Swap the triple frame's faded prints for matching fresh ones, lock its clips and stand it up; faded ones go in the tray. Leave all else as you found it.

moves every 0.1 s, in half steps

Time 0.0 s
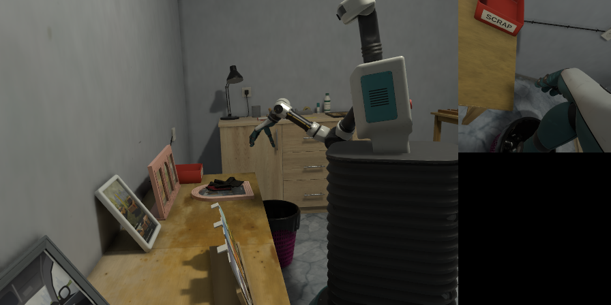C512 R537586701500600500408500540096t515488623i521606624m504606625r487607622l472604602e620575655

R501496498t500501500i500499500m500499500r500499500l500499500
Rt500512501i500488501m500488500r500488500l500491505
R501494498t500511501i500487501l500492504
Rt500514501i500487501m500488500r500489500
Rt500513500i500488500m500488500r500489500l501490504
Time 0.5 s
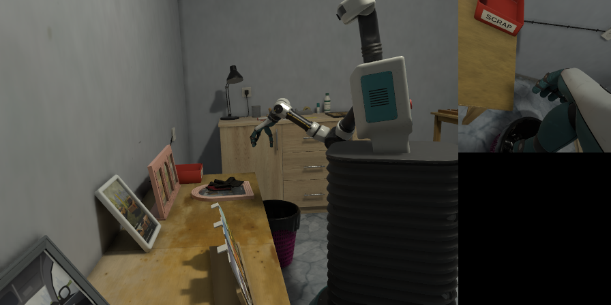C512 R537586701500600500408500540078t515500624i521592626m504594625r488595622l472595607e620575655

Rt500513500i500489500m500488500r500488500l500487502
Rt500512500i500490500m500488500r500488500l500487501
Rt500501500i500501500m500499500r500493500l500495500
Rt501511499i500495499m500498499r500494500l500498499
Rt500502500i500495500m500495500r500496500l500498500
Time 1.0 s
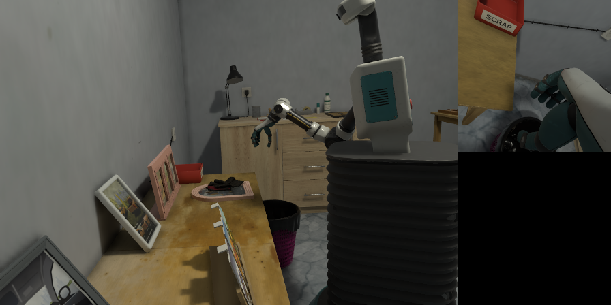C512 R537586701500600500408500540054t515514624i521582626m504583625r488580622l473581609e620575656

R502494496t500503500i500495500m500495500
R501492494t499500500i500498500m500495500
Rt500510499i500495500m500499500
Rt500501500i500499500m500499500
R501496498
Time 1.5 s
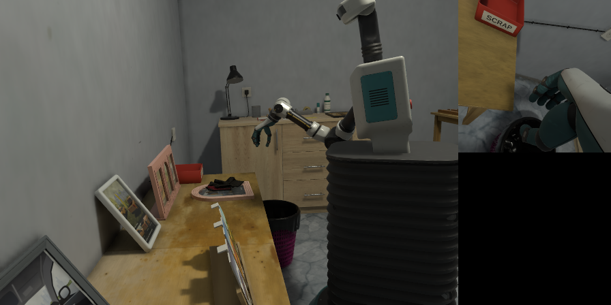C512 R537585700500600500408500540039t515521624i521574625m504577625r488577622l473578609e619575655

Ri500502500m500499500
hold
Rt500499500 B499499503
Rt500499500 B498496509
B497493517
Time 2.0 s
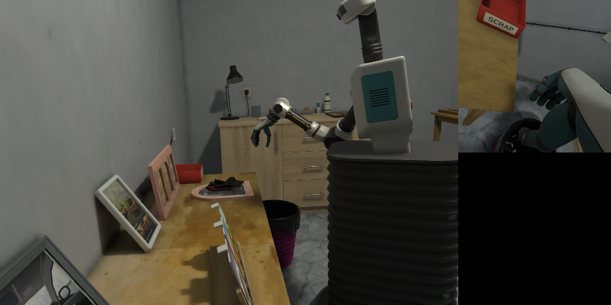C512 R536585699500600500408500538043t515518624i521576625m504576625r488577622l473578609e619575656

B495490525
B493487533
B492483540
B491480547
B490478553
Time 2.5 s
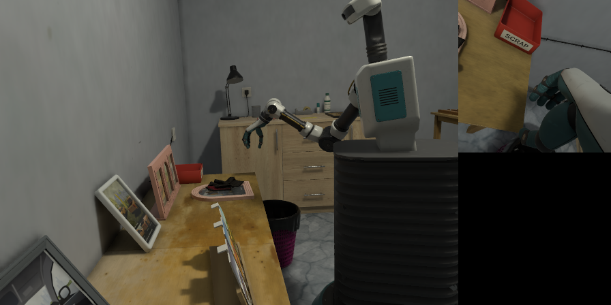C512 R524585691500600500403500525043t515518624i521576625m504576625r488577622l473578609e613575659

B489476560
B488473566
B487471570
B486468575
B486467577
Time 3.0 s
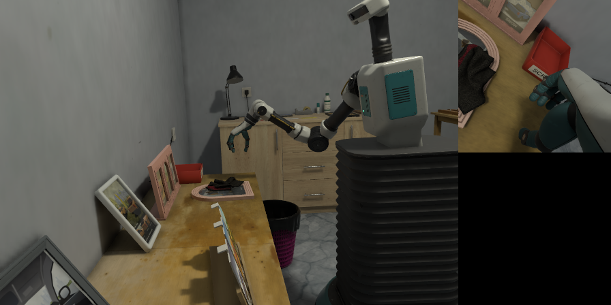C512 R505585673500600500400500501043t515518624i521576625m504576625r488577622l473578609e600575663

B485466581
B485465585
B484464588
B484463589
B484463589
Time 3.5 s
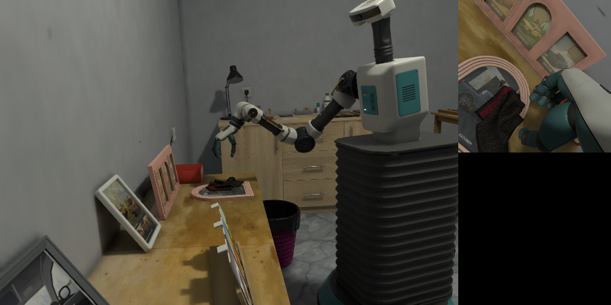C512 R489585643500600500405500470043t515518624i521576625m504576625r488577622l473578609e582575663

B484463588
B484463588
B485463587
B485465585
B485466582
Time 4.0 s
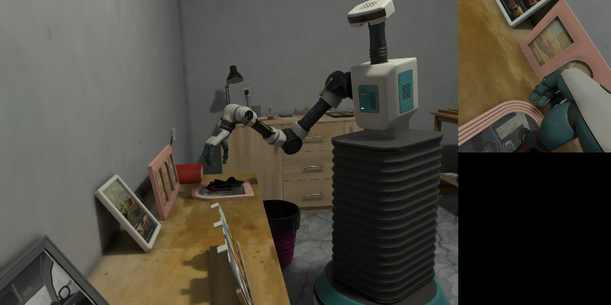C512 R483586611500600500418500442043t515518624i521576625m504576625r488577622l473578609e565575658

B486468577
B487469573
B487471570
B488474564
B489476558
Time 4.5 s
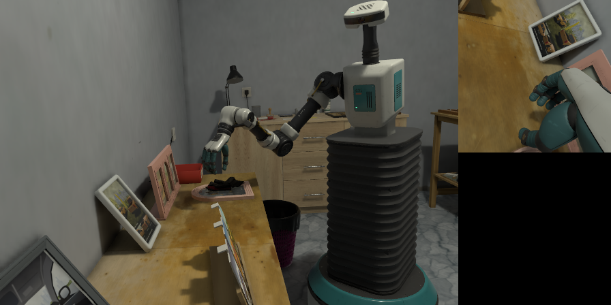C512 R485585584500600500435500424043t515518624i521576625m504576625r488577622l473578609e553575650

B490478553
B491481545
B493484538
B494488531
B495491524
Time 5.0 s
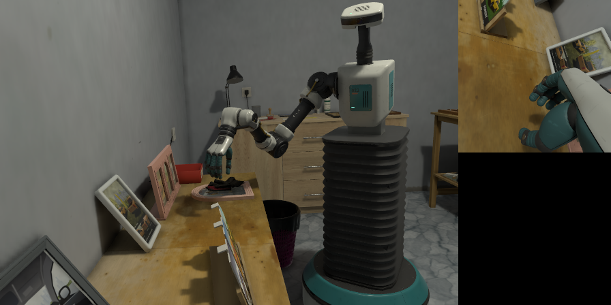C512 R489586569500600500447500415043t515518624i521576625m504576625r488577622l473578609e547575644

B496494516
B498496509
hold
hold
hold
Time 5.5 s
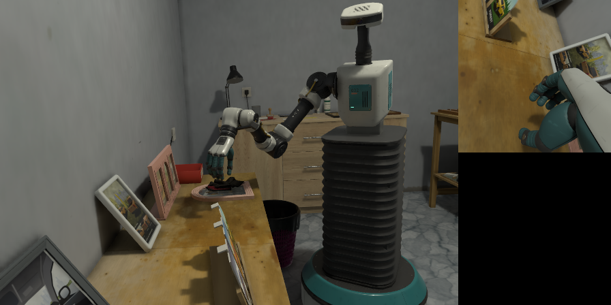C512 R490585567500600500449500414043t515518624i521576625m504576625r488577622l473578609e545575643

hold
R501492503
R484472512500506500500
R467446523500514500500
R444414536500522500500
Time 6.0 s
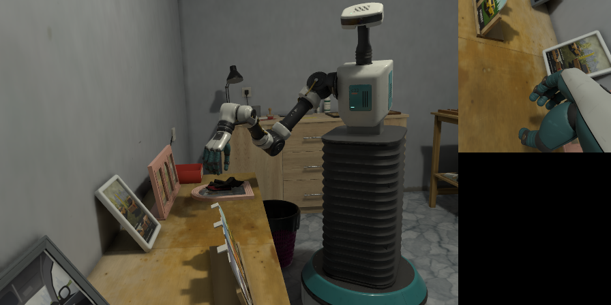C512 R486579570500600500444500417043t515518624i521576625m504576625r488577622l473578609e543572644

R428396545500528500500
R408398557497536501500
R393420567498542499500
R381454577498548499500
R373476579500550500500
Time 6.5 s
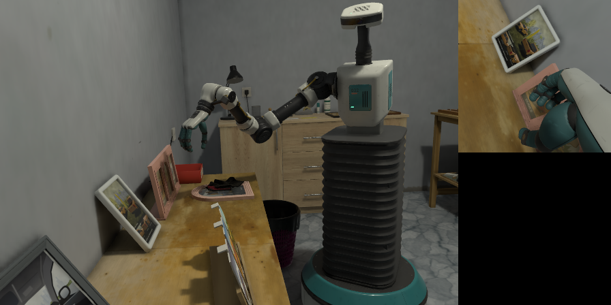C512 R462562585501600499420500439043t515518624i521576625m504576625r488577622l473578609e530557646

R372494581499550502500
R372494581499550502500
R381496577499548502500
R389492570499546502500
R408494557501538503500
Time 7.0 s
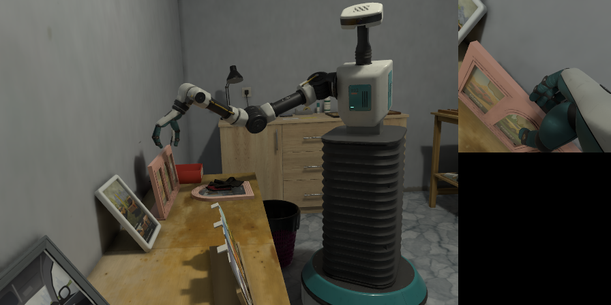C512 R432561603501600497403500475043t515518624i521576625m504576625r488577622l473578609e524545641

R432494543501528503500
R462496525501516503500
hold
hold
R504498500502500501500
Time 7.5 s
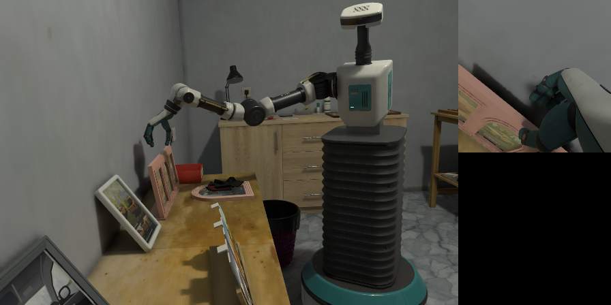C512 R425561608500600497401500485043t515518624i521576625m504576625r488577622l473578609e522536635

hold
R504496500
hold
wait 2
R506496501
hold
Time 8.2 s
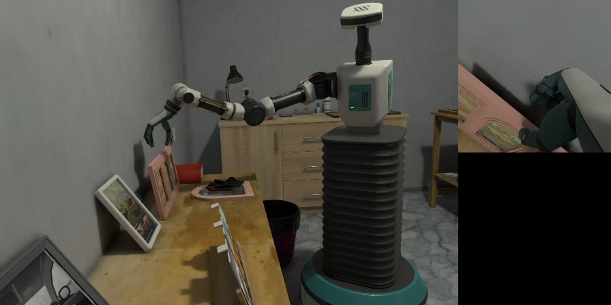C512 R425561607500600498401500485043t515518624i521576625m504576625r488577622l473578609e522536634

R506496501
hold
hold
R504518500
R504540500
R504552500
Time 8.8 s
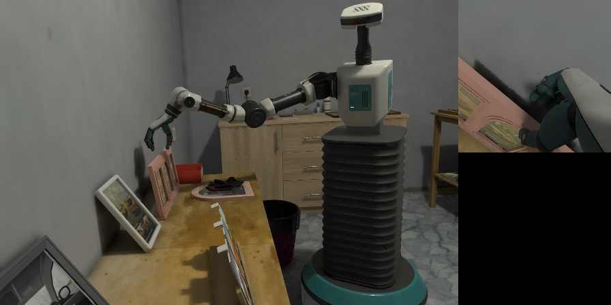C512 R425565607500600498401500485043t515518624i521576625m504576625r488577622l473578609e523538635

R502542501
R504536500
R504530500
R504518500
hold
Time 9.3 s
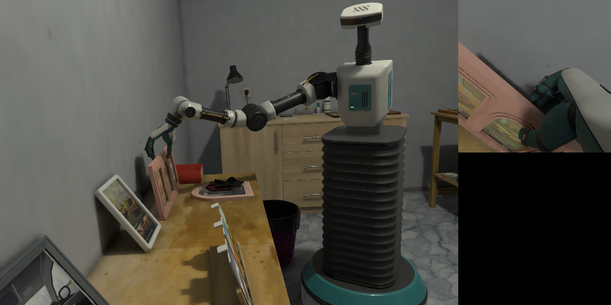C512 R424574607500600498401500485043t515518624i521576625m504576625r488577622l473578609e524542636

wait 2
Rt500505500i500495500m500495500r500495500l500496500
hold
Rt500505500i500495500m500495500r500495500l500496500
Rt500504500i500495500m500495500r500495500l500496500
Rt500504500i500495500m500495500r500495500l500496500
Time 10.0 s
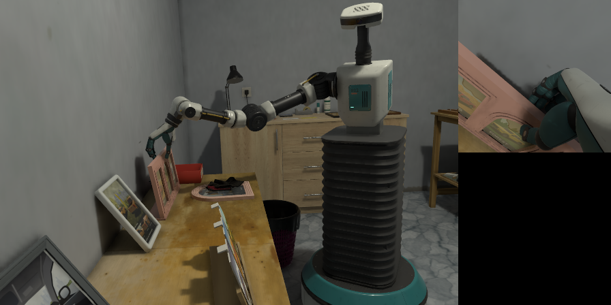C512 R424574607500600498401500485032t515523624i521570625m504570625r488571622l472574609e524542636

Rt500504500i500495500m500495500r500495500l500495500
Rt500504500i500494500m500495500r500494500l500495500
Rt500504500i500495500m500495500r500495500l500495500
Rt500504500i500494500m500495500r500494500l500495500
Rt500505500i500499500m500495500r500494500l500495500
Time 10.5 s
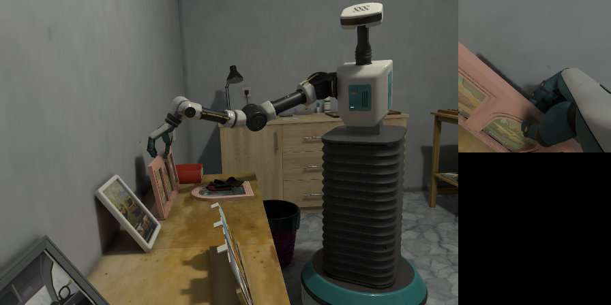C512 R424574607500600498401500485019t515529624i521563626m504562625r488563622l472566609e524542636

Rt500505500m500495500r500494500l500494500
Rt500505500m500495500r500494500l500494500
Rt500505500m500499500r500494500l500494500
Rt500507498i500494499m500498499r500498499
Rt502521492i499487496m500495497r500495498
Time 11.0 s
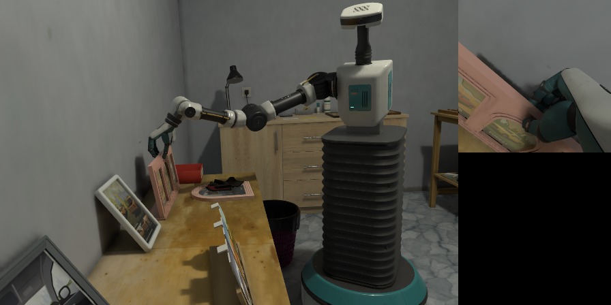C512 R424574607500600498401500485012t515533625i521562626m504559626r487557623l472557609e524542636

Rt504533484i499480492m500490495r501494497
R512492502501500503500t504535482i499479491m501490495
R526486503t504535482i499478491m501489495r501493497l500498500
R533472502503500504500
R529456502
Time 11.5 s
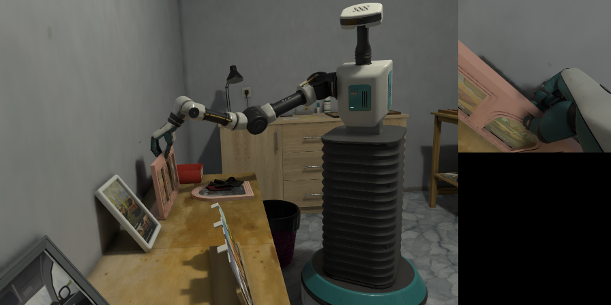C512 R428573607500600499401499484008t516535624i519561625m504557625r487556622l472555609e525547640

R518436501
R512420499
R519422490501492503500
R535436473501480503500
R552454455499468502500t501534482i501476490m500492496r501498499
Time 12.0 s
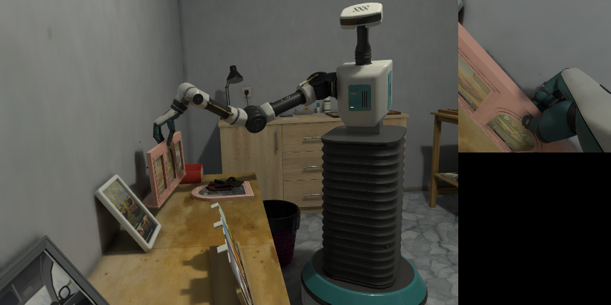C512 R431560606498600499402498482008t518536624i518562626m504555625r487553621l472555609e524545641

R560466444500462500500
R563472438500458500500
R564476437500458500500t500534483
R566478438497458501500
R566480438497458501500
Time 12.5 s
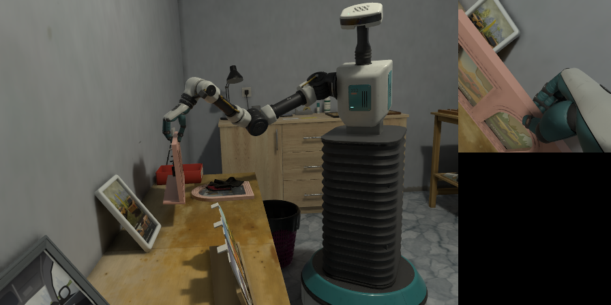C512 R446554590498600498414497449007t517536624i516562625m503555625r488553621l472555609e526548641

R565484439499458502500
R563486438500458500500t499533483i504475490
R564488437500458500500
R566490438497458501500
R566492438497458501500t498534483i499477490
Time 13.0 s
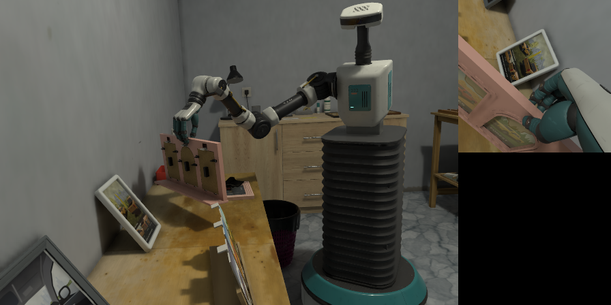C512 R460553575498600496437496423008t516535624i522560626m503556625r488557622l472555609e528551636

R565492439497458501500i498480491
R564490437499458502500i499482492r501492497
R563490438499460502500
R563492438499458502500
R565496439497458501500
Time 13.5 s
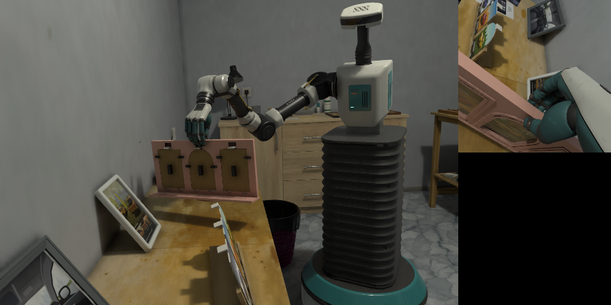C512 R473553561499600495463495407008t514534624i522559625m503556625r488558622l472555609e532552626

R564500437497458501500
R563504438499458502500
R564510437499458502500t502536482i497483493
R565516439499458502500
R566522438497458501500
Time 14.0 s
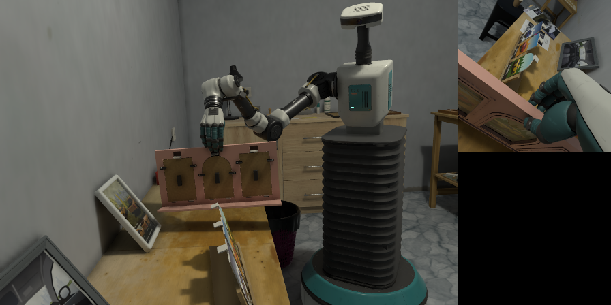C512 R489557544501600494501494400008t514534624i520560625m503556625r488558622l472555609e537552615

R563526438497460501500t503535482i500481492
R558524443497462501500
R551522452499468502500
R536510467499476502500
R521502486
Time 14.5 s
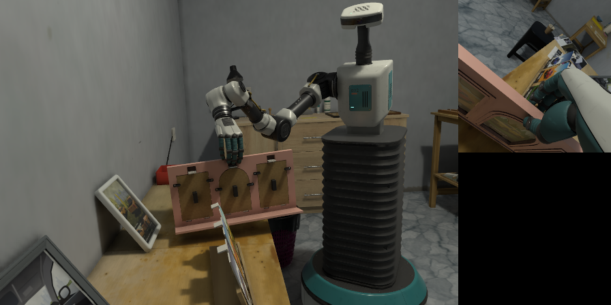C512 R501564531502600494530493405008t515535624i522560625m503556625r488557622l472555609e544550605

hold
hold
hold
hold
hold
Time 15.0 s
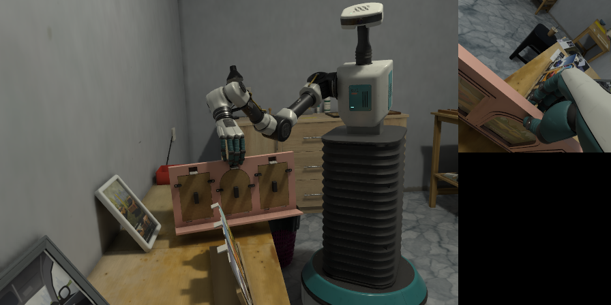C512 R502565531502600494531493405008t515535624i522560626m503556625r488557622l472555609e544550604

R505510496498502504500
R505528491498504504500
R506538485503504504500
R505530482507502504500
R506518481509502505500
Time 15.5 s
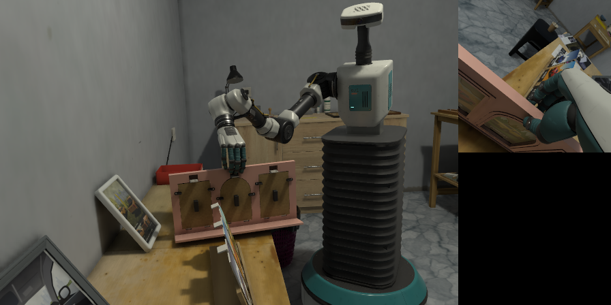C512 R502571529501600495529495405008t515535624i522560626m503556625r488557622l472555609e547552603

R508512481510500503500
R507504479512500502500
R508502477514500503500
R507500483
hold
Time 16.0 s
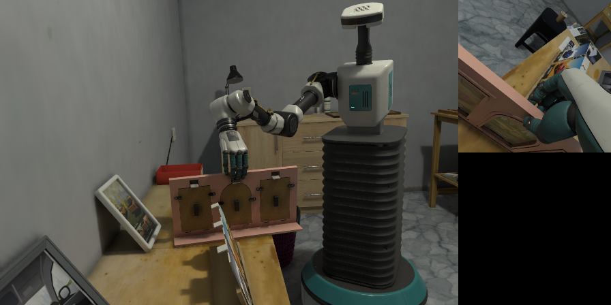C512 R503574523498600505529505404008t515535624i522560626m503556625r488557622l472555609e549545596

Rt502534483r500493497l501499499
R503498504500500500500
hold
hold
hold
R504502502t500518494i499490497m501496498r501496499
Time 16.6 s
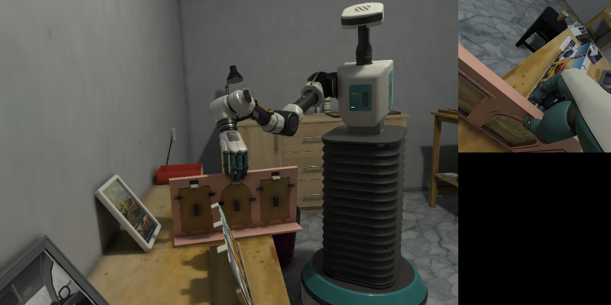C512 R503574523498600505529505405008t515535624i522560626m503556625r487557622l473554609e549544595

Rt500499500i500499500m500499500r500499500
Rt500498500i500502500m500502500r500502500l500502500
Rt500496500i500504500m499504500r500504500l499504500
Rt500491500i500510500m500509500r500514500l499512500
Rt500483500i500518499m500515500r500518499l500521501
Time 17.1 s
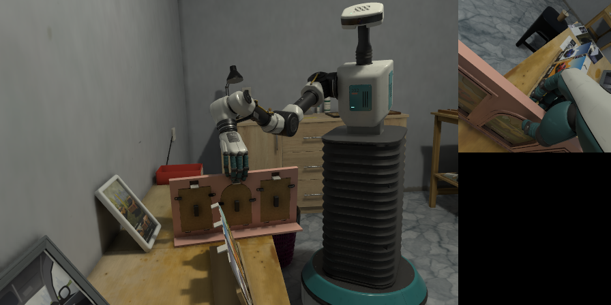C512 R503575523498600505529505405023t515527624i522568626m503562625r487566622l472562609e550545595

Rt500487500i499515499m501514500r500513499l501521500
Ri499506499m500511500r500507499l501515500
Ri499499500m500506500l500505499
Rm500503500
R504482502l500499500
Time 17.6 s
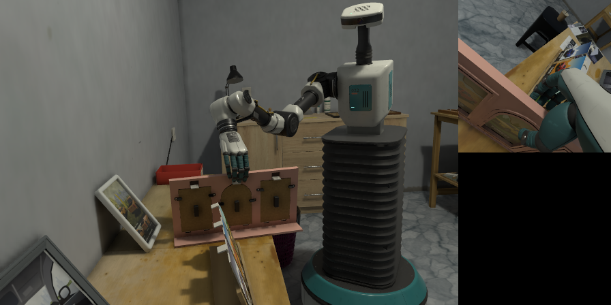C512 R503575523498600505529505404045t515517624i521577625m504576625r487576621l472579609e550545596

R504458502t500501500i500499500
R500438504501500503500
R494430515502502508500l500499500
R484440539506506523500
R466458571508510541500
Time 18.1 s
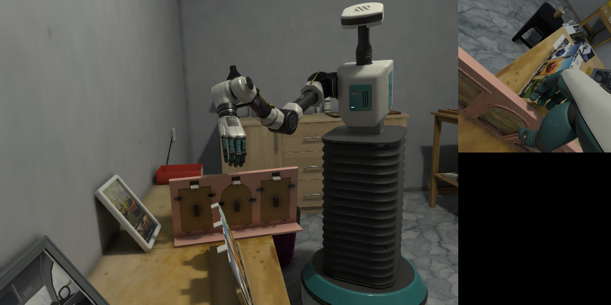C512 R501563526492599507527508404044t515518624i521576625m504576625r487576621l473579609e549543595

R452478597511514556500
R441484614512516566500
R439486617512516570500
R439488613513516568500
R447490599513514559500
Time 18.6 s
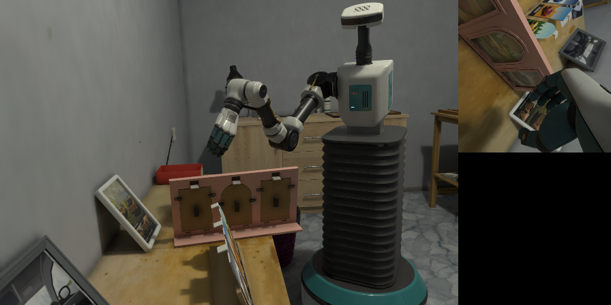C512 R484558555442579520503527404044t515518624i521576625m504576625r487576621l473578609e551561606

R461492572510510544500
R478494545505506528500
R490496522503504515500
hold
R503496499
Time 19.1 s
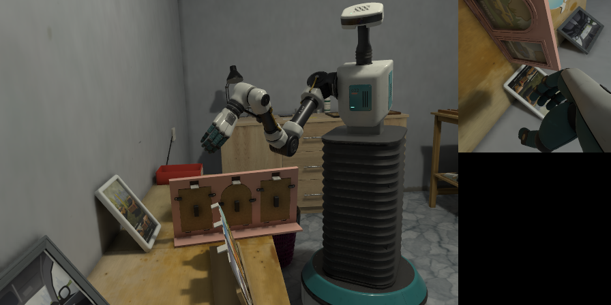C512 R479558563431567526494530405044t515518624i521576625m504576625r487576621l473578609e553568613

hold
B500500501
B498505508
B495513520
R507494499500500500500 B492523536
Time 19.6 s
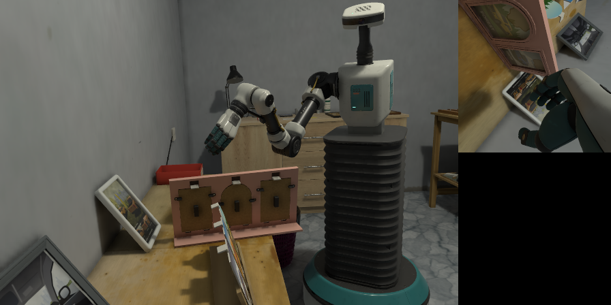C512 R485558556430568523498531405044t515518624i521576625m504576625r487576621l473578609e556568610

B488531550
B485538562
B482543569
B481546575
B480547576
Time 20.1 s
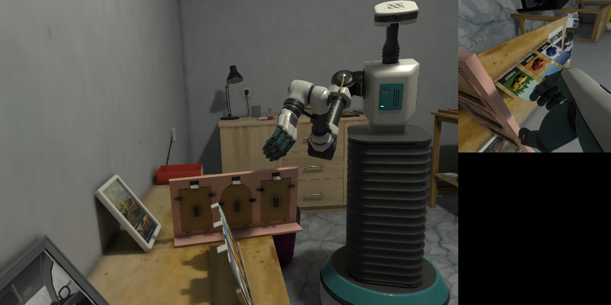C512 R533557519426567506520530407044t515518624i521576625m504576625r487576621l473578609e586568589

B481546576
B483542569
B485537562
B487531550
B491523538
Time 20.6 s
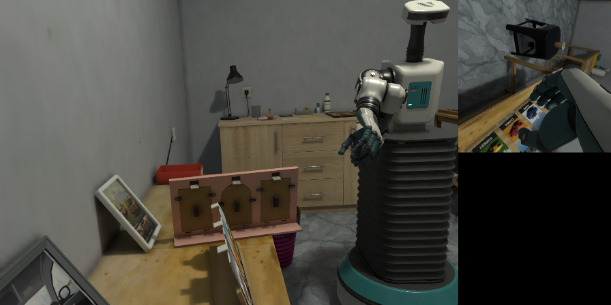C512 R584557495427567490540531414044t515518624i521576625m504576625r487576621l473578609e621568574

B495513522
hold
hold
hold
hold
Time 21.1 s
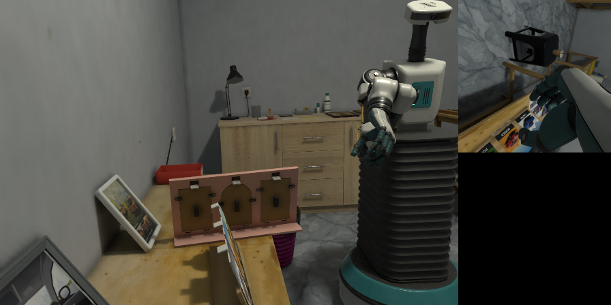C512 R588558493427568488542531415044t515518624i521576625m504576625r487576621l473578609e627568573

hold
hold
hold
hold
R486510522496504512500
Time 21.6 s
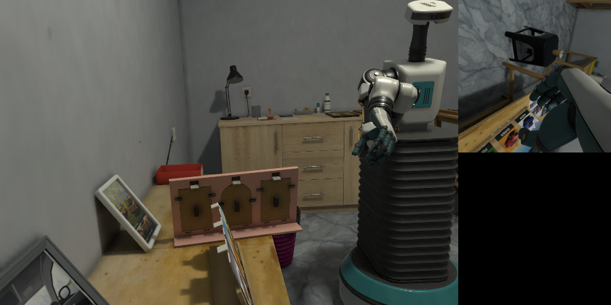C512 R589557493427567488542530415044t515518624i521576625m504576625r487576621l473578609e628568573

R470524543491508525500
R447546573485514540500
R431556590481516551500
R421566605479520559500
R418566606478520561500
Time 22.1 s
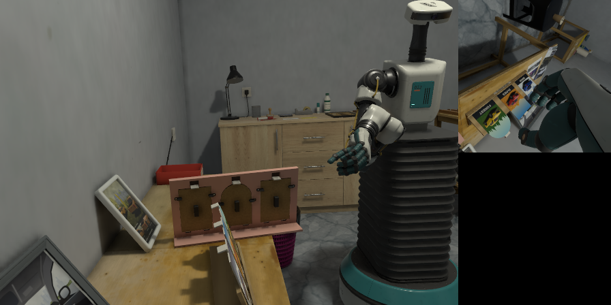C512 R576567510409539491523531408044t515518624i521576625m504576625r487576621l473578609e622584597

R419566604478520561500
R425562593480518558500
R441550575484514546500
R458534552489508533500
R480516528493504517500
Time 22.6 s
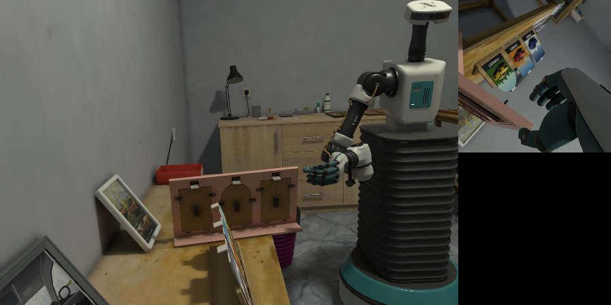C512 R559579530400499500500521402044t515518624i521576625m504576625r487576621l473578609e610587629

R493504512498502508500
hold
hold
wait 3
R500496500
hold
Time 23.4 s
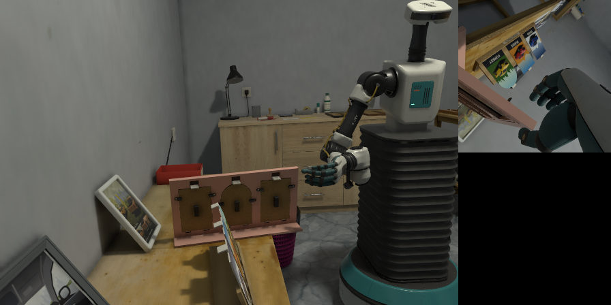C512 R558580531400495501498521402044t515518624i521576625m504576625r487576621l473578609e609586631

hold
hold
R483498498
R467498494500502500500
R460498494
R464496499
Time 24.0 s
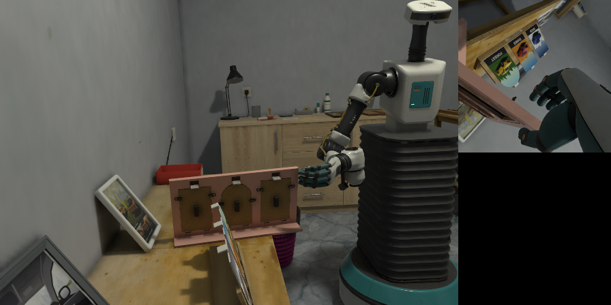C512 R552581530400496502497521402044t515518624i521576625m504576625r487576621l473578609e606584630

R470496502
R474494502
R483494502
hold
hold
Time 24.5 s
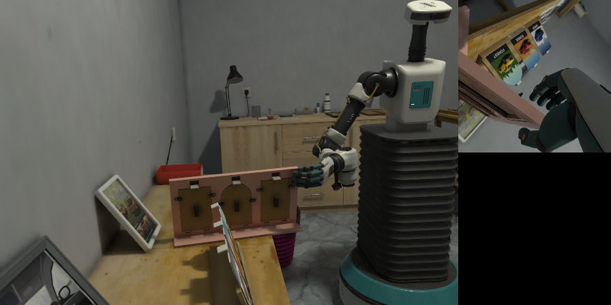C512 R547580530400496502497521402044t515518624i521576625m504576625r487576621l473578609e601581630

hold
Rt500505500i500495500m500495500r500495500l500494500
hold
Rm500495500l500494500
Rt500504500i500496500m500495500r500496500l500495500
Ri500496500m500495500r500496500l500495500
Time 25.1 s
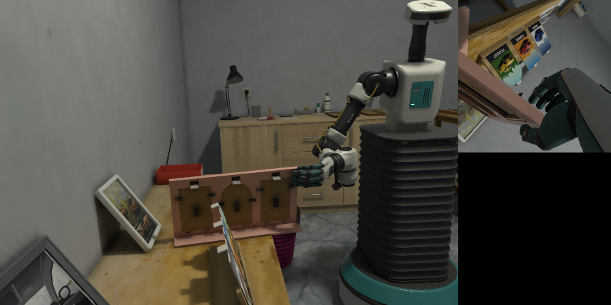C512 R547580530400496502497521402032t515523624i521570625m504569625r487570621l472570609e601581630

Rt500504500i500496500m500495500r500496500l500495500
Rt500504500i500496500m500495500r500496500l500495500
Rt499504500i500496500m500495500r500496500l500495500
Rt499504500i500496500m500495500r500496500l500495500
Rt500504500i500496500m500495500r500496500l500495500
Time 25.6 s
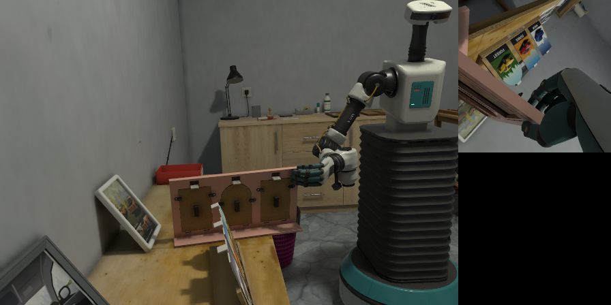C512 R547580530400496502497521402019t515528624i521564625m504562625r487564621l472563609e601581630

Rt500504500i500496500m500495500r500496500l500495500
Rt500499500i500496500m500495500r500496500l500495500
Rt500499500i500495500m500499500r500496500l500495500
Rt500503499i500499500m500498499r500494500l500498500
Rt501513497i500497499m500497498
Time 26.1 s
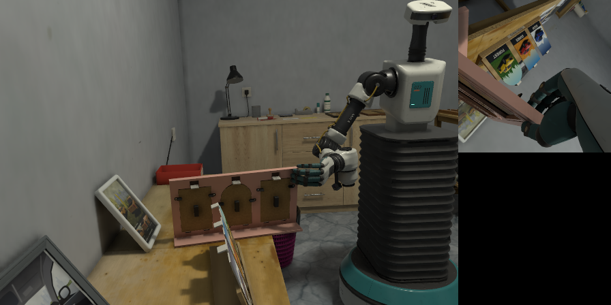C512 R547580530400496502497521402016t515528625i521560626m504559626r487557621l472556609e601581630

Rt502522494i500494497m500495498
R502496505497500501500t502526491i500490496m501494497r501497499
R504492527489500499500t502524492m501493497r501496499
R505490555480500496500i499489497m501492497r501495498l500499500
R499490572468500492500i499489496
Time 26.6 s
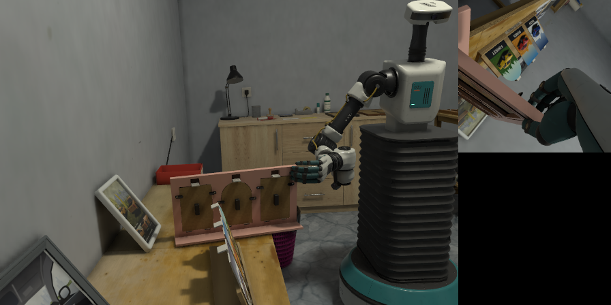C512 R547580536400497502498512401014t515531624i521560625m504559626r487557622l472556609e597578636

R494496574461502492500
R491500572456502492500
R491504570455502491500
R491510568455500491500
R489516567455500491500
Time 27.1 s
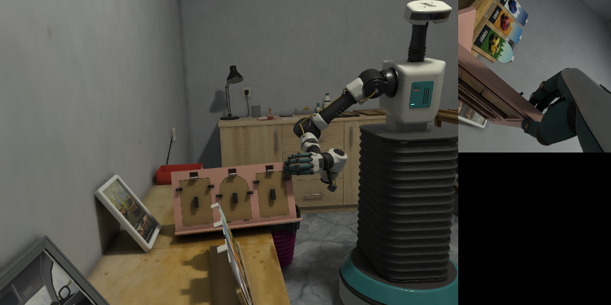C512 R545581553400505501498477403013t516531625i521560625m504558626r488556621l472556609e584562651

R488520564455502491500
R488526564455502491500
R488530560455502491500
R489534558455502491500
R491538554455502491500
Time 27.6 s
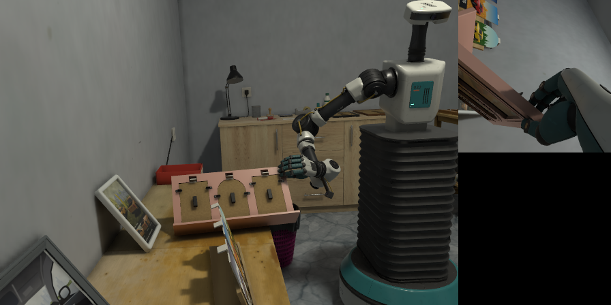C512 R542589567401513498494443418013t517531625i521560625m504558626r488555621l472556609e584559659

R492542553455502491500
R492546548456500492500t499524491r500498499
R494550545455500491500
R494554540455500491500
R494556536455500491500
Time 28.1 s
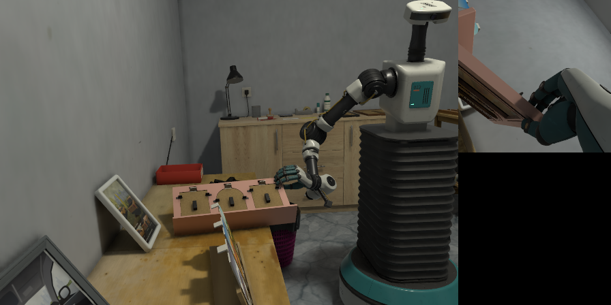C512 R540602578402517493490418444013t516531625i521560625m504558626r487555621l472556609e594568662

R495558531456500492500
R495560527456500492500
R497556519459502492500
R499550515464500492500
R500536509472500494500
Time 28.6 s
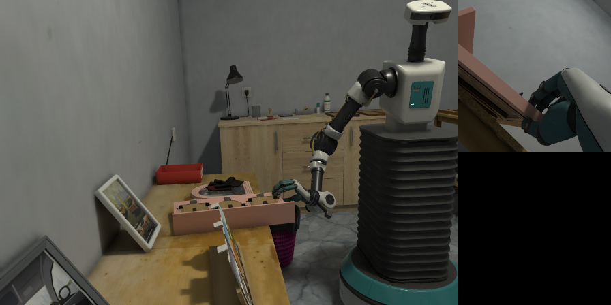C512 R539616583403520487484405474013t516531625i521560625m504558626r487555621l472556609e604579656

R501528507480500496500
R500520504484500496500
R501518503487500495500
hold
hold
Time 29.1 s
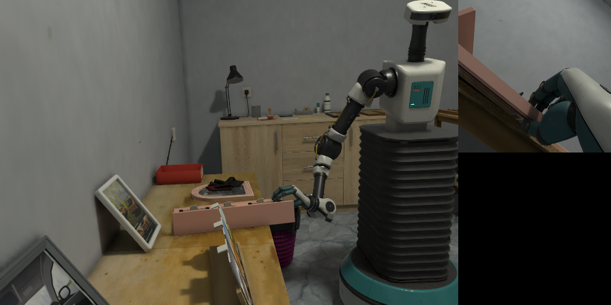C512 R539621584403521485482403485013t516531625i521560625m504558626r487555621l472556609e608583651

R502498501500500500500t498524491
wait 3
Rt499512496i500494498m500496498r500499500
Rt501500500i500499500m500499500r500499500
Rt500498500i500502500m500502500r500502500l500502500
Rt500496500i500504500m500504500r500504500l500505500
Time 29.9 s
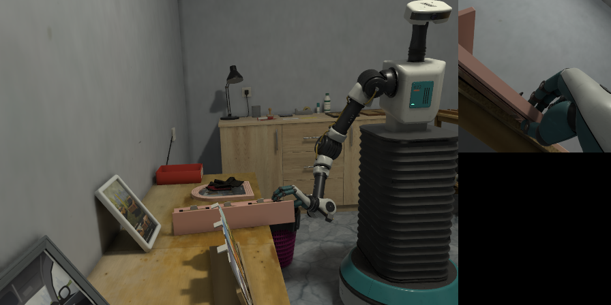C512 R539621584403520485482403485017t516529625i521562625m504560626r487557621l472557609e608583651

Rt499491499i500511499m500509499r499513500l499514500
Rt499486500i500517500m500516499r500518500l499517501
Rt499490500i500511500r501514500
Rt500496500r501509500l501510500
Rl501506499
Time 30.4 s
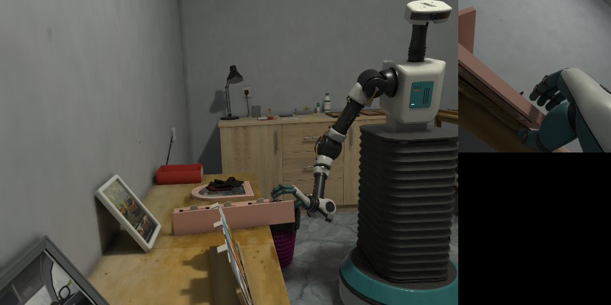C512 R539622584403521485482403485044t515517624i521577625m504576625r488575621l472576610e608583651

hold
R511494501
R527492505
R544488508
R553486508
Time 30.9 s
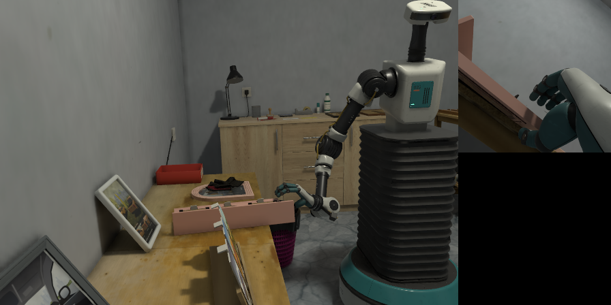C512 R545620585403521485482403484044t515517624i521577625m504577625r488576621l472579609e610583654

R553486508
R546488507
R533490506
R519492503
hold
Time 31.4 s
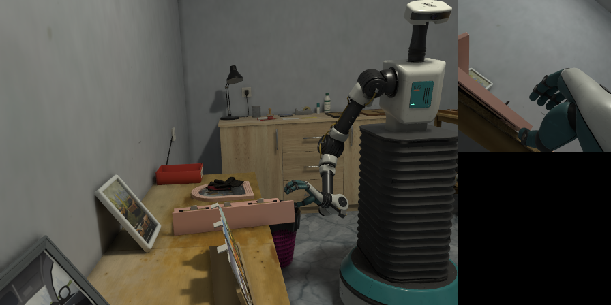C512 R553619586403521485482403485044t515517624i521577625m504577625r488576621l472579609e613583658

hold
R500498500
hold
Rt500497501i500504501m500501501r500499500
Rt500488502i501511502m500509502r500488496l501493500
Rt500478501i502522501m501519502r501468476l505473491
Rt500475498i502522499m502525500r502465456l506463473
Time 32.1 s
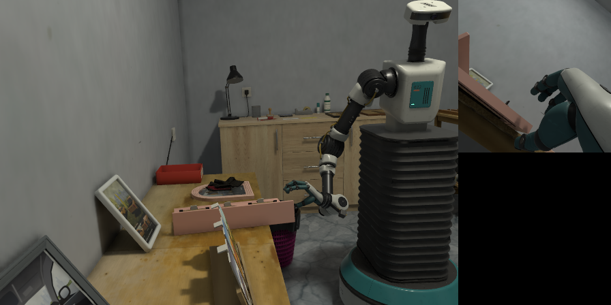C512 R553619586403521485482403485076t515501626i523594627m505590627r490552607l476560605e613583658

Rt500482497m502521499r500479456l505468458
Ri501508497m501512498r500496471l501487462
Rr501500490
Rl501500494
R503496499500502500500t500510501i500496500m500494500r501500496l501500497
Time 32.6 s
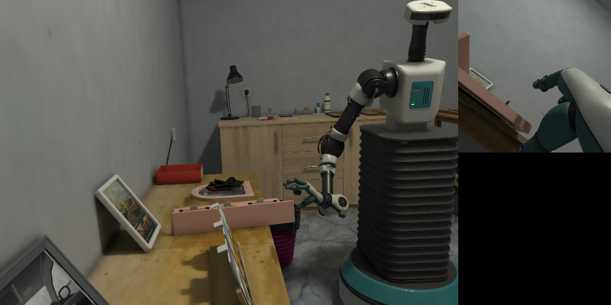C512 R553619586403521485482403485096t515488623i524602626m506606625r490540570l479538562e613583658

R513490489500512500500t500516501i500490500m500488500
R523486478500524500500t500515501m500488500
R526482473500528500500t500512500m500488500r500500499
R522484476500526500500t500514500i500494499m500488500
R515488485500516500500t500514500i500490500m500488500
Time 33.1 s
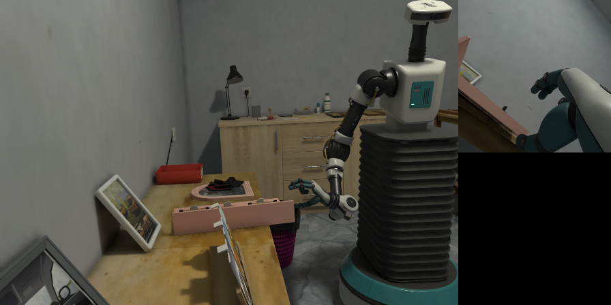C512 R557616582402521502479403488061t515511624i523589626m506587625r490540566l479539560e618588652

Rt500512500i500489500m500488500
Rt500510500i500489500m500488500
Rt500509500i500489500m500488500
Rt500509500i500488500m500488500
Rt500509500i500487500m500488500
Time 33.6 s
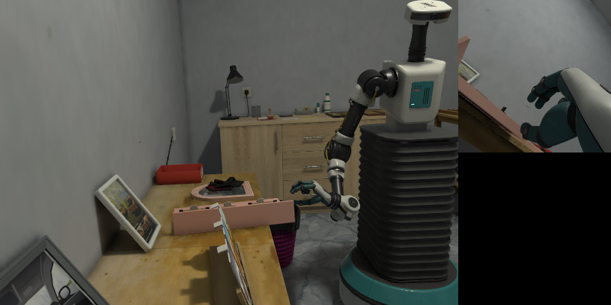C512 R557616582402521503479403488028t515526625i523570626m506568626r490540566l479539560e619588650

Rt500501500i500496500m500499500 B503501494
Rt500506499i500496499m500496499r500500499l500501499 B509504483
Rt500503500i500495500m500496500r500499500 B517507470
Rt500505499i500495499m500496499r500500499 B523509459
Rt501512496i499492498m500493497r500500497l500500498 B529510449
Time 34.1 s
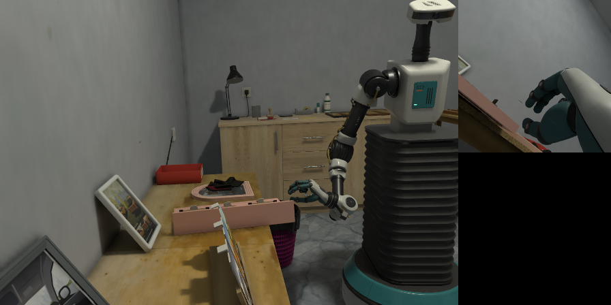C512 R555616588403521512478403490013t515533624i523561625m506561625r490540565l478539559e622588650

Rt500503499i500498499m500498499r500501500l500500501 B534512439
Rt501508498i500496499m500496499r500500499l501500499 B539514430
Rt499492502i501504501m500504502r500500502l501500502 B542515425
Rt500501500i500499500m500499500r500499500l501500500 B544515421
Rt499494502i500502501m500502501r500500501l500500501 B546515419
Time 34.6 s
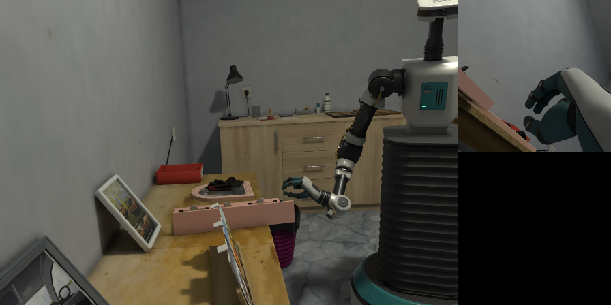C512 R551616602408521534476403496009t515536623i524560625m506560624r490540565l479539559e631588647

Rm500501501r500500501 B546515418
B545515420
B542514424
B539514429
B535512437
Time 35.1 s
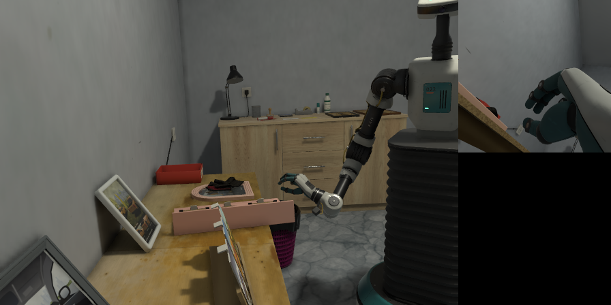C512 R551616622423521560476403503012t515533624i523560625m506561625r490540566l479539560e640588642

B530511446
B524509457
B518507468
B511504480
hold
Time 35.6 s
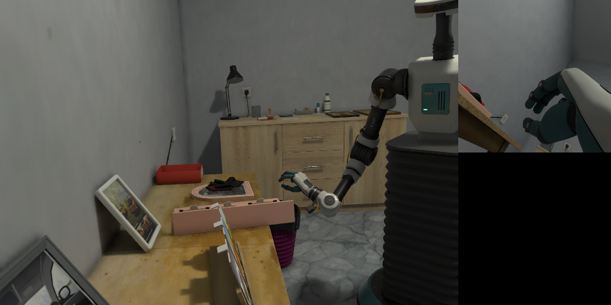C512 R552616630431521569477403506012t515533624i523560625m506561625r490540566l479539560e644588638

hold
hold
hold
hold
R481492490493502480500
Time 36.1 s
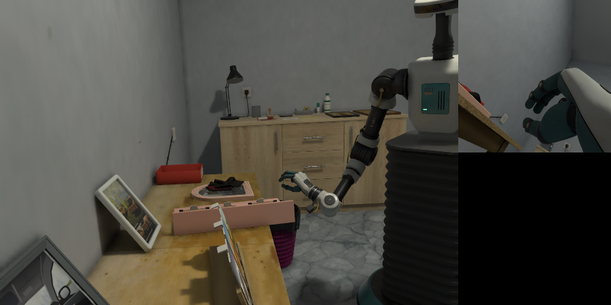C512 R552616630431521569477403506012t515533624i523560625m506561625r490540566l479539560e644588638

R461488479486502458500
R440478456481496435500
R432476436480484423500
R430468415483470418500
R438466405489458419500
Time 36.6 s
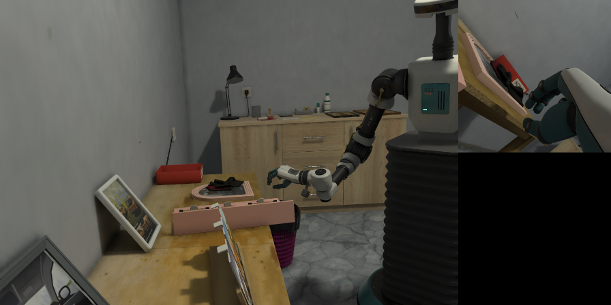C512 R538613617449565557427433512012t515533624i523560625m506561625r490540566l479539560e639586641

R444462397495446425500
R452462395501438430500
R462468402509432437500
R470470409514428441500
R478476420516426445500
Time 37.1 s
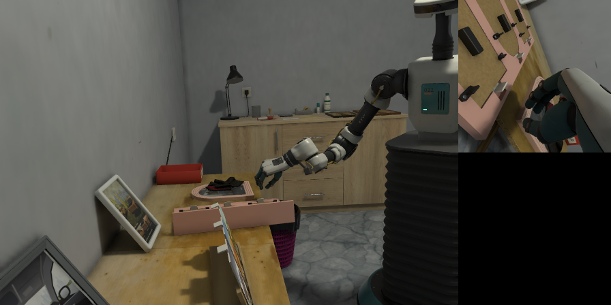C512 R528607593467586539408481465012t515533624i523560625m506561625r490540566l479539560e622581641

R484480428516424450500
R491486441517422452500
R497490451516420454500
R503496465515420456500
R512500474510418456500
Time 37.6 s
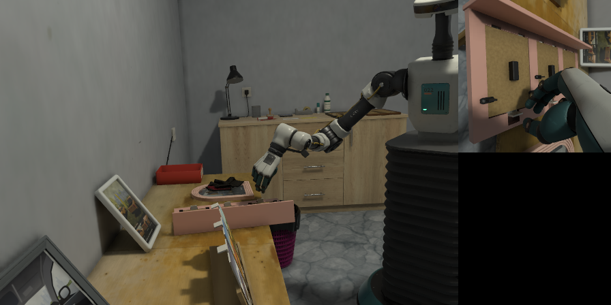C512 R526605580478592534448519416012t515533624i523560625m506561625r490540566l479539560e605571639

R520504484503416456500
R526506489495416459500
R532508495485416460500
R539512496477422463500
R539512499473436470500
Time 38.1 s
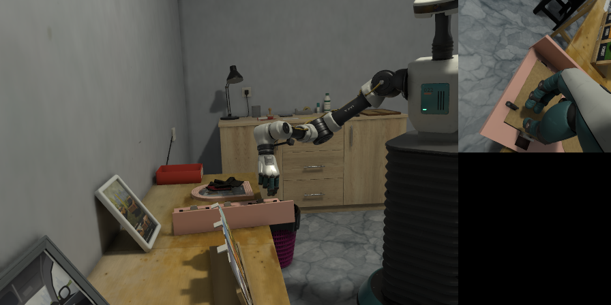C512 R533608576492599515518516403012t515533624i523560625m506561625r490540566l479539560e595562639

R534514500474452477500
R521508502483472486500
hold
hold
hold
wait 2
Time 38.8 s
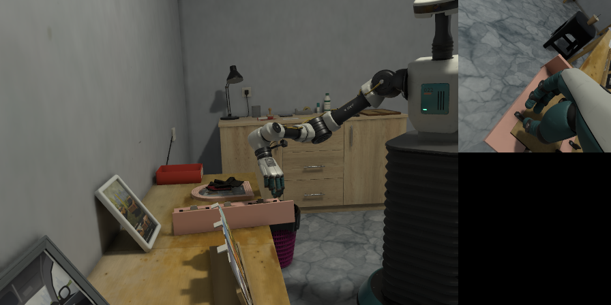C512 R537610576498600504535504407012t515533624i523560625m506561625r490540566l479539560e594560638

R504498502
hold
hold
hold
R503510499500504500500
R505524498500506500500
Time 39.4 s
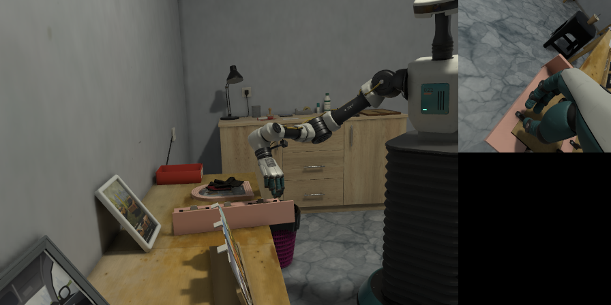C512 R537610576498600504535504406012t515533624i523560625m506561625r490540566l479539560e594560638

R505530498500506500500
R504524500
R503514499
hold
hold
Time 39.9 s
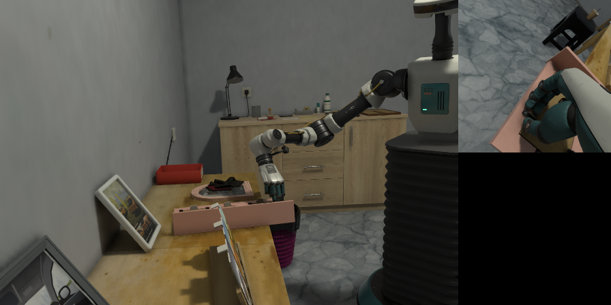C512 R538616576499600504532504405012t515533624i523560625m506561625r490540566l479539560e596563637

hold
hold
hold
R503494499
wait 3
Rt500505500i500496500m500495500
hold
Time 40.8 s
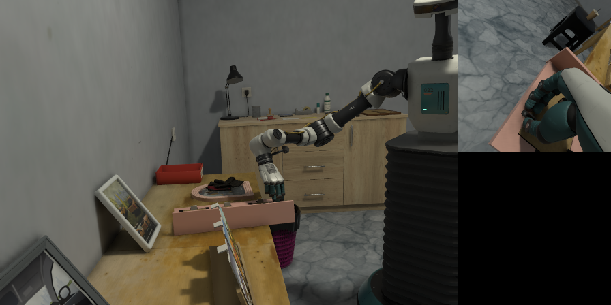C512 R538616576499600504532504405012t515533624i523560625m506561625r490540566l479539560e596563637

Rt500505500i500496500m500495500
Rt500505500i500496500m500495500
Rt500499500i500496500m500495500
Rt500499500i500495500m500495500
R503496499500506500500t500505499i500499500m500498499
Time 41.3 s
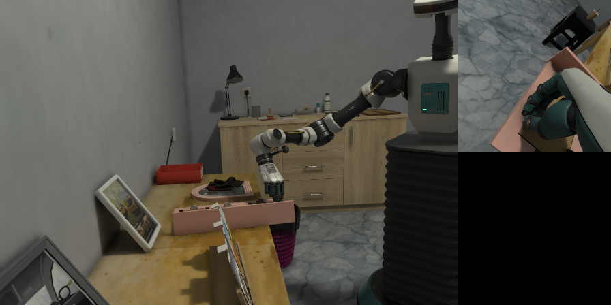C512 R538616576499600504532504405001t515537625i524553625m506553626r490540566l479539560e596563637

R502496501500528500500t502520493i498494497m500493495r500500498l500500498
R500496504500556500500t504532485i497488493m499487491r500500497
R502496505500578500500t505537480i497485492m498482488l501500497
R502496505500588500500t505533483i497488494r500500497
R503496504500588500500t504524489i499496498m500485492r500500497l501501498
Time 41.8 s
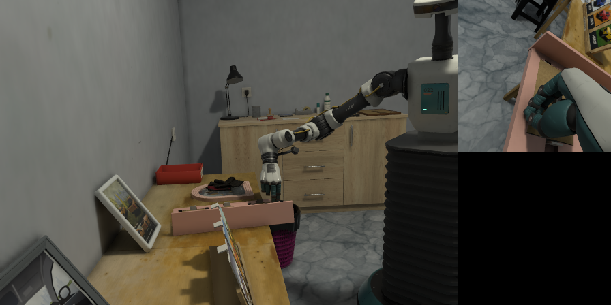C512 R537616577500600504487504401000t513543623i520547622m505555626r490540563l479539557e600558649

R503496504501586498500r500500497l500500498
R503496504501586498500t507527487i500492497m499483491r500500497l500500498
R504496502499588497500t506521490i500494497m500484491r500500497l500500498
R505496503499592497500t506525488i499492496l500501498
R507496504501596498500t506528485i497491495m497482489r500501498l500501498
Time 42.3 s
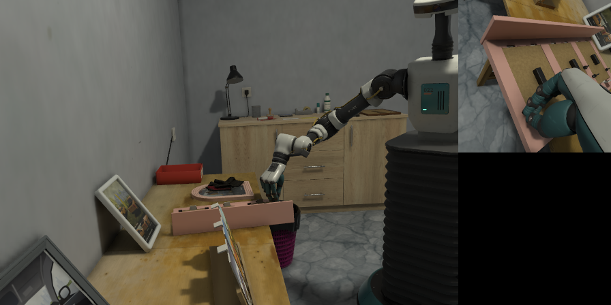C512 R538616577503600502431504427000t514542624i523547623m508555626r490540559l479540554e608562653

R507496504501592498500t506532482i497491495m495480488l500501498
R508496502501580498500r500501498
R506496501501560498500m496479487r499501499l500501499
R504496500501534498500t509531483r499501499l500501499
hold
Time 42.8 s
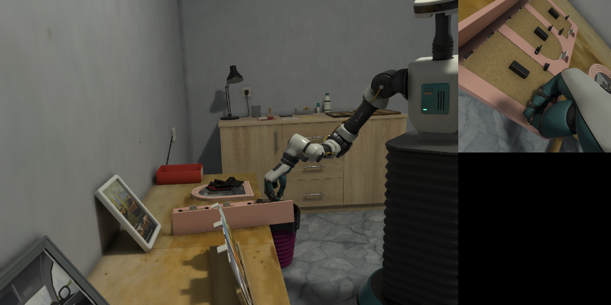C512 R539616578504600499402504482000t512543623i521545621m507555626r490541557l478542551e617578640

hold
Rr500502499
Rt509525488i499494497m498482490r500501499
Rt503510497i500498499m499493497r500501500
Rt500499500i500501500m500501500r500499501
Rt500497500i500503500m500503500
Rt501496500i500505501m500505500r500499500
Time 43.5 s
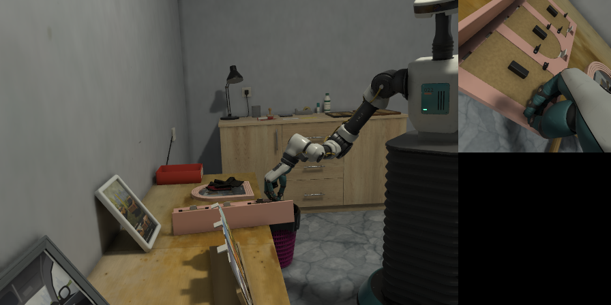C512 R539615578505600500401505485000t510541623i521546621m507557626r490542557l478542551e617578640

Rt503494500i501509502m499505499r500500503l500499501
Rt504494501i502512504r500499504l501498505
Rt503495501i503512504m500501499l500498504
Rt502497501i502509503r500499506l501498506
R503496499500494500500i501503501
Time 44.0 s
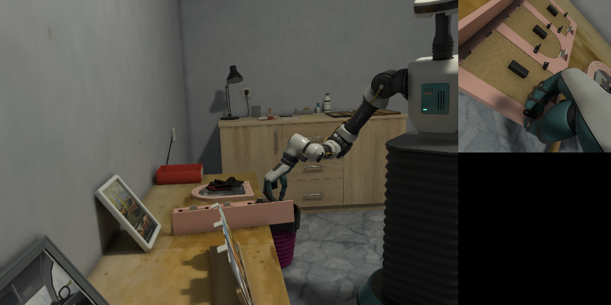C512 R539616578505600500401505485012t514534624i524560626m506562625r490541561l478540556e616578640

R503494499500488500500m500499500r500500504l501500504
R499478502r500500502l500500502
R492460502499502497500
R467456507498526492500
R441466512495552484500
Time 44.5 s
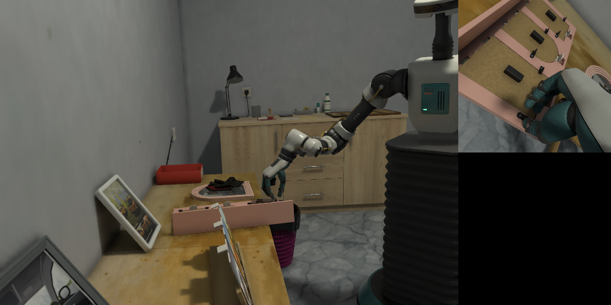C512 R538611578506600499402506482013t515533624i524561626m506561625r490540566l478539559e612574642

R422476514494572481500
R415476511493584480500
R421480503494588485500
R429482496496590491500
R444490486501590498500
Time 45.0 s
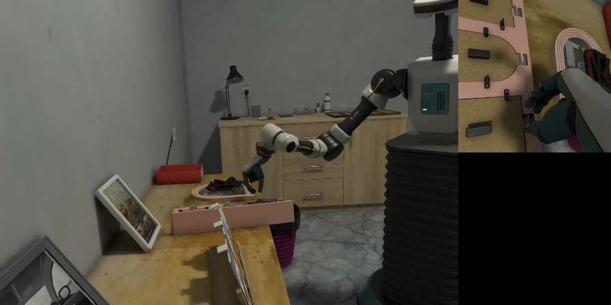C512 R518606580516597484415522548013t515533624i524561626m506561625r490540566l478539559e599575617

R455496478506590501500
R469504469513592505500
R481506464517590507500
R497510467519586506500
R510514473519580503500
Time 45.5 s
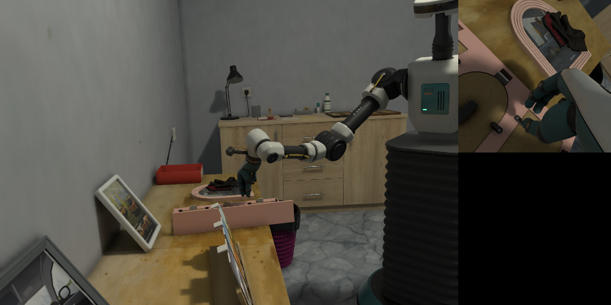C512 R509607574501599486470514594013t515533624i524561626m506561625r490540566l478539559e592566585

R519518485514568499500
R522522496509554496500
R520526504505534496500
R513530505
R508524502
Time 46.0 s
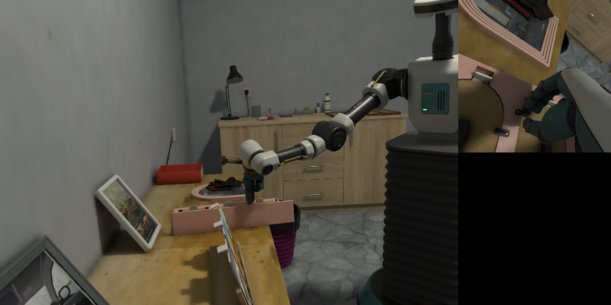C512 R513614573500600494508506599013t515533624i524561626m506561625r490540566l478539559e588555574

R504510500500500500500
hold
hold
hold
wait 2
R505494503
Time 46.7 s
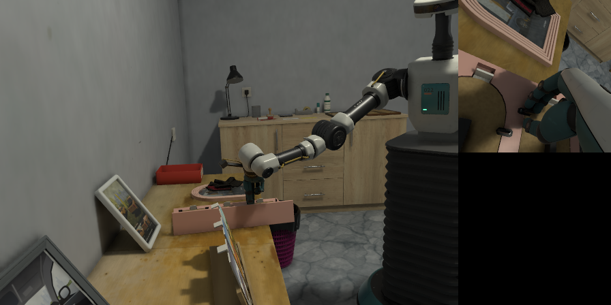C512 R513616572500600494508506599013t515533624i524561626m506561625r490540566l478539559e588555573

hold
R505496503
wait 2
Rt500502500i500498500m500499500
R504494502t500505500i500494500m500495500
R501496503t500505500
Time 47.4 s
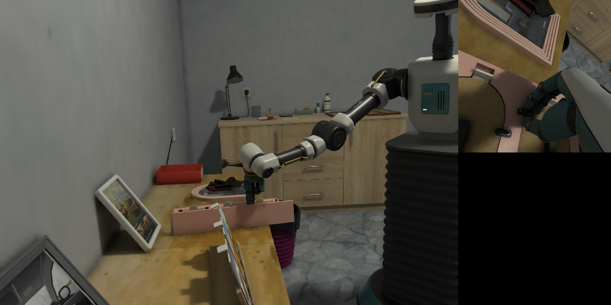C512 R513616573500600494508506599007t515536625i524557626m506558625r490540566l478539559e588555574

Rt500505500i500494500m500495500
Rt500505500i500494500m500495500
Rt500505500m500495500
Rt501507498i499495498m500497499
R504496500t501509496i498495497m499498497r500500499l501500499
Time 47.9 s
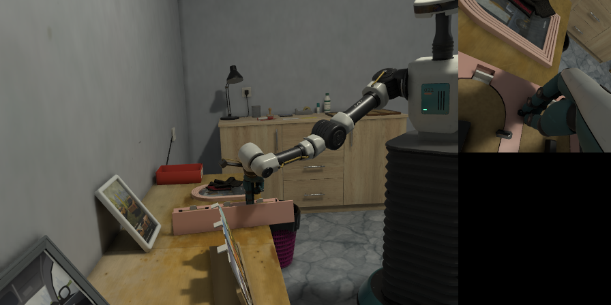C512 R513616573500600494509506599000t515540625i524553626m506553625r490540566l478539559e588554574

R504496502500498500500t501513495i498492497m499495497r500500498l501501498
R503496504500478500500i498491497m499494498r500500497l501500497
R502494508499456502500t502513496i498490497m500493498r500500497
R501496510499434502500t502515495r500500497l500500498
R499496511499424502500t502515495i497490497m500495498r500501498
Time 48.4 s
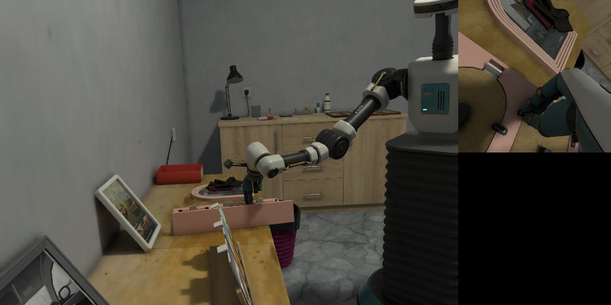C512 R512616574501600494478507597000t515541624i525552626m506550624r490540562l479539556e592565580

R494496511502416501500t502517494i496489496m500495497l500501499
R495496509499414502500t502517493r500501499l500501499
R494496506499414502500t502520493i496489496m499494497
R493496505499414502500t502521492m499494497
R491496504499412502500t502522491i496488495m499493496r500500499l500500499
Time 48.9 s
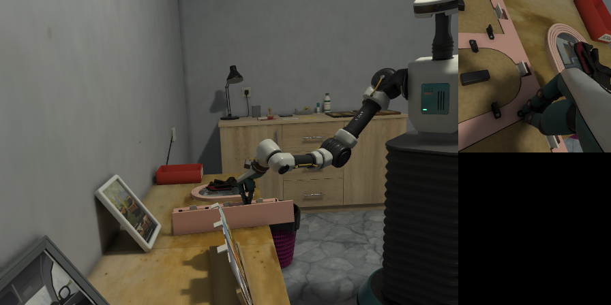C512 R510616576504600496420506560000t515542625i524551626m506549624r490541561l479540555e600577597

R492496502499414502500
R492496502499424502500t503523490i496486494m499492496
R495496502499438502500
R496496500500460500500t503525488i495485493m499491495r500501499
R498496499500480500500t503527488i492484493l500500499
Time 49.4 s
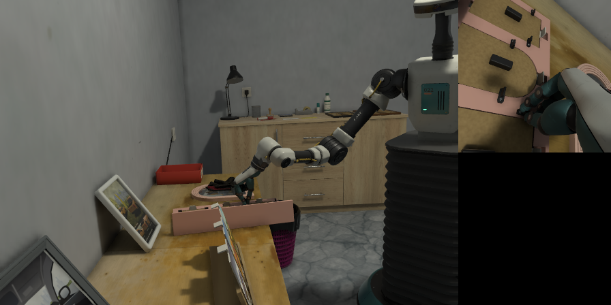C512 R509616576505600499401505513000t516543624i529551626m504544622r490542559l478540554e602578612

hold
Rt503528487i490482492r499500499l500501499
hold
Rt502518492i494488495
Rt501502499i501496499m500499500r501500500l500499500
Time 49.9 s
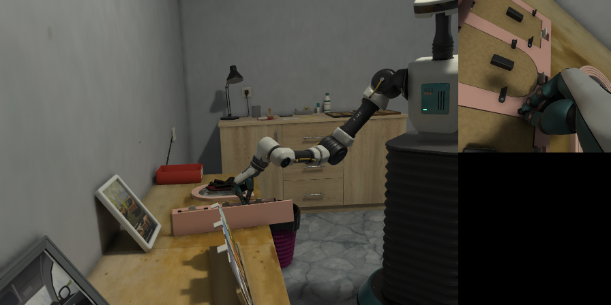C512 R508616576505600499401505512000t515543624i527553626m504543621r490542558l478541553e601578612

Rt501497500i502501500m499502500
Rt500496500i501503500m499504500
Rt499493500i500509500m498510502r500500502l500500501
Rt499479500i500524499m498519503r500499504l501499502
Rt499483500i497521497m501519504r499499505l501498503
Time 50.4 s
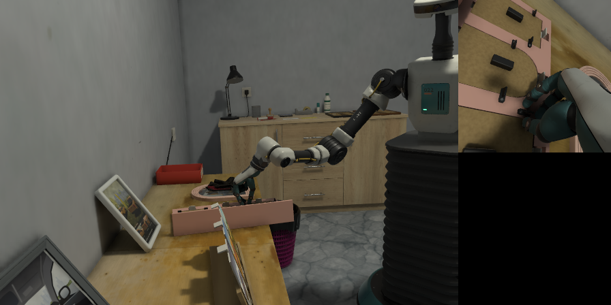C512 R508616576505600499401505512017t515529625i528566626m502557623r491541561l478540554e601578612

Rt500489499i495520495m501516502r499499505l501498503
R502496501t500498499i495507497m503509501r500499503
Rt500501500i498497501m503505500r500500502l500500502
Ri501493502
R502494501500498500500i501493502r500500501
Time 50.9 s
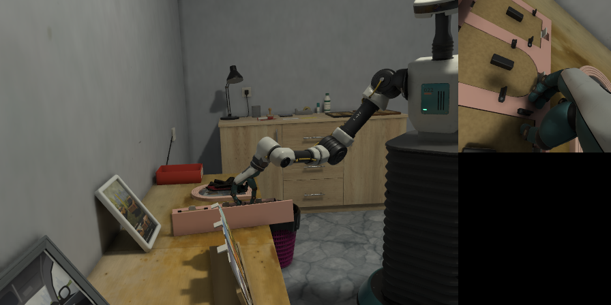C512 R508616576505600499401506512033t515524624i524572625m506570625r490541565l478538558e601578612

R503486499l501501501
R505470498499496502500
R514456491499494502500l500500501
R531452480501486503500l500500501
R551460464500476504500
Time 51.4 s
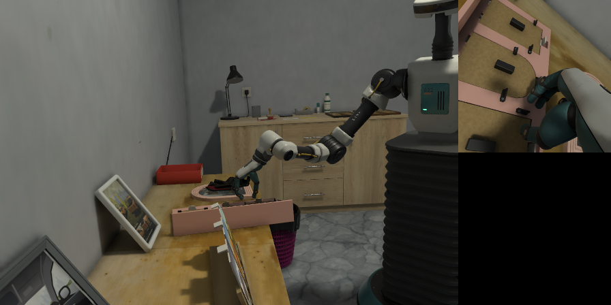C512 R512609574504600499400504505031t515524625i524570625m506570625r490540566l479539559e601577614

R571480448501466507500
R576500443501464507500
R563516455502470505500
R540518472501482503500
R518510487500492500500
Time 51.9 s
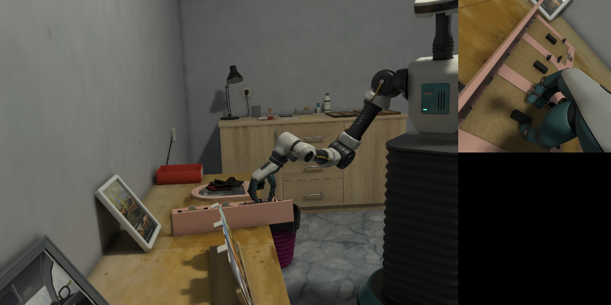C512 R525610564500600500401500483031t515524625i524570625m506570625r490540566l479539559e611584615

hold
hold
hold
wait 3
R501498498
hold
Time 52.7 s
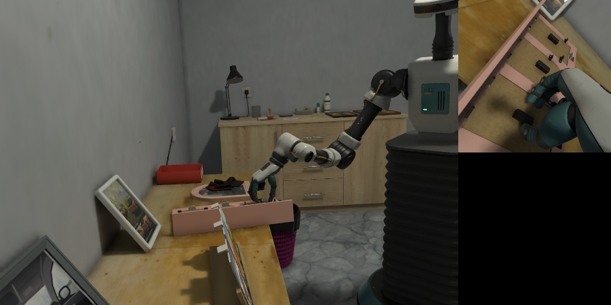C512 R525611563500600500402500483031t515524625i524570625m506570625r490540566l479539559e611584615

hold
hold
R503504499t500505500i500496500m500496500
R503512499
R503522499500498500500t500505500i500496500m500496500
R503524499t500505500i500496500m500496500
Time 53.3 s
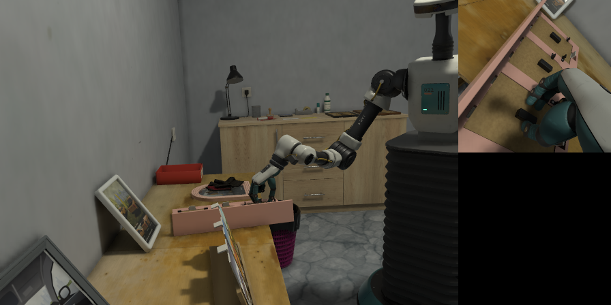C512 R525613563500600500402500482023t515528625i524566625m506566625r490540566l479539559e612584614

R502520501t500504500i500496500m500496500
R502510501t500504500i500496500m500496500
R502502501t500505500i500496500m500496500
Rt500505500i500496500m500496500
Rt500506499i500495500m500496500
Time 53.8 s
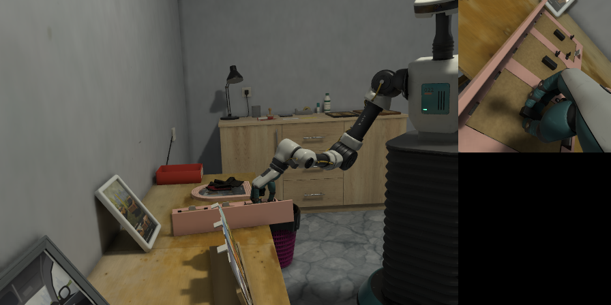C512 R525616563500600500402500482012t515533625i524561625m506561625r490540566l479539559e613585614

R500498500t500501499i500497500m501500500
R502482501t500506498i500499499m500499499
R500462500t501510497i499498498m500497498r500500497l500500498
R489438499i499498499l501500497
R471430498t501508498i499497499r500500497
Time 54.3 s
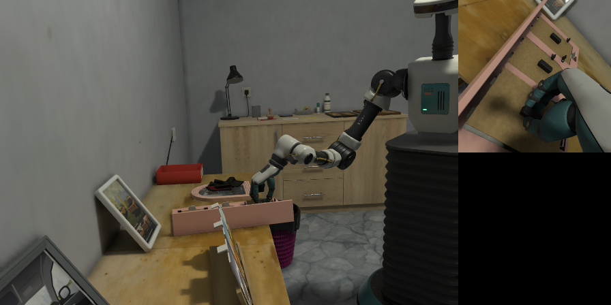C512 R524611563500600500402500482010t515535624i524560625m506560625r490540564l479539558e610584614

R433440498r500500497l501501497
R399454498500502500500t500507498i499496499r500500497
R397468497r500500497l500500498
R420474497r500500497l500500498
R459484500
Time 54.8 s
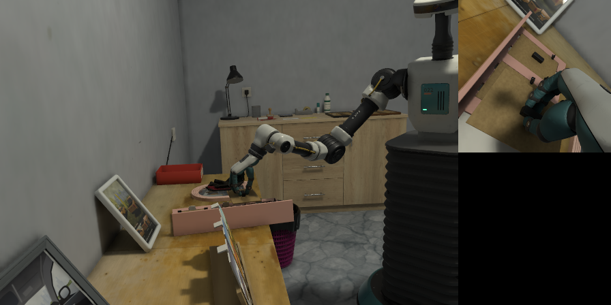C512 R505601562501600500402501482010t515535624i523560625m506560625r490540560l479539554e597574605

R486490501
Ri500496499r499501499l500501499
hold
R503496499
Rr500502499l500501500 B500497500
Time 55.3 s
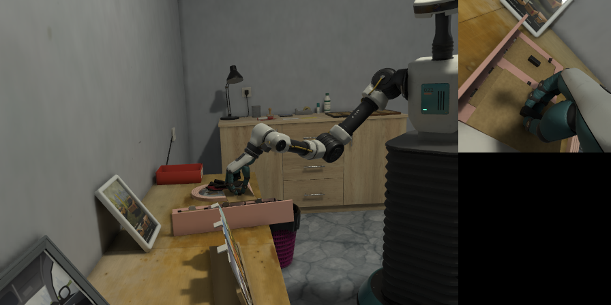C512 R502601563500600500402500482010t515535624i524560625m506560625r490541558l479541552e595573604

B502490499
B505479499
B508467498
R496500503 B510457497
B511448496
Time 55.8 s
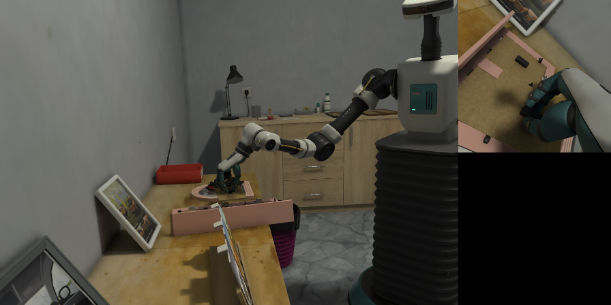C512 R494600568500600500401500483010t515535624i524560625m506560625r490543557l478541552e585573610

B512442496
B513438496
B514437496
B515436496
B514438496
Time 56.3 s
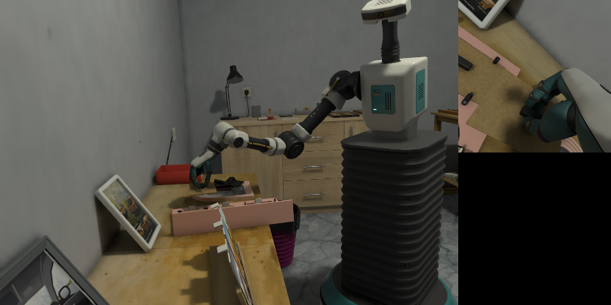C512 R467601588500600500401500484010t515535624i524560625m506560625r490543557l478541552e558573629

B512443496
B511450497
B509459498
B507469498
B504481499
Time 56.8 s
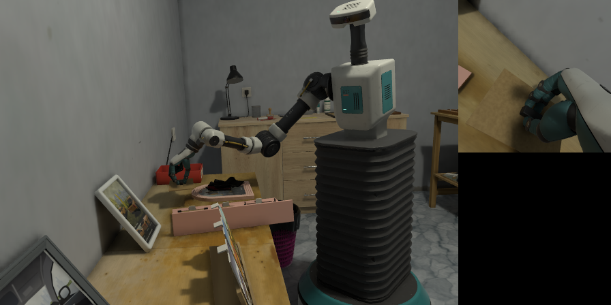C512 R443601606501600500401501485010t515535624i524560625m506560625r490543557l478541552e537573644

B502492499
hold
hold
Rt501506499
hold
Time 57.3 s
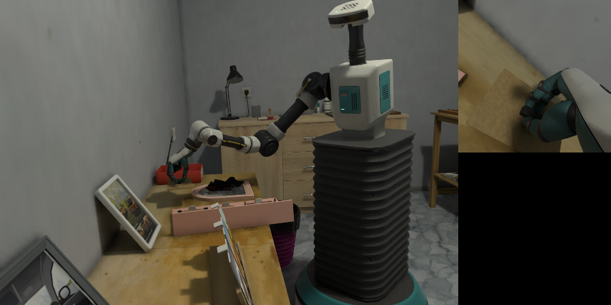C512 R442600607500600500401500486010t515535624i524560625m506560625r490543557l478541552e536573645

hold
hold
hold
hold
hold
hold
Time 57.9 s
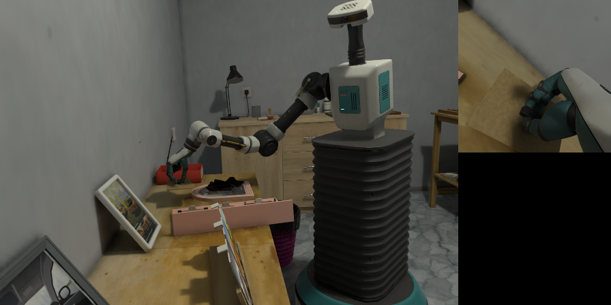C512 R441600607500600500401500486010t515535625i524560625m506560625r490543557l478541552e536573645

R486516492
R469536481500498500500
R453556473
R448562470502498501500
R459556475
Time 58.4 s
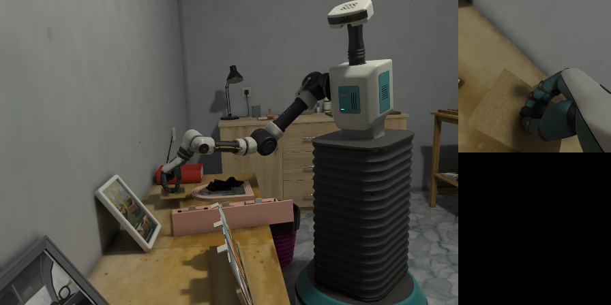C512 R433610603501600500401501485010t515535625i524560625m506560625r490543557l478541552e532569635

R476546485
R492536493
R500528500
R503518499
hold
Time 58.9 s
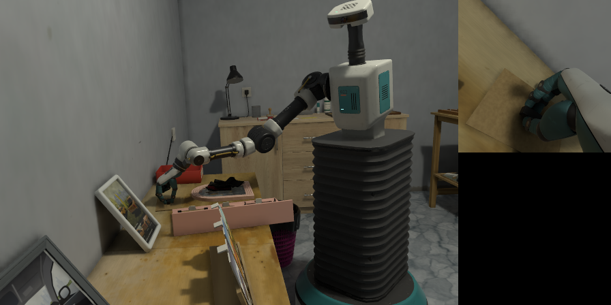C512 R430620601500600501401501484010t515535625i524560625m506560625r490543557l478541552e530565628

hold
R504498500
Rt501503499i500499499m500499499
R504496500t500499500i500501500m500501500
R504490500t500497500i500503500m500503500
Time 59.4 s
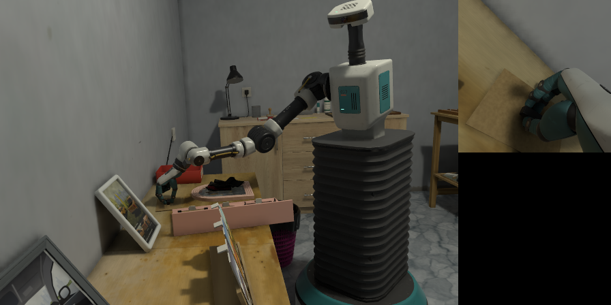C512 R430620601500600501401501484011t515534625i524561625m506561625r490543557l478541552e530565628

R507470499500498500500t500495500i500505500m500505500
R514450499500494500500t500493500i500505500m500506500r500500502l500499502
R541446492500486500500t500495499i500503500m500502500l500499504
R572454489503476499500t500498499r500497504
R604470479504466497500m500499500r500499503l500500503
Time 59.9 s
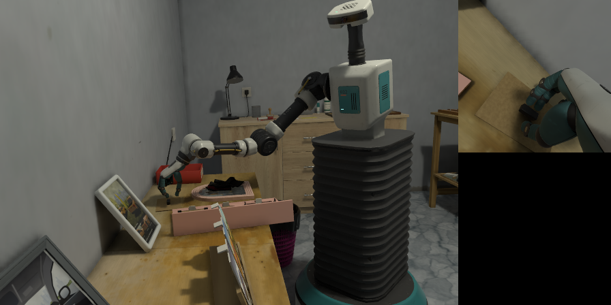C512 R436612600500600501403501476023t515528624i524566625m506566625r490542560l478540556e534571635

R627480475504456497500
R638496472502452496500r500500502l500500502
R635504473502452496500r500500502
R613510477502460496500r500500502
R582512483501472498500r500500502
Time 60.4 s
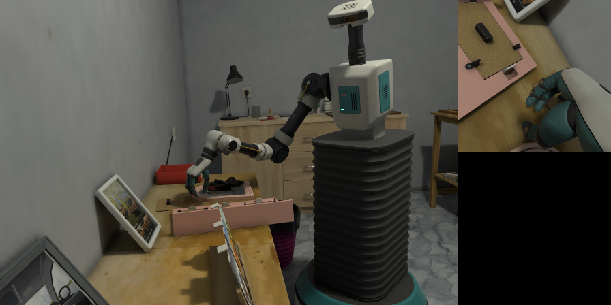C512 R466611594500600504417503444023t515528624i524566625m506565625r490541563l478540558e549583649

R549508490499484497500r500500502l501499501
hold
Rr500499501
hold
hold
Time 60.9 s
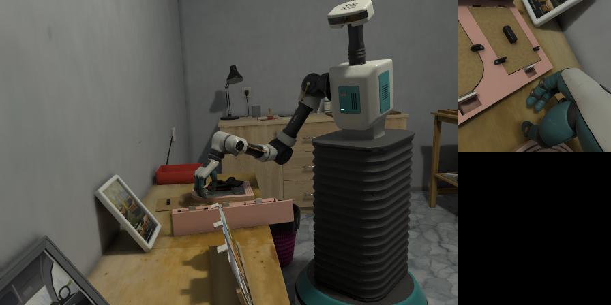C512 R471612592501600504421504438023t515528624i524566625m506565625r490540566l479539559e552585651

R503492499
R503480499e498486499
R501462498499500502500e502466496
R501444498e503448495
R503436499e503442495
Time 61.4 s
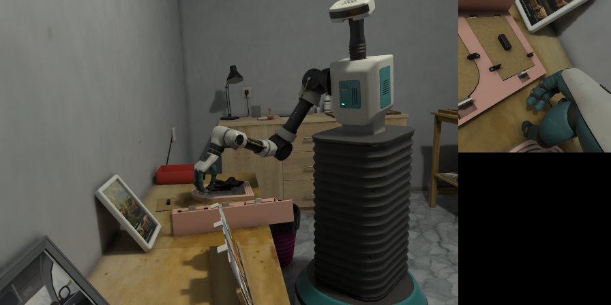C512 R471604592501600504421503438023t515528624i524566625m506565625r490540566l479539559e552580650

R504440500e501444494
R503446499e501446494
R501452498e503448495
R502456501e505448496
R504464502e506450497
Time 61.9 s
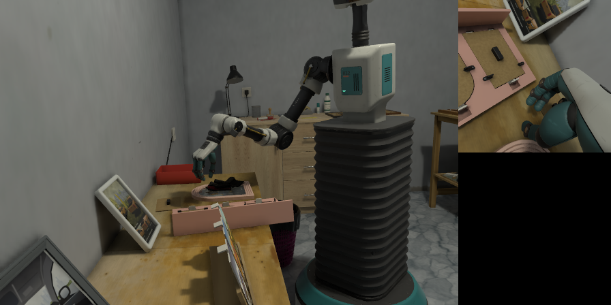C512 R471592592501600504421503438023t515528624i524566625m506565625r490540566l479539559e553567649

R504478502e508460498
R504492502503500499500
hold
R503500499
hold
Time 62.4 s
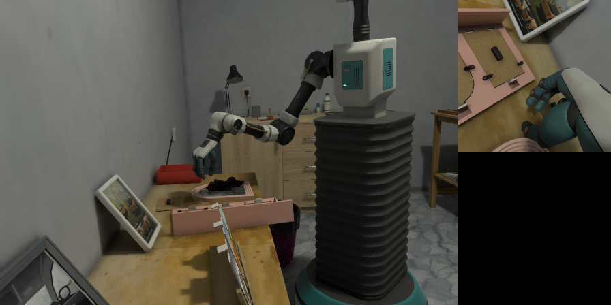C512 R471592593501600505421504438023t515528624i524566625m506565625r490540566l479539559e554562648

hold
R528502495500484500500
R556514489501466498500
R594530482504442497500
R620540476505426496500
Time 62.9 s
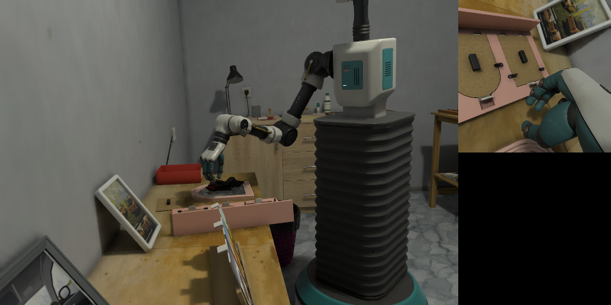C512 R483596590501600507440506420023t515528624i524566625m506565625r490540566l479539559e558564651

R638546472506416494500
R642548472506414494500
R641548471506414494500
R632546474505420496500
R604534479503436495500
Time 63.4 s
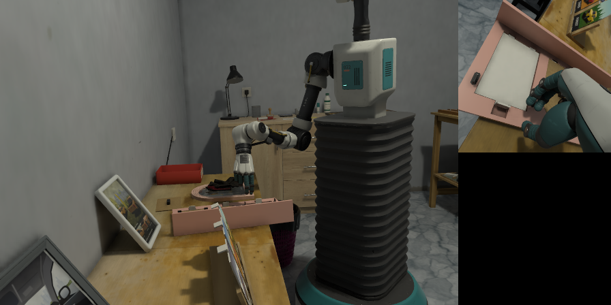C512 R515608584498599511503512401023t515528624i524566625m506565625r490540566l479539559e573570649

R571522486502456496500
R538510493501476498500
hold
R504498500501498498500
hold
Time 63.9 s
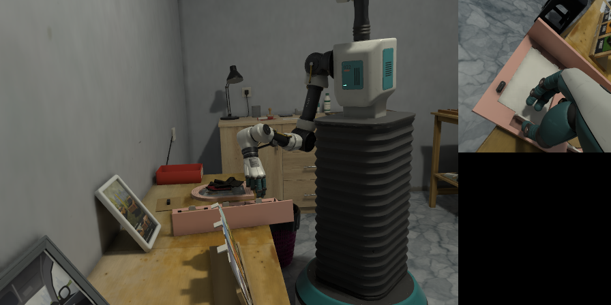C512 R522610582498599512519512403023t515528624i524566625m506565625r490540566l479539559e578572646

hold
R502504501t500503500i500495500m500496500
R503512504
R504522505i500495500m500496500
R503524504t500503500i500495500m500496500
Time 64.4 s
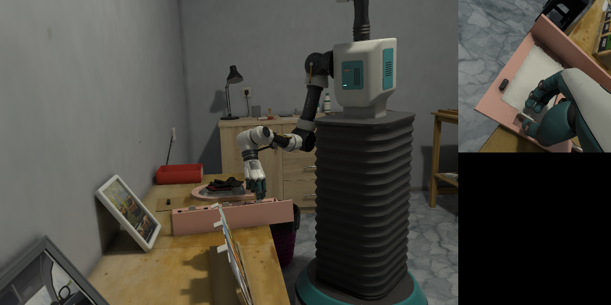C512 R522613583499599512519512403015t515531624i524561625m506561625r490540566l479539559e578572646

R501520503i500495500m500496500
R501510503t500503500i500495500m500496500
R502504501t500503500i500495500m500496500
Rt500503500i500495500m500496500
Rt500503501i500495500m500495501
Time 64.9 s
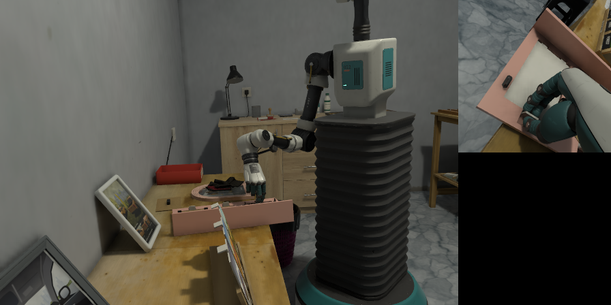C512 R522616583499599512519512402004t516535624i524553626m506555625r490540566l479539559e579572646

R501494498t500503500m500495500
R501482498t499504500i500498500
R502464501t500502499i499497499m500499499
R502440501t500506498i499496498m500497498r500500499l500500499
R502420501t501508498i498495498r500500497l501500497
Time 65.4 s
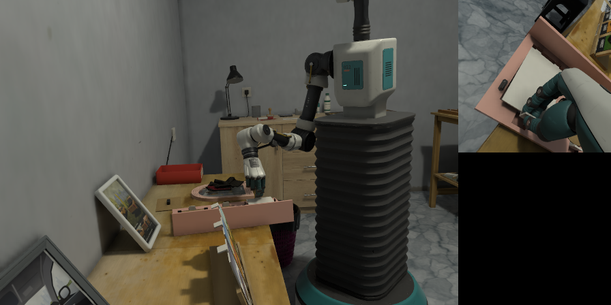C512 R522609584498599512518512402000t515536624i524551625m507552625r490540565l478539559e578572647

R503408499t501508498
R498408504500502500500r500500497
R477422522500516500500r500500497l500500498
R454444543500530500500m499496498l500500498
R431468565500544500500r500500497l500500498
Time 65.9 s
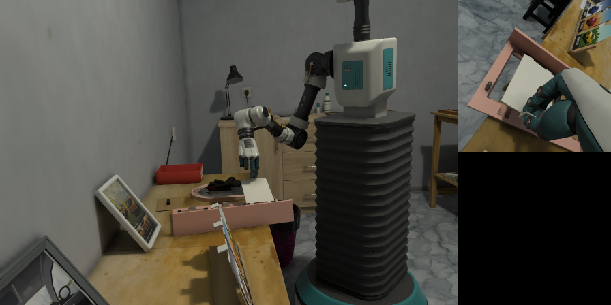C512 R516591589499599512506512401000t515537624i523551626m506552625r490540561l479539555e569569653

R421484575500550500500r500501498l500501498
R414492579500554500500
R416494580500554500500
R417494578500554500500r500501499l500501499
R421494575500552500500
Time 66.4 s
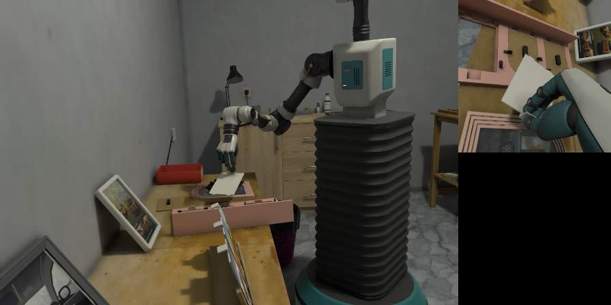C512 R496590608505599511463512408000t515537624i523551626m506552625r490541559l478541553e556555680

R435494561499542502500
R451494544499530502500m500497499r499501499
R476496523500516500500
R492496507502506501500
hold
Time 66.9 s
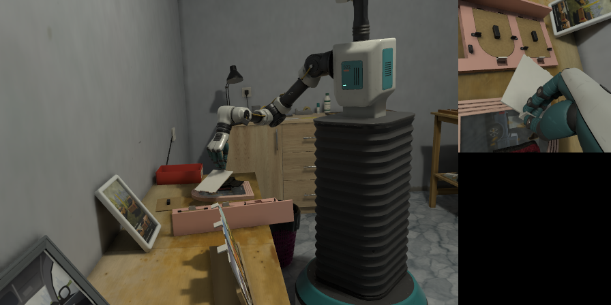C512 R487590616507599510447512416000t515537624i523551626m506552626r490542558l478541552e551547689

hold
hold
B502498495
B508494482
B516488463
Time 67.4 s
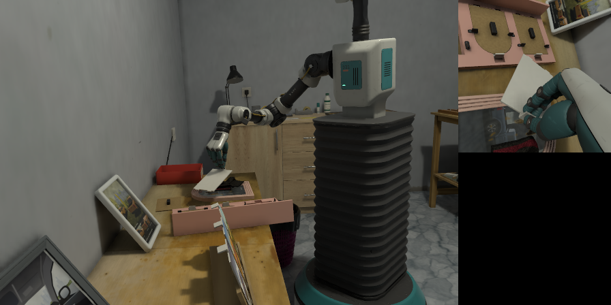C512 R486589620506599510444512418000t515537624i523551626m506552626r490542558l478541552e552547690

B523482447
B527479438
B528479438
B525481443
B518486457
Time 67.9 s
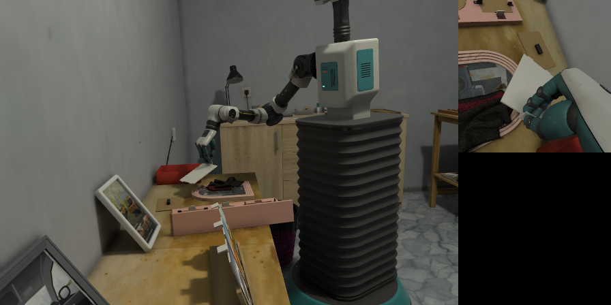C512 R471590650509599508429512431000t515537624i523551626m506552626r490542558l478541552e551547704

B510492477
hold
hold
hold
hold
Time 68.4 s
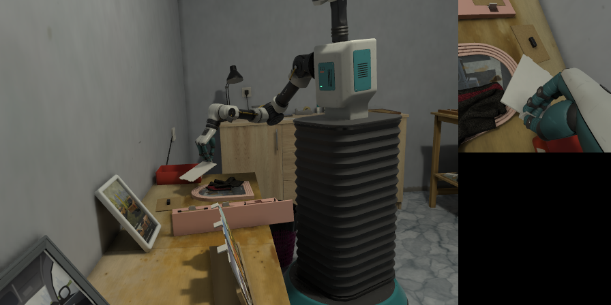C512 R471589653509599508427512433000t515537624i523551626m506552626r490542558l478541552e552547707

hold
hold
hold
R503496499
hold
hold
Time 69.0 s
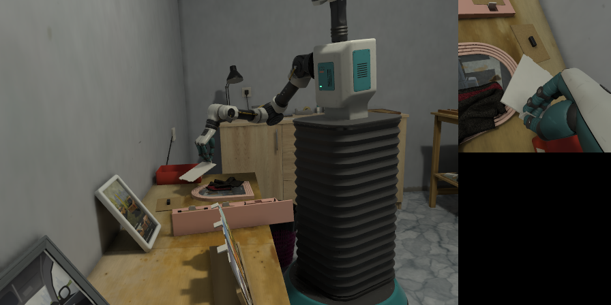C512 R470590653509599508427512433000t515537624i523551626m506552626r490542558l478541552e552547707

R499494502500502500500
R487480520500512500500
R472466544500524500500
R455458571500538500500
R444462590500550500500
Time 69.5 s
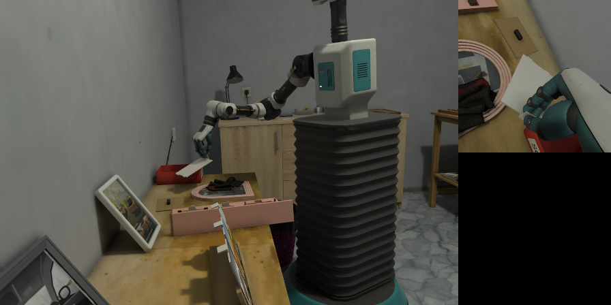C512 R467586659510599507421512440000t515537624i523551626m506552626r490542558l478541552e549539713

R436474602500556500500
R434490605500558500500
R435510604502558501500
R438524598502554501500
R451532578502544501500
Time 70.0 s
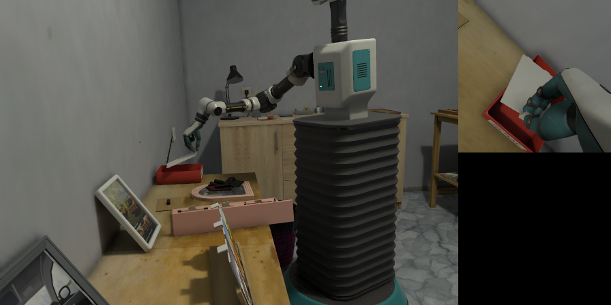C512 R450584685512599501402513486000t515537624i523551626m506552626r490542558l478541552e545533715

R465530556502532501500
R483520527502518501500
hold
hold
hold
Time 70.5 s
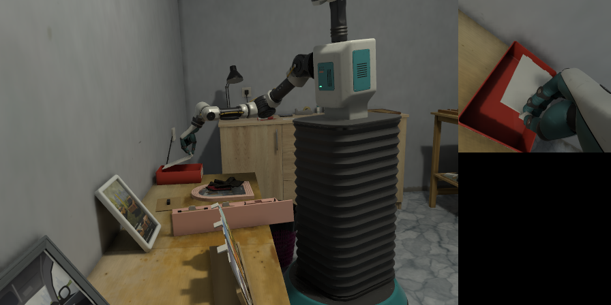C512 R445589693512599500401512501000t515537624i523551626m506552626r490542558l478541552e543538710

hold
R503496499
R503500499
R503520499502500501500t500506498i500496499m499496498
R503546499504500502500
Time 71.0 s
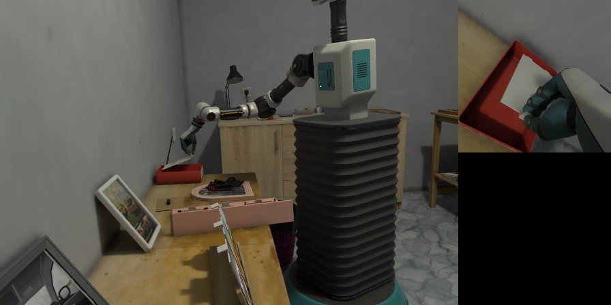C512 R445590693512599500401512501000t515537624i524551626m506552626r490542558l478541552e543539709

R503566499503502504500
R500570500503502504500
R503562499
R503548499503500499500
R504542500502500488500
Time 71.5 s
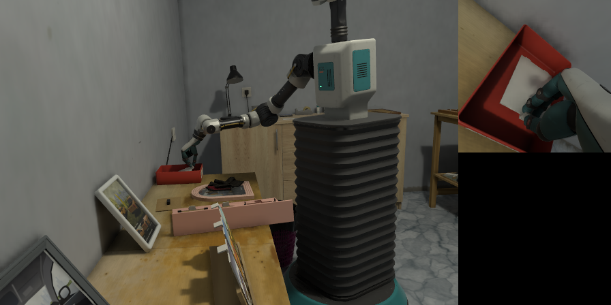C512 R445606693511599502401511502000t515537624i524551626m506552626r490542558l478541552e545548701

R504542500502500476500
R505542498501500469500
R505540498501500469500
R505534498501500478500
R505526498500500487500
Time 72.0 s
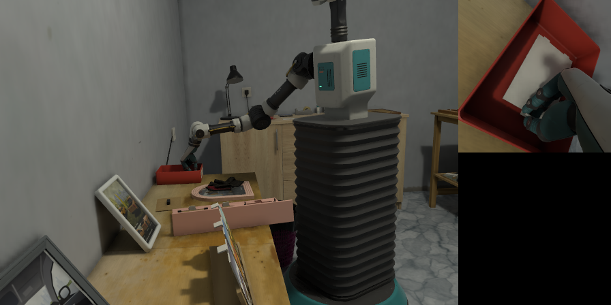C512 R447616693532595502405532502000t515536624i524550626m506551625r490542558l478541552e533548686

R505514498
Rt502508498i499498499m500498499
hold
hold
Rt501504499i500499500m500499500
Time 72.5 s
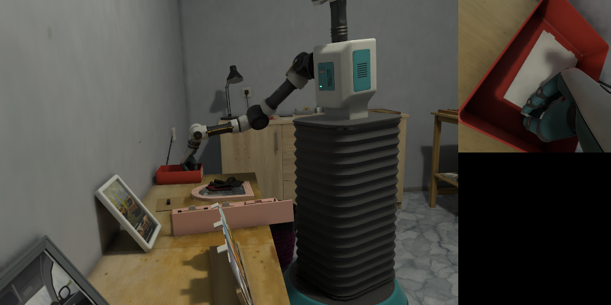C512 R447618693534594502406534502000t515535625i524550626m506551625r490542558l478541552e532548684

R503496499t499500500m500499500
Rt500498500i500502500m500502500
R501490498t500496500i500504500m500504500
R495470497t500493499i501512500m500511500r500500502l500500502
R485444499i500512498r500500503
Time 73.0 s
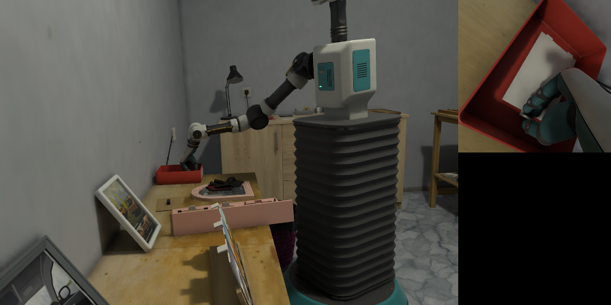C512 R446616693534594502406534502012t515529624i524555627m506558625r490542559l478541553e531548684

R478422499499502502500t500498500i500510499r500499504l501498503
R476414503499506502500t500503500r500500504l501498503
R477406513499518502500i500502501m501501500l500500503
R480404525501532503500r500500502l500500503
R482392542501550503500i500499500r500500502
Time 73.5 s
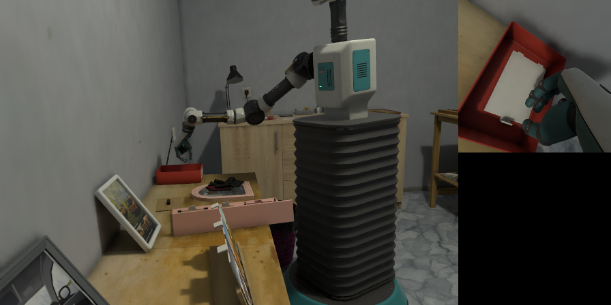C512 R440595696533594497407533516016t514531624i524563625m507562625r490541563l478540558e528542688

R486384556502564505500
R487386561502568505500
R490394556501564507500r500499501l501499501
R492420541500550504500
R496444528501534503500r500499501
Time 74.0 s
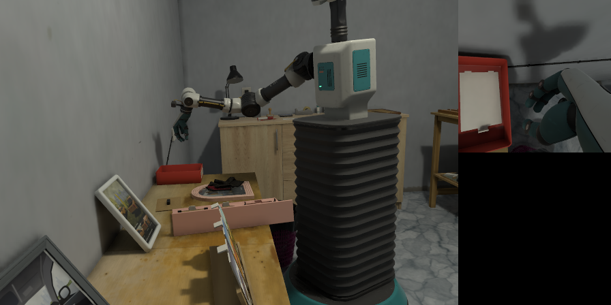C512 R436572708524596484424529559016t514531624i524562625m507562625r490541565l479539560e524533694

R500470513500518500500
hold
hold
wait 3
R504496497
R506496497
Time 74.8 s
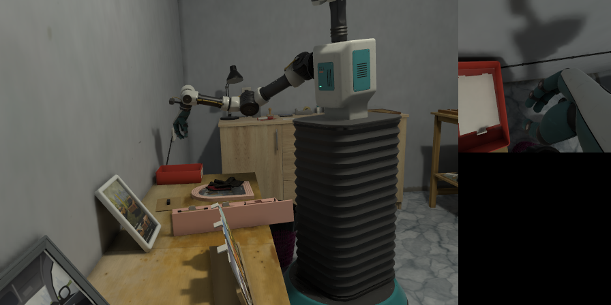C512 R436570709523596482427529562016t514531624i524562625m507562625r490540566l479539560e523531693

hold
hold
hold
R503496499
B501503505
B503507513
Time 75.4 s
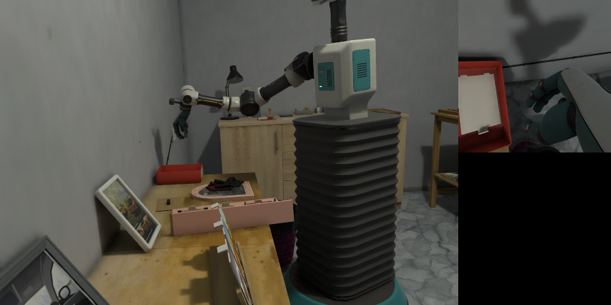C512 R436571707523596482427529562016t514531624i524562625m507562625r490540566l479539560e523531693

B505513524
B506518534
B507523543
B509528551
B511533560
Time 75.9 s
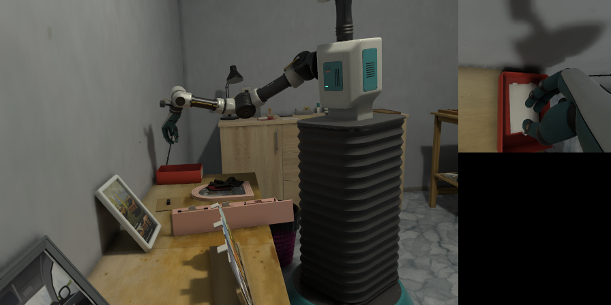C512 R427570669525596486419529551016t514531624i524562625m507562625r490540566l479539560e517532671

B512536566
B512540573
B512542577
B513545582
B513545584
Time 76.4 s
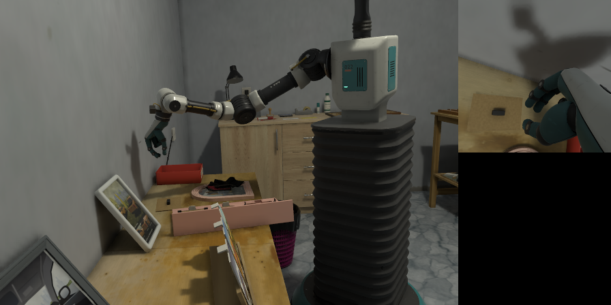C512 R427570595528596493408529527016t514531624i524562625m507562625r490540566l479539560e512532623

B514546585
B513546585
B514546585
B513545583
B513542578
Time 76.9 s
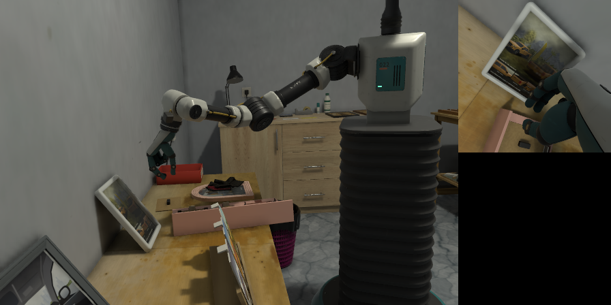C512 R449570517529596502404529498016t514531624i524562625m507562625r490540566l479539560e523531569

B512540572
B511537568
B510533561
B509529554
B508524545
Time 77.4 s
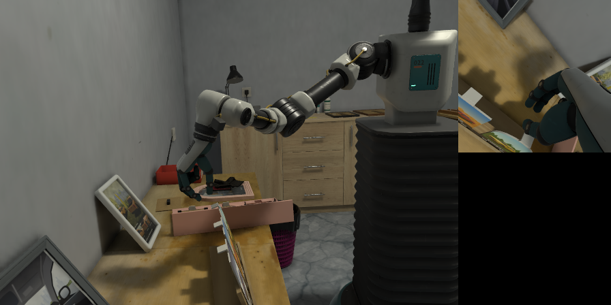C512 R481570466527596509407529477016t514531624i524562625m507562625r490540566l479539560e542531531

B507520536
B505514526
B503509516
hold
hold
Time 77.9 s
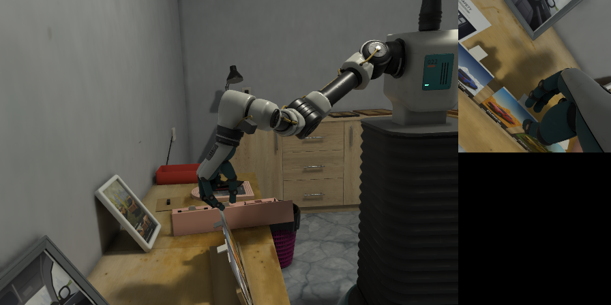C512 R493570452527596510409529471016t514531624i524562625m507562625r490540566l479539560e551531518

hold
hold
hold
hold
hold
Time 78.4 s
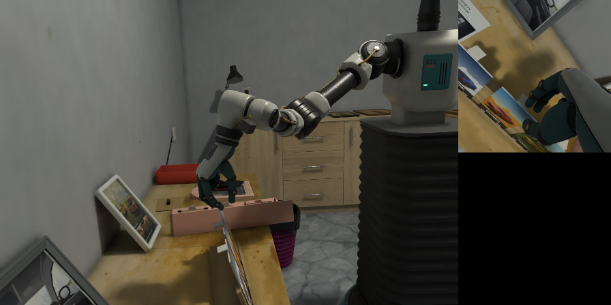C512 R492570452527596510409529471016t514531624i524562625m507562625r490540566l479539560e551532518

hold
R499498502500502500500t501499500i500502500m500501500
R488508498499514502500t501487500i500514500m500513500
R476518494496528503500t500480500i500520500m500520500
R470524493497534505500
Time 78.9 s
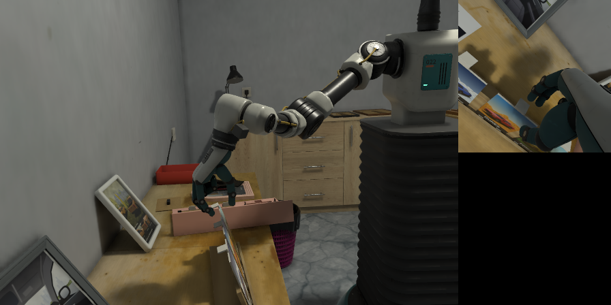C512 R489573451527596506406528481045t515517625i524577626m507577625r490540566l479539560e553531515

R472520494497530505500t500490500
R483510498498518504500
R495502502
hold
hold
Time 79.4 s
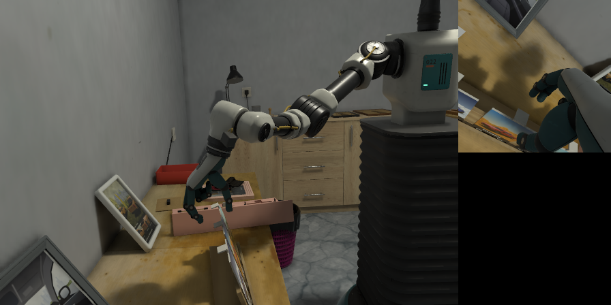C512 R485576450526597502404526491056t515511625i524582625m507583625r490540566l479539560e555529509

hold
R506506501t500506500i500495500m500495500
R509518500
R512530502500498500500i500495500m500495500
R514532503t500504500i500495500m500495500
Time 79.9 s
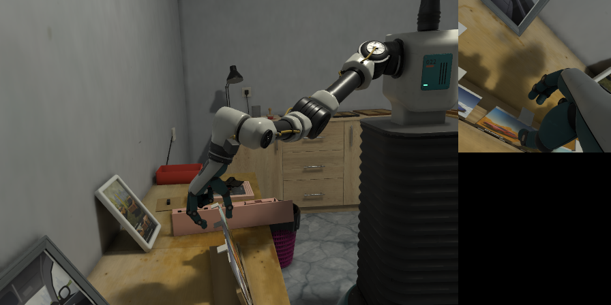C512 R487580450526597503404526490046t515516625i524577625m507577625r490540566l479539560e556530509

R514528503t500504500i500495500m500495500
R512520504t500504500i500495500m500495500
R516506504t500504500i500495500m500495500
R522498505499500497500t500504500i500495500m500495500
R527490505t500505500i500495500m500495500
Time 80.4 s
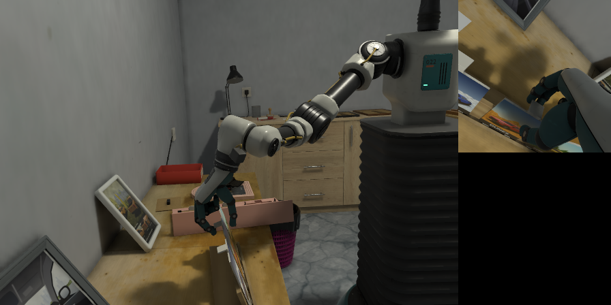C512 R490584450527596502404527490032t515522625i524569625m507569625r490540566l479539560e557534512

R526488507500500496500t500505500i500495500m500495500
R528488506t500505500i500495500m500495500
R528490506500500496500t500505500i500494500m500495500
R529492505501500494500t500505500i500494500m500495500
R531492505502500492500t499505500i500494500m500495500
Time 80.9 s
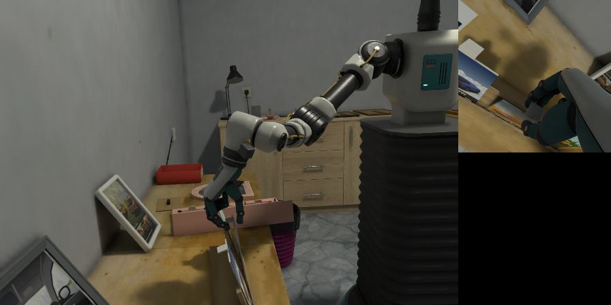C512 R496583451530595503405530490016t516530625i524560626m507562625r490540566l479539560e556537516

R533494506500500491500t499505500i500494500m500495500
R535494507500500491500t500505500i500494500m500495500
R535494507501500489500t500506500i500494500m500495500
R536496506502500488500t500501499i500499499m500495500
R540500506502500483500t500501499m500495500
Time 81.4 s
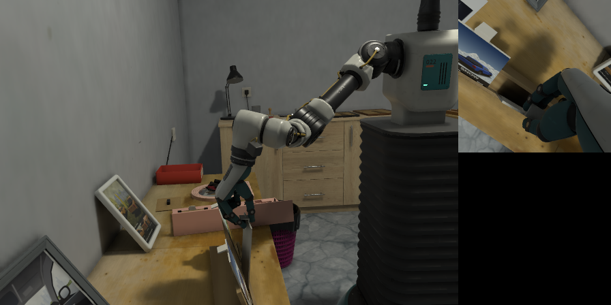C512 R505583452538592504408539491006t515533625i524555626m507554625r490540566l479539560e555538520

R548504508502500479500t500505499i499496499m499500500
R553508508502500479500r500500499l500501499
R553512508502500480500
R550514509501500485500
R544512508500500487500m500498499r500500499l500500499
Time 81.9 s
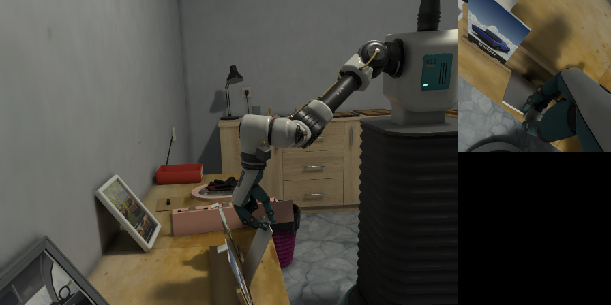C512 R516585453551586505415552492010t514530626i524554626m506557626r490540565l479540559e555540523

R528506506
R512502502500500496500
hold
hold
hold
R501496503t501510497i499497499m500498499r500500499l501500499
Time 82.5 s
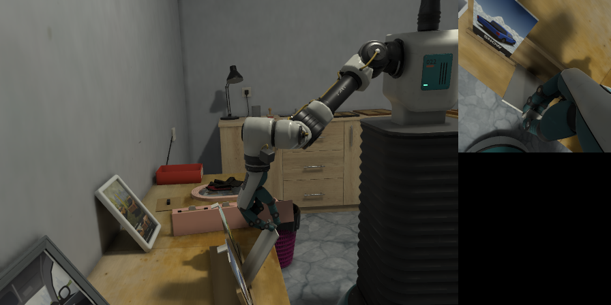C512 R519586453554584505417554492005t514533625i524552625m506554625r490540564l478539558e555540524

Rt501511497r500500497l501501498
R505490503i499496499m500497499
R510482503r500500497l500500498
R523472503499500506500i499495498r500500497l500500498
R533464506499500511500m500497499l500500498
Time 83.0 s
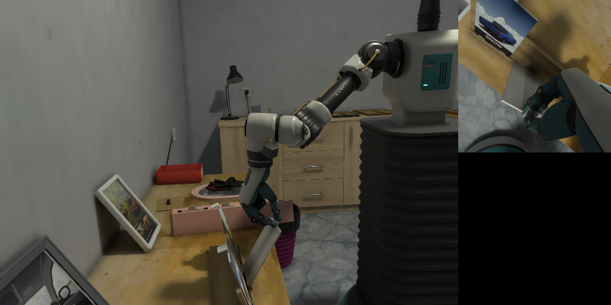C512 R521583453552585505415553492001t514537625i524551625m506554625r490540560l478540555e554540525

R536454506499500511500r500501498l500501498
R527448505
R514460503
R507480504501498498500r500501499l500501499
hold
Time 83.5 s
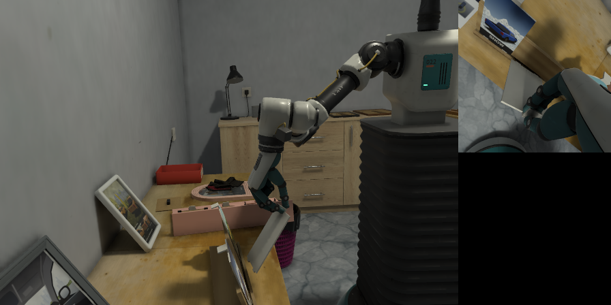C512 R525576454549587505414549491001t514537625i524551625m506554625r490541558l478541553e552540529

hold
R502496501
R507486490496494500500
R518470471489486503500
R527448451480472507500
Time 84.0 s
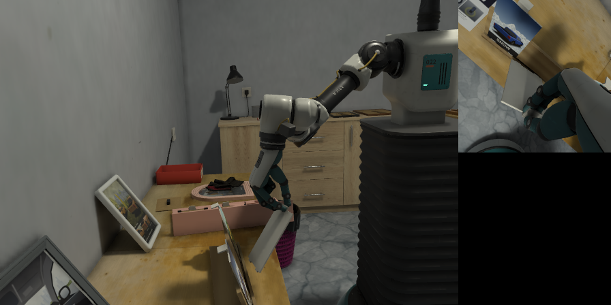C512 R527573451548587504414548484001t514537625i524551625m506554625r490542558l478542553e553539528

R534426437475462512500
R527410437472458519500t502507498m500496498r500501499
R517402448472458526500
R492410468477462535500
R465422488479466543500
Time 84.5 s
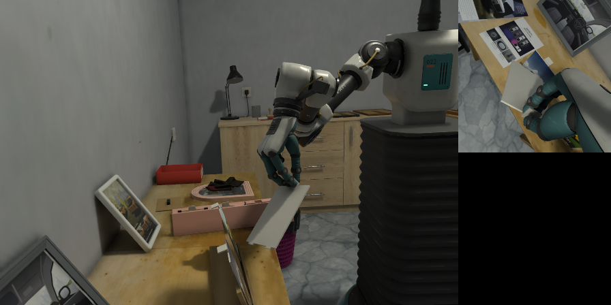C512 R529553438529596499418524448001t515536625i524551625m507553625r490543557l478542552e554538522

R436456504485472544500
R415496511488474543500
R412526507493480535500
R431538501494486524500
R458528498495490513500
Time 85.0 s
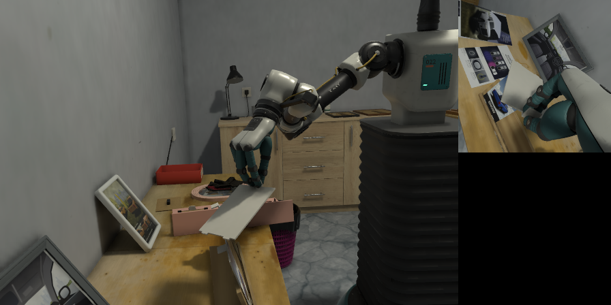C512 R511555439502600495425498434001t515536625i524551625m507553625r490543557l478542552e548534532

R482514499
hold
hold
hold
B498499498
B491498492
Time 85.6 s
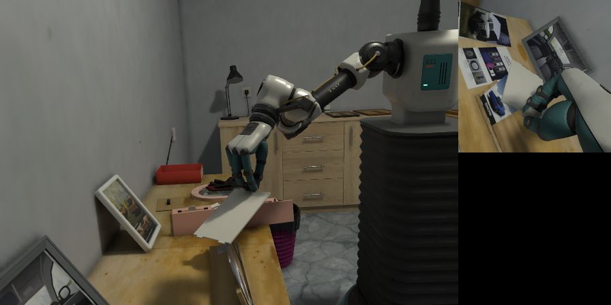C512 R508557439500600494427496432001t515536625i524551625m507553625r490543557l478542552e547534534

Ri499497499m499495497 B481496482
B471493472
B462491463
B454490456
B447489450
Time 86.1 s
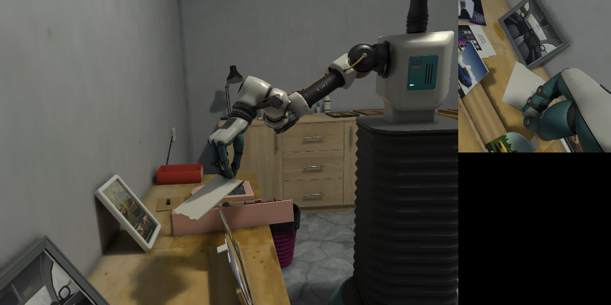C512 R494557472499600494420496440001t515536625i524552625m506553624r490543557l478542552e542533563

B442488445
B439488441
B438488441
B438488440
B441488443
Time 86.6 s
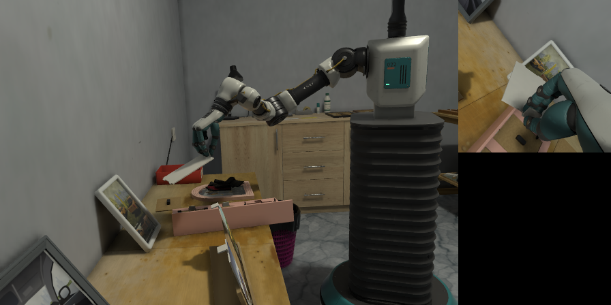C512 R477557540498600494409496458001t515536625i524552625m506553624r490543557l478542552e543534618

B444489446
B449489452
B457491459
B465492466
B475494475
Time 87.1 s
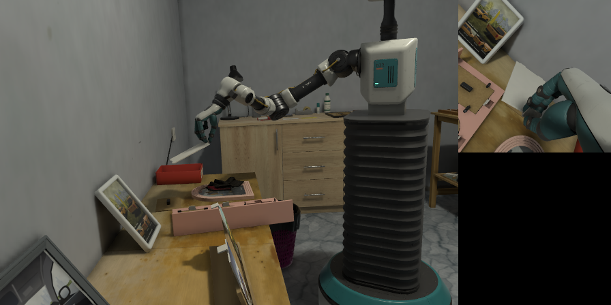C512 R474556592497600494404496472001t515536625i524552625m506553624r490543557l478542552e552534661

B485496485
Rt500506498m500496498
hold
hold
hold
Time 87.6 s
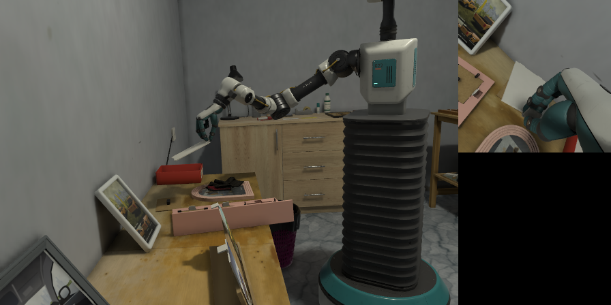C512 R474557603497600495403496476001t515536624i523551625m506553624r490543557l478542552e554534667

hold
hold
hold
hold
R520512493501486503500
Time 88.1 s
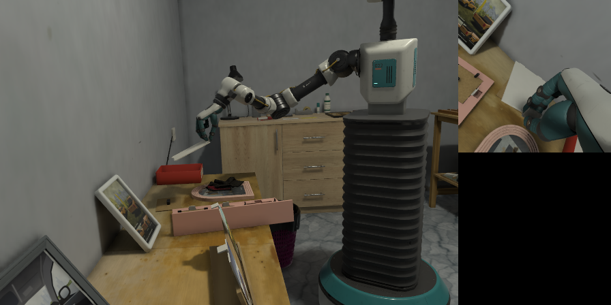C512 R474557603497600495403496476001t515536624i523551625m506553624r490543557l478542552e554534667

R540530485500468504500
R561546480500454509500
R569552478500448509500
R572556475500444509500
R573558474498442508500
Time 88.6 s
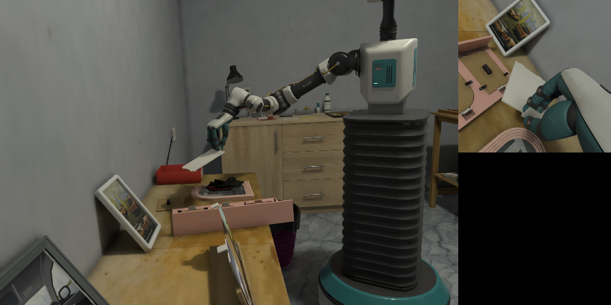C512 R486568599493600494418491444001t515536624i523551625m506553624r490543557l478542552e557531681

R572558473498442508500
R572560473500442509500
R572560473500442509500
R572558473500442509500
R572558473500442509500
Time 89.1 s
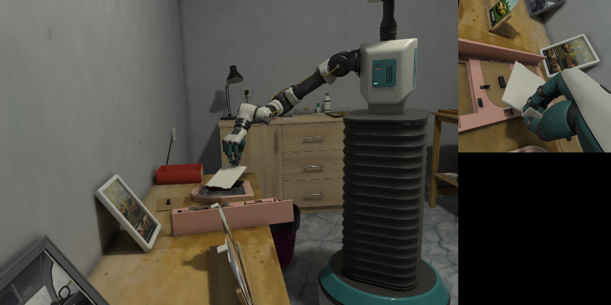C512 R501581593490599490450486415001t515536624i523551625m506553624r490543557l478542552e562535686

R572558473500442509500
R572560475500442509500
R568556475500444509500
R560548478498452508500
R546534482499462506500
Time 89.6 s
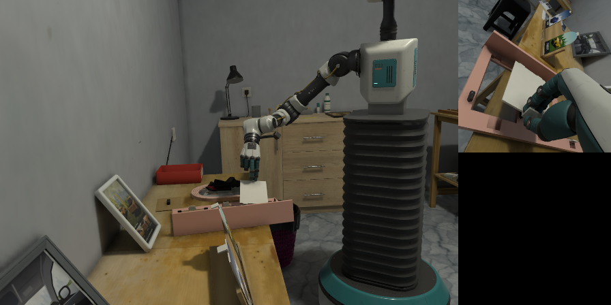C512 R518597586489598484498484401001t515536624i523551625m506553624r490543557l478542552e569545682

R528520490500478504500
R512504495499490502500
R503498499500498500500
hold
hold
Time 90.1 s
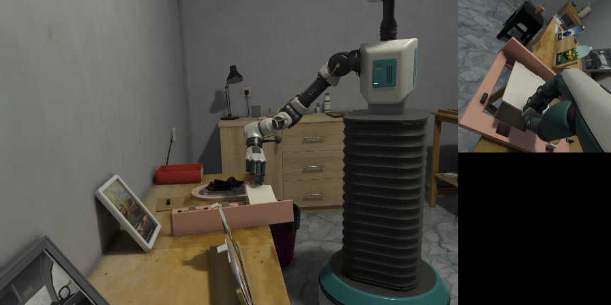C512 R522600584489598483508484402001t515536624i523551625m506553624r490543557l478542552e570548680

R497502501504492497500
R496508500506484494500
R496512498505484496500
R501516498
R503518499
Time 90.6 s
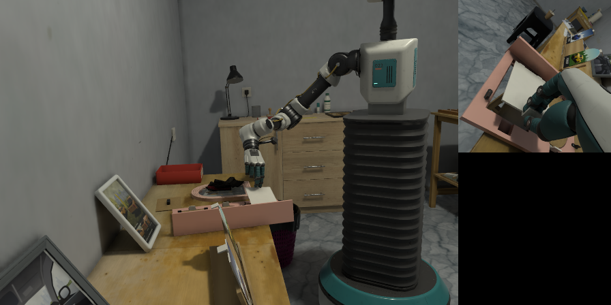C512 R521602584493599485516486402001t515536624i523551625m506553624r490543557l478542552e569549676

R504518502
R502510501
R503504499500498500500
R503498499500494500500
R503498499500492500500
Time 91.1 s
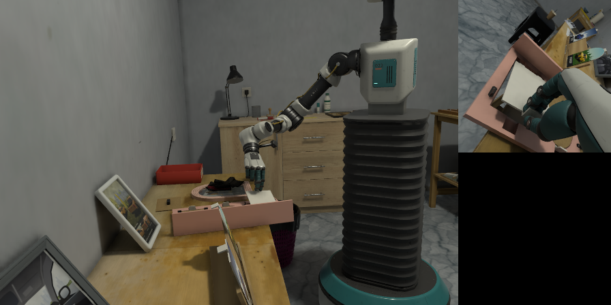C512 R521606584493599485518486403001t515536624i523551625m506553624r490543557l478542552e570551674

R500502500499494493500
R498508499500500487500
R497514496500502484500
R499516493498504487500
R503518490495502493500
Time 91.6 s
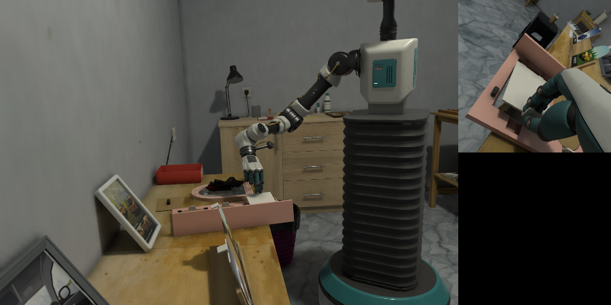C512 R521608584501599484518484403001t515536624i523551625m506553624r490543557l478542552e569551670

R506518489
R504520493499500502500
R505520496503500504500
R504516497505500503500
R502514496508502502500
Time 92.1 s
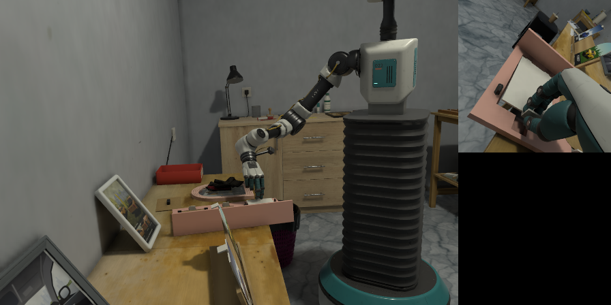C512 R521614582502599484517484403000t515536624i523551625m506552624r490543557l478542552e571554666

R501516498510502503500
R503516499510500503500
R503510499507500504500
hold
R502498501
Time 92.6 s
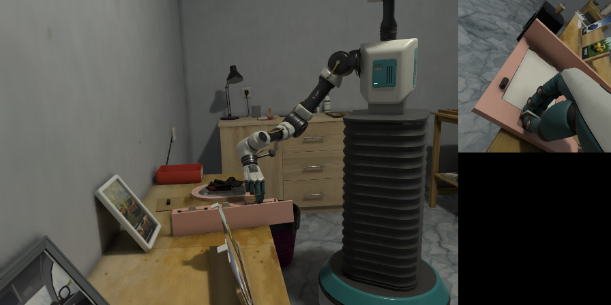C512 R521617582500599490516490402000t515536624i523551625m506551623r490543557l478542552e573556663

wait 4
R500496500
hold
R500496500t501507498m500499499
hold
hold
Rt500504499i500498499m500499500
R502494501t500499500i500499500
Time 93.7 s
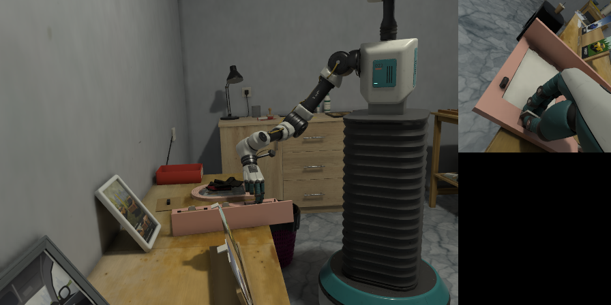C512 R521617582500599490516490402000t515536624i523551625m506552623r490543557l478542552e573556663

R502492501t500498500i500502500m500502500
R502488501t500496500i500504500m500504500
R500468504500502500500t500490500i501517501m500512501r500500502l500500501
R492450514501506498500t500488500i500514500m500515501r500498503l500498503
R469450545501522498500t500492500i500514500m500513501r500497504l500499503
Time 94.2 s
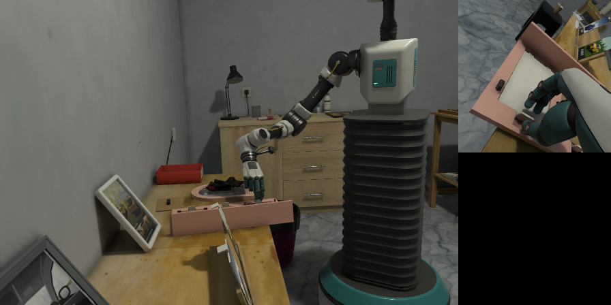C512 R520612583500599490515490402021t515527625i524564626m506562624r490542559l478541554e571554666

R446464578501538498500r500499503l501498505
R428476604501552498500r500500502
R425478609502554496500i500501500r500500502
R438484589502546496500r500500502l500500502
R457486563503532499500r500500502
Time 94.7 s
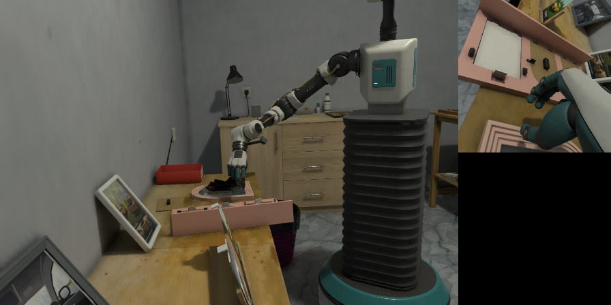C512 R505607605499600491478491403031t515523625i524570626m506569625r490540563l478539559e564538686

R478492532502518501500r500500502
Rr500500502
Rr500500502l501500500
R503496499500500500500
hold
hold
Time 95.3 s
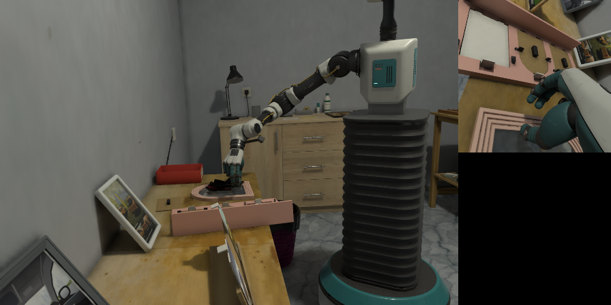C512 R502606609498600492470492405031t515523625i524570626m506569625r490540566l479539560e563534689

B503497504
B511489518
B523479536
B535469553
B541464562
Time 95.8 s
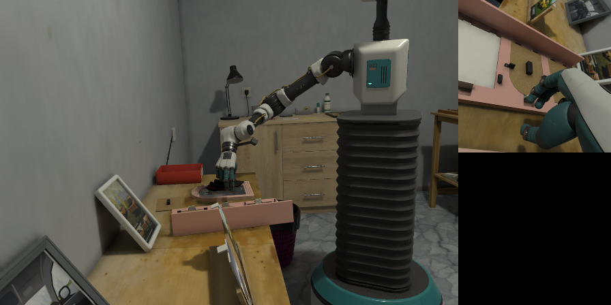C512 R493606587499600491481491402031t515523625i524570626m506569625r490540566l479539560e548535676

B543462564
B538466558
B530473546
B517485528
hold
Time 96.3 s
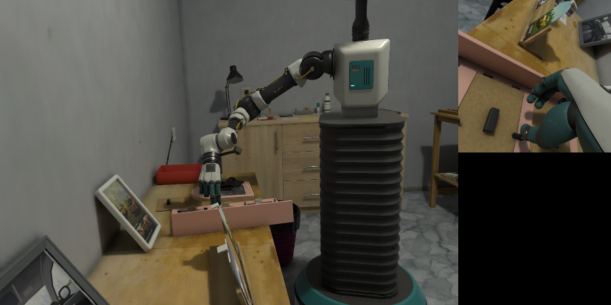C512 R482607552501600492498492400031t515523625i524570626m506569625r490540566l479539560e520533647

hold
hold
hold
hold
hold
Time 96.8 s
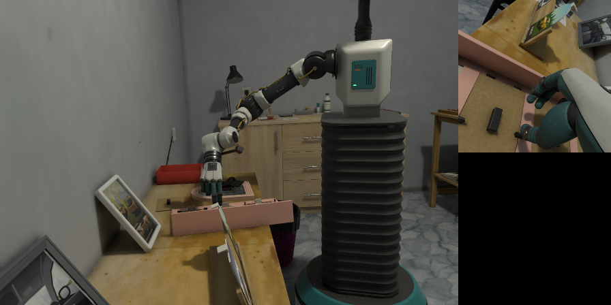C512 R483606553501600492497492400031t515523625i524570626m506569625r490540566l479539560e520534647

hold
hold
hold
R487496516500512500500
R464500533503528499500
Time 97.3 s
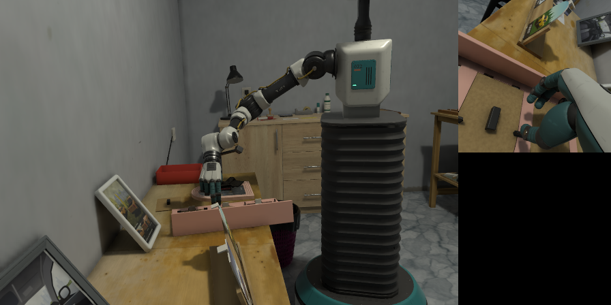C512 R481606555500600492493492401031t515523625i524570626m506569625r490540566l479539560e520533647

R437500557503548499500
R423500570503558499500
R429498568503556499500
R442496557501548498500
R450496546501540498500
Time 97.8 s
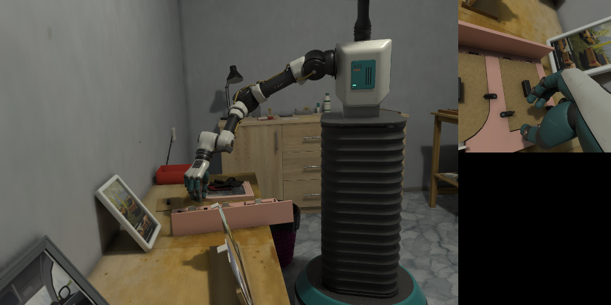C512 R465606569499600494453494412031t515523625i524570626m506569625r490540566l479539560e517525654

R449496548503542499500
R433498561504552497500
R417498578504566497500
R403502591504574497500
R401510590505576498500
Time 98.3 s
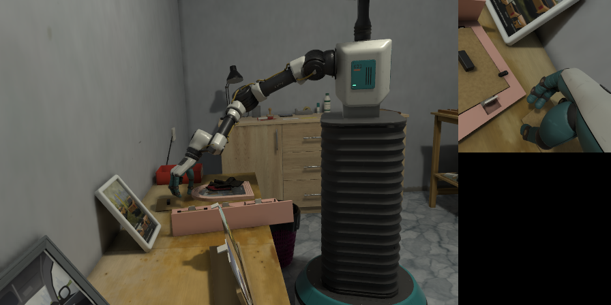C512 R446607586499600497417498444031t515523625i524570626m506569625r490540566l479539560e517523655

R409522585504572497500
R422530574504564497500
R443530555503548499500
R462522536503534499500
R484512516
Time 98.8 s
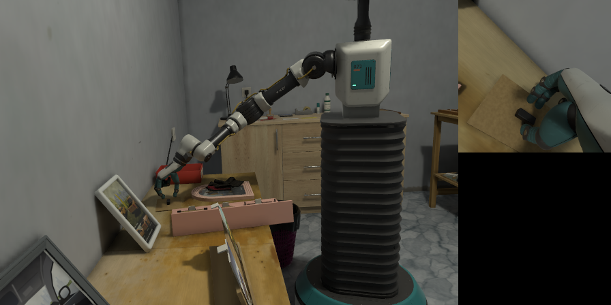C512 R430614601500600500401500483031t515523625i524570626m506569625r490540566l479539560e521536645

hold
hold
hold
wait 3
R505494498
hold
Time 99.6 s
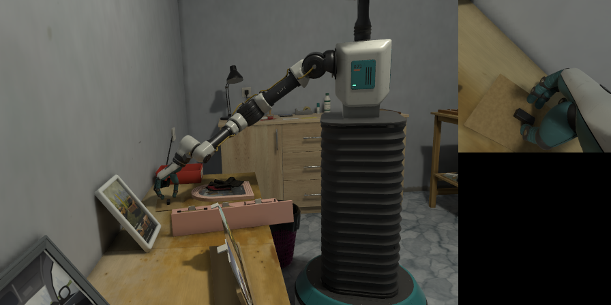C512 R430614601500600500401500484031t515523625i524570626m506569625r490540566l479539560e521537643

hold
hold
R504502502500502500500t500506500i500495500m500496500
R502510501
R502520501500504500500t500506500i500494500m500496500
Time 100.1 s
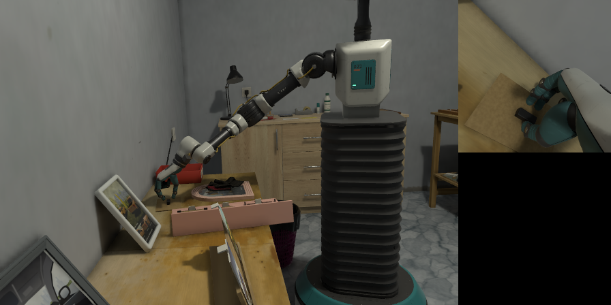C512 R430616601500600500401500485023t515528625i524566626m506566625r490540566l479539560e522538642

R504522502t500505500i500494500m500496500
R504518502t500505500i500494500m500496500
R504510500t500505500i500494500m500496500
Rt500505500i500494500m500496500
R504498500t500500499i500499500m500496501
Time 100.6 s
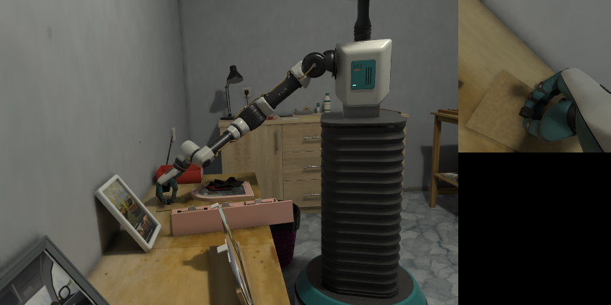C512 R430620601500600500401500486012t515533625i524559626m506561625r490540566l479539560e523542637

Rt500500499m500495500
R504494502t500504499i499496499m500500499
R504480502t501510498i499494498m500499498r500500498l500500499
R504460500t501511497i499494498m500499498r500500497l500500497
R513434498t502510498m500497499
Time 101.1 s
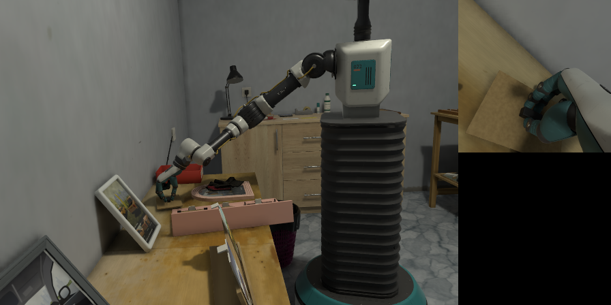C512 R430616601500600500401500486010t514534624i524558626m507561625r490540564l479539558e522540640

R527420492r500500497
R559430480501500503500m499496499r500500497l501500498
R591454467l501501498
R619478457502498501500r500500497l500501498
R630488450l500500498
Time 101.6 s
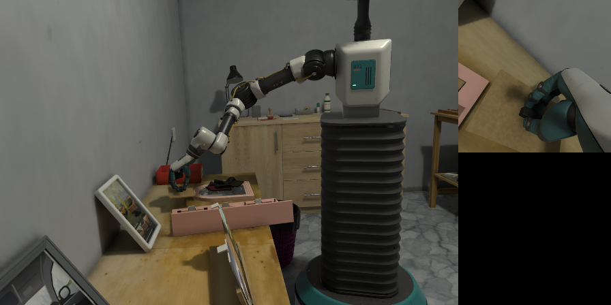C512 R448605594498600501401498485010t514534625i524558626m506560625r491540560l479540555e516519656

R635494448502498501500
R635494448r499501498l500501498
R636496451
R634496450502498501500
R632498449
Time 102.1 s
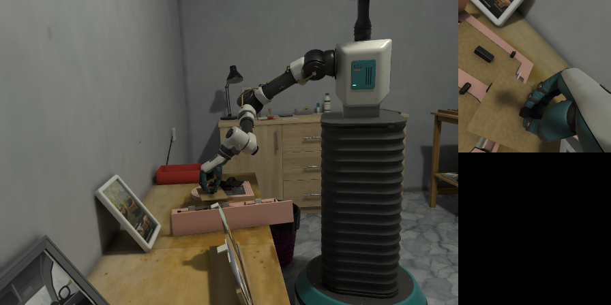C512 R479605582497600502401497484010t514534625i524558626m506560625r490541558l478541552e522528660

R634498445501498503500
R633498447
R635498448501498503500
R632500449t501509497r500501499
R632504449502498501500
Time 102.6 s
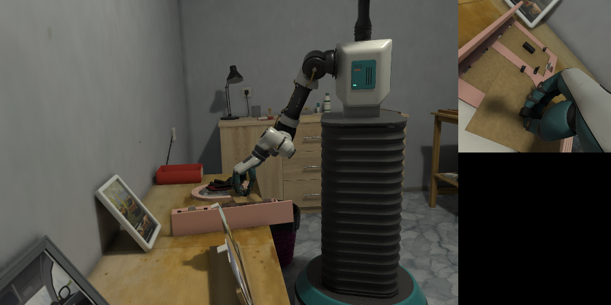C512 R507604571495600502402495483010t514534625i524558626m506560625r490541557l478541552e558564651

R612514456502500501500
R583524468502500501500
R549524481
hold
hold
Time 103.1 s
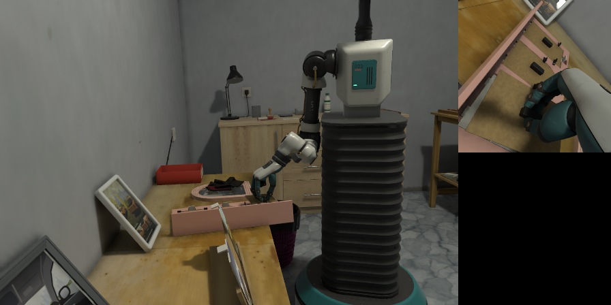C512 R525608564494600504402495483010t514534625i524558626m506560625r490542557l478541552e584573639

hold
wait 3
R500500500
hold
hold
hold
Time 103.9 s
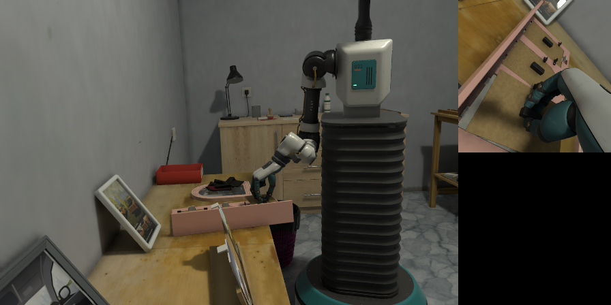C512 R525609564494600503402495483010t514534625i524558626m506560625r490542557l478541552e583573640

R502498496501508503500
R502498492502516505500
R503504490
R501510494
R500518500
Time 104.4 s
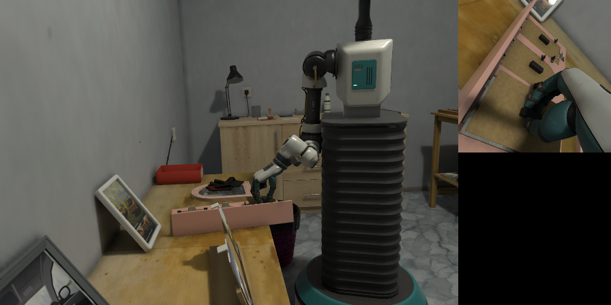C512 R525611562492600504401493490010t514534625i524558626m506560625r490542557l478541552e585573636

R499520502
R502518501i499495499m500496498
R503512499
R505506498
R506502497
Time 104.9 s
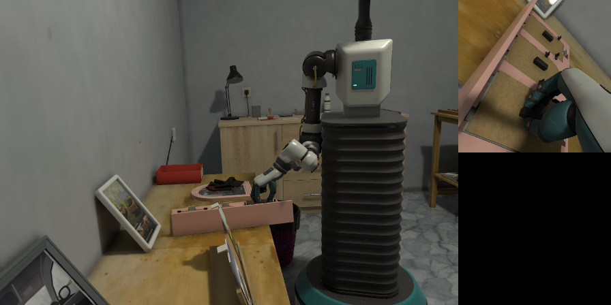C512 R524614562492600504401493490010t514534625i524558626m506560625r490542557l478541552e586573636

R507500495501500498500
R507500495501500494500
R504502497499500493500
R501504498496500491500
R499504502494500494500
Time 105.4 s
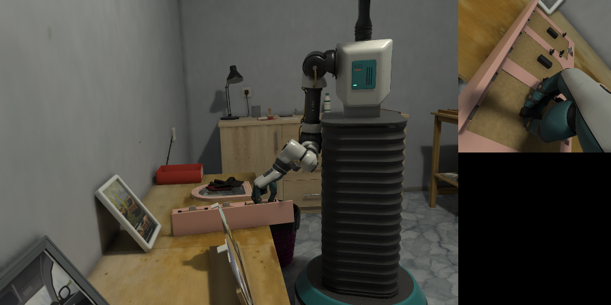C512 R525616562497600503401498490010t514534624i524559626m506560625r490542557l478541552e585573636

R498504504493500496500
R498502504
hold
hold
R500498500t502506499i499496499m500497499
Rt501502500i500499500m500499500
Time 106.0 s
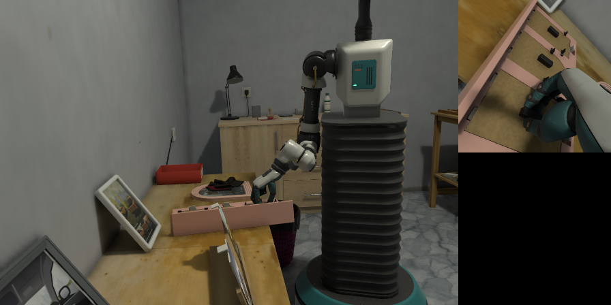C512 R525616562498600501401498490010t514534625i524558626m506560625r490542557l478541552e583573638

R500496500t500499500i500501500m500501500
R500490500t500497500i500504500m500504500
R498472499500494500500t500495500i500505500m500506500
R494454499500484500500t500495499i500507499r500498503l500498502
R478450499501458498500t500498499i500504499m500501500r500499506l501498503
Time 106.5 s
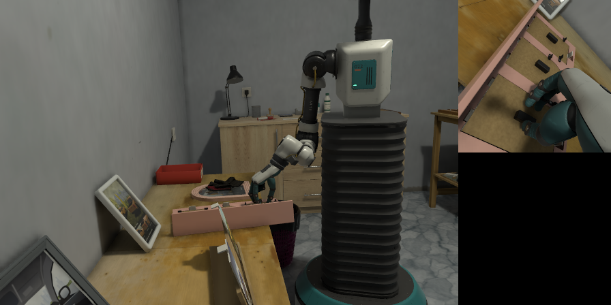C512 R524611562499600501401499483022t514529624i524565626m506566625r490541559l478540553e581573639

R464460499501432498500r500499506l501498503
R455476499502416496500l501500505
R455486499502410496500t501500500i500499500r500500502l500500504
R454492498502410496500r500500502
R455496499502410496500r500500502
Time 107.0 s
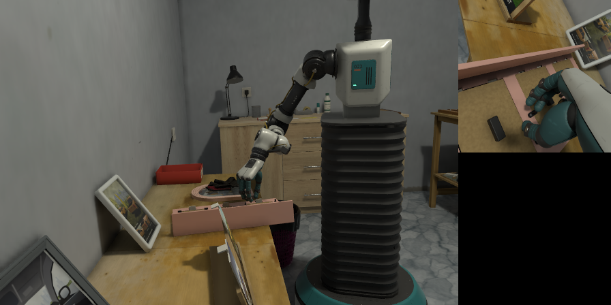C512 R513607562500600503435502424021t515529624i524565625m506565625r490540564l478539559e550558657

R456504497502412496500r500500502
R458512498502416496500
R461520497499428497500
R468526496499444497500
R481532497498466499500
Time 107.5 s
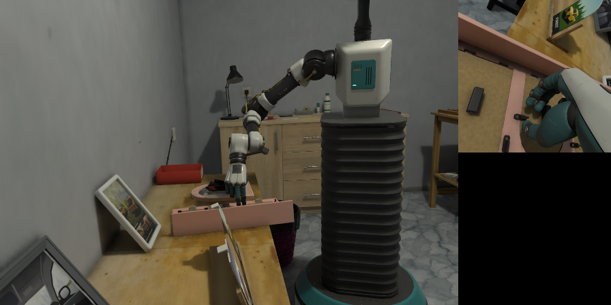C512 R504612562501600504489504401021t515529624i524565625m506565625r490540566l478539559e527537658

R494532499500484500500
R502522501
hold
hold
hold
Rt500504500i500495500m500496500
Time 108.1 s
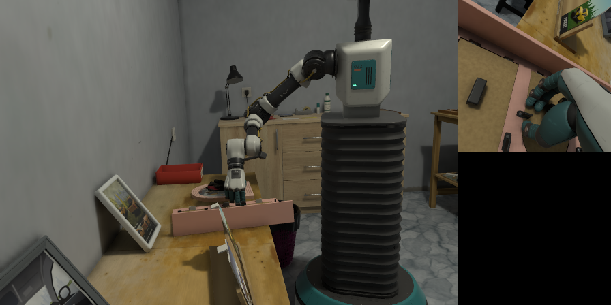C512 R504616562500600504493504400021t515529624i524565625m506565625r490540566l478539559e529541656

R504498502
Ri500495500m500495500
Rt500503500i500495500m500495500
Rt500503500i500495500m500495500
Rt500503500i499494500m500495500
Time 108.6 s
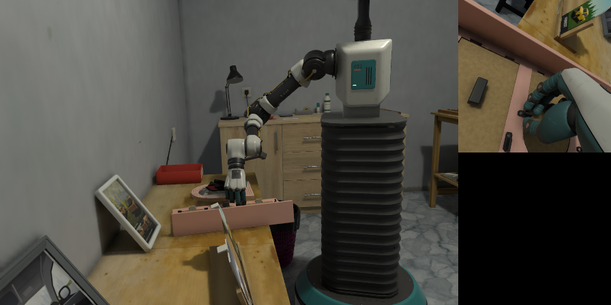C512 R504616562500600504493504400007t515534624i524556626m506557625r490540566l478539559e529541656

Rt500503500i499494500m500495500
Rt500503500i500495500m500495500
Rt500503500m500496500
R503496499500496500500t499504500
R504496497500474500500t499502500m500500499
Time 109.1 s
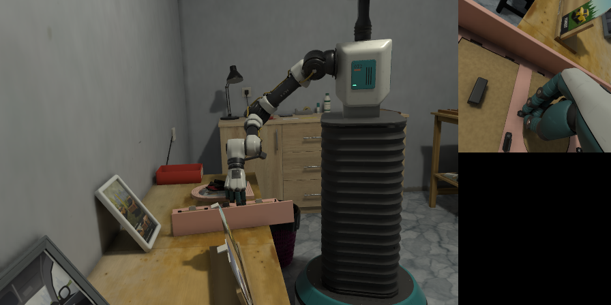C512 R504616562500600504495504400000t515537624i524552626m506552626r490540566l478539559e529541656

R506496494500452500500t501512496i497491497m500494497r500500499
R507496492500432500500t503525488i495485493m499487492r500500497l501500498
R508496489500422500500t505535481i494480490m498483490
R510496490499416502500r500500497l501501497
R512496491499414502500i497480490r500500497
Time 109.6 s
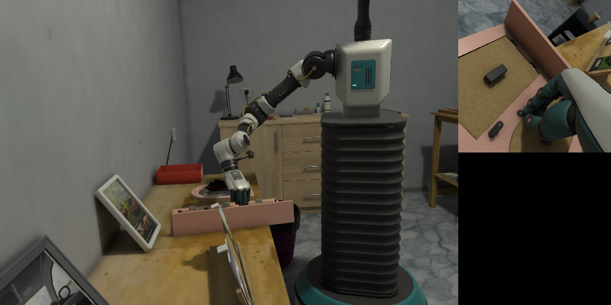C512 R505616560497600503550504414000t516539624i523550625m506550625r490540563l479540556e525541647

R513496493499412502500i495481491l500500498
R515496494500412500500r500500497l500500498
R514496496500412500500t504534481m498485491l500500498
R513496498499414502500t504531483i492479489r500501497l500501498
R512496499501424503500
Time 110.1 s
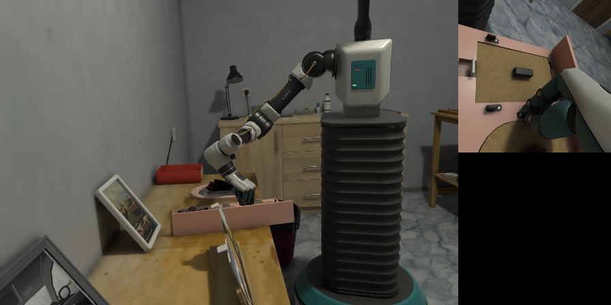C512 R508616559496600500594504467000t515542623i525550626m505543621r490541559l479540553e529550629

R511496501501438503500r500501498l500501498
R506496501502462501500
Rt504533483m499490494r500501498l500501498
hold
hold
Rr499502499
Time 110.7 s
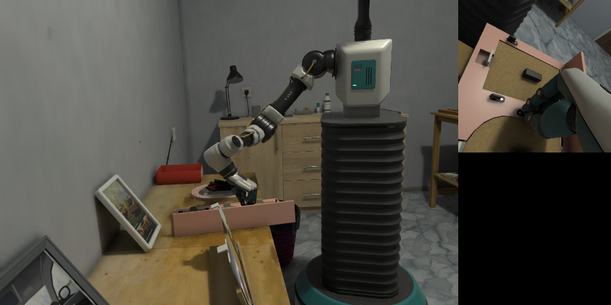C512 R508616559496600499599504489000t516542624i525551626m505540620r490543556l478542551e532552620

hold
R503496504
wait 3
Rt502519492i495487495m500496497
Rt500502500i500499500m500499500
Rt500498500i500502500m500502500
Rt500496500i502507501m500504500
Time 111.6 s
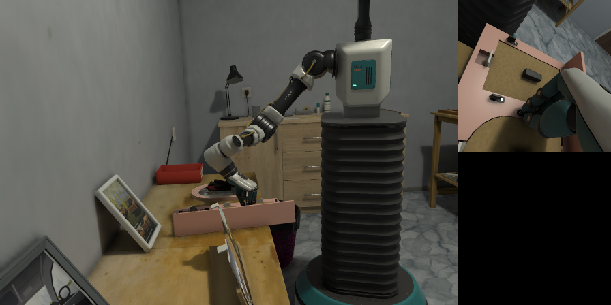C512 R508616559496600499599504489000t517540624i525553627m505541621r490543556l478542551e532552621

Rt499492500i500510500m501513503r500499502l500499501
Rt499495500i499510499m501514503r500498504l500498504
Rt498496500i499506499m501515504r501496505l501497504
Ri499500499m501512502r500498506l501499505
Rm500507502r500500504
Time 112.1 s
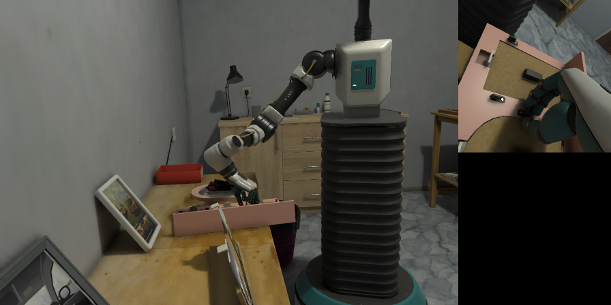C512 R508616559495600500599504489012t515534624i525563626m506559624r490540561l478539555e532552621

Rm500502501r500501503l500500503
Rt500499500r500500502
Rr500500502l500500502
R500486500499502502500r500500502
R497466501500506500500
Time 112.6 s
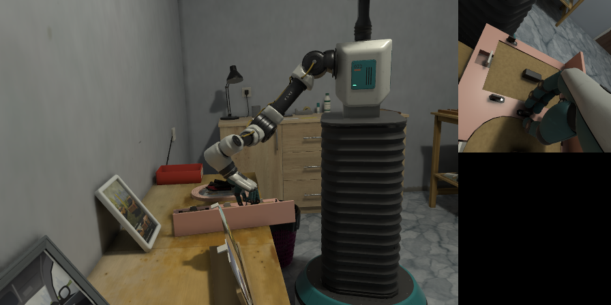C512 R508615559495600499599505489013t515533624i524561625m506561625r490541565l478539559e532552621

R486452501500520500500l501500501
R462452500500544500500
R442464498500568500500
R428478498500584500500
R424492498500590500500
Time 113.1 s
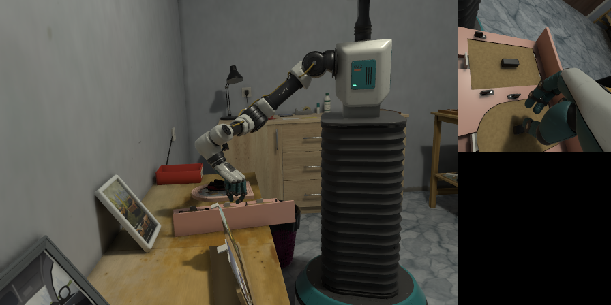C512 R497607559496600502584505445013t515533624i524561625m506561625r490541566l479539560e523543630

R421504498498592499500
R428516498498584499500
R446526498500566500500
R466534500500544500500
R484536500499522502500
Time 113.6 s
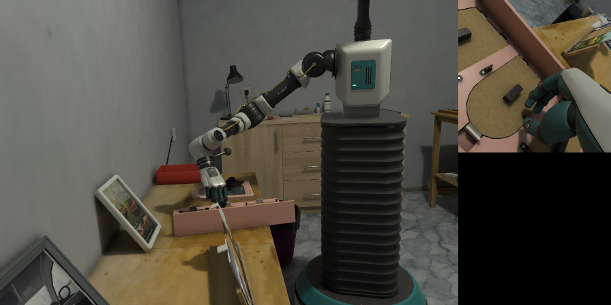C512 R483612558499600504542504410013t515533624i524561625m506561625r490541566l479539560e521540635

R496530500499508502500
hold
hold
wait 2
R504496500t500503501i500495500m500495500
R506496501
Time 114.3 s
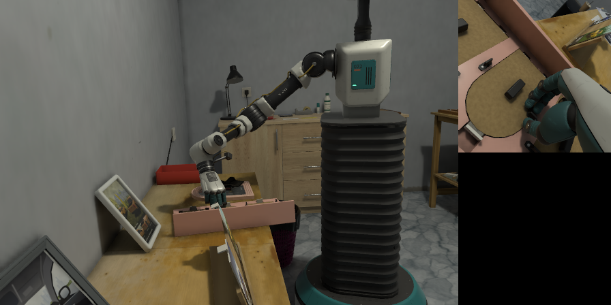C512 R483616558498600504541504409012t515533624i524560625m506560626r490541566l479539560e523542633

Rt500504500i499495500m500495500
Rt500506500i499494500m500494500
Rt500506500i500495500m500495500
Rt500505500i500495500m500499500
Rt500506498i499497499m500495498
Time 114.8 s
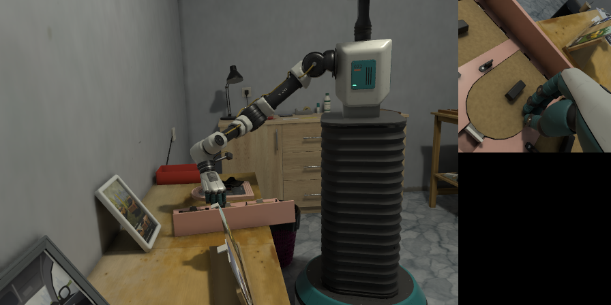C512 R483616558498600504541504409000t515540625i524552626m506554627r490541566l479539560e523542633

R504498502500504500500t502520491i497491495m499489493r500500498l500500498
R503498499500524500500t504530484i496486493m498482490r500500497
R503498495500548500500t503523489i498491495m498486492l501500497
R501498494501568498500t502515494i500496499m499488494r500500497
R499498493501576498500t503520491i500494497m499485492r500500497l501501497
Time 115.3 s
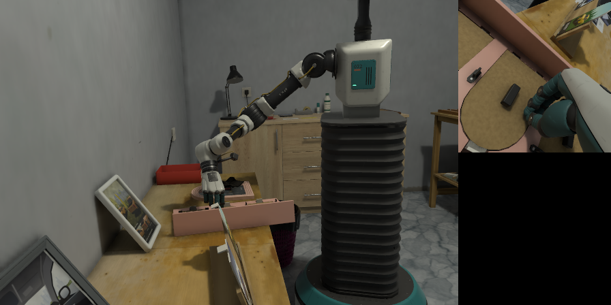C512 R483616557499600504516504401000t514543623i522548623m504554626r490540563l479539557e524542639

R499498490501578498500t504523489i498492496m501484491
R499498490500580500500t504528485i497489494m499483490r500500497l500500498
R498498492500582500500t506531483i497488494m501482490l500500498
R498498492501584498500t505533481i497487493m499481488r500501497l500500498
R496498491501586498500m498480488l500501498
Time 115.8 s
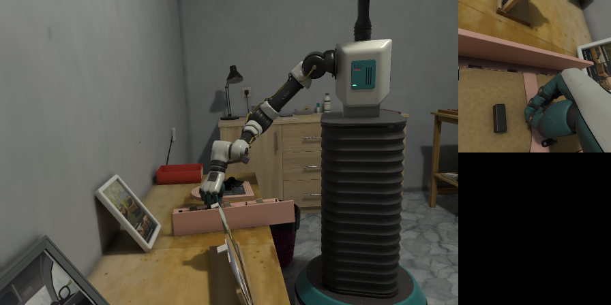C512 R482616555502600503453504412000t514542624i520549624m506554626r490541559l479540553e531549644

R492498493501588498500t507533481i499485493r500501498l500501498
R491498495501580498500
R492498498501568498500i498486493r499501499l500501499
R496498498501546498500
hold
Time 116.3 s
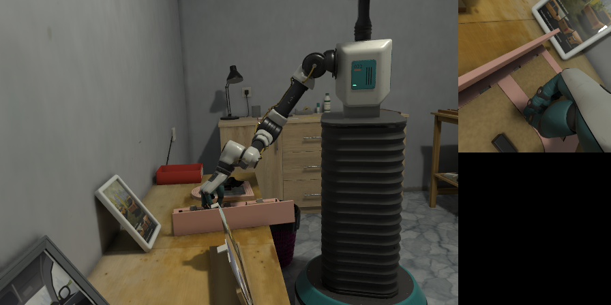C512 R480615554504600501412504453000t514543623i522547624m505554626r490542557l478542551e540558635

R502498501t506530484i497489494m499481489r500501499
Rt507533481i497487493m499480488
Ri496489494
Rt504524488i496493496m499485492
Rt501507497i500498499m500496498
Rt500499500i501501500m500501500
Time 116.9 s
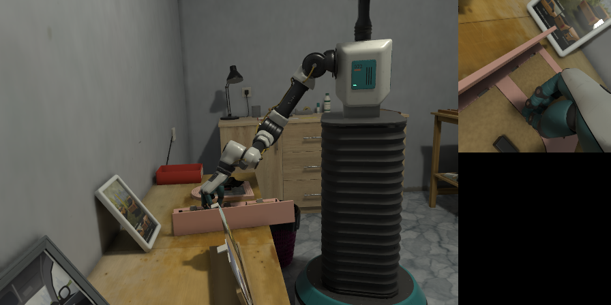C512 R480615554504600501411504455000t514542623i525546623m506554626r490543556l478542551e540558635

Rt500497500i501504500m500504500
Rt500495500i501506500m500506500r500500501
Rt501482500i502517501m500516499r500499502l500499501
Rt501484501i501517502m500515499r500498506l501498505
Ri499516502m500509500r500499504l500498504
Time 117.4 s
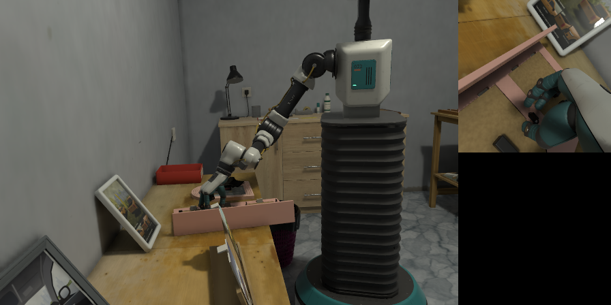C512 R480616554505600501411505456026t515526624i527563624m506570625r490541560l479540554e540558635

Rl501498504
Ri498505501r500498503l501498503
Rm501499500r500498504l501499503
Ri499501500
Rr500500502
Rr500501501l500501501
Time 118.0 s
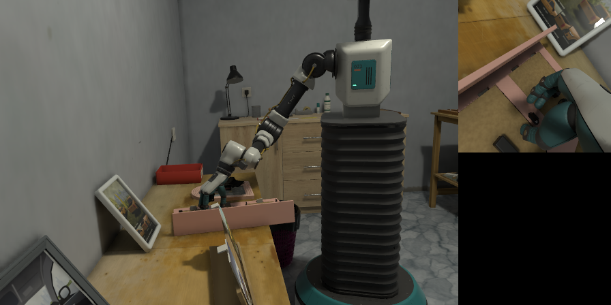C512 R480616554505600501411505456031t515523624i524570625m507570625r490539565l479538558e540558635

R502492501r500501501
R502476501502502501500
R506462501502504501500l500500501
R519454506501510503500
R537458511498520504500
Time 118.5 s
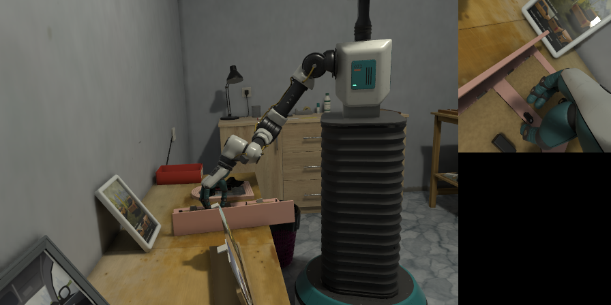C512 R481610554504600501409505458031t515523624i524570625m507570625r490540566l479539560e539557636

R558474515499532506500
R568494517499538506500
R560512514500534504500
R540518510501522503500
R520514504
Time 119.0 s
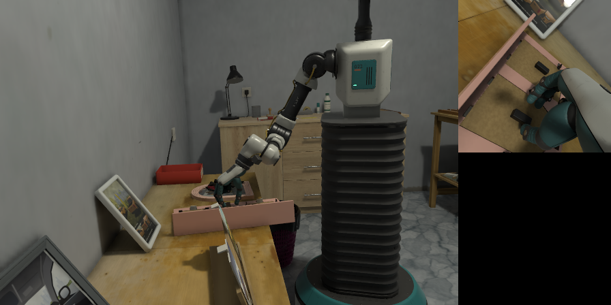C512 R494610558500600500402500483031t515523624i524570625m507570625r490540566l479539560e550564637

R506506501502504501500
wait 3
R503496499
hold
R502496496
hold
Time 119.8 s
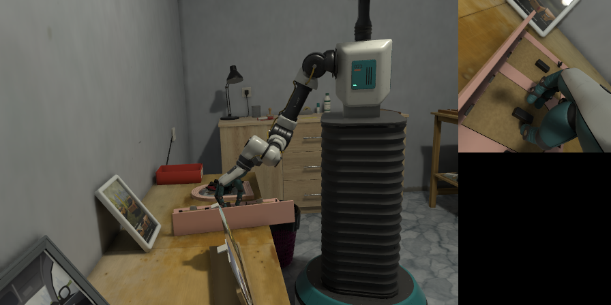C512 R494610558500600501401500484031t515523624i524570625m507570625r490540566l479539560e552565636

hold
hold
R503504499t500505500i500495500m500494500
R501514498
R501524498t500505500i500495500m500494500
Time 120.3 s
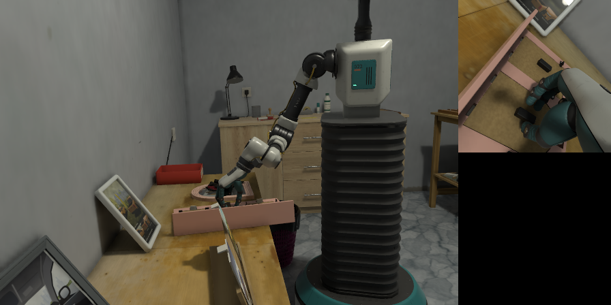C512 R494612557500600501401500484023t515527624i524566625m507565626r490540566l479539560e552565635

R501526498t500505500i500495500m500494500
R503520499t500504500i500495500m500494500
R502510501t500504500i500495500m500494500
R502504501t500504500i500495500
R502500501t500505500i500495500m500499499
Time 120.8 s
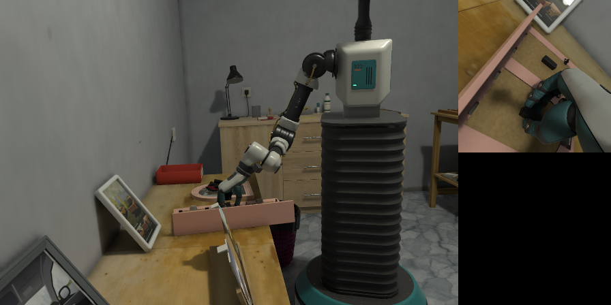C512 R494616557500600501401500483012t515532625i524559626m507559626r490540566l479539560e554566634

Rt500501500i500499500m499498499
R502498501t500505498i499498499m499496498r500500499l500500499
R502484501t501507497i499497498m499494498r500500497l501500497
R502464501
R498438504t501508498i499496499m500494498r500500497
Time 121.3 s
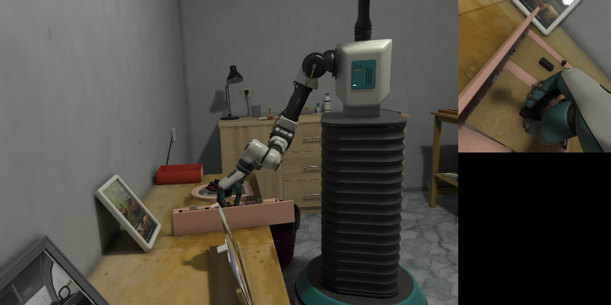C512 R494612557500600501401500484010t515533624i524559625m506558625r490540563l479539557e553566634

R488428509r500500497l500500497
R455440533t500508498
R420464555m500496499r500500497
R395484573l500501498
R385492579
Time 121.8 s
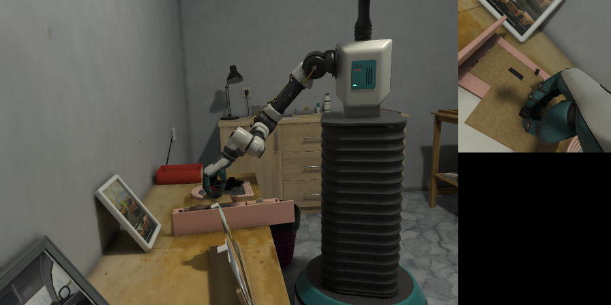C512 R478603568500600501401500483010t515533624i524559625m507558626r490540559l479539554e535552646

R386496580r500501498
R387494578
R387494578l500501499
R385494579t500508498r499501499
R385496579
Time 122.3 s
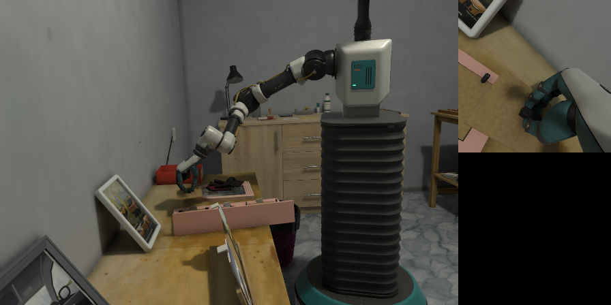C512 R453603585501600501401501483010t515533624i524558625m507558626r490541558l478541552e518525654

R387500578
R408526566
R432556550
R467572528
R490562510502498501500
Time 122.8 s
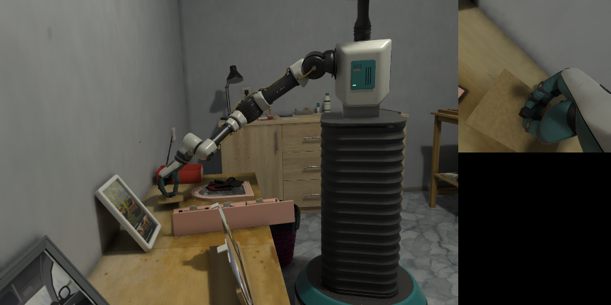C512 R432612599501600500401501484010t515533624i524559626m507558626r490542557l478541552e521535646

R503546499
R506536497
R506522497
R505508498
hold
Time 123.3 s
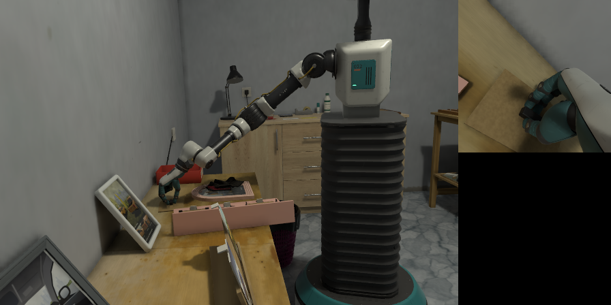C512 R432620599500600501402500483010t515533624i523558625m507557626r490542557l478541552e524542639

hold
R504498500t500504499i500498499m500498499
Rt500501500i500499500m500499500
R504496500t500498500i500502500m500502500
R504490500t500496500i500504500m500504500
R508468498t500494500i500507500m500509500r500500502l500500501
R516446491500498500500t500496500r500500503l501498503
R544434469504492497500t500499500m500505500r500499503l501497503
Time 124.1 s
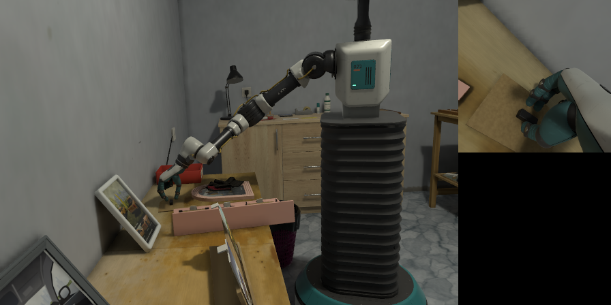C512 R434614598500600501402500482024t515527625i524565626m507566626r490541560l478540554e522538644

R576442443506486494500i500501500m500501500r500500502l501498503
R605452420507482490500r500500502
R618464412508480489500t500501500r500500502l500500502
R624476406508478489500r500500502
R624484406508478489500r500500502l500500502
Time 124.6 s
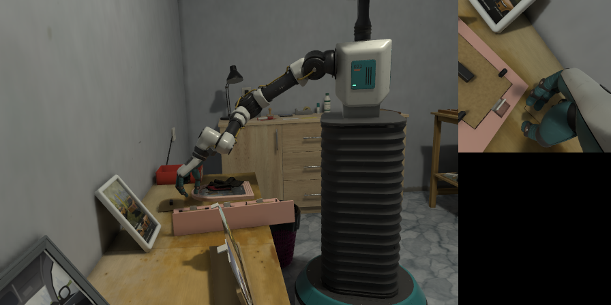C512 R459606579506599508406509467023t515528625i524566626m507566626r490541563l478538557e520531651

R626486402507478488500r500500502
R625484404508478489500r500500502
R622480405508476489500r500500502l501501501
R617478411508478489500
R594478428506482489500
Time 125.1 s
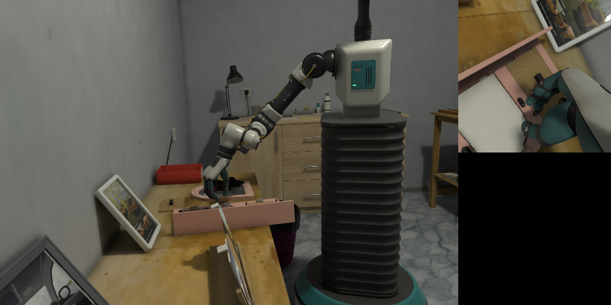C512 R485602559513598516413519453023t515528625i524566626m507566626r490541565l479539559e533552638

R566484449504488493500
R535490473
hold
Rr500499500
R501496503500500500500
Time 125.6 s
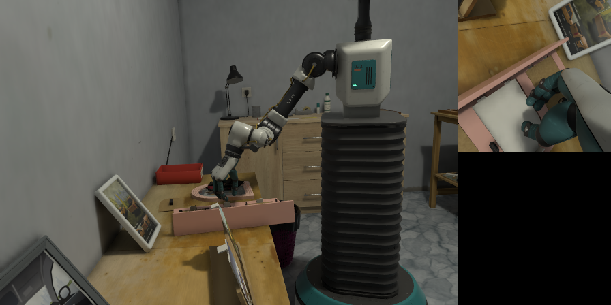C512 R494600552515597518417522449023t515528625i524566626m507566626r490541566l479539559e538558630

hold
B499499497
B497496487
B494492472
B490488457
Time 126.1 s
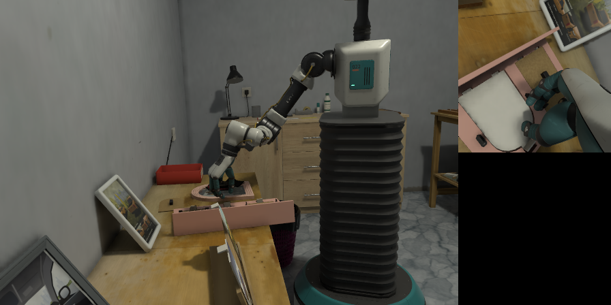C512 R490600559515597518415522452023t515528625i524566626m507566626r490540566l479539559e538557635

R500498504 B487485445
B484482434
B483480428
B482479424
B482479423
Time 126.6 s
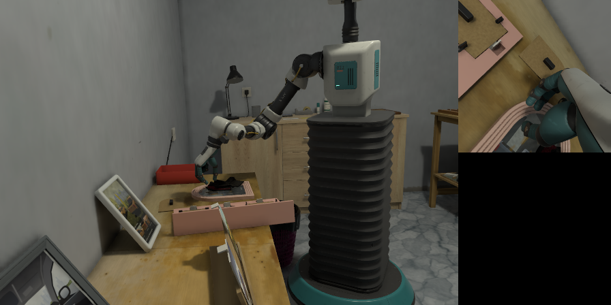C512 R472601610519597513405522476023t515528625i524566626m507566626r490540566l479539559e538557668

B482480426
B483481431
B485483439
B489486451
B492490465
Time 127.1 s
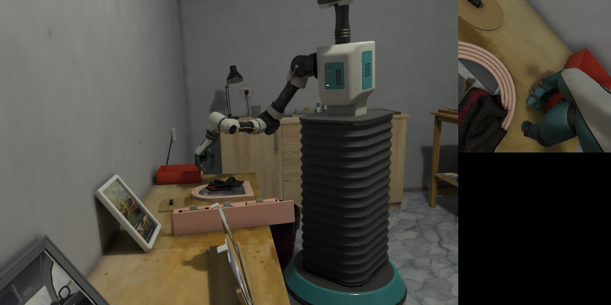C512 R469600653522597508403522496023t515528625i524566626m507566626r490540566l479539559e546558699

B496495481
hold
hold
hold
hold
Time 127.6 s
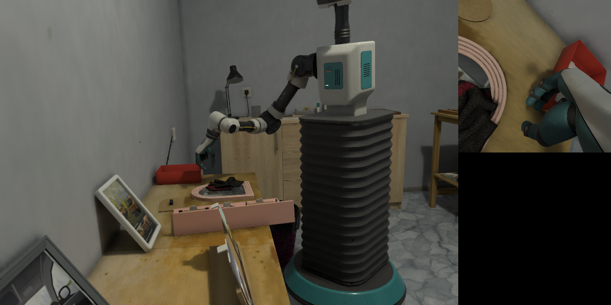C512 R469600659522597508402522499023t515528625i524566626m507566626r490540566l479539559e547558703

hold
hold
hold
hold
R508496477500486500500
R516494450497472501500
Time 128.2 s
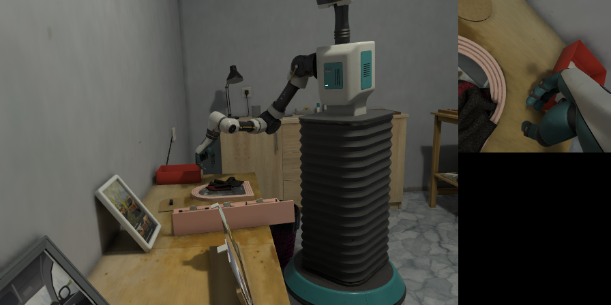C512 R469600659522597509403522497023t515528625i524566626m507566626r490540566l479539559e547558703

R524492413496450500500
R532492390496436500500
R538492371493424501500
R539494364493422501500
R539494364493420501500
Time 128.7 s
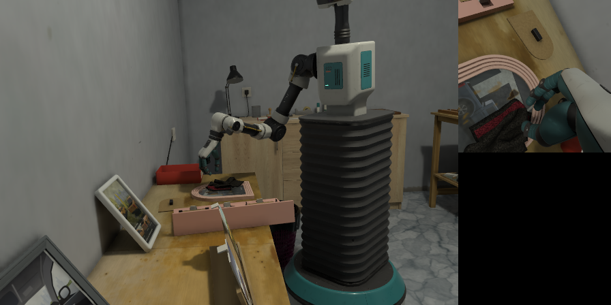C512 R475600636517598514414521454023t515528625i524566626m507566626r490540566l479539559e551565684

R540496363493418501500
R542498364493418501500
R541500365493420501500
R540512367493420501500
R538524371493422501500
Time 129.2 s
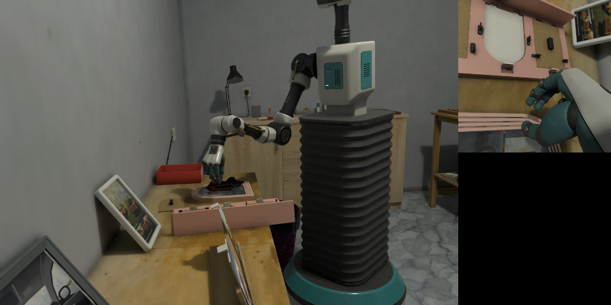C512 R483600604506598517461518410023t515528625i524566626m507566626r490540566l479539559e552565657

R537538381493428501500
R534542395493436501500
R527538421495452502500
R518526446497468501500
R510512473497482501500
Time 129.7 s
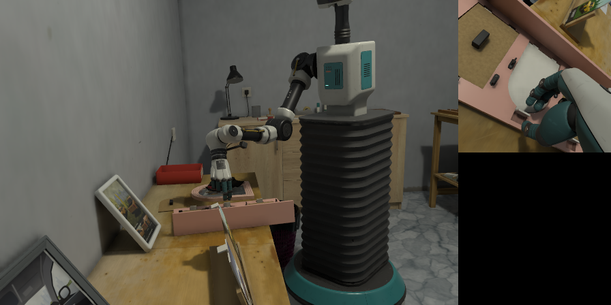C512 R490610577498599513513513402023t515528625i524566626m507566626r490540566l479539559e550557639

hold
hold
R502496501
hold
hold
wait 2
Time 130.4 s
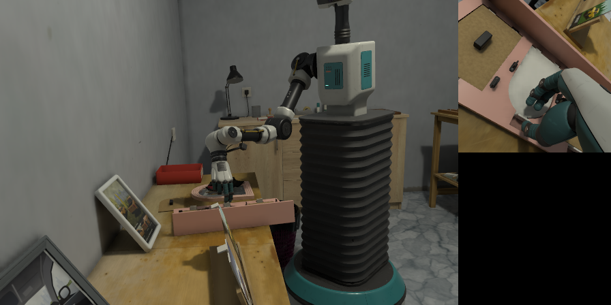C512 R491611576498599512517513402023t515528625i524566626m507566626r490540566l479539559e550556638

R502496501
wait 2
R504506502t500506500i500494500m500494500
R504514505500502500500
R505522507t500506500i500494500m500494500
R503522506t500505500i500494500m500494500
R503520504t500505500i500494500m500494500
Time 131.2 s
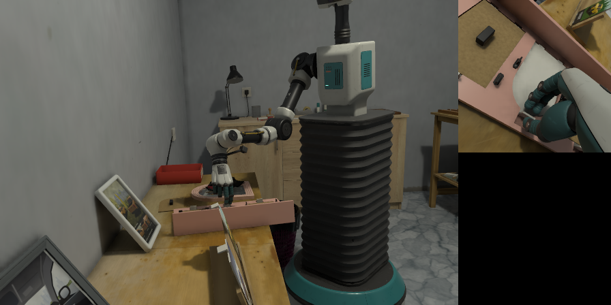C512 R491615577498599512516513402009t515535625i524559626m507559626r490540566l479539559e550557639

R502512501t500505500i500494500m500493500
Rt500505499i500494499m500494499
Ri500498499m500498499
Rt500505498i499497498m499497498
R504496502t501508497i498495498m499496498r500500497l500500498
R502482501
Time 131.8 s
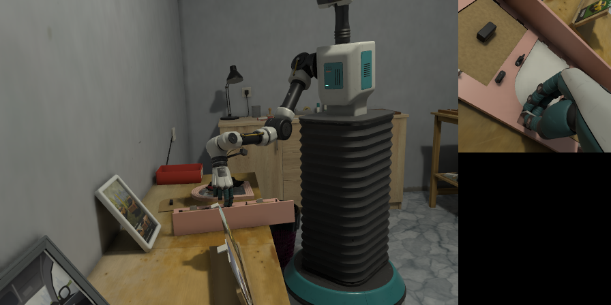C512 R491617577498599512516512402000t515539624i524554625m506554626r490540565l479539559e550557639

R502464501r500500497l501500497
R503436499i499496499r500500497
R503418499l501500498
R503404499r500500497l500500498
R499402506500504500500
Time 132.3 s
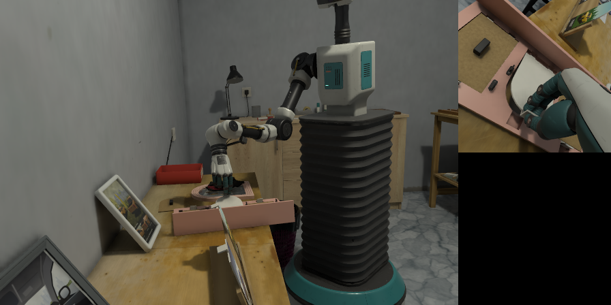C512 R491603577498599512516512402000t515539624i523553626m506554626r490540561l479539555e550557639

R486414534500516500500r500501498l500501498
R472432564502528501500
R462452591503540499500
R456462602501546498500t500506498r500501499l500501499
R453472609500550500500
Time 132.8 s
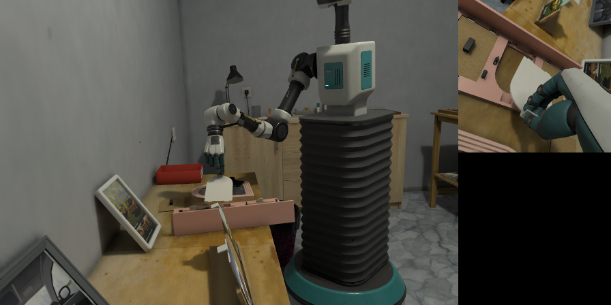C512 R484587593501599513492513401000t515539624i523554626m506554626r490541559l479541553e546560651

R452476610500550500500
R452482610500552500500r499501499
R453488609500552500500
R454492610500550500500
R453494611500550500500
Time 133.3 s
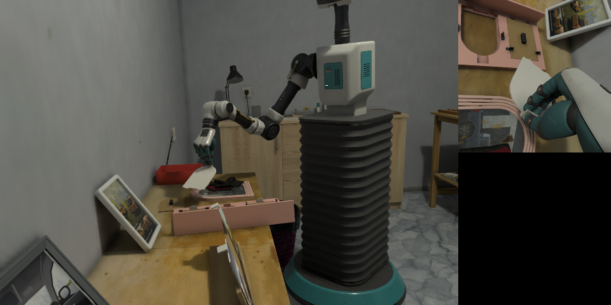C512 R473584619506599511452513413000t515539624i523553626m506554626r490542558l478541552e541560678

R452496615500552500500
R452498610500552500500
R452498610500550500500
R452496610502550501500
R453498611502552501500
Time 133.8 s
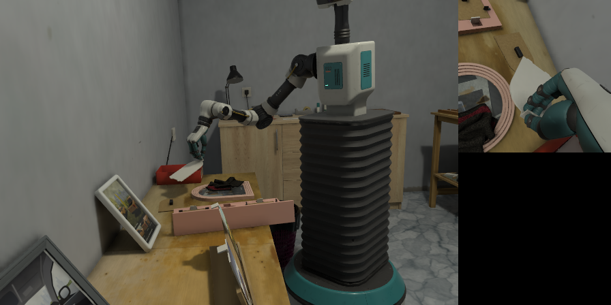C512 R462584643510599508423513437000t515539624i523553626m506554626r490542558l478541552e537549706

R453502611499552502500
R453506611499552502500
R453510611500550500500
R454512610500550500500
R456514603502548501500
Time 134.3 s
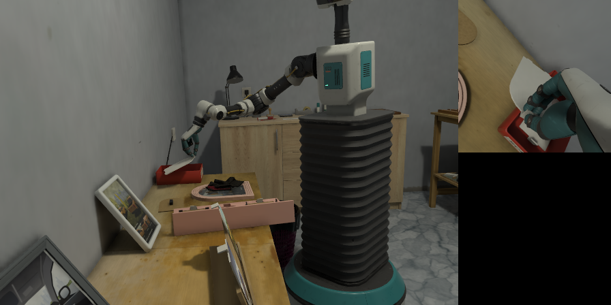C512 R451586670512599503404513474000t515539624i523553626m506554626r490542558l478541552e535533722

R463510585502540501500
R476508562502530501500
R487502536
hold
hold
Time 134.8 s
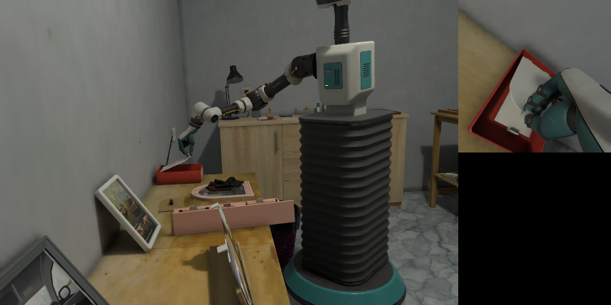C512 R444589686512599500401512500000t515539624i523553626m506554626r490542558l478541552e534530724

hold
hold
hold
R505516503498502512500t500505499m500495497
R509540505498502521500
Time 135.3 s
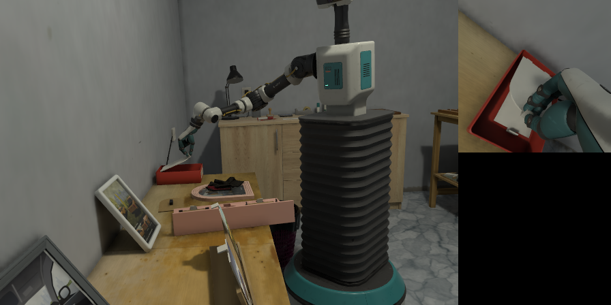C512 R443590686510599500401510500000t515539624i523553626m506553626r490542558l478541552e535530725

R511566506498502517500
R504574502498500508500
R501570498
R501556498500500500500
R503542499501500489500
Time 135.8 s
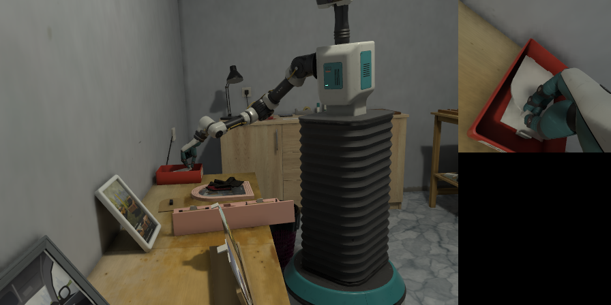C512 R444605687503600499400503500000t515539624i523553626m507553625r490542558l478541552e541543719

R504538502501500478500
R503536499501500469500
R501534498500500466500t501507498m499497498
R502530496500500466500
R504526497500500470500
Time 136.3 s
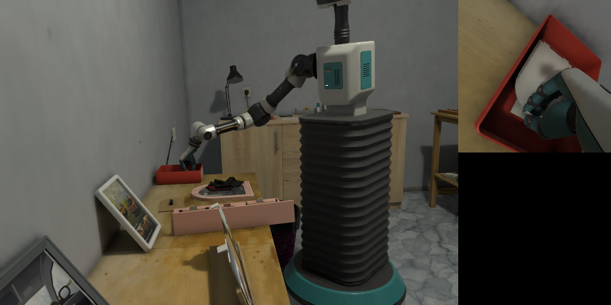C512 R445615687526597499403526500000t515538625i523553626m506553625r490542558l478541552e534547704

R504516497501500482500
hold
R504498500501500498500
hold
hold
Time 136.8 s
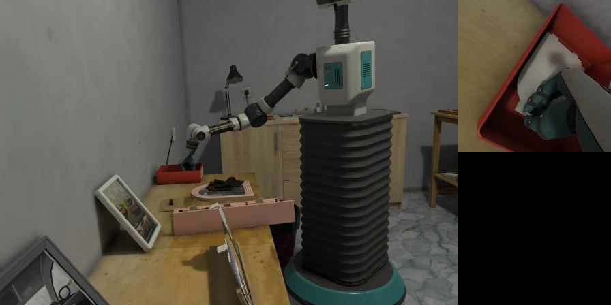C512 R445618687534594499406534500000t515538625i523553626m506553625r490542558l478541552e531547698

Rm500498500
Rt500504499i500498499m500499500
R502496501t500501500i500501500m500500499
R502494501t500498500i500502500m500502500
Rt500496500i500504500m500504500
R497480501t500493499i501510500m500509500r500500502l500500502
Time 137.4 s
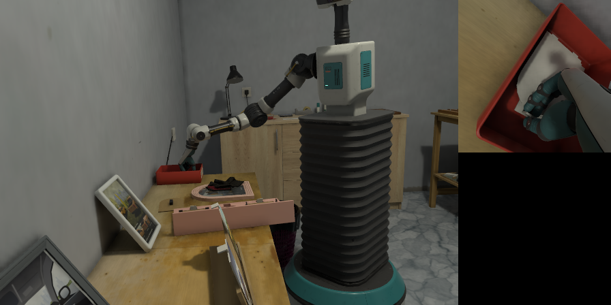C512 R445618687535594499406535500006t514534625i523555625m506556625r490542558l478541552e530547698

R489458499i500508500m500507500r500499504
R481434501t501498499i500505500l501498503
R476420503502502501500m500502501r500500504l501498503
R476414507501510503500r500501503l500500503
R475410514501522503500r500500502l500500503
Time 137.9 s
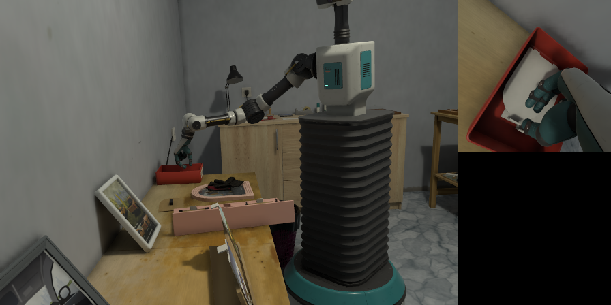C512 R440602688533594498406533504016t515531624i523562625m506562625r490541563l478540557e527542700

R476402523502540505500r500500502
R476394537503558506500
R479392543505568507500l501500501
R479394543503570506500r500499501
R484410534503560506500
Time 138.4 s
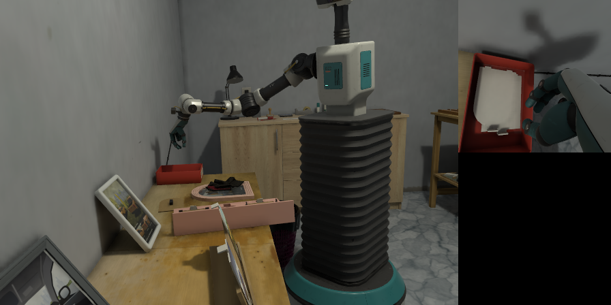C512 R433578696524596486417528549016t515531624i523562625m506562625r490541565l479540559e523534705

R488434526502544505500r500499501
R496460516503526504500l500499500
R501480507502512501500
hold
hold
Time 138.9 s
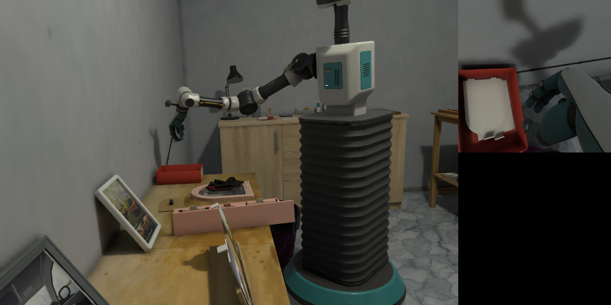C512 R432572699520597484426526563016t515531624i523562625m506562625r490540566l479539559e521531704

hold
hold
hold
R504496500
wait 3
B502503506
B506507516
B511513528
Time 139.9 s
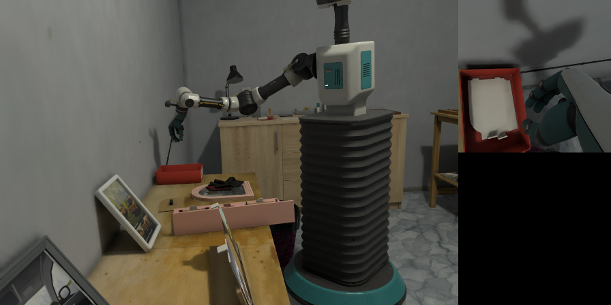C512 R431572694520597484425526561016t515531624i523562625m506562625r490540566l479539559e520531701

B515518538
B519524549
B522529558
B525533567
B527535573
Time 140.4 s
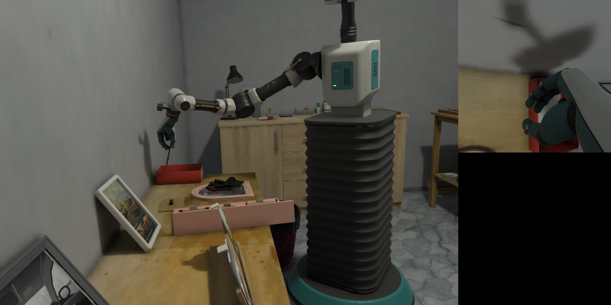C512 R427572642523597488415526546016t515531624i523562625m506562625r490540566l479539559e514531665

B529538578
B529540581
B530541583
B530540583
B530539582
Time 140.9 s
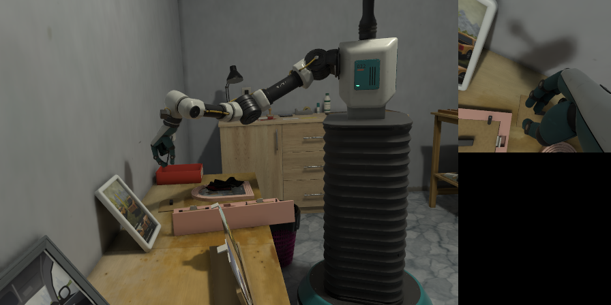C512 R441572560525597495405526520016t515531624i523562625m506562625r490540566l479539559e517531608

B528538578
B526536573
R504494505 B524532565
B521528558
B518523549
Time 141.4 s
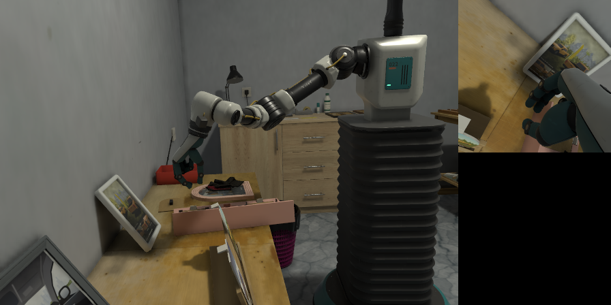C512 R472572496526597502403526496016t515531624i523562625m506562625r490540566l479539559e534531561

B514518538
B511512527
B506507515
hold
hold
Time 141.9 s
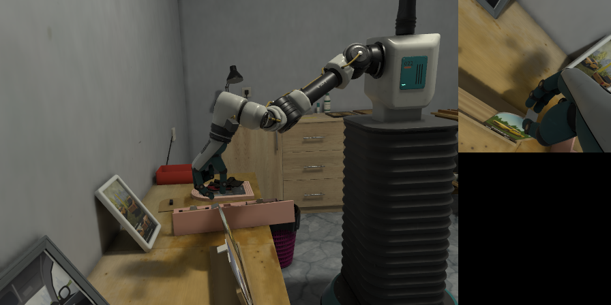C512 R486572476525597504404526487016t515531624i523562625m506562625r490540566l479539559e542531546

hold
hold
hold
R496504512500502500500t500494501i500506500m500506500
R485512524500504500500t500483501i500517500m500518500
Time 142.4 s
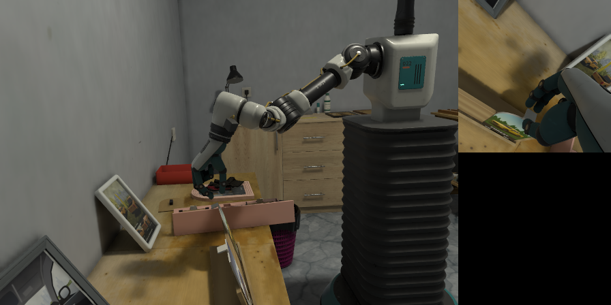C512 R486572477526597504404526488018t515530624i524563625m506563625r490540566l479539559e542531547

R479516530t500481500i500519500m500519500
R484512525500504500500
R491504516
R498498508
R503496504
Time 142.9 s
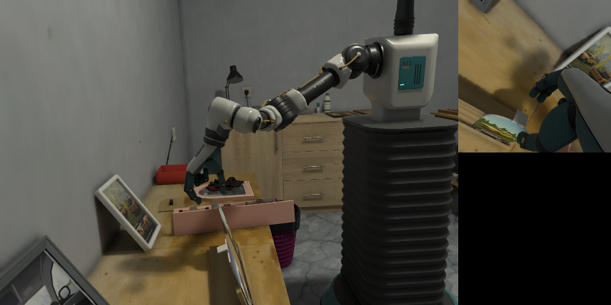C512 R482575482526597503404526490055t515512624i524582625m506582625r490540566l479539559e540530550

hold
hold
R509506500t500506500i500495500m500495500
R513518498
R517530498i500495500m500495500
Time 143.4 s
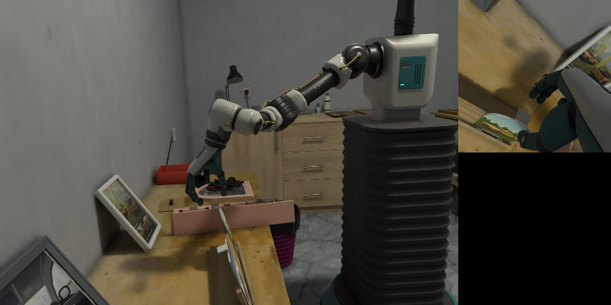C512 R483577481526597503404526490048t515515624i524578625m506579625r490540566l479539559e541531550

R516532500t500504500i500495500m500495500
R514530503t500504500i500495500m500495500
R513522505i500495500m500495500
R516508504498500499500t500503500i500495500m500495500
R523496503t500503500i500495500m500495500
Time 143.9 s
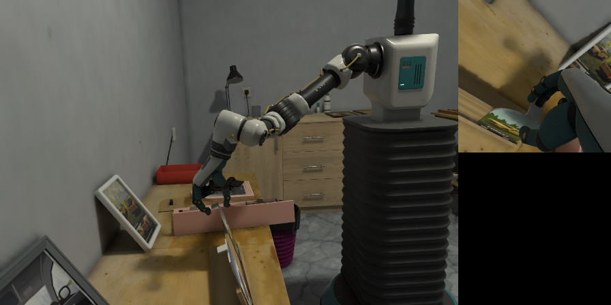C512 R485584481526597503404526490037t515520624i524572625m506572625r490540566l479539559e542534551

R525488504499500497500t500503500i500495500m500495500
R525488504t500504500i500495500m500495500
R527488505500500496500i500495500m500495500
R527490505500500496500t499504500i500495500m500495500
R528490506501500494500t499504500i500495500m500495500
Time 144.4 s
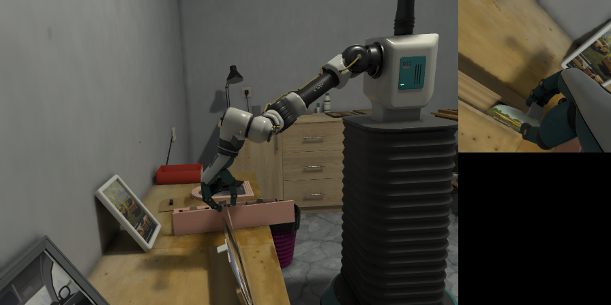C512 R492583482528596503405528490024t515525624i524563625m506564626r490540566l479539559e540533556

R531494505502500492500t500504500i500495500m500495500
R533494506503500490500t500504500i500495500m500494500
R534494505501500489500t500504500i500495500m500494500
R533496506500500491500t500504500i500494500m500494500
R536498506501500489500t500504500i500494500m500494500
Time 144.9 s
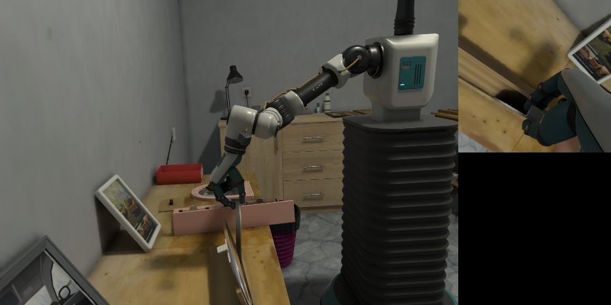C512 R499582482535594504407535491010t515531624i524556626m506555626r490540566l479539559e539532559

R542500507502500483500t500505500i500494499
R548502508502500479500t500502499i500499499m500500499r500500499
R553508508501500478500l500501499
R553512508502500480500i500502500r500501498
R549514506501500485500i500501500
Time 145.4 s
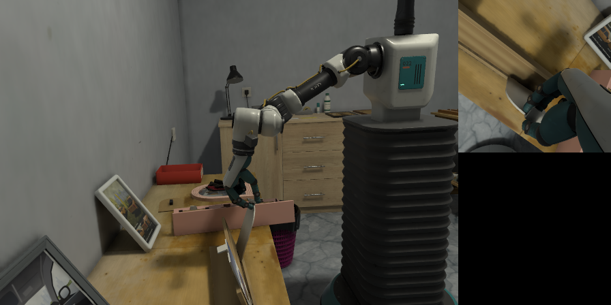C512 R510584484549587505413549491010t515530624i524554625m506555626r490540565l478539559e537531561

R543512505502500488500
R528506504500500491500t500503500
Rl501500499
R503498504
Rt500501500i500499500m500499500
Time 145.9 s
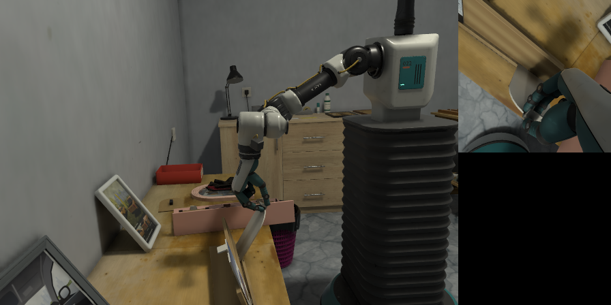C512 R516586484554584505417555492007t515532624i524554625m506553625r490541564l479540558e537531562

hold
Rt500503499i499498500m500498500
Rt501507498i499497499m500497499r500500498l500500499
R502494501i499497499r500500497l500500498
R504490502t501507498i500497499m500497499
R508484502t500506499r500500497l500500498
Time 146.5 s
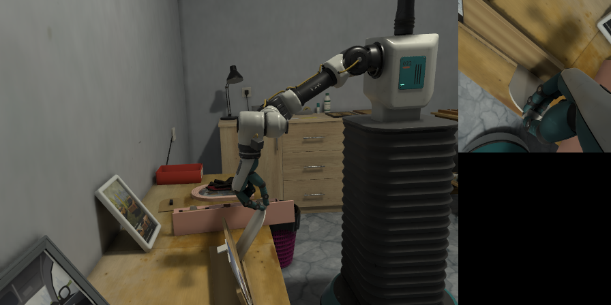C512 R516585484554584506417555491001t516535623i523551625m506551625r490541561l479540556e537531563

R519476503499500506500l500501498
R534472505500500513500i499497499m500496498r500501497l501501498
R555470507498500524500l500501498
R572472509497500530500i499496499
R574476510497500530500
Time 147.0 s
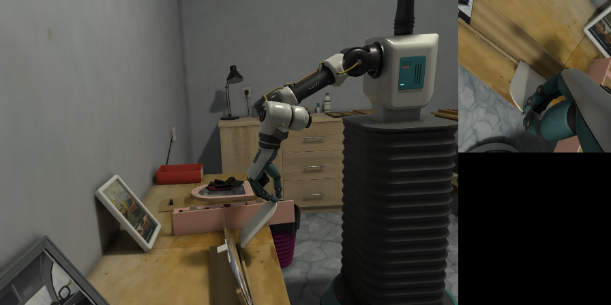C512 R525581485542591505410542491001t515535624i523551625m507551625r490541558l478541553e535528568

R563482509497500526500
R540490506498500517500t500506498r500501499
hold
R504498500
hold
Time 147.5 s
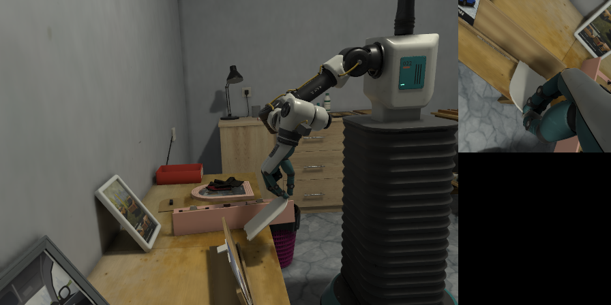C512 R533579486530595503405530490000t515535624i524550625m507551625r490542557l478541553e539535569

hold
R511482483494494499500
R520466463487488500500
R523446440481482501500
R515434431479480505500
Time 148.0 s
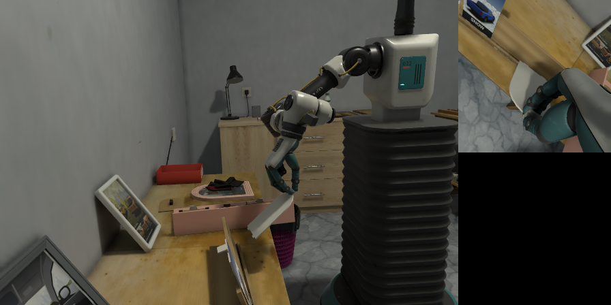C512 R536572478530595497406529480000t515535624i524550625m507551625r490542557l478541553e541537565

R485430431485482508500
R453438440493488512500
R425462453502494513500
R414482462506496510500
R424498468507496508500t501506499m499496499
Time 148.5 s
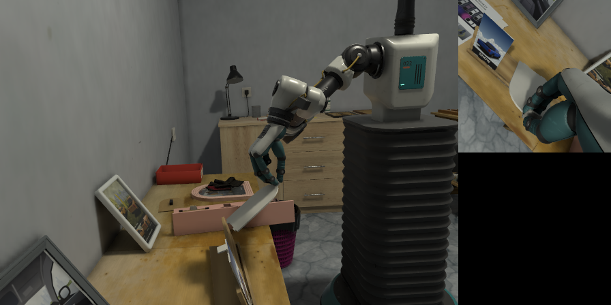C512 R521563465523597498407522472000t515535624i524550625m507551625r490542557l478541553e547540550

R445502472504496505500
R475504484
R491500495
hold
hold
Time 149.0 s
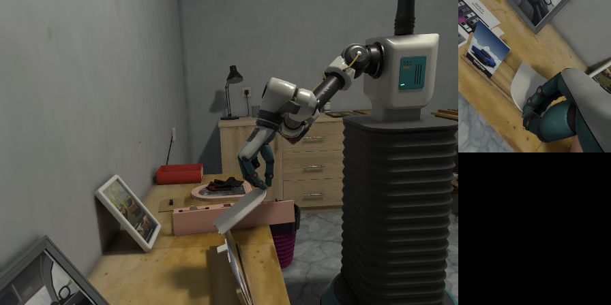C512 R516564462522598500407521471000t516535624i524550625m506550625r490542557l478541553e550540543

hold
B497498493
B492495480
B485491465
B479488452
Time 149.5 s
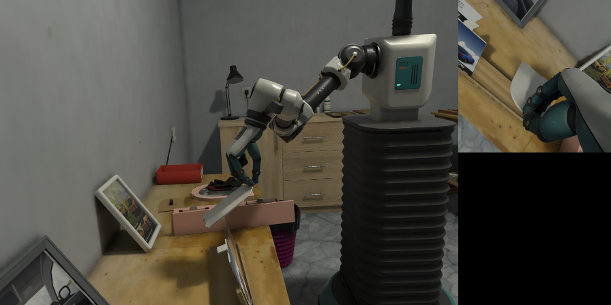C512 R506564475522598499405521477000t516535624i524550625m506550625r490542557l478541553e546540552

B474485441
B470483431
B468483426
B466482422
B466482423
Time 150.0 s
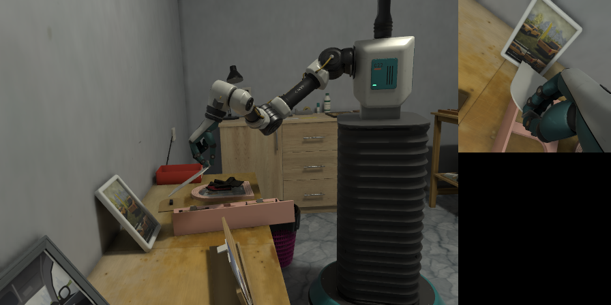C512 R475564534521598493402521502000t516535624i524550625m506550625r490542557l478541553e534540595

B467482426
B470484432
B474486438
B479488450
B484491463
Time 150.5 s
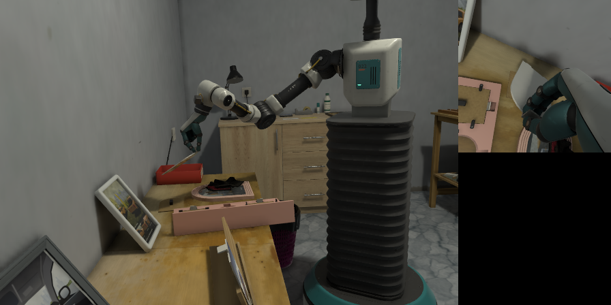C512 R463564585519598488405521522000t516535624i524550625m506550625r490542557l478541553e533540637

B491495478
hold
hold
hold
hold
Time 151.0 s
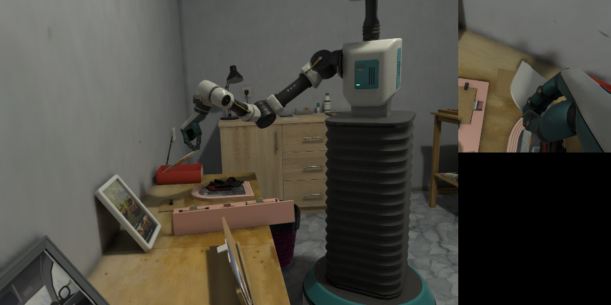C512 R462564593518598488406521526000t516535624i524550625m506550625r490542557l478541553e534540644

hold
hold
hold
hold
hold
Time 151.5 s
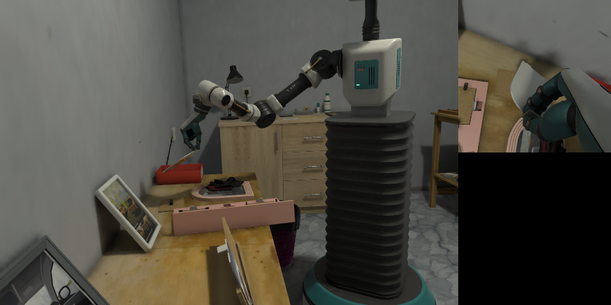C512 R462564594518598488406521526000t516535624i524550625m506550625r490542557l478541553e534540644

hold
hold
R514506496500482504500
R524518490498464508500
R531528485497450510500
R531530485497446510500
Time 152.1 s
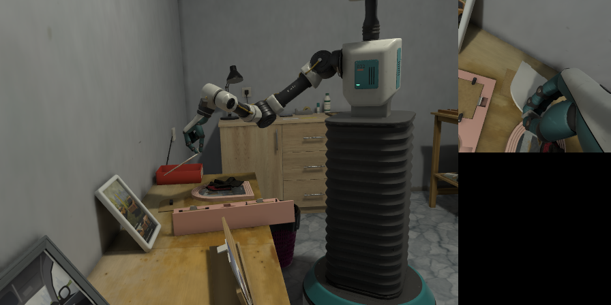C512 R465567592517598491402517507000t516535624i524550625m506550625r490542557l478541553e535541651

R534530484496444512500
R534530484496444512500
R534530484496444512500
R533532486497444510500
R533530486497444510500
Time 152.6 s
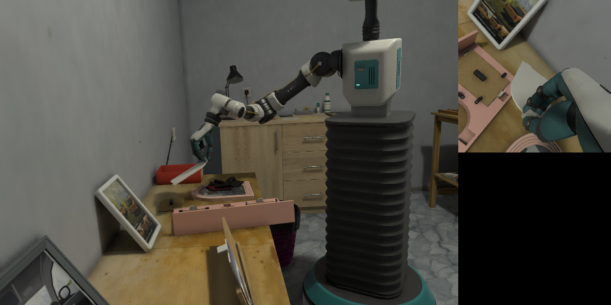C512 R472576589511599495408508462000t516535624i524550625m506550625r490542557l478541553e538538665

R531530485496444512500
R532530483496444512500
R531532485496444512500
R533530486497444510500
R533530486497446510500
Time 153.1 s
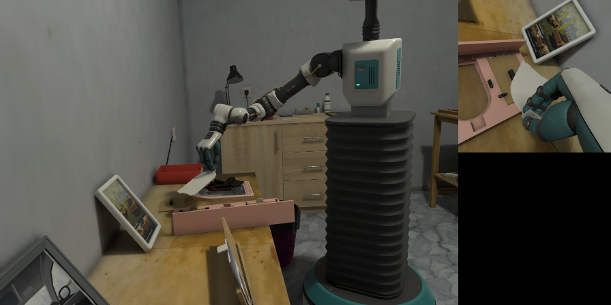C512 R479584585504600497435500424000t516535624i524550625m506550625r490542557l478541553e539536671

R534532484496444512500
R534532484496444512500
R533532486498444512500
R533530486499444511500
R533532486497444510500
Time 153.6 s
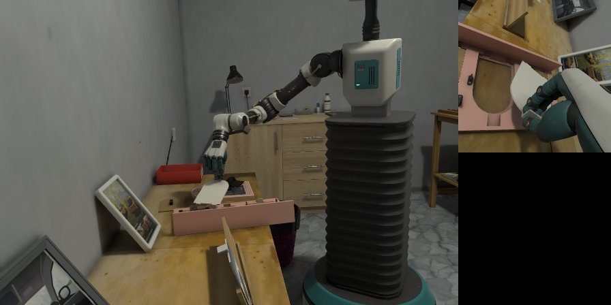C512 R486592581497600495476494403000t516535624i524550625m506550625r490542557l478541553e541539670

R531530485497444510500
R530528487497448510500
R525520486497456510500
R517512493499472506500
hold
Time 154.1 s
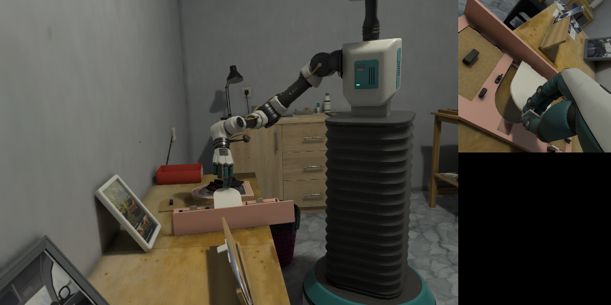C512 R491599578492599491514492401000t516535624i524550625m506550625r490542557l478541553e543544665

hold
hold
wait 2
R500496500
hold
R500496500
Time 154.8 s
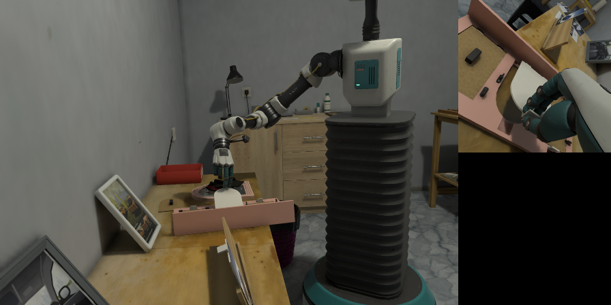C512 R491599578492599491515492401000t516535624i524550625m506550625r490542557l478541553e543544665

hold
hold
R504502497502496501500
R505508496503490504500
R505512496
R504516497
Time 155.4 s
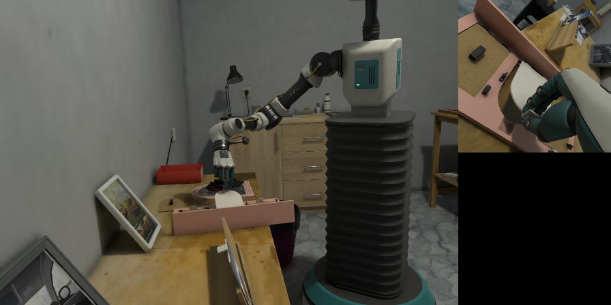C512 R491601578491599492520494402000t516535624i524550625m506550625r490542557l478541553e543546662

R503518499502500501500
R502518501
R502510501
R503504499500498500500
R502498501500494500500
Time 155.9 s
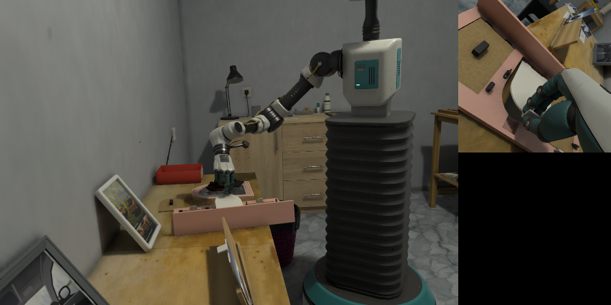C512 R492605578491599492520494402000t516535624i524550625m506550625r490542557l478541553e545548660

R502498501500490500500
R500502500498494495500
R499508497498500487500
R497514496498504483500
R498516495499504486500t500507497
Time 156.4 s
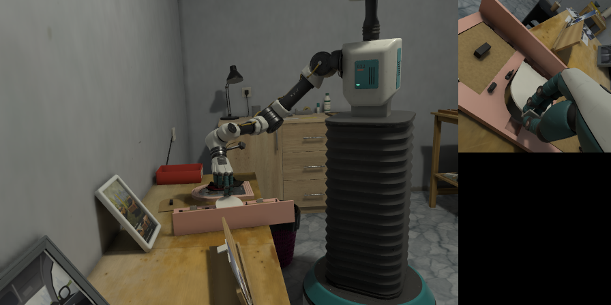C512 R491607577499600491522491403000t516535624i524550625m506550625r490542557l478541553e544549656

R502516492498502492500
R506516489496500498500
R507518492
R505520496503500504500
R503522499504502505500
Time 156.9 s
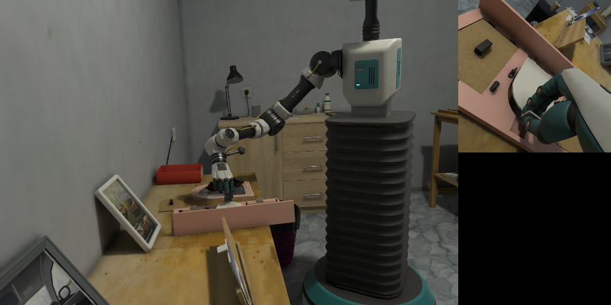C512 R492612576500600491521491403000t515535624i523550625m506549625r490542557l478541553e545551652

R503522499509502505500
R503520499510500503500
R501516498511500501500
R503510499
hold
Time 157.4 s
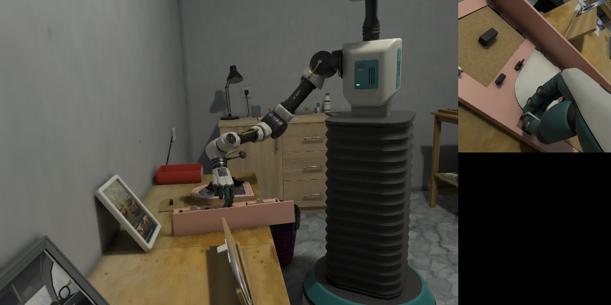C512 R492617576499600497521497402000t515535624i523550625m506549625r490542557l478541553e547553647

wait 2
Rt500504499i500499499m500499499
R503494499t500499500i500501500m500499500
R503492499t500498500i500502500m500502500
R500486500t500496500i500504500m500505500
R497468501500502500500t500490500i500515501m500515501r500500502l500500502
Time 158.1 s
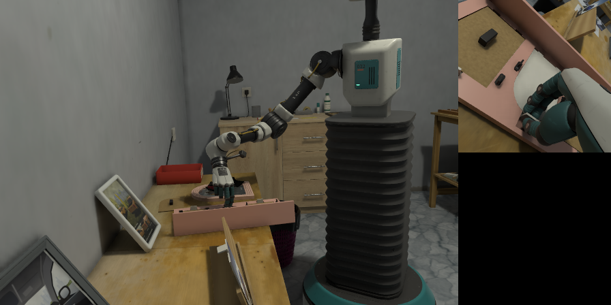C512 R492616576499600497521497402004t515532624i523552625m506551625r490542557l478541553e547553647

R491448504500508500500t500486500i500518500m500519500r500500503
R466440513502528501500t500492500i500514500m500515500r500499504l501498503
R435442524503550499500t500499500i500507500r500500504l501498503
R403440532502572496500r500500502l500500503
R387438537502586496500r500500502l500500503
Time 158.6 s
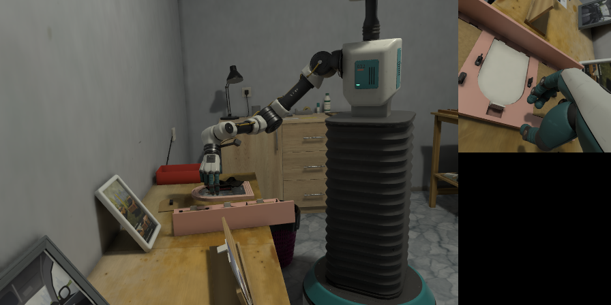C512 R477603580500600499485499401031t515523624i524569625m506570625r490542562l478540557e542548654

R380436537502592496500r500500502
R382438538504592497500
R385438536504588497500r500499502l500500501
R393442533504582497500
R418454526503564499500
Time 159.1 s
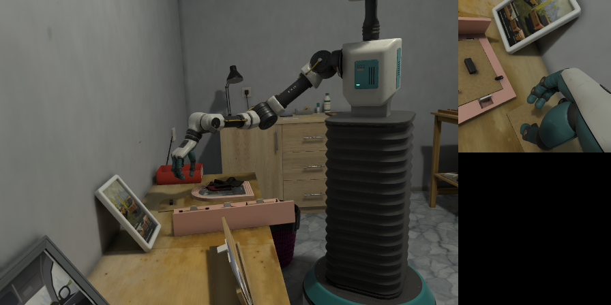C512 R450589589503600500424502435031t515524624i524569625m506570625r490541565l478539559e536543648

R445468518503544499500r500499501
R474482511503524499500l501500500
hold
hold
hold
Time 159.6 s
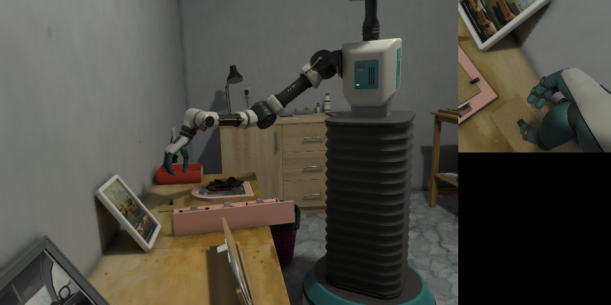C512 R444587591503600501415503448031t515524624i524569625m506570625r490540566l479539559e534541642

hold
hold
hold
R504496500
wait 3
R503502499
R502514501e498516499
R504534502e496536503
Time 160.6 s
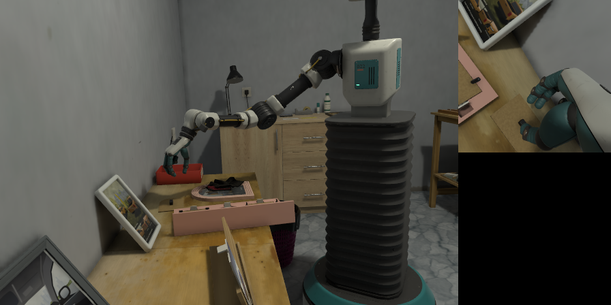C512 R444588591503600501415503447031t515524624i524569625m506570625r490540566l479539559e534542641

R504552502e495552504
R502558501e496554503
R502550501e495550504
R504542502e494548506
R504536502e493546508
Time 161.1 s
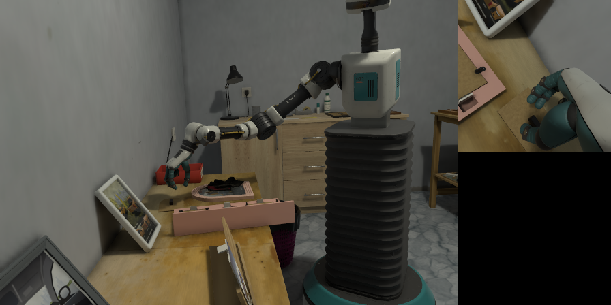C512 R444602591503600501415503447031t515524624i524569625m506570625r490540566l479539559e534554643

R504534502e493544510
R503528499e492542511
Re489530512
hold
hold
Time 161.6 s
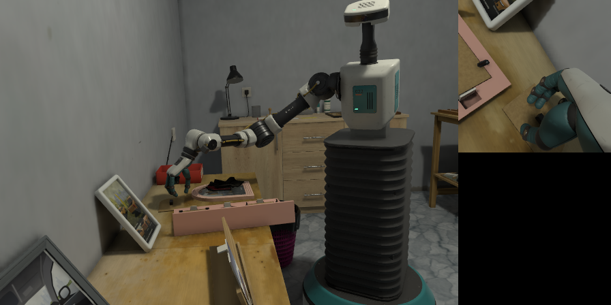C512 R444608591503600501415503447031t515524624i524569625m506570625r490540566l479539559e532563647

hold
hold
hold
R488506509499514502500
R472514521499526502500
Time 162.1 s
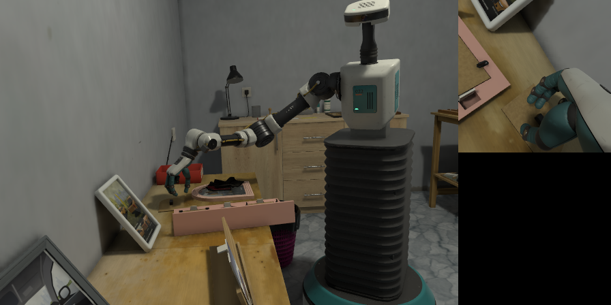C512 R444608591503600500414503450031t515524624i524569625m506570625r490540566l479539559e532562646

R457524534500542504500
R450528539500548504500
R457526534500544504500
R468518526501532503500
R483508514501518503500
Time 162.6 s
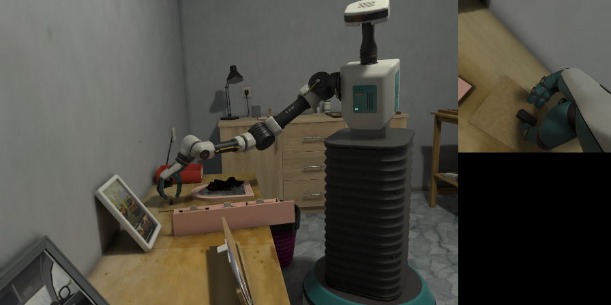C512 R433614599501600499402501480031t515524624i524569625m506570625r490540566l479539559e531563636

hold
hold
hold
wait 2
R503494504
hold
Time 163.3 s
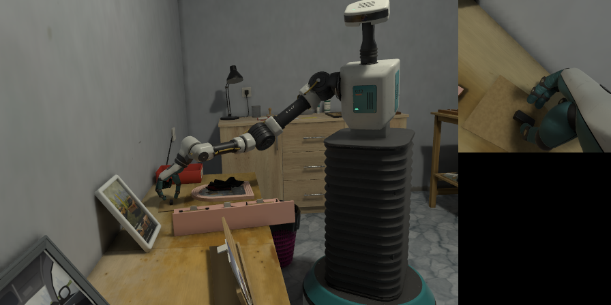C512 R432615599500600499401500483031t515524624i524569625m506570625r490540566l479539559e531563635

hold
hold
R504504502502502501500t500504500i500496500m500496500
R505512503502504501500
R506520501500506500500i500496500m500496500
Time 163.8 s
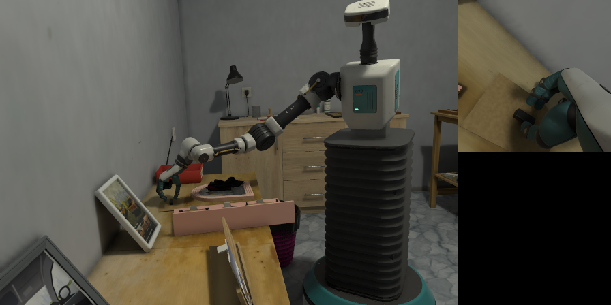C512 R432616600500600500401500485024t515527624i524566625m506566625r490540566l479539559e532563634

R506522501t500503500i500496500m500496500
R504518500t499503500i500496500m500496500
R504510502i500496500m500496500
Rt500503500i500496500m500496500
R504498502500502500500t500503500i500496500m500496500
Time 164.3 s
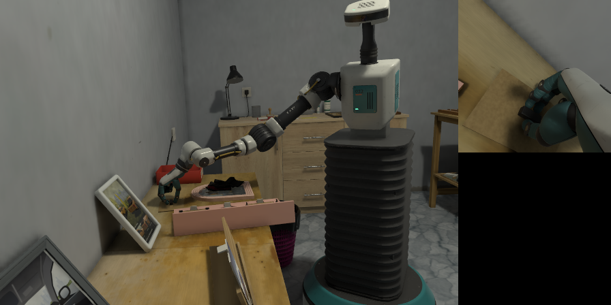C512 R432620600500600500401500486015t515530624i524560625m506561625r490540566l479539559e532564632

Rt500503500i500496500m500496500
R504496500t500504500i500495500m500495500
R504482500t500499500i500495500m500500501
R504464500t500503499i500499499m500499499
R509434496t501508498i499498499m500498498r500500498l500500498
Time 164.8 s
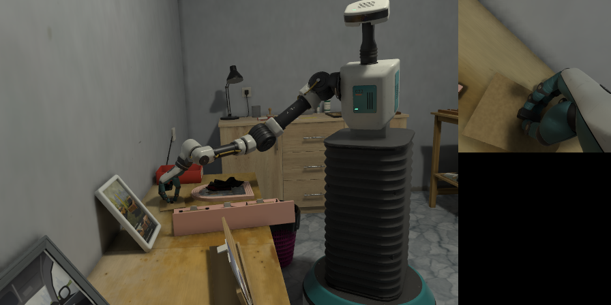C512 R432616600500600500401500487012t515531624i524557625m506558625r490540566l479539559e532564633

R525418488i499500499r500500497
R557430465501498503500t501508498i499497499m500497499l500500497
R590456442r500500497
R613482425501498503500r500500497l501500498
R621490420501498503500l501501498
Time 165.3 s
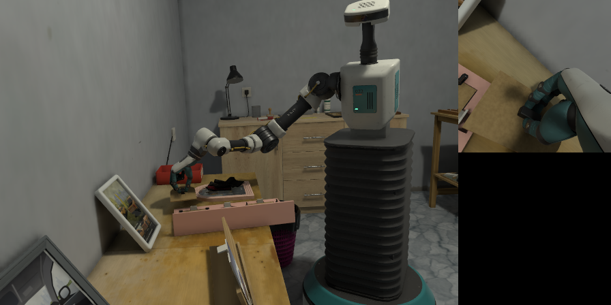C512 R446605590498600501401498486010t515533624i523558625m507558625r491540562l479539556e536568642

R623496419503498504500r500500497l500501498
R621496420
R624498417502498501500r499501498l500500498
R622498418502498501500
R618498421501498503500
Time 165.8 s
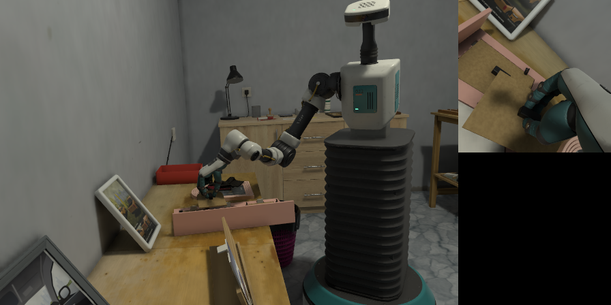C512 R475605571495600502401496485010t515533624i523558625m507558625r490540559l479540553e553583632

R611502426501500503500r500501499l500501499
R591514440502498501500
R562522461
R530520482
R512508495500500500500
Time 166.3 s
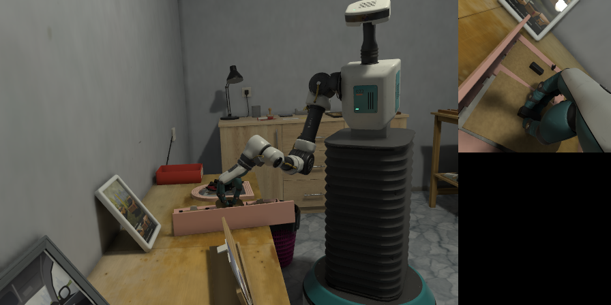C512 R493609558494600503401495484010t515533624i523558625m507558625r490541558l478541552e570590618

hold
hold
R503496499495502504500
R502496496491504509500
R501502498491504509500
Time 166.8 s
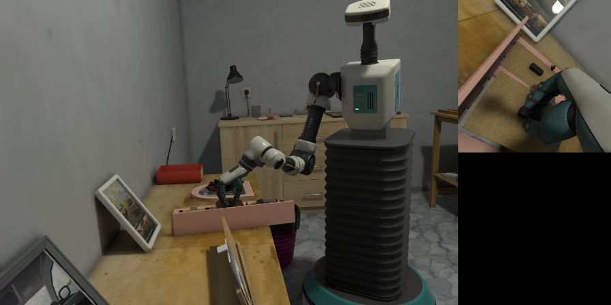C512 R493609558491600500401491486010t515533624i523558625m507558625r490541558l478541552e571590619

R500510500
R502518501
R502520501
R502516501
R502512501
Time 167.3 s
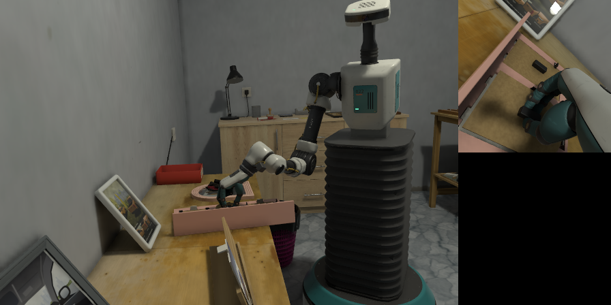C512 R493614558490599499401490486010t515533624i523558625m507558625r490541558l478541552e573591620

R504504497
R506500497
R509498496501500498500
R506498497501500494500
R504500497499500493500
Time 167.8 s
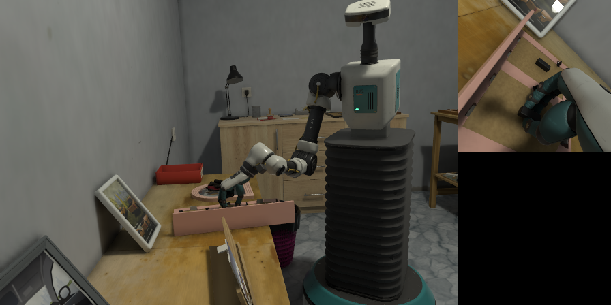C512 R494615557492600499401492486010t515533624i523558625m507559625r490541558l478541552e574591619

R500504500496500491500t499506499i500496499r500501499
R501506503494500494500
R498504504493500496500
R500500504
hold
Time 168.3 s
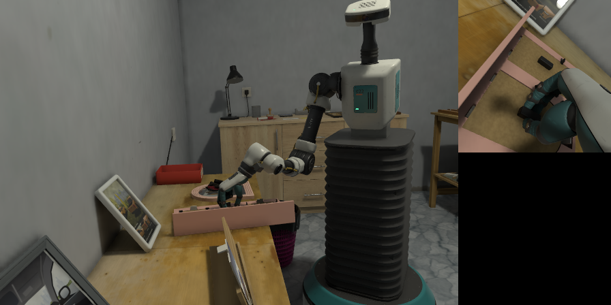C512 R494616557496600495401495487010t515533624i524558626m507558625r490542557l478541552e571591621

R501500503
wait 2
Rt500503499i499498499m500499499
R501498503t500501500i500501500m500500501
R501496503t500498500i500502500m500502500
R501490503t500496500i500504500m500504500
R499472502499492502500t500495500i500505500m500505499
R495454502500482500500t500497500i500505500m500505500r500500501l500500501
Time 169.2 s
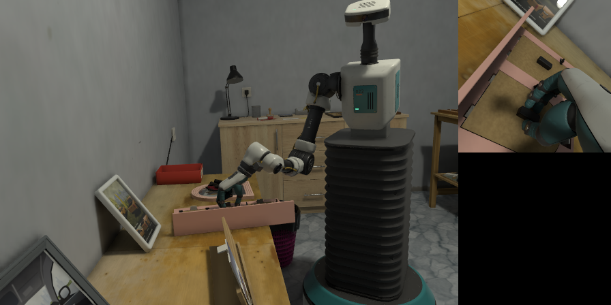C512 R493615557496600495401495485018t515529624i524562625m507562625r490542557l478541552e571591622

R483452507502456501500t500499500m500503500r500499504
R472462510504430500500t500501500l501497503
R465476515506412501500l501498504
R465484515504408500500r500498504l500499502
R465490515504406500500l500500502
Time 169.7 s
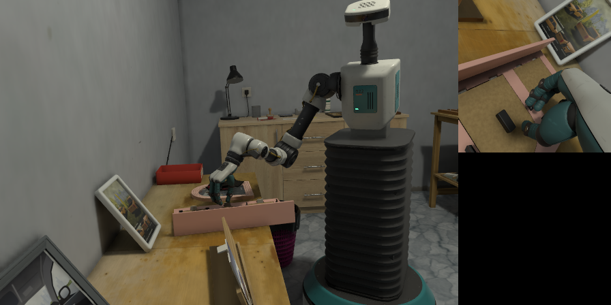C512 R488608560498600497419497442021t515529625i524565626m507565625r490541561l479539556e554583638

R466494513505408498500r500499503l500499502
R464496512504408500500r500500502l501499503
R464496512504410500500
R471498512503424499500r500501501
R477502508503440499500l500501501
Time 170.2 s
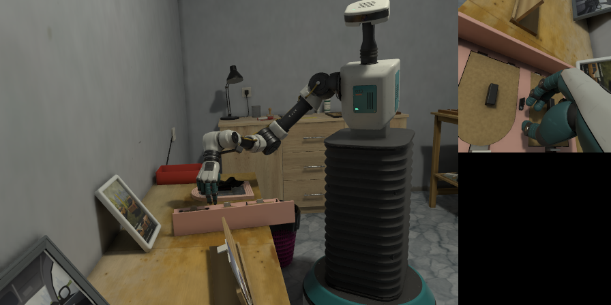C512 R478608563500600502486501401021t515529625i524565626m507565625r490540565l479538559e537569641

R483506507502452501500
R482508508502454501500
R482514508503452499500
R482522508503452499500
R491530504502464501500
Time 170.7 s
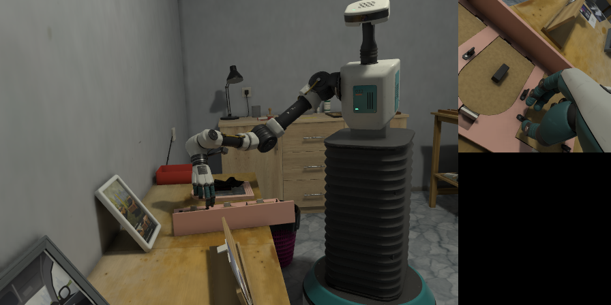C512 R474611565499600503521503402021t515529625i524565626m507565625r490540566l479539559e532564628

R498530504
R504520502
hold
R504496502500500500500
hold
hold
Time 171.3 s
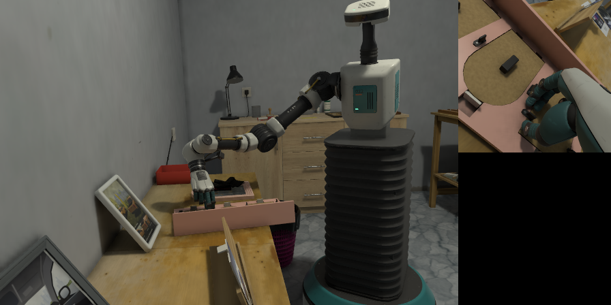C512 R473616565499600503533504406021t515529625i524565625m507565625r490540566l479539560e532563624

Rt500505500i500495500m500495500
R504496502
Rt500505500i500494500m500495500
Rt500505500i500494500m500495500
Rt500505500i500494500m500495500
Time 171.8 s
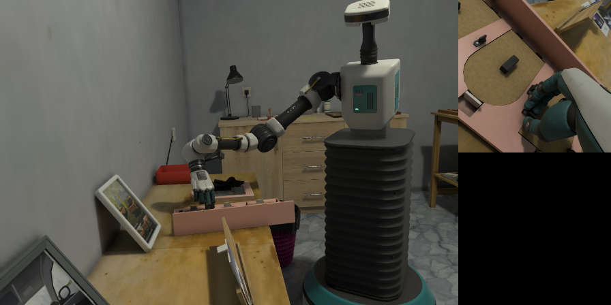C512 R473616565499600503533504406007t515535625i524558626m507558626r490540566l479539560e532563624

Rt500505500i500494500m500494500
Rt500505500i499499500m500494500
Rt500505500m500495500
R504498502t501513495i498492497m499495497r500500499l500500499
R504498502500504500500t503526488i497485494m498489493r500500497l500500497
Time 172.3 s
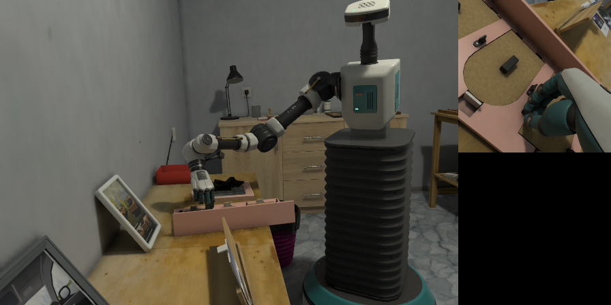C512 R473616565499600503533504406000t515540625i523553625m506553626r490540565l479539559e532563624

R504498502502528501500t505536479i496481491m498483489
R503498504502556501500r500500497l501501497
R502498505500580500500i496483492m499482489r500500497l501501498
R503498506501592498500l501501498
R503498506501598498500t504534481r500500497l500500498
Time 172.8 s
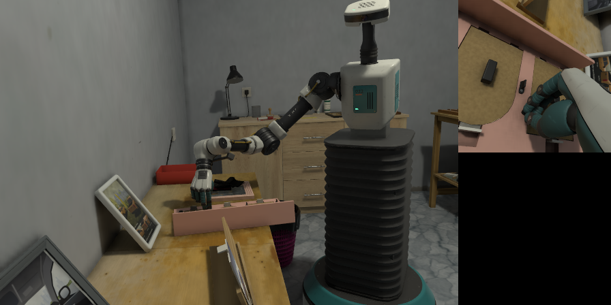C512 R473616566502600504480504402000t516541624i523552625m507553625r490540561l479540555e537569637

R504498505501598498500
R506498506501598498500i496482492m498483490r500500497l500500498
R506498506503598499500
R506498506503598499500
R507498504503596499500m498482489r499501499l500501498
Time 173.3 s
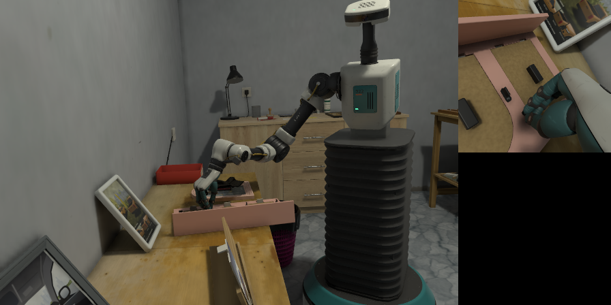C512 R474616567504600501416504446000t515541624i522552625m506553625r491540558l479540552e547579638

R507498504501586498500
R505498503501570498500
R505498503501544498500m498483489r500501499
hold
hold
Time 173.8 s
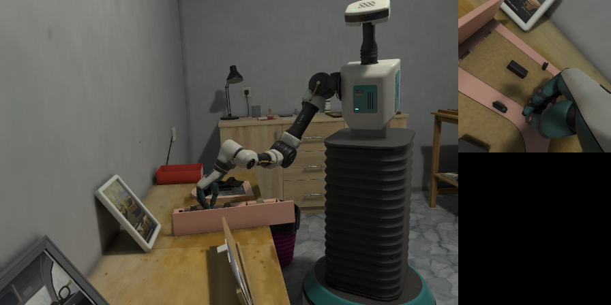C512 R474616567504600499401504484000t514541624i522551625m506554625r490542556l478541551e553583628

Rr500502499l500501500
R503498499501500498500
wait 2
Rt503518492i499492496m499491495
Rt501500500i501500500m500499500
Rt500498500i500502500m500502500
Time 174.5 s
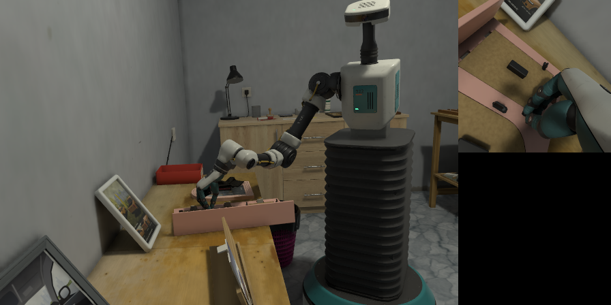C512 R474616568504600500401504484000t514540624i523551625m506554625r490543556l478542551e553583628

Rt500496500i500505500m500505500
Rt500494500i501512501m500508500r500498502l500499501
Rt501494500i500512500r500499504l501498505
Rt501496500i501511500m500503500r500497505l500499503
Ri500502500r500499506l501498505
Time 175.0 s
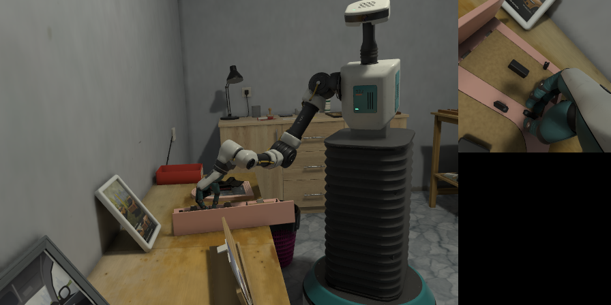C512 R475616567505600500401505484014t514533624i523563625m506562625r490542559l478540554e553583628

R502494501500498500500i501498500m500499500r500500504l500500503
R502494501500492500500r500501503l500500503
R502484501i500498500r500500502l500500502
R502468501
R504456497500516500500r500499501
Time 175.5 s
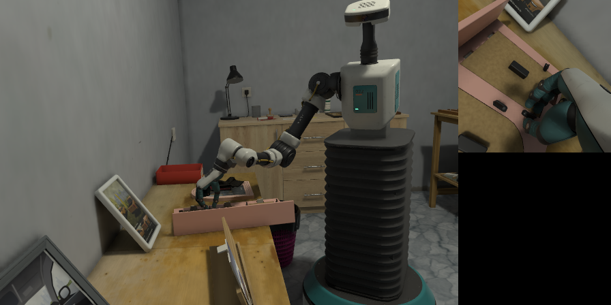C512 R475614567505600500402505481013t515533624i524561625m506561625r490541565l478540558e552582629

R507456492500542500500r500499501l500500501
R509466487500558500500
R508474489500556500500r500500501
R507482492502540501500l501499501
R504490497502520501500
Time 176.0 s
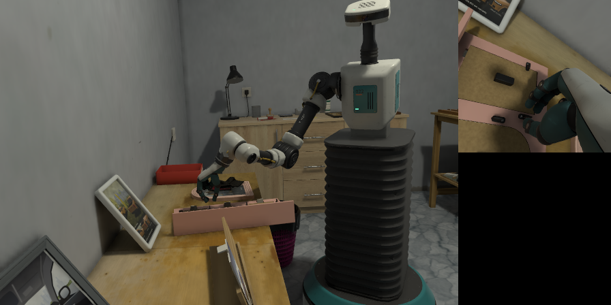C512 R476607565505600498402505517013t515533624i524561625m506561625r490540566l478539559e553581616

hold
hold
hold
hold
B505501496
B514502489
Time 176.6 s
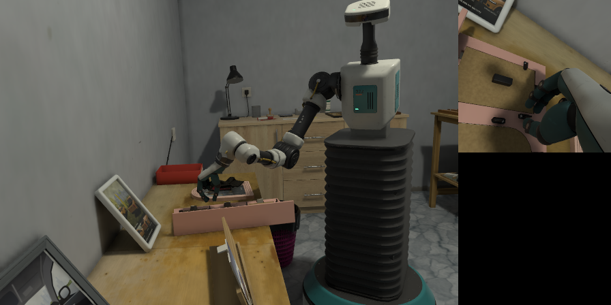C512 R475607565505600498402505520013t515533624i524561625m506561625r490540566l479539560e553581615

B524504480
B532505473
B539506467
B544506464
B546507462
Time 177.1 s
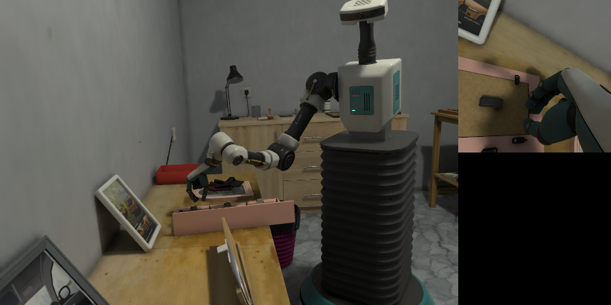C512 R464607566505600498405505530013t515533624i524561625m506561625r490540566l479539560e546581608

B546507461
B543506464
B538505468
B531505474
B522504481
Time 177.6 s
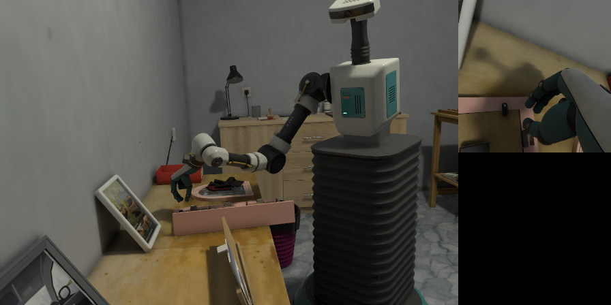C512 R449607569504600497409505541013t515533624i524561625m506561625r490540566l479539560e536581601

B512502490
hold
hold
hold
hold
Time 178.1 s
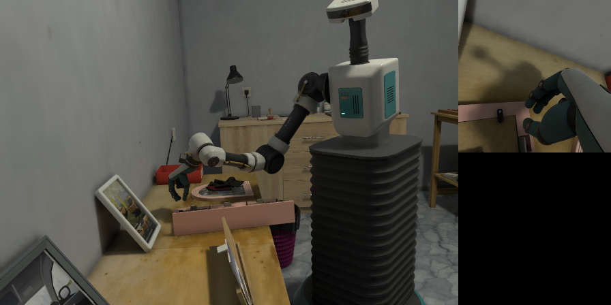C512 R448607570504600497410505543013t515533624i524561625m506561625r490540566l479539560e535581600

hold
hold
hold
hold
R505498496500524500500
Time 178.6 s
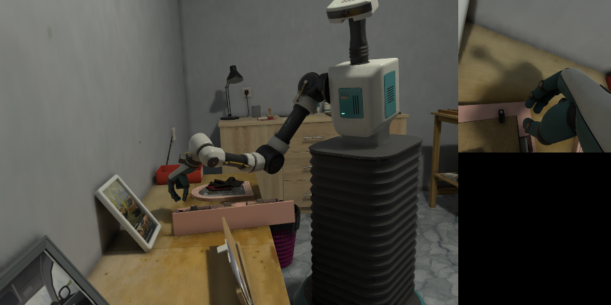C512 R448607570504600497410505543013t515533624i524561625m506561625r490540566l479539560e535581600

R506502489500548500500
R505504482500570500500
R505504482501578498500
R507502483501584498500
R507504483501586498500
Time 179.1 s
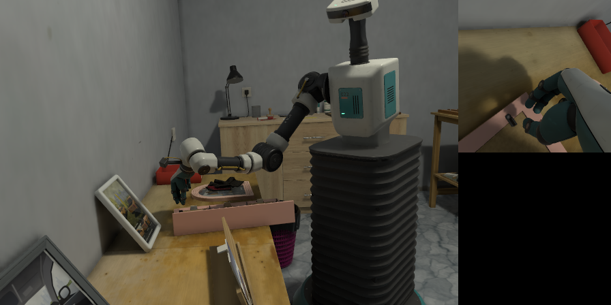C512 R448609566503600495450506586013t515533624i524561625m506561625r490540566l479539560e531575585

R508504481500586500500
R508504481500584500500
R509510484500572500500
R506516489500556500500
R505524496500532500500
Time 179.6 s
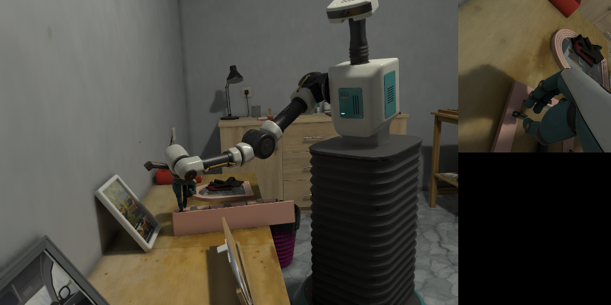C512 R449612562500600494506506600013t515533624i524561625m506561625r490540566l479539560e523559571

R503524499500514500500
R504518500
hold
hold
hold
Rt500504500i500496500m500495500
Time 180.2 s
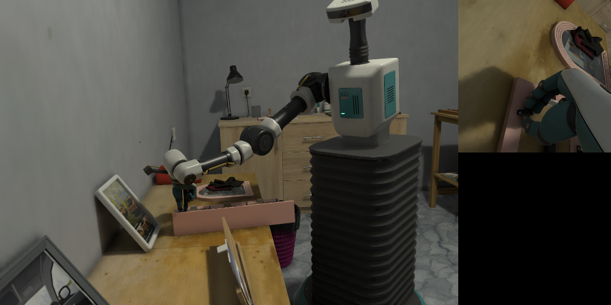C512 R449616562500600494509506599013t515533624i524561625m506561625r490540566l479539560e522556570

R501496503
Ri500495500m500495500
Rt500504500i500495500m500495500
Ri500495500m500495500
Rt500503500i500495500m500495500
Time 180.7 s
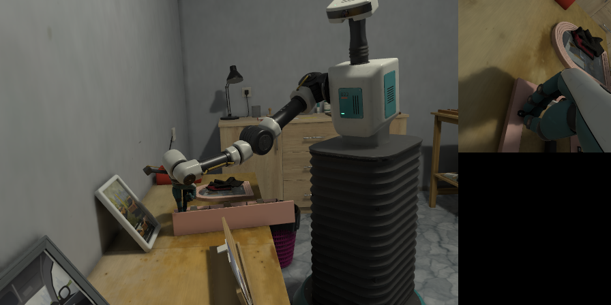C512 R449616562500600494509506599001t515538624i524554626m506553625r490540566l479539560e521555569

Rt500502499i500499499m500499499
R504496502500496500500t502513495i498495497m499495496r500500498l500500498
R503496504500476500500t503522490i497490495m499491494r500500497
R501494507499452502500t503524489i497489495m499489494l501500497
R499494511499430502500r500500497
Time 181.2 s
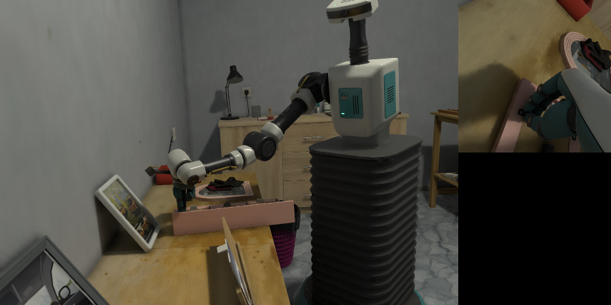C512 R449616563501600494489506599000t515541623i523552625m506551625r490540563l479539557e524561572

R496494512499418502500i498488495m499489494r500500497l501501497
R495494509499414502500i498488495
R493494508499414502500r500500497l500500498
R494496506499414502500t503521490i496486494m500492495r500500497l500500498
R493494505499414502500t502520491i496487494l500500498
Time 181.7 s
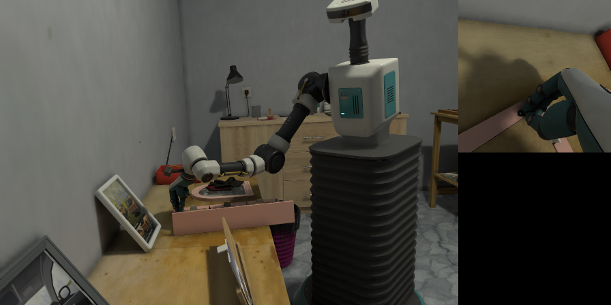C512 R447616565504600495427506568000t516542623i525552625m508548623r491540559l479539554e534577586

R492494502499414502500t501515494i497490496m499495497r500501497l500501498
R490494501500416500500t501519492i496488495m498494496l500501498
R493494501500426500500t502523489i496486494m498492495
R496496500499442502500t503526487i495485493m498490494r499501499l500501499
R498494499499466502500t503529484i494483491m497489493
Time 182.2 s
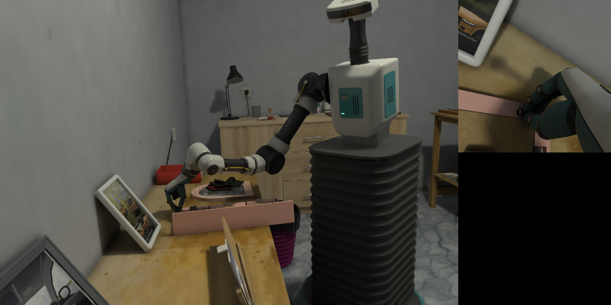C512 R445616565505600498401506515000t516542623i523552625m507546622r490541556l479541551e536582601

Rt502526487i495484493m497491495r499501499l500501499
Rt502525488m498492495r500502499
R502496501500500500500t501523489i496486493m498493496
R502496501t501526487i495484492m498492495
Rt500514494i498492496m498496497
Rt501500500i501500500m501500500r500499500
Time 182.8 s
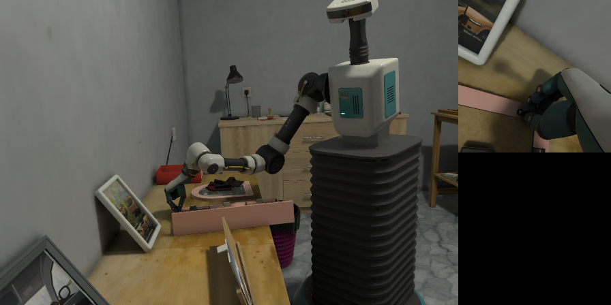C512 R445616565505600498401506512000t516542623i525552625m505545622r490543556l478542551e536582602

Rt501498500i500502500m502503500
Rt500496500i500504500m502504500
Rt499490500i501511500m502513501r500499502l500499501
Rt499485501i499517500m502517502r500499504l500499503
Rt499488501i499513500m500521502l501498506
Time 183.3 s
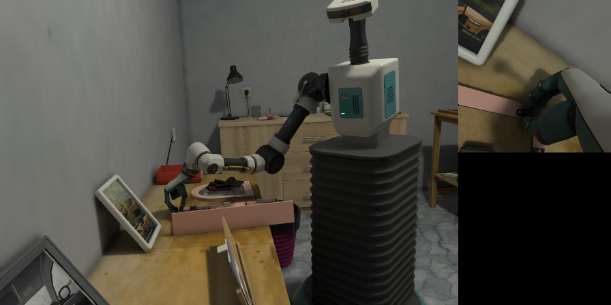C512 R445616566505600498401506512014t516531624i525563625m509558623r490541557l478541552e536582603

Rm499513502r500499507l500500504
Rt499497500m498506501r500499505l500499502
Rr500499504l500500502
Rr500500502
Rr500500502
Rl500500502
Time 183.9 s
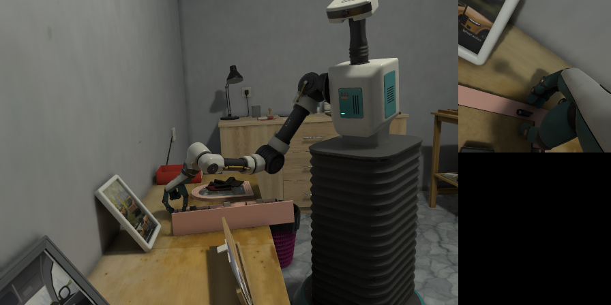C512 R445616565506600498401506512031t515524624i524570625m507570625r490540566l478540558e536582602

R503494499
R503484499
R505466498l501499501
R515454490501494503500
R533450477500486504500
R557464458502474505500
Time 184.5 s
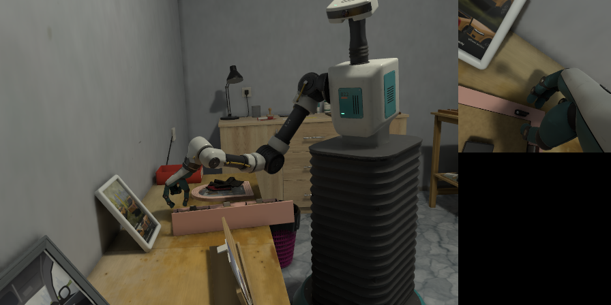C512 R447609563504600498400504509031t515524624i524570625m507570625r490540566l479539559e536582602

R575484445502464505500
R573504444502464505500
R558516456500472504500
R534516475500484504500
R517510489
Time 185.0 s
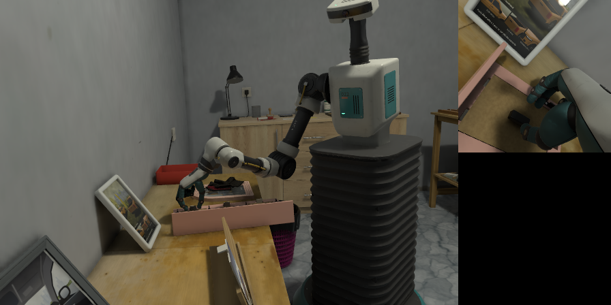C512 R461610553500600500401500485031t515524624i524570625m507570625r490540566l479539559e547588600

R506502497500498500500
hold
hold
R502504501t500504500i500495500m499495500
R503512499
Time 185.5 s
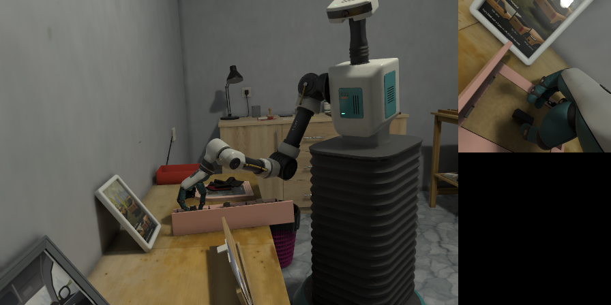C512 R461611552500600500401500484030t515524624i524569625m507569625r490540566l479539559e548588600

R503522499t500504500i500495500m500495500
R501524498t500504500i500495500m500495500
R501520498t500504500i500495500m500495500
R503512499t500504500i500495500m500495500
R503504499t500504500i500495500m500495500
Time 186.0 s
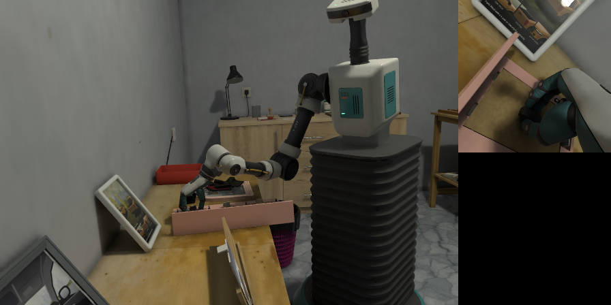C512 R461616552500600500401500484015t515531624i524561625m506561625r490540566l479539559e549589600

Rt500504500i500495500m500495500
Rt500504500i500494500m500495500
R502498501t500502499i499498499m500499499
R504484502t500507498i499497499m500498498r500500498l500501498
R504466502t501508497i499498498m500498498r500500497l500500497
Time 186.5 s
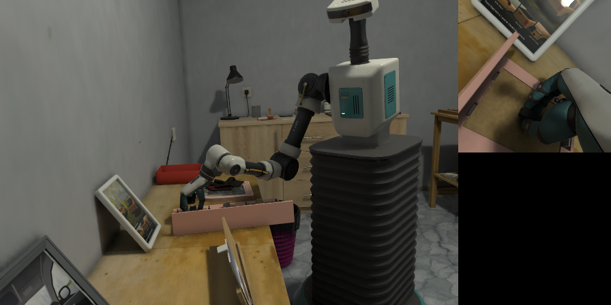C512 R461616552500600500401500484011t515532624i524558626m506558625r490540566l479539559e549589600

R501440503t501509498i499496499m500496499
R495428509r500500497l501500498
R474438540r500500497l501501498
R453462575l501501498
R433482603r500500497l500500498
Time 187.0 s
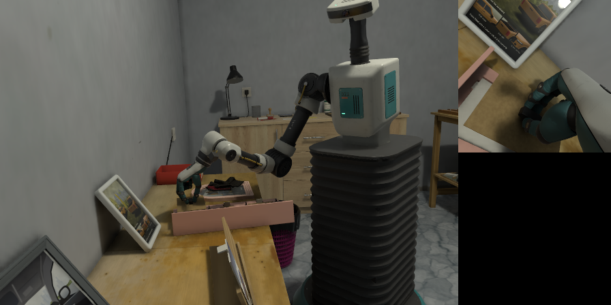C512 R457604559500600500401500484010t515533624i524558626m507558626r491540561l479540555e541585606

R428490611
R427494613m499496498r499501498l500501498
R427494613
R427496613
R429502610r500501499l500501499
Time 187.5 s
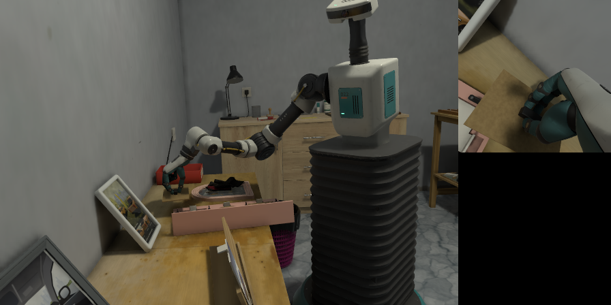C512 R439603586500600500401500484010t515533624i524558626m506558625r490541558l479541553e529572633

R443532589
R462562561
R483570532
R494556511
R502540501
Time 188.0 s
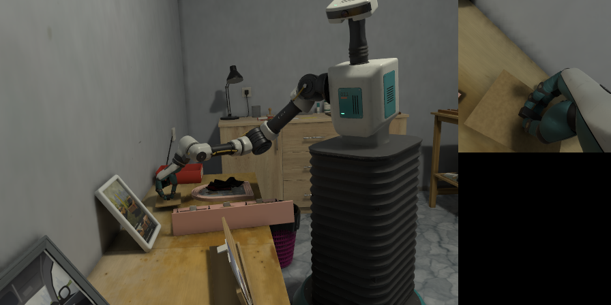C512 R430616600501600500401501484010t515533625i524558626m506558625r490541558l478542552e528569636

R503530499
R503516499
R502504501
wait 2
Rt500504499i500498499m500498499
Rt499500500i500499500m500499500
R504496500t500498500i500502500m500502500
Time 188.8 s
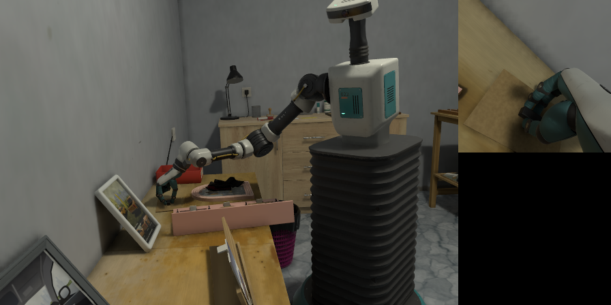C512 R430620600500600500401500484011t515532625i524558626m506558625r490541558l478542552e529571634

R504490500t500496500i500505500m500505500
R505470498502496501500t500494500i500509500m500508500r500500502l500499502
R508450493502488501500t500496500l500498504
R523444478503466499500t500499500i500504500m500503500r500499506l500499503
R541456463504442497500i500500499l500500503
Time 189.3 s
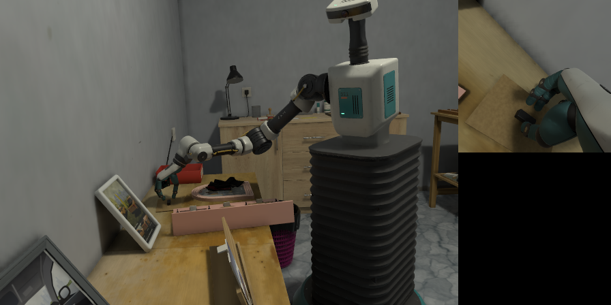C512 R431613598500600501403500476025t515527625i524567626m506566626r490541560l478540555e528568638

R552470451505422496500r500499505l500500503
R556480446506414494500t500501500i500499500r500500502l500500502
R557488445506412494500r500500502l500500502
R557492445506414494500
R557494445505414496500
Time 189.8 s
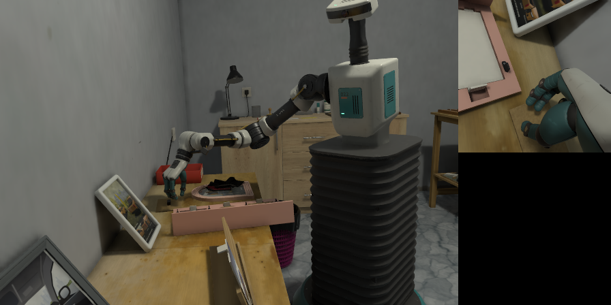C512 R444610586502600507440507421023t515528625i524566626m506566625r490540566l478540558e526563642

R557496445505412496500l501499501
R557500445505412496500
R554500447506416494500
R547502455505430496500
R534500466504448497500
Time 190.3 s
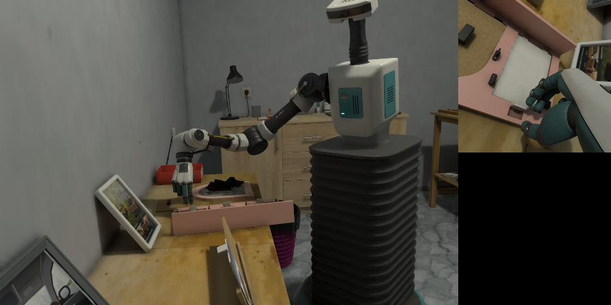C512 R455610575499599512498512401022t515528625i524565626m506566625r490540566l479539559e523567628

R521498482501472498500
R510496494501488498500
hold
hold
hold
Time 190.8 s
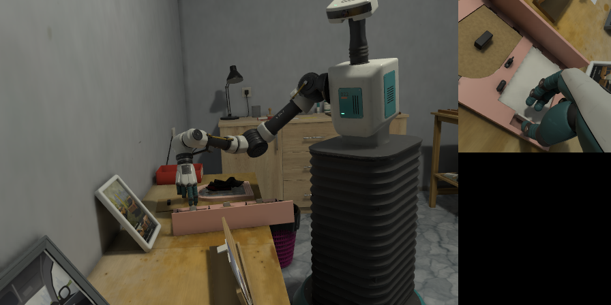C512 R458611571498599512517513402022t515528625i524565626m506566625r490540566l479539559e523568624

R502504501500502500500t500506500i500494500m500495500
R504514502
R503522504t500506500i500494500m500495500
R503524504t500505500i500494500m500495500
R503518504t500505500i500494500m500495500
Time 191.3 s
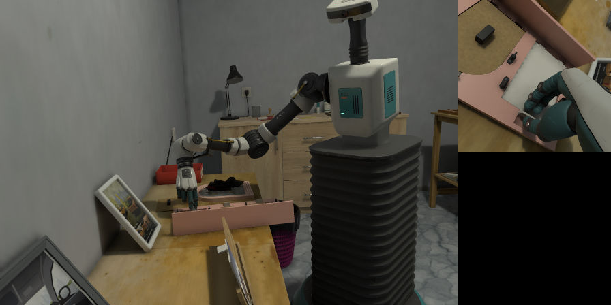C512 R458615572498599512516513402007t515536625i524557626m506559626r490540566l479539559e523569623

R504512502t500505500i500494500m500495500
Rt500506500i500494500m500494500
Ri500497500m500494500
Rt500504498i499496498m500499499
R502494501t501509496i498495497m500498497r500500497l500500498
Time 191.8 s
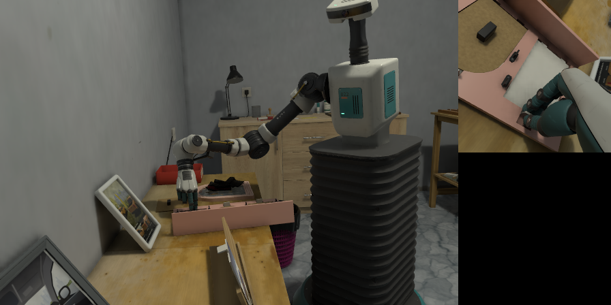C512 R458616572498599513516513402000t515537625i524551626m506553626r490540566l479539559e524570623

R502480501i499497498m500499498
R502462501i499499499m500499499r500500497l501500497
R502434501i500499499r500500497
R504414502i500499499r500500497l501501498
R502400501500502500500i500498499r500500497l500500498
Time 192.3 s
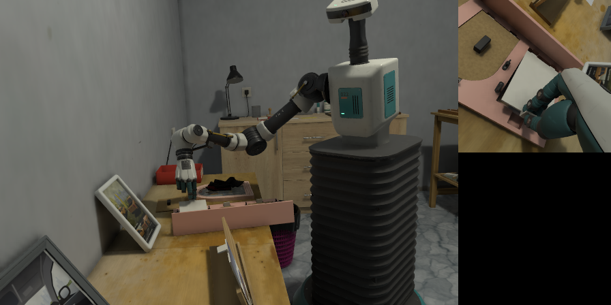C512 R458604572498599513516513402000t515538624i524551626m506553624r490540561l479540555e522567626

R501402503500506500500
R495420509503522499500t501508498i499499499m500497499r500501498l500500498
R490446518504540497500
R485472524505552496500
R483484527504556497500t503508497i500500499r499501499l500501499
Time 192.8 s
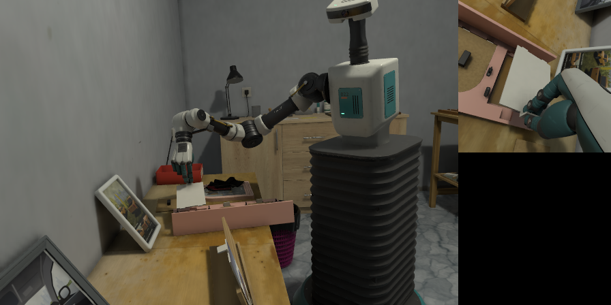C512 R456590576503599515489515402000t514538625i523551626m506554625r490541559l479540553e519560633

R483490527504558497500
R483488527505558498500
R484490525504554497500
R486490522504546497500
R492492514503530499500
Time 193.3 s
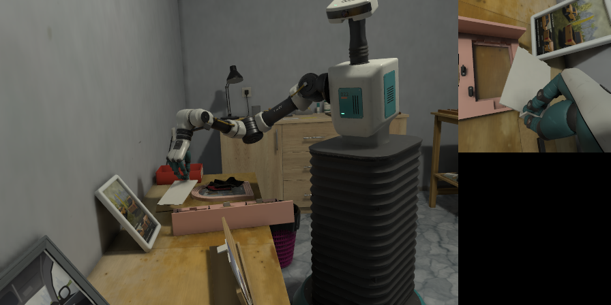C512 R452589582512598514450519416000t515538624i523551626m506554625r490541558l478541553e520557640

hold
hold
hold
B498498496
B494492484
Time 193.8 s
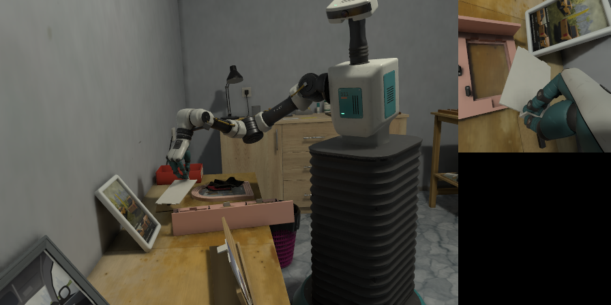C512 R452589583512598515447519418000t515538624i523551626m506554625r490541558l478541553e520557641

B487483467
B481476452
B477471443
Ri500501499m499496498r500501499 B476470440
B477471443
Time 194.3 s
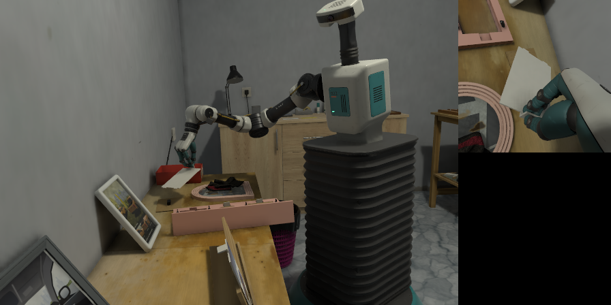C512 R453589632515598512433519429000t515538624i523551626m506554625r490542558l478541553e530556673

B481476452
B487483466
B494493484
hold
hold
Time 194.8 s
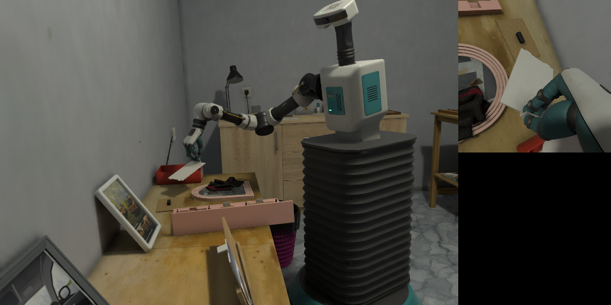C512 R458588652516598511427519434000t515538624i523551626m506553625r490542557l478541553e539557691

hold
hold
hold
hold
hold
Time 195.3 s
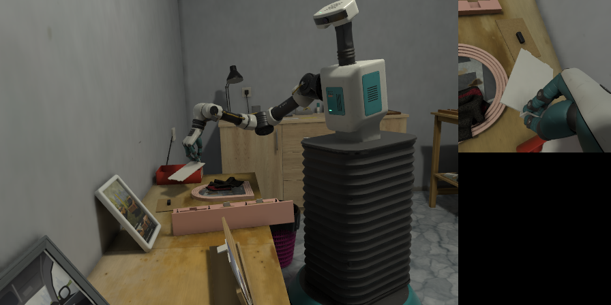C512 R457589652516598511427519434000t515538624i523551626m506553625r490542557l478541553e539557691

hold
hold
hold
R496480520500510500500
R488466543501524498500
R477456572504538497500
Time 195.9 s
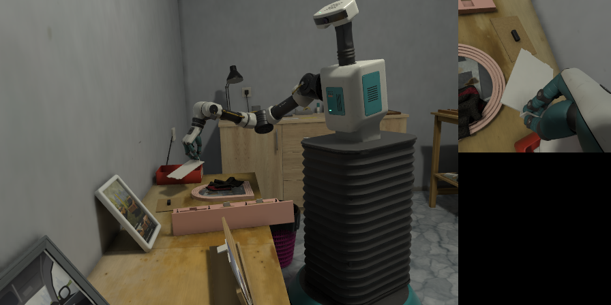C512 R456586656517598510423519439000t515538624i523551626m506553625r490542557l478541553e539554693

R472460585504548497500
R468472597504554497500
R468486601505556496500
R468502601505554496500
R469510595504552497500
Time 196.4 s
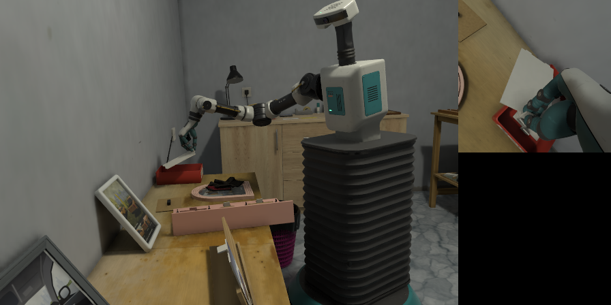C512 R449581678523597504406524477000t515538624i523551626m506553625r490542557l478541553e537547697

R476514578504544497500
R483512557504532497500
R493506530503516499500
hold
hold
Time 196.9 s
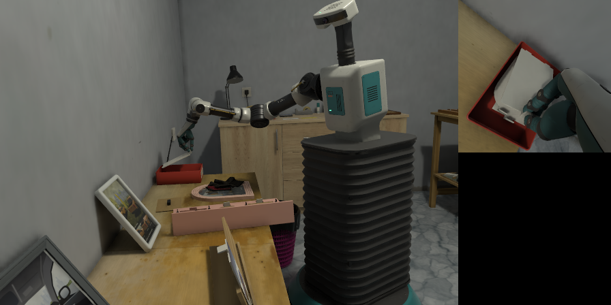C512 R444585690526597500403526499000t515538624i523551626m506553625r490542557l478541553e535548694

hold
hold
R502514496505512496500
R501534494509524491500
R505560491509522491500
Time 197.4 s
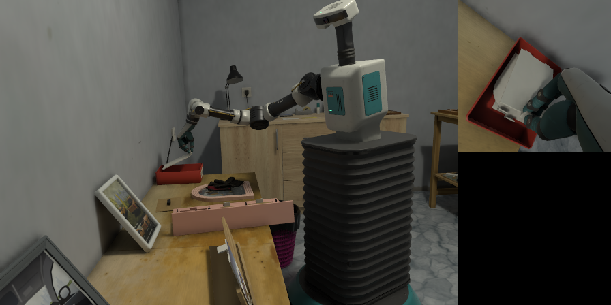C512 R444587690528596501404528507000t515538624i523551626m506553625r490542557l478541553e533551690

R510572494
R514570499
R515556501500500496500
R515552501500500484500
R516554500500500475500
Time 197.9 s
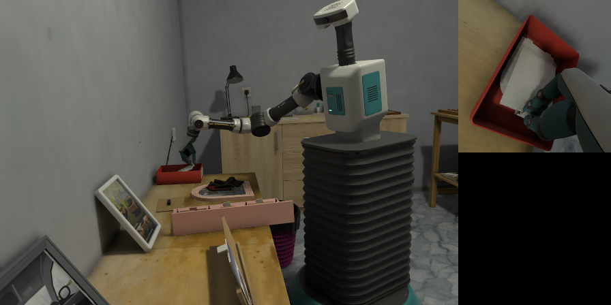C512 R447602690532595501406532512000t515538624i523551626m506553625r490542557l478541553e534557684

R516552495500498475500
R513540498501498482500
R509520500501500489500
hold
hold
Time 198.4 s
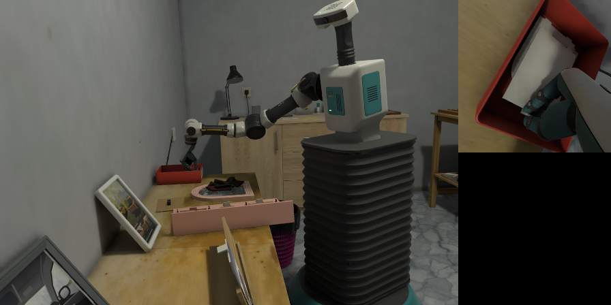C512 R449612690547588501412546512000t515537624i523551626m506553624r490542557l478541553e528558674

hold
Rt501509498i500500499m500498499
Rt501504499m500499499
R504494497t500501500m500500501
Rt500498500i500503501m500502500
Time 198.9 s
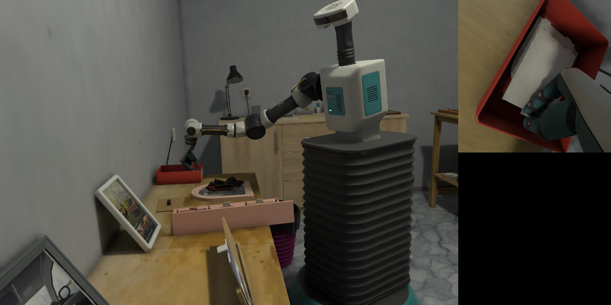C512 R449612690547588501412546512001t514535625i523550626m506553624r490542557l478541553e528558674

R503492499t500497499i500509502m500505500
R496478500t501494499i501514500m500508500r500500502l500500502
R482454499i500508499r500500503l500499504
R471430498501504503500t500498500i501509499m500505501r500500504
R468418501501510503500t500501500i500503499m501502501r500500503l500500503
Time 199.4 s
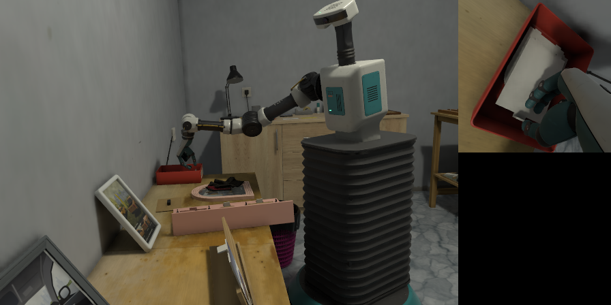C512 R445603690546589501412546513017t515530624i523563626m506561625r490542561l478540556e524554672

R478420506501526507500t500502500l500500502
R496430516503546511500r500500502
R511446522504558514500r500500502l501500501
R519462524504556514500i501500500l501500501
R516476516503542511500
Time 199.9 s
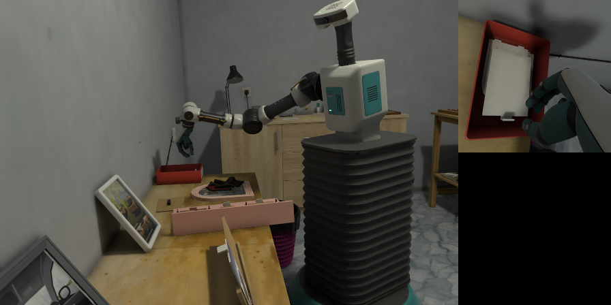C512 R444591693535593488419537547016t515531624i524562625m507562625r490542564l479540558e525552677

R512488507502522505500r500499501l500499501
R504494500
R503496499r500499501
R503496499500500500500r500499501
R504494500
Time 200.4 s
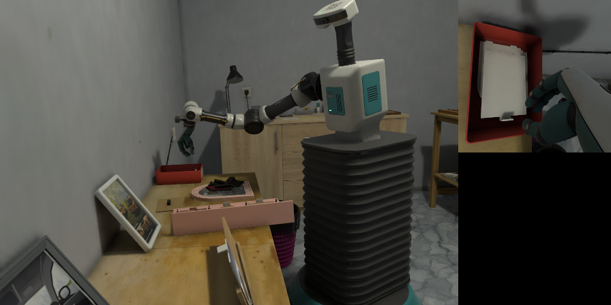C512 R444590694533593486422536551016t515531624i524562625m507562625r490541565l478539559e527552679

R504484500r500499501e499488497
R504466500499500502500e499470493
R503446499e499450490
R505436498e496442486
R504440497e495442484
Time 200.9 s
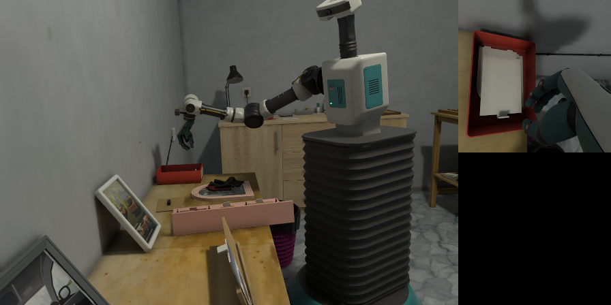C512 R444580694532593485422535551016t515531624i524562625m507562625r490540566l478539559e527545678

R504448497e495444484
R503456499e495446484
R503456499e497448485
R504458500e496448486
R505468498e499450486
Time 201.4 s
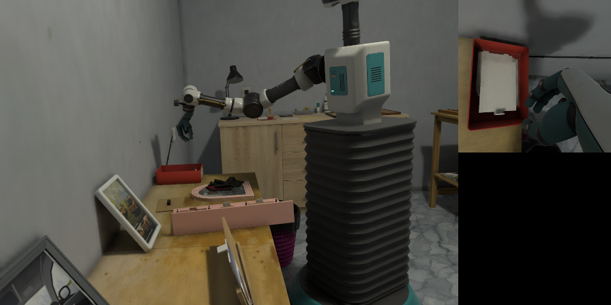C512 R444570694533593485422535551016t515531624i524562625m507562625r490540566l478539559e526532675

Re499466488
hold
hold
hold
hold
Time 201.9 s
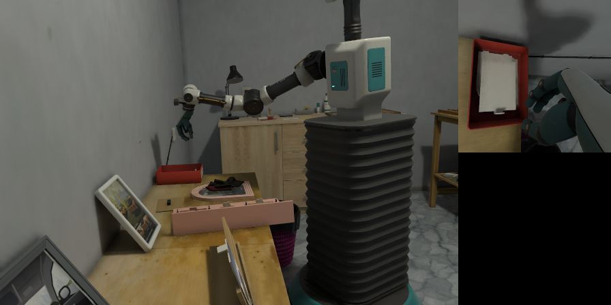C512 R444570694533593485422536551016t515531624i524562625m507562625r490540566l478539559e527528674

hold
B501501502
B503505508
B507510518
R503494495 B511516529
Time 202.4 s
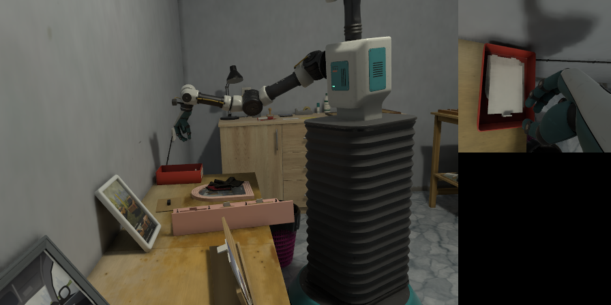C512 R441570685533593486420535549016t515531624i524562625m507562625r490540566l478539559e525529670

B514521538
B517526547
B520531555
B522535562
B524539568
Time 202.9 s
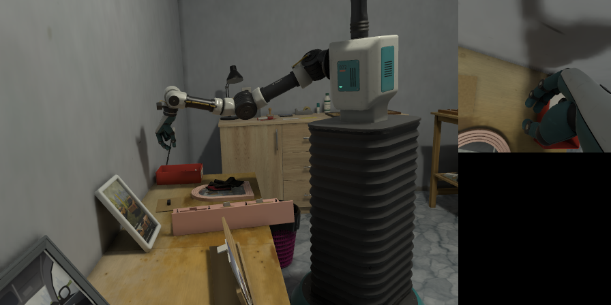C512 R430570631535593493412535533016t515531624i524562625m507562625r490540566l478539559e515529636

B526542575
B528545580
B529547584
B529549586
B529549586
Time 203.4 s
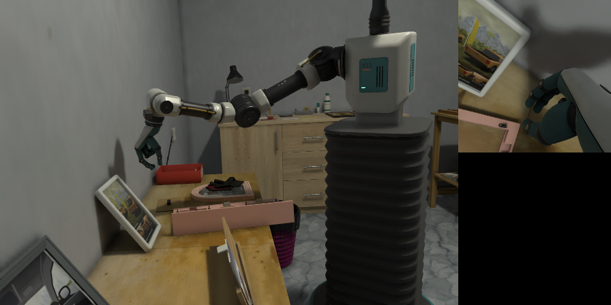C512 R432570547536593504407536506016t515531624i524562625m507562625r490540566l478539559e513529577

B529549586
B529548584
R504496505500500500500 B528547582
B527545579
B525541573
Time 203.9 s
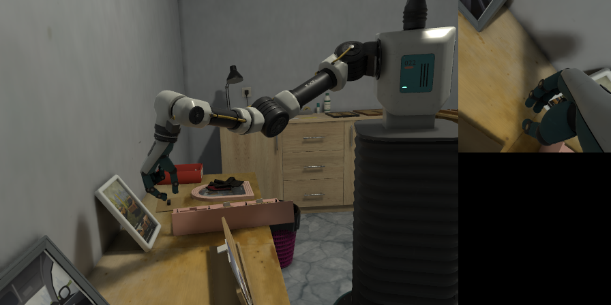C512 R459570466533593514409536479016t515531624i524562625m507562625r490540566l478539559e528528518

B524538567
B522534561
R503496504 B519530554
B516524544
B513519535
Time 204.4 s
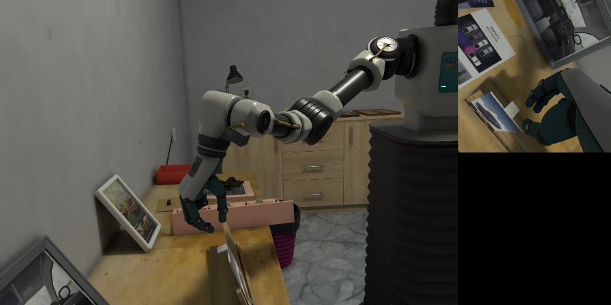C512 R490569418530593520415536462016t515531624i524562625m507562625r490540566l478539559e548528480

B509514525
B505509516
hold
hold
hold
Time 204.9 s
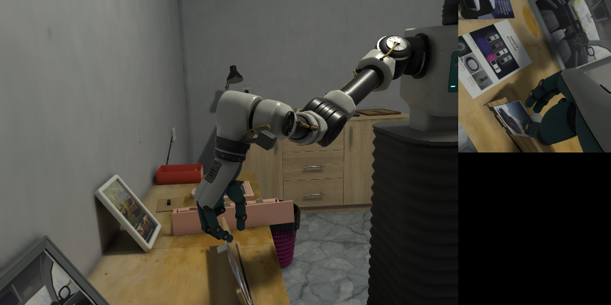C512 R496570410529593521416536458016t515531624i524562625m507562625r490540566l478539559e555528472

hold
hold
hold
hold
hold
R502498505500502500500t500499500i500501500m500502500
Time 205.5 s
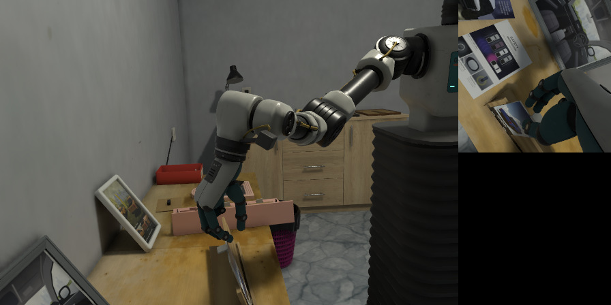C512 R497569410529593521416536458016t515531624i524562625m507562625r490540566l478539559e555528471

R493502512496512503500t500487500i500513500m500514500
R485510524494526506500t500480500i500520500m500520500
R473516538491542509500
R467522544490550510500
R470518538490546510500
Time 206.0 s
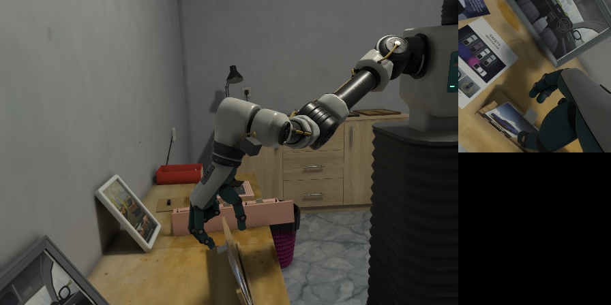C512 R493573414529595512408531474053t515513624i524581625m507581626r490540566l478539559e552532480

R480514528492534507500
R491506516495518504500
R498500508
hold
R504494502500500500500
hold
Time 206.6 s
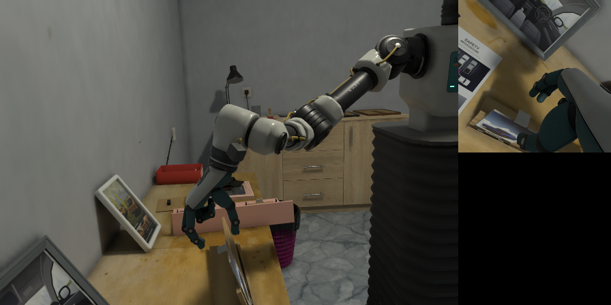C512 R488576418526597502404526492056t515511624i524582625m507582625r490540566l478539559e550533484

R505502503t500506500i500495500m500495500
R506514506500498500500
R510524507t500506500i500495500m500495500
R512530507500496500500t500504500i500495500m500495500
R513530505t500504500i500495500m500495500
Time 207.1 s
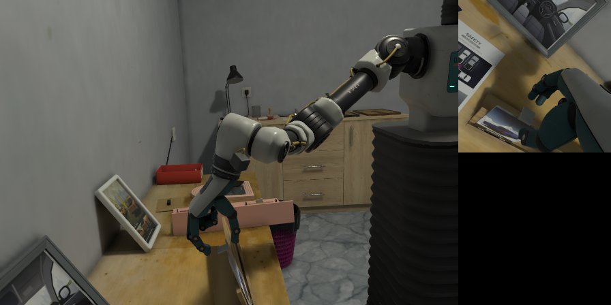C512 R490581419526597503404526490042t515518624i524575625m507575625r490540566l478539559e551535486

R512526504i500495500m500495500
R514516503t500504500i500495500m500495500
R519502503501500498500t500504500i500495500m500495500
R525492504499500497500t500504500i500495500m500495500
R526488507500500496500t500504500i500495500m500495500
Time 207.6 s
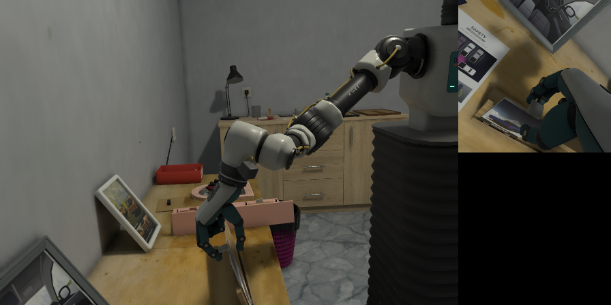C512 R494584419527596503404527490029t515523624i524568625m507567626r490540566l478539559e551537488

R526488507t500504500i500495500m500494500
R527488505500500496500t500504500i500495500m500494500
R529490505500500496500t500504500i500495500m500494500
R531492505501500494500t500505500i500495500m500494500
R533494506502500492500t500505500i500495500m500494500
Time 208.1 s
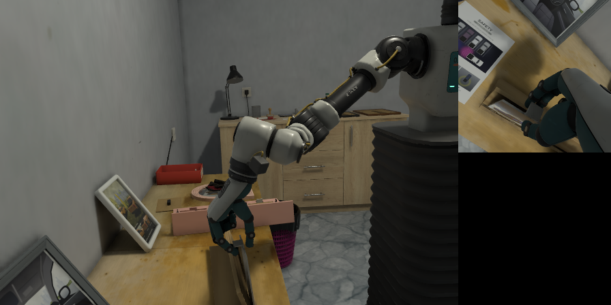C512 R500583420531595503405531490015t515529624i524560625m507558626r490540566l478539559e550537492

R533494506500500491500t500505500i500495500m500494500
R533494506501500489500t500505500i500495500m500494500
R533496506501500489500t500505500i500495500m500495500
R538498505501500485500t500501500i499499500m500499500
R546502507502500480500t500502499m500500499r500500499
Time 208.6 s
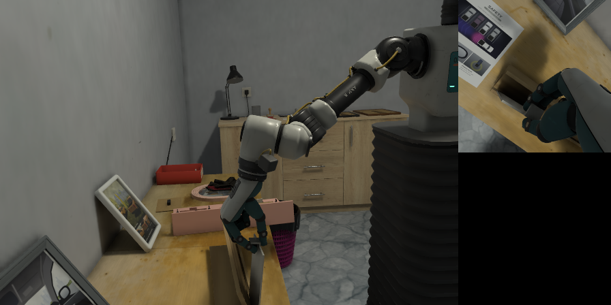C512 R509582421540592504409540490006t515533625i524555626m507552626r490540566l478539559e549537495

R551506507502500479500l501500499
R553512508502500479500r500501498
R551514507502500483500
R548514508501500485500
R536510508501500489500
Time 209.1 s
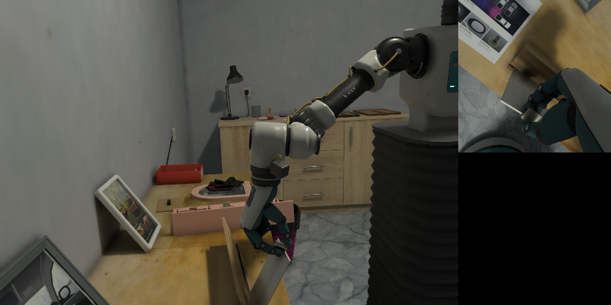C512 R521586422553585506416553491010t515530625i523556626m507554626r490541564l479539558e548538498

hold
R505498503t500504499
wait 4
Rt500506499i500498499m499498499r500500499l500501499
Rt500507498i500497499m499497499r500500497l500500498
R504490500t500508498i500497499l500500497
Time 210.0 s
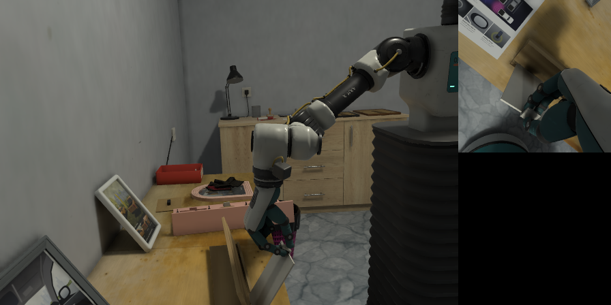C512 R522586423554584506416554491003t515535624i523553625m506551625r490541562l479539557e548538498

R508484502m500497499r500500497l500500498
R519478503500500504500r500500497l501501498
R528474506500500509500i499498499m500495498l501501498
R546468507497500519500r500501498l500501498
R557464508496500528500r500501498
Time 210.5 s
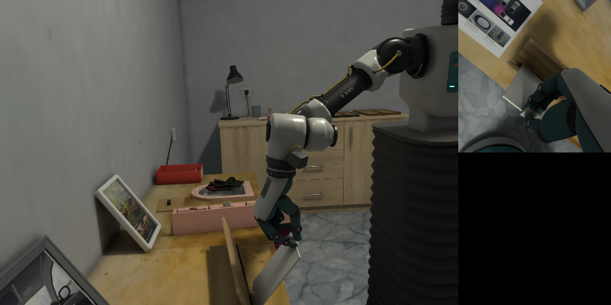C512 R528581423547588505412547491001t515536624i523553624m506551625r490541559l479541553e547537502

R557466508496500528500l500501499
R549474506498500524500
R529484505
hold
hold
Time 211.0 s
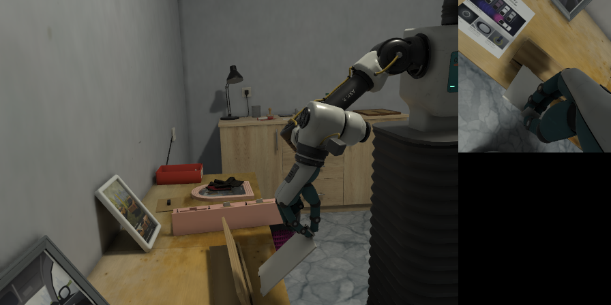C512 R535577424534594504407534490001t515536624i523553624m506551625r490542558l479541553e549541505

hold
hold
hold
R503496499
hold
hold
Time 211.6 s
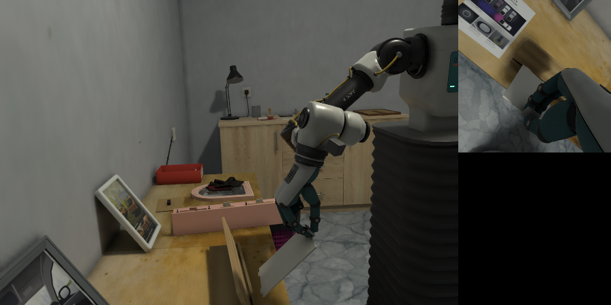C512 R535577424534594504407535490001t515536624i523553624m506551625r490542558l479541553e550541504

hold
R497470501500488500500
R491440500501476498500
R484406500501464498500
R482392499503458495500
R480390498503452495500
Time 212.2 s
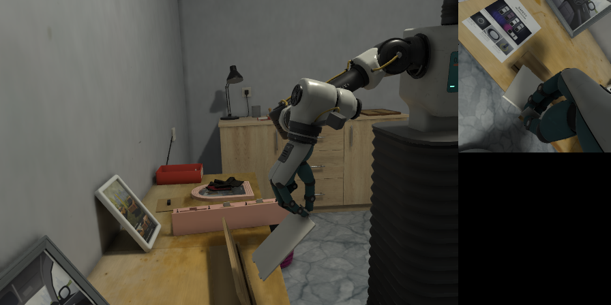C512 R532563424534593512411536472001t515536624i523553624m506551625r490542558l479541553e540526506

R481404497504450493500
R479436498503446495500
R479466498504446493500
R477488497506444494500
R479496498506444494500
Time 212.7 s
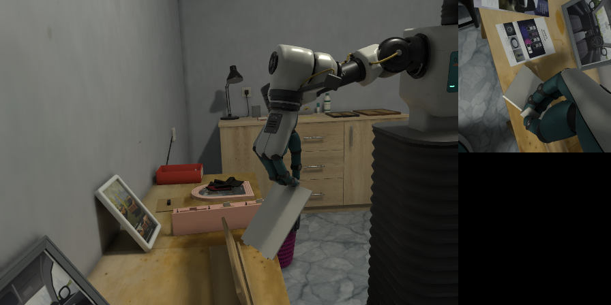C512 R527550424530591530433542439001t515536624i523553624m506551625r490542558l479541553e536515504

R479498498503442495500
R478498499503442495500
R479500500503444495500
R479506500505444496500
R479512500505444496500
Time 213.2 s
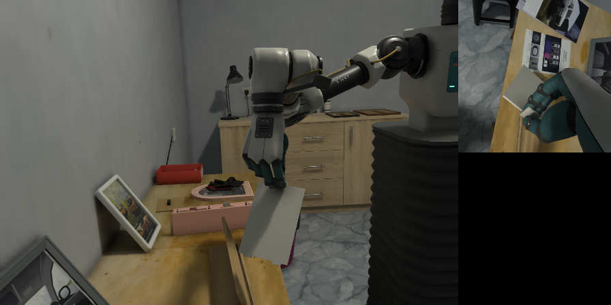C512 R521550424519588543466547419001t515536624i523553624m506551625r490542558l479541553e539521497

R481520501503444495500t499504499i500499500m499495497r499501499
R483522502503448495500
R485518503505456496500
R492510502504472497500
R497502501500486500500
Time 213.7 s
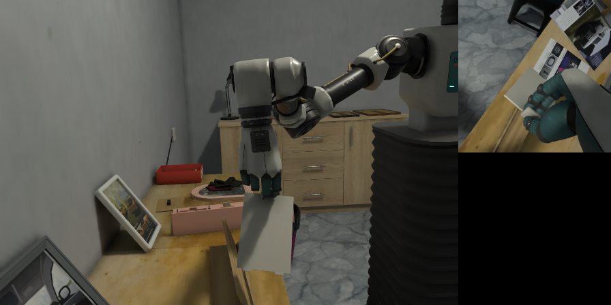C512 R516556424503586551505551414001t515536624i523554625m505550624r490542557l478541552e544526489

Rt500505499i500498500m500497499
hold
hold
Rt499506499i500497499m500496498
hold
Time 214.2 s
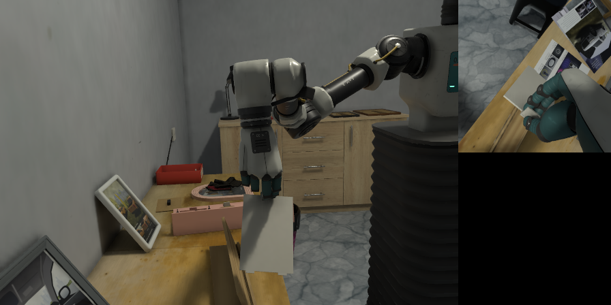C512 R515556424501586550506550414001t515536624i523553626m506550625r490542557l478541552e544526489

R504496505
hold
hold
hold
hold
B499499499
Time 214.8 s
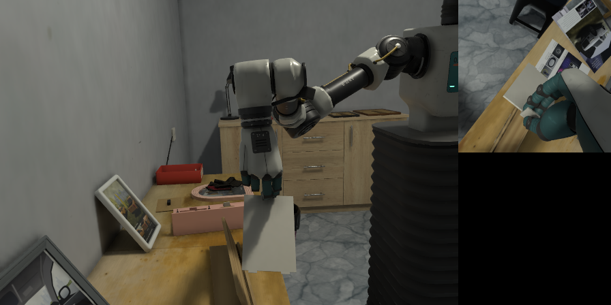C512 R515556424502586550506550414000t515536625i524553625m506550625r490542557l478541552e544525490

B498496495
B495492488
B492488481
B488484475
B485481470
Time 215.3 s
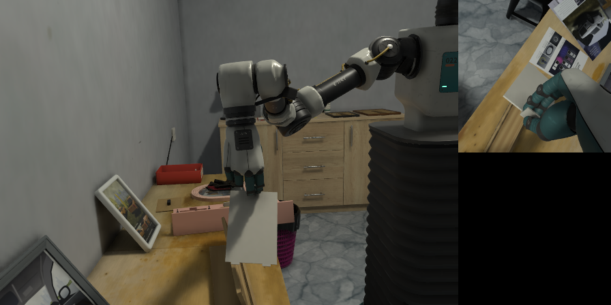C512 R506556435504586550502550414000t515536625i524553625m506550625r490542557l478541552e538525499

B482477464
B481474460
Rt500507498i499497499 B479471455
B476469450
B474467447
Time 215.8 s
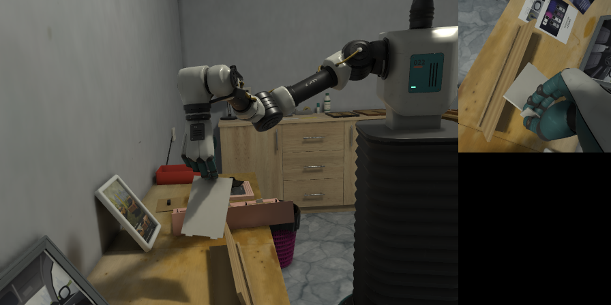C512 R482556469511586549489550414000t515536625i524553625m506550625r490542557l478541552e523525528

B473465444
R503494504 B472464443
B471463441
B471463441
B471463441
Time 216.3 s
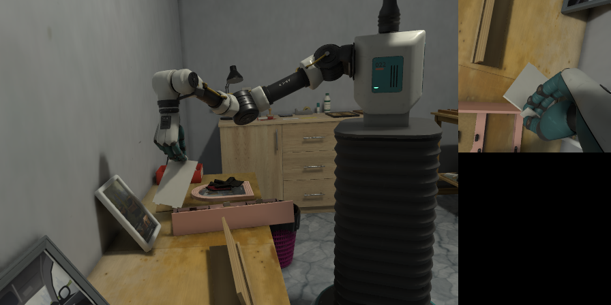C512 R458556523521586546471550418000t515536625i524553625m506550625r490542557l478541552e510525572

B472464442
B472464442
B473465445
B474467448
B477469451
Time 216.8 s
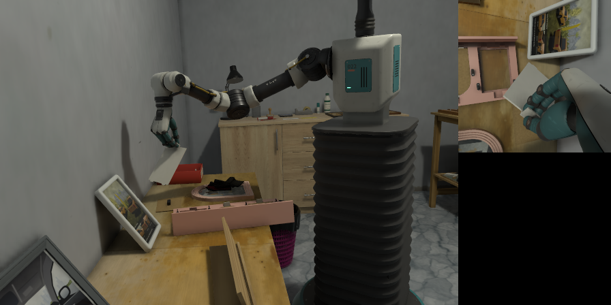C512 R445556580530586540456550426000t515536625i524553625m506550625r490542557l478541552e506525617

B479472455
B481475460
B483478465
B486481471
B489485477
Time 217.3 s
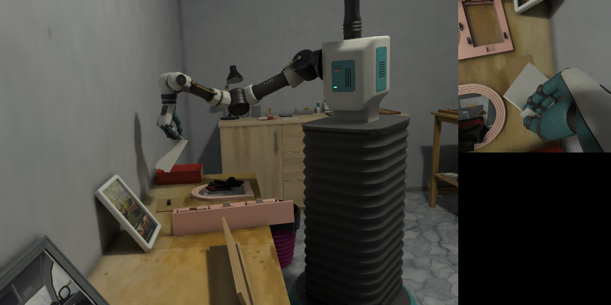C512 R444556619535586536446550433000t515536625i524553625m506550625r490542557l478541552e508525647

B492489483
B495493489
R504496497
hold
hold
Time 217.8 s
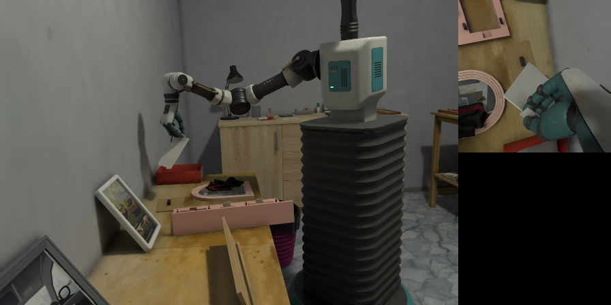C512 R444556629537586535443550435000t515536625i524553625m506550625r490542557l478541552e510525655

hold
hold
hold
hold
hold
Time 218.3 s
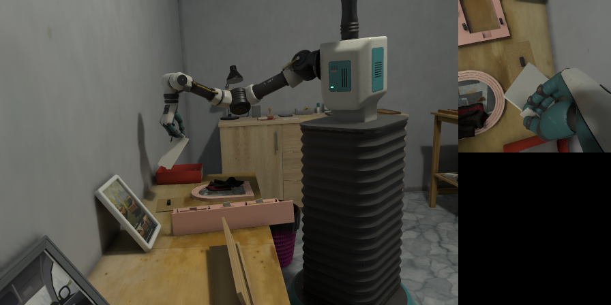C512 R444556629537586535443550435000t515536625i524553625m506550625r490542557l478541552e510525655

hold
R510512478494488503500
R518532455485476508500
R527552428475464512500i499496499m500497499
R531560417470458513500
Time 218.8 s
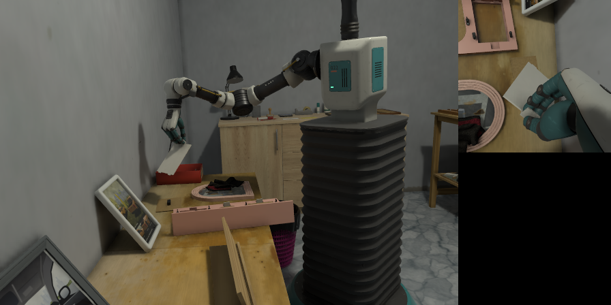C512 R446562621529590532451543424000t515536625i523552625m506550625r490542557l478541552e512527658

R533568406467452514500
R533570406467452514500
R531570405469450515500
R531570410469452515500
R529570409466452516500
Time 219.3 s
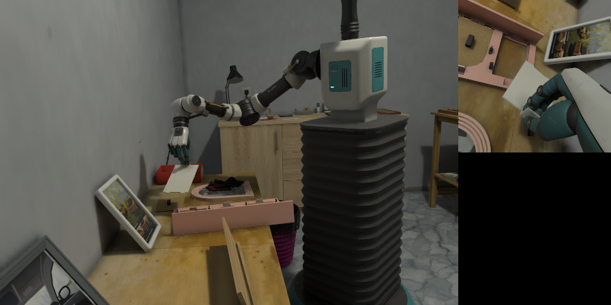C512 R452579598508599515483516403000t515536625i523552625m506550625r490542557l478541552e518538654

R531572410466452516500
R531570410467452514500
R530568411469452515500
R524556426475460514500
R518538446481472510500
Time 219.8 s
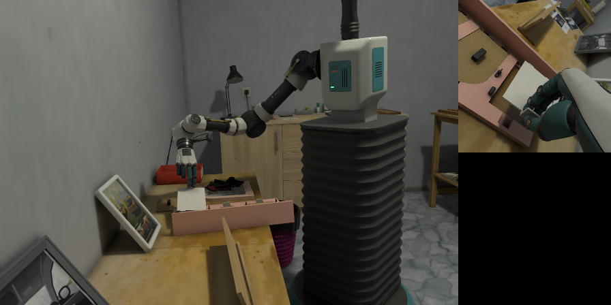C512 R458597575495599488523490403000t515536625i523552625m506550625r490542557l478541552e523550641

R511518472490484506500
R506504489
hold
hold
hold
R503502495510506499500
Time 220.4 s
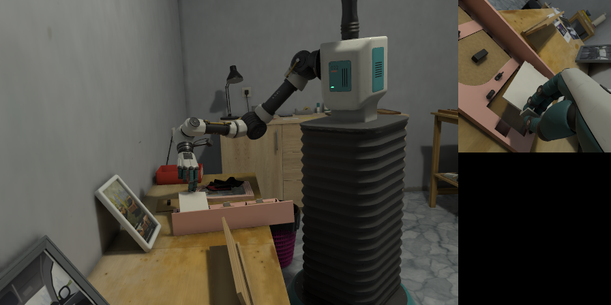C512 R458599573493599485528488405000t515536625i523552625m506550625r490542557l478541552e523551637

R503508490519508499500
R504512488518508501500
R503514495
R503518499
R502518501
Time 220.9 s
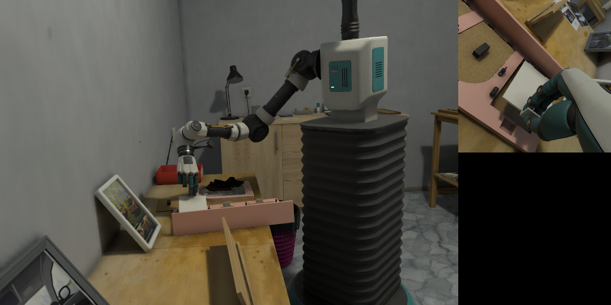C512 R458604572493600495523497403000t515536625i523552625m506550625r490542557l478541552e524553632

R502512501
R502502501500498500500
R504496500500494500500
R503496499501490498500
R501504498499494493500
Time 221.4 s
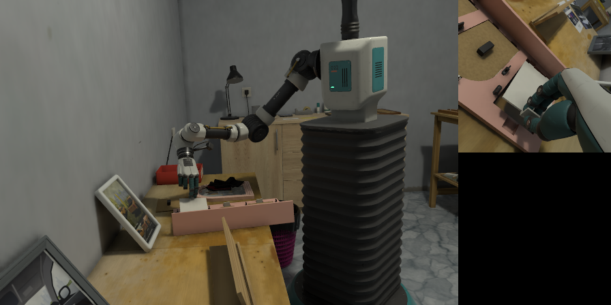C512 R458605572495600495527497404000t515536625i523552625m506550625r490542557l478541552e524553630

R497508496498500487500t501507498i499497498m500496498
R499514497499502486500
R500514496498502487500
R502516492498502492500
R506518489496502498500
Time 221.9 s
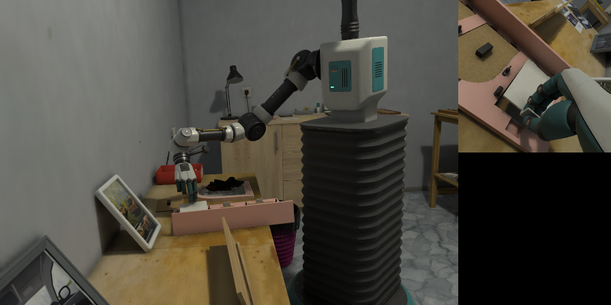C512 R458609570504600493525492404000t515536625i523552625m506550625r490542557l478541552e520551624

R505518491
R505520496501500503500
R504520497505500503500
R504520497510500503500
R504518497510502503500
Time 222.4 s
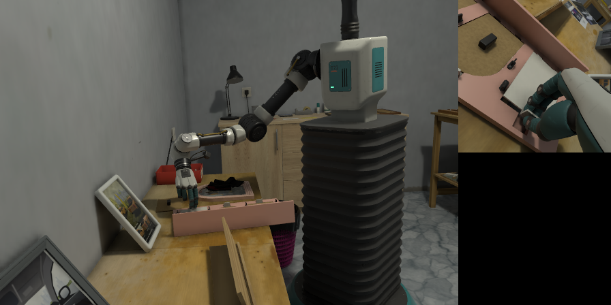C512 R458615570502600496525496403000t515536625i523551624m506549625r490542557l478541552e521551621

R503516499510502503500
R503510499i500499500
hold
R502496501502500501500
hold
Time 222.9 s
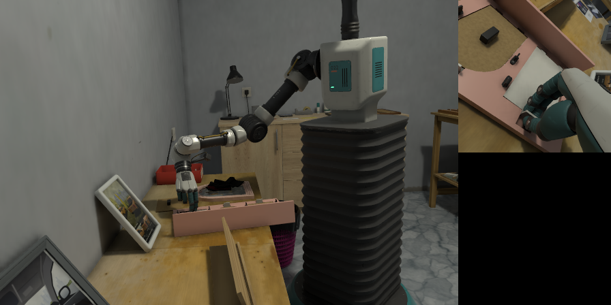C512 R458617570501600500525499403000t515536625i523551625m506549625r490542557l478541552e521551618

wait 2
Rt500504499m500498499
R503494499t500499500i500499500m500499500
R503492499t500498500i500502500m500502500
R502486501t500496500i500505500m500505500
R501468503500504500500t500491499i500513500m501515500r500500502l500500502
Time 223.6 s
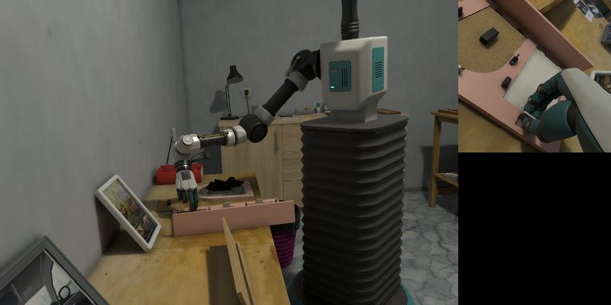C512 R458617569501600500525500403004t515533625i523553625m507551625r490542557l478541552e522552618

R495450509500512500500t500487499i500516500m500519500l500498503
R480448524500536500500t500492500i501513501r501497504l500499503
R466460541500562500500t500497500r500497504l501498504
R454474552500582500500r500498504
R450482555500590500500i500501500l501499503
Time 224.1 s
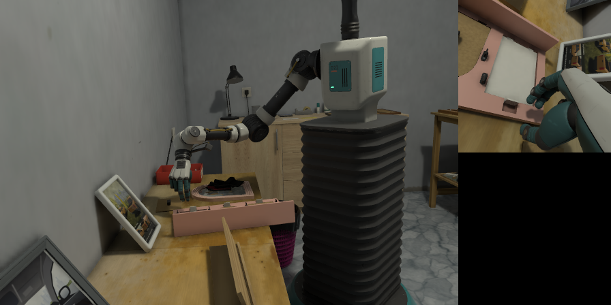C512 R452608576501600500490500401031t515523624i524569626m507570625r490539563l479539557e524553632

R447490556500592500500i500501500r500500502
R447494556502594501500r500500502
R447500556502592501500l500500501
R447504556501592503500r500501501
R449520557501592503500r500501501
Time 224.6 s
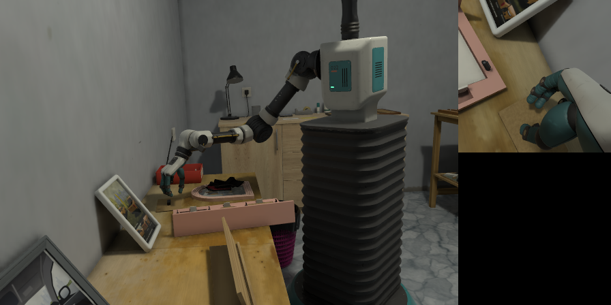C512 R438607591501600499420500441032t515523624i524570625m507570625r490540565l478539559e529556640

R450532555502590501500
R460534544502574501500
R472528530502554501500
R487516516502530501500
hold
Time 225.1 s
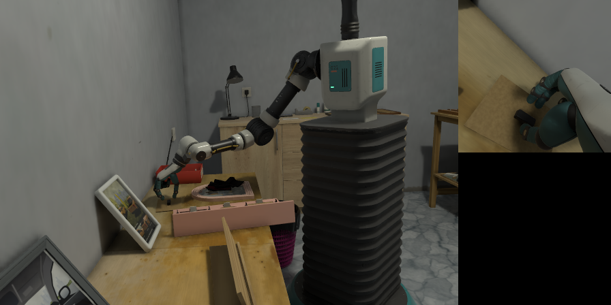C512 R430614599500600499401500484032t515523624i524570625m507570625r490540566l478539560e529558632

hold
hold
R504504502502502501500t500505500i500495500m500496500
R504512502502504501500
R504520502500504500500t500505500i500494500m500496500
R504522502500504500500t499504500i500494500m500496500
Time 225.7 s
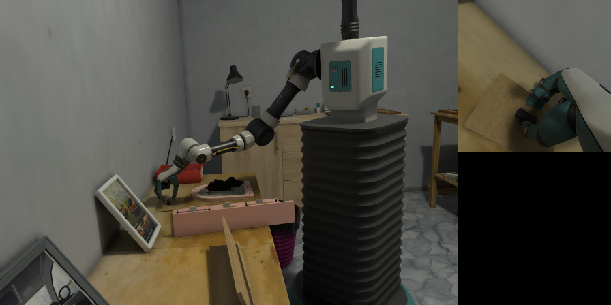C512 R430617600500600500401500486023t516528624i524565626m507566625r490540566l478539560e530558631

R504520502t499504500i500494500m500496500
R504510502t500504500i500494500m500496500
R502502501t500504500i500494500m500496500
Rt500504500i500494500m500496501
Rt500499500i500499499m500496500
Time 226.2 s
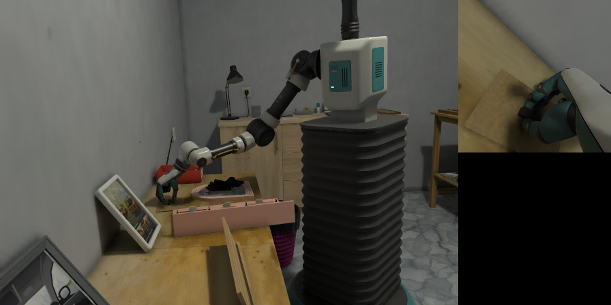C512 R430620600500600500401500487012t515532625i524558626m507560625r490540566l478539560e530558629

R504496500m500495500
R504484500i499500499m500494500
R505464498t500504499i499497499m500499499
R506436494t501511497i499495499m499499498r500500498l500500498
R513422484t501512497r500500497l501500497
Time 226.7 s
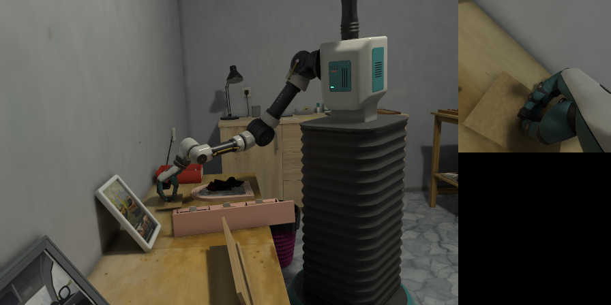C512 R431615600500600500401500487011t515531624i524557625m506557625r490540566l478539559e530558632

R533430452t501510498m500498499
R556454417501498503500t501508498i499495498r500500497l501501497
R572478391503496504500i499494498m500496498r500500497
R579490384503496504500l500500498
R580494382503496504500r500500497l500500498
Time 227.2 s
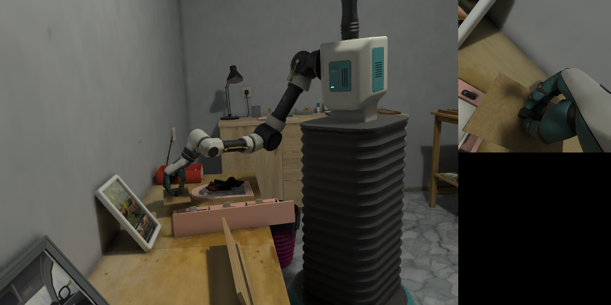C512 R441605584498600501401498485010t514533624i524557625m507558625r490540561l479540555e538564623

R579496384503496504500
R577498387503496504500
R572500391503498504500t502508498m500497499r500501499l500501499
R557512415501498503500
R540524442
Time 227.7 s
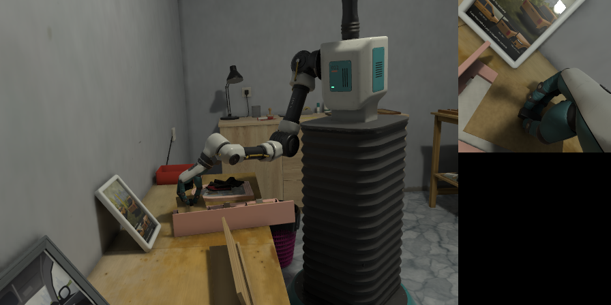C512 R459606555495600503402495483010t514532624i524557625m507558625r490541559l478540553e552567602

R520522475r500501499l500501499
hold
hold
hold
hold
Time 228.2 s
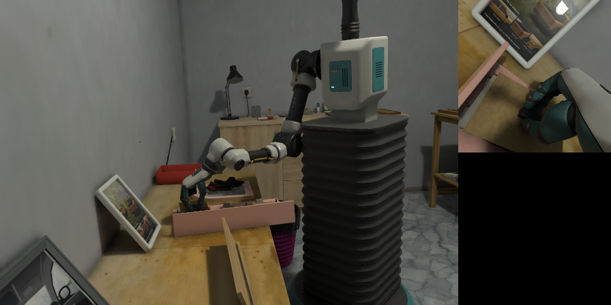C512 R462609551495600503402495483010t514532624i524557625m507558625r490542558l478541552e554567600

R500496500488504505500
R500498500480506507500
R500504500483506507500
R501508498
R501516498
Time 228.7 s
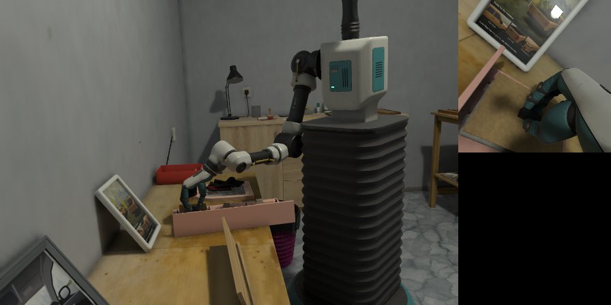C512 R461611551491599494401490486010t514532624i524557625m507558625r490542558l478541552e556568603

R502520501
R502516501
R502512501
R505504498
R507500495t503508498r499501499
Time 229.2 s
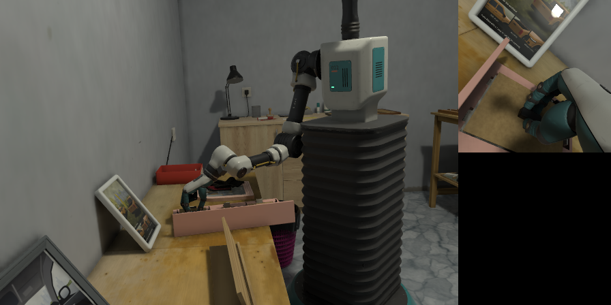C512 R461614551491599494401490486010t514532624i524557625m507558625r490542558l478541552e556568603

R507498495499500497500
R507500495500500496500
R504502497498500492500
R503504499496500491500
R499504502495500493500
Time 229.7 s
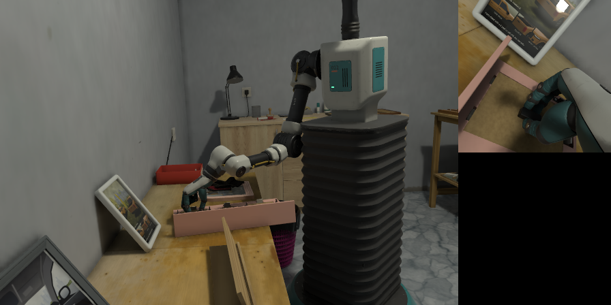C512 R462616550496600492401495487010t515532624i524557626m507558625r490542557l478542552e555568603

R498502504495500497500
R498500504496500500500
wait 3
R502498501t501504499i499497499m500499500
R502496501t500499500i500499500m500500501
R502494501t500498500i500502500m500502500
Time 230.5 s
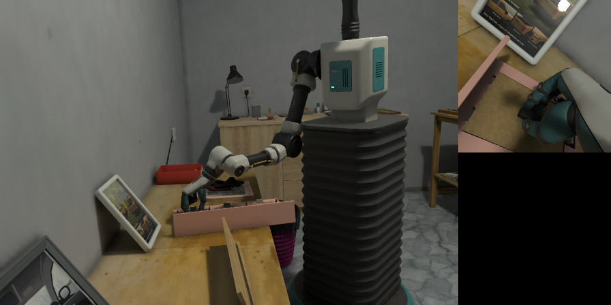C512 R462616550497599490401496487011t515532625i524557626m507558625r490542557l478542552e554568604

R502490501t500496500i500504500m500504500
R499472506t500496500i500505500m500505499
R494452519500498500500t500497500i500506500r500500501l500500501
R477448556501496498500t500500499m500503500r500500503
R463458594504492497500t500501500r500499504l501497503
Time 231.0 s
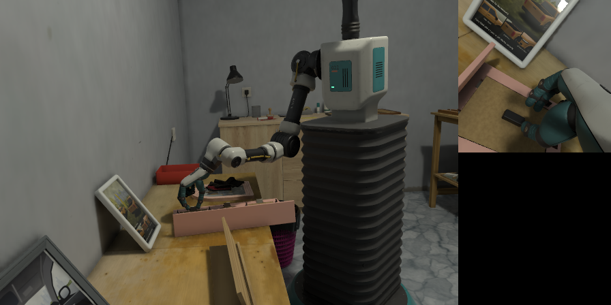C512 R460610554497599490401496486021t515527624i524564626m507564625r490542558l478542553e552568607

R450474623505490496500l500499503
R446486630505490496500t500501500r501497504l500499502
R444494633505492496500r500498504l500500502
R448498626506492497500r500499503
R459498601505492498500r500500502l501500502
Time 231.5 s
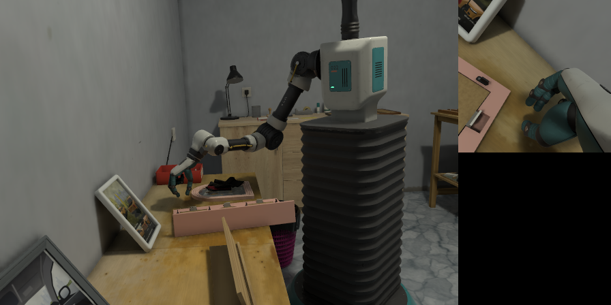C512 R446607588502600494403501477021t515529624i524565626m507564625r490539564l478540557e540564635

R472498573503494499500
R488498539r500501502l501500502
R496496516r500501501l500500502
hold
Rl500499501
hold
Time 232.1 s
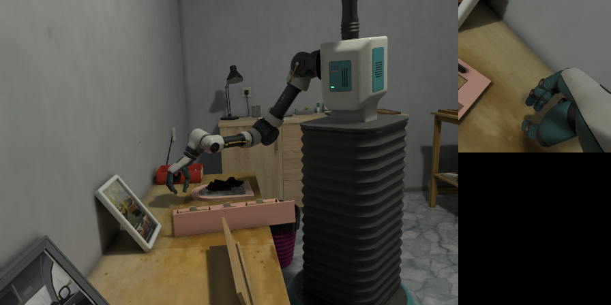C512 R443607595502600495403501476021t515529624i524565626m507565625r490540566l479539559e536560643

hold
B501501500
B505506500
B512516500
B521529500
B528540500
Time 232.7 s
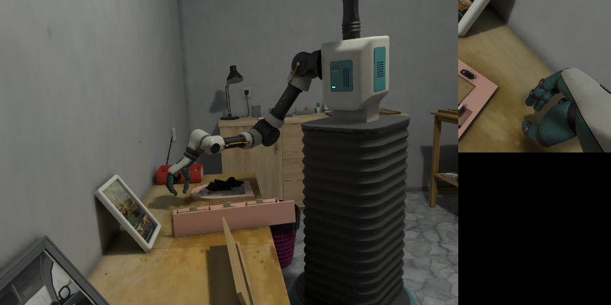C512 R444607589502600494403501476021t515529624i524565626m507565625r490540566l479539560e538560636

B534547500
B537551500
B537551500
B535548499
B531542499
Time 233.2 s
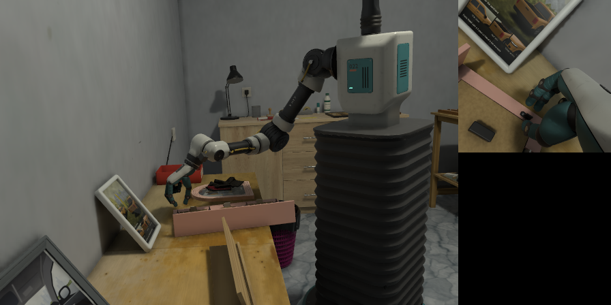C512 R449607557502600495403501476021t515529624i524565626m507565625r490540566l479539560e542560605

B524533500
B516522500
B508510500
hold
hold
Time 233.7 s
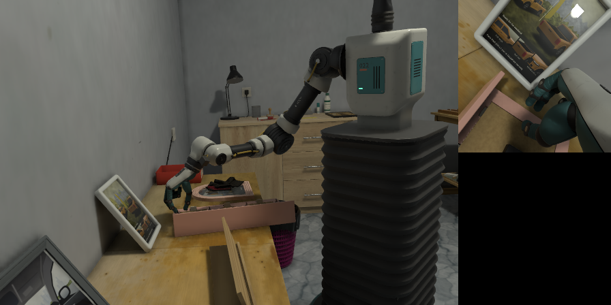C512 R450607544502600495403501476021t515529624i524565626m507565625r490540566l479539560e543560593

hold
hold
hold
hold
hold
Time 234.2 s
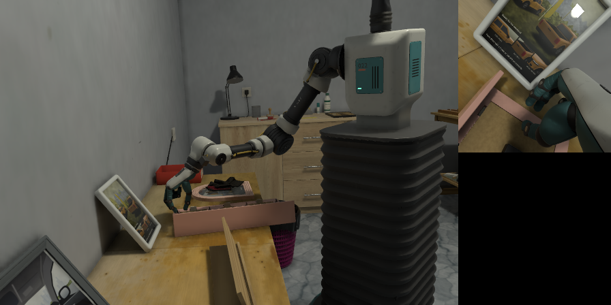C512 R450607544502600495403501476021t515529624i524565626m507565625r490540566l479539560e543560593

hold
hold
hold
R496500520503496499500t500504500i500496500m500496500
R489504542504492497500t500503499i499497499m500498499
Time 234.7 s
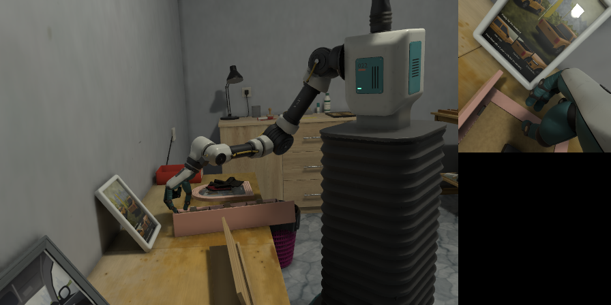C512 R450607546502600495403501475019t515530624i524564626m507564625r490540566l479539560e543560593

R480510566506486497500t500503500i500497500m500497500
R476514574506484497500t500502500i499498500
R480518562505488498500t499501501i500499501
R488522539504492500500t500503499i500498499m500498499r500500499
R498526517t499500500i501500500m499500500r499500500
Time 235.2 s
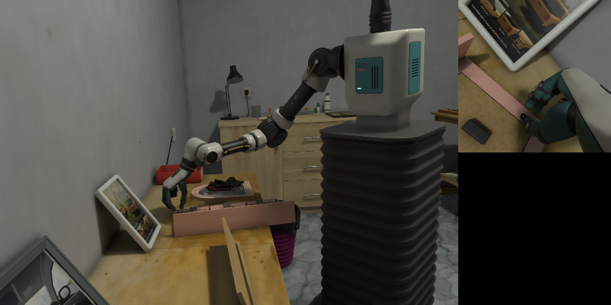C512 R445612560505600500406505466012t515533624i524560626m507561625r490540566l479539560e539554601

R500524504i500501500r500500501
R503516499m500501501r500500501
Rt500499500
R503498499500500500500
R503496499
hold
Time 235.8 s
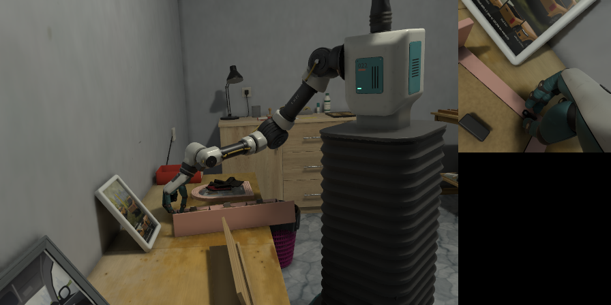C512 R445616561505600501406505465013t515533624i524561626m506561626r490540566l479539560e539555599

Rt500504501i500495500m500494500
R504496502
R503496504t500504501i500494500m500494500
R503496504t500506500i500494500m500494500
Rt500507500i500499500m500495500
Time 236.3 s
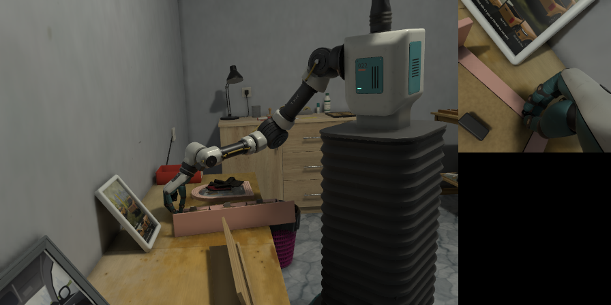C512 R445616561505600501406505465001t515538625i524555626m507554626r490540566l479539560e539555599

Rt501506498i499496499m500497499r500500499
Rt501510496i499495498m499496497r500500498l500501499
Rt501512496i499493498m499493497r500500497l501501498
R504498500500516500500t501513496m499492496r500500497
R504498500500544500500i499494498l500500498
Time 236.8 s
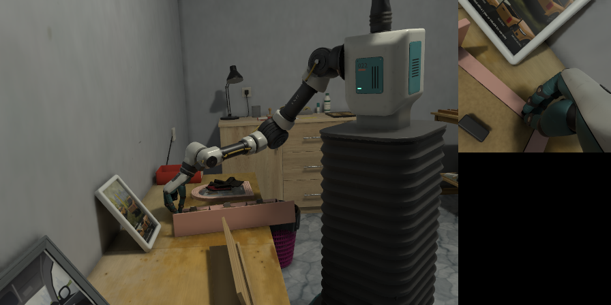C512 R445616561505600500405505471000t515540625i524552625m506553626r490540563l479540558e540555599

R506498501501570498500t501515495m499491496r500501498l500500498
R507498499501588498500t501516494i498494497m499491495r500501498
R507498499501596498500
R508498498501598498500t502518493i498493497m500490495r500500499l500501499
R508498498501598498500
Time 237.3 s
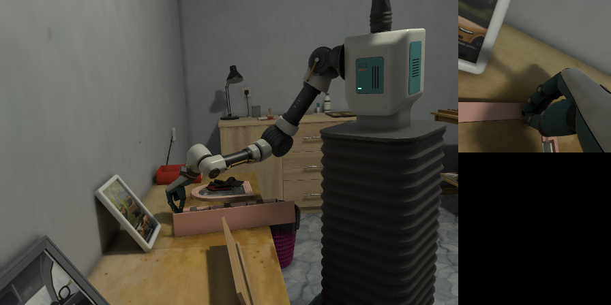C512 R446616561505600497409506541000t515540625i524552625m506553626r490541561l479540555e542560586

R506498497501598498500t502520492i498491497m500489494r500500499
R506498494500598500500
R506498494500598500500t501522491m498487494r500501499l500500499
R507498492498590499500t502524490r500501499
R506498494499578497500t502525489i497491496m498486492
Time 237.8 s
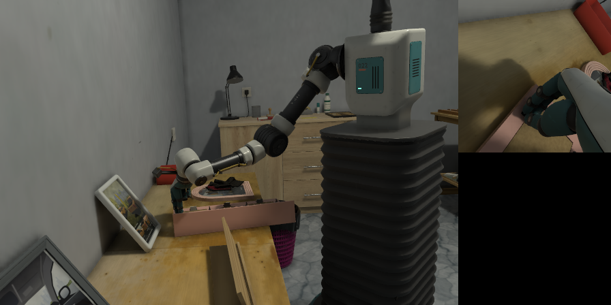C512 R447616560502600494464506593000t515540625i524551625m506553626r490542560l478540554e534556566

R506498497499556497500
R505498496500530500500t503527488i497490495m499486492r500500499l501500499
hold
Rt503529486i497489495m496484491r500500499
hold
Rt503523490i498491496m497487493r500500499
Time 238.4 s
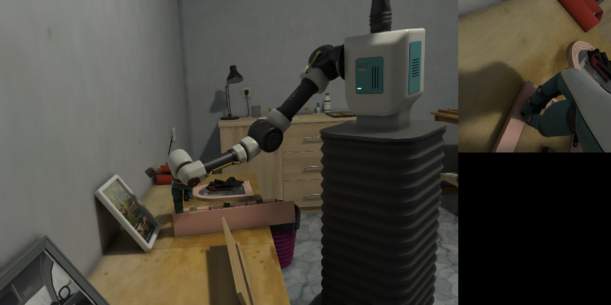C512 R447616560501600495483505598000t515541625i524551625m508554626r490542559l479540553e528550558

Rt501508498i499497499m499495498
Rt500499500i500501500m501501500r500500501
Rt501496500i500504500m502503500r500500501
Rt501495500i501506500m501506500
Rt501492499i500511500m500509499r500500502l500499502
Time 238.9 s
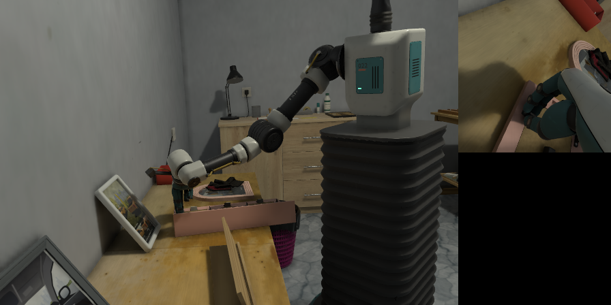C512 R447616560501600494483506598005t515536625i524554624m507558626r490542559l479540553e529550558

Rt501495500i500511501r500498503l500499504
Rm499502500r500498504
Ri499502500r500498503l500500504
R504494502500494500500t500501500m499498500r500500502l500500502
R502490501500488500500r500500502l500500502
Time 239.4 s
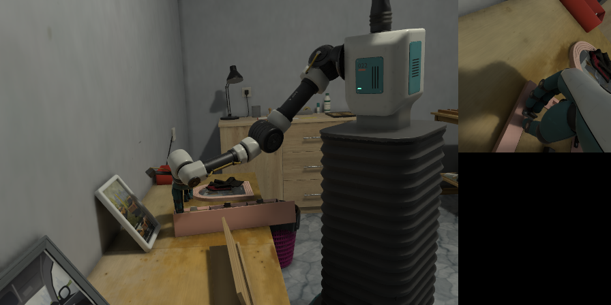C512 R447616560501600494482506598015t515532625i523562625m506562626r491539564l479539559e529550559

R504474502500488500500i500499501
R508460502500486500500
R519456506499474502500i500498500r500501501
R535466512499456502500
R548474517499440502500
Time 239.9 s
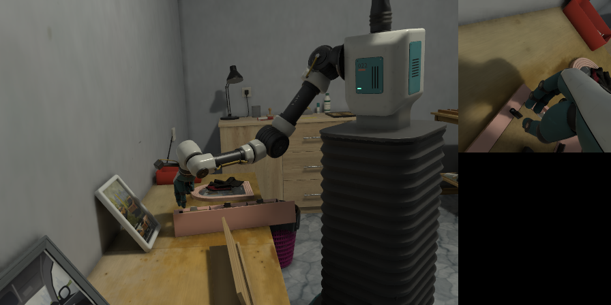C512 R451609561502600494459506591013t515533625i523560625m506561625r491540566l478539559e535557569

R556480519500426500500
R560486519500416500500
R562492520500412500500
R562500520499412502500
R563508518497414501500
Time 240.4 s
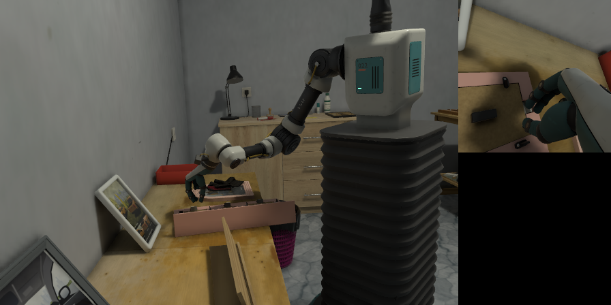C512 R465608566505600498410505544013t515533625i523560625m506561625r491540566l478539559e551562600

R559518516497422501500
R545524513498438499500
R527530508498460499500
R514532503500480500500
R504528500
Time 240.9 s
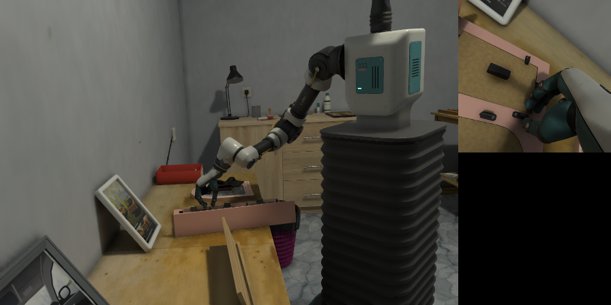C512 R474614569506600499400506507013t515533625i523560625m506561625r491540566l478539559e558554619

R501516498
hold
hold
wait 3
R499496497
hold
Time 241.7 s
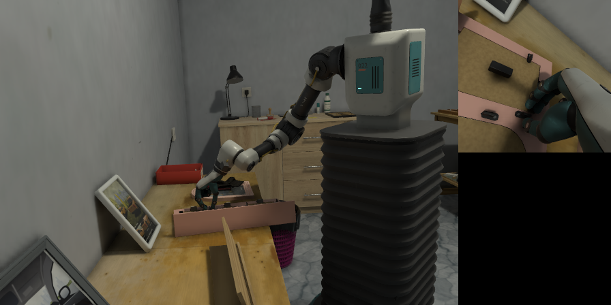C512 R473616569505600499400506507013t515533625i523560625m506561625r491540566l478539559e559556617

hold
R501498498
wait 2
R504498497t500506500i501496500m500495500
R506498497500498500500
Rt500506500i500496500m500495500
Rt500500499i500495500m500495500
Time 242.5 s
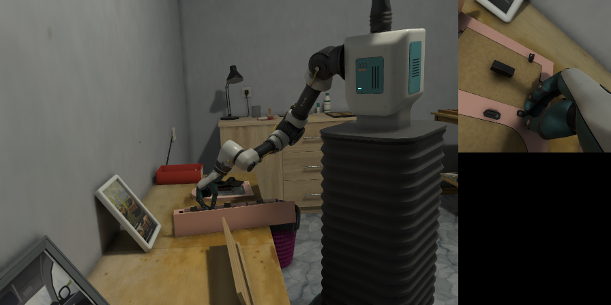C512 R474616568506600499400506506004t515537625i524557625m506557625r491540566l478539559e559556617

R501496498i500495500m500495500
Ri500495500m500495500
Rt501506499i499499499m500499499
R501496498500496500500t501511497i499498498m500499498r499500498l500500498
R499498497499476502500t501512497i499498498m500499498r499500497
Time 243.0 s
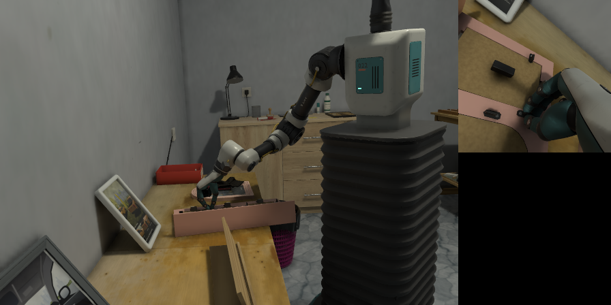C512 R474616568506600499400506506000t515538624i524552625m506551625r491540566l478539559e559556617

R493496496499452502500t501511497i499497499m500498499l500500497
R491496495499430502500i499495498m500497499r500501497
R490496493500420500500t501510497i498494498
R493498492500416500500t502511496i498493497m499496498l501500499
R493496492499418502500t502513495i498492497r500500499
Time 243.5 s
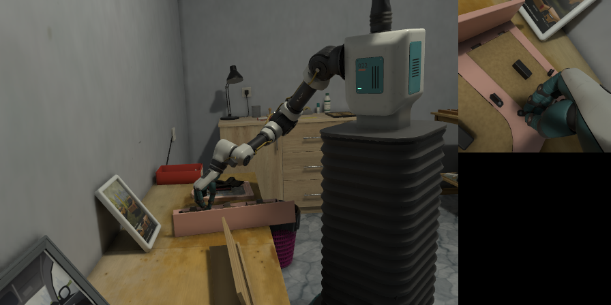C512 R472616567505600501408505460000t515541624i523553625m506551624r490541562l478539556e553546626

R496496491499420502500t502514495m499495498r500500499l501501499
R496496491499424502500i498491497m500495498l500501499
R497496489500426500500t502515494i498491496m500495497r500500499
R499498490500426500500t502517493i498490496m500495497l500500499
R499498488500426500500t502518493i498489496m500494497r500500499
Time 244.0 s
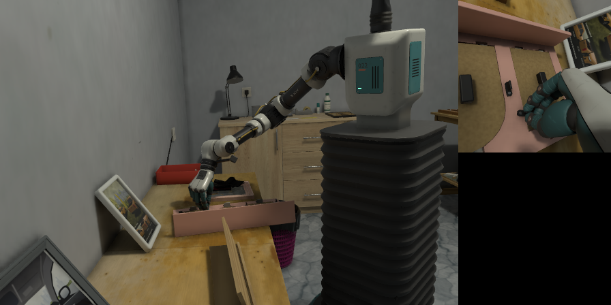C512 R471616565502600504456505410000t515542624i524552625m506549623r490541560l478540555e543539625

R501496489499434502500t503519492
R503496490497446501500t502520491i496488495m499494496r500501499
R504496493498470499500t502522490i496488494m499493496r500501499l500500499
Rt503523490i496486494m499492496r500501498l500501499
Rt503524489l500501498
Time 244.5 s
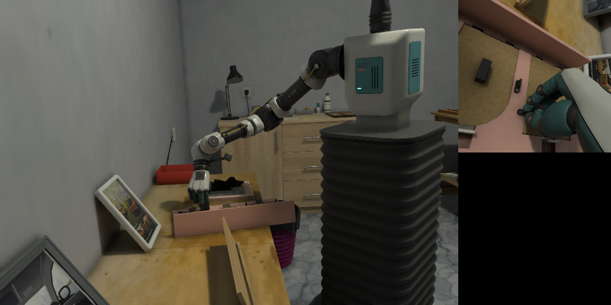C512 R471616563501600503490503401000t515542624i524552625m506548623r490542559l478540554e538541619

Rt503525488i496485493m499492495r500500498
Rt503524489i495486493r500500499
Rt501511496i496494497m500497498
Rt499499500i497501500m501503502r500500501l500500501
R500496500502498501500t499497500i499503500m500506502
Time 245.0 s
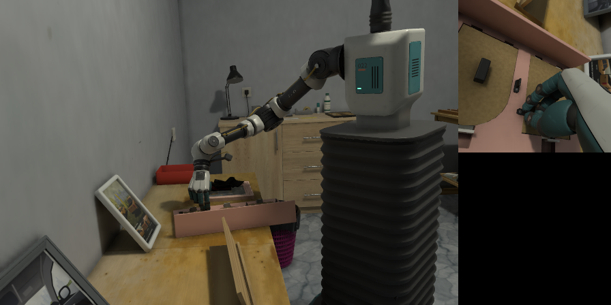C512 R471616563501600503490503401000t516542624i525553625m505546622r490542558l478541552e538541619

R500498500t499495500i500504500m501507501
Rt499494500i501507500m501511502r500500502l500500502
Rt499494500i499507500m501510502r500498503
Ri498504500m500507502r500498504l501498503
Ri498501500m500504501r500498504l501498503
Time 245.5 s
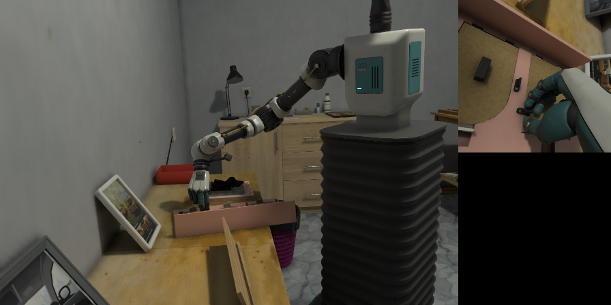C512 R471616563501600504490504401011t515534624i525561625m506559625r490540561l478541555e538541619

Rl500499502
Rr500500502l500500502
Rr500500502
R503494499l501500502
R503480499500504500500t500499500
R503460499500508500500r500501501
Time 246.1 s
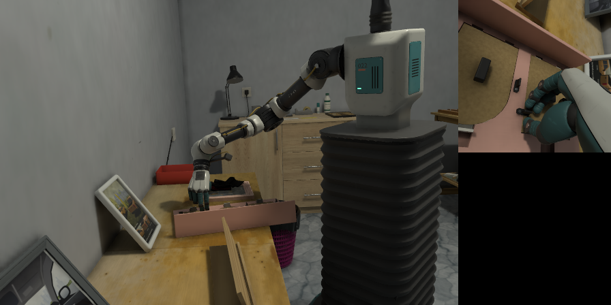C512 R471615563501600504490504401012t515533624i524561625m506561625r490540565l479539559e538541620

R506456497500520500500
R508466493500532500500
R510478490500542500500
R510482490500544500500
R511484488500544500500
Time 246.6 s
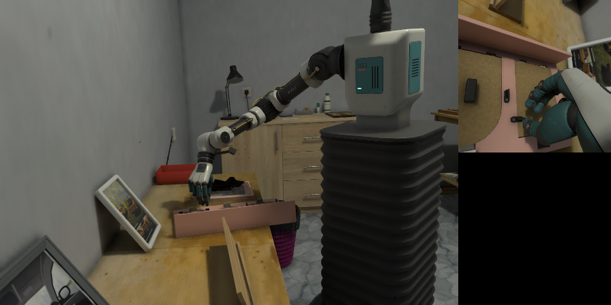C512 R472608562502600504465504407013t515533624i524561625m506561625r490540566l479539559e539533628

R511490488500546500500
R511492488498548499500
R511494488498548499500
R514496487501558498500
R516498484501572498500
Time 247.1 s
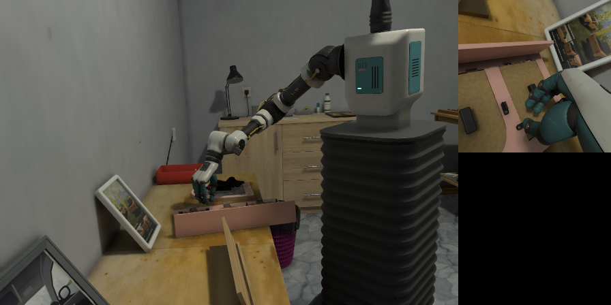C512 R474607560503600503435504424013t515533624i524561625m506561625r490540566l479539559e546537629

R517502482501586498500
R518508480500592500500
R518518480502586501500
R514528483502570501500
R509534487503548499500
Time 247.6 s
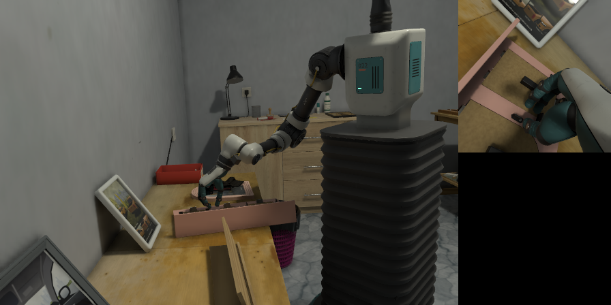C512 R478610555505600499401505487013t515533624i524561625m506561625r490540566l479539559e561560612

R506536494501526498500
R504526497
R502514501
hold
hold
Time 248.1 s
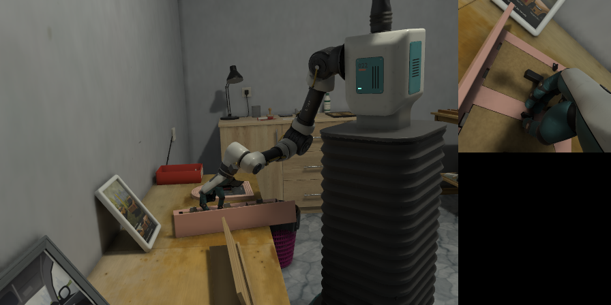C512 R479616554506600499400506498013t515533624i524561625m506561625r490540566l479539559e565565605

hold
R502498496t500504500i500495500m500495500
R505498496500498500500
Ri500495500m500495500
Rt500503500i500495500m500495500
Rt500503500i500495500m499500500
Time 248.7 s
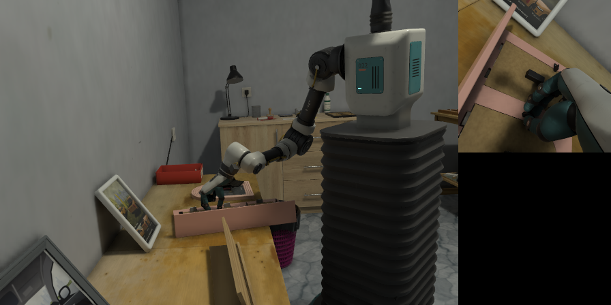C512 R479616554506600499400505497003t515537624i524554626m507556626r490540566l479539559e565565605

Ri500495500
Rt501506498i499497499m500496498
R503498499500496500500i499498498m500495498r500500498l500500499
R503498499500472500500t501508498i499496498m500493498l500500498
R503498499499444502500t501508497r500500497
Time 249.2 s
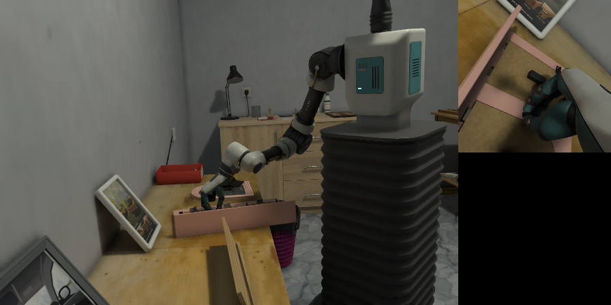C512 R479616554506600500401506486000t515538624i524552625m506554625r490540564l479540558e565564607

R504498500499420502500t501510497l500500498
R506498501499410502500t500511496i498494497m500495498r500501498
R508498502500406500500t500512496i498493497
R507498504500406500500t500513495m500494497r500501498l500500499
R505498503499408502500
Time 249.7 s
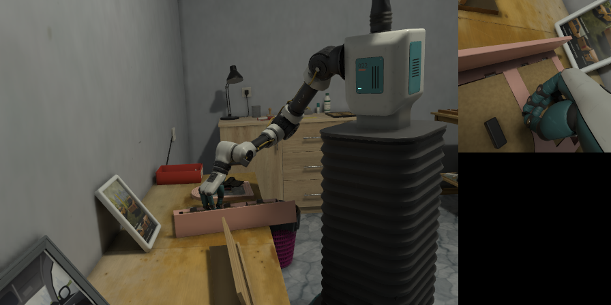C512 R480616554504600503430505429000t516538624i524552625m506553625r490541562l478540556e555551622

R504498505499412502500t500515494i498492497m499493497l500501499
R503498506499414502500
R502498505500414500500t500517494i497491497m499492497r500500499l501500499
R502498505500416500500t501518493i497491496m499492496
R501498503500422500500
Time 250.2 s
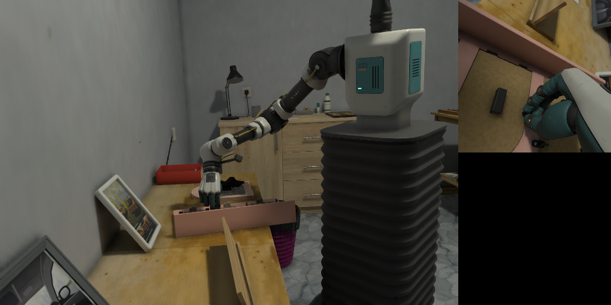C512 R481616555500600504499504400000t515539624i523552625m506553625r490541560l479540555e543544621

R501496503499440502500t501520491i498490495m500492495r499500499l500500499
R499496502499466502500t501521491i498489495m500491495l500501499
R500496500500488500500t501522490
Rt501523490i497489495m499489495r500501499
Rt501524489m499489494l500500499
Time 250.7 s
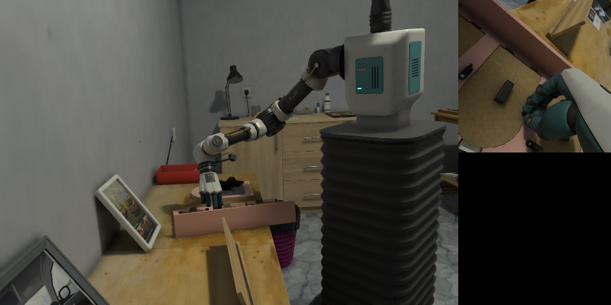C512 R481616556499600503520503402000t516539624i525551625m507553625r490542559l478541553e540545616

Rt501520492i497491496m499491496
Rt500508497i499496498m499497498
Rt500499500i500501500m499501500r500499501l500500501
Rt500497500i500503500m500503500
Rt500495500i500505500m500506500
Rt499495500i500508500m500507500r500500502l501499502
Ri499506500r500498503l501498503
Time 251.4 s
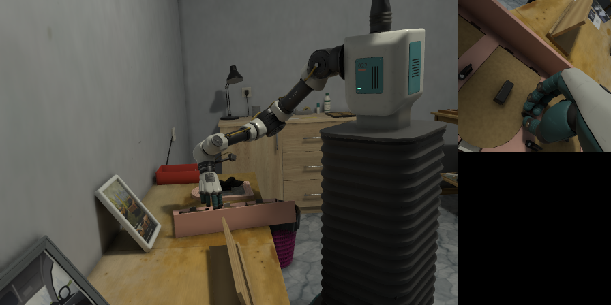C512 R481616556499600503520504402009t516534624i525557625m506558625r490541560l478540554e540546616

Rt499499500r500498503l501499504
Rr500499503l500500503
R502496501500506500500l500500502
R502494501500512500500r500500502l500500502
R500480500502512501500r500500502
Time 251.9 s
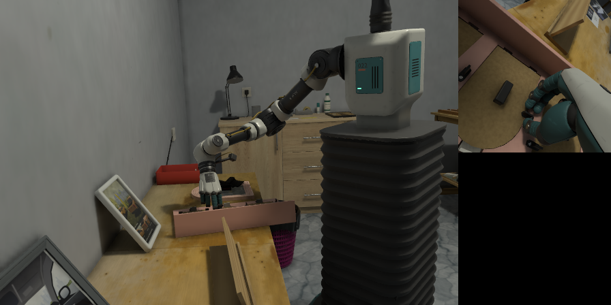C512 R481616556500600504517504401013t515533624i524560625m506561625r490540564l478539559e540545617

R496462500502510501500
R476456498500522500500r500501501
R455462499500536500500
R447472497500542500500
R454480496500536500500
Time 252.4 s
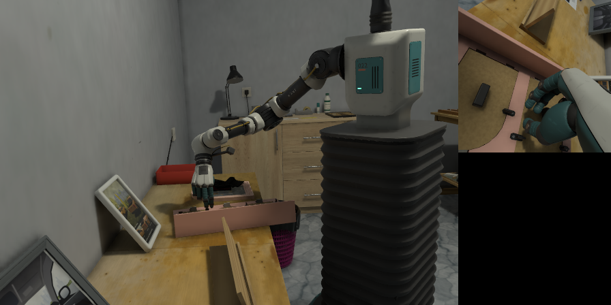C512 R474608556500600504495504400013t515533624i524560625m506561625r490540566l478539560e538540619

R474488497500522500500
hold
R501496498500502500500
hold
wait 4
R504496500
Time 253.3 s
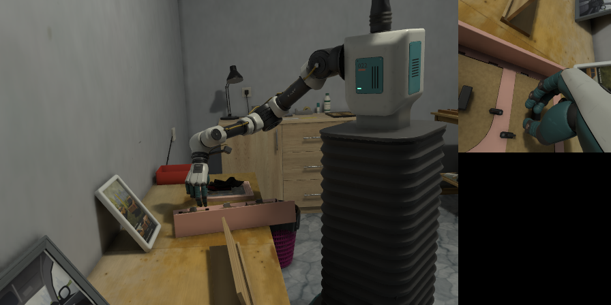C512 R470607555501600504485504401013t515533624i524560625m506561625r490540566l478539560e537540619

hold
hold
hold
hold
B495503500
B486509500
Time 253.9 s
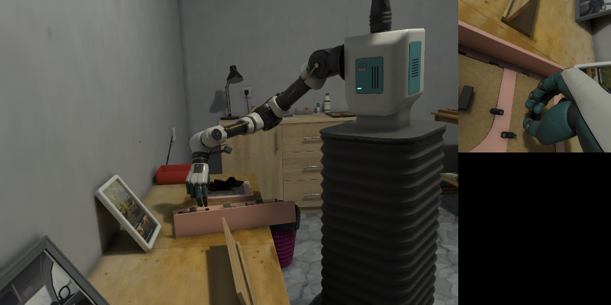C512 R471607556501600504486504401013t515533624i524560625m506561625r490540566l478539560e538540619

B474517500
B463524500
B454529500
B448533500
B445535499
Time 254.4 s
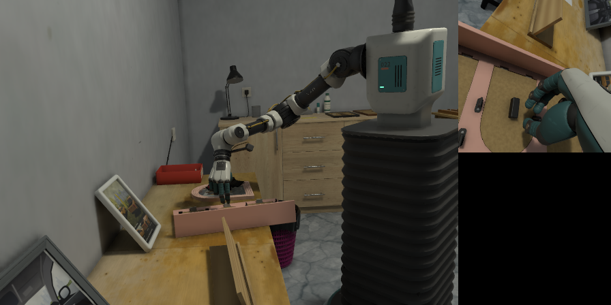C512 R494607560501600504486504401013t515533624i524560625m506561625r490540566l478539560e560539624

B443536499
R500498500 B446534500
B449533500
B456529500
B464523499
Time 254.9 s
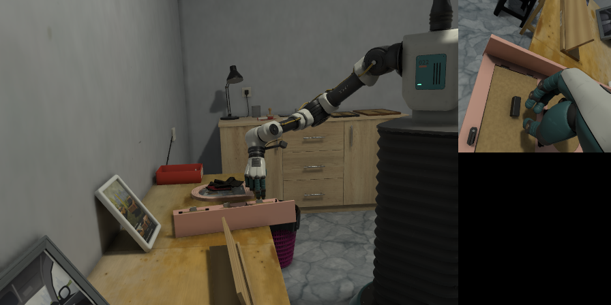C512 R525607567501600504485504401013t515533624i524560625m506561625r490540566l478539560e592540630

B474516500
B486509500
hold
hold
hold
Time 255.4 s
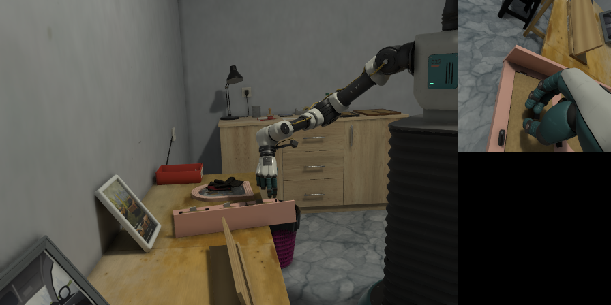C512 R533607568501600504485504401013t515533624i524560625m506561625r490540566l478539560e600541631

hold
hold
hold
hold
hold
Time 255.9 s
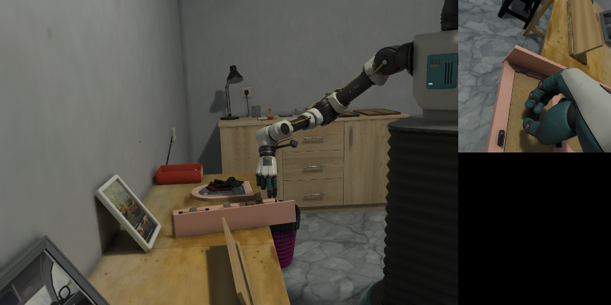C512 R533607568501600504485504401013t515533624i524560625m506561625r490540566l478539560e600540632

hold
R482500490500522500500
R464502483500546500500
R442506473500570500500
R431506467500584500500
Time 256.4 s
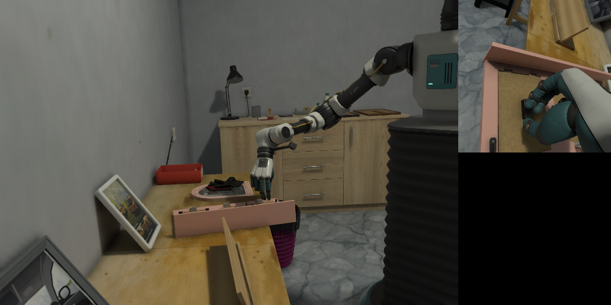C512 R527608566503600504461504408013t515533624i524560625m506561625r490540566l478539560e601545627

R424508464501592498500
R422510463502592501500
R435514469502578501500
R452518476502560501500
R473524487502536501500
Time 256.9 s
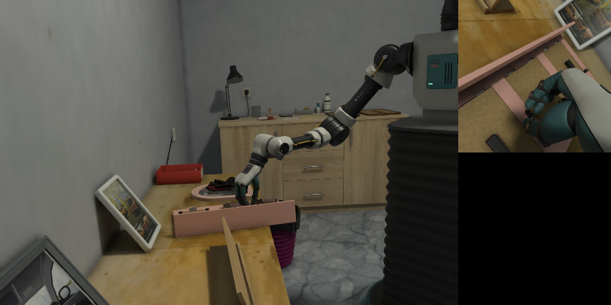C512 R511612559506600501413505451013t515533624i524560625m506561625r490540566l478539560e602557604

R489528494
R500520500
hold
hold
hold
Rt500504500i500497500m500496500
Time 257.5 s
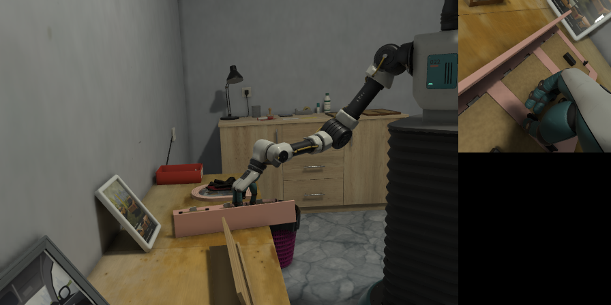C512 R509616558505600501410505457013t515533624i524560625m506561625r490540566l478539560e602559599

hold
R502496501m500495500
Rt500503500i500497500m500495500
Rt500503500i500497500m500495500
Rt500503500i500497500m500495500
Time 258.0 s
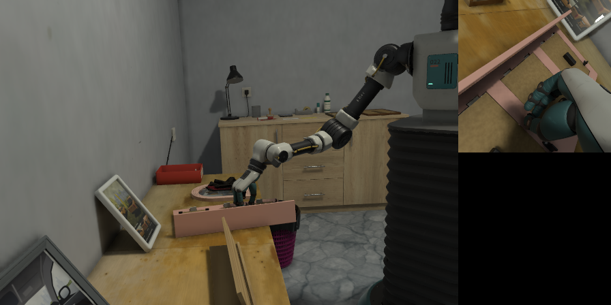C512 R509616558505600501410505457003t515537624i524556625m506555625r490540566l478539560e602559600

Rt500504500i500496500m500501500
Rt500499500
Ri500496500m500501499
Rt501513495i499496498m499492497r500500499l500500499
Rt503527488i497490495m499485493r500500497l501500497
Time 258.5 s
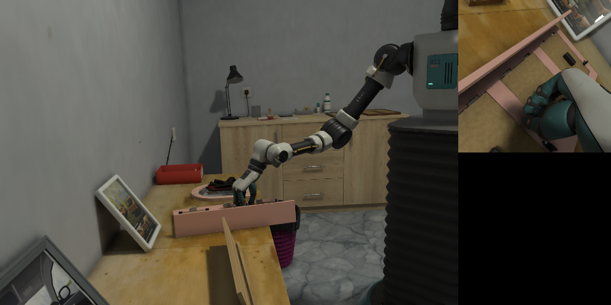C512 R509616558505600501410505457000t515539624i524550625m506553625r490540566l478539560e602559600

Rt503528487i497491495m499485493
R501496498500514500500t503528487m498484492r500500497
R497498501500538500500t502528486m497483491r500500497l500500498
R495498502499562497500t504525487i498492496m502484491l500500498
R493498501499576497500t503527485i498490495r500500497l500500498
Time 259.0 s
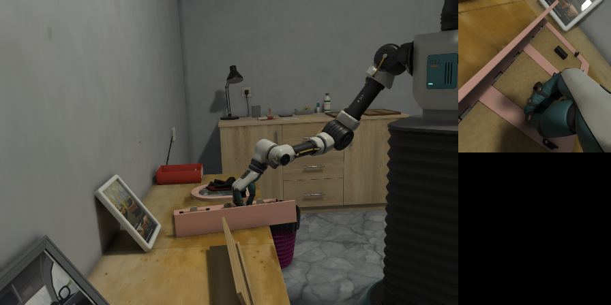C512 R508616558505600500403505476000t516544623i522550624m505553626r490540561l479539556e603560596

R491498500499584497500t503528485m500483490r500500497l501501498
R492498502500586500500t504529484i497488494m500482489l501501498
R492498502500588500500
R494498503501588498500t504531482i497487493r500501498l500501498
R494498506499588497500
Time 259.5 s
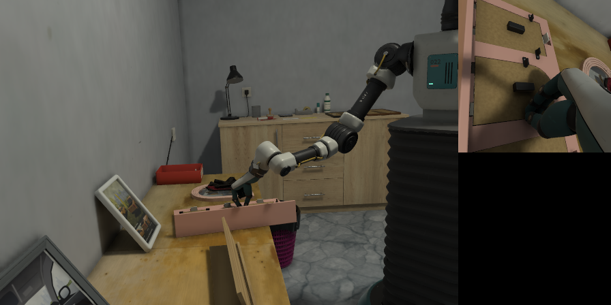C512 R506616559505600497410505544000t515543623i519551624m506552625r490540558l479541553e600559581

R496500507498588499500
R498496508500580500500r499501499l499501499
R499494506500568500500t500527484
R502494505501548498500r499501499
R503494504500526500500i503483492r500501499
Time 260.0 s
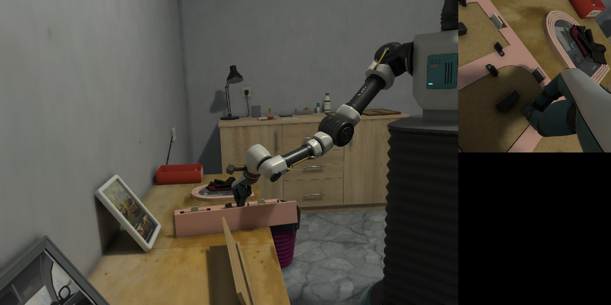C512 R504616561503600494451506587000t521548621i517553624m506548623r490542557l478542551e591549566

Rr500501499
hold
R503494499i503483492r500501500
Rt499526485m499487493
Rt497516491i503486494m500495497r500499502l501499501
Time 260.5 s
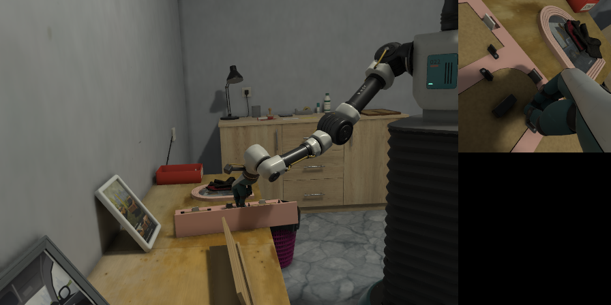C512 R504616561502600494454506589000t522550621i521557626m505539618r490543556l478542551e591548565

Rt494497499i501495497m501513505r500499504l501498505
Rt493483503i501503500m502518507r500497507
Rt493483503i501505500m501518506r500498508
Rm500512504r500499505l500500502
Rt498491502r500500502l500500502
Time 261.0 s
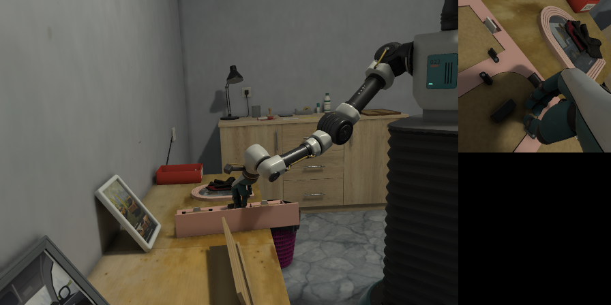C512 R504616561502600494454506589010t516535623i523561626m507558625r490540565l478540556e591548565

Rr500500501
Rt498496502m500501500r500500501l500500502
R504496500500502500500i500499500
R504492500l501500501
R504476500500498500500
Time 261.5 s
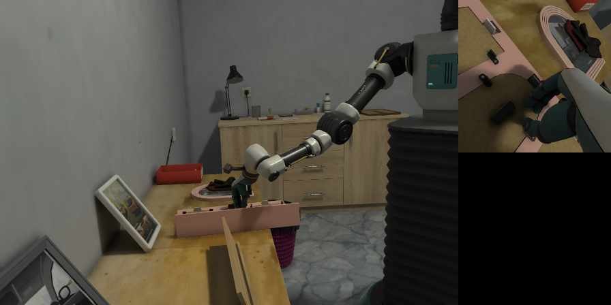C512 R504616561503600494455507589013t515533625i524561626m506561625r490540566l478540559e591548565

R504458502500488500500l501499501
R507452508500464500500
R511462517502442501500t500501500
R513476523499424502500t501502499
R513484523499416502500
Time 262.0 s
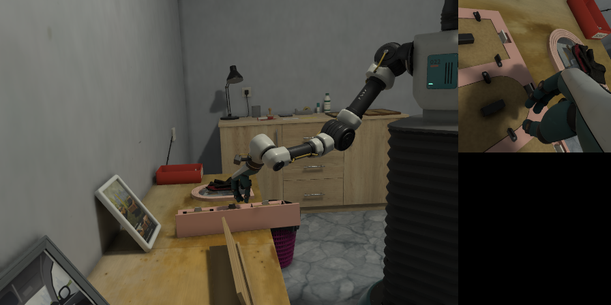C512 R506608563504600495428506569014t514532625i524561626m506561625r490540566l479539560e597557579

R514490524499410502500
R515494522499406502500
R515498522499406502500
R515506522499408502500
R514516521499416502500
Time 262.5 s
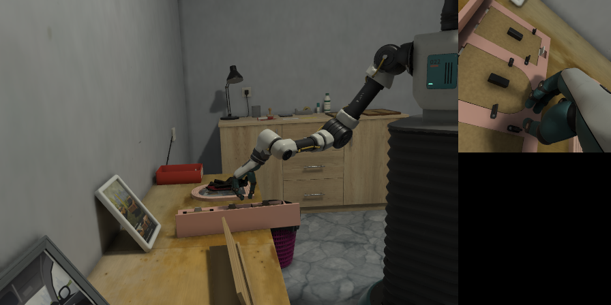C512 R509608569505600499400505501013t515533624i524561626m506561625r490540566l479539560e604558605

R511526517499428502500
R508532511499452502500
R505534507500476500500
R504526502
hold
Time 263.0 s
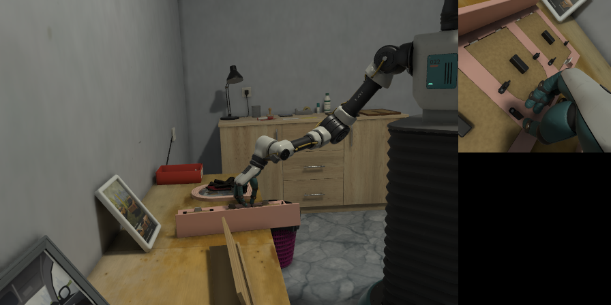C512 R510616571505600501406505466013t515533624i524561626m506561625r490540566l479539560e604556612

hold
hold
hold
R503494499i500500499
R504478497
R508464493500502500500
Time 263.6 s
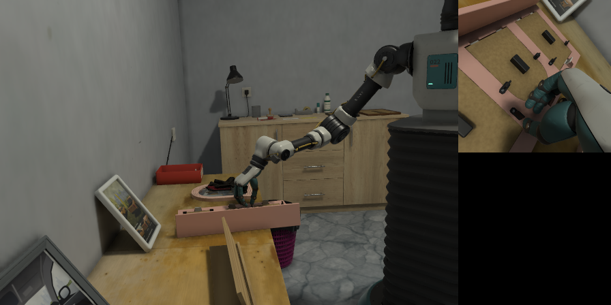C512 R511614571505600501406505466013t515533624i523560625m506561625r490540566l479539560e604556612

R516470484500506500500
R522494476500510500500i500500501
R519518481
R510526490
R504518497
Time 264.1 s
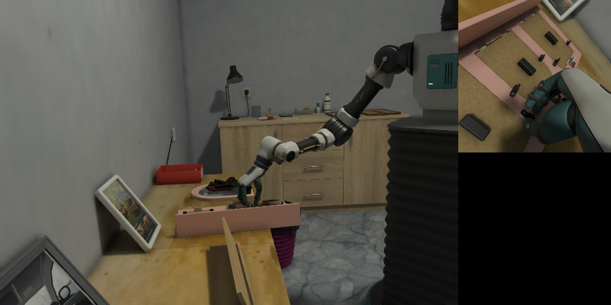C512 R514616568505600501405505471013t515533624i524561626m506561625r490540566l479539560e606558611

hold
R502498501
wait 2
Rt500504500i500494500m500495500
hold
Rt500504500i500493499m500495500
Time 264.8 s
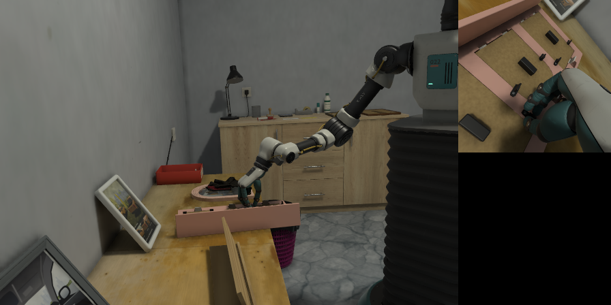C512 R514616568505600501405505470007t515535624i524557626m506557626r490540566l479539560e606558610

Rt500504500m500494499
Rt500504500i500499499m500495500
Rt500504500m500496500
Rt501507498i499496499m500497499
Rt502520491i498489496m499491494r500500497l500500498
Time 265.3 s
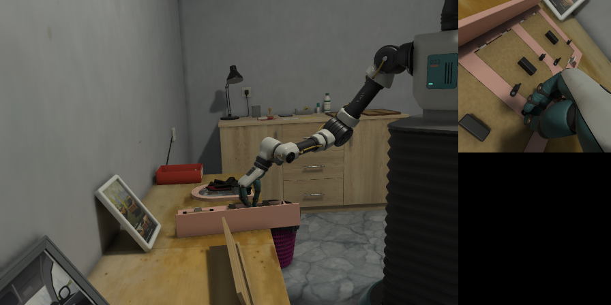C512 R514616568505600501405505470000t515539625i523553625m507553626r490540566l479539560e606558610

Rt504532483i496484493m498485490
Rt504534481i496484492m498483489r500500497l501500497
R503498499500516500500i496483492m498482489r500500497l501501497
R504498500501542498500r500500497
R504498500501570498500r500500497l500500498
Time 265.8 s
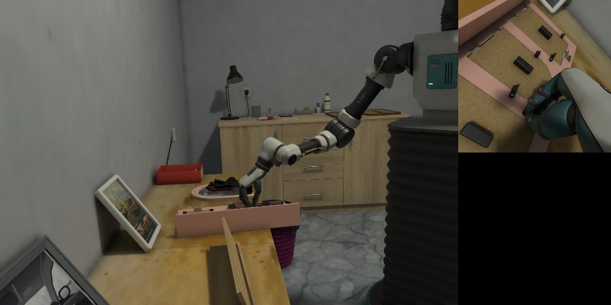C512 R514616568505600500401505487000t515540624i521552625m506553625r490540561l479540555e607560609

R506498501499586497500r500500497l500500498
R507498499499594497500
R507498499499598497500r500501497l500501498
R508498498501598498500
R507498495501600498500
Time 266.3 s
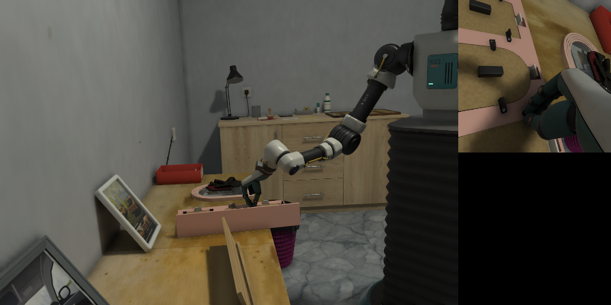C512 R515616568504600496420505559000t514540624i521552625m506553625r490541557l478541553e607563592

R507498495499598497500r500501499l500501498
R506498494499598497500
R506498494499592497500
R506498494499580497500r499501499
R506498494498556499500
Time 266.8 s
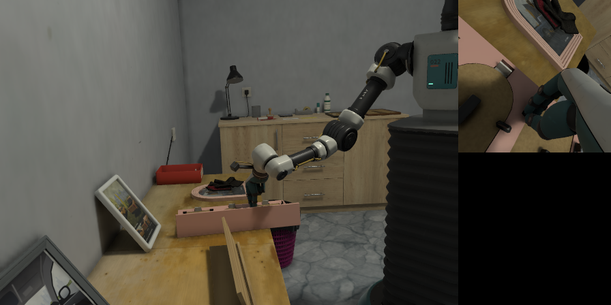C512 R515616567501600495480505598000t514540624i521551625m506553625r490542556l478541551e597556572

R505498496498530499500
hold
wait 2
Rt503518493i499492497m500490495
Rt500499500i500499500m500499500
R504498497t500498500i500502500m500502500
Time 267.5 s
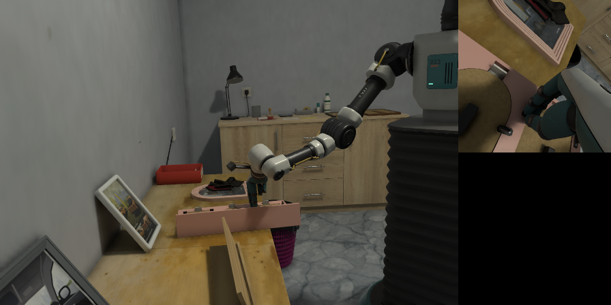C512 R516616567501600495487505599000t514539624i522551625m506554625r490542556l478542551e595553569

Rt500496500i500504500m500504500
Rt500495500i500509501m500507500r500499502l500499501
Rt501495500i501510500m500507500r500499506l501497503
Ri502510501m500504500r500500505l501498505
Ri502508500m500501500r500499503
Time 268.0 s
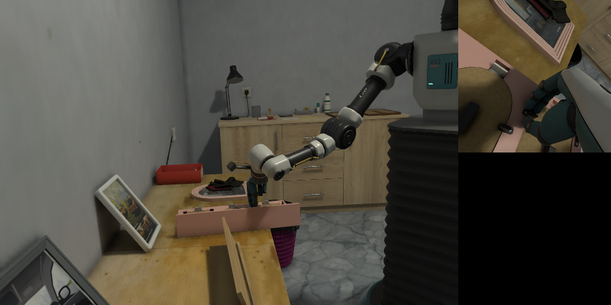C512 R516616566501600494487506599013t514533624i523561625m506561625r490541561l479539555e595553569

R502496501499498502500i502505501r500500502l500500502
R502494501500492500500i502504501r500500502l500501503
R504484502500488500500i502502501r500500502
R505466503500488500500i501500501r500500502l500500503
R513456505499480502500i499497500r500500502
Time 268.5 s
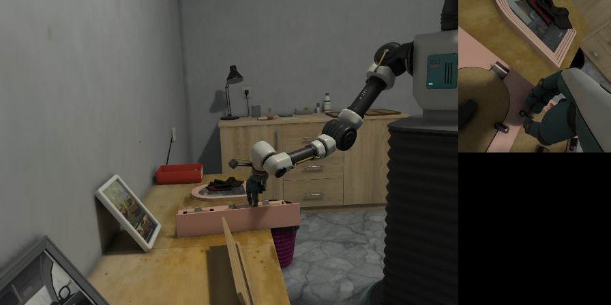C512 R516613566501600494480506598015t514533624i525565626m506561625r490541564l478540559e596555572

R530458507499460502500i499496500r500500502
R546468511500440500500l501500501
R559478516500426500500
R561486517499418502500
R566492517499414502500
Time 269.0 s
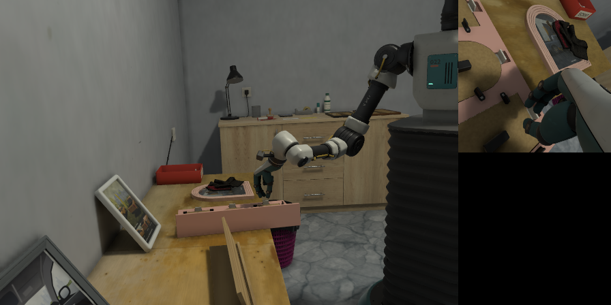C512 R526608569503600495438506578014t514532624i524561626m506561625r490541566l479539560e611565592

R564496516499412502500
R567506516500412500500
R562516515500420500500
R551526511500434500500
R533530506497456501500
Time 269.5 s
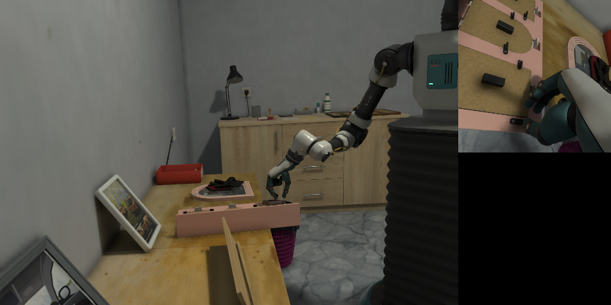C512 R542611573505600499402505519014t514532624i524561626m506561625r490541566l479539560e625563620

R517532502497476501500
R506528501
R501518498
R501506498
hold
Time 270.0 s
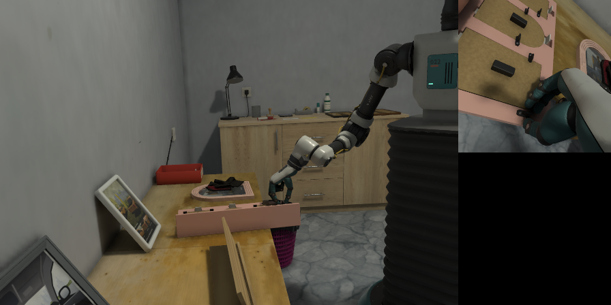C512 R543616574505600498401505512013t514532624i524561626m506561625r490541566l479539560e628563622

hold
Rt501503500i500493499m500495500
hold
Rm500495500
Rt500503500i499495500m500495500
Rt500503501m500495500
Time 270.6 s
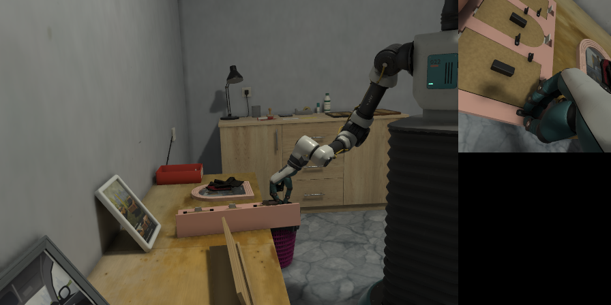C512 R543616574505600498401505512002t515536624i524553625m506554625r490541566l479539560e628563622

Ri500496500m500496500
Rt500504500i500501500
Rt500506500i500501500
Rt501510497i498495498m500496498l500500499
Rt502523490i497487495m499490494r500500497l500500497
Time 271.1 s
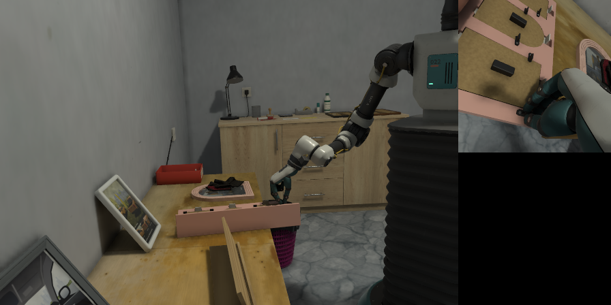C512 R543616574505600498401505512000t515540625i524553625m506550625r490541565l479539559e628563623

Rt505534480i495481491m498484490
Rt505534480i495481491r500500497
R500498500500492500500t504532482i494480491m499487492r500500497l501501498
R497498496500472500500l501501498
R496498495502446501500i494480490r500500497l501501498
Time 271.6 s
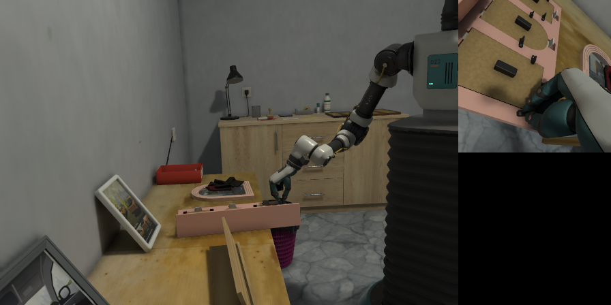C512 R542616573505600498400505502000t515543623i524552626m505545622r490541561l479540555e628561624

R494498494502426501500i494480490r500501497l500500498
R492498493500418500500
R493498492500414500500r500501497l500500498
R495498493500414500500
R496498491499414502500
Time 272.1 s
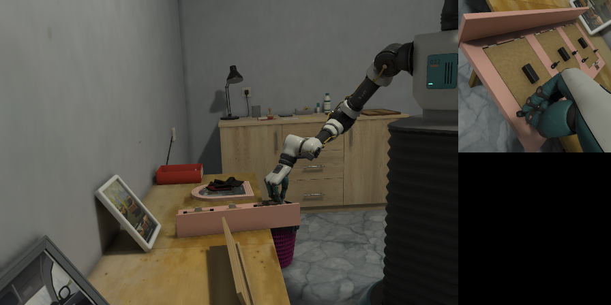C512 R540616572504600502421505439000t515543623i525551626m505544622r490542557l479540552e619550636

R499498490499416502500i493480490r500501499l500501499
R499498490499416502500
R499498490502418501500
R500496491500428500500
R501496489500440500500
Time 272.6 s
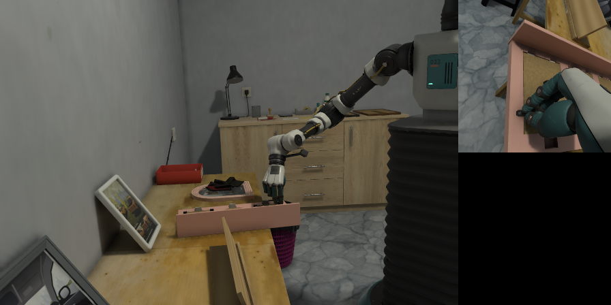C512 R540616570502600504468504405000t515543623i525551626m505544622r490542556l478541552e607543635

R502496492500462500500
hold
R504498497500496500500
hold
hold
Rt502517493i496489495m500496497
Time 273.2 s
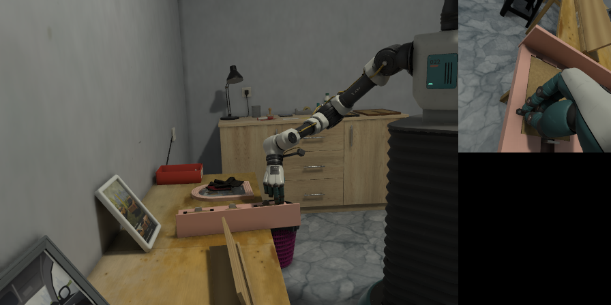C512 R540616569501600504484504401000t516542623i525552626m505542621r490542556l478541552e605544633

Rt500499500i500499500m500501500
Rt500498500i500502500m500502500
R501498498t500496500i501505500m500504500
Rt499493500i499507499m500511502r500499502l500500502
Rt499494500i501510499m501513503r500499504l501498503
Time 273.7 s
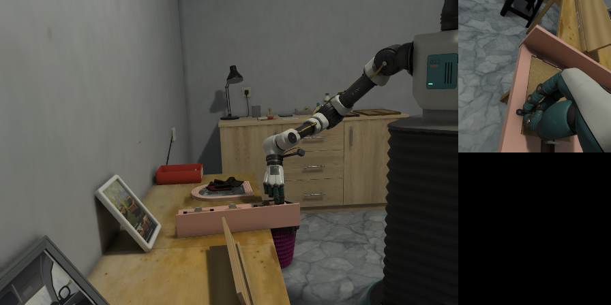C512 R540616569501600504484504401000t516537624i525556626m505547621r490542557l478541552e605544632

Ri500509499m501512503r500499503l501497504
Ri499503500m501507502r500499506l500499503
Ri499499500m501504501l500500502
Rr500499504l500500502
R502488501500502500500i500498500l501499503
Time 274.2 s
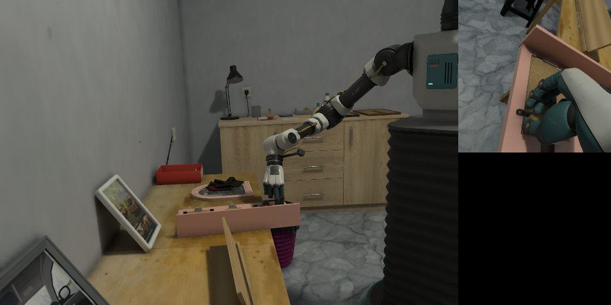C512 R540616569501600504484504401013t515533624i524562625m506560625r490540564l478539557e605544632

R502478501r500500502l500500502
R502470501l500500502
R501470498
R501476498
hold
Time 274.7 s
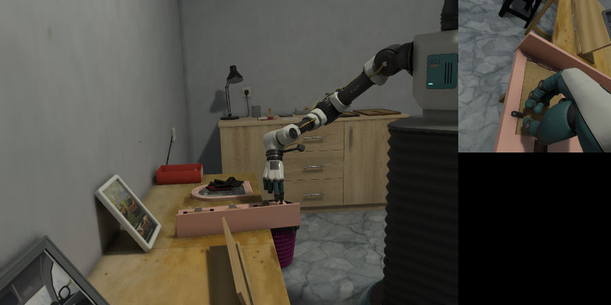C512 R540611569501600504483504401012t515533624i524561625m507560625r490540566l478539559e603540636

R503494499
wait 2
Rt500498501i500502501m500501501
Rt499489502i500513503m500508502r500499505l501500501
Rt499474503i499527503m499523504r499501524l501498514
Rt500462500i499538499m498536502r497526550l499510538
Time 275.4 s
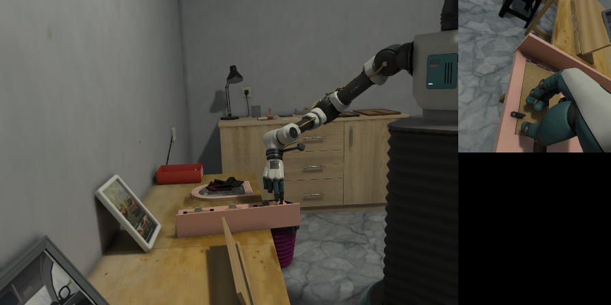C512 R540611569501600504483504401034t514522626i524574628m506569627r490538574l479538563e603539636

Rt501465497i497529497m498536499r496554550l493541547
Ri498518496m498523497r498564529l492562529
Rm499512497l494551506
Rt500497499r501517498l499526494
Rm500502499r500506499l501509496
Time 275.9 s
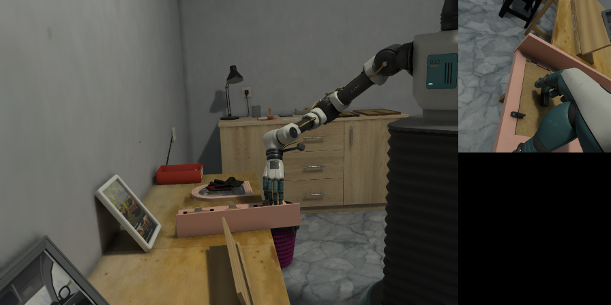C512 R540611569501600504483504401096t515488623i521605624m504606626r487604622l472598605e603539636

R499492497505512503500t500516501i500488501m500488500r500489499l501484504
R495484493516534509500
R494480490518550512500t500514501i500487500m500488500r500489500
R497482494513552514500t499512500i500490500m500488500r500488500l500492501
R499488502509548514500t499513500i500489500m500488500r500487500
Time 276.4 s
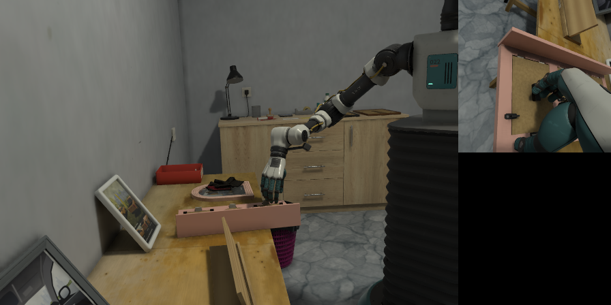C512 R538608568498599513458511410070t515506625i521589625m504591625r487591622l473581609e608543636

R500492504509546514500t500512500i500488500m500488500r500488500
R501494512507554517500t500504500i500491500m500490500r500495500
R506496523504568522500t500502500m500495500r500495500
R509500541502582530500t500501500m500499500
R516504554502588535500t501513498i499493499m500497499
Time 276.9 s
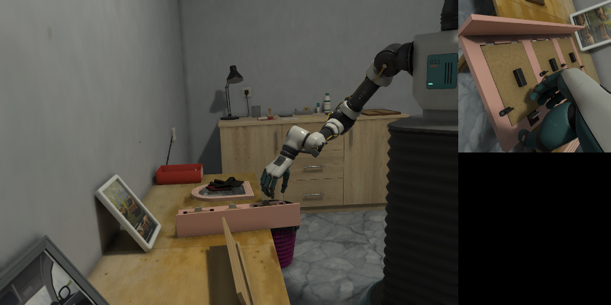C512 R538607573491598520418504442046t515516625i521577626m504578626r487578622l472579609e620552634

R524508565501586539500t500503499i500497499m500498499
R532512576502586542500t500499500i500501500m500498500
R541514584502582547500
R551518591505580553500
R565522594510574558500
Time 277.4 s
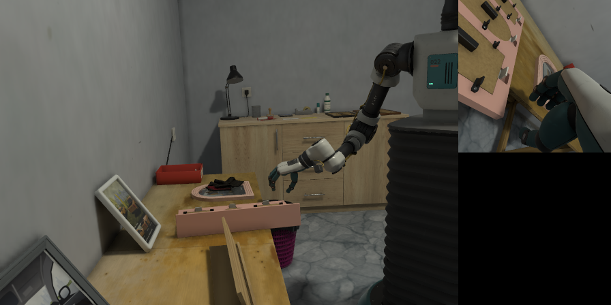C512 R546610592474591533405471507043t515518624i521576625m504576625r487577622l472579609e641562628

R577524594515566565500
R590528590520556572500
R603530583528544579500
R606532569531524578500
R602530555533504573500
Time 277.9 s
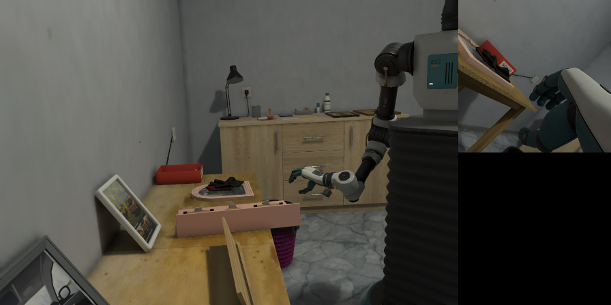C512 R566615613448559561447421531043t515518624i521576626m504576625r487577622l472579609e658566619

R593528543531490565500
R576522532527484551500
R558516522521482536500
R532506513515488519500
R512502504
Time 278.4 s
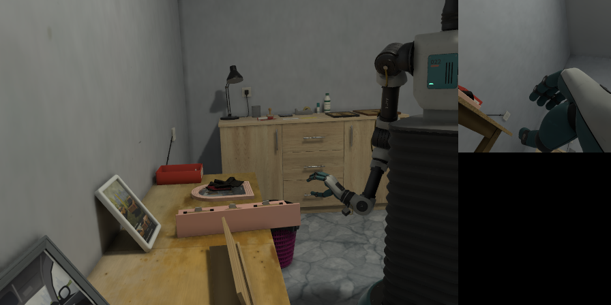C512 R582619620424521562480402509043t515518624i521576626m504576625r487577622l472579609e658568614

hold
hold
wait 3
R498496499
hold
hold
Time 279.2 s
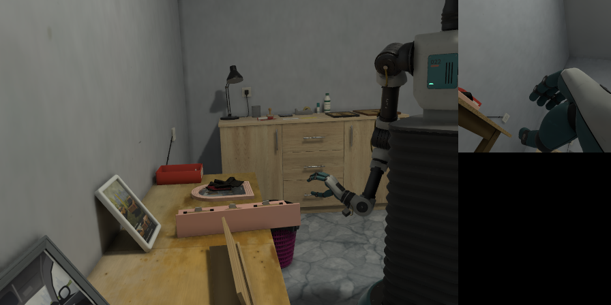C512 R582619620424521562480402508043t515518624i521576626m504576625r487577622l472579609e658568614

R499498497
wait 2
B499499502
B496497510
B492494522
B488491534
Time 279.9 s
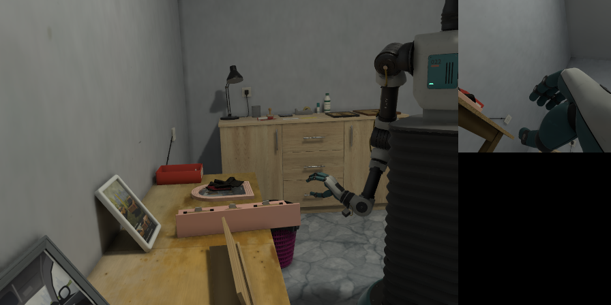C512 R581619619423521560480402507043t515518624i521576626m504576625r487577622l472579609e656568615

B484487545
B481484554
B478481563
B476479570
B474477577
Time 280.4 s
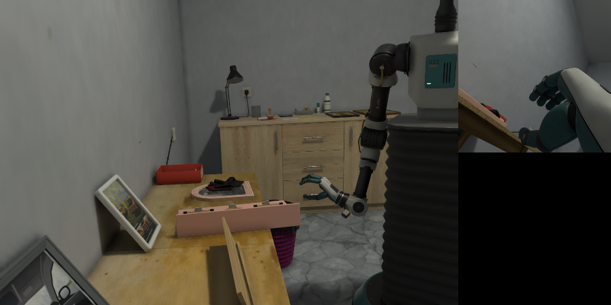C512 R572619612414521546479402504043t515518624i521576626m504576625r487577622l472579609e646568621

B473477580
B471476583
B471475584
B472475581
B473476578
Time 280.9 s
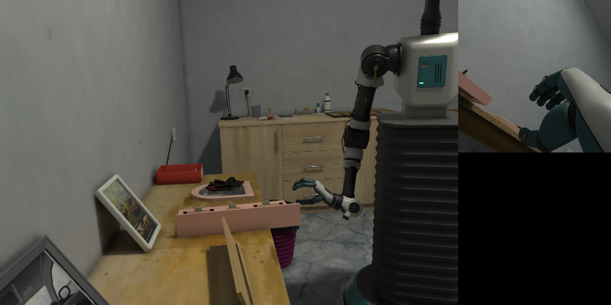C512 R561619594403521516479402497043t515518624i521576626m504576625r487577622l472579609e629568627

B475478574
B477480568
B479483561
B482486551
B486489541
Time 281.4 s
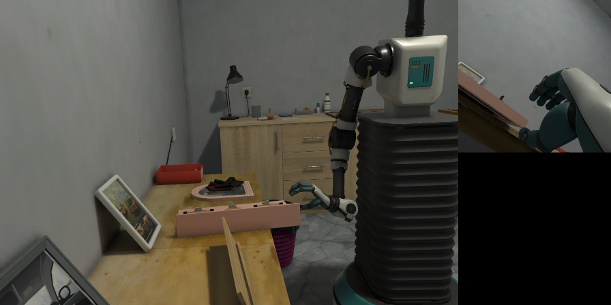C512 R556619580402521493480402492043t515518624i521576626m504576625r487577622l472579609e616568627

B490492529
B494495518
hold
hold
hold
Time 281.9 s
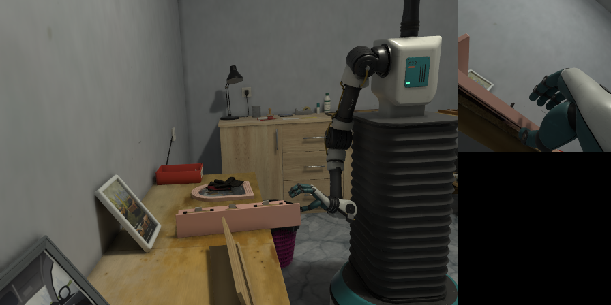C512 R556619576403521487480402491043t515518624i521576626m504576625r487577622l472579609e612568627

hold
hold
hold
hold
hold
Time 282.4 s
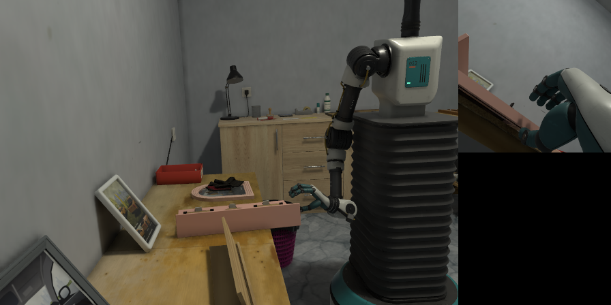C512 R556619576403521488480402491043t515518624i521576626m504576625r487577622l472579609e612568627

R483500502500502500500
R464504503500504500500
R455506503
R462506498
R469504499
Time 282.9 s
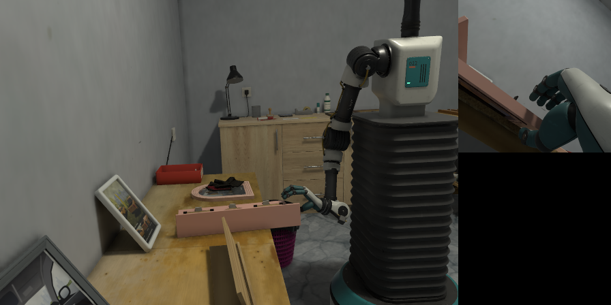C512 R548621577403521489480402491043t515518624i521576626m504576625r487577622l472579609e609569624

R472502496
R483500498
hold
hold
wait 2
Rt500505500i500495500m500495500r500495500l500496500
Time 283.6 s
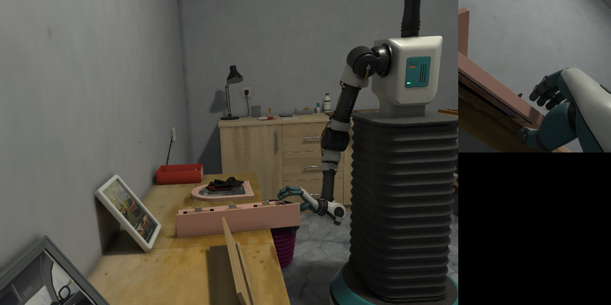C512 R545621576403521489480402491043t515518624i521576626m504576625r487577622l472579609e607569622

hold
Ri500495500m500495500r500495500l500496500
Rt500504500i500494500m500495500r500495500l500496500
Rt500504500i500495500m500495500r500495500l500496500
R501498498t500504500i500494500m500495500r500495500l500495500
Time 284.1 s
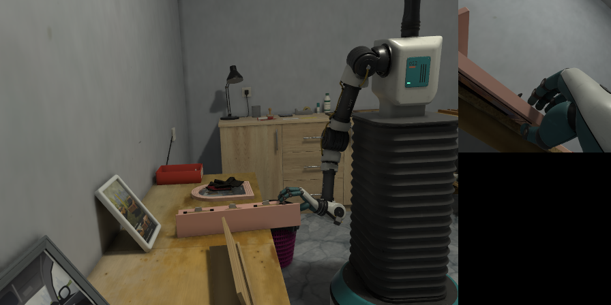C512 R545621576403521489480402491027t515525624i521567626m504567625r487568622l472571609e607569622

Rt500504500i500494500m500495500r500495500l500495500
Rt500504500i500494500m500495500r500495500l500495500
Rt500504500i500494500m500495500r500495500l500494500
Rt500504500i500494500m500495500r500495500l500494500
Rt499500500i500499500m500495500r500495500l500494500
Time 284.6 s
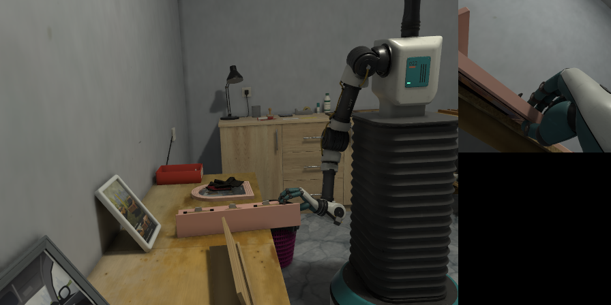C512 R545621576403521489480402491016t515529625i521560626m504560626r487560622l472563610e607569622

Rm500495500r500495500l500494500
Rt500506498i500494498m500499499r500493500l500493500
Rt501515496i499489497m500497498
Rt502523493i499486496m500495497r501497499
Rt503524492i499486495m500494497r501495498
R501496498502500501500t502524492i499486495
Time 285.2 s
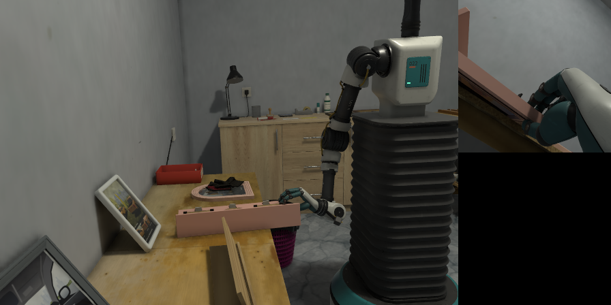C512 R545621576403521489480402491014t515530624i521559626m504559625r488556622l472555610e607569622

R500482496512500502500
R502464492528500504500
R502448488540500506500
R506440485545500506500
R504436480545500506500
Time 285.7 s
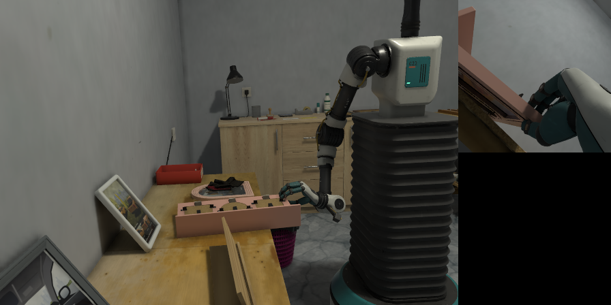C512 R545614575402520494483406469013t516529625i520558626m504557624r488554622l472555610e604564632

R505434478545500506500
R506436472544498508500t501525491m500497499
R506436467544498508500
R506438460544500508500
R507440458546500507500
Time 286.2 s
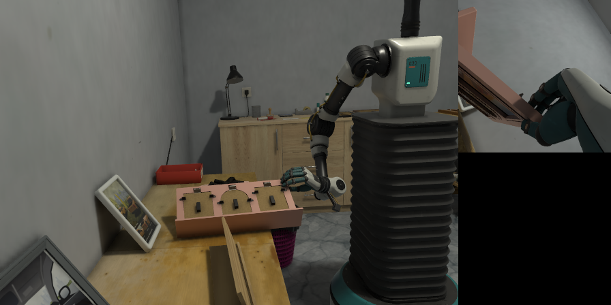C512 R546599568401517501487423438013t516530625i520559626m504557625r488554622l472555610e597556642

R507442454546500507500
R508448452545500506500
R509450446545500506500
R510456444545500506500
R509460441545500506500
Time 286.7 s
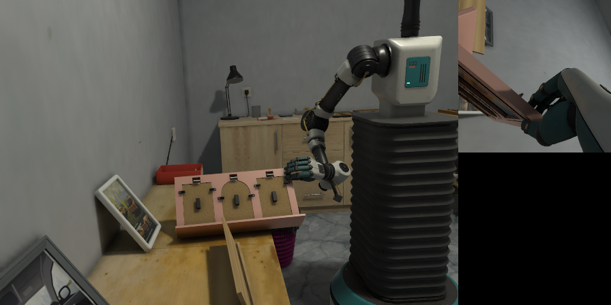C512 R547587557401511506489450414013t516530625i520559626m504557625r488554622l472555610e591552643

R509464437545500506500
R510468435545498506500t499524491
R511472433546498507500
R511478433545500509500
R509484432545500506500
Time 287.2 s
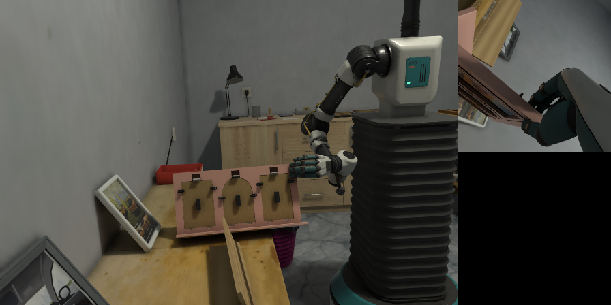C512 R549580542400503508491485402013t516530624i520559626m504557625r488554622l472555610e591557636

R510488431545500506500
R511494433545500506500
R511498438542500507500
R510502444537500504500
R509504455529500505500
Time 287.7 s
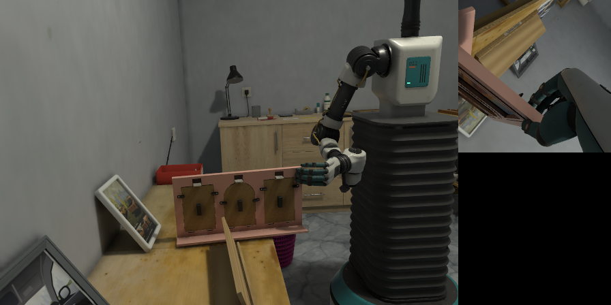C512 R551580526400496508491519402013t516530624i520559626m504558625r488555622l472555610e598566623

R507504465523500503500
R503500481
hold
hold
R502498501
hold
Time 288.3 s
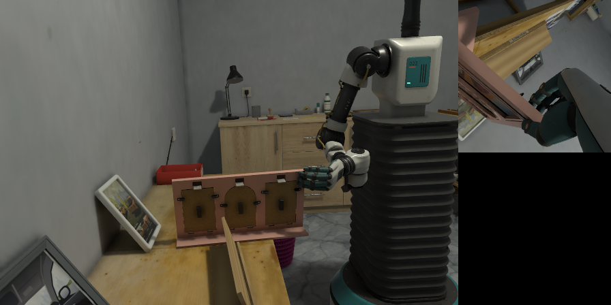C512 R551581521400494508491528404013t516530624i520559626m504558625r488555622l472555610e601568618

R502498501502500501500t499512497i500492498m500499500r500498499
Rt501500500i501500500m500499500r500499500
Rt500498500i500502500m500502500r500502500l500502500
Rt500496500i499504500m500504500r500505500l500505500
Rt499491499i499512499m500512500r500517500l500515500
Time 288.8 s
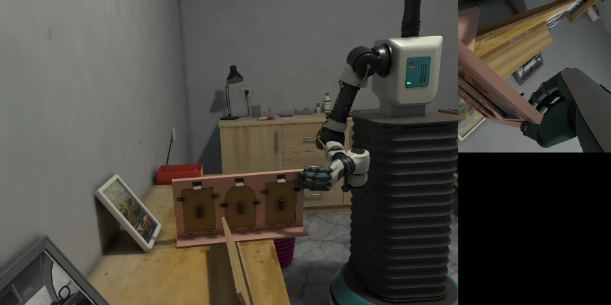C512 R551581522400494508491529405020t516527625i520563626m504561625r487558622l472558610e601568618

Rt499486500i500517499m500514500r500521500l500520500
Rt499491500i501512499m500513500l500514500
Rt500496500r500507499l501510499
Rt500501500
hold
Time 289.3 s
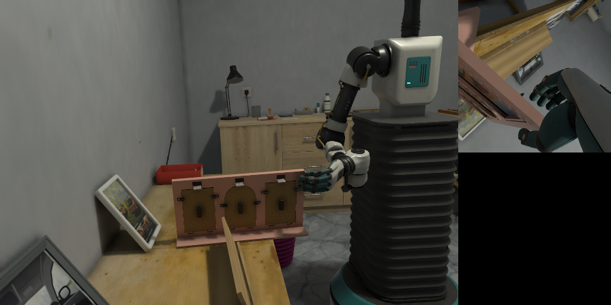C512 R551581522400494508491529405044t515517624i521577625m504576625r487576621l473578609e601568618

R514498499i500499500
R538498498
R551490486499500497500
R546472470501498494500
R522446446502496488500
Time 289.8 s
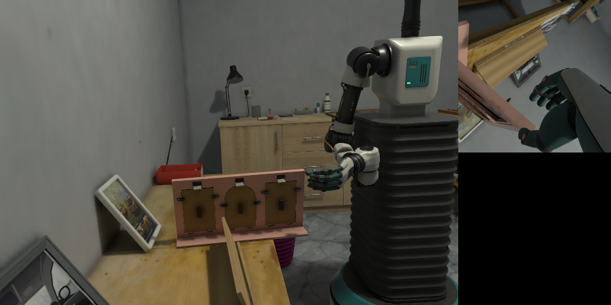C512 R559578518400496507492529405043t515517624i521576625m504576625r487576621l473578609e609571615

R499420422504494480500
R491406404506492472500
R502406392509488462500
R530422386511486449500
R561446387514482440500
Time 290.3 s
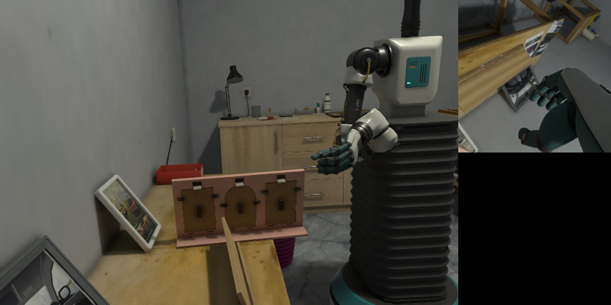C512 R561560494404526500510535407043t515518624i521576625m504576625r487576621l473578609e609571588

R584466391516480433500
R594478394516480429500
R595484397516480429500
R594486398516480429500
R595488399516480429500
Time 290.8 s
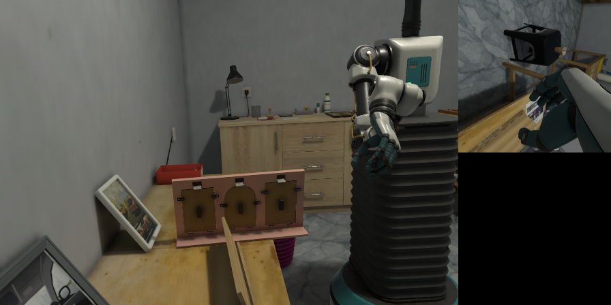C512 R581558470430571493541533415043t515518624i521576625m504576625r487576621l473578609e616560554

R594490401517480427500
R600492411516482429500
R608494426515482431500
R620500451514484437500
R623506478511488447500
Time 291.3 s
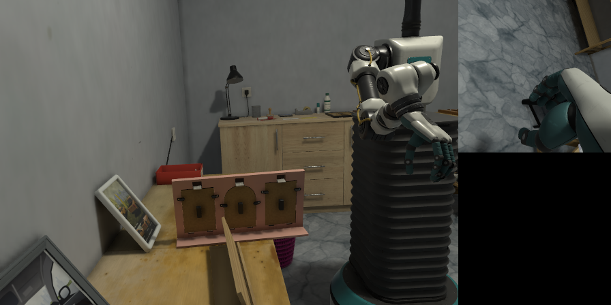C512 R611558449484599498569510428043t515518624i521576625m504576625r487576621l473578609e615542535

R612508499507492458500
R586506513505494471500
R552502512502496483500
R525500509502498492500
hold
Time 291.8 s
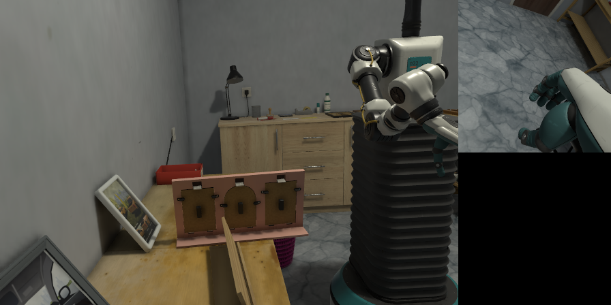C512 R627560451502600501572500431043t515518624i521576625m504576625r487576621l473578609e620543536

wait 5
R503496504
hold
hold
hold
B500498497
B498492488
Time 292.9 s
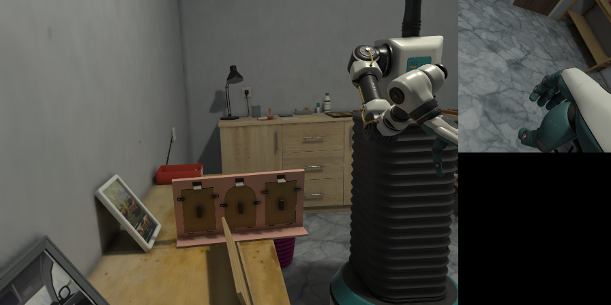C512 R626560451502600501572500431043t515518624i521576625m504576625r487576621l473578609e619544536

B496483476
B493474463
B491466451
B489460442
B487454434
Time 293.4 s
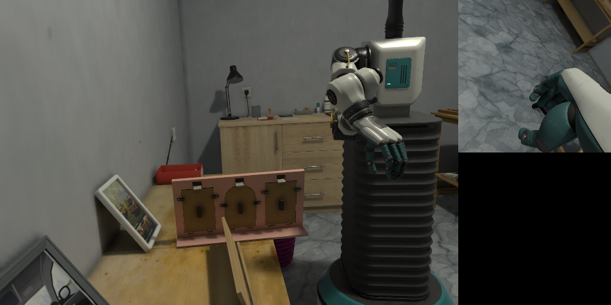C512 R585560465502600501560500420043t515518624i521576625m504576625r487576621l473578609e596544548

B486451430
B485450428
B485451428
B486452429
B488457436
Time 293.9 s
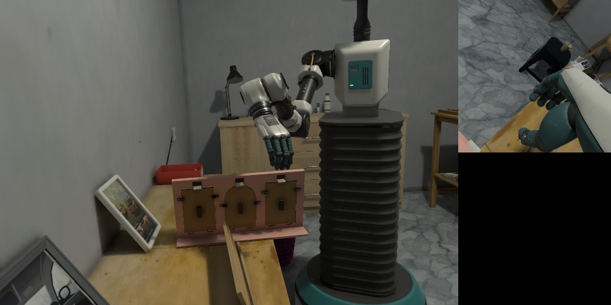C512 R531560497503600500540499408043t515518624i521576625m504576625r487576621l473578609e558544578

B489462445
B491469455
B494476465
R504496500 B496485478
hold
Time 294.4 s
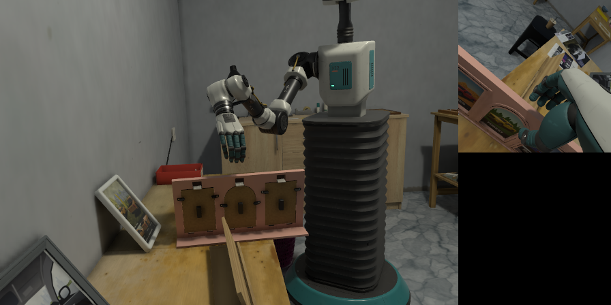C512 R501560525503600500525499403043t515518624i521576625m504576625r487576621l473578609e541544599

hold
hold
hold
hold
hold
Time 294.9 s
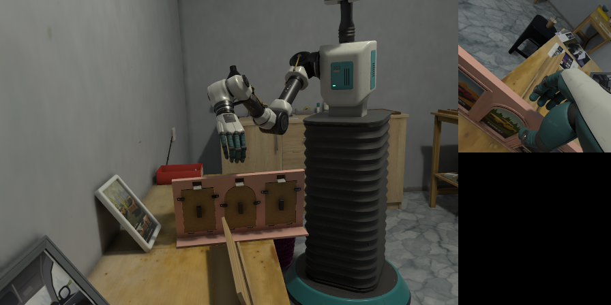C512 R502560524502600500525500403043t515518624i521576625m504576625r487576621l473578609e541544600

hold
hold
hold
hold
hold
R510504482
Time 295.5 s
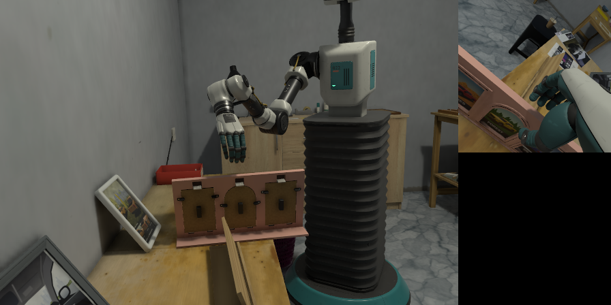C512 R502560524502600500525500403043t515518624i521576625m504576625r487576621l473578609e540544600

R516512466
R520518454
R517514459
R511508476
R507500492499498502500
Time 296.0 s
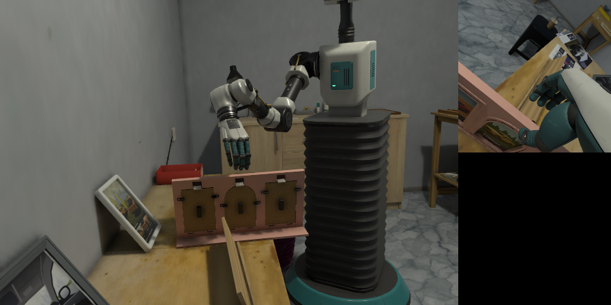C512 R505564516503600501526500403043t515518624i521576625m504576625r487576621l473578609e544541595

hold
R504496502
hold
R504506502
R504524505
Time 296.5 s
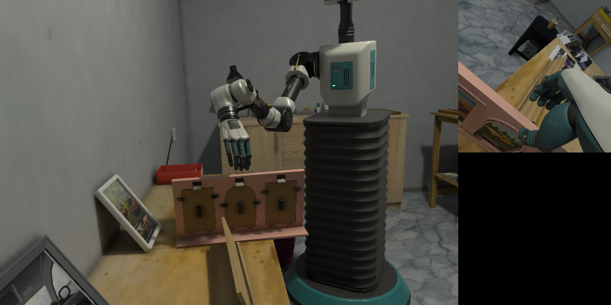C512 R505564516502600500526500404043t515518624i521576625m504576625r487576621l473578609e544541595

R505538507
R504540505
R503534504
R504530502
R504520502
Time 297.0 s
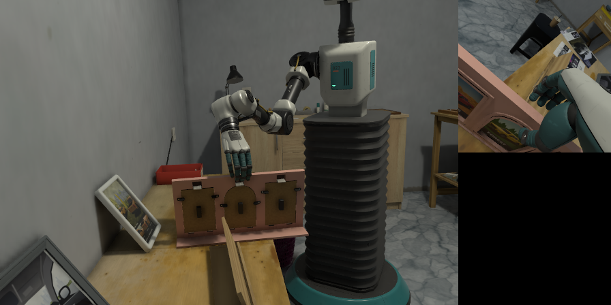C512 R505573517502600500526500404043t515518624i521576625m504576625r487576621l473578609e545544597

R504510502
hold
hold
hold
Rt500505500i500495500m500495500r500496500l500494500
hold
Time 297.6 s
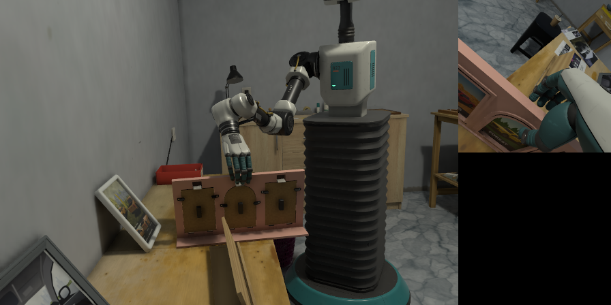C512 R505575517502600500526500404039t515520624i521573625m504573625r487574621l473575609e546545598

Rt500505500i500495500m500495500r500496500l500494500
Rt500504500i500495500m500495500r500496500l500495500
Rt500504500i500495500m500495500r500496500l500495500
Rt500504500i500495500m500495500r500496500l500495500
Rt500505500i500495500m500495500r500496500l500495500
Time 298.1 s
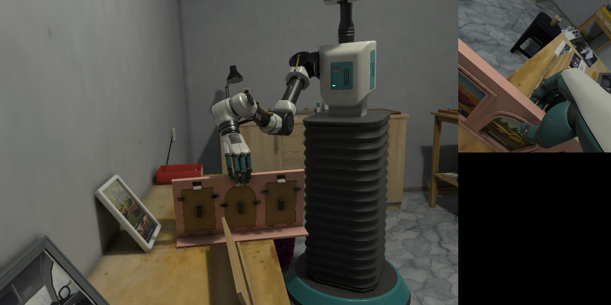C512 R505575517502600500526500404026t515525625i521566625m504566625r487569621l472568609e546545598

Rt500505500i500495500m500495500r500496500l500496500
Rt499505500i500495500m500495500r500496500l500495500
Rt499505500i500495500m500495500r500496500l500496500
Rt500505500i500499500m500495500r500496500l500496500
Rt500501500m500495500r500496500l500496500
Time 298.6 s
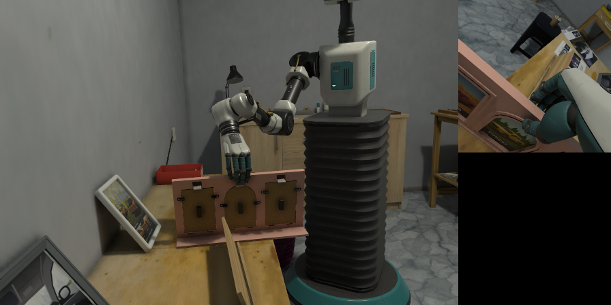C512 R505575517502600500526500404013t515532625i521562626m504558625r487562621l472561609e546545597

Rm500495500r500496500l500496500
Rm500495500r500496500l500496500
Rm500495500r500496500l500495500
Rt501515495i500491497m501497498r500493500l500497500
Rt503529488i499484494m501495496
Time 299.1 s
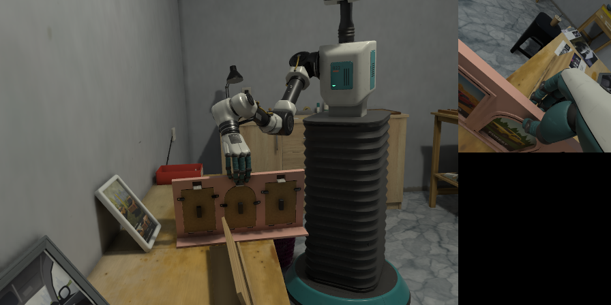C512 R505575517502600500526500404009t515533624i521561625m504553625r487556622l472555609e546545597

Rt505538481i499479491m501493494r501495498l501498500
R502492508t504536482i499480492m500493496r501493497
R502486522497502501500t504535483l501497499
R502476530496502503500r501493497
R501460532m501494497
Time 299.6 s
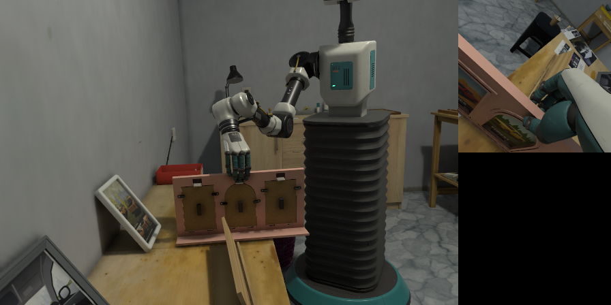C512 R505574521501600499526499403006t516535624i521561625m503551624r487555622l472553609e546547600

R499444527497500501500i499479491
R499432527
R492432532499504502500
R482436542499512502500
R466454554499524502500
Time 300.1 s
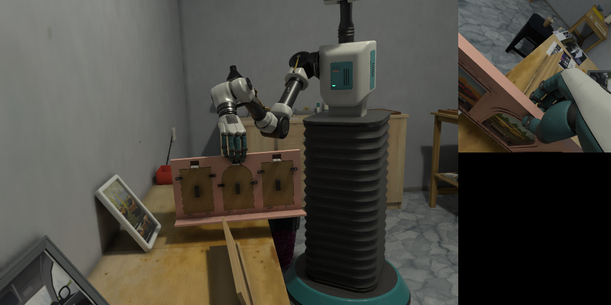C512 R502561529501600498521498402006t517535624i522561625m504551624r487555622l473553609e542548604

R452470563500534500500
R443480567499540502500
R442484569499540502500t502535483m500496498l501500500
R442486569499540502500
R442486569499540502500
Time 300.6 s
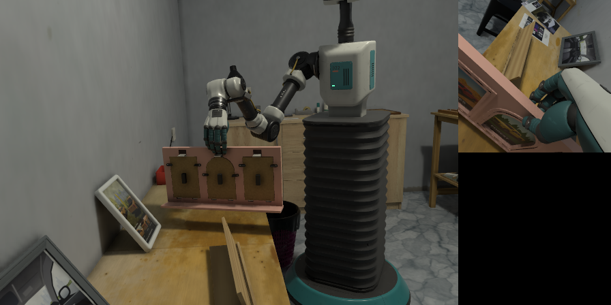C512 R489558545500600497489497401006t517535624i522561625m504551624r487555622l473554609e534552619

R441488571499542502500
R442488569499542502500
R442490569499542502500
R442492569501542503500
R442492569501542503500t501535483
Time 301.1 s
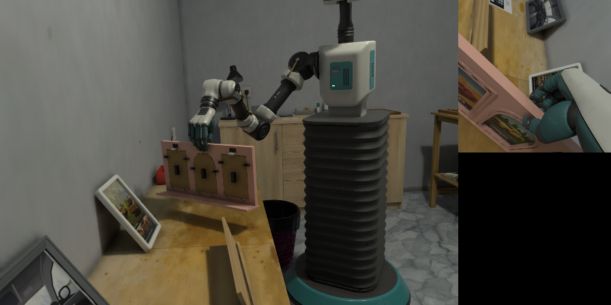C512 R474557561498600497456496410006t517535624i522561625m504551624r487555622l473554609e526553637

R442492569501540503500
R442492569499540502500
R442494569499540502500
R442492569499542502500
R442494569501542503500
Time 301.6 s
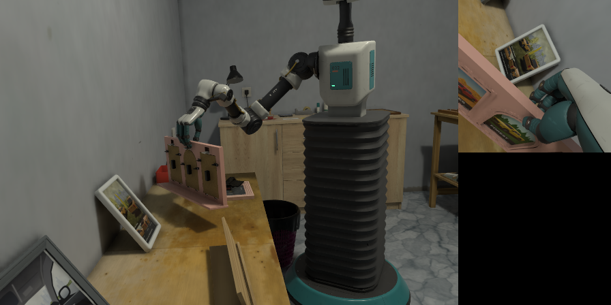C512 R460557578496600497428495430006t516535624i522561625m504552624r487555622l473554609e520548654

R442496569501542503500t501535483i498480492r501493497l501499499
R442500569501542503500
R442504569499542502500t500535483m501497499
R442508569499540502500
R444514570501540503500
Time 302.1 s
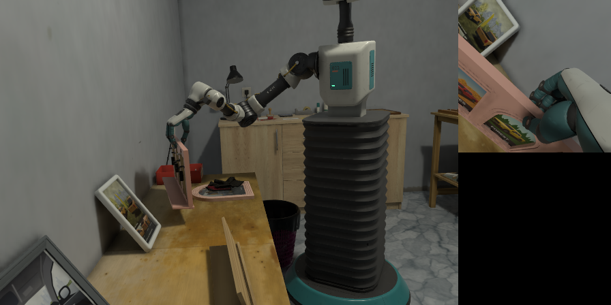C512 R445560594495600498409494458007t516535624i522561625m504552625r487555622l474554608e516541666

R443516572501542503500
R448514563501538503500
R454510555501534503500
R471504537499522502500t500534483r501492496l500501500
R487498520499512502500
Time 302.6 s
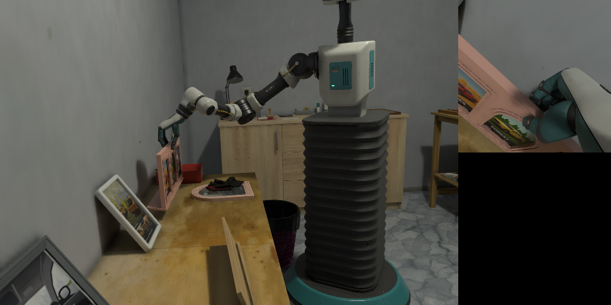C512 R434565607494600499402493484007t516535624i522561625m505552625r487555622l474554608e515538670

hold
Ri498479491m500496498l499501501
hold
hold
R504490500502500501500
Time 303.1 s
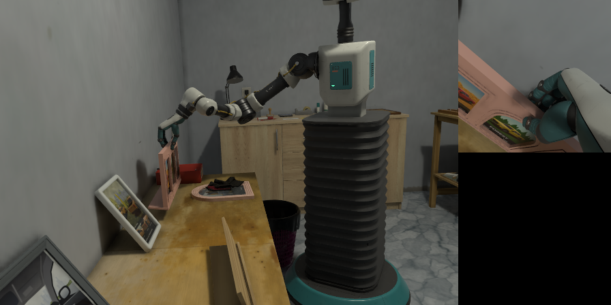C512 R434565607493600499401493485007t516535624i524560625m504552625r487556622l473556609e515538670

R502502501l501498499
R496520503502498501500
R491534504502498496500
R486536504501498494500
R484526500502498492500
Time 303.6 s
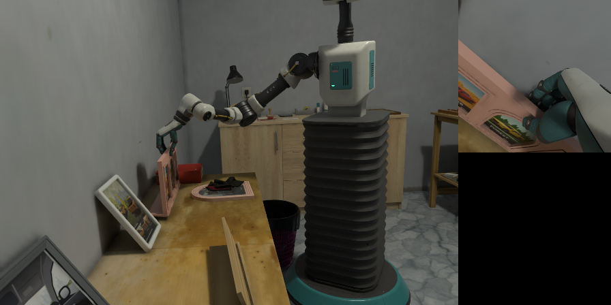C512 R431572608496600500401496483007t516535624i524560625m504552625r487556622l473555609e516541668

R482516499500500491500
R479506500501500489500
R477500501500500487500i496479491m500497498r502490495l501500500
R481500501499500488500
hold
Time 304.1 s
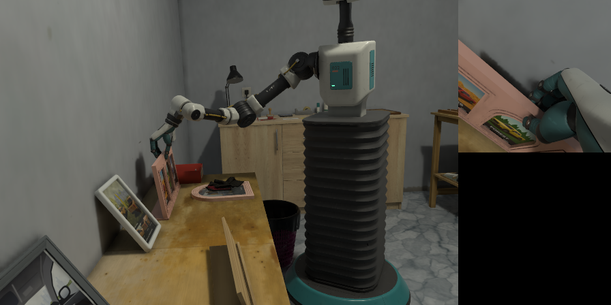C512 R426575608506600500402506483007t516535624i524560625m504552625r488556622l474556609e514540658

R499498502501500498500r501491496
hold
hold
R504500500t499526489i497484494m500498499r500494497
Rt499509497i498494498m500499499r500498499
Rt500499500i500501500m500501500r500501500l500501500
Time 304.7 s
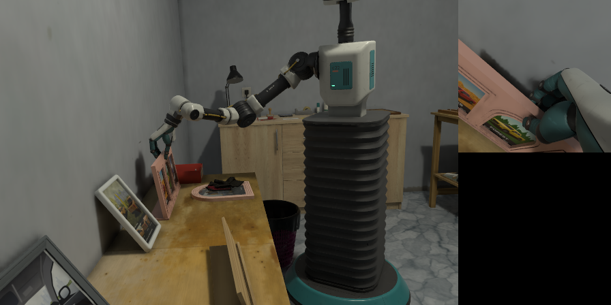C512 R426575608506600500402506483007t516534624i523561625m504552625r488557622l474556609e513540657

Rt500497500i501503500m500503500r501503500l500503500
Rt500496500i502505500m500505500r500505500l500504500
Rt499485500i500517500m500516500r500515500l500515501
Rt499481499i498517500m500524501r499518500l498518501
Rt499487500i497509500m500522500r499513500l499515500
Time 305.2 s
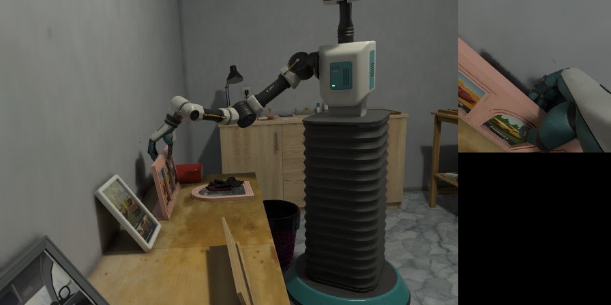C512 R426576608506600501402506483042t515518624i523578626m504572625r488573622l473572610e514540657

Rt500496500i498500500m500517500l500509499
Rm500505500
R504490502t500502500m500498501r500501500
R504470502m500495501l500501500
R504448502m500496500
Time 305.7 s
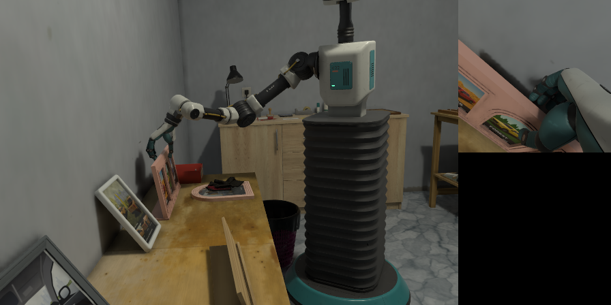C512 R426573608506600501402506483045t515517624i521576626m504578625r488577622l473578609e513540657

R509432496
R516428491
R537428477
R557430465
R574434456
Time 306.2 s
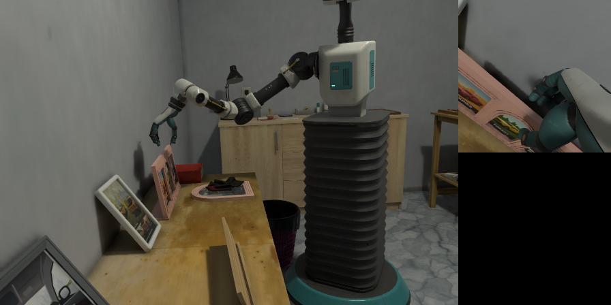C512 R434557603506600501402506483044t515517624i521576626m504577625r488577622l473579609e511537658

R580436452
R570446458
R553460469
R529476484
hold
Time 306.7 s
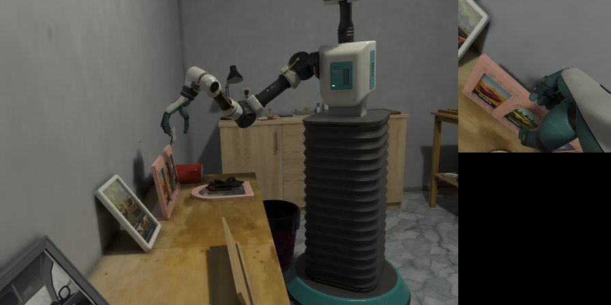C512 R446548595506600501402506483044t515517624i521576626m504577625r488577622l473579609e513540652

hold
hold
R503496499
hold
hold
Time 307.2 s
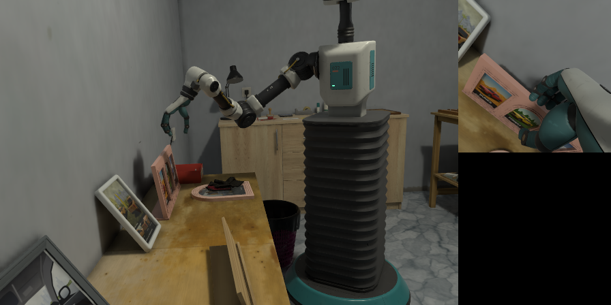C512 R446548595506600501402506483044t515517624i521576626m504577625r488577622l473579609e513540651

hold
hold
hold
hold
hold
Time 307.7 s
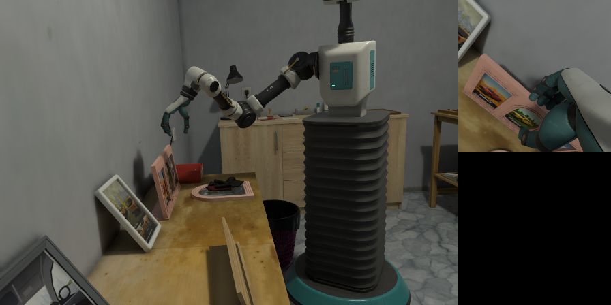C512 R446548595506600501402506483044t515517624i521576626m504577625r488577622l473579609e513540651

hold
hold
hold
hold
hold
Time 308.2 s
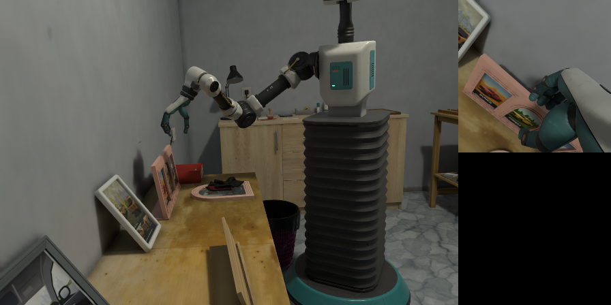C512 R446548595506600501402506483044t515517624i521576626m504577625r488577622l473579609e513540651

done
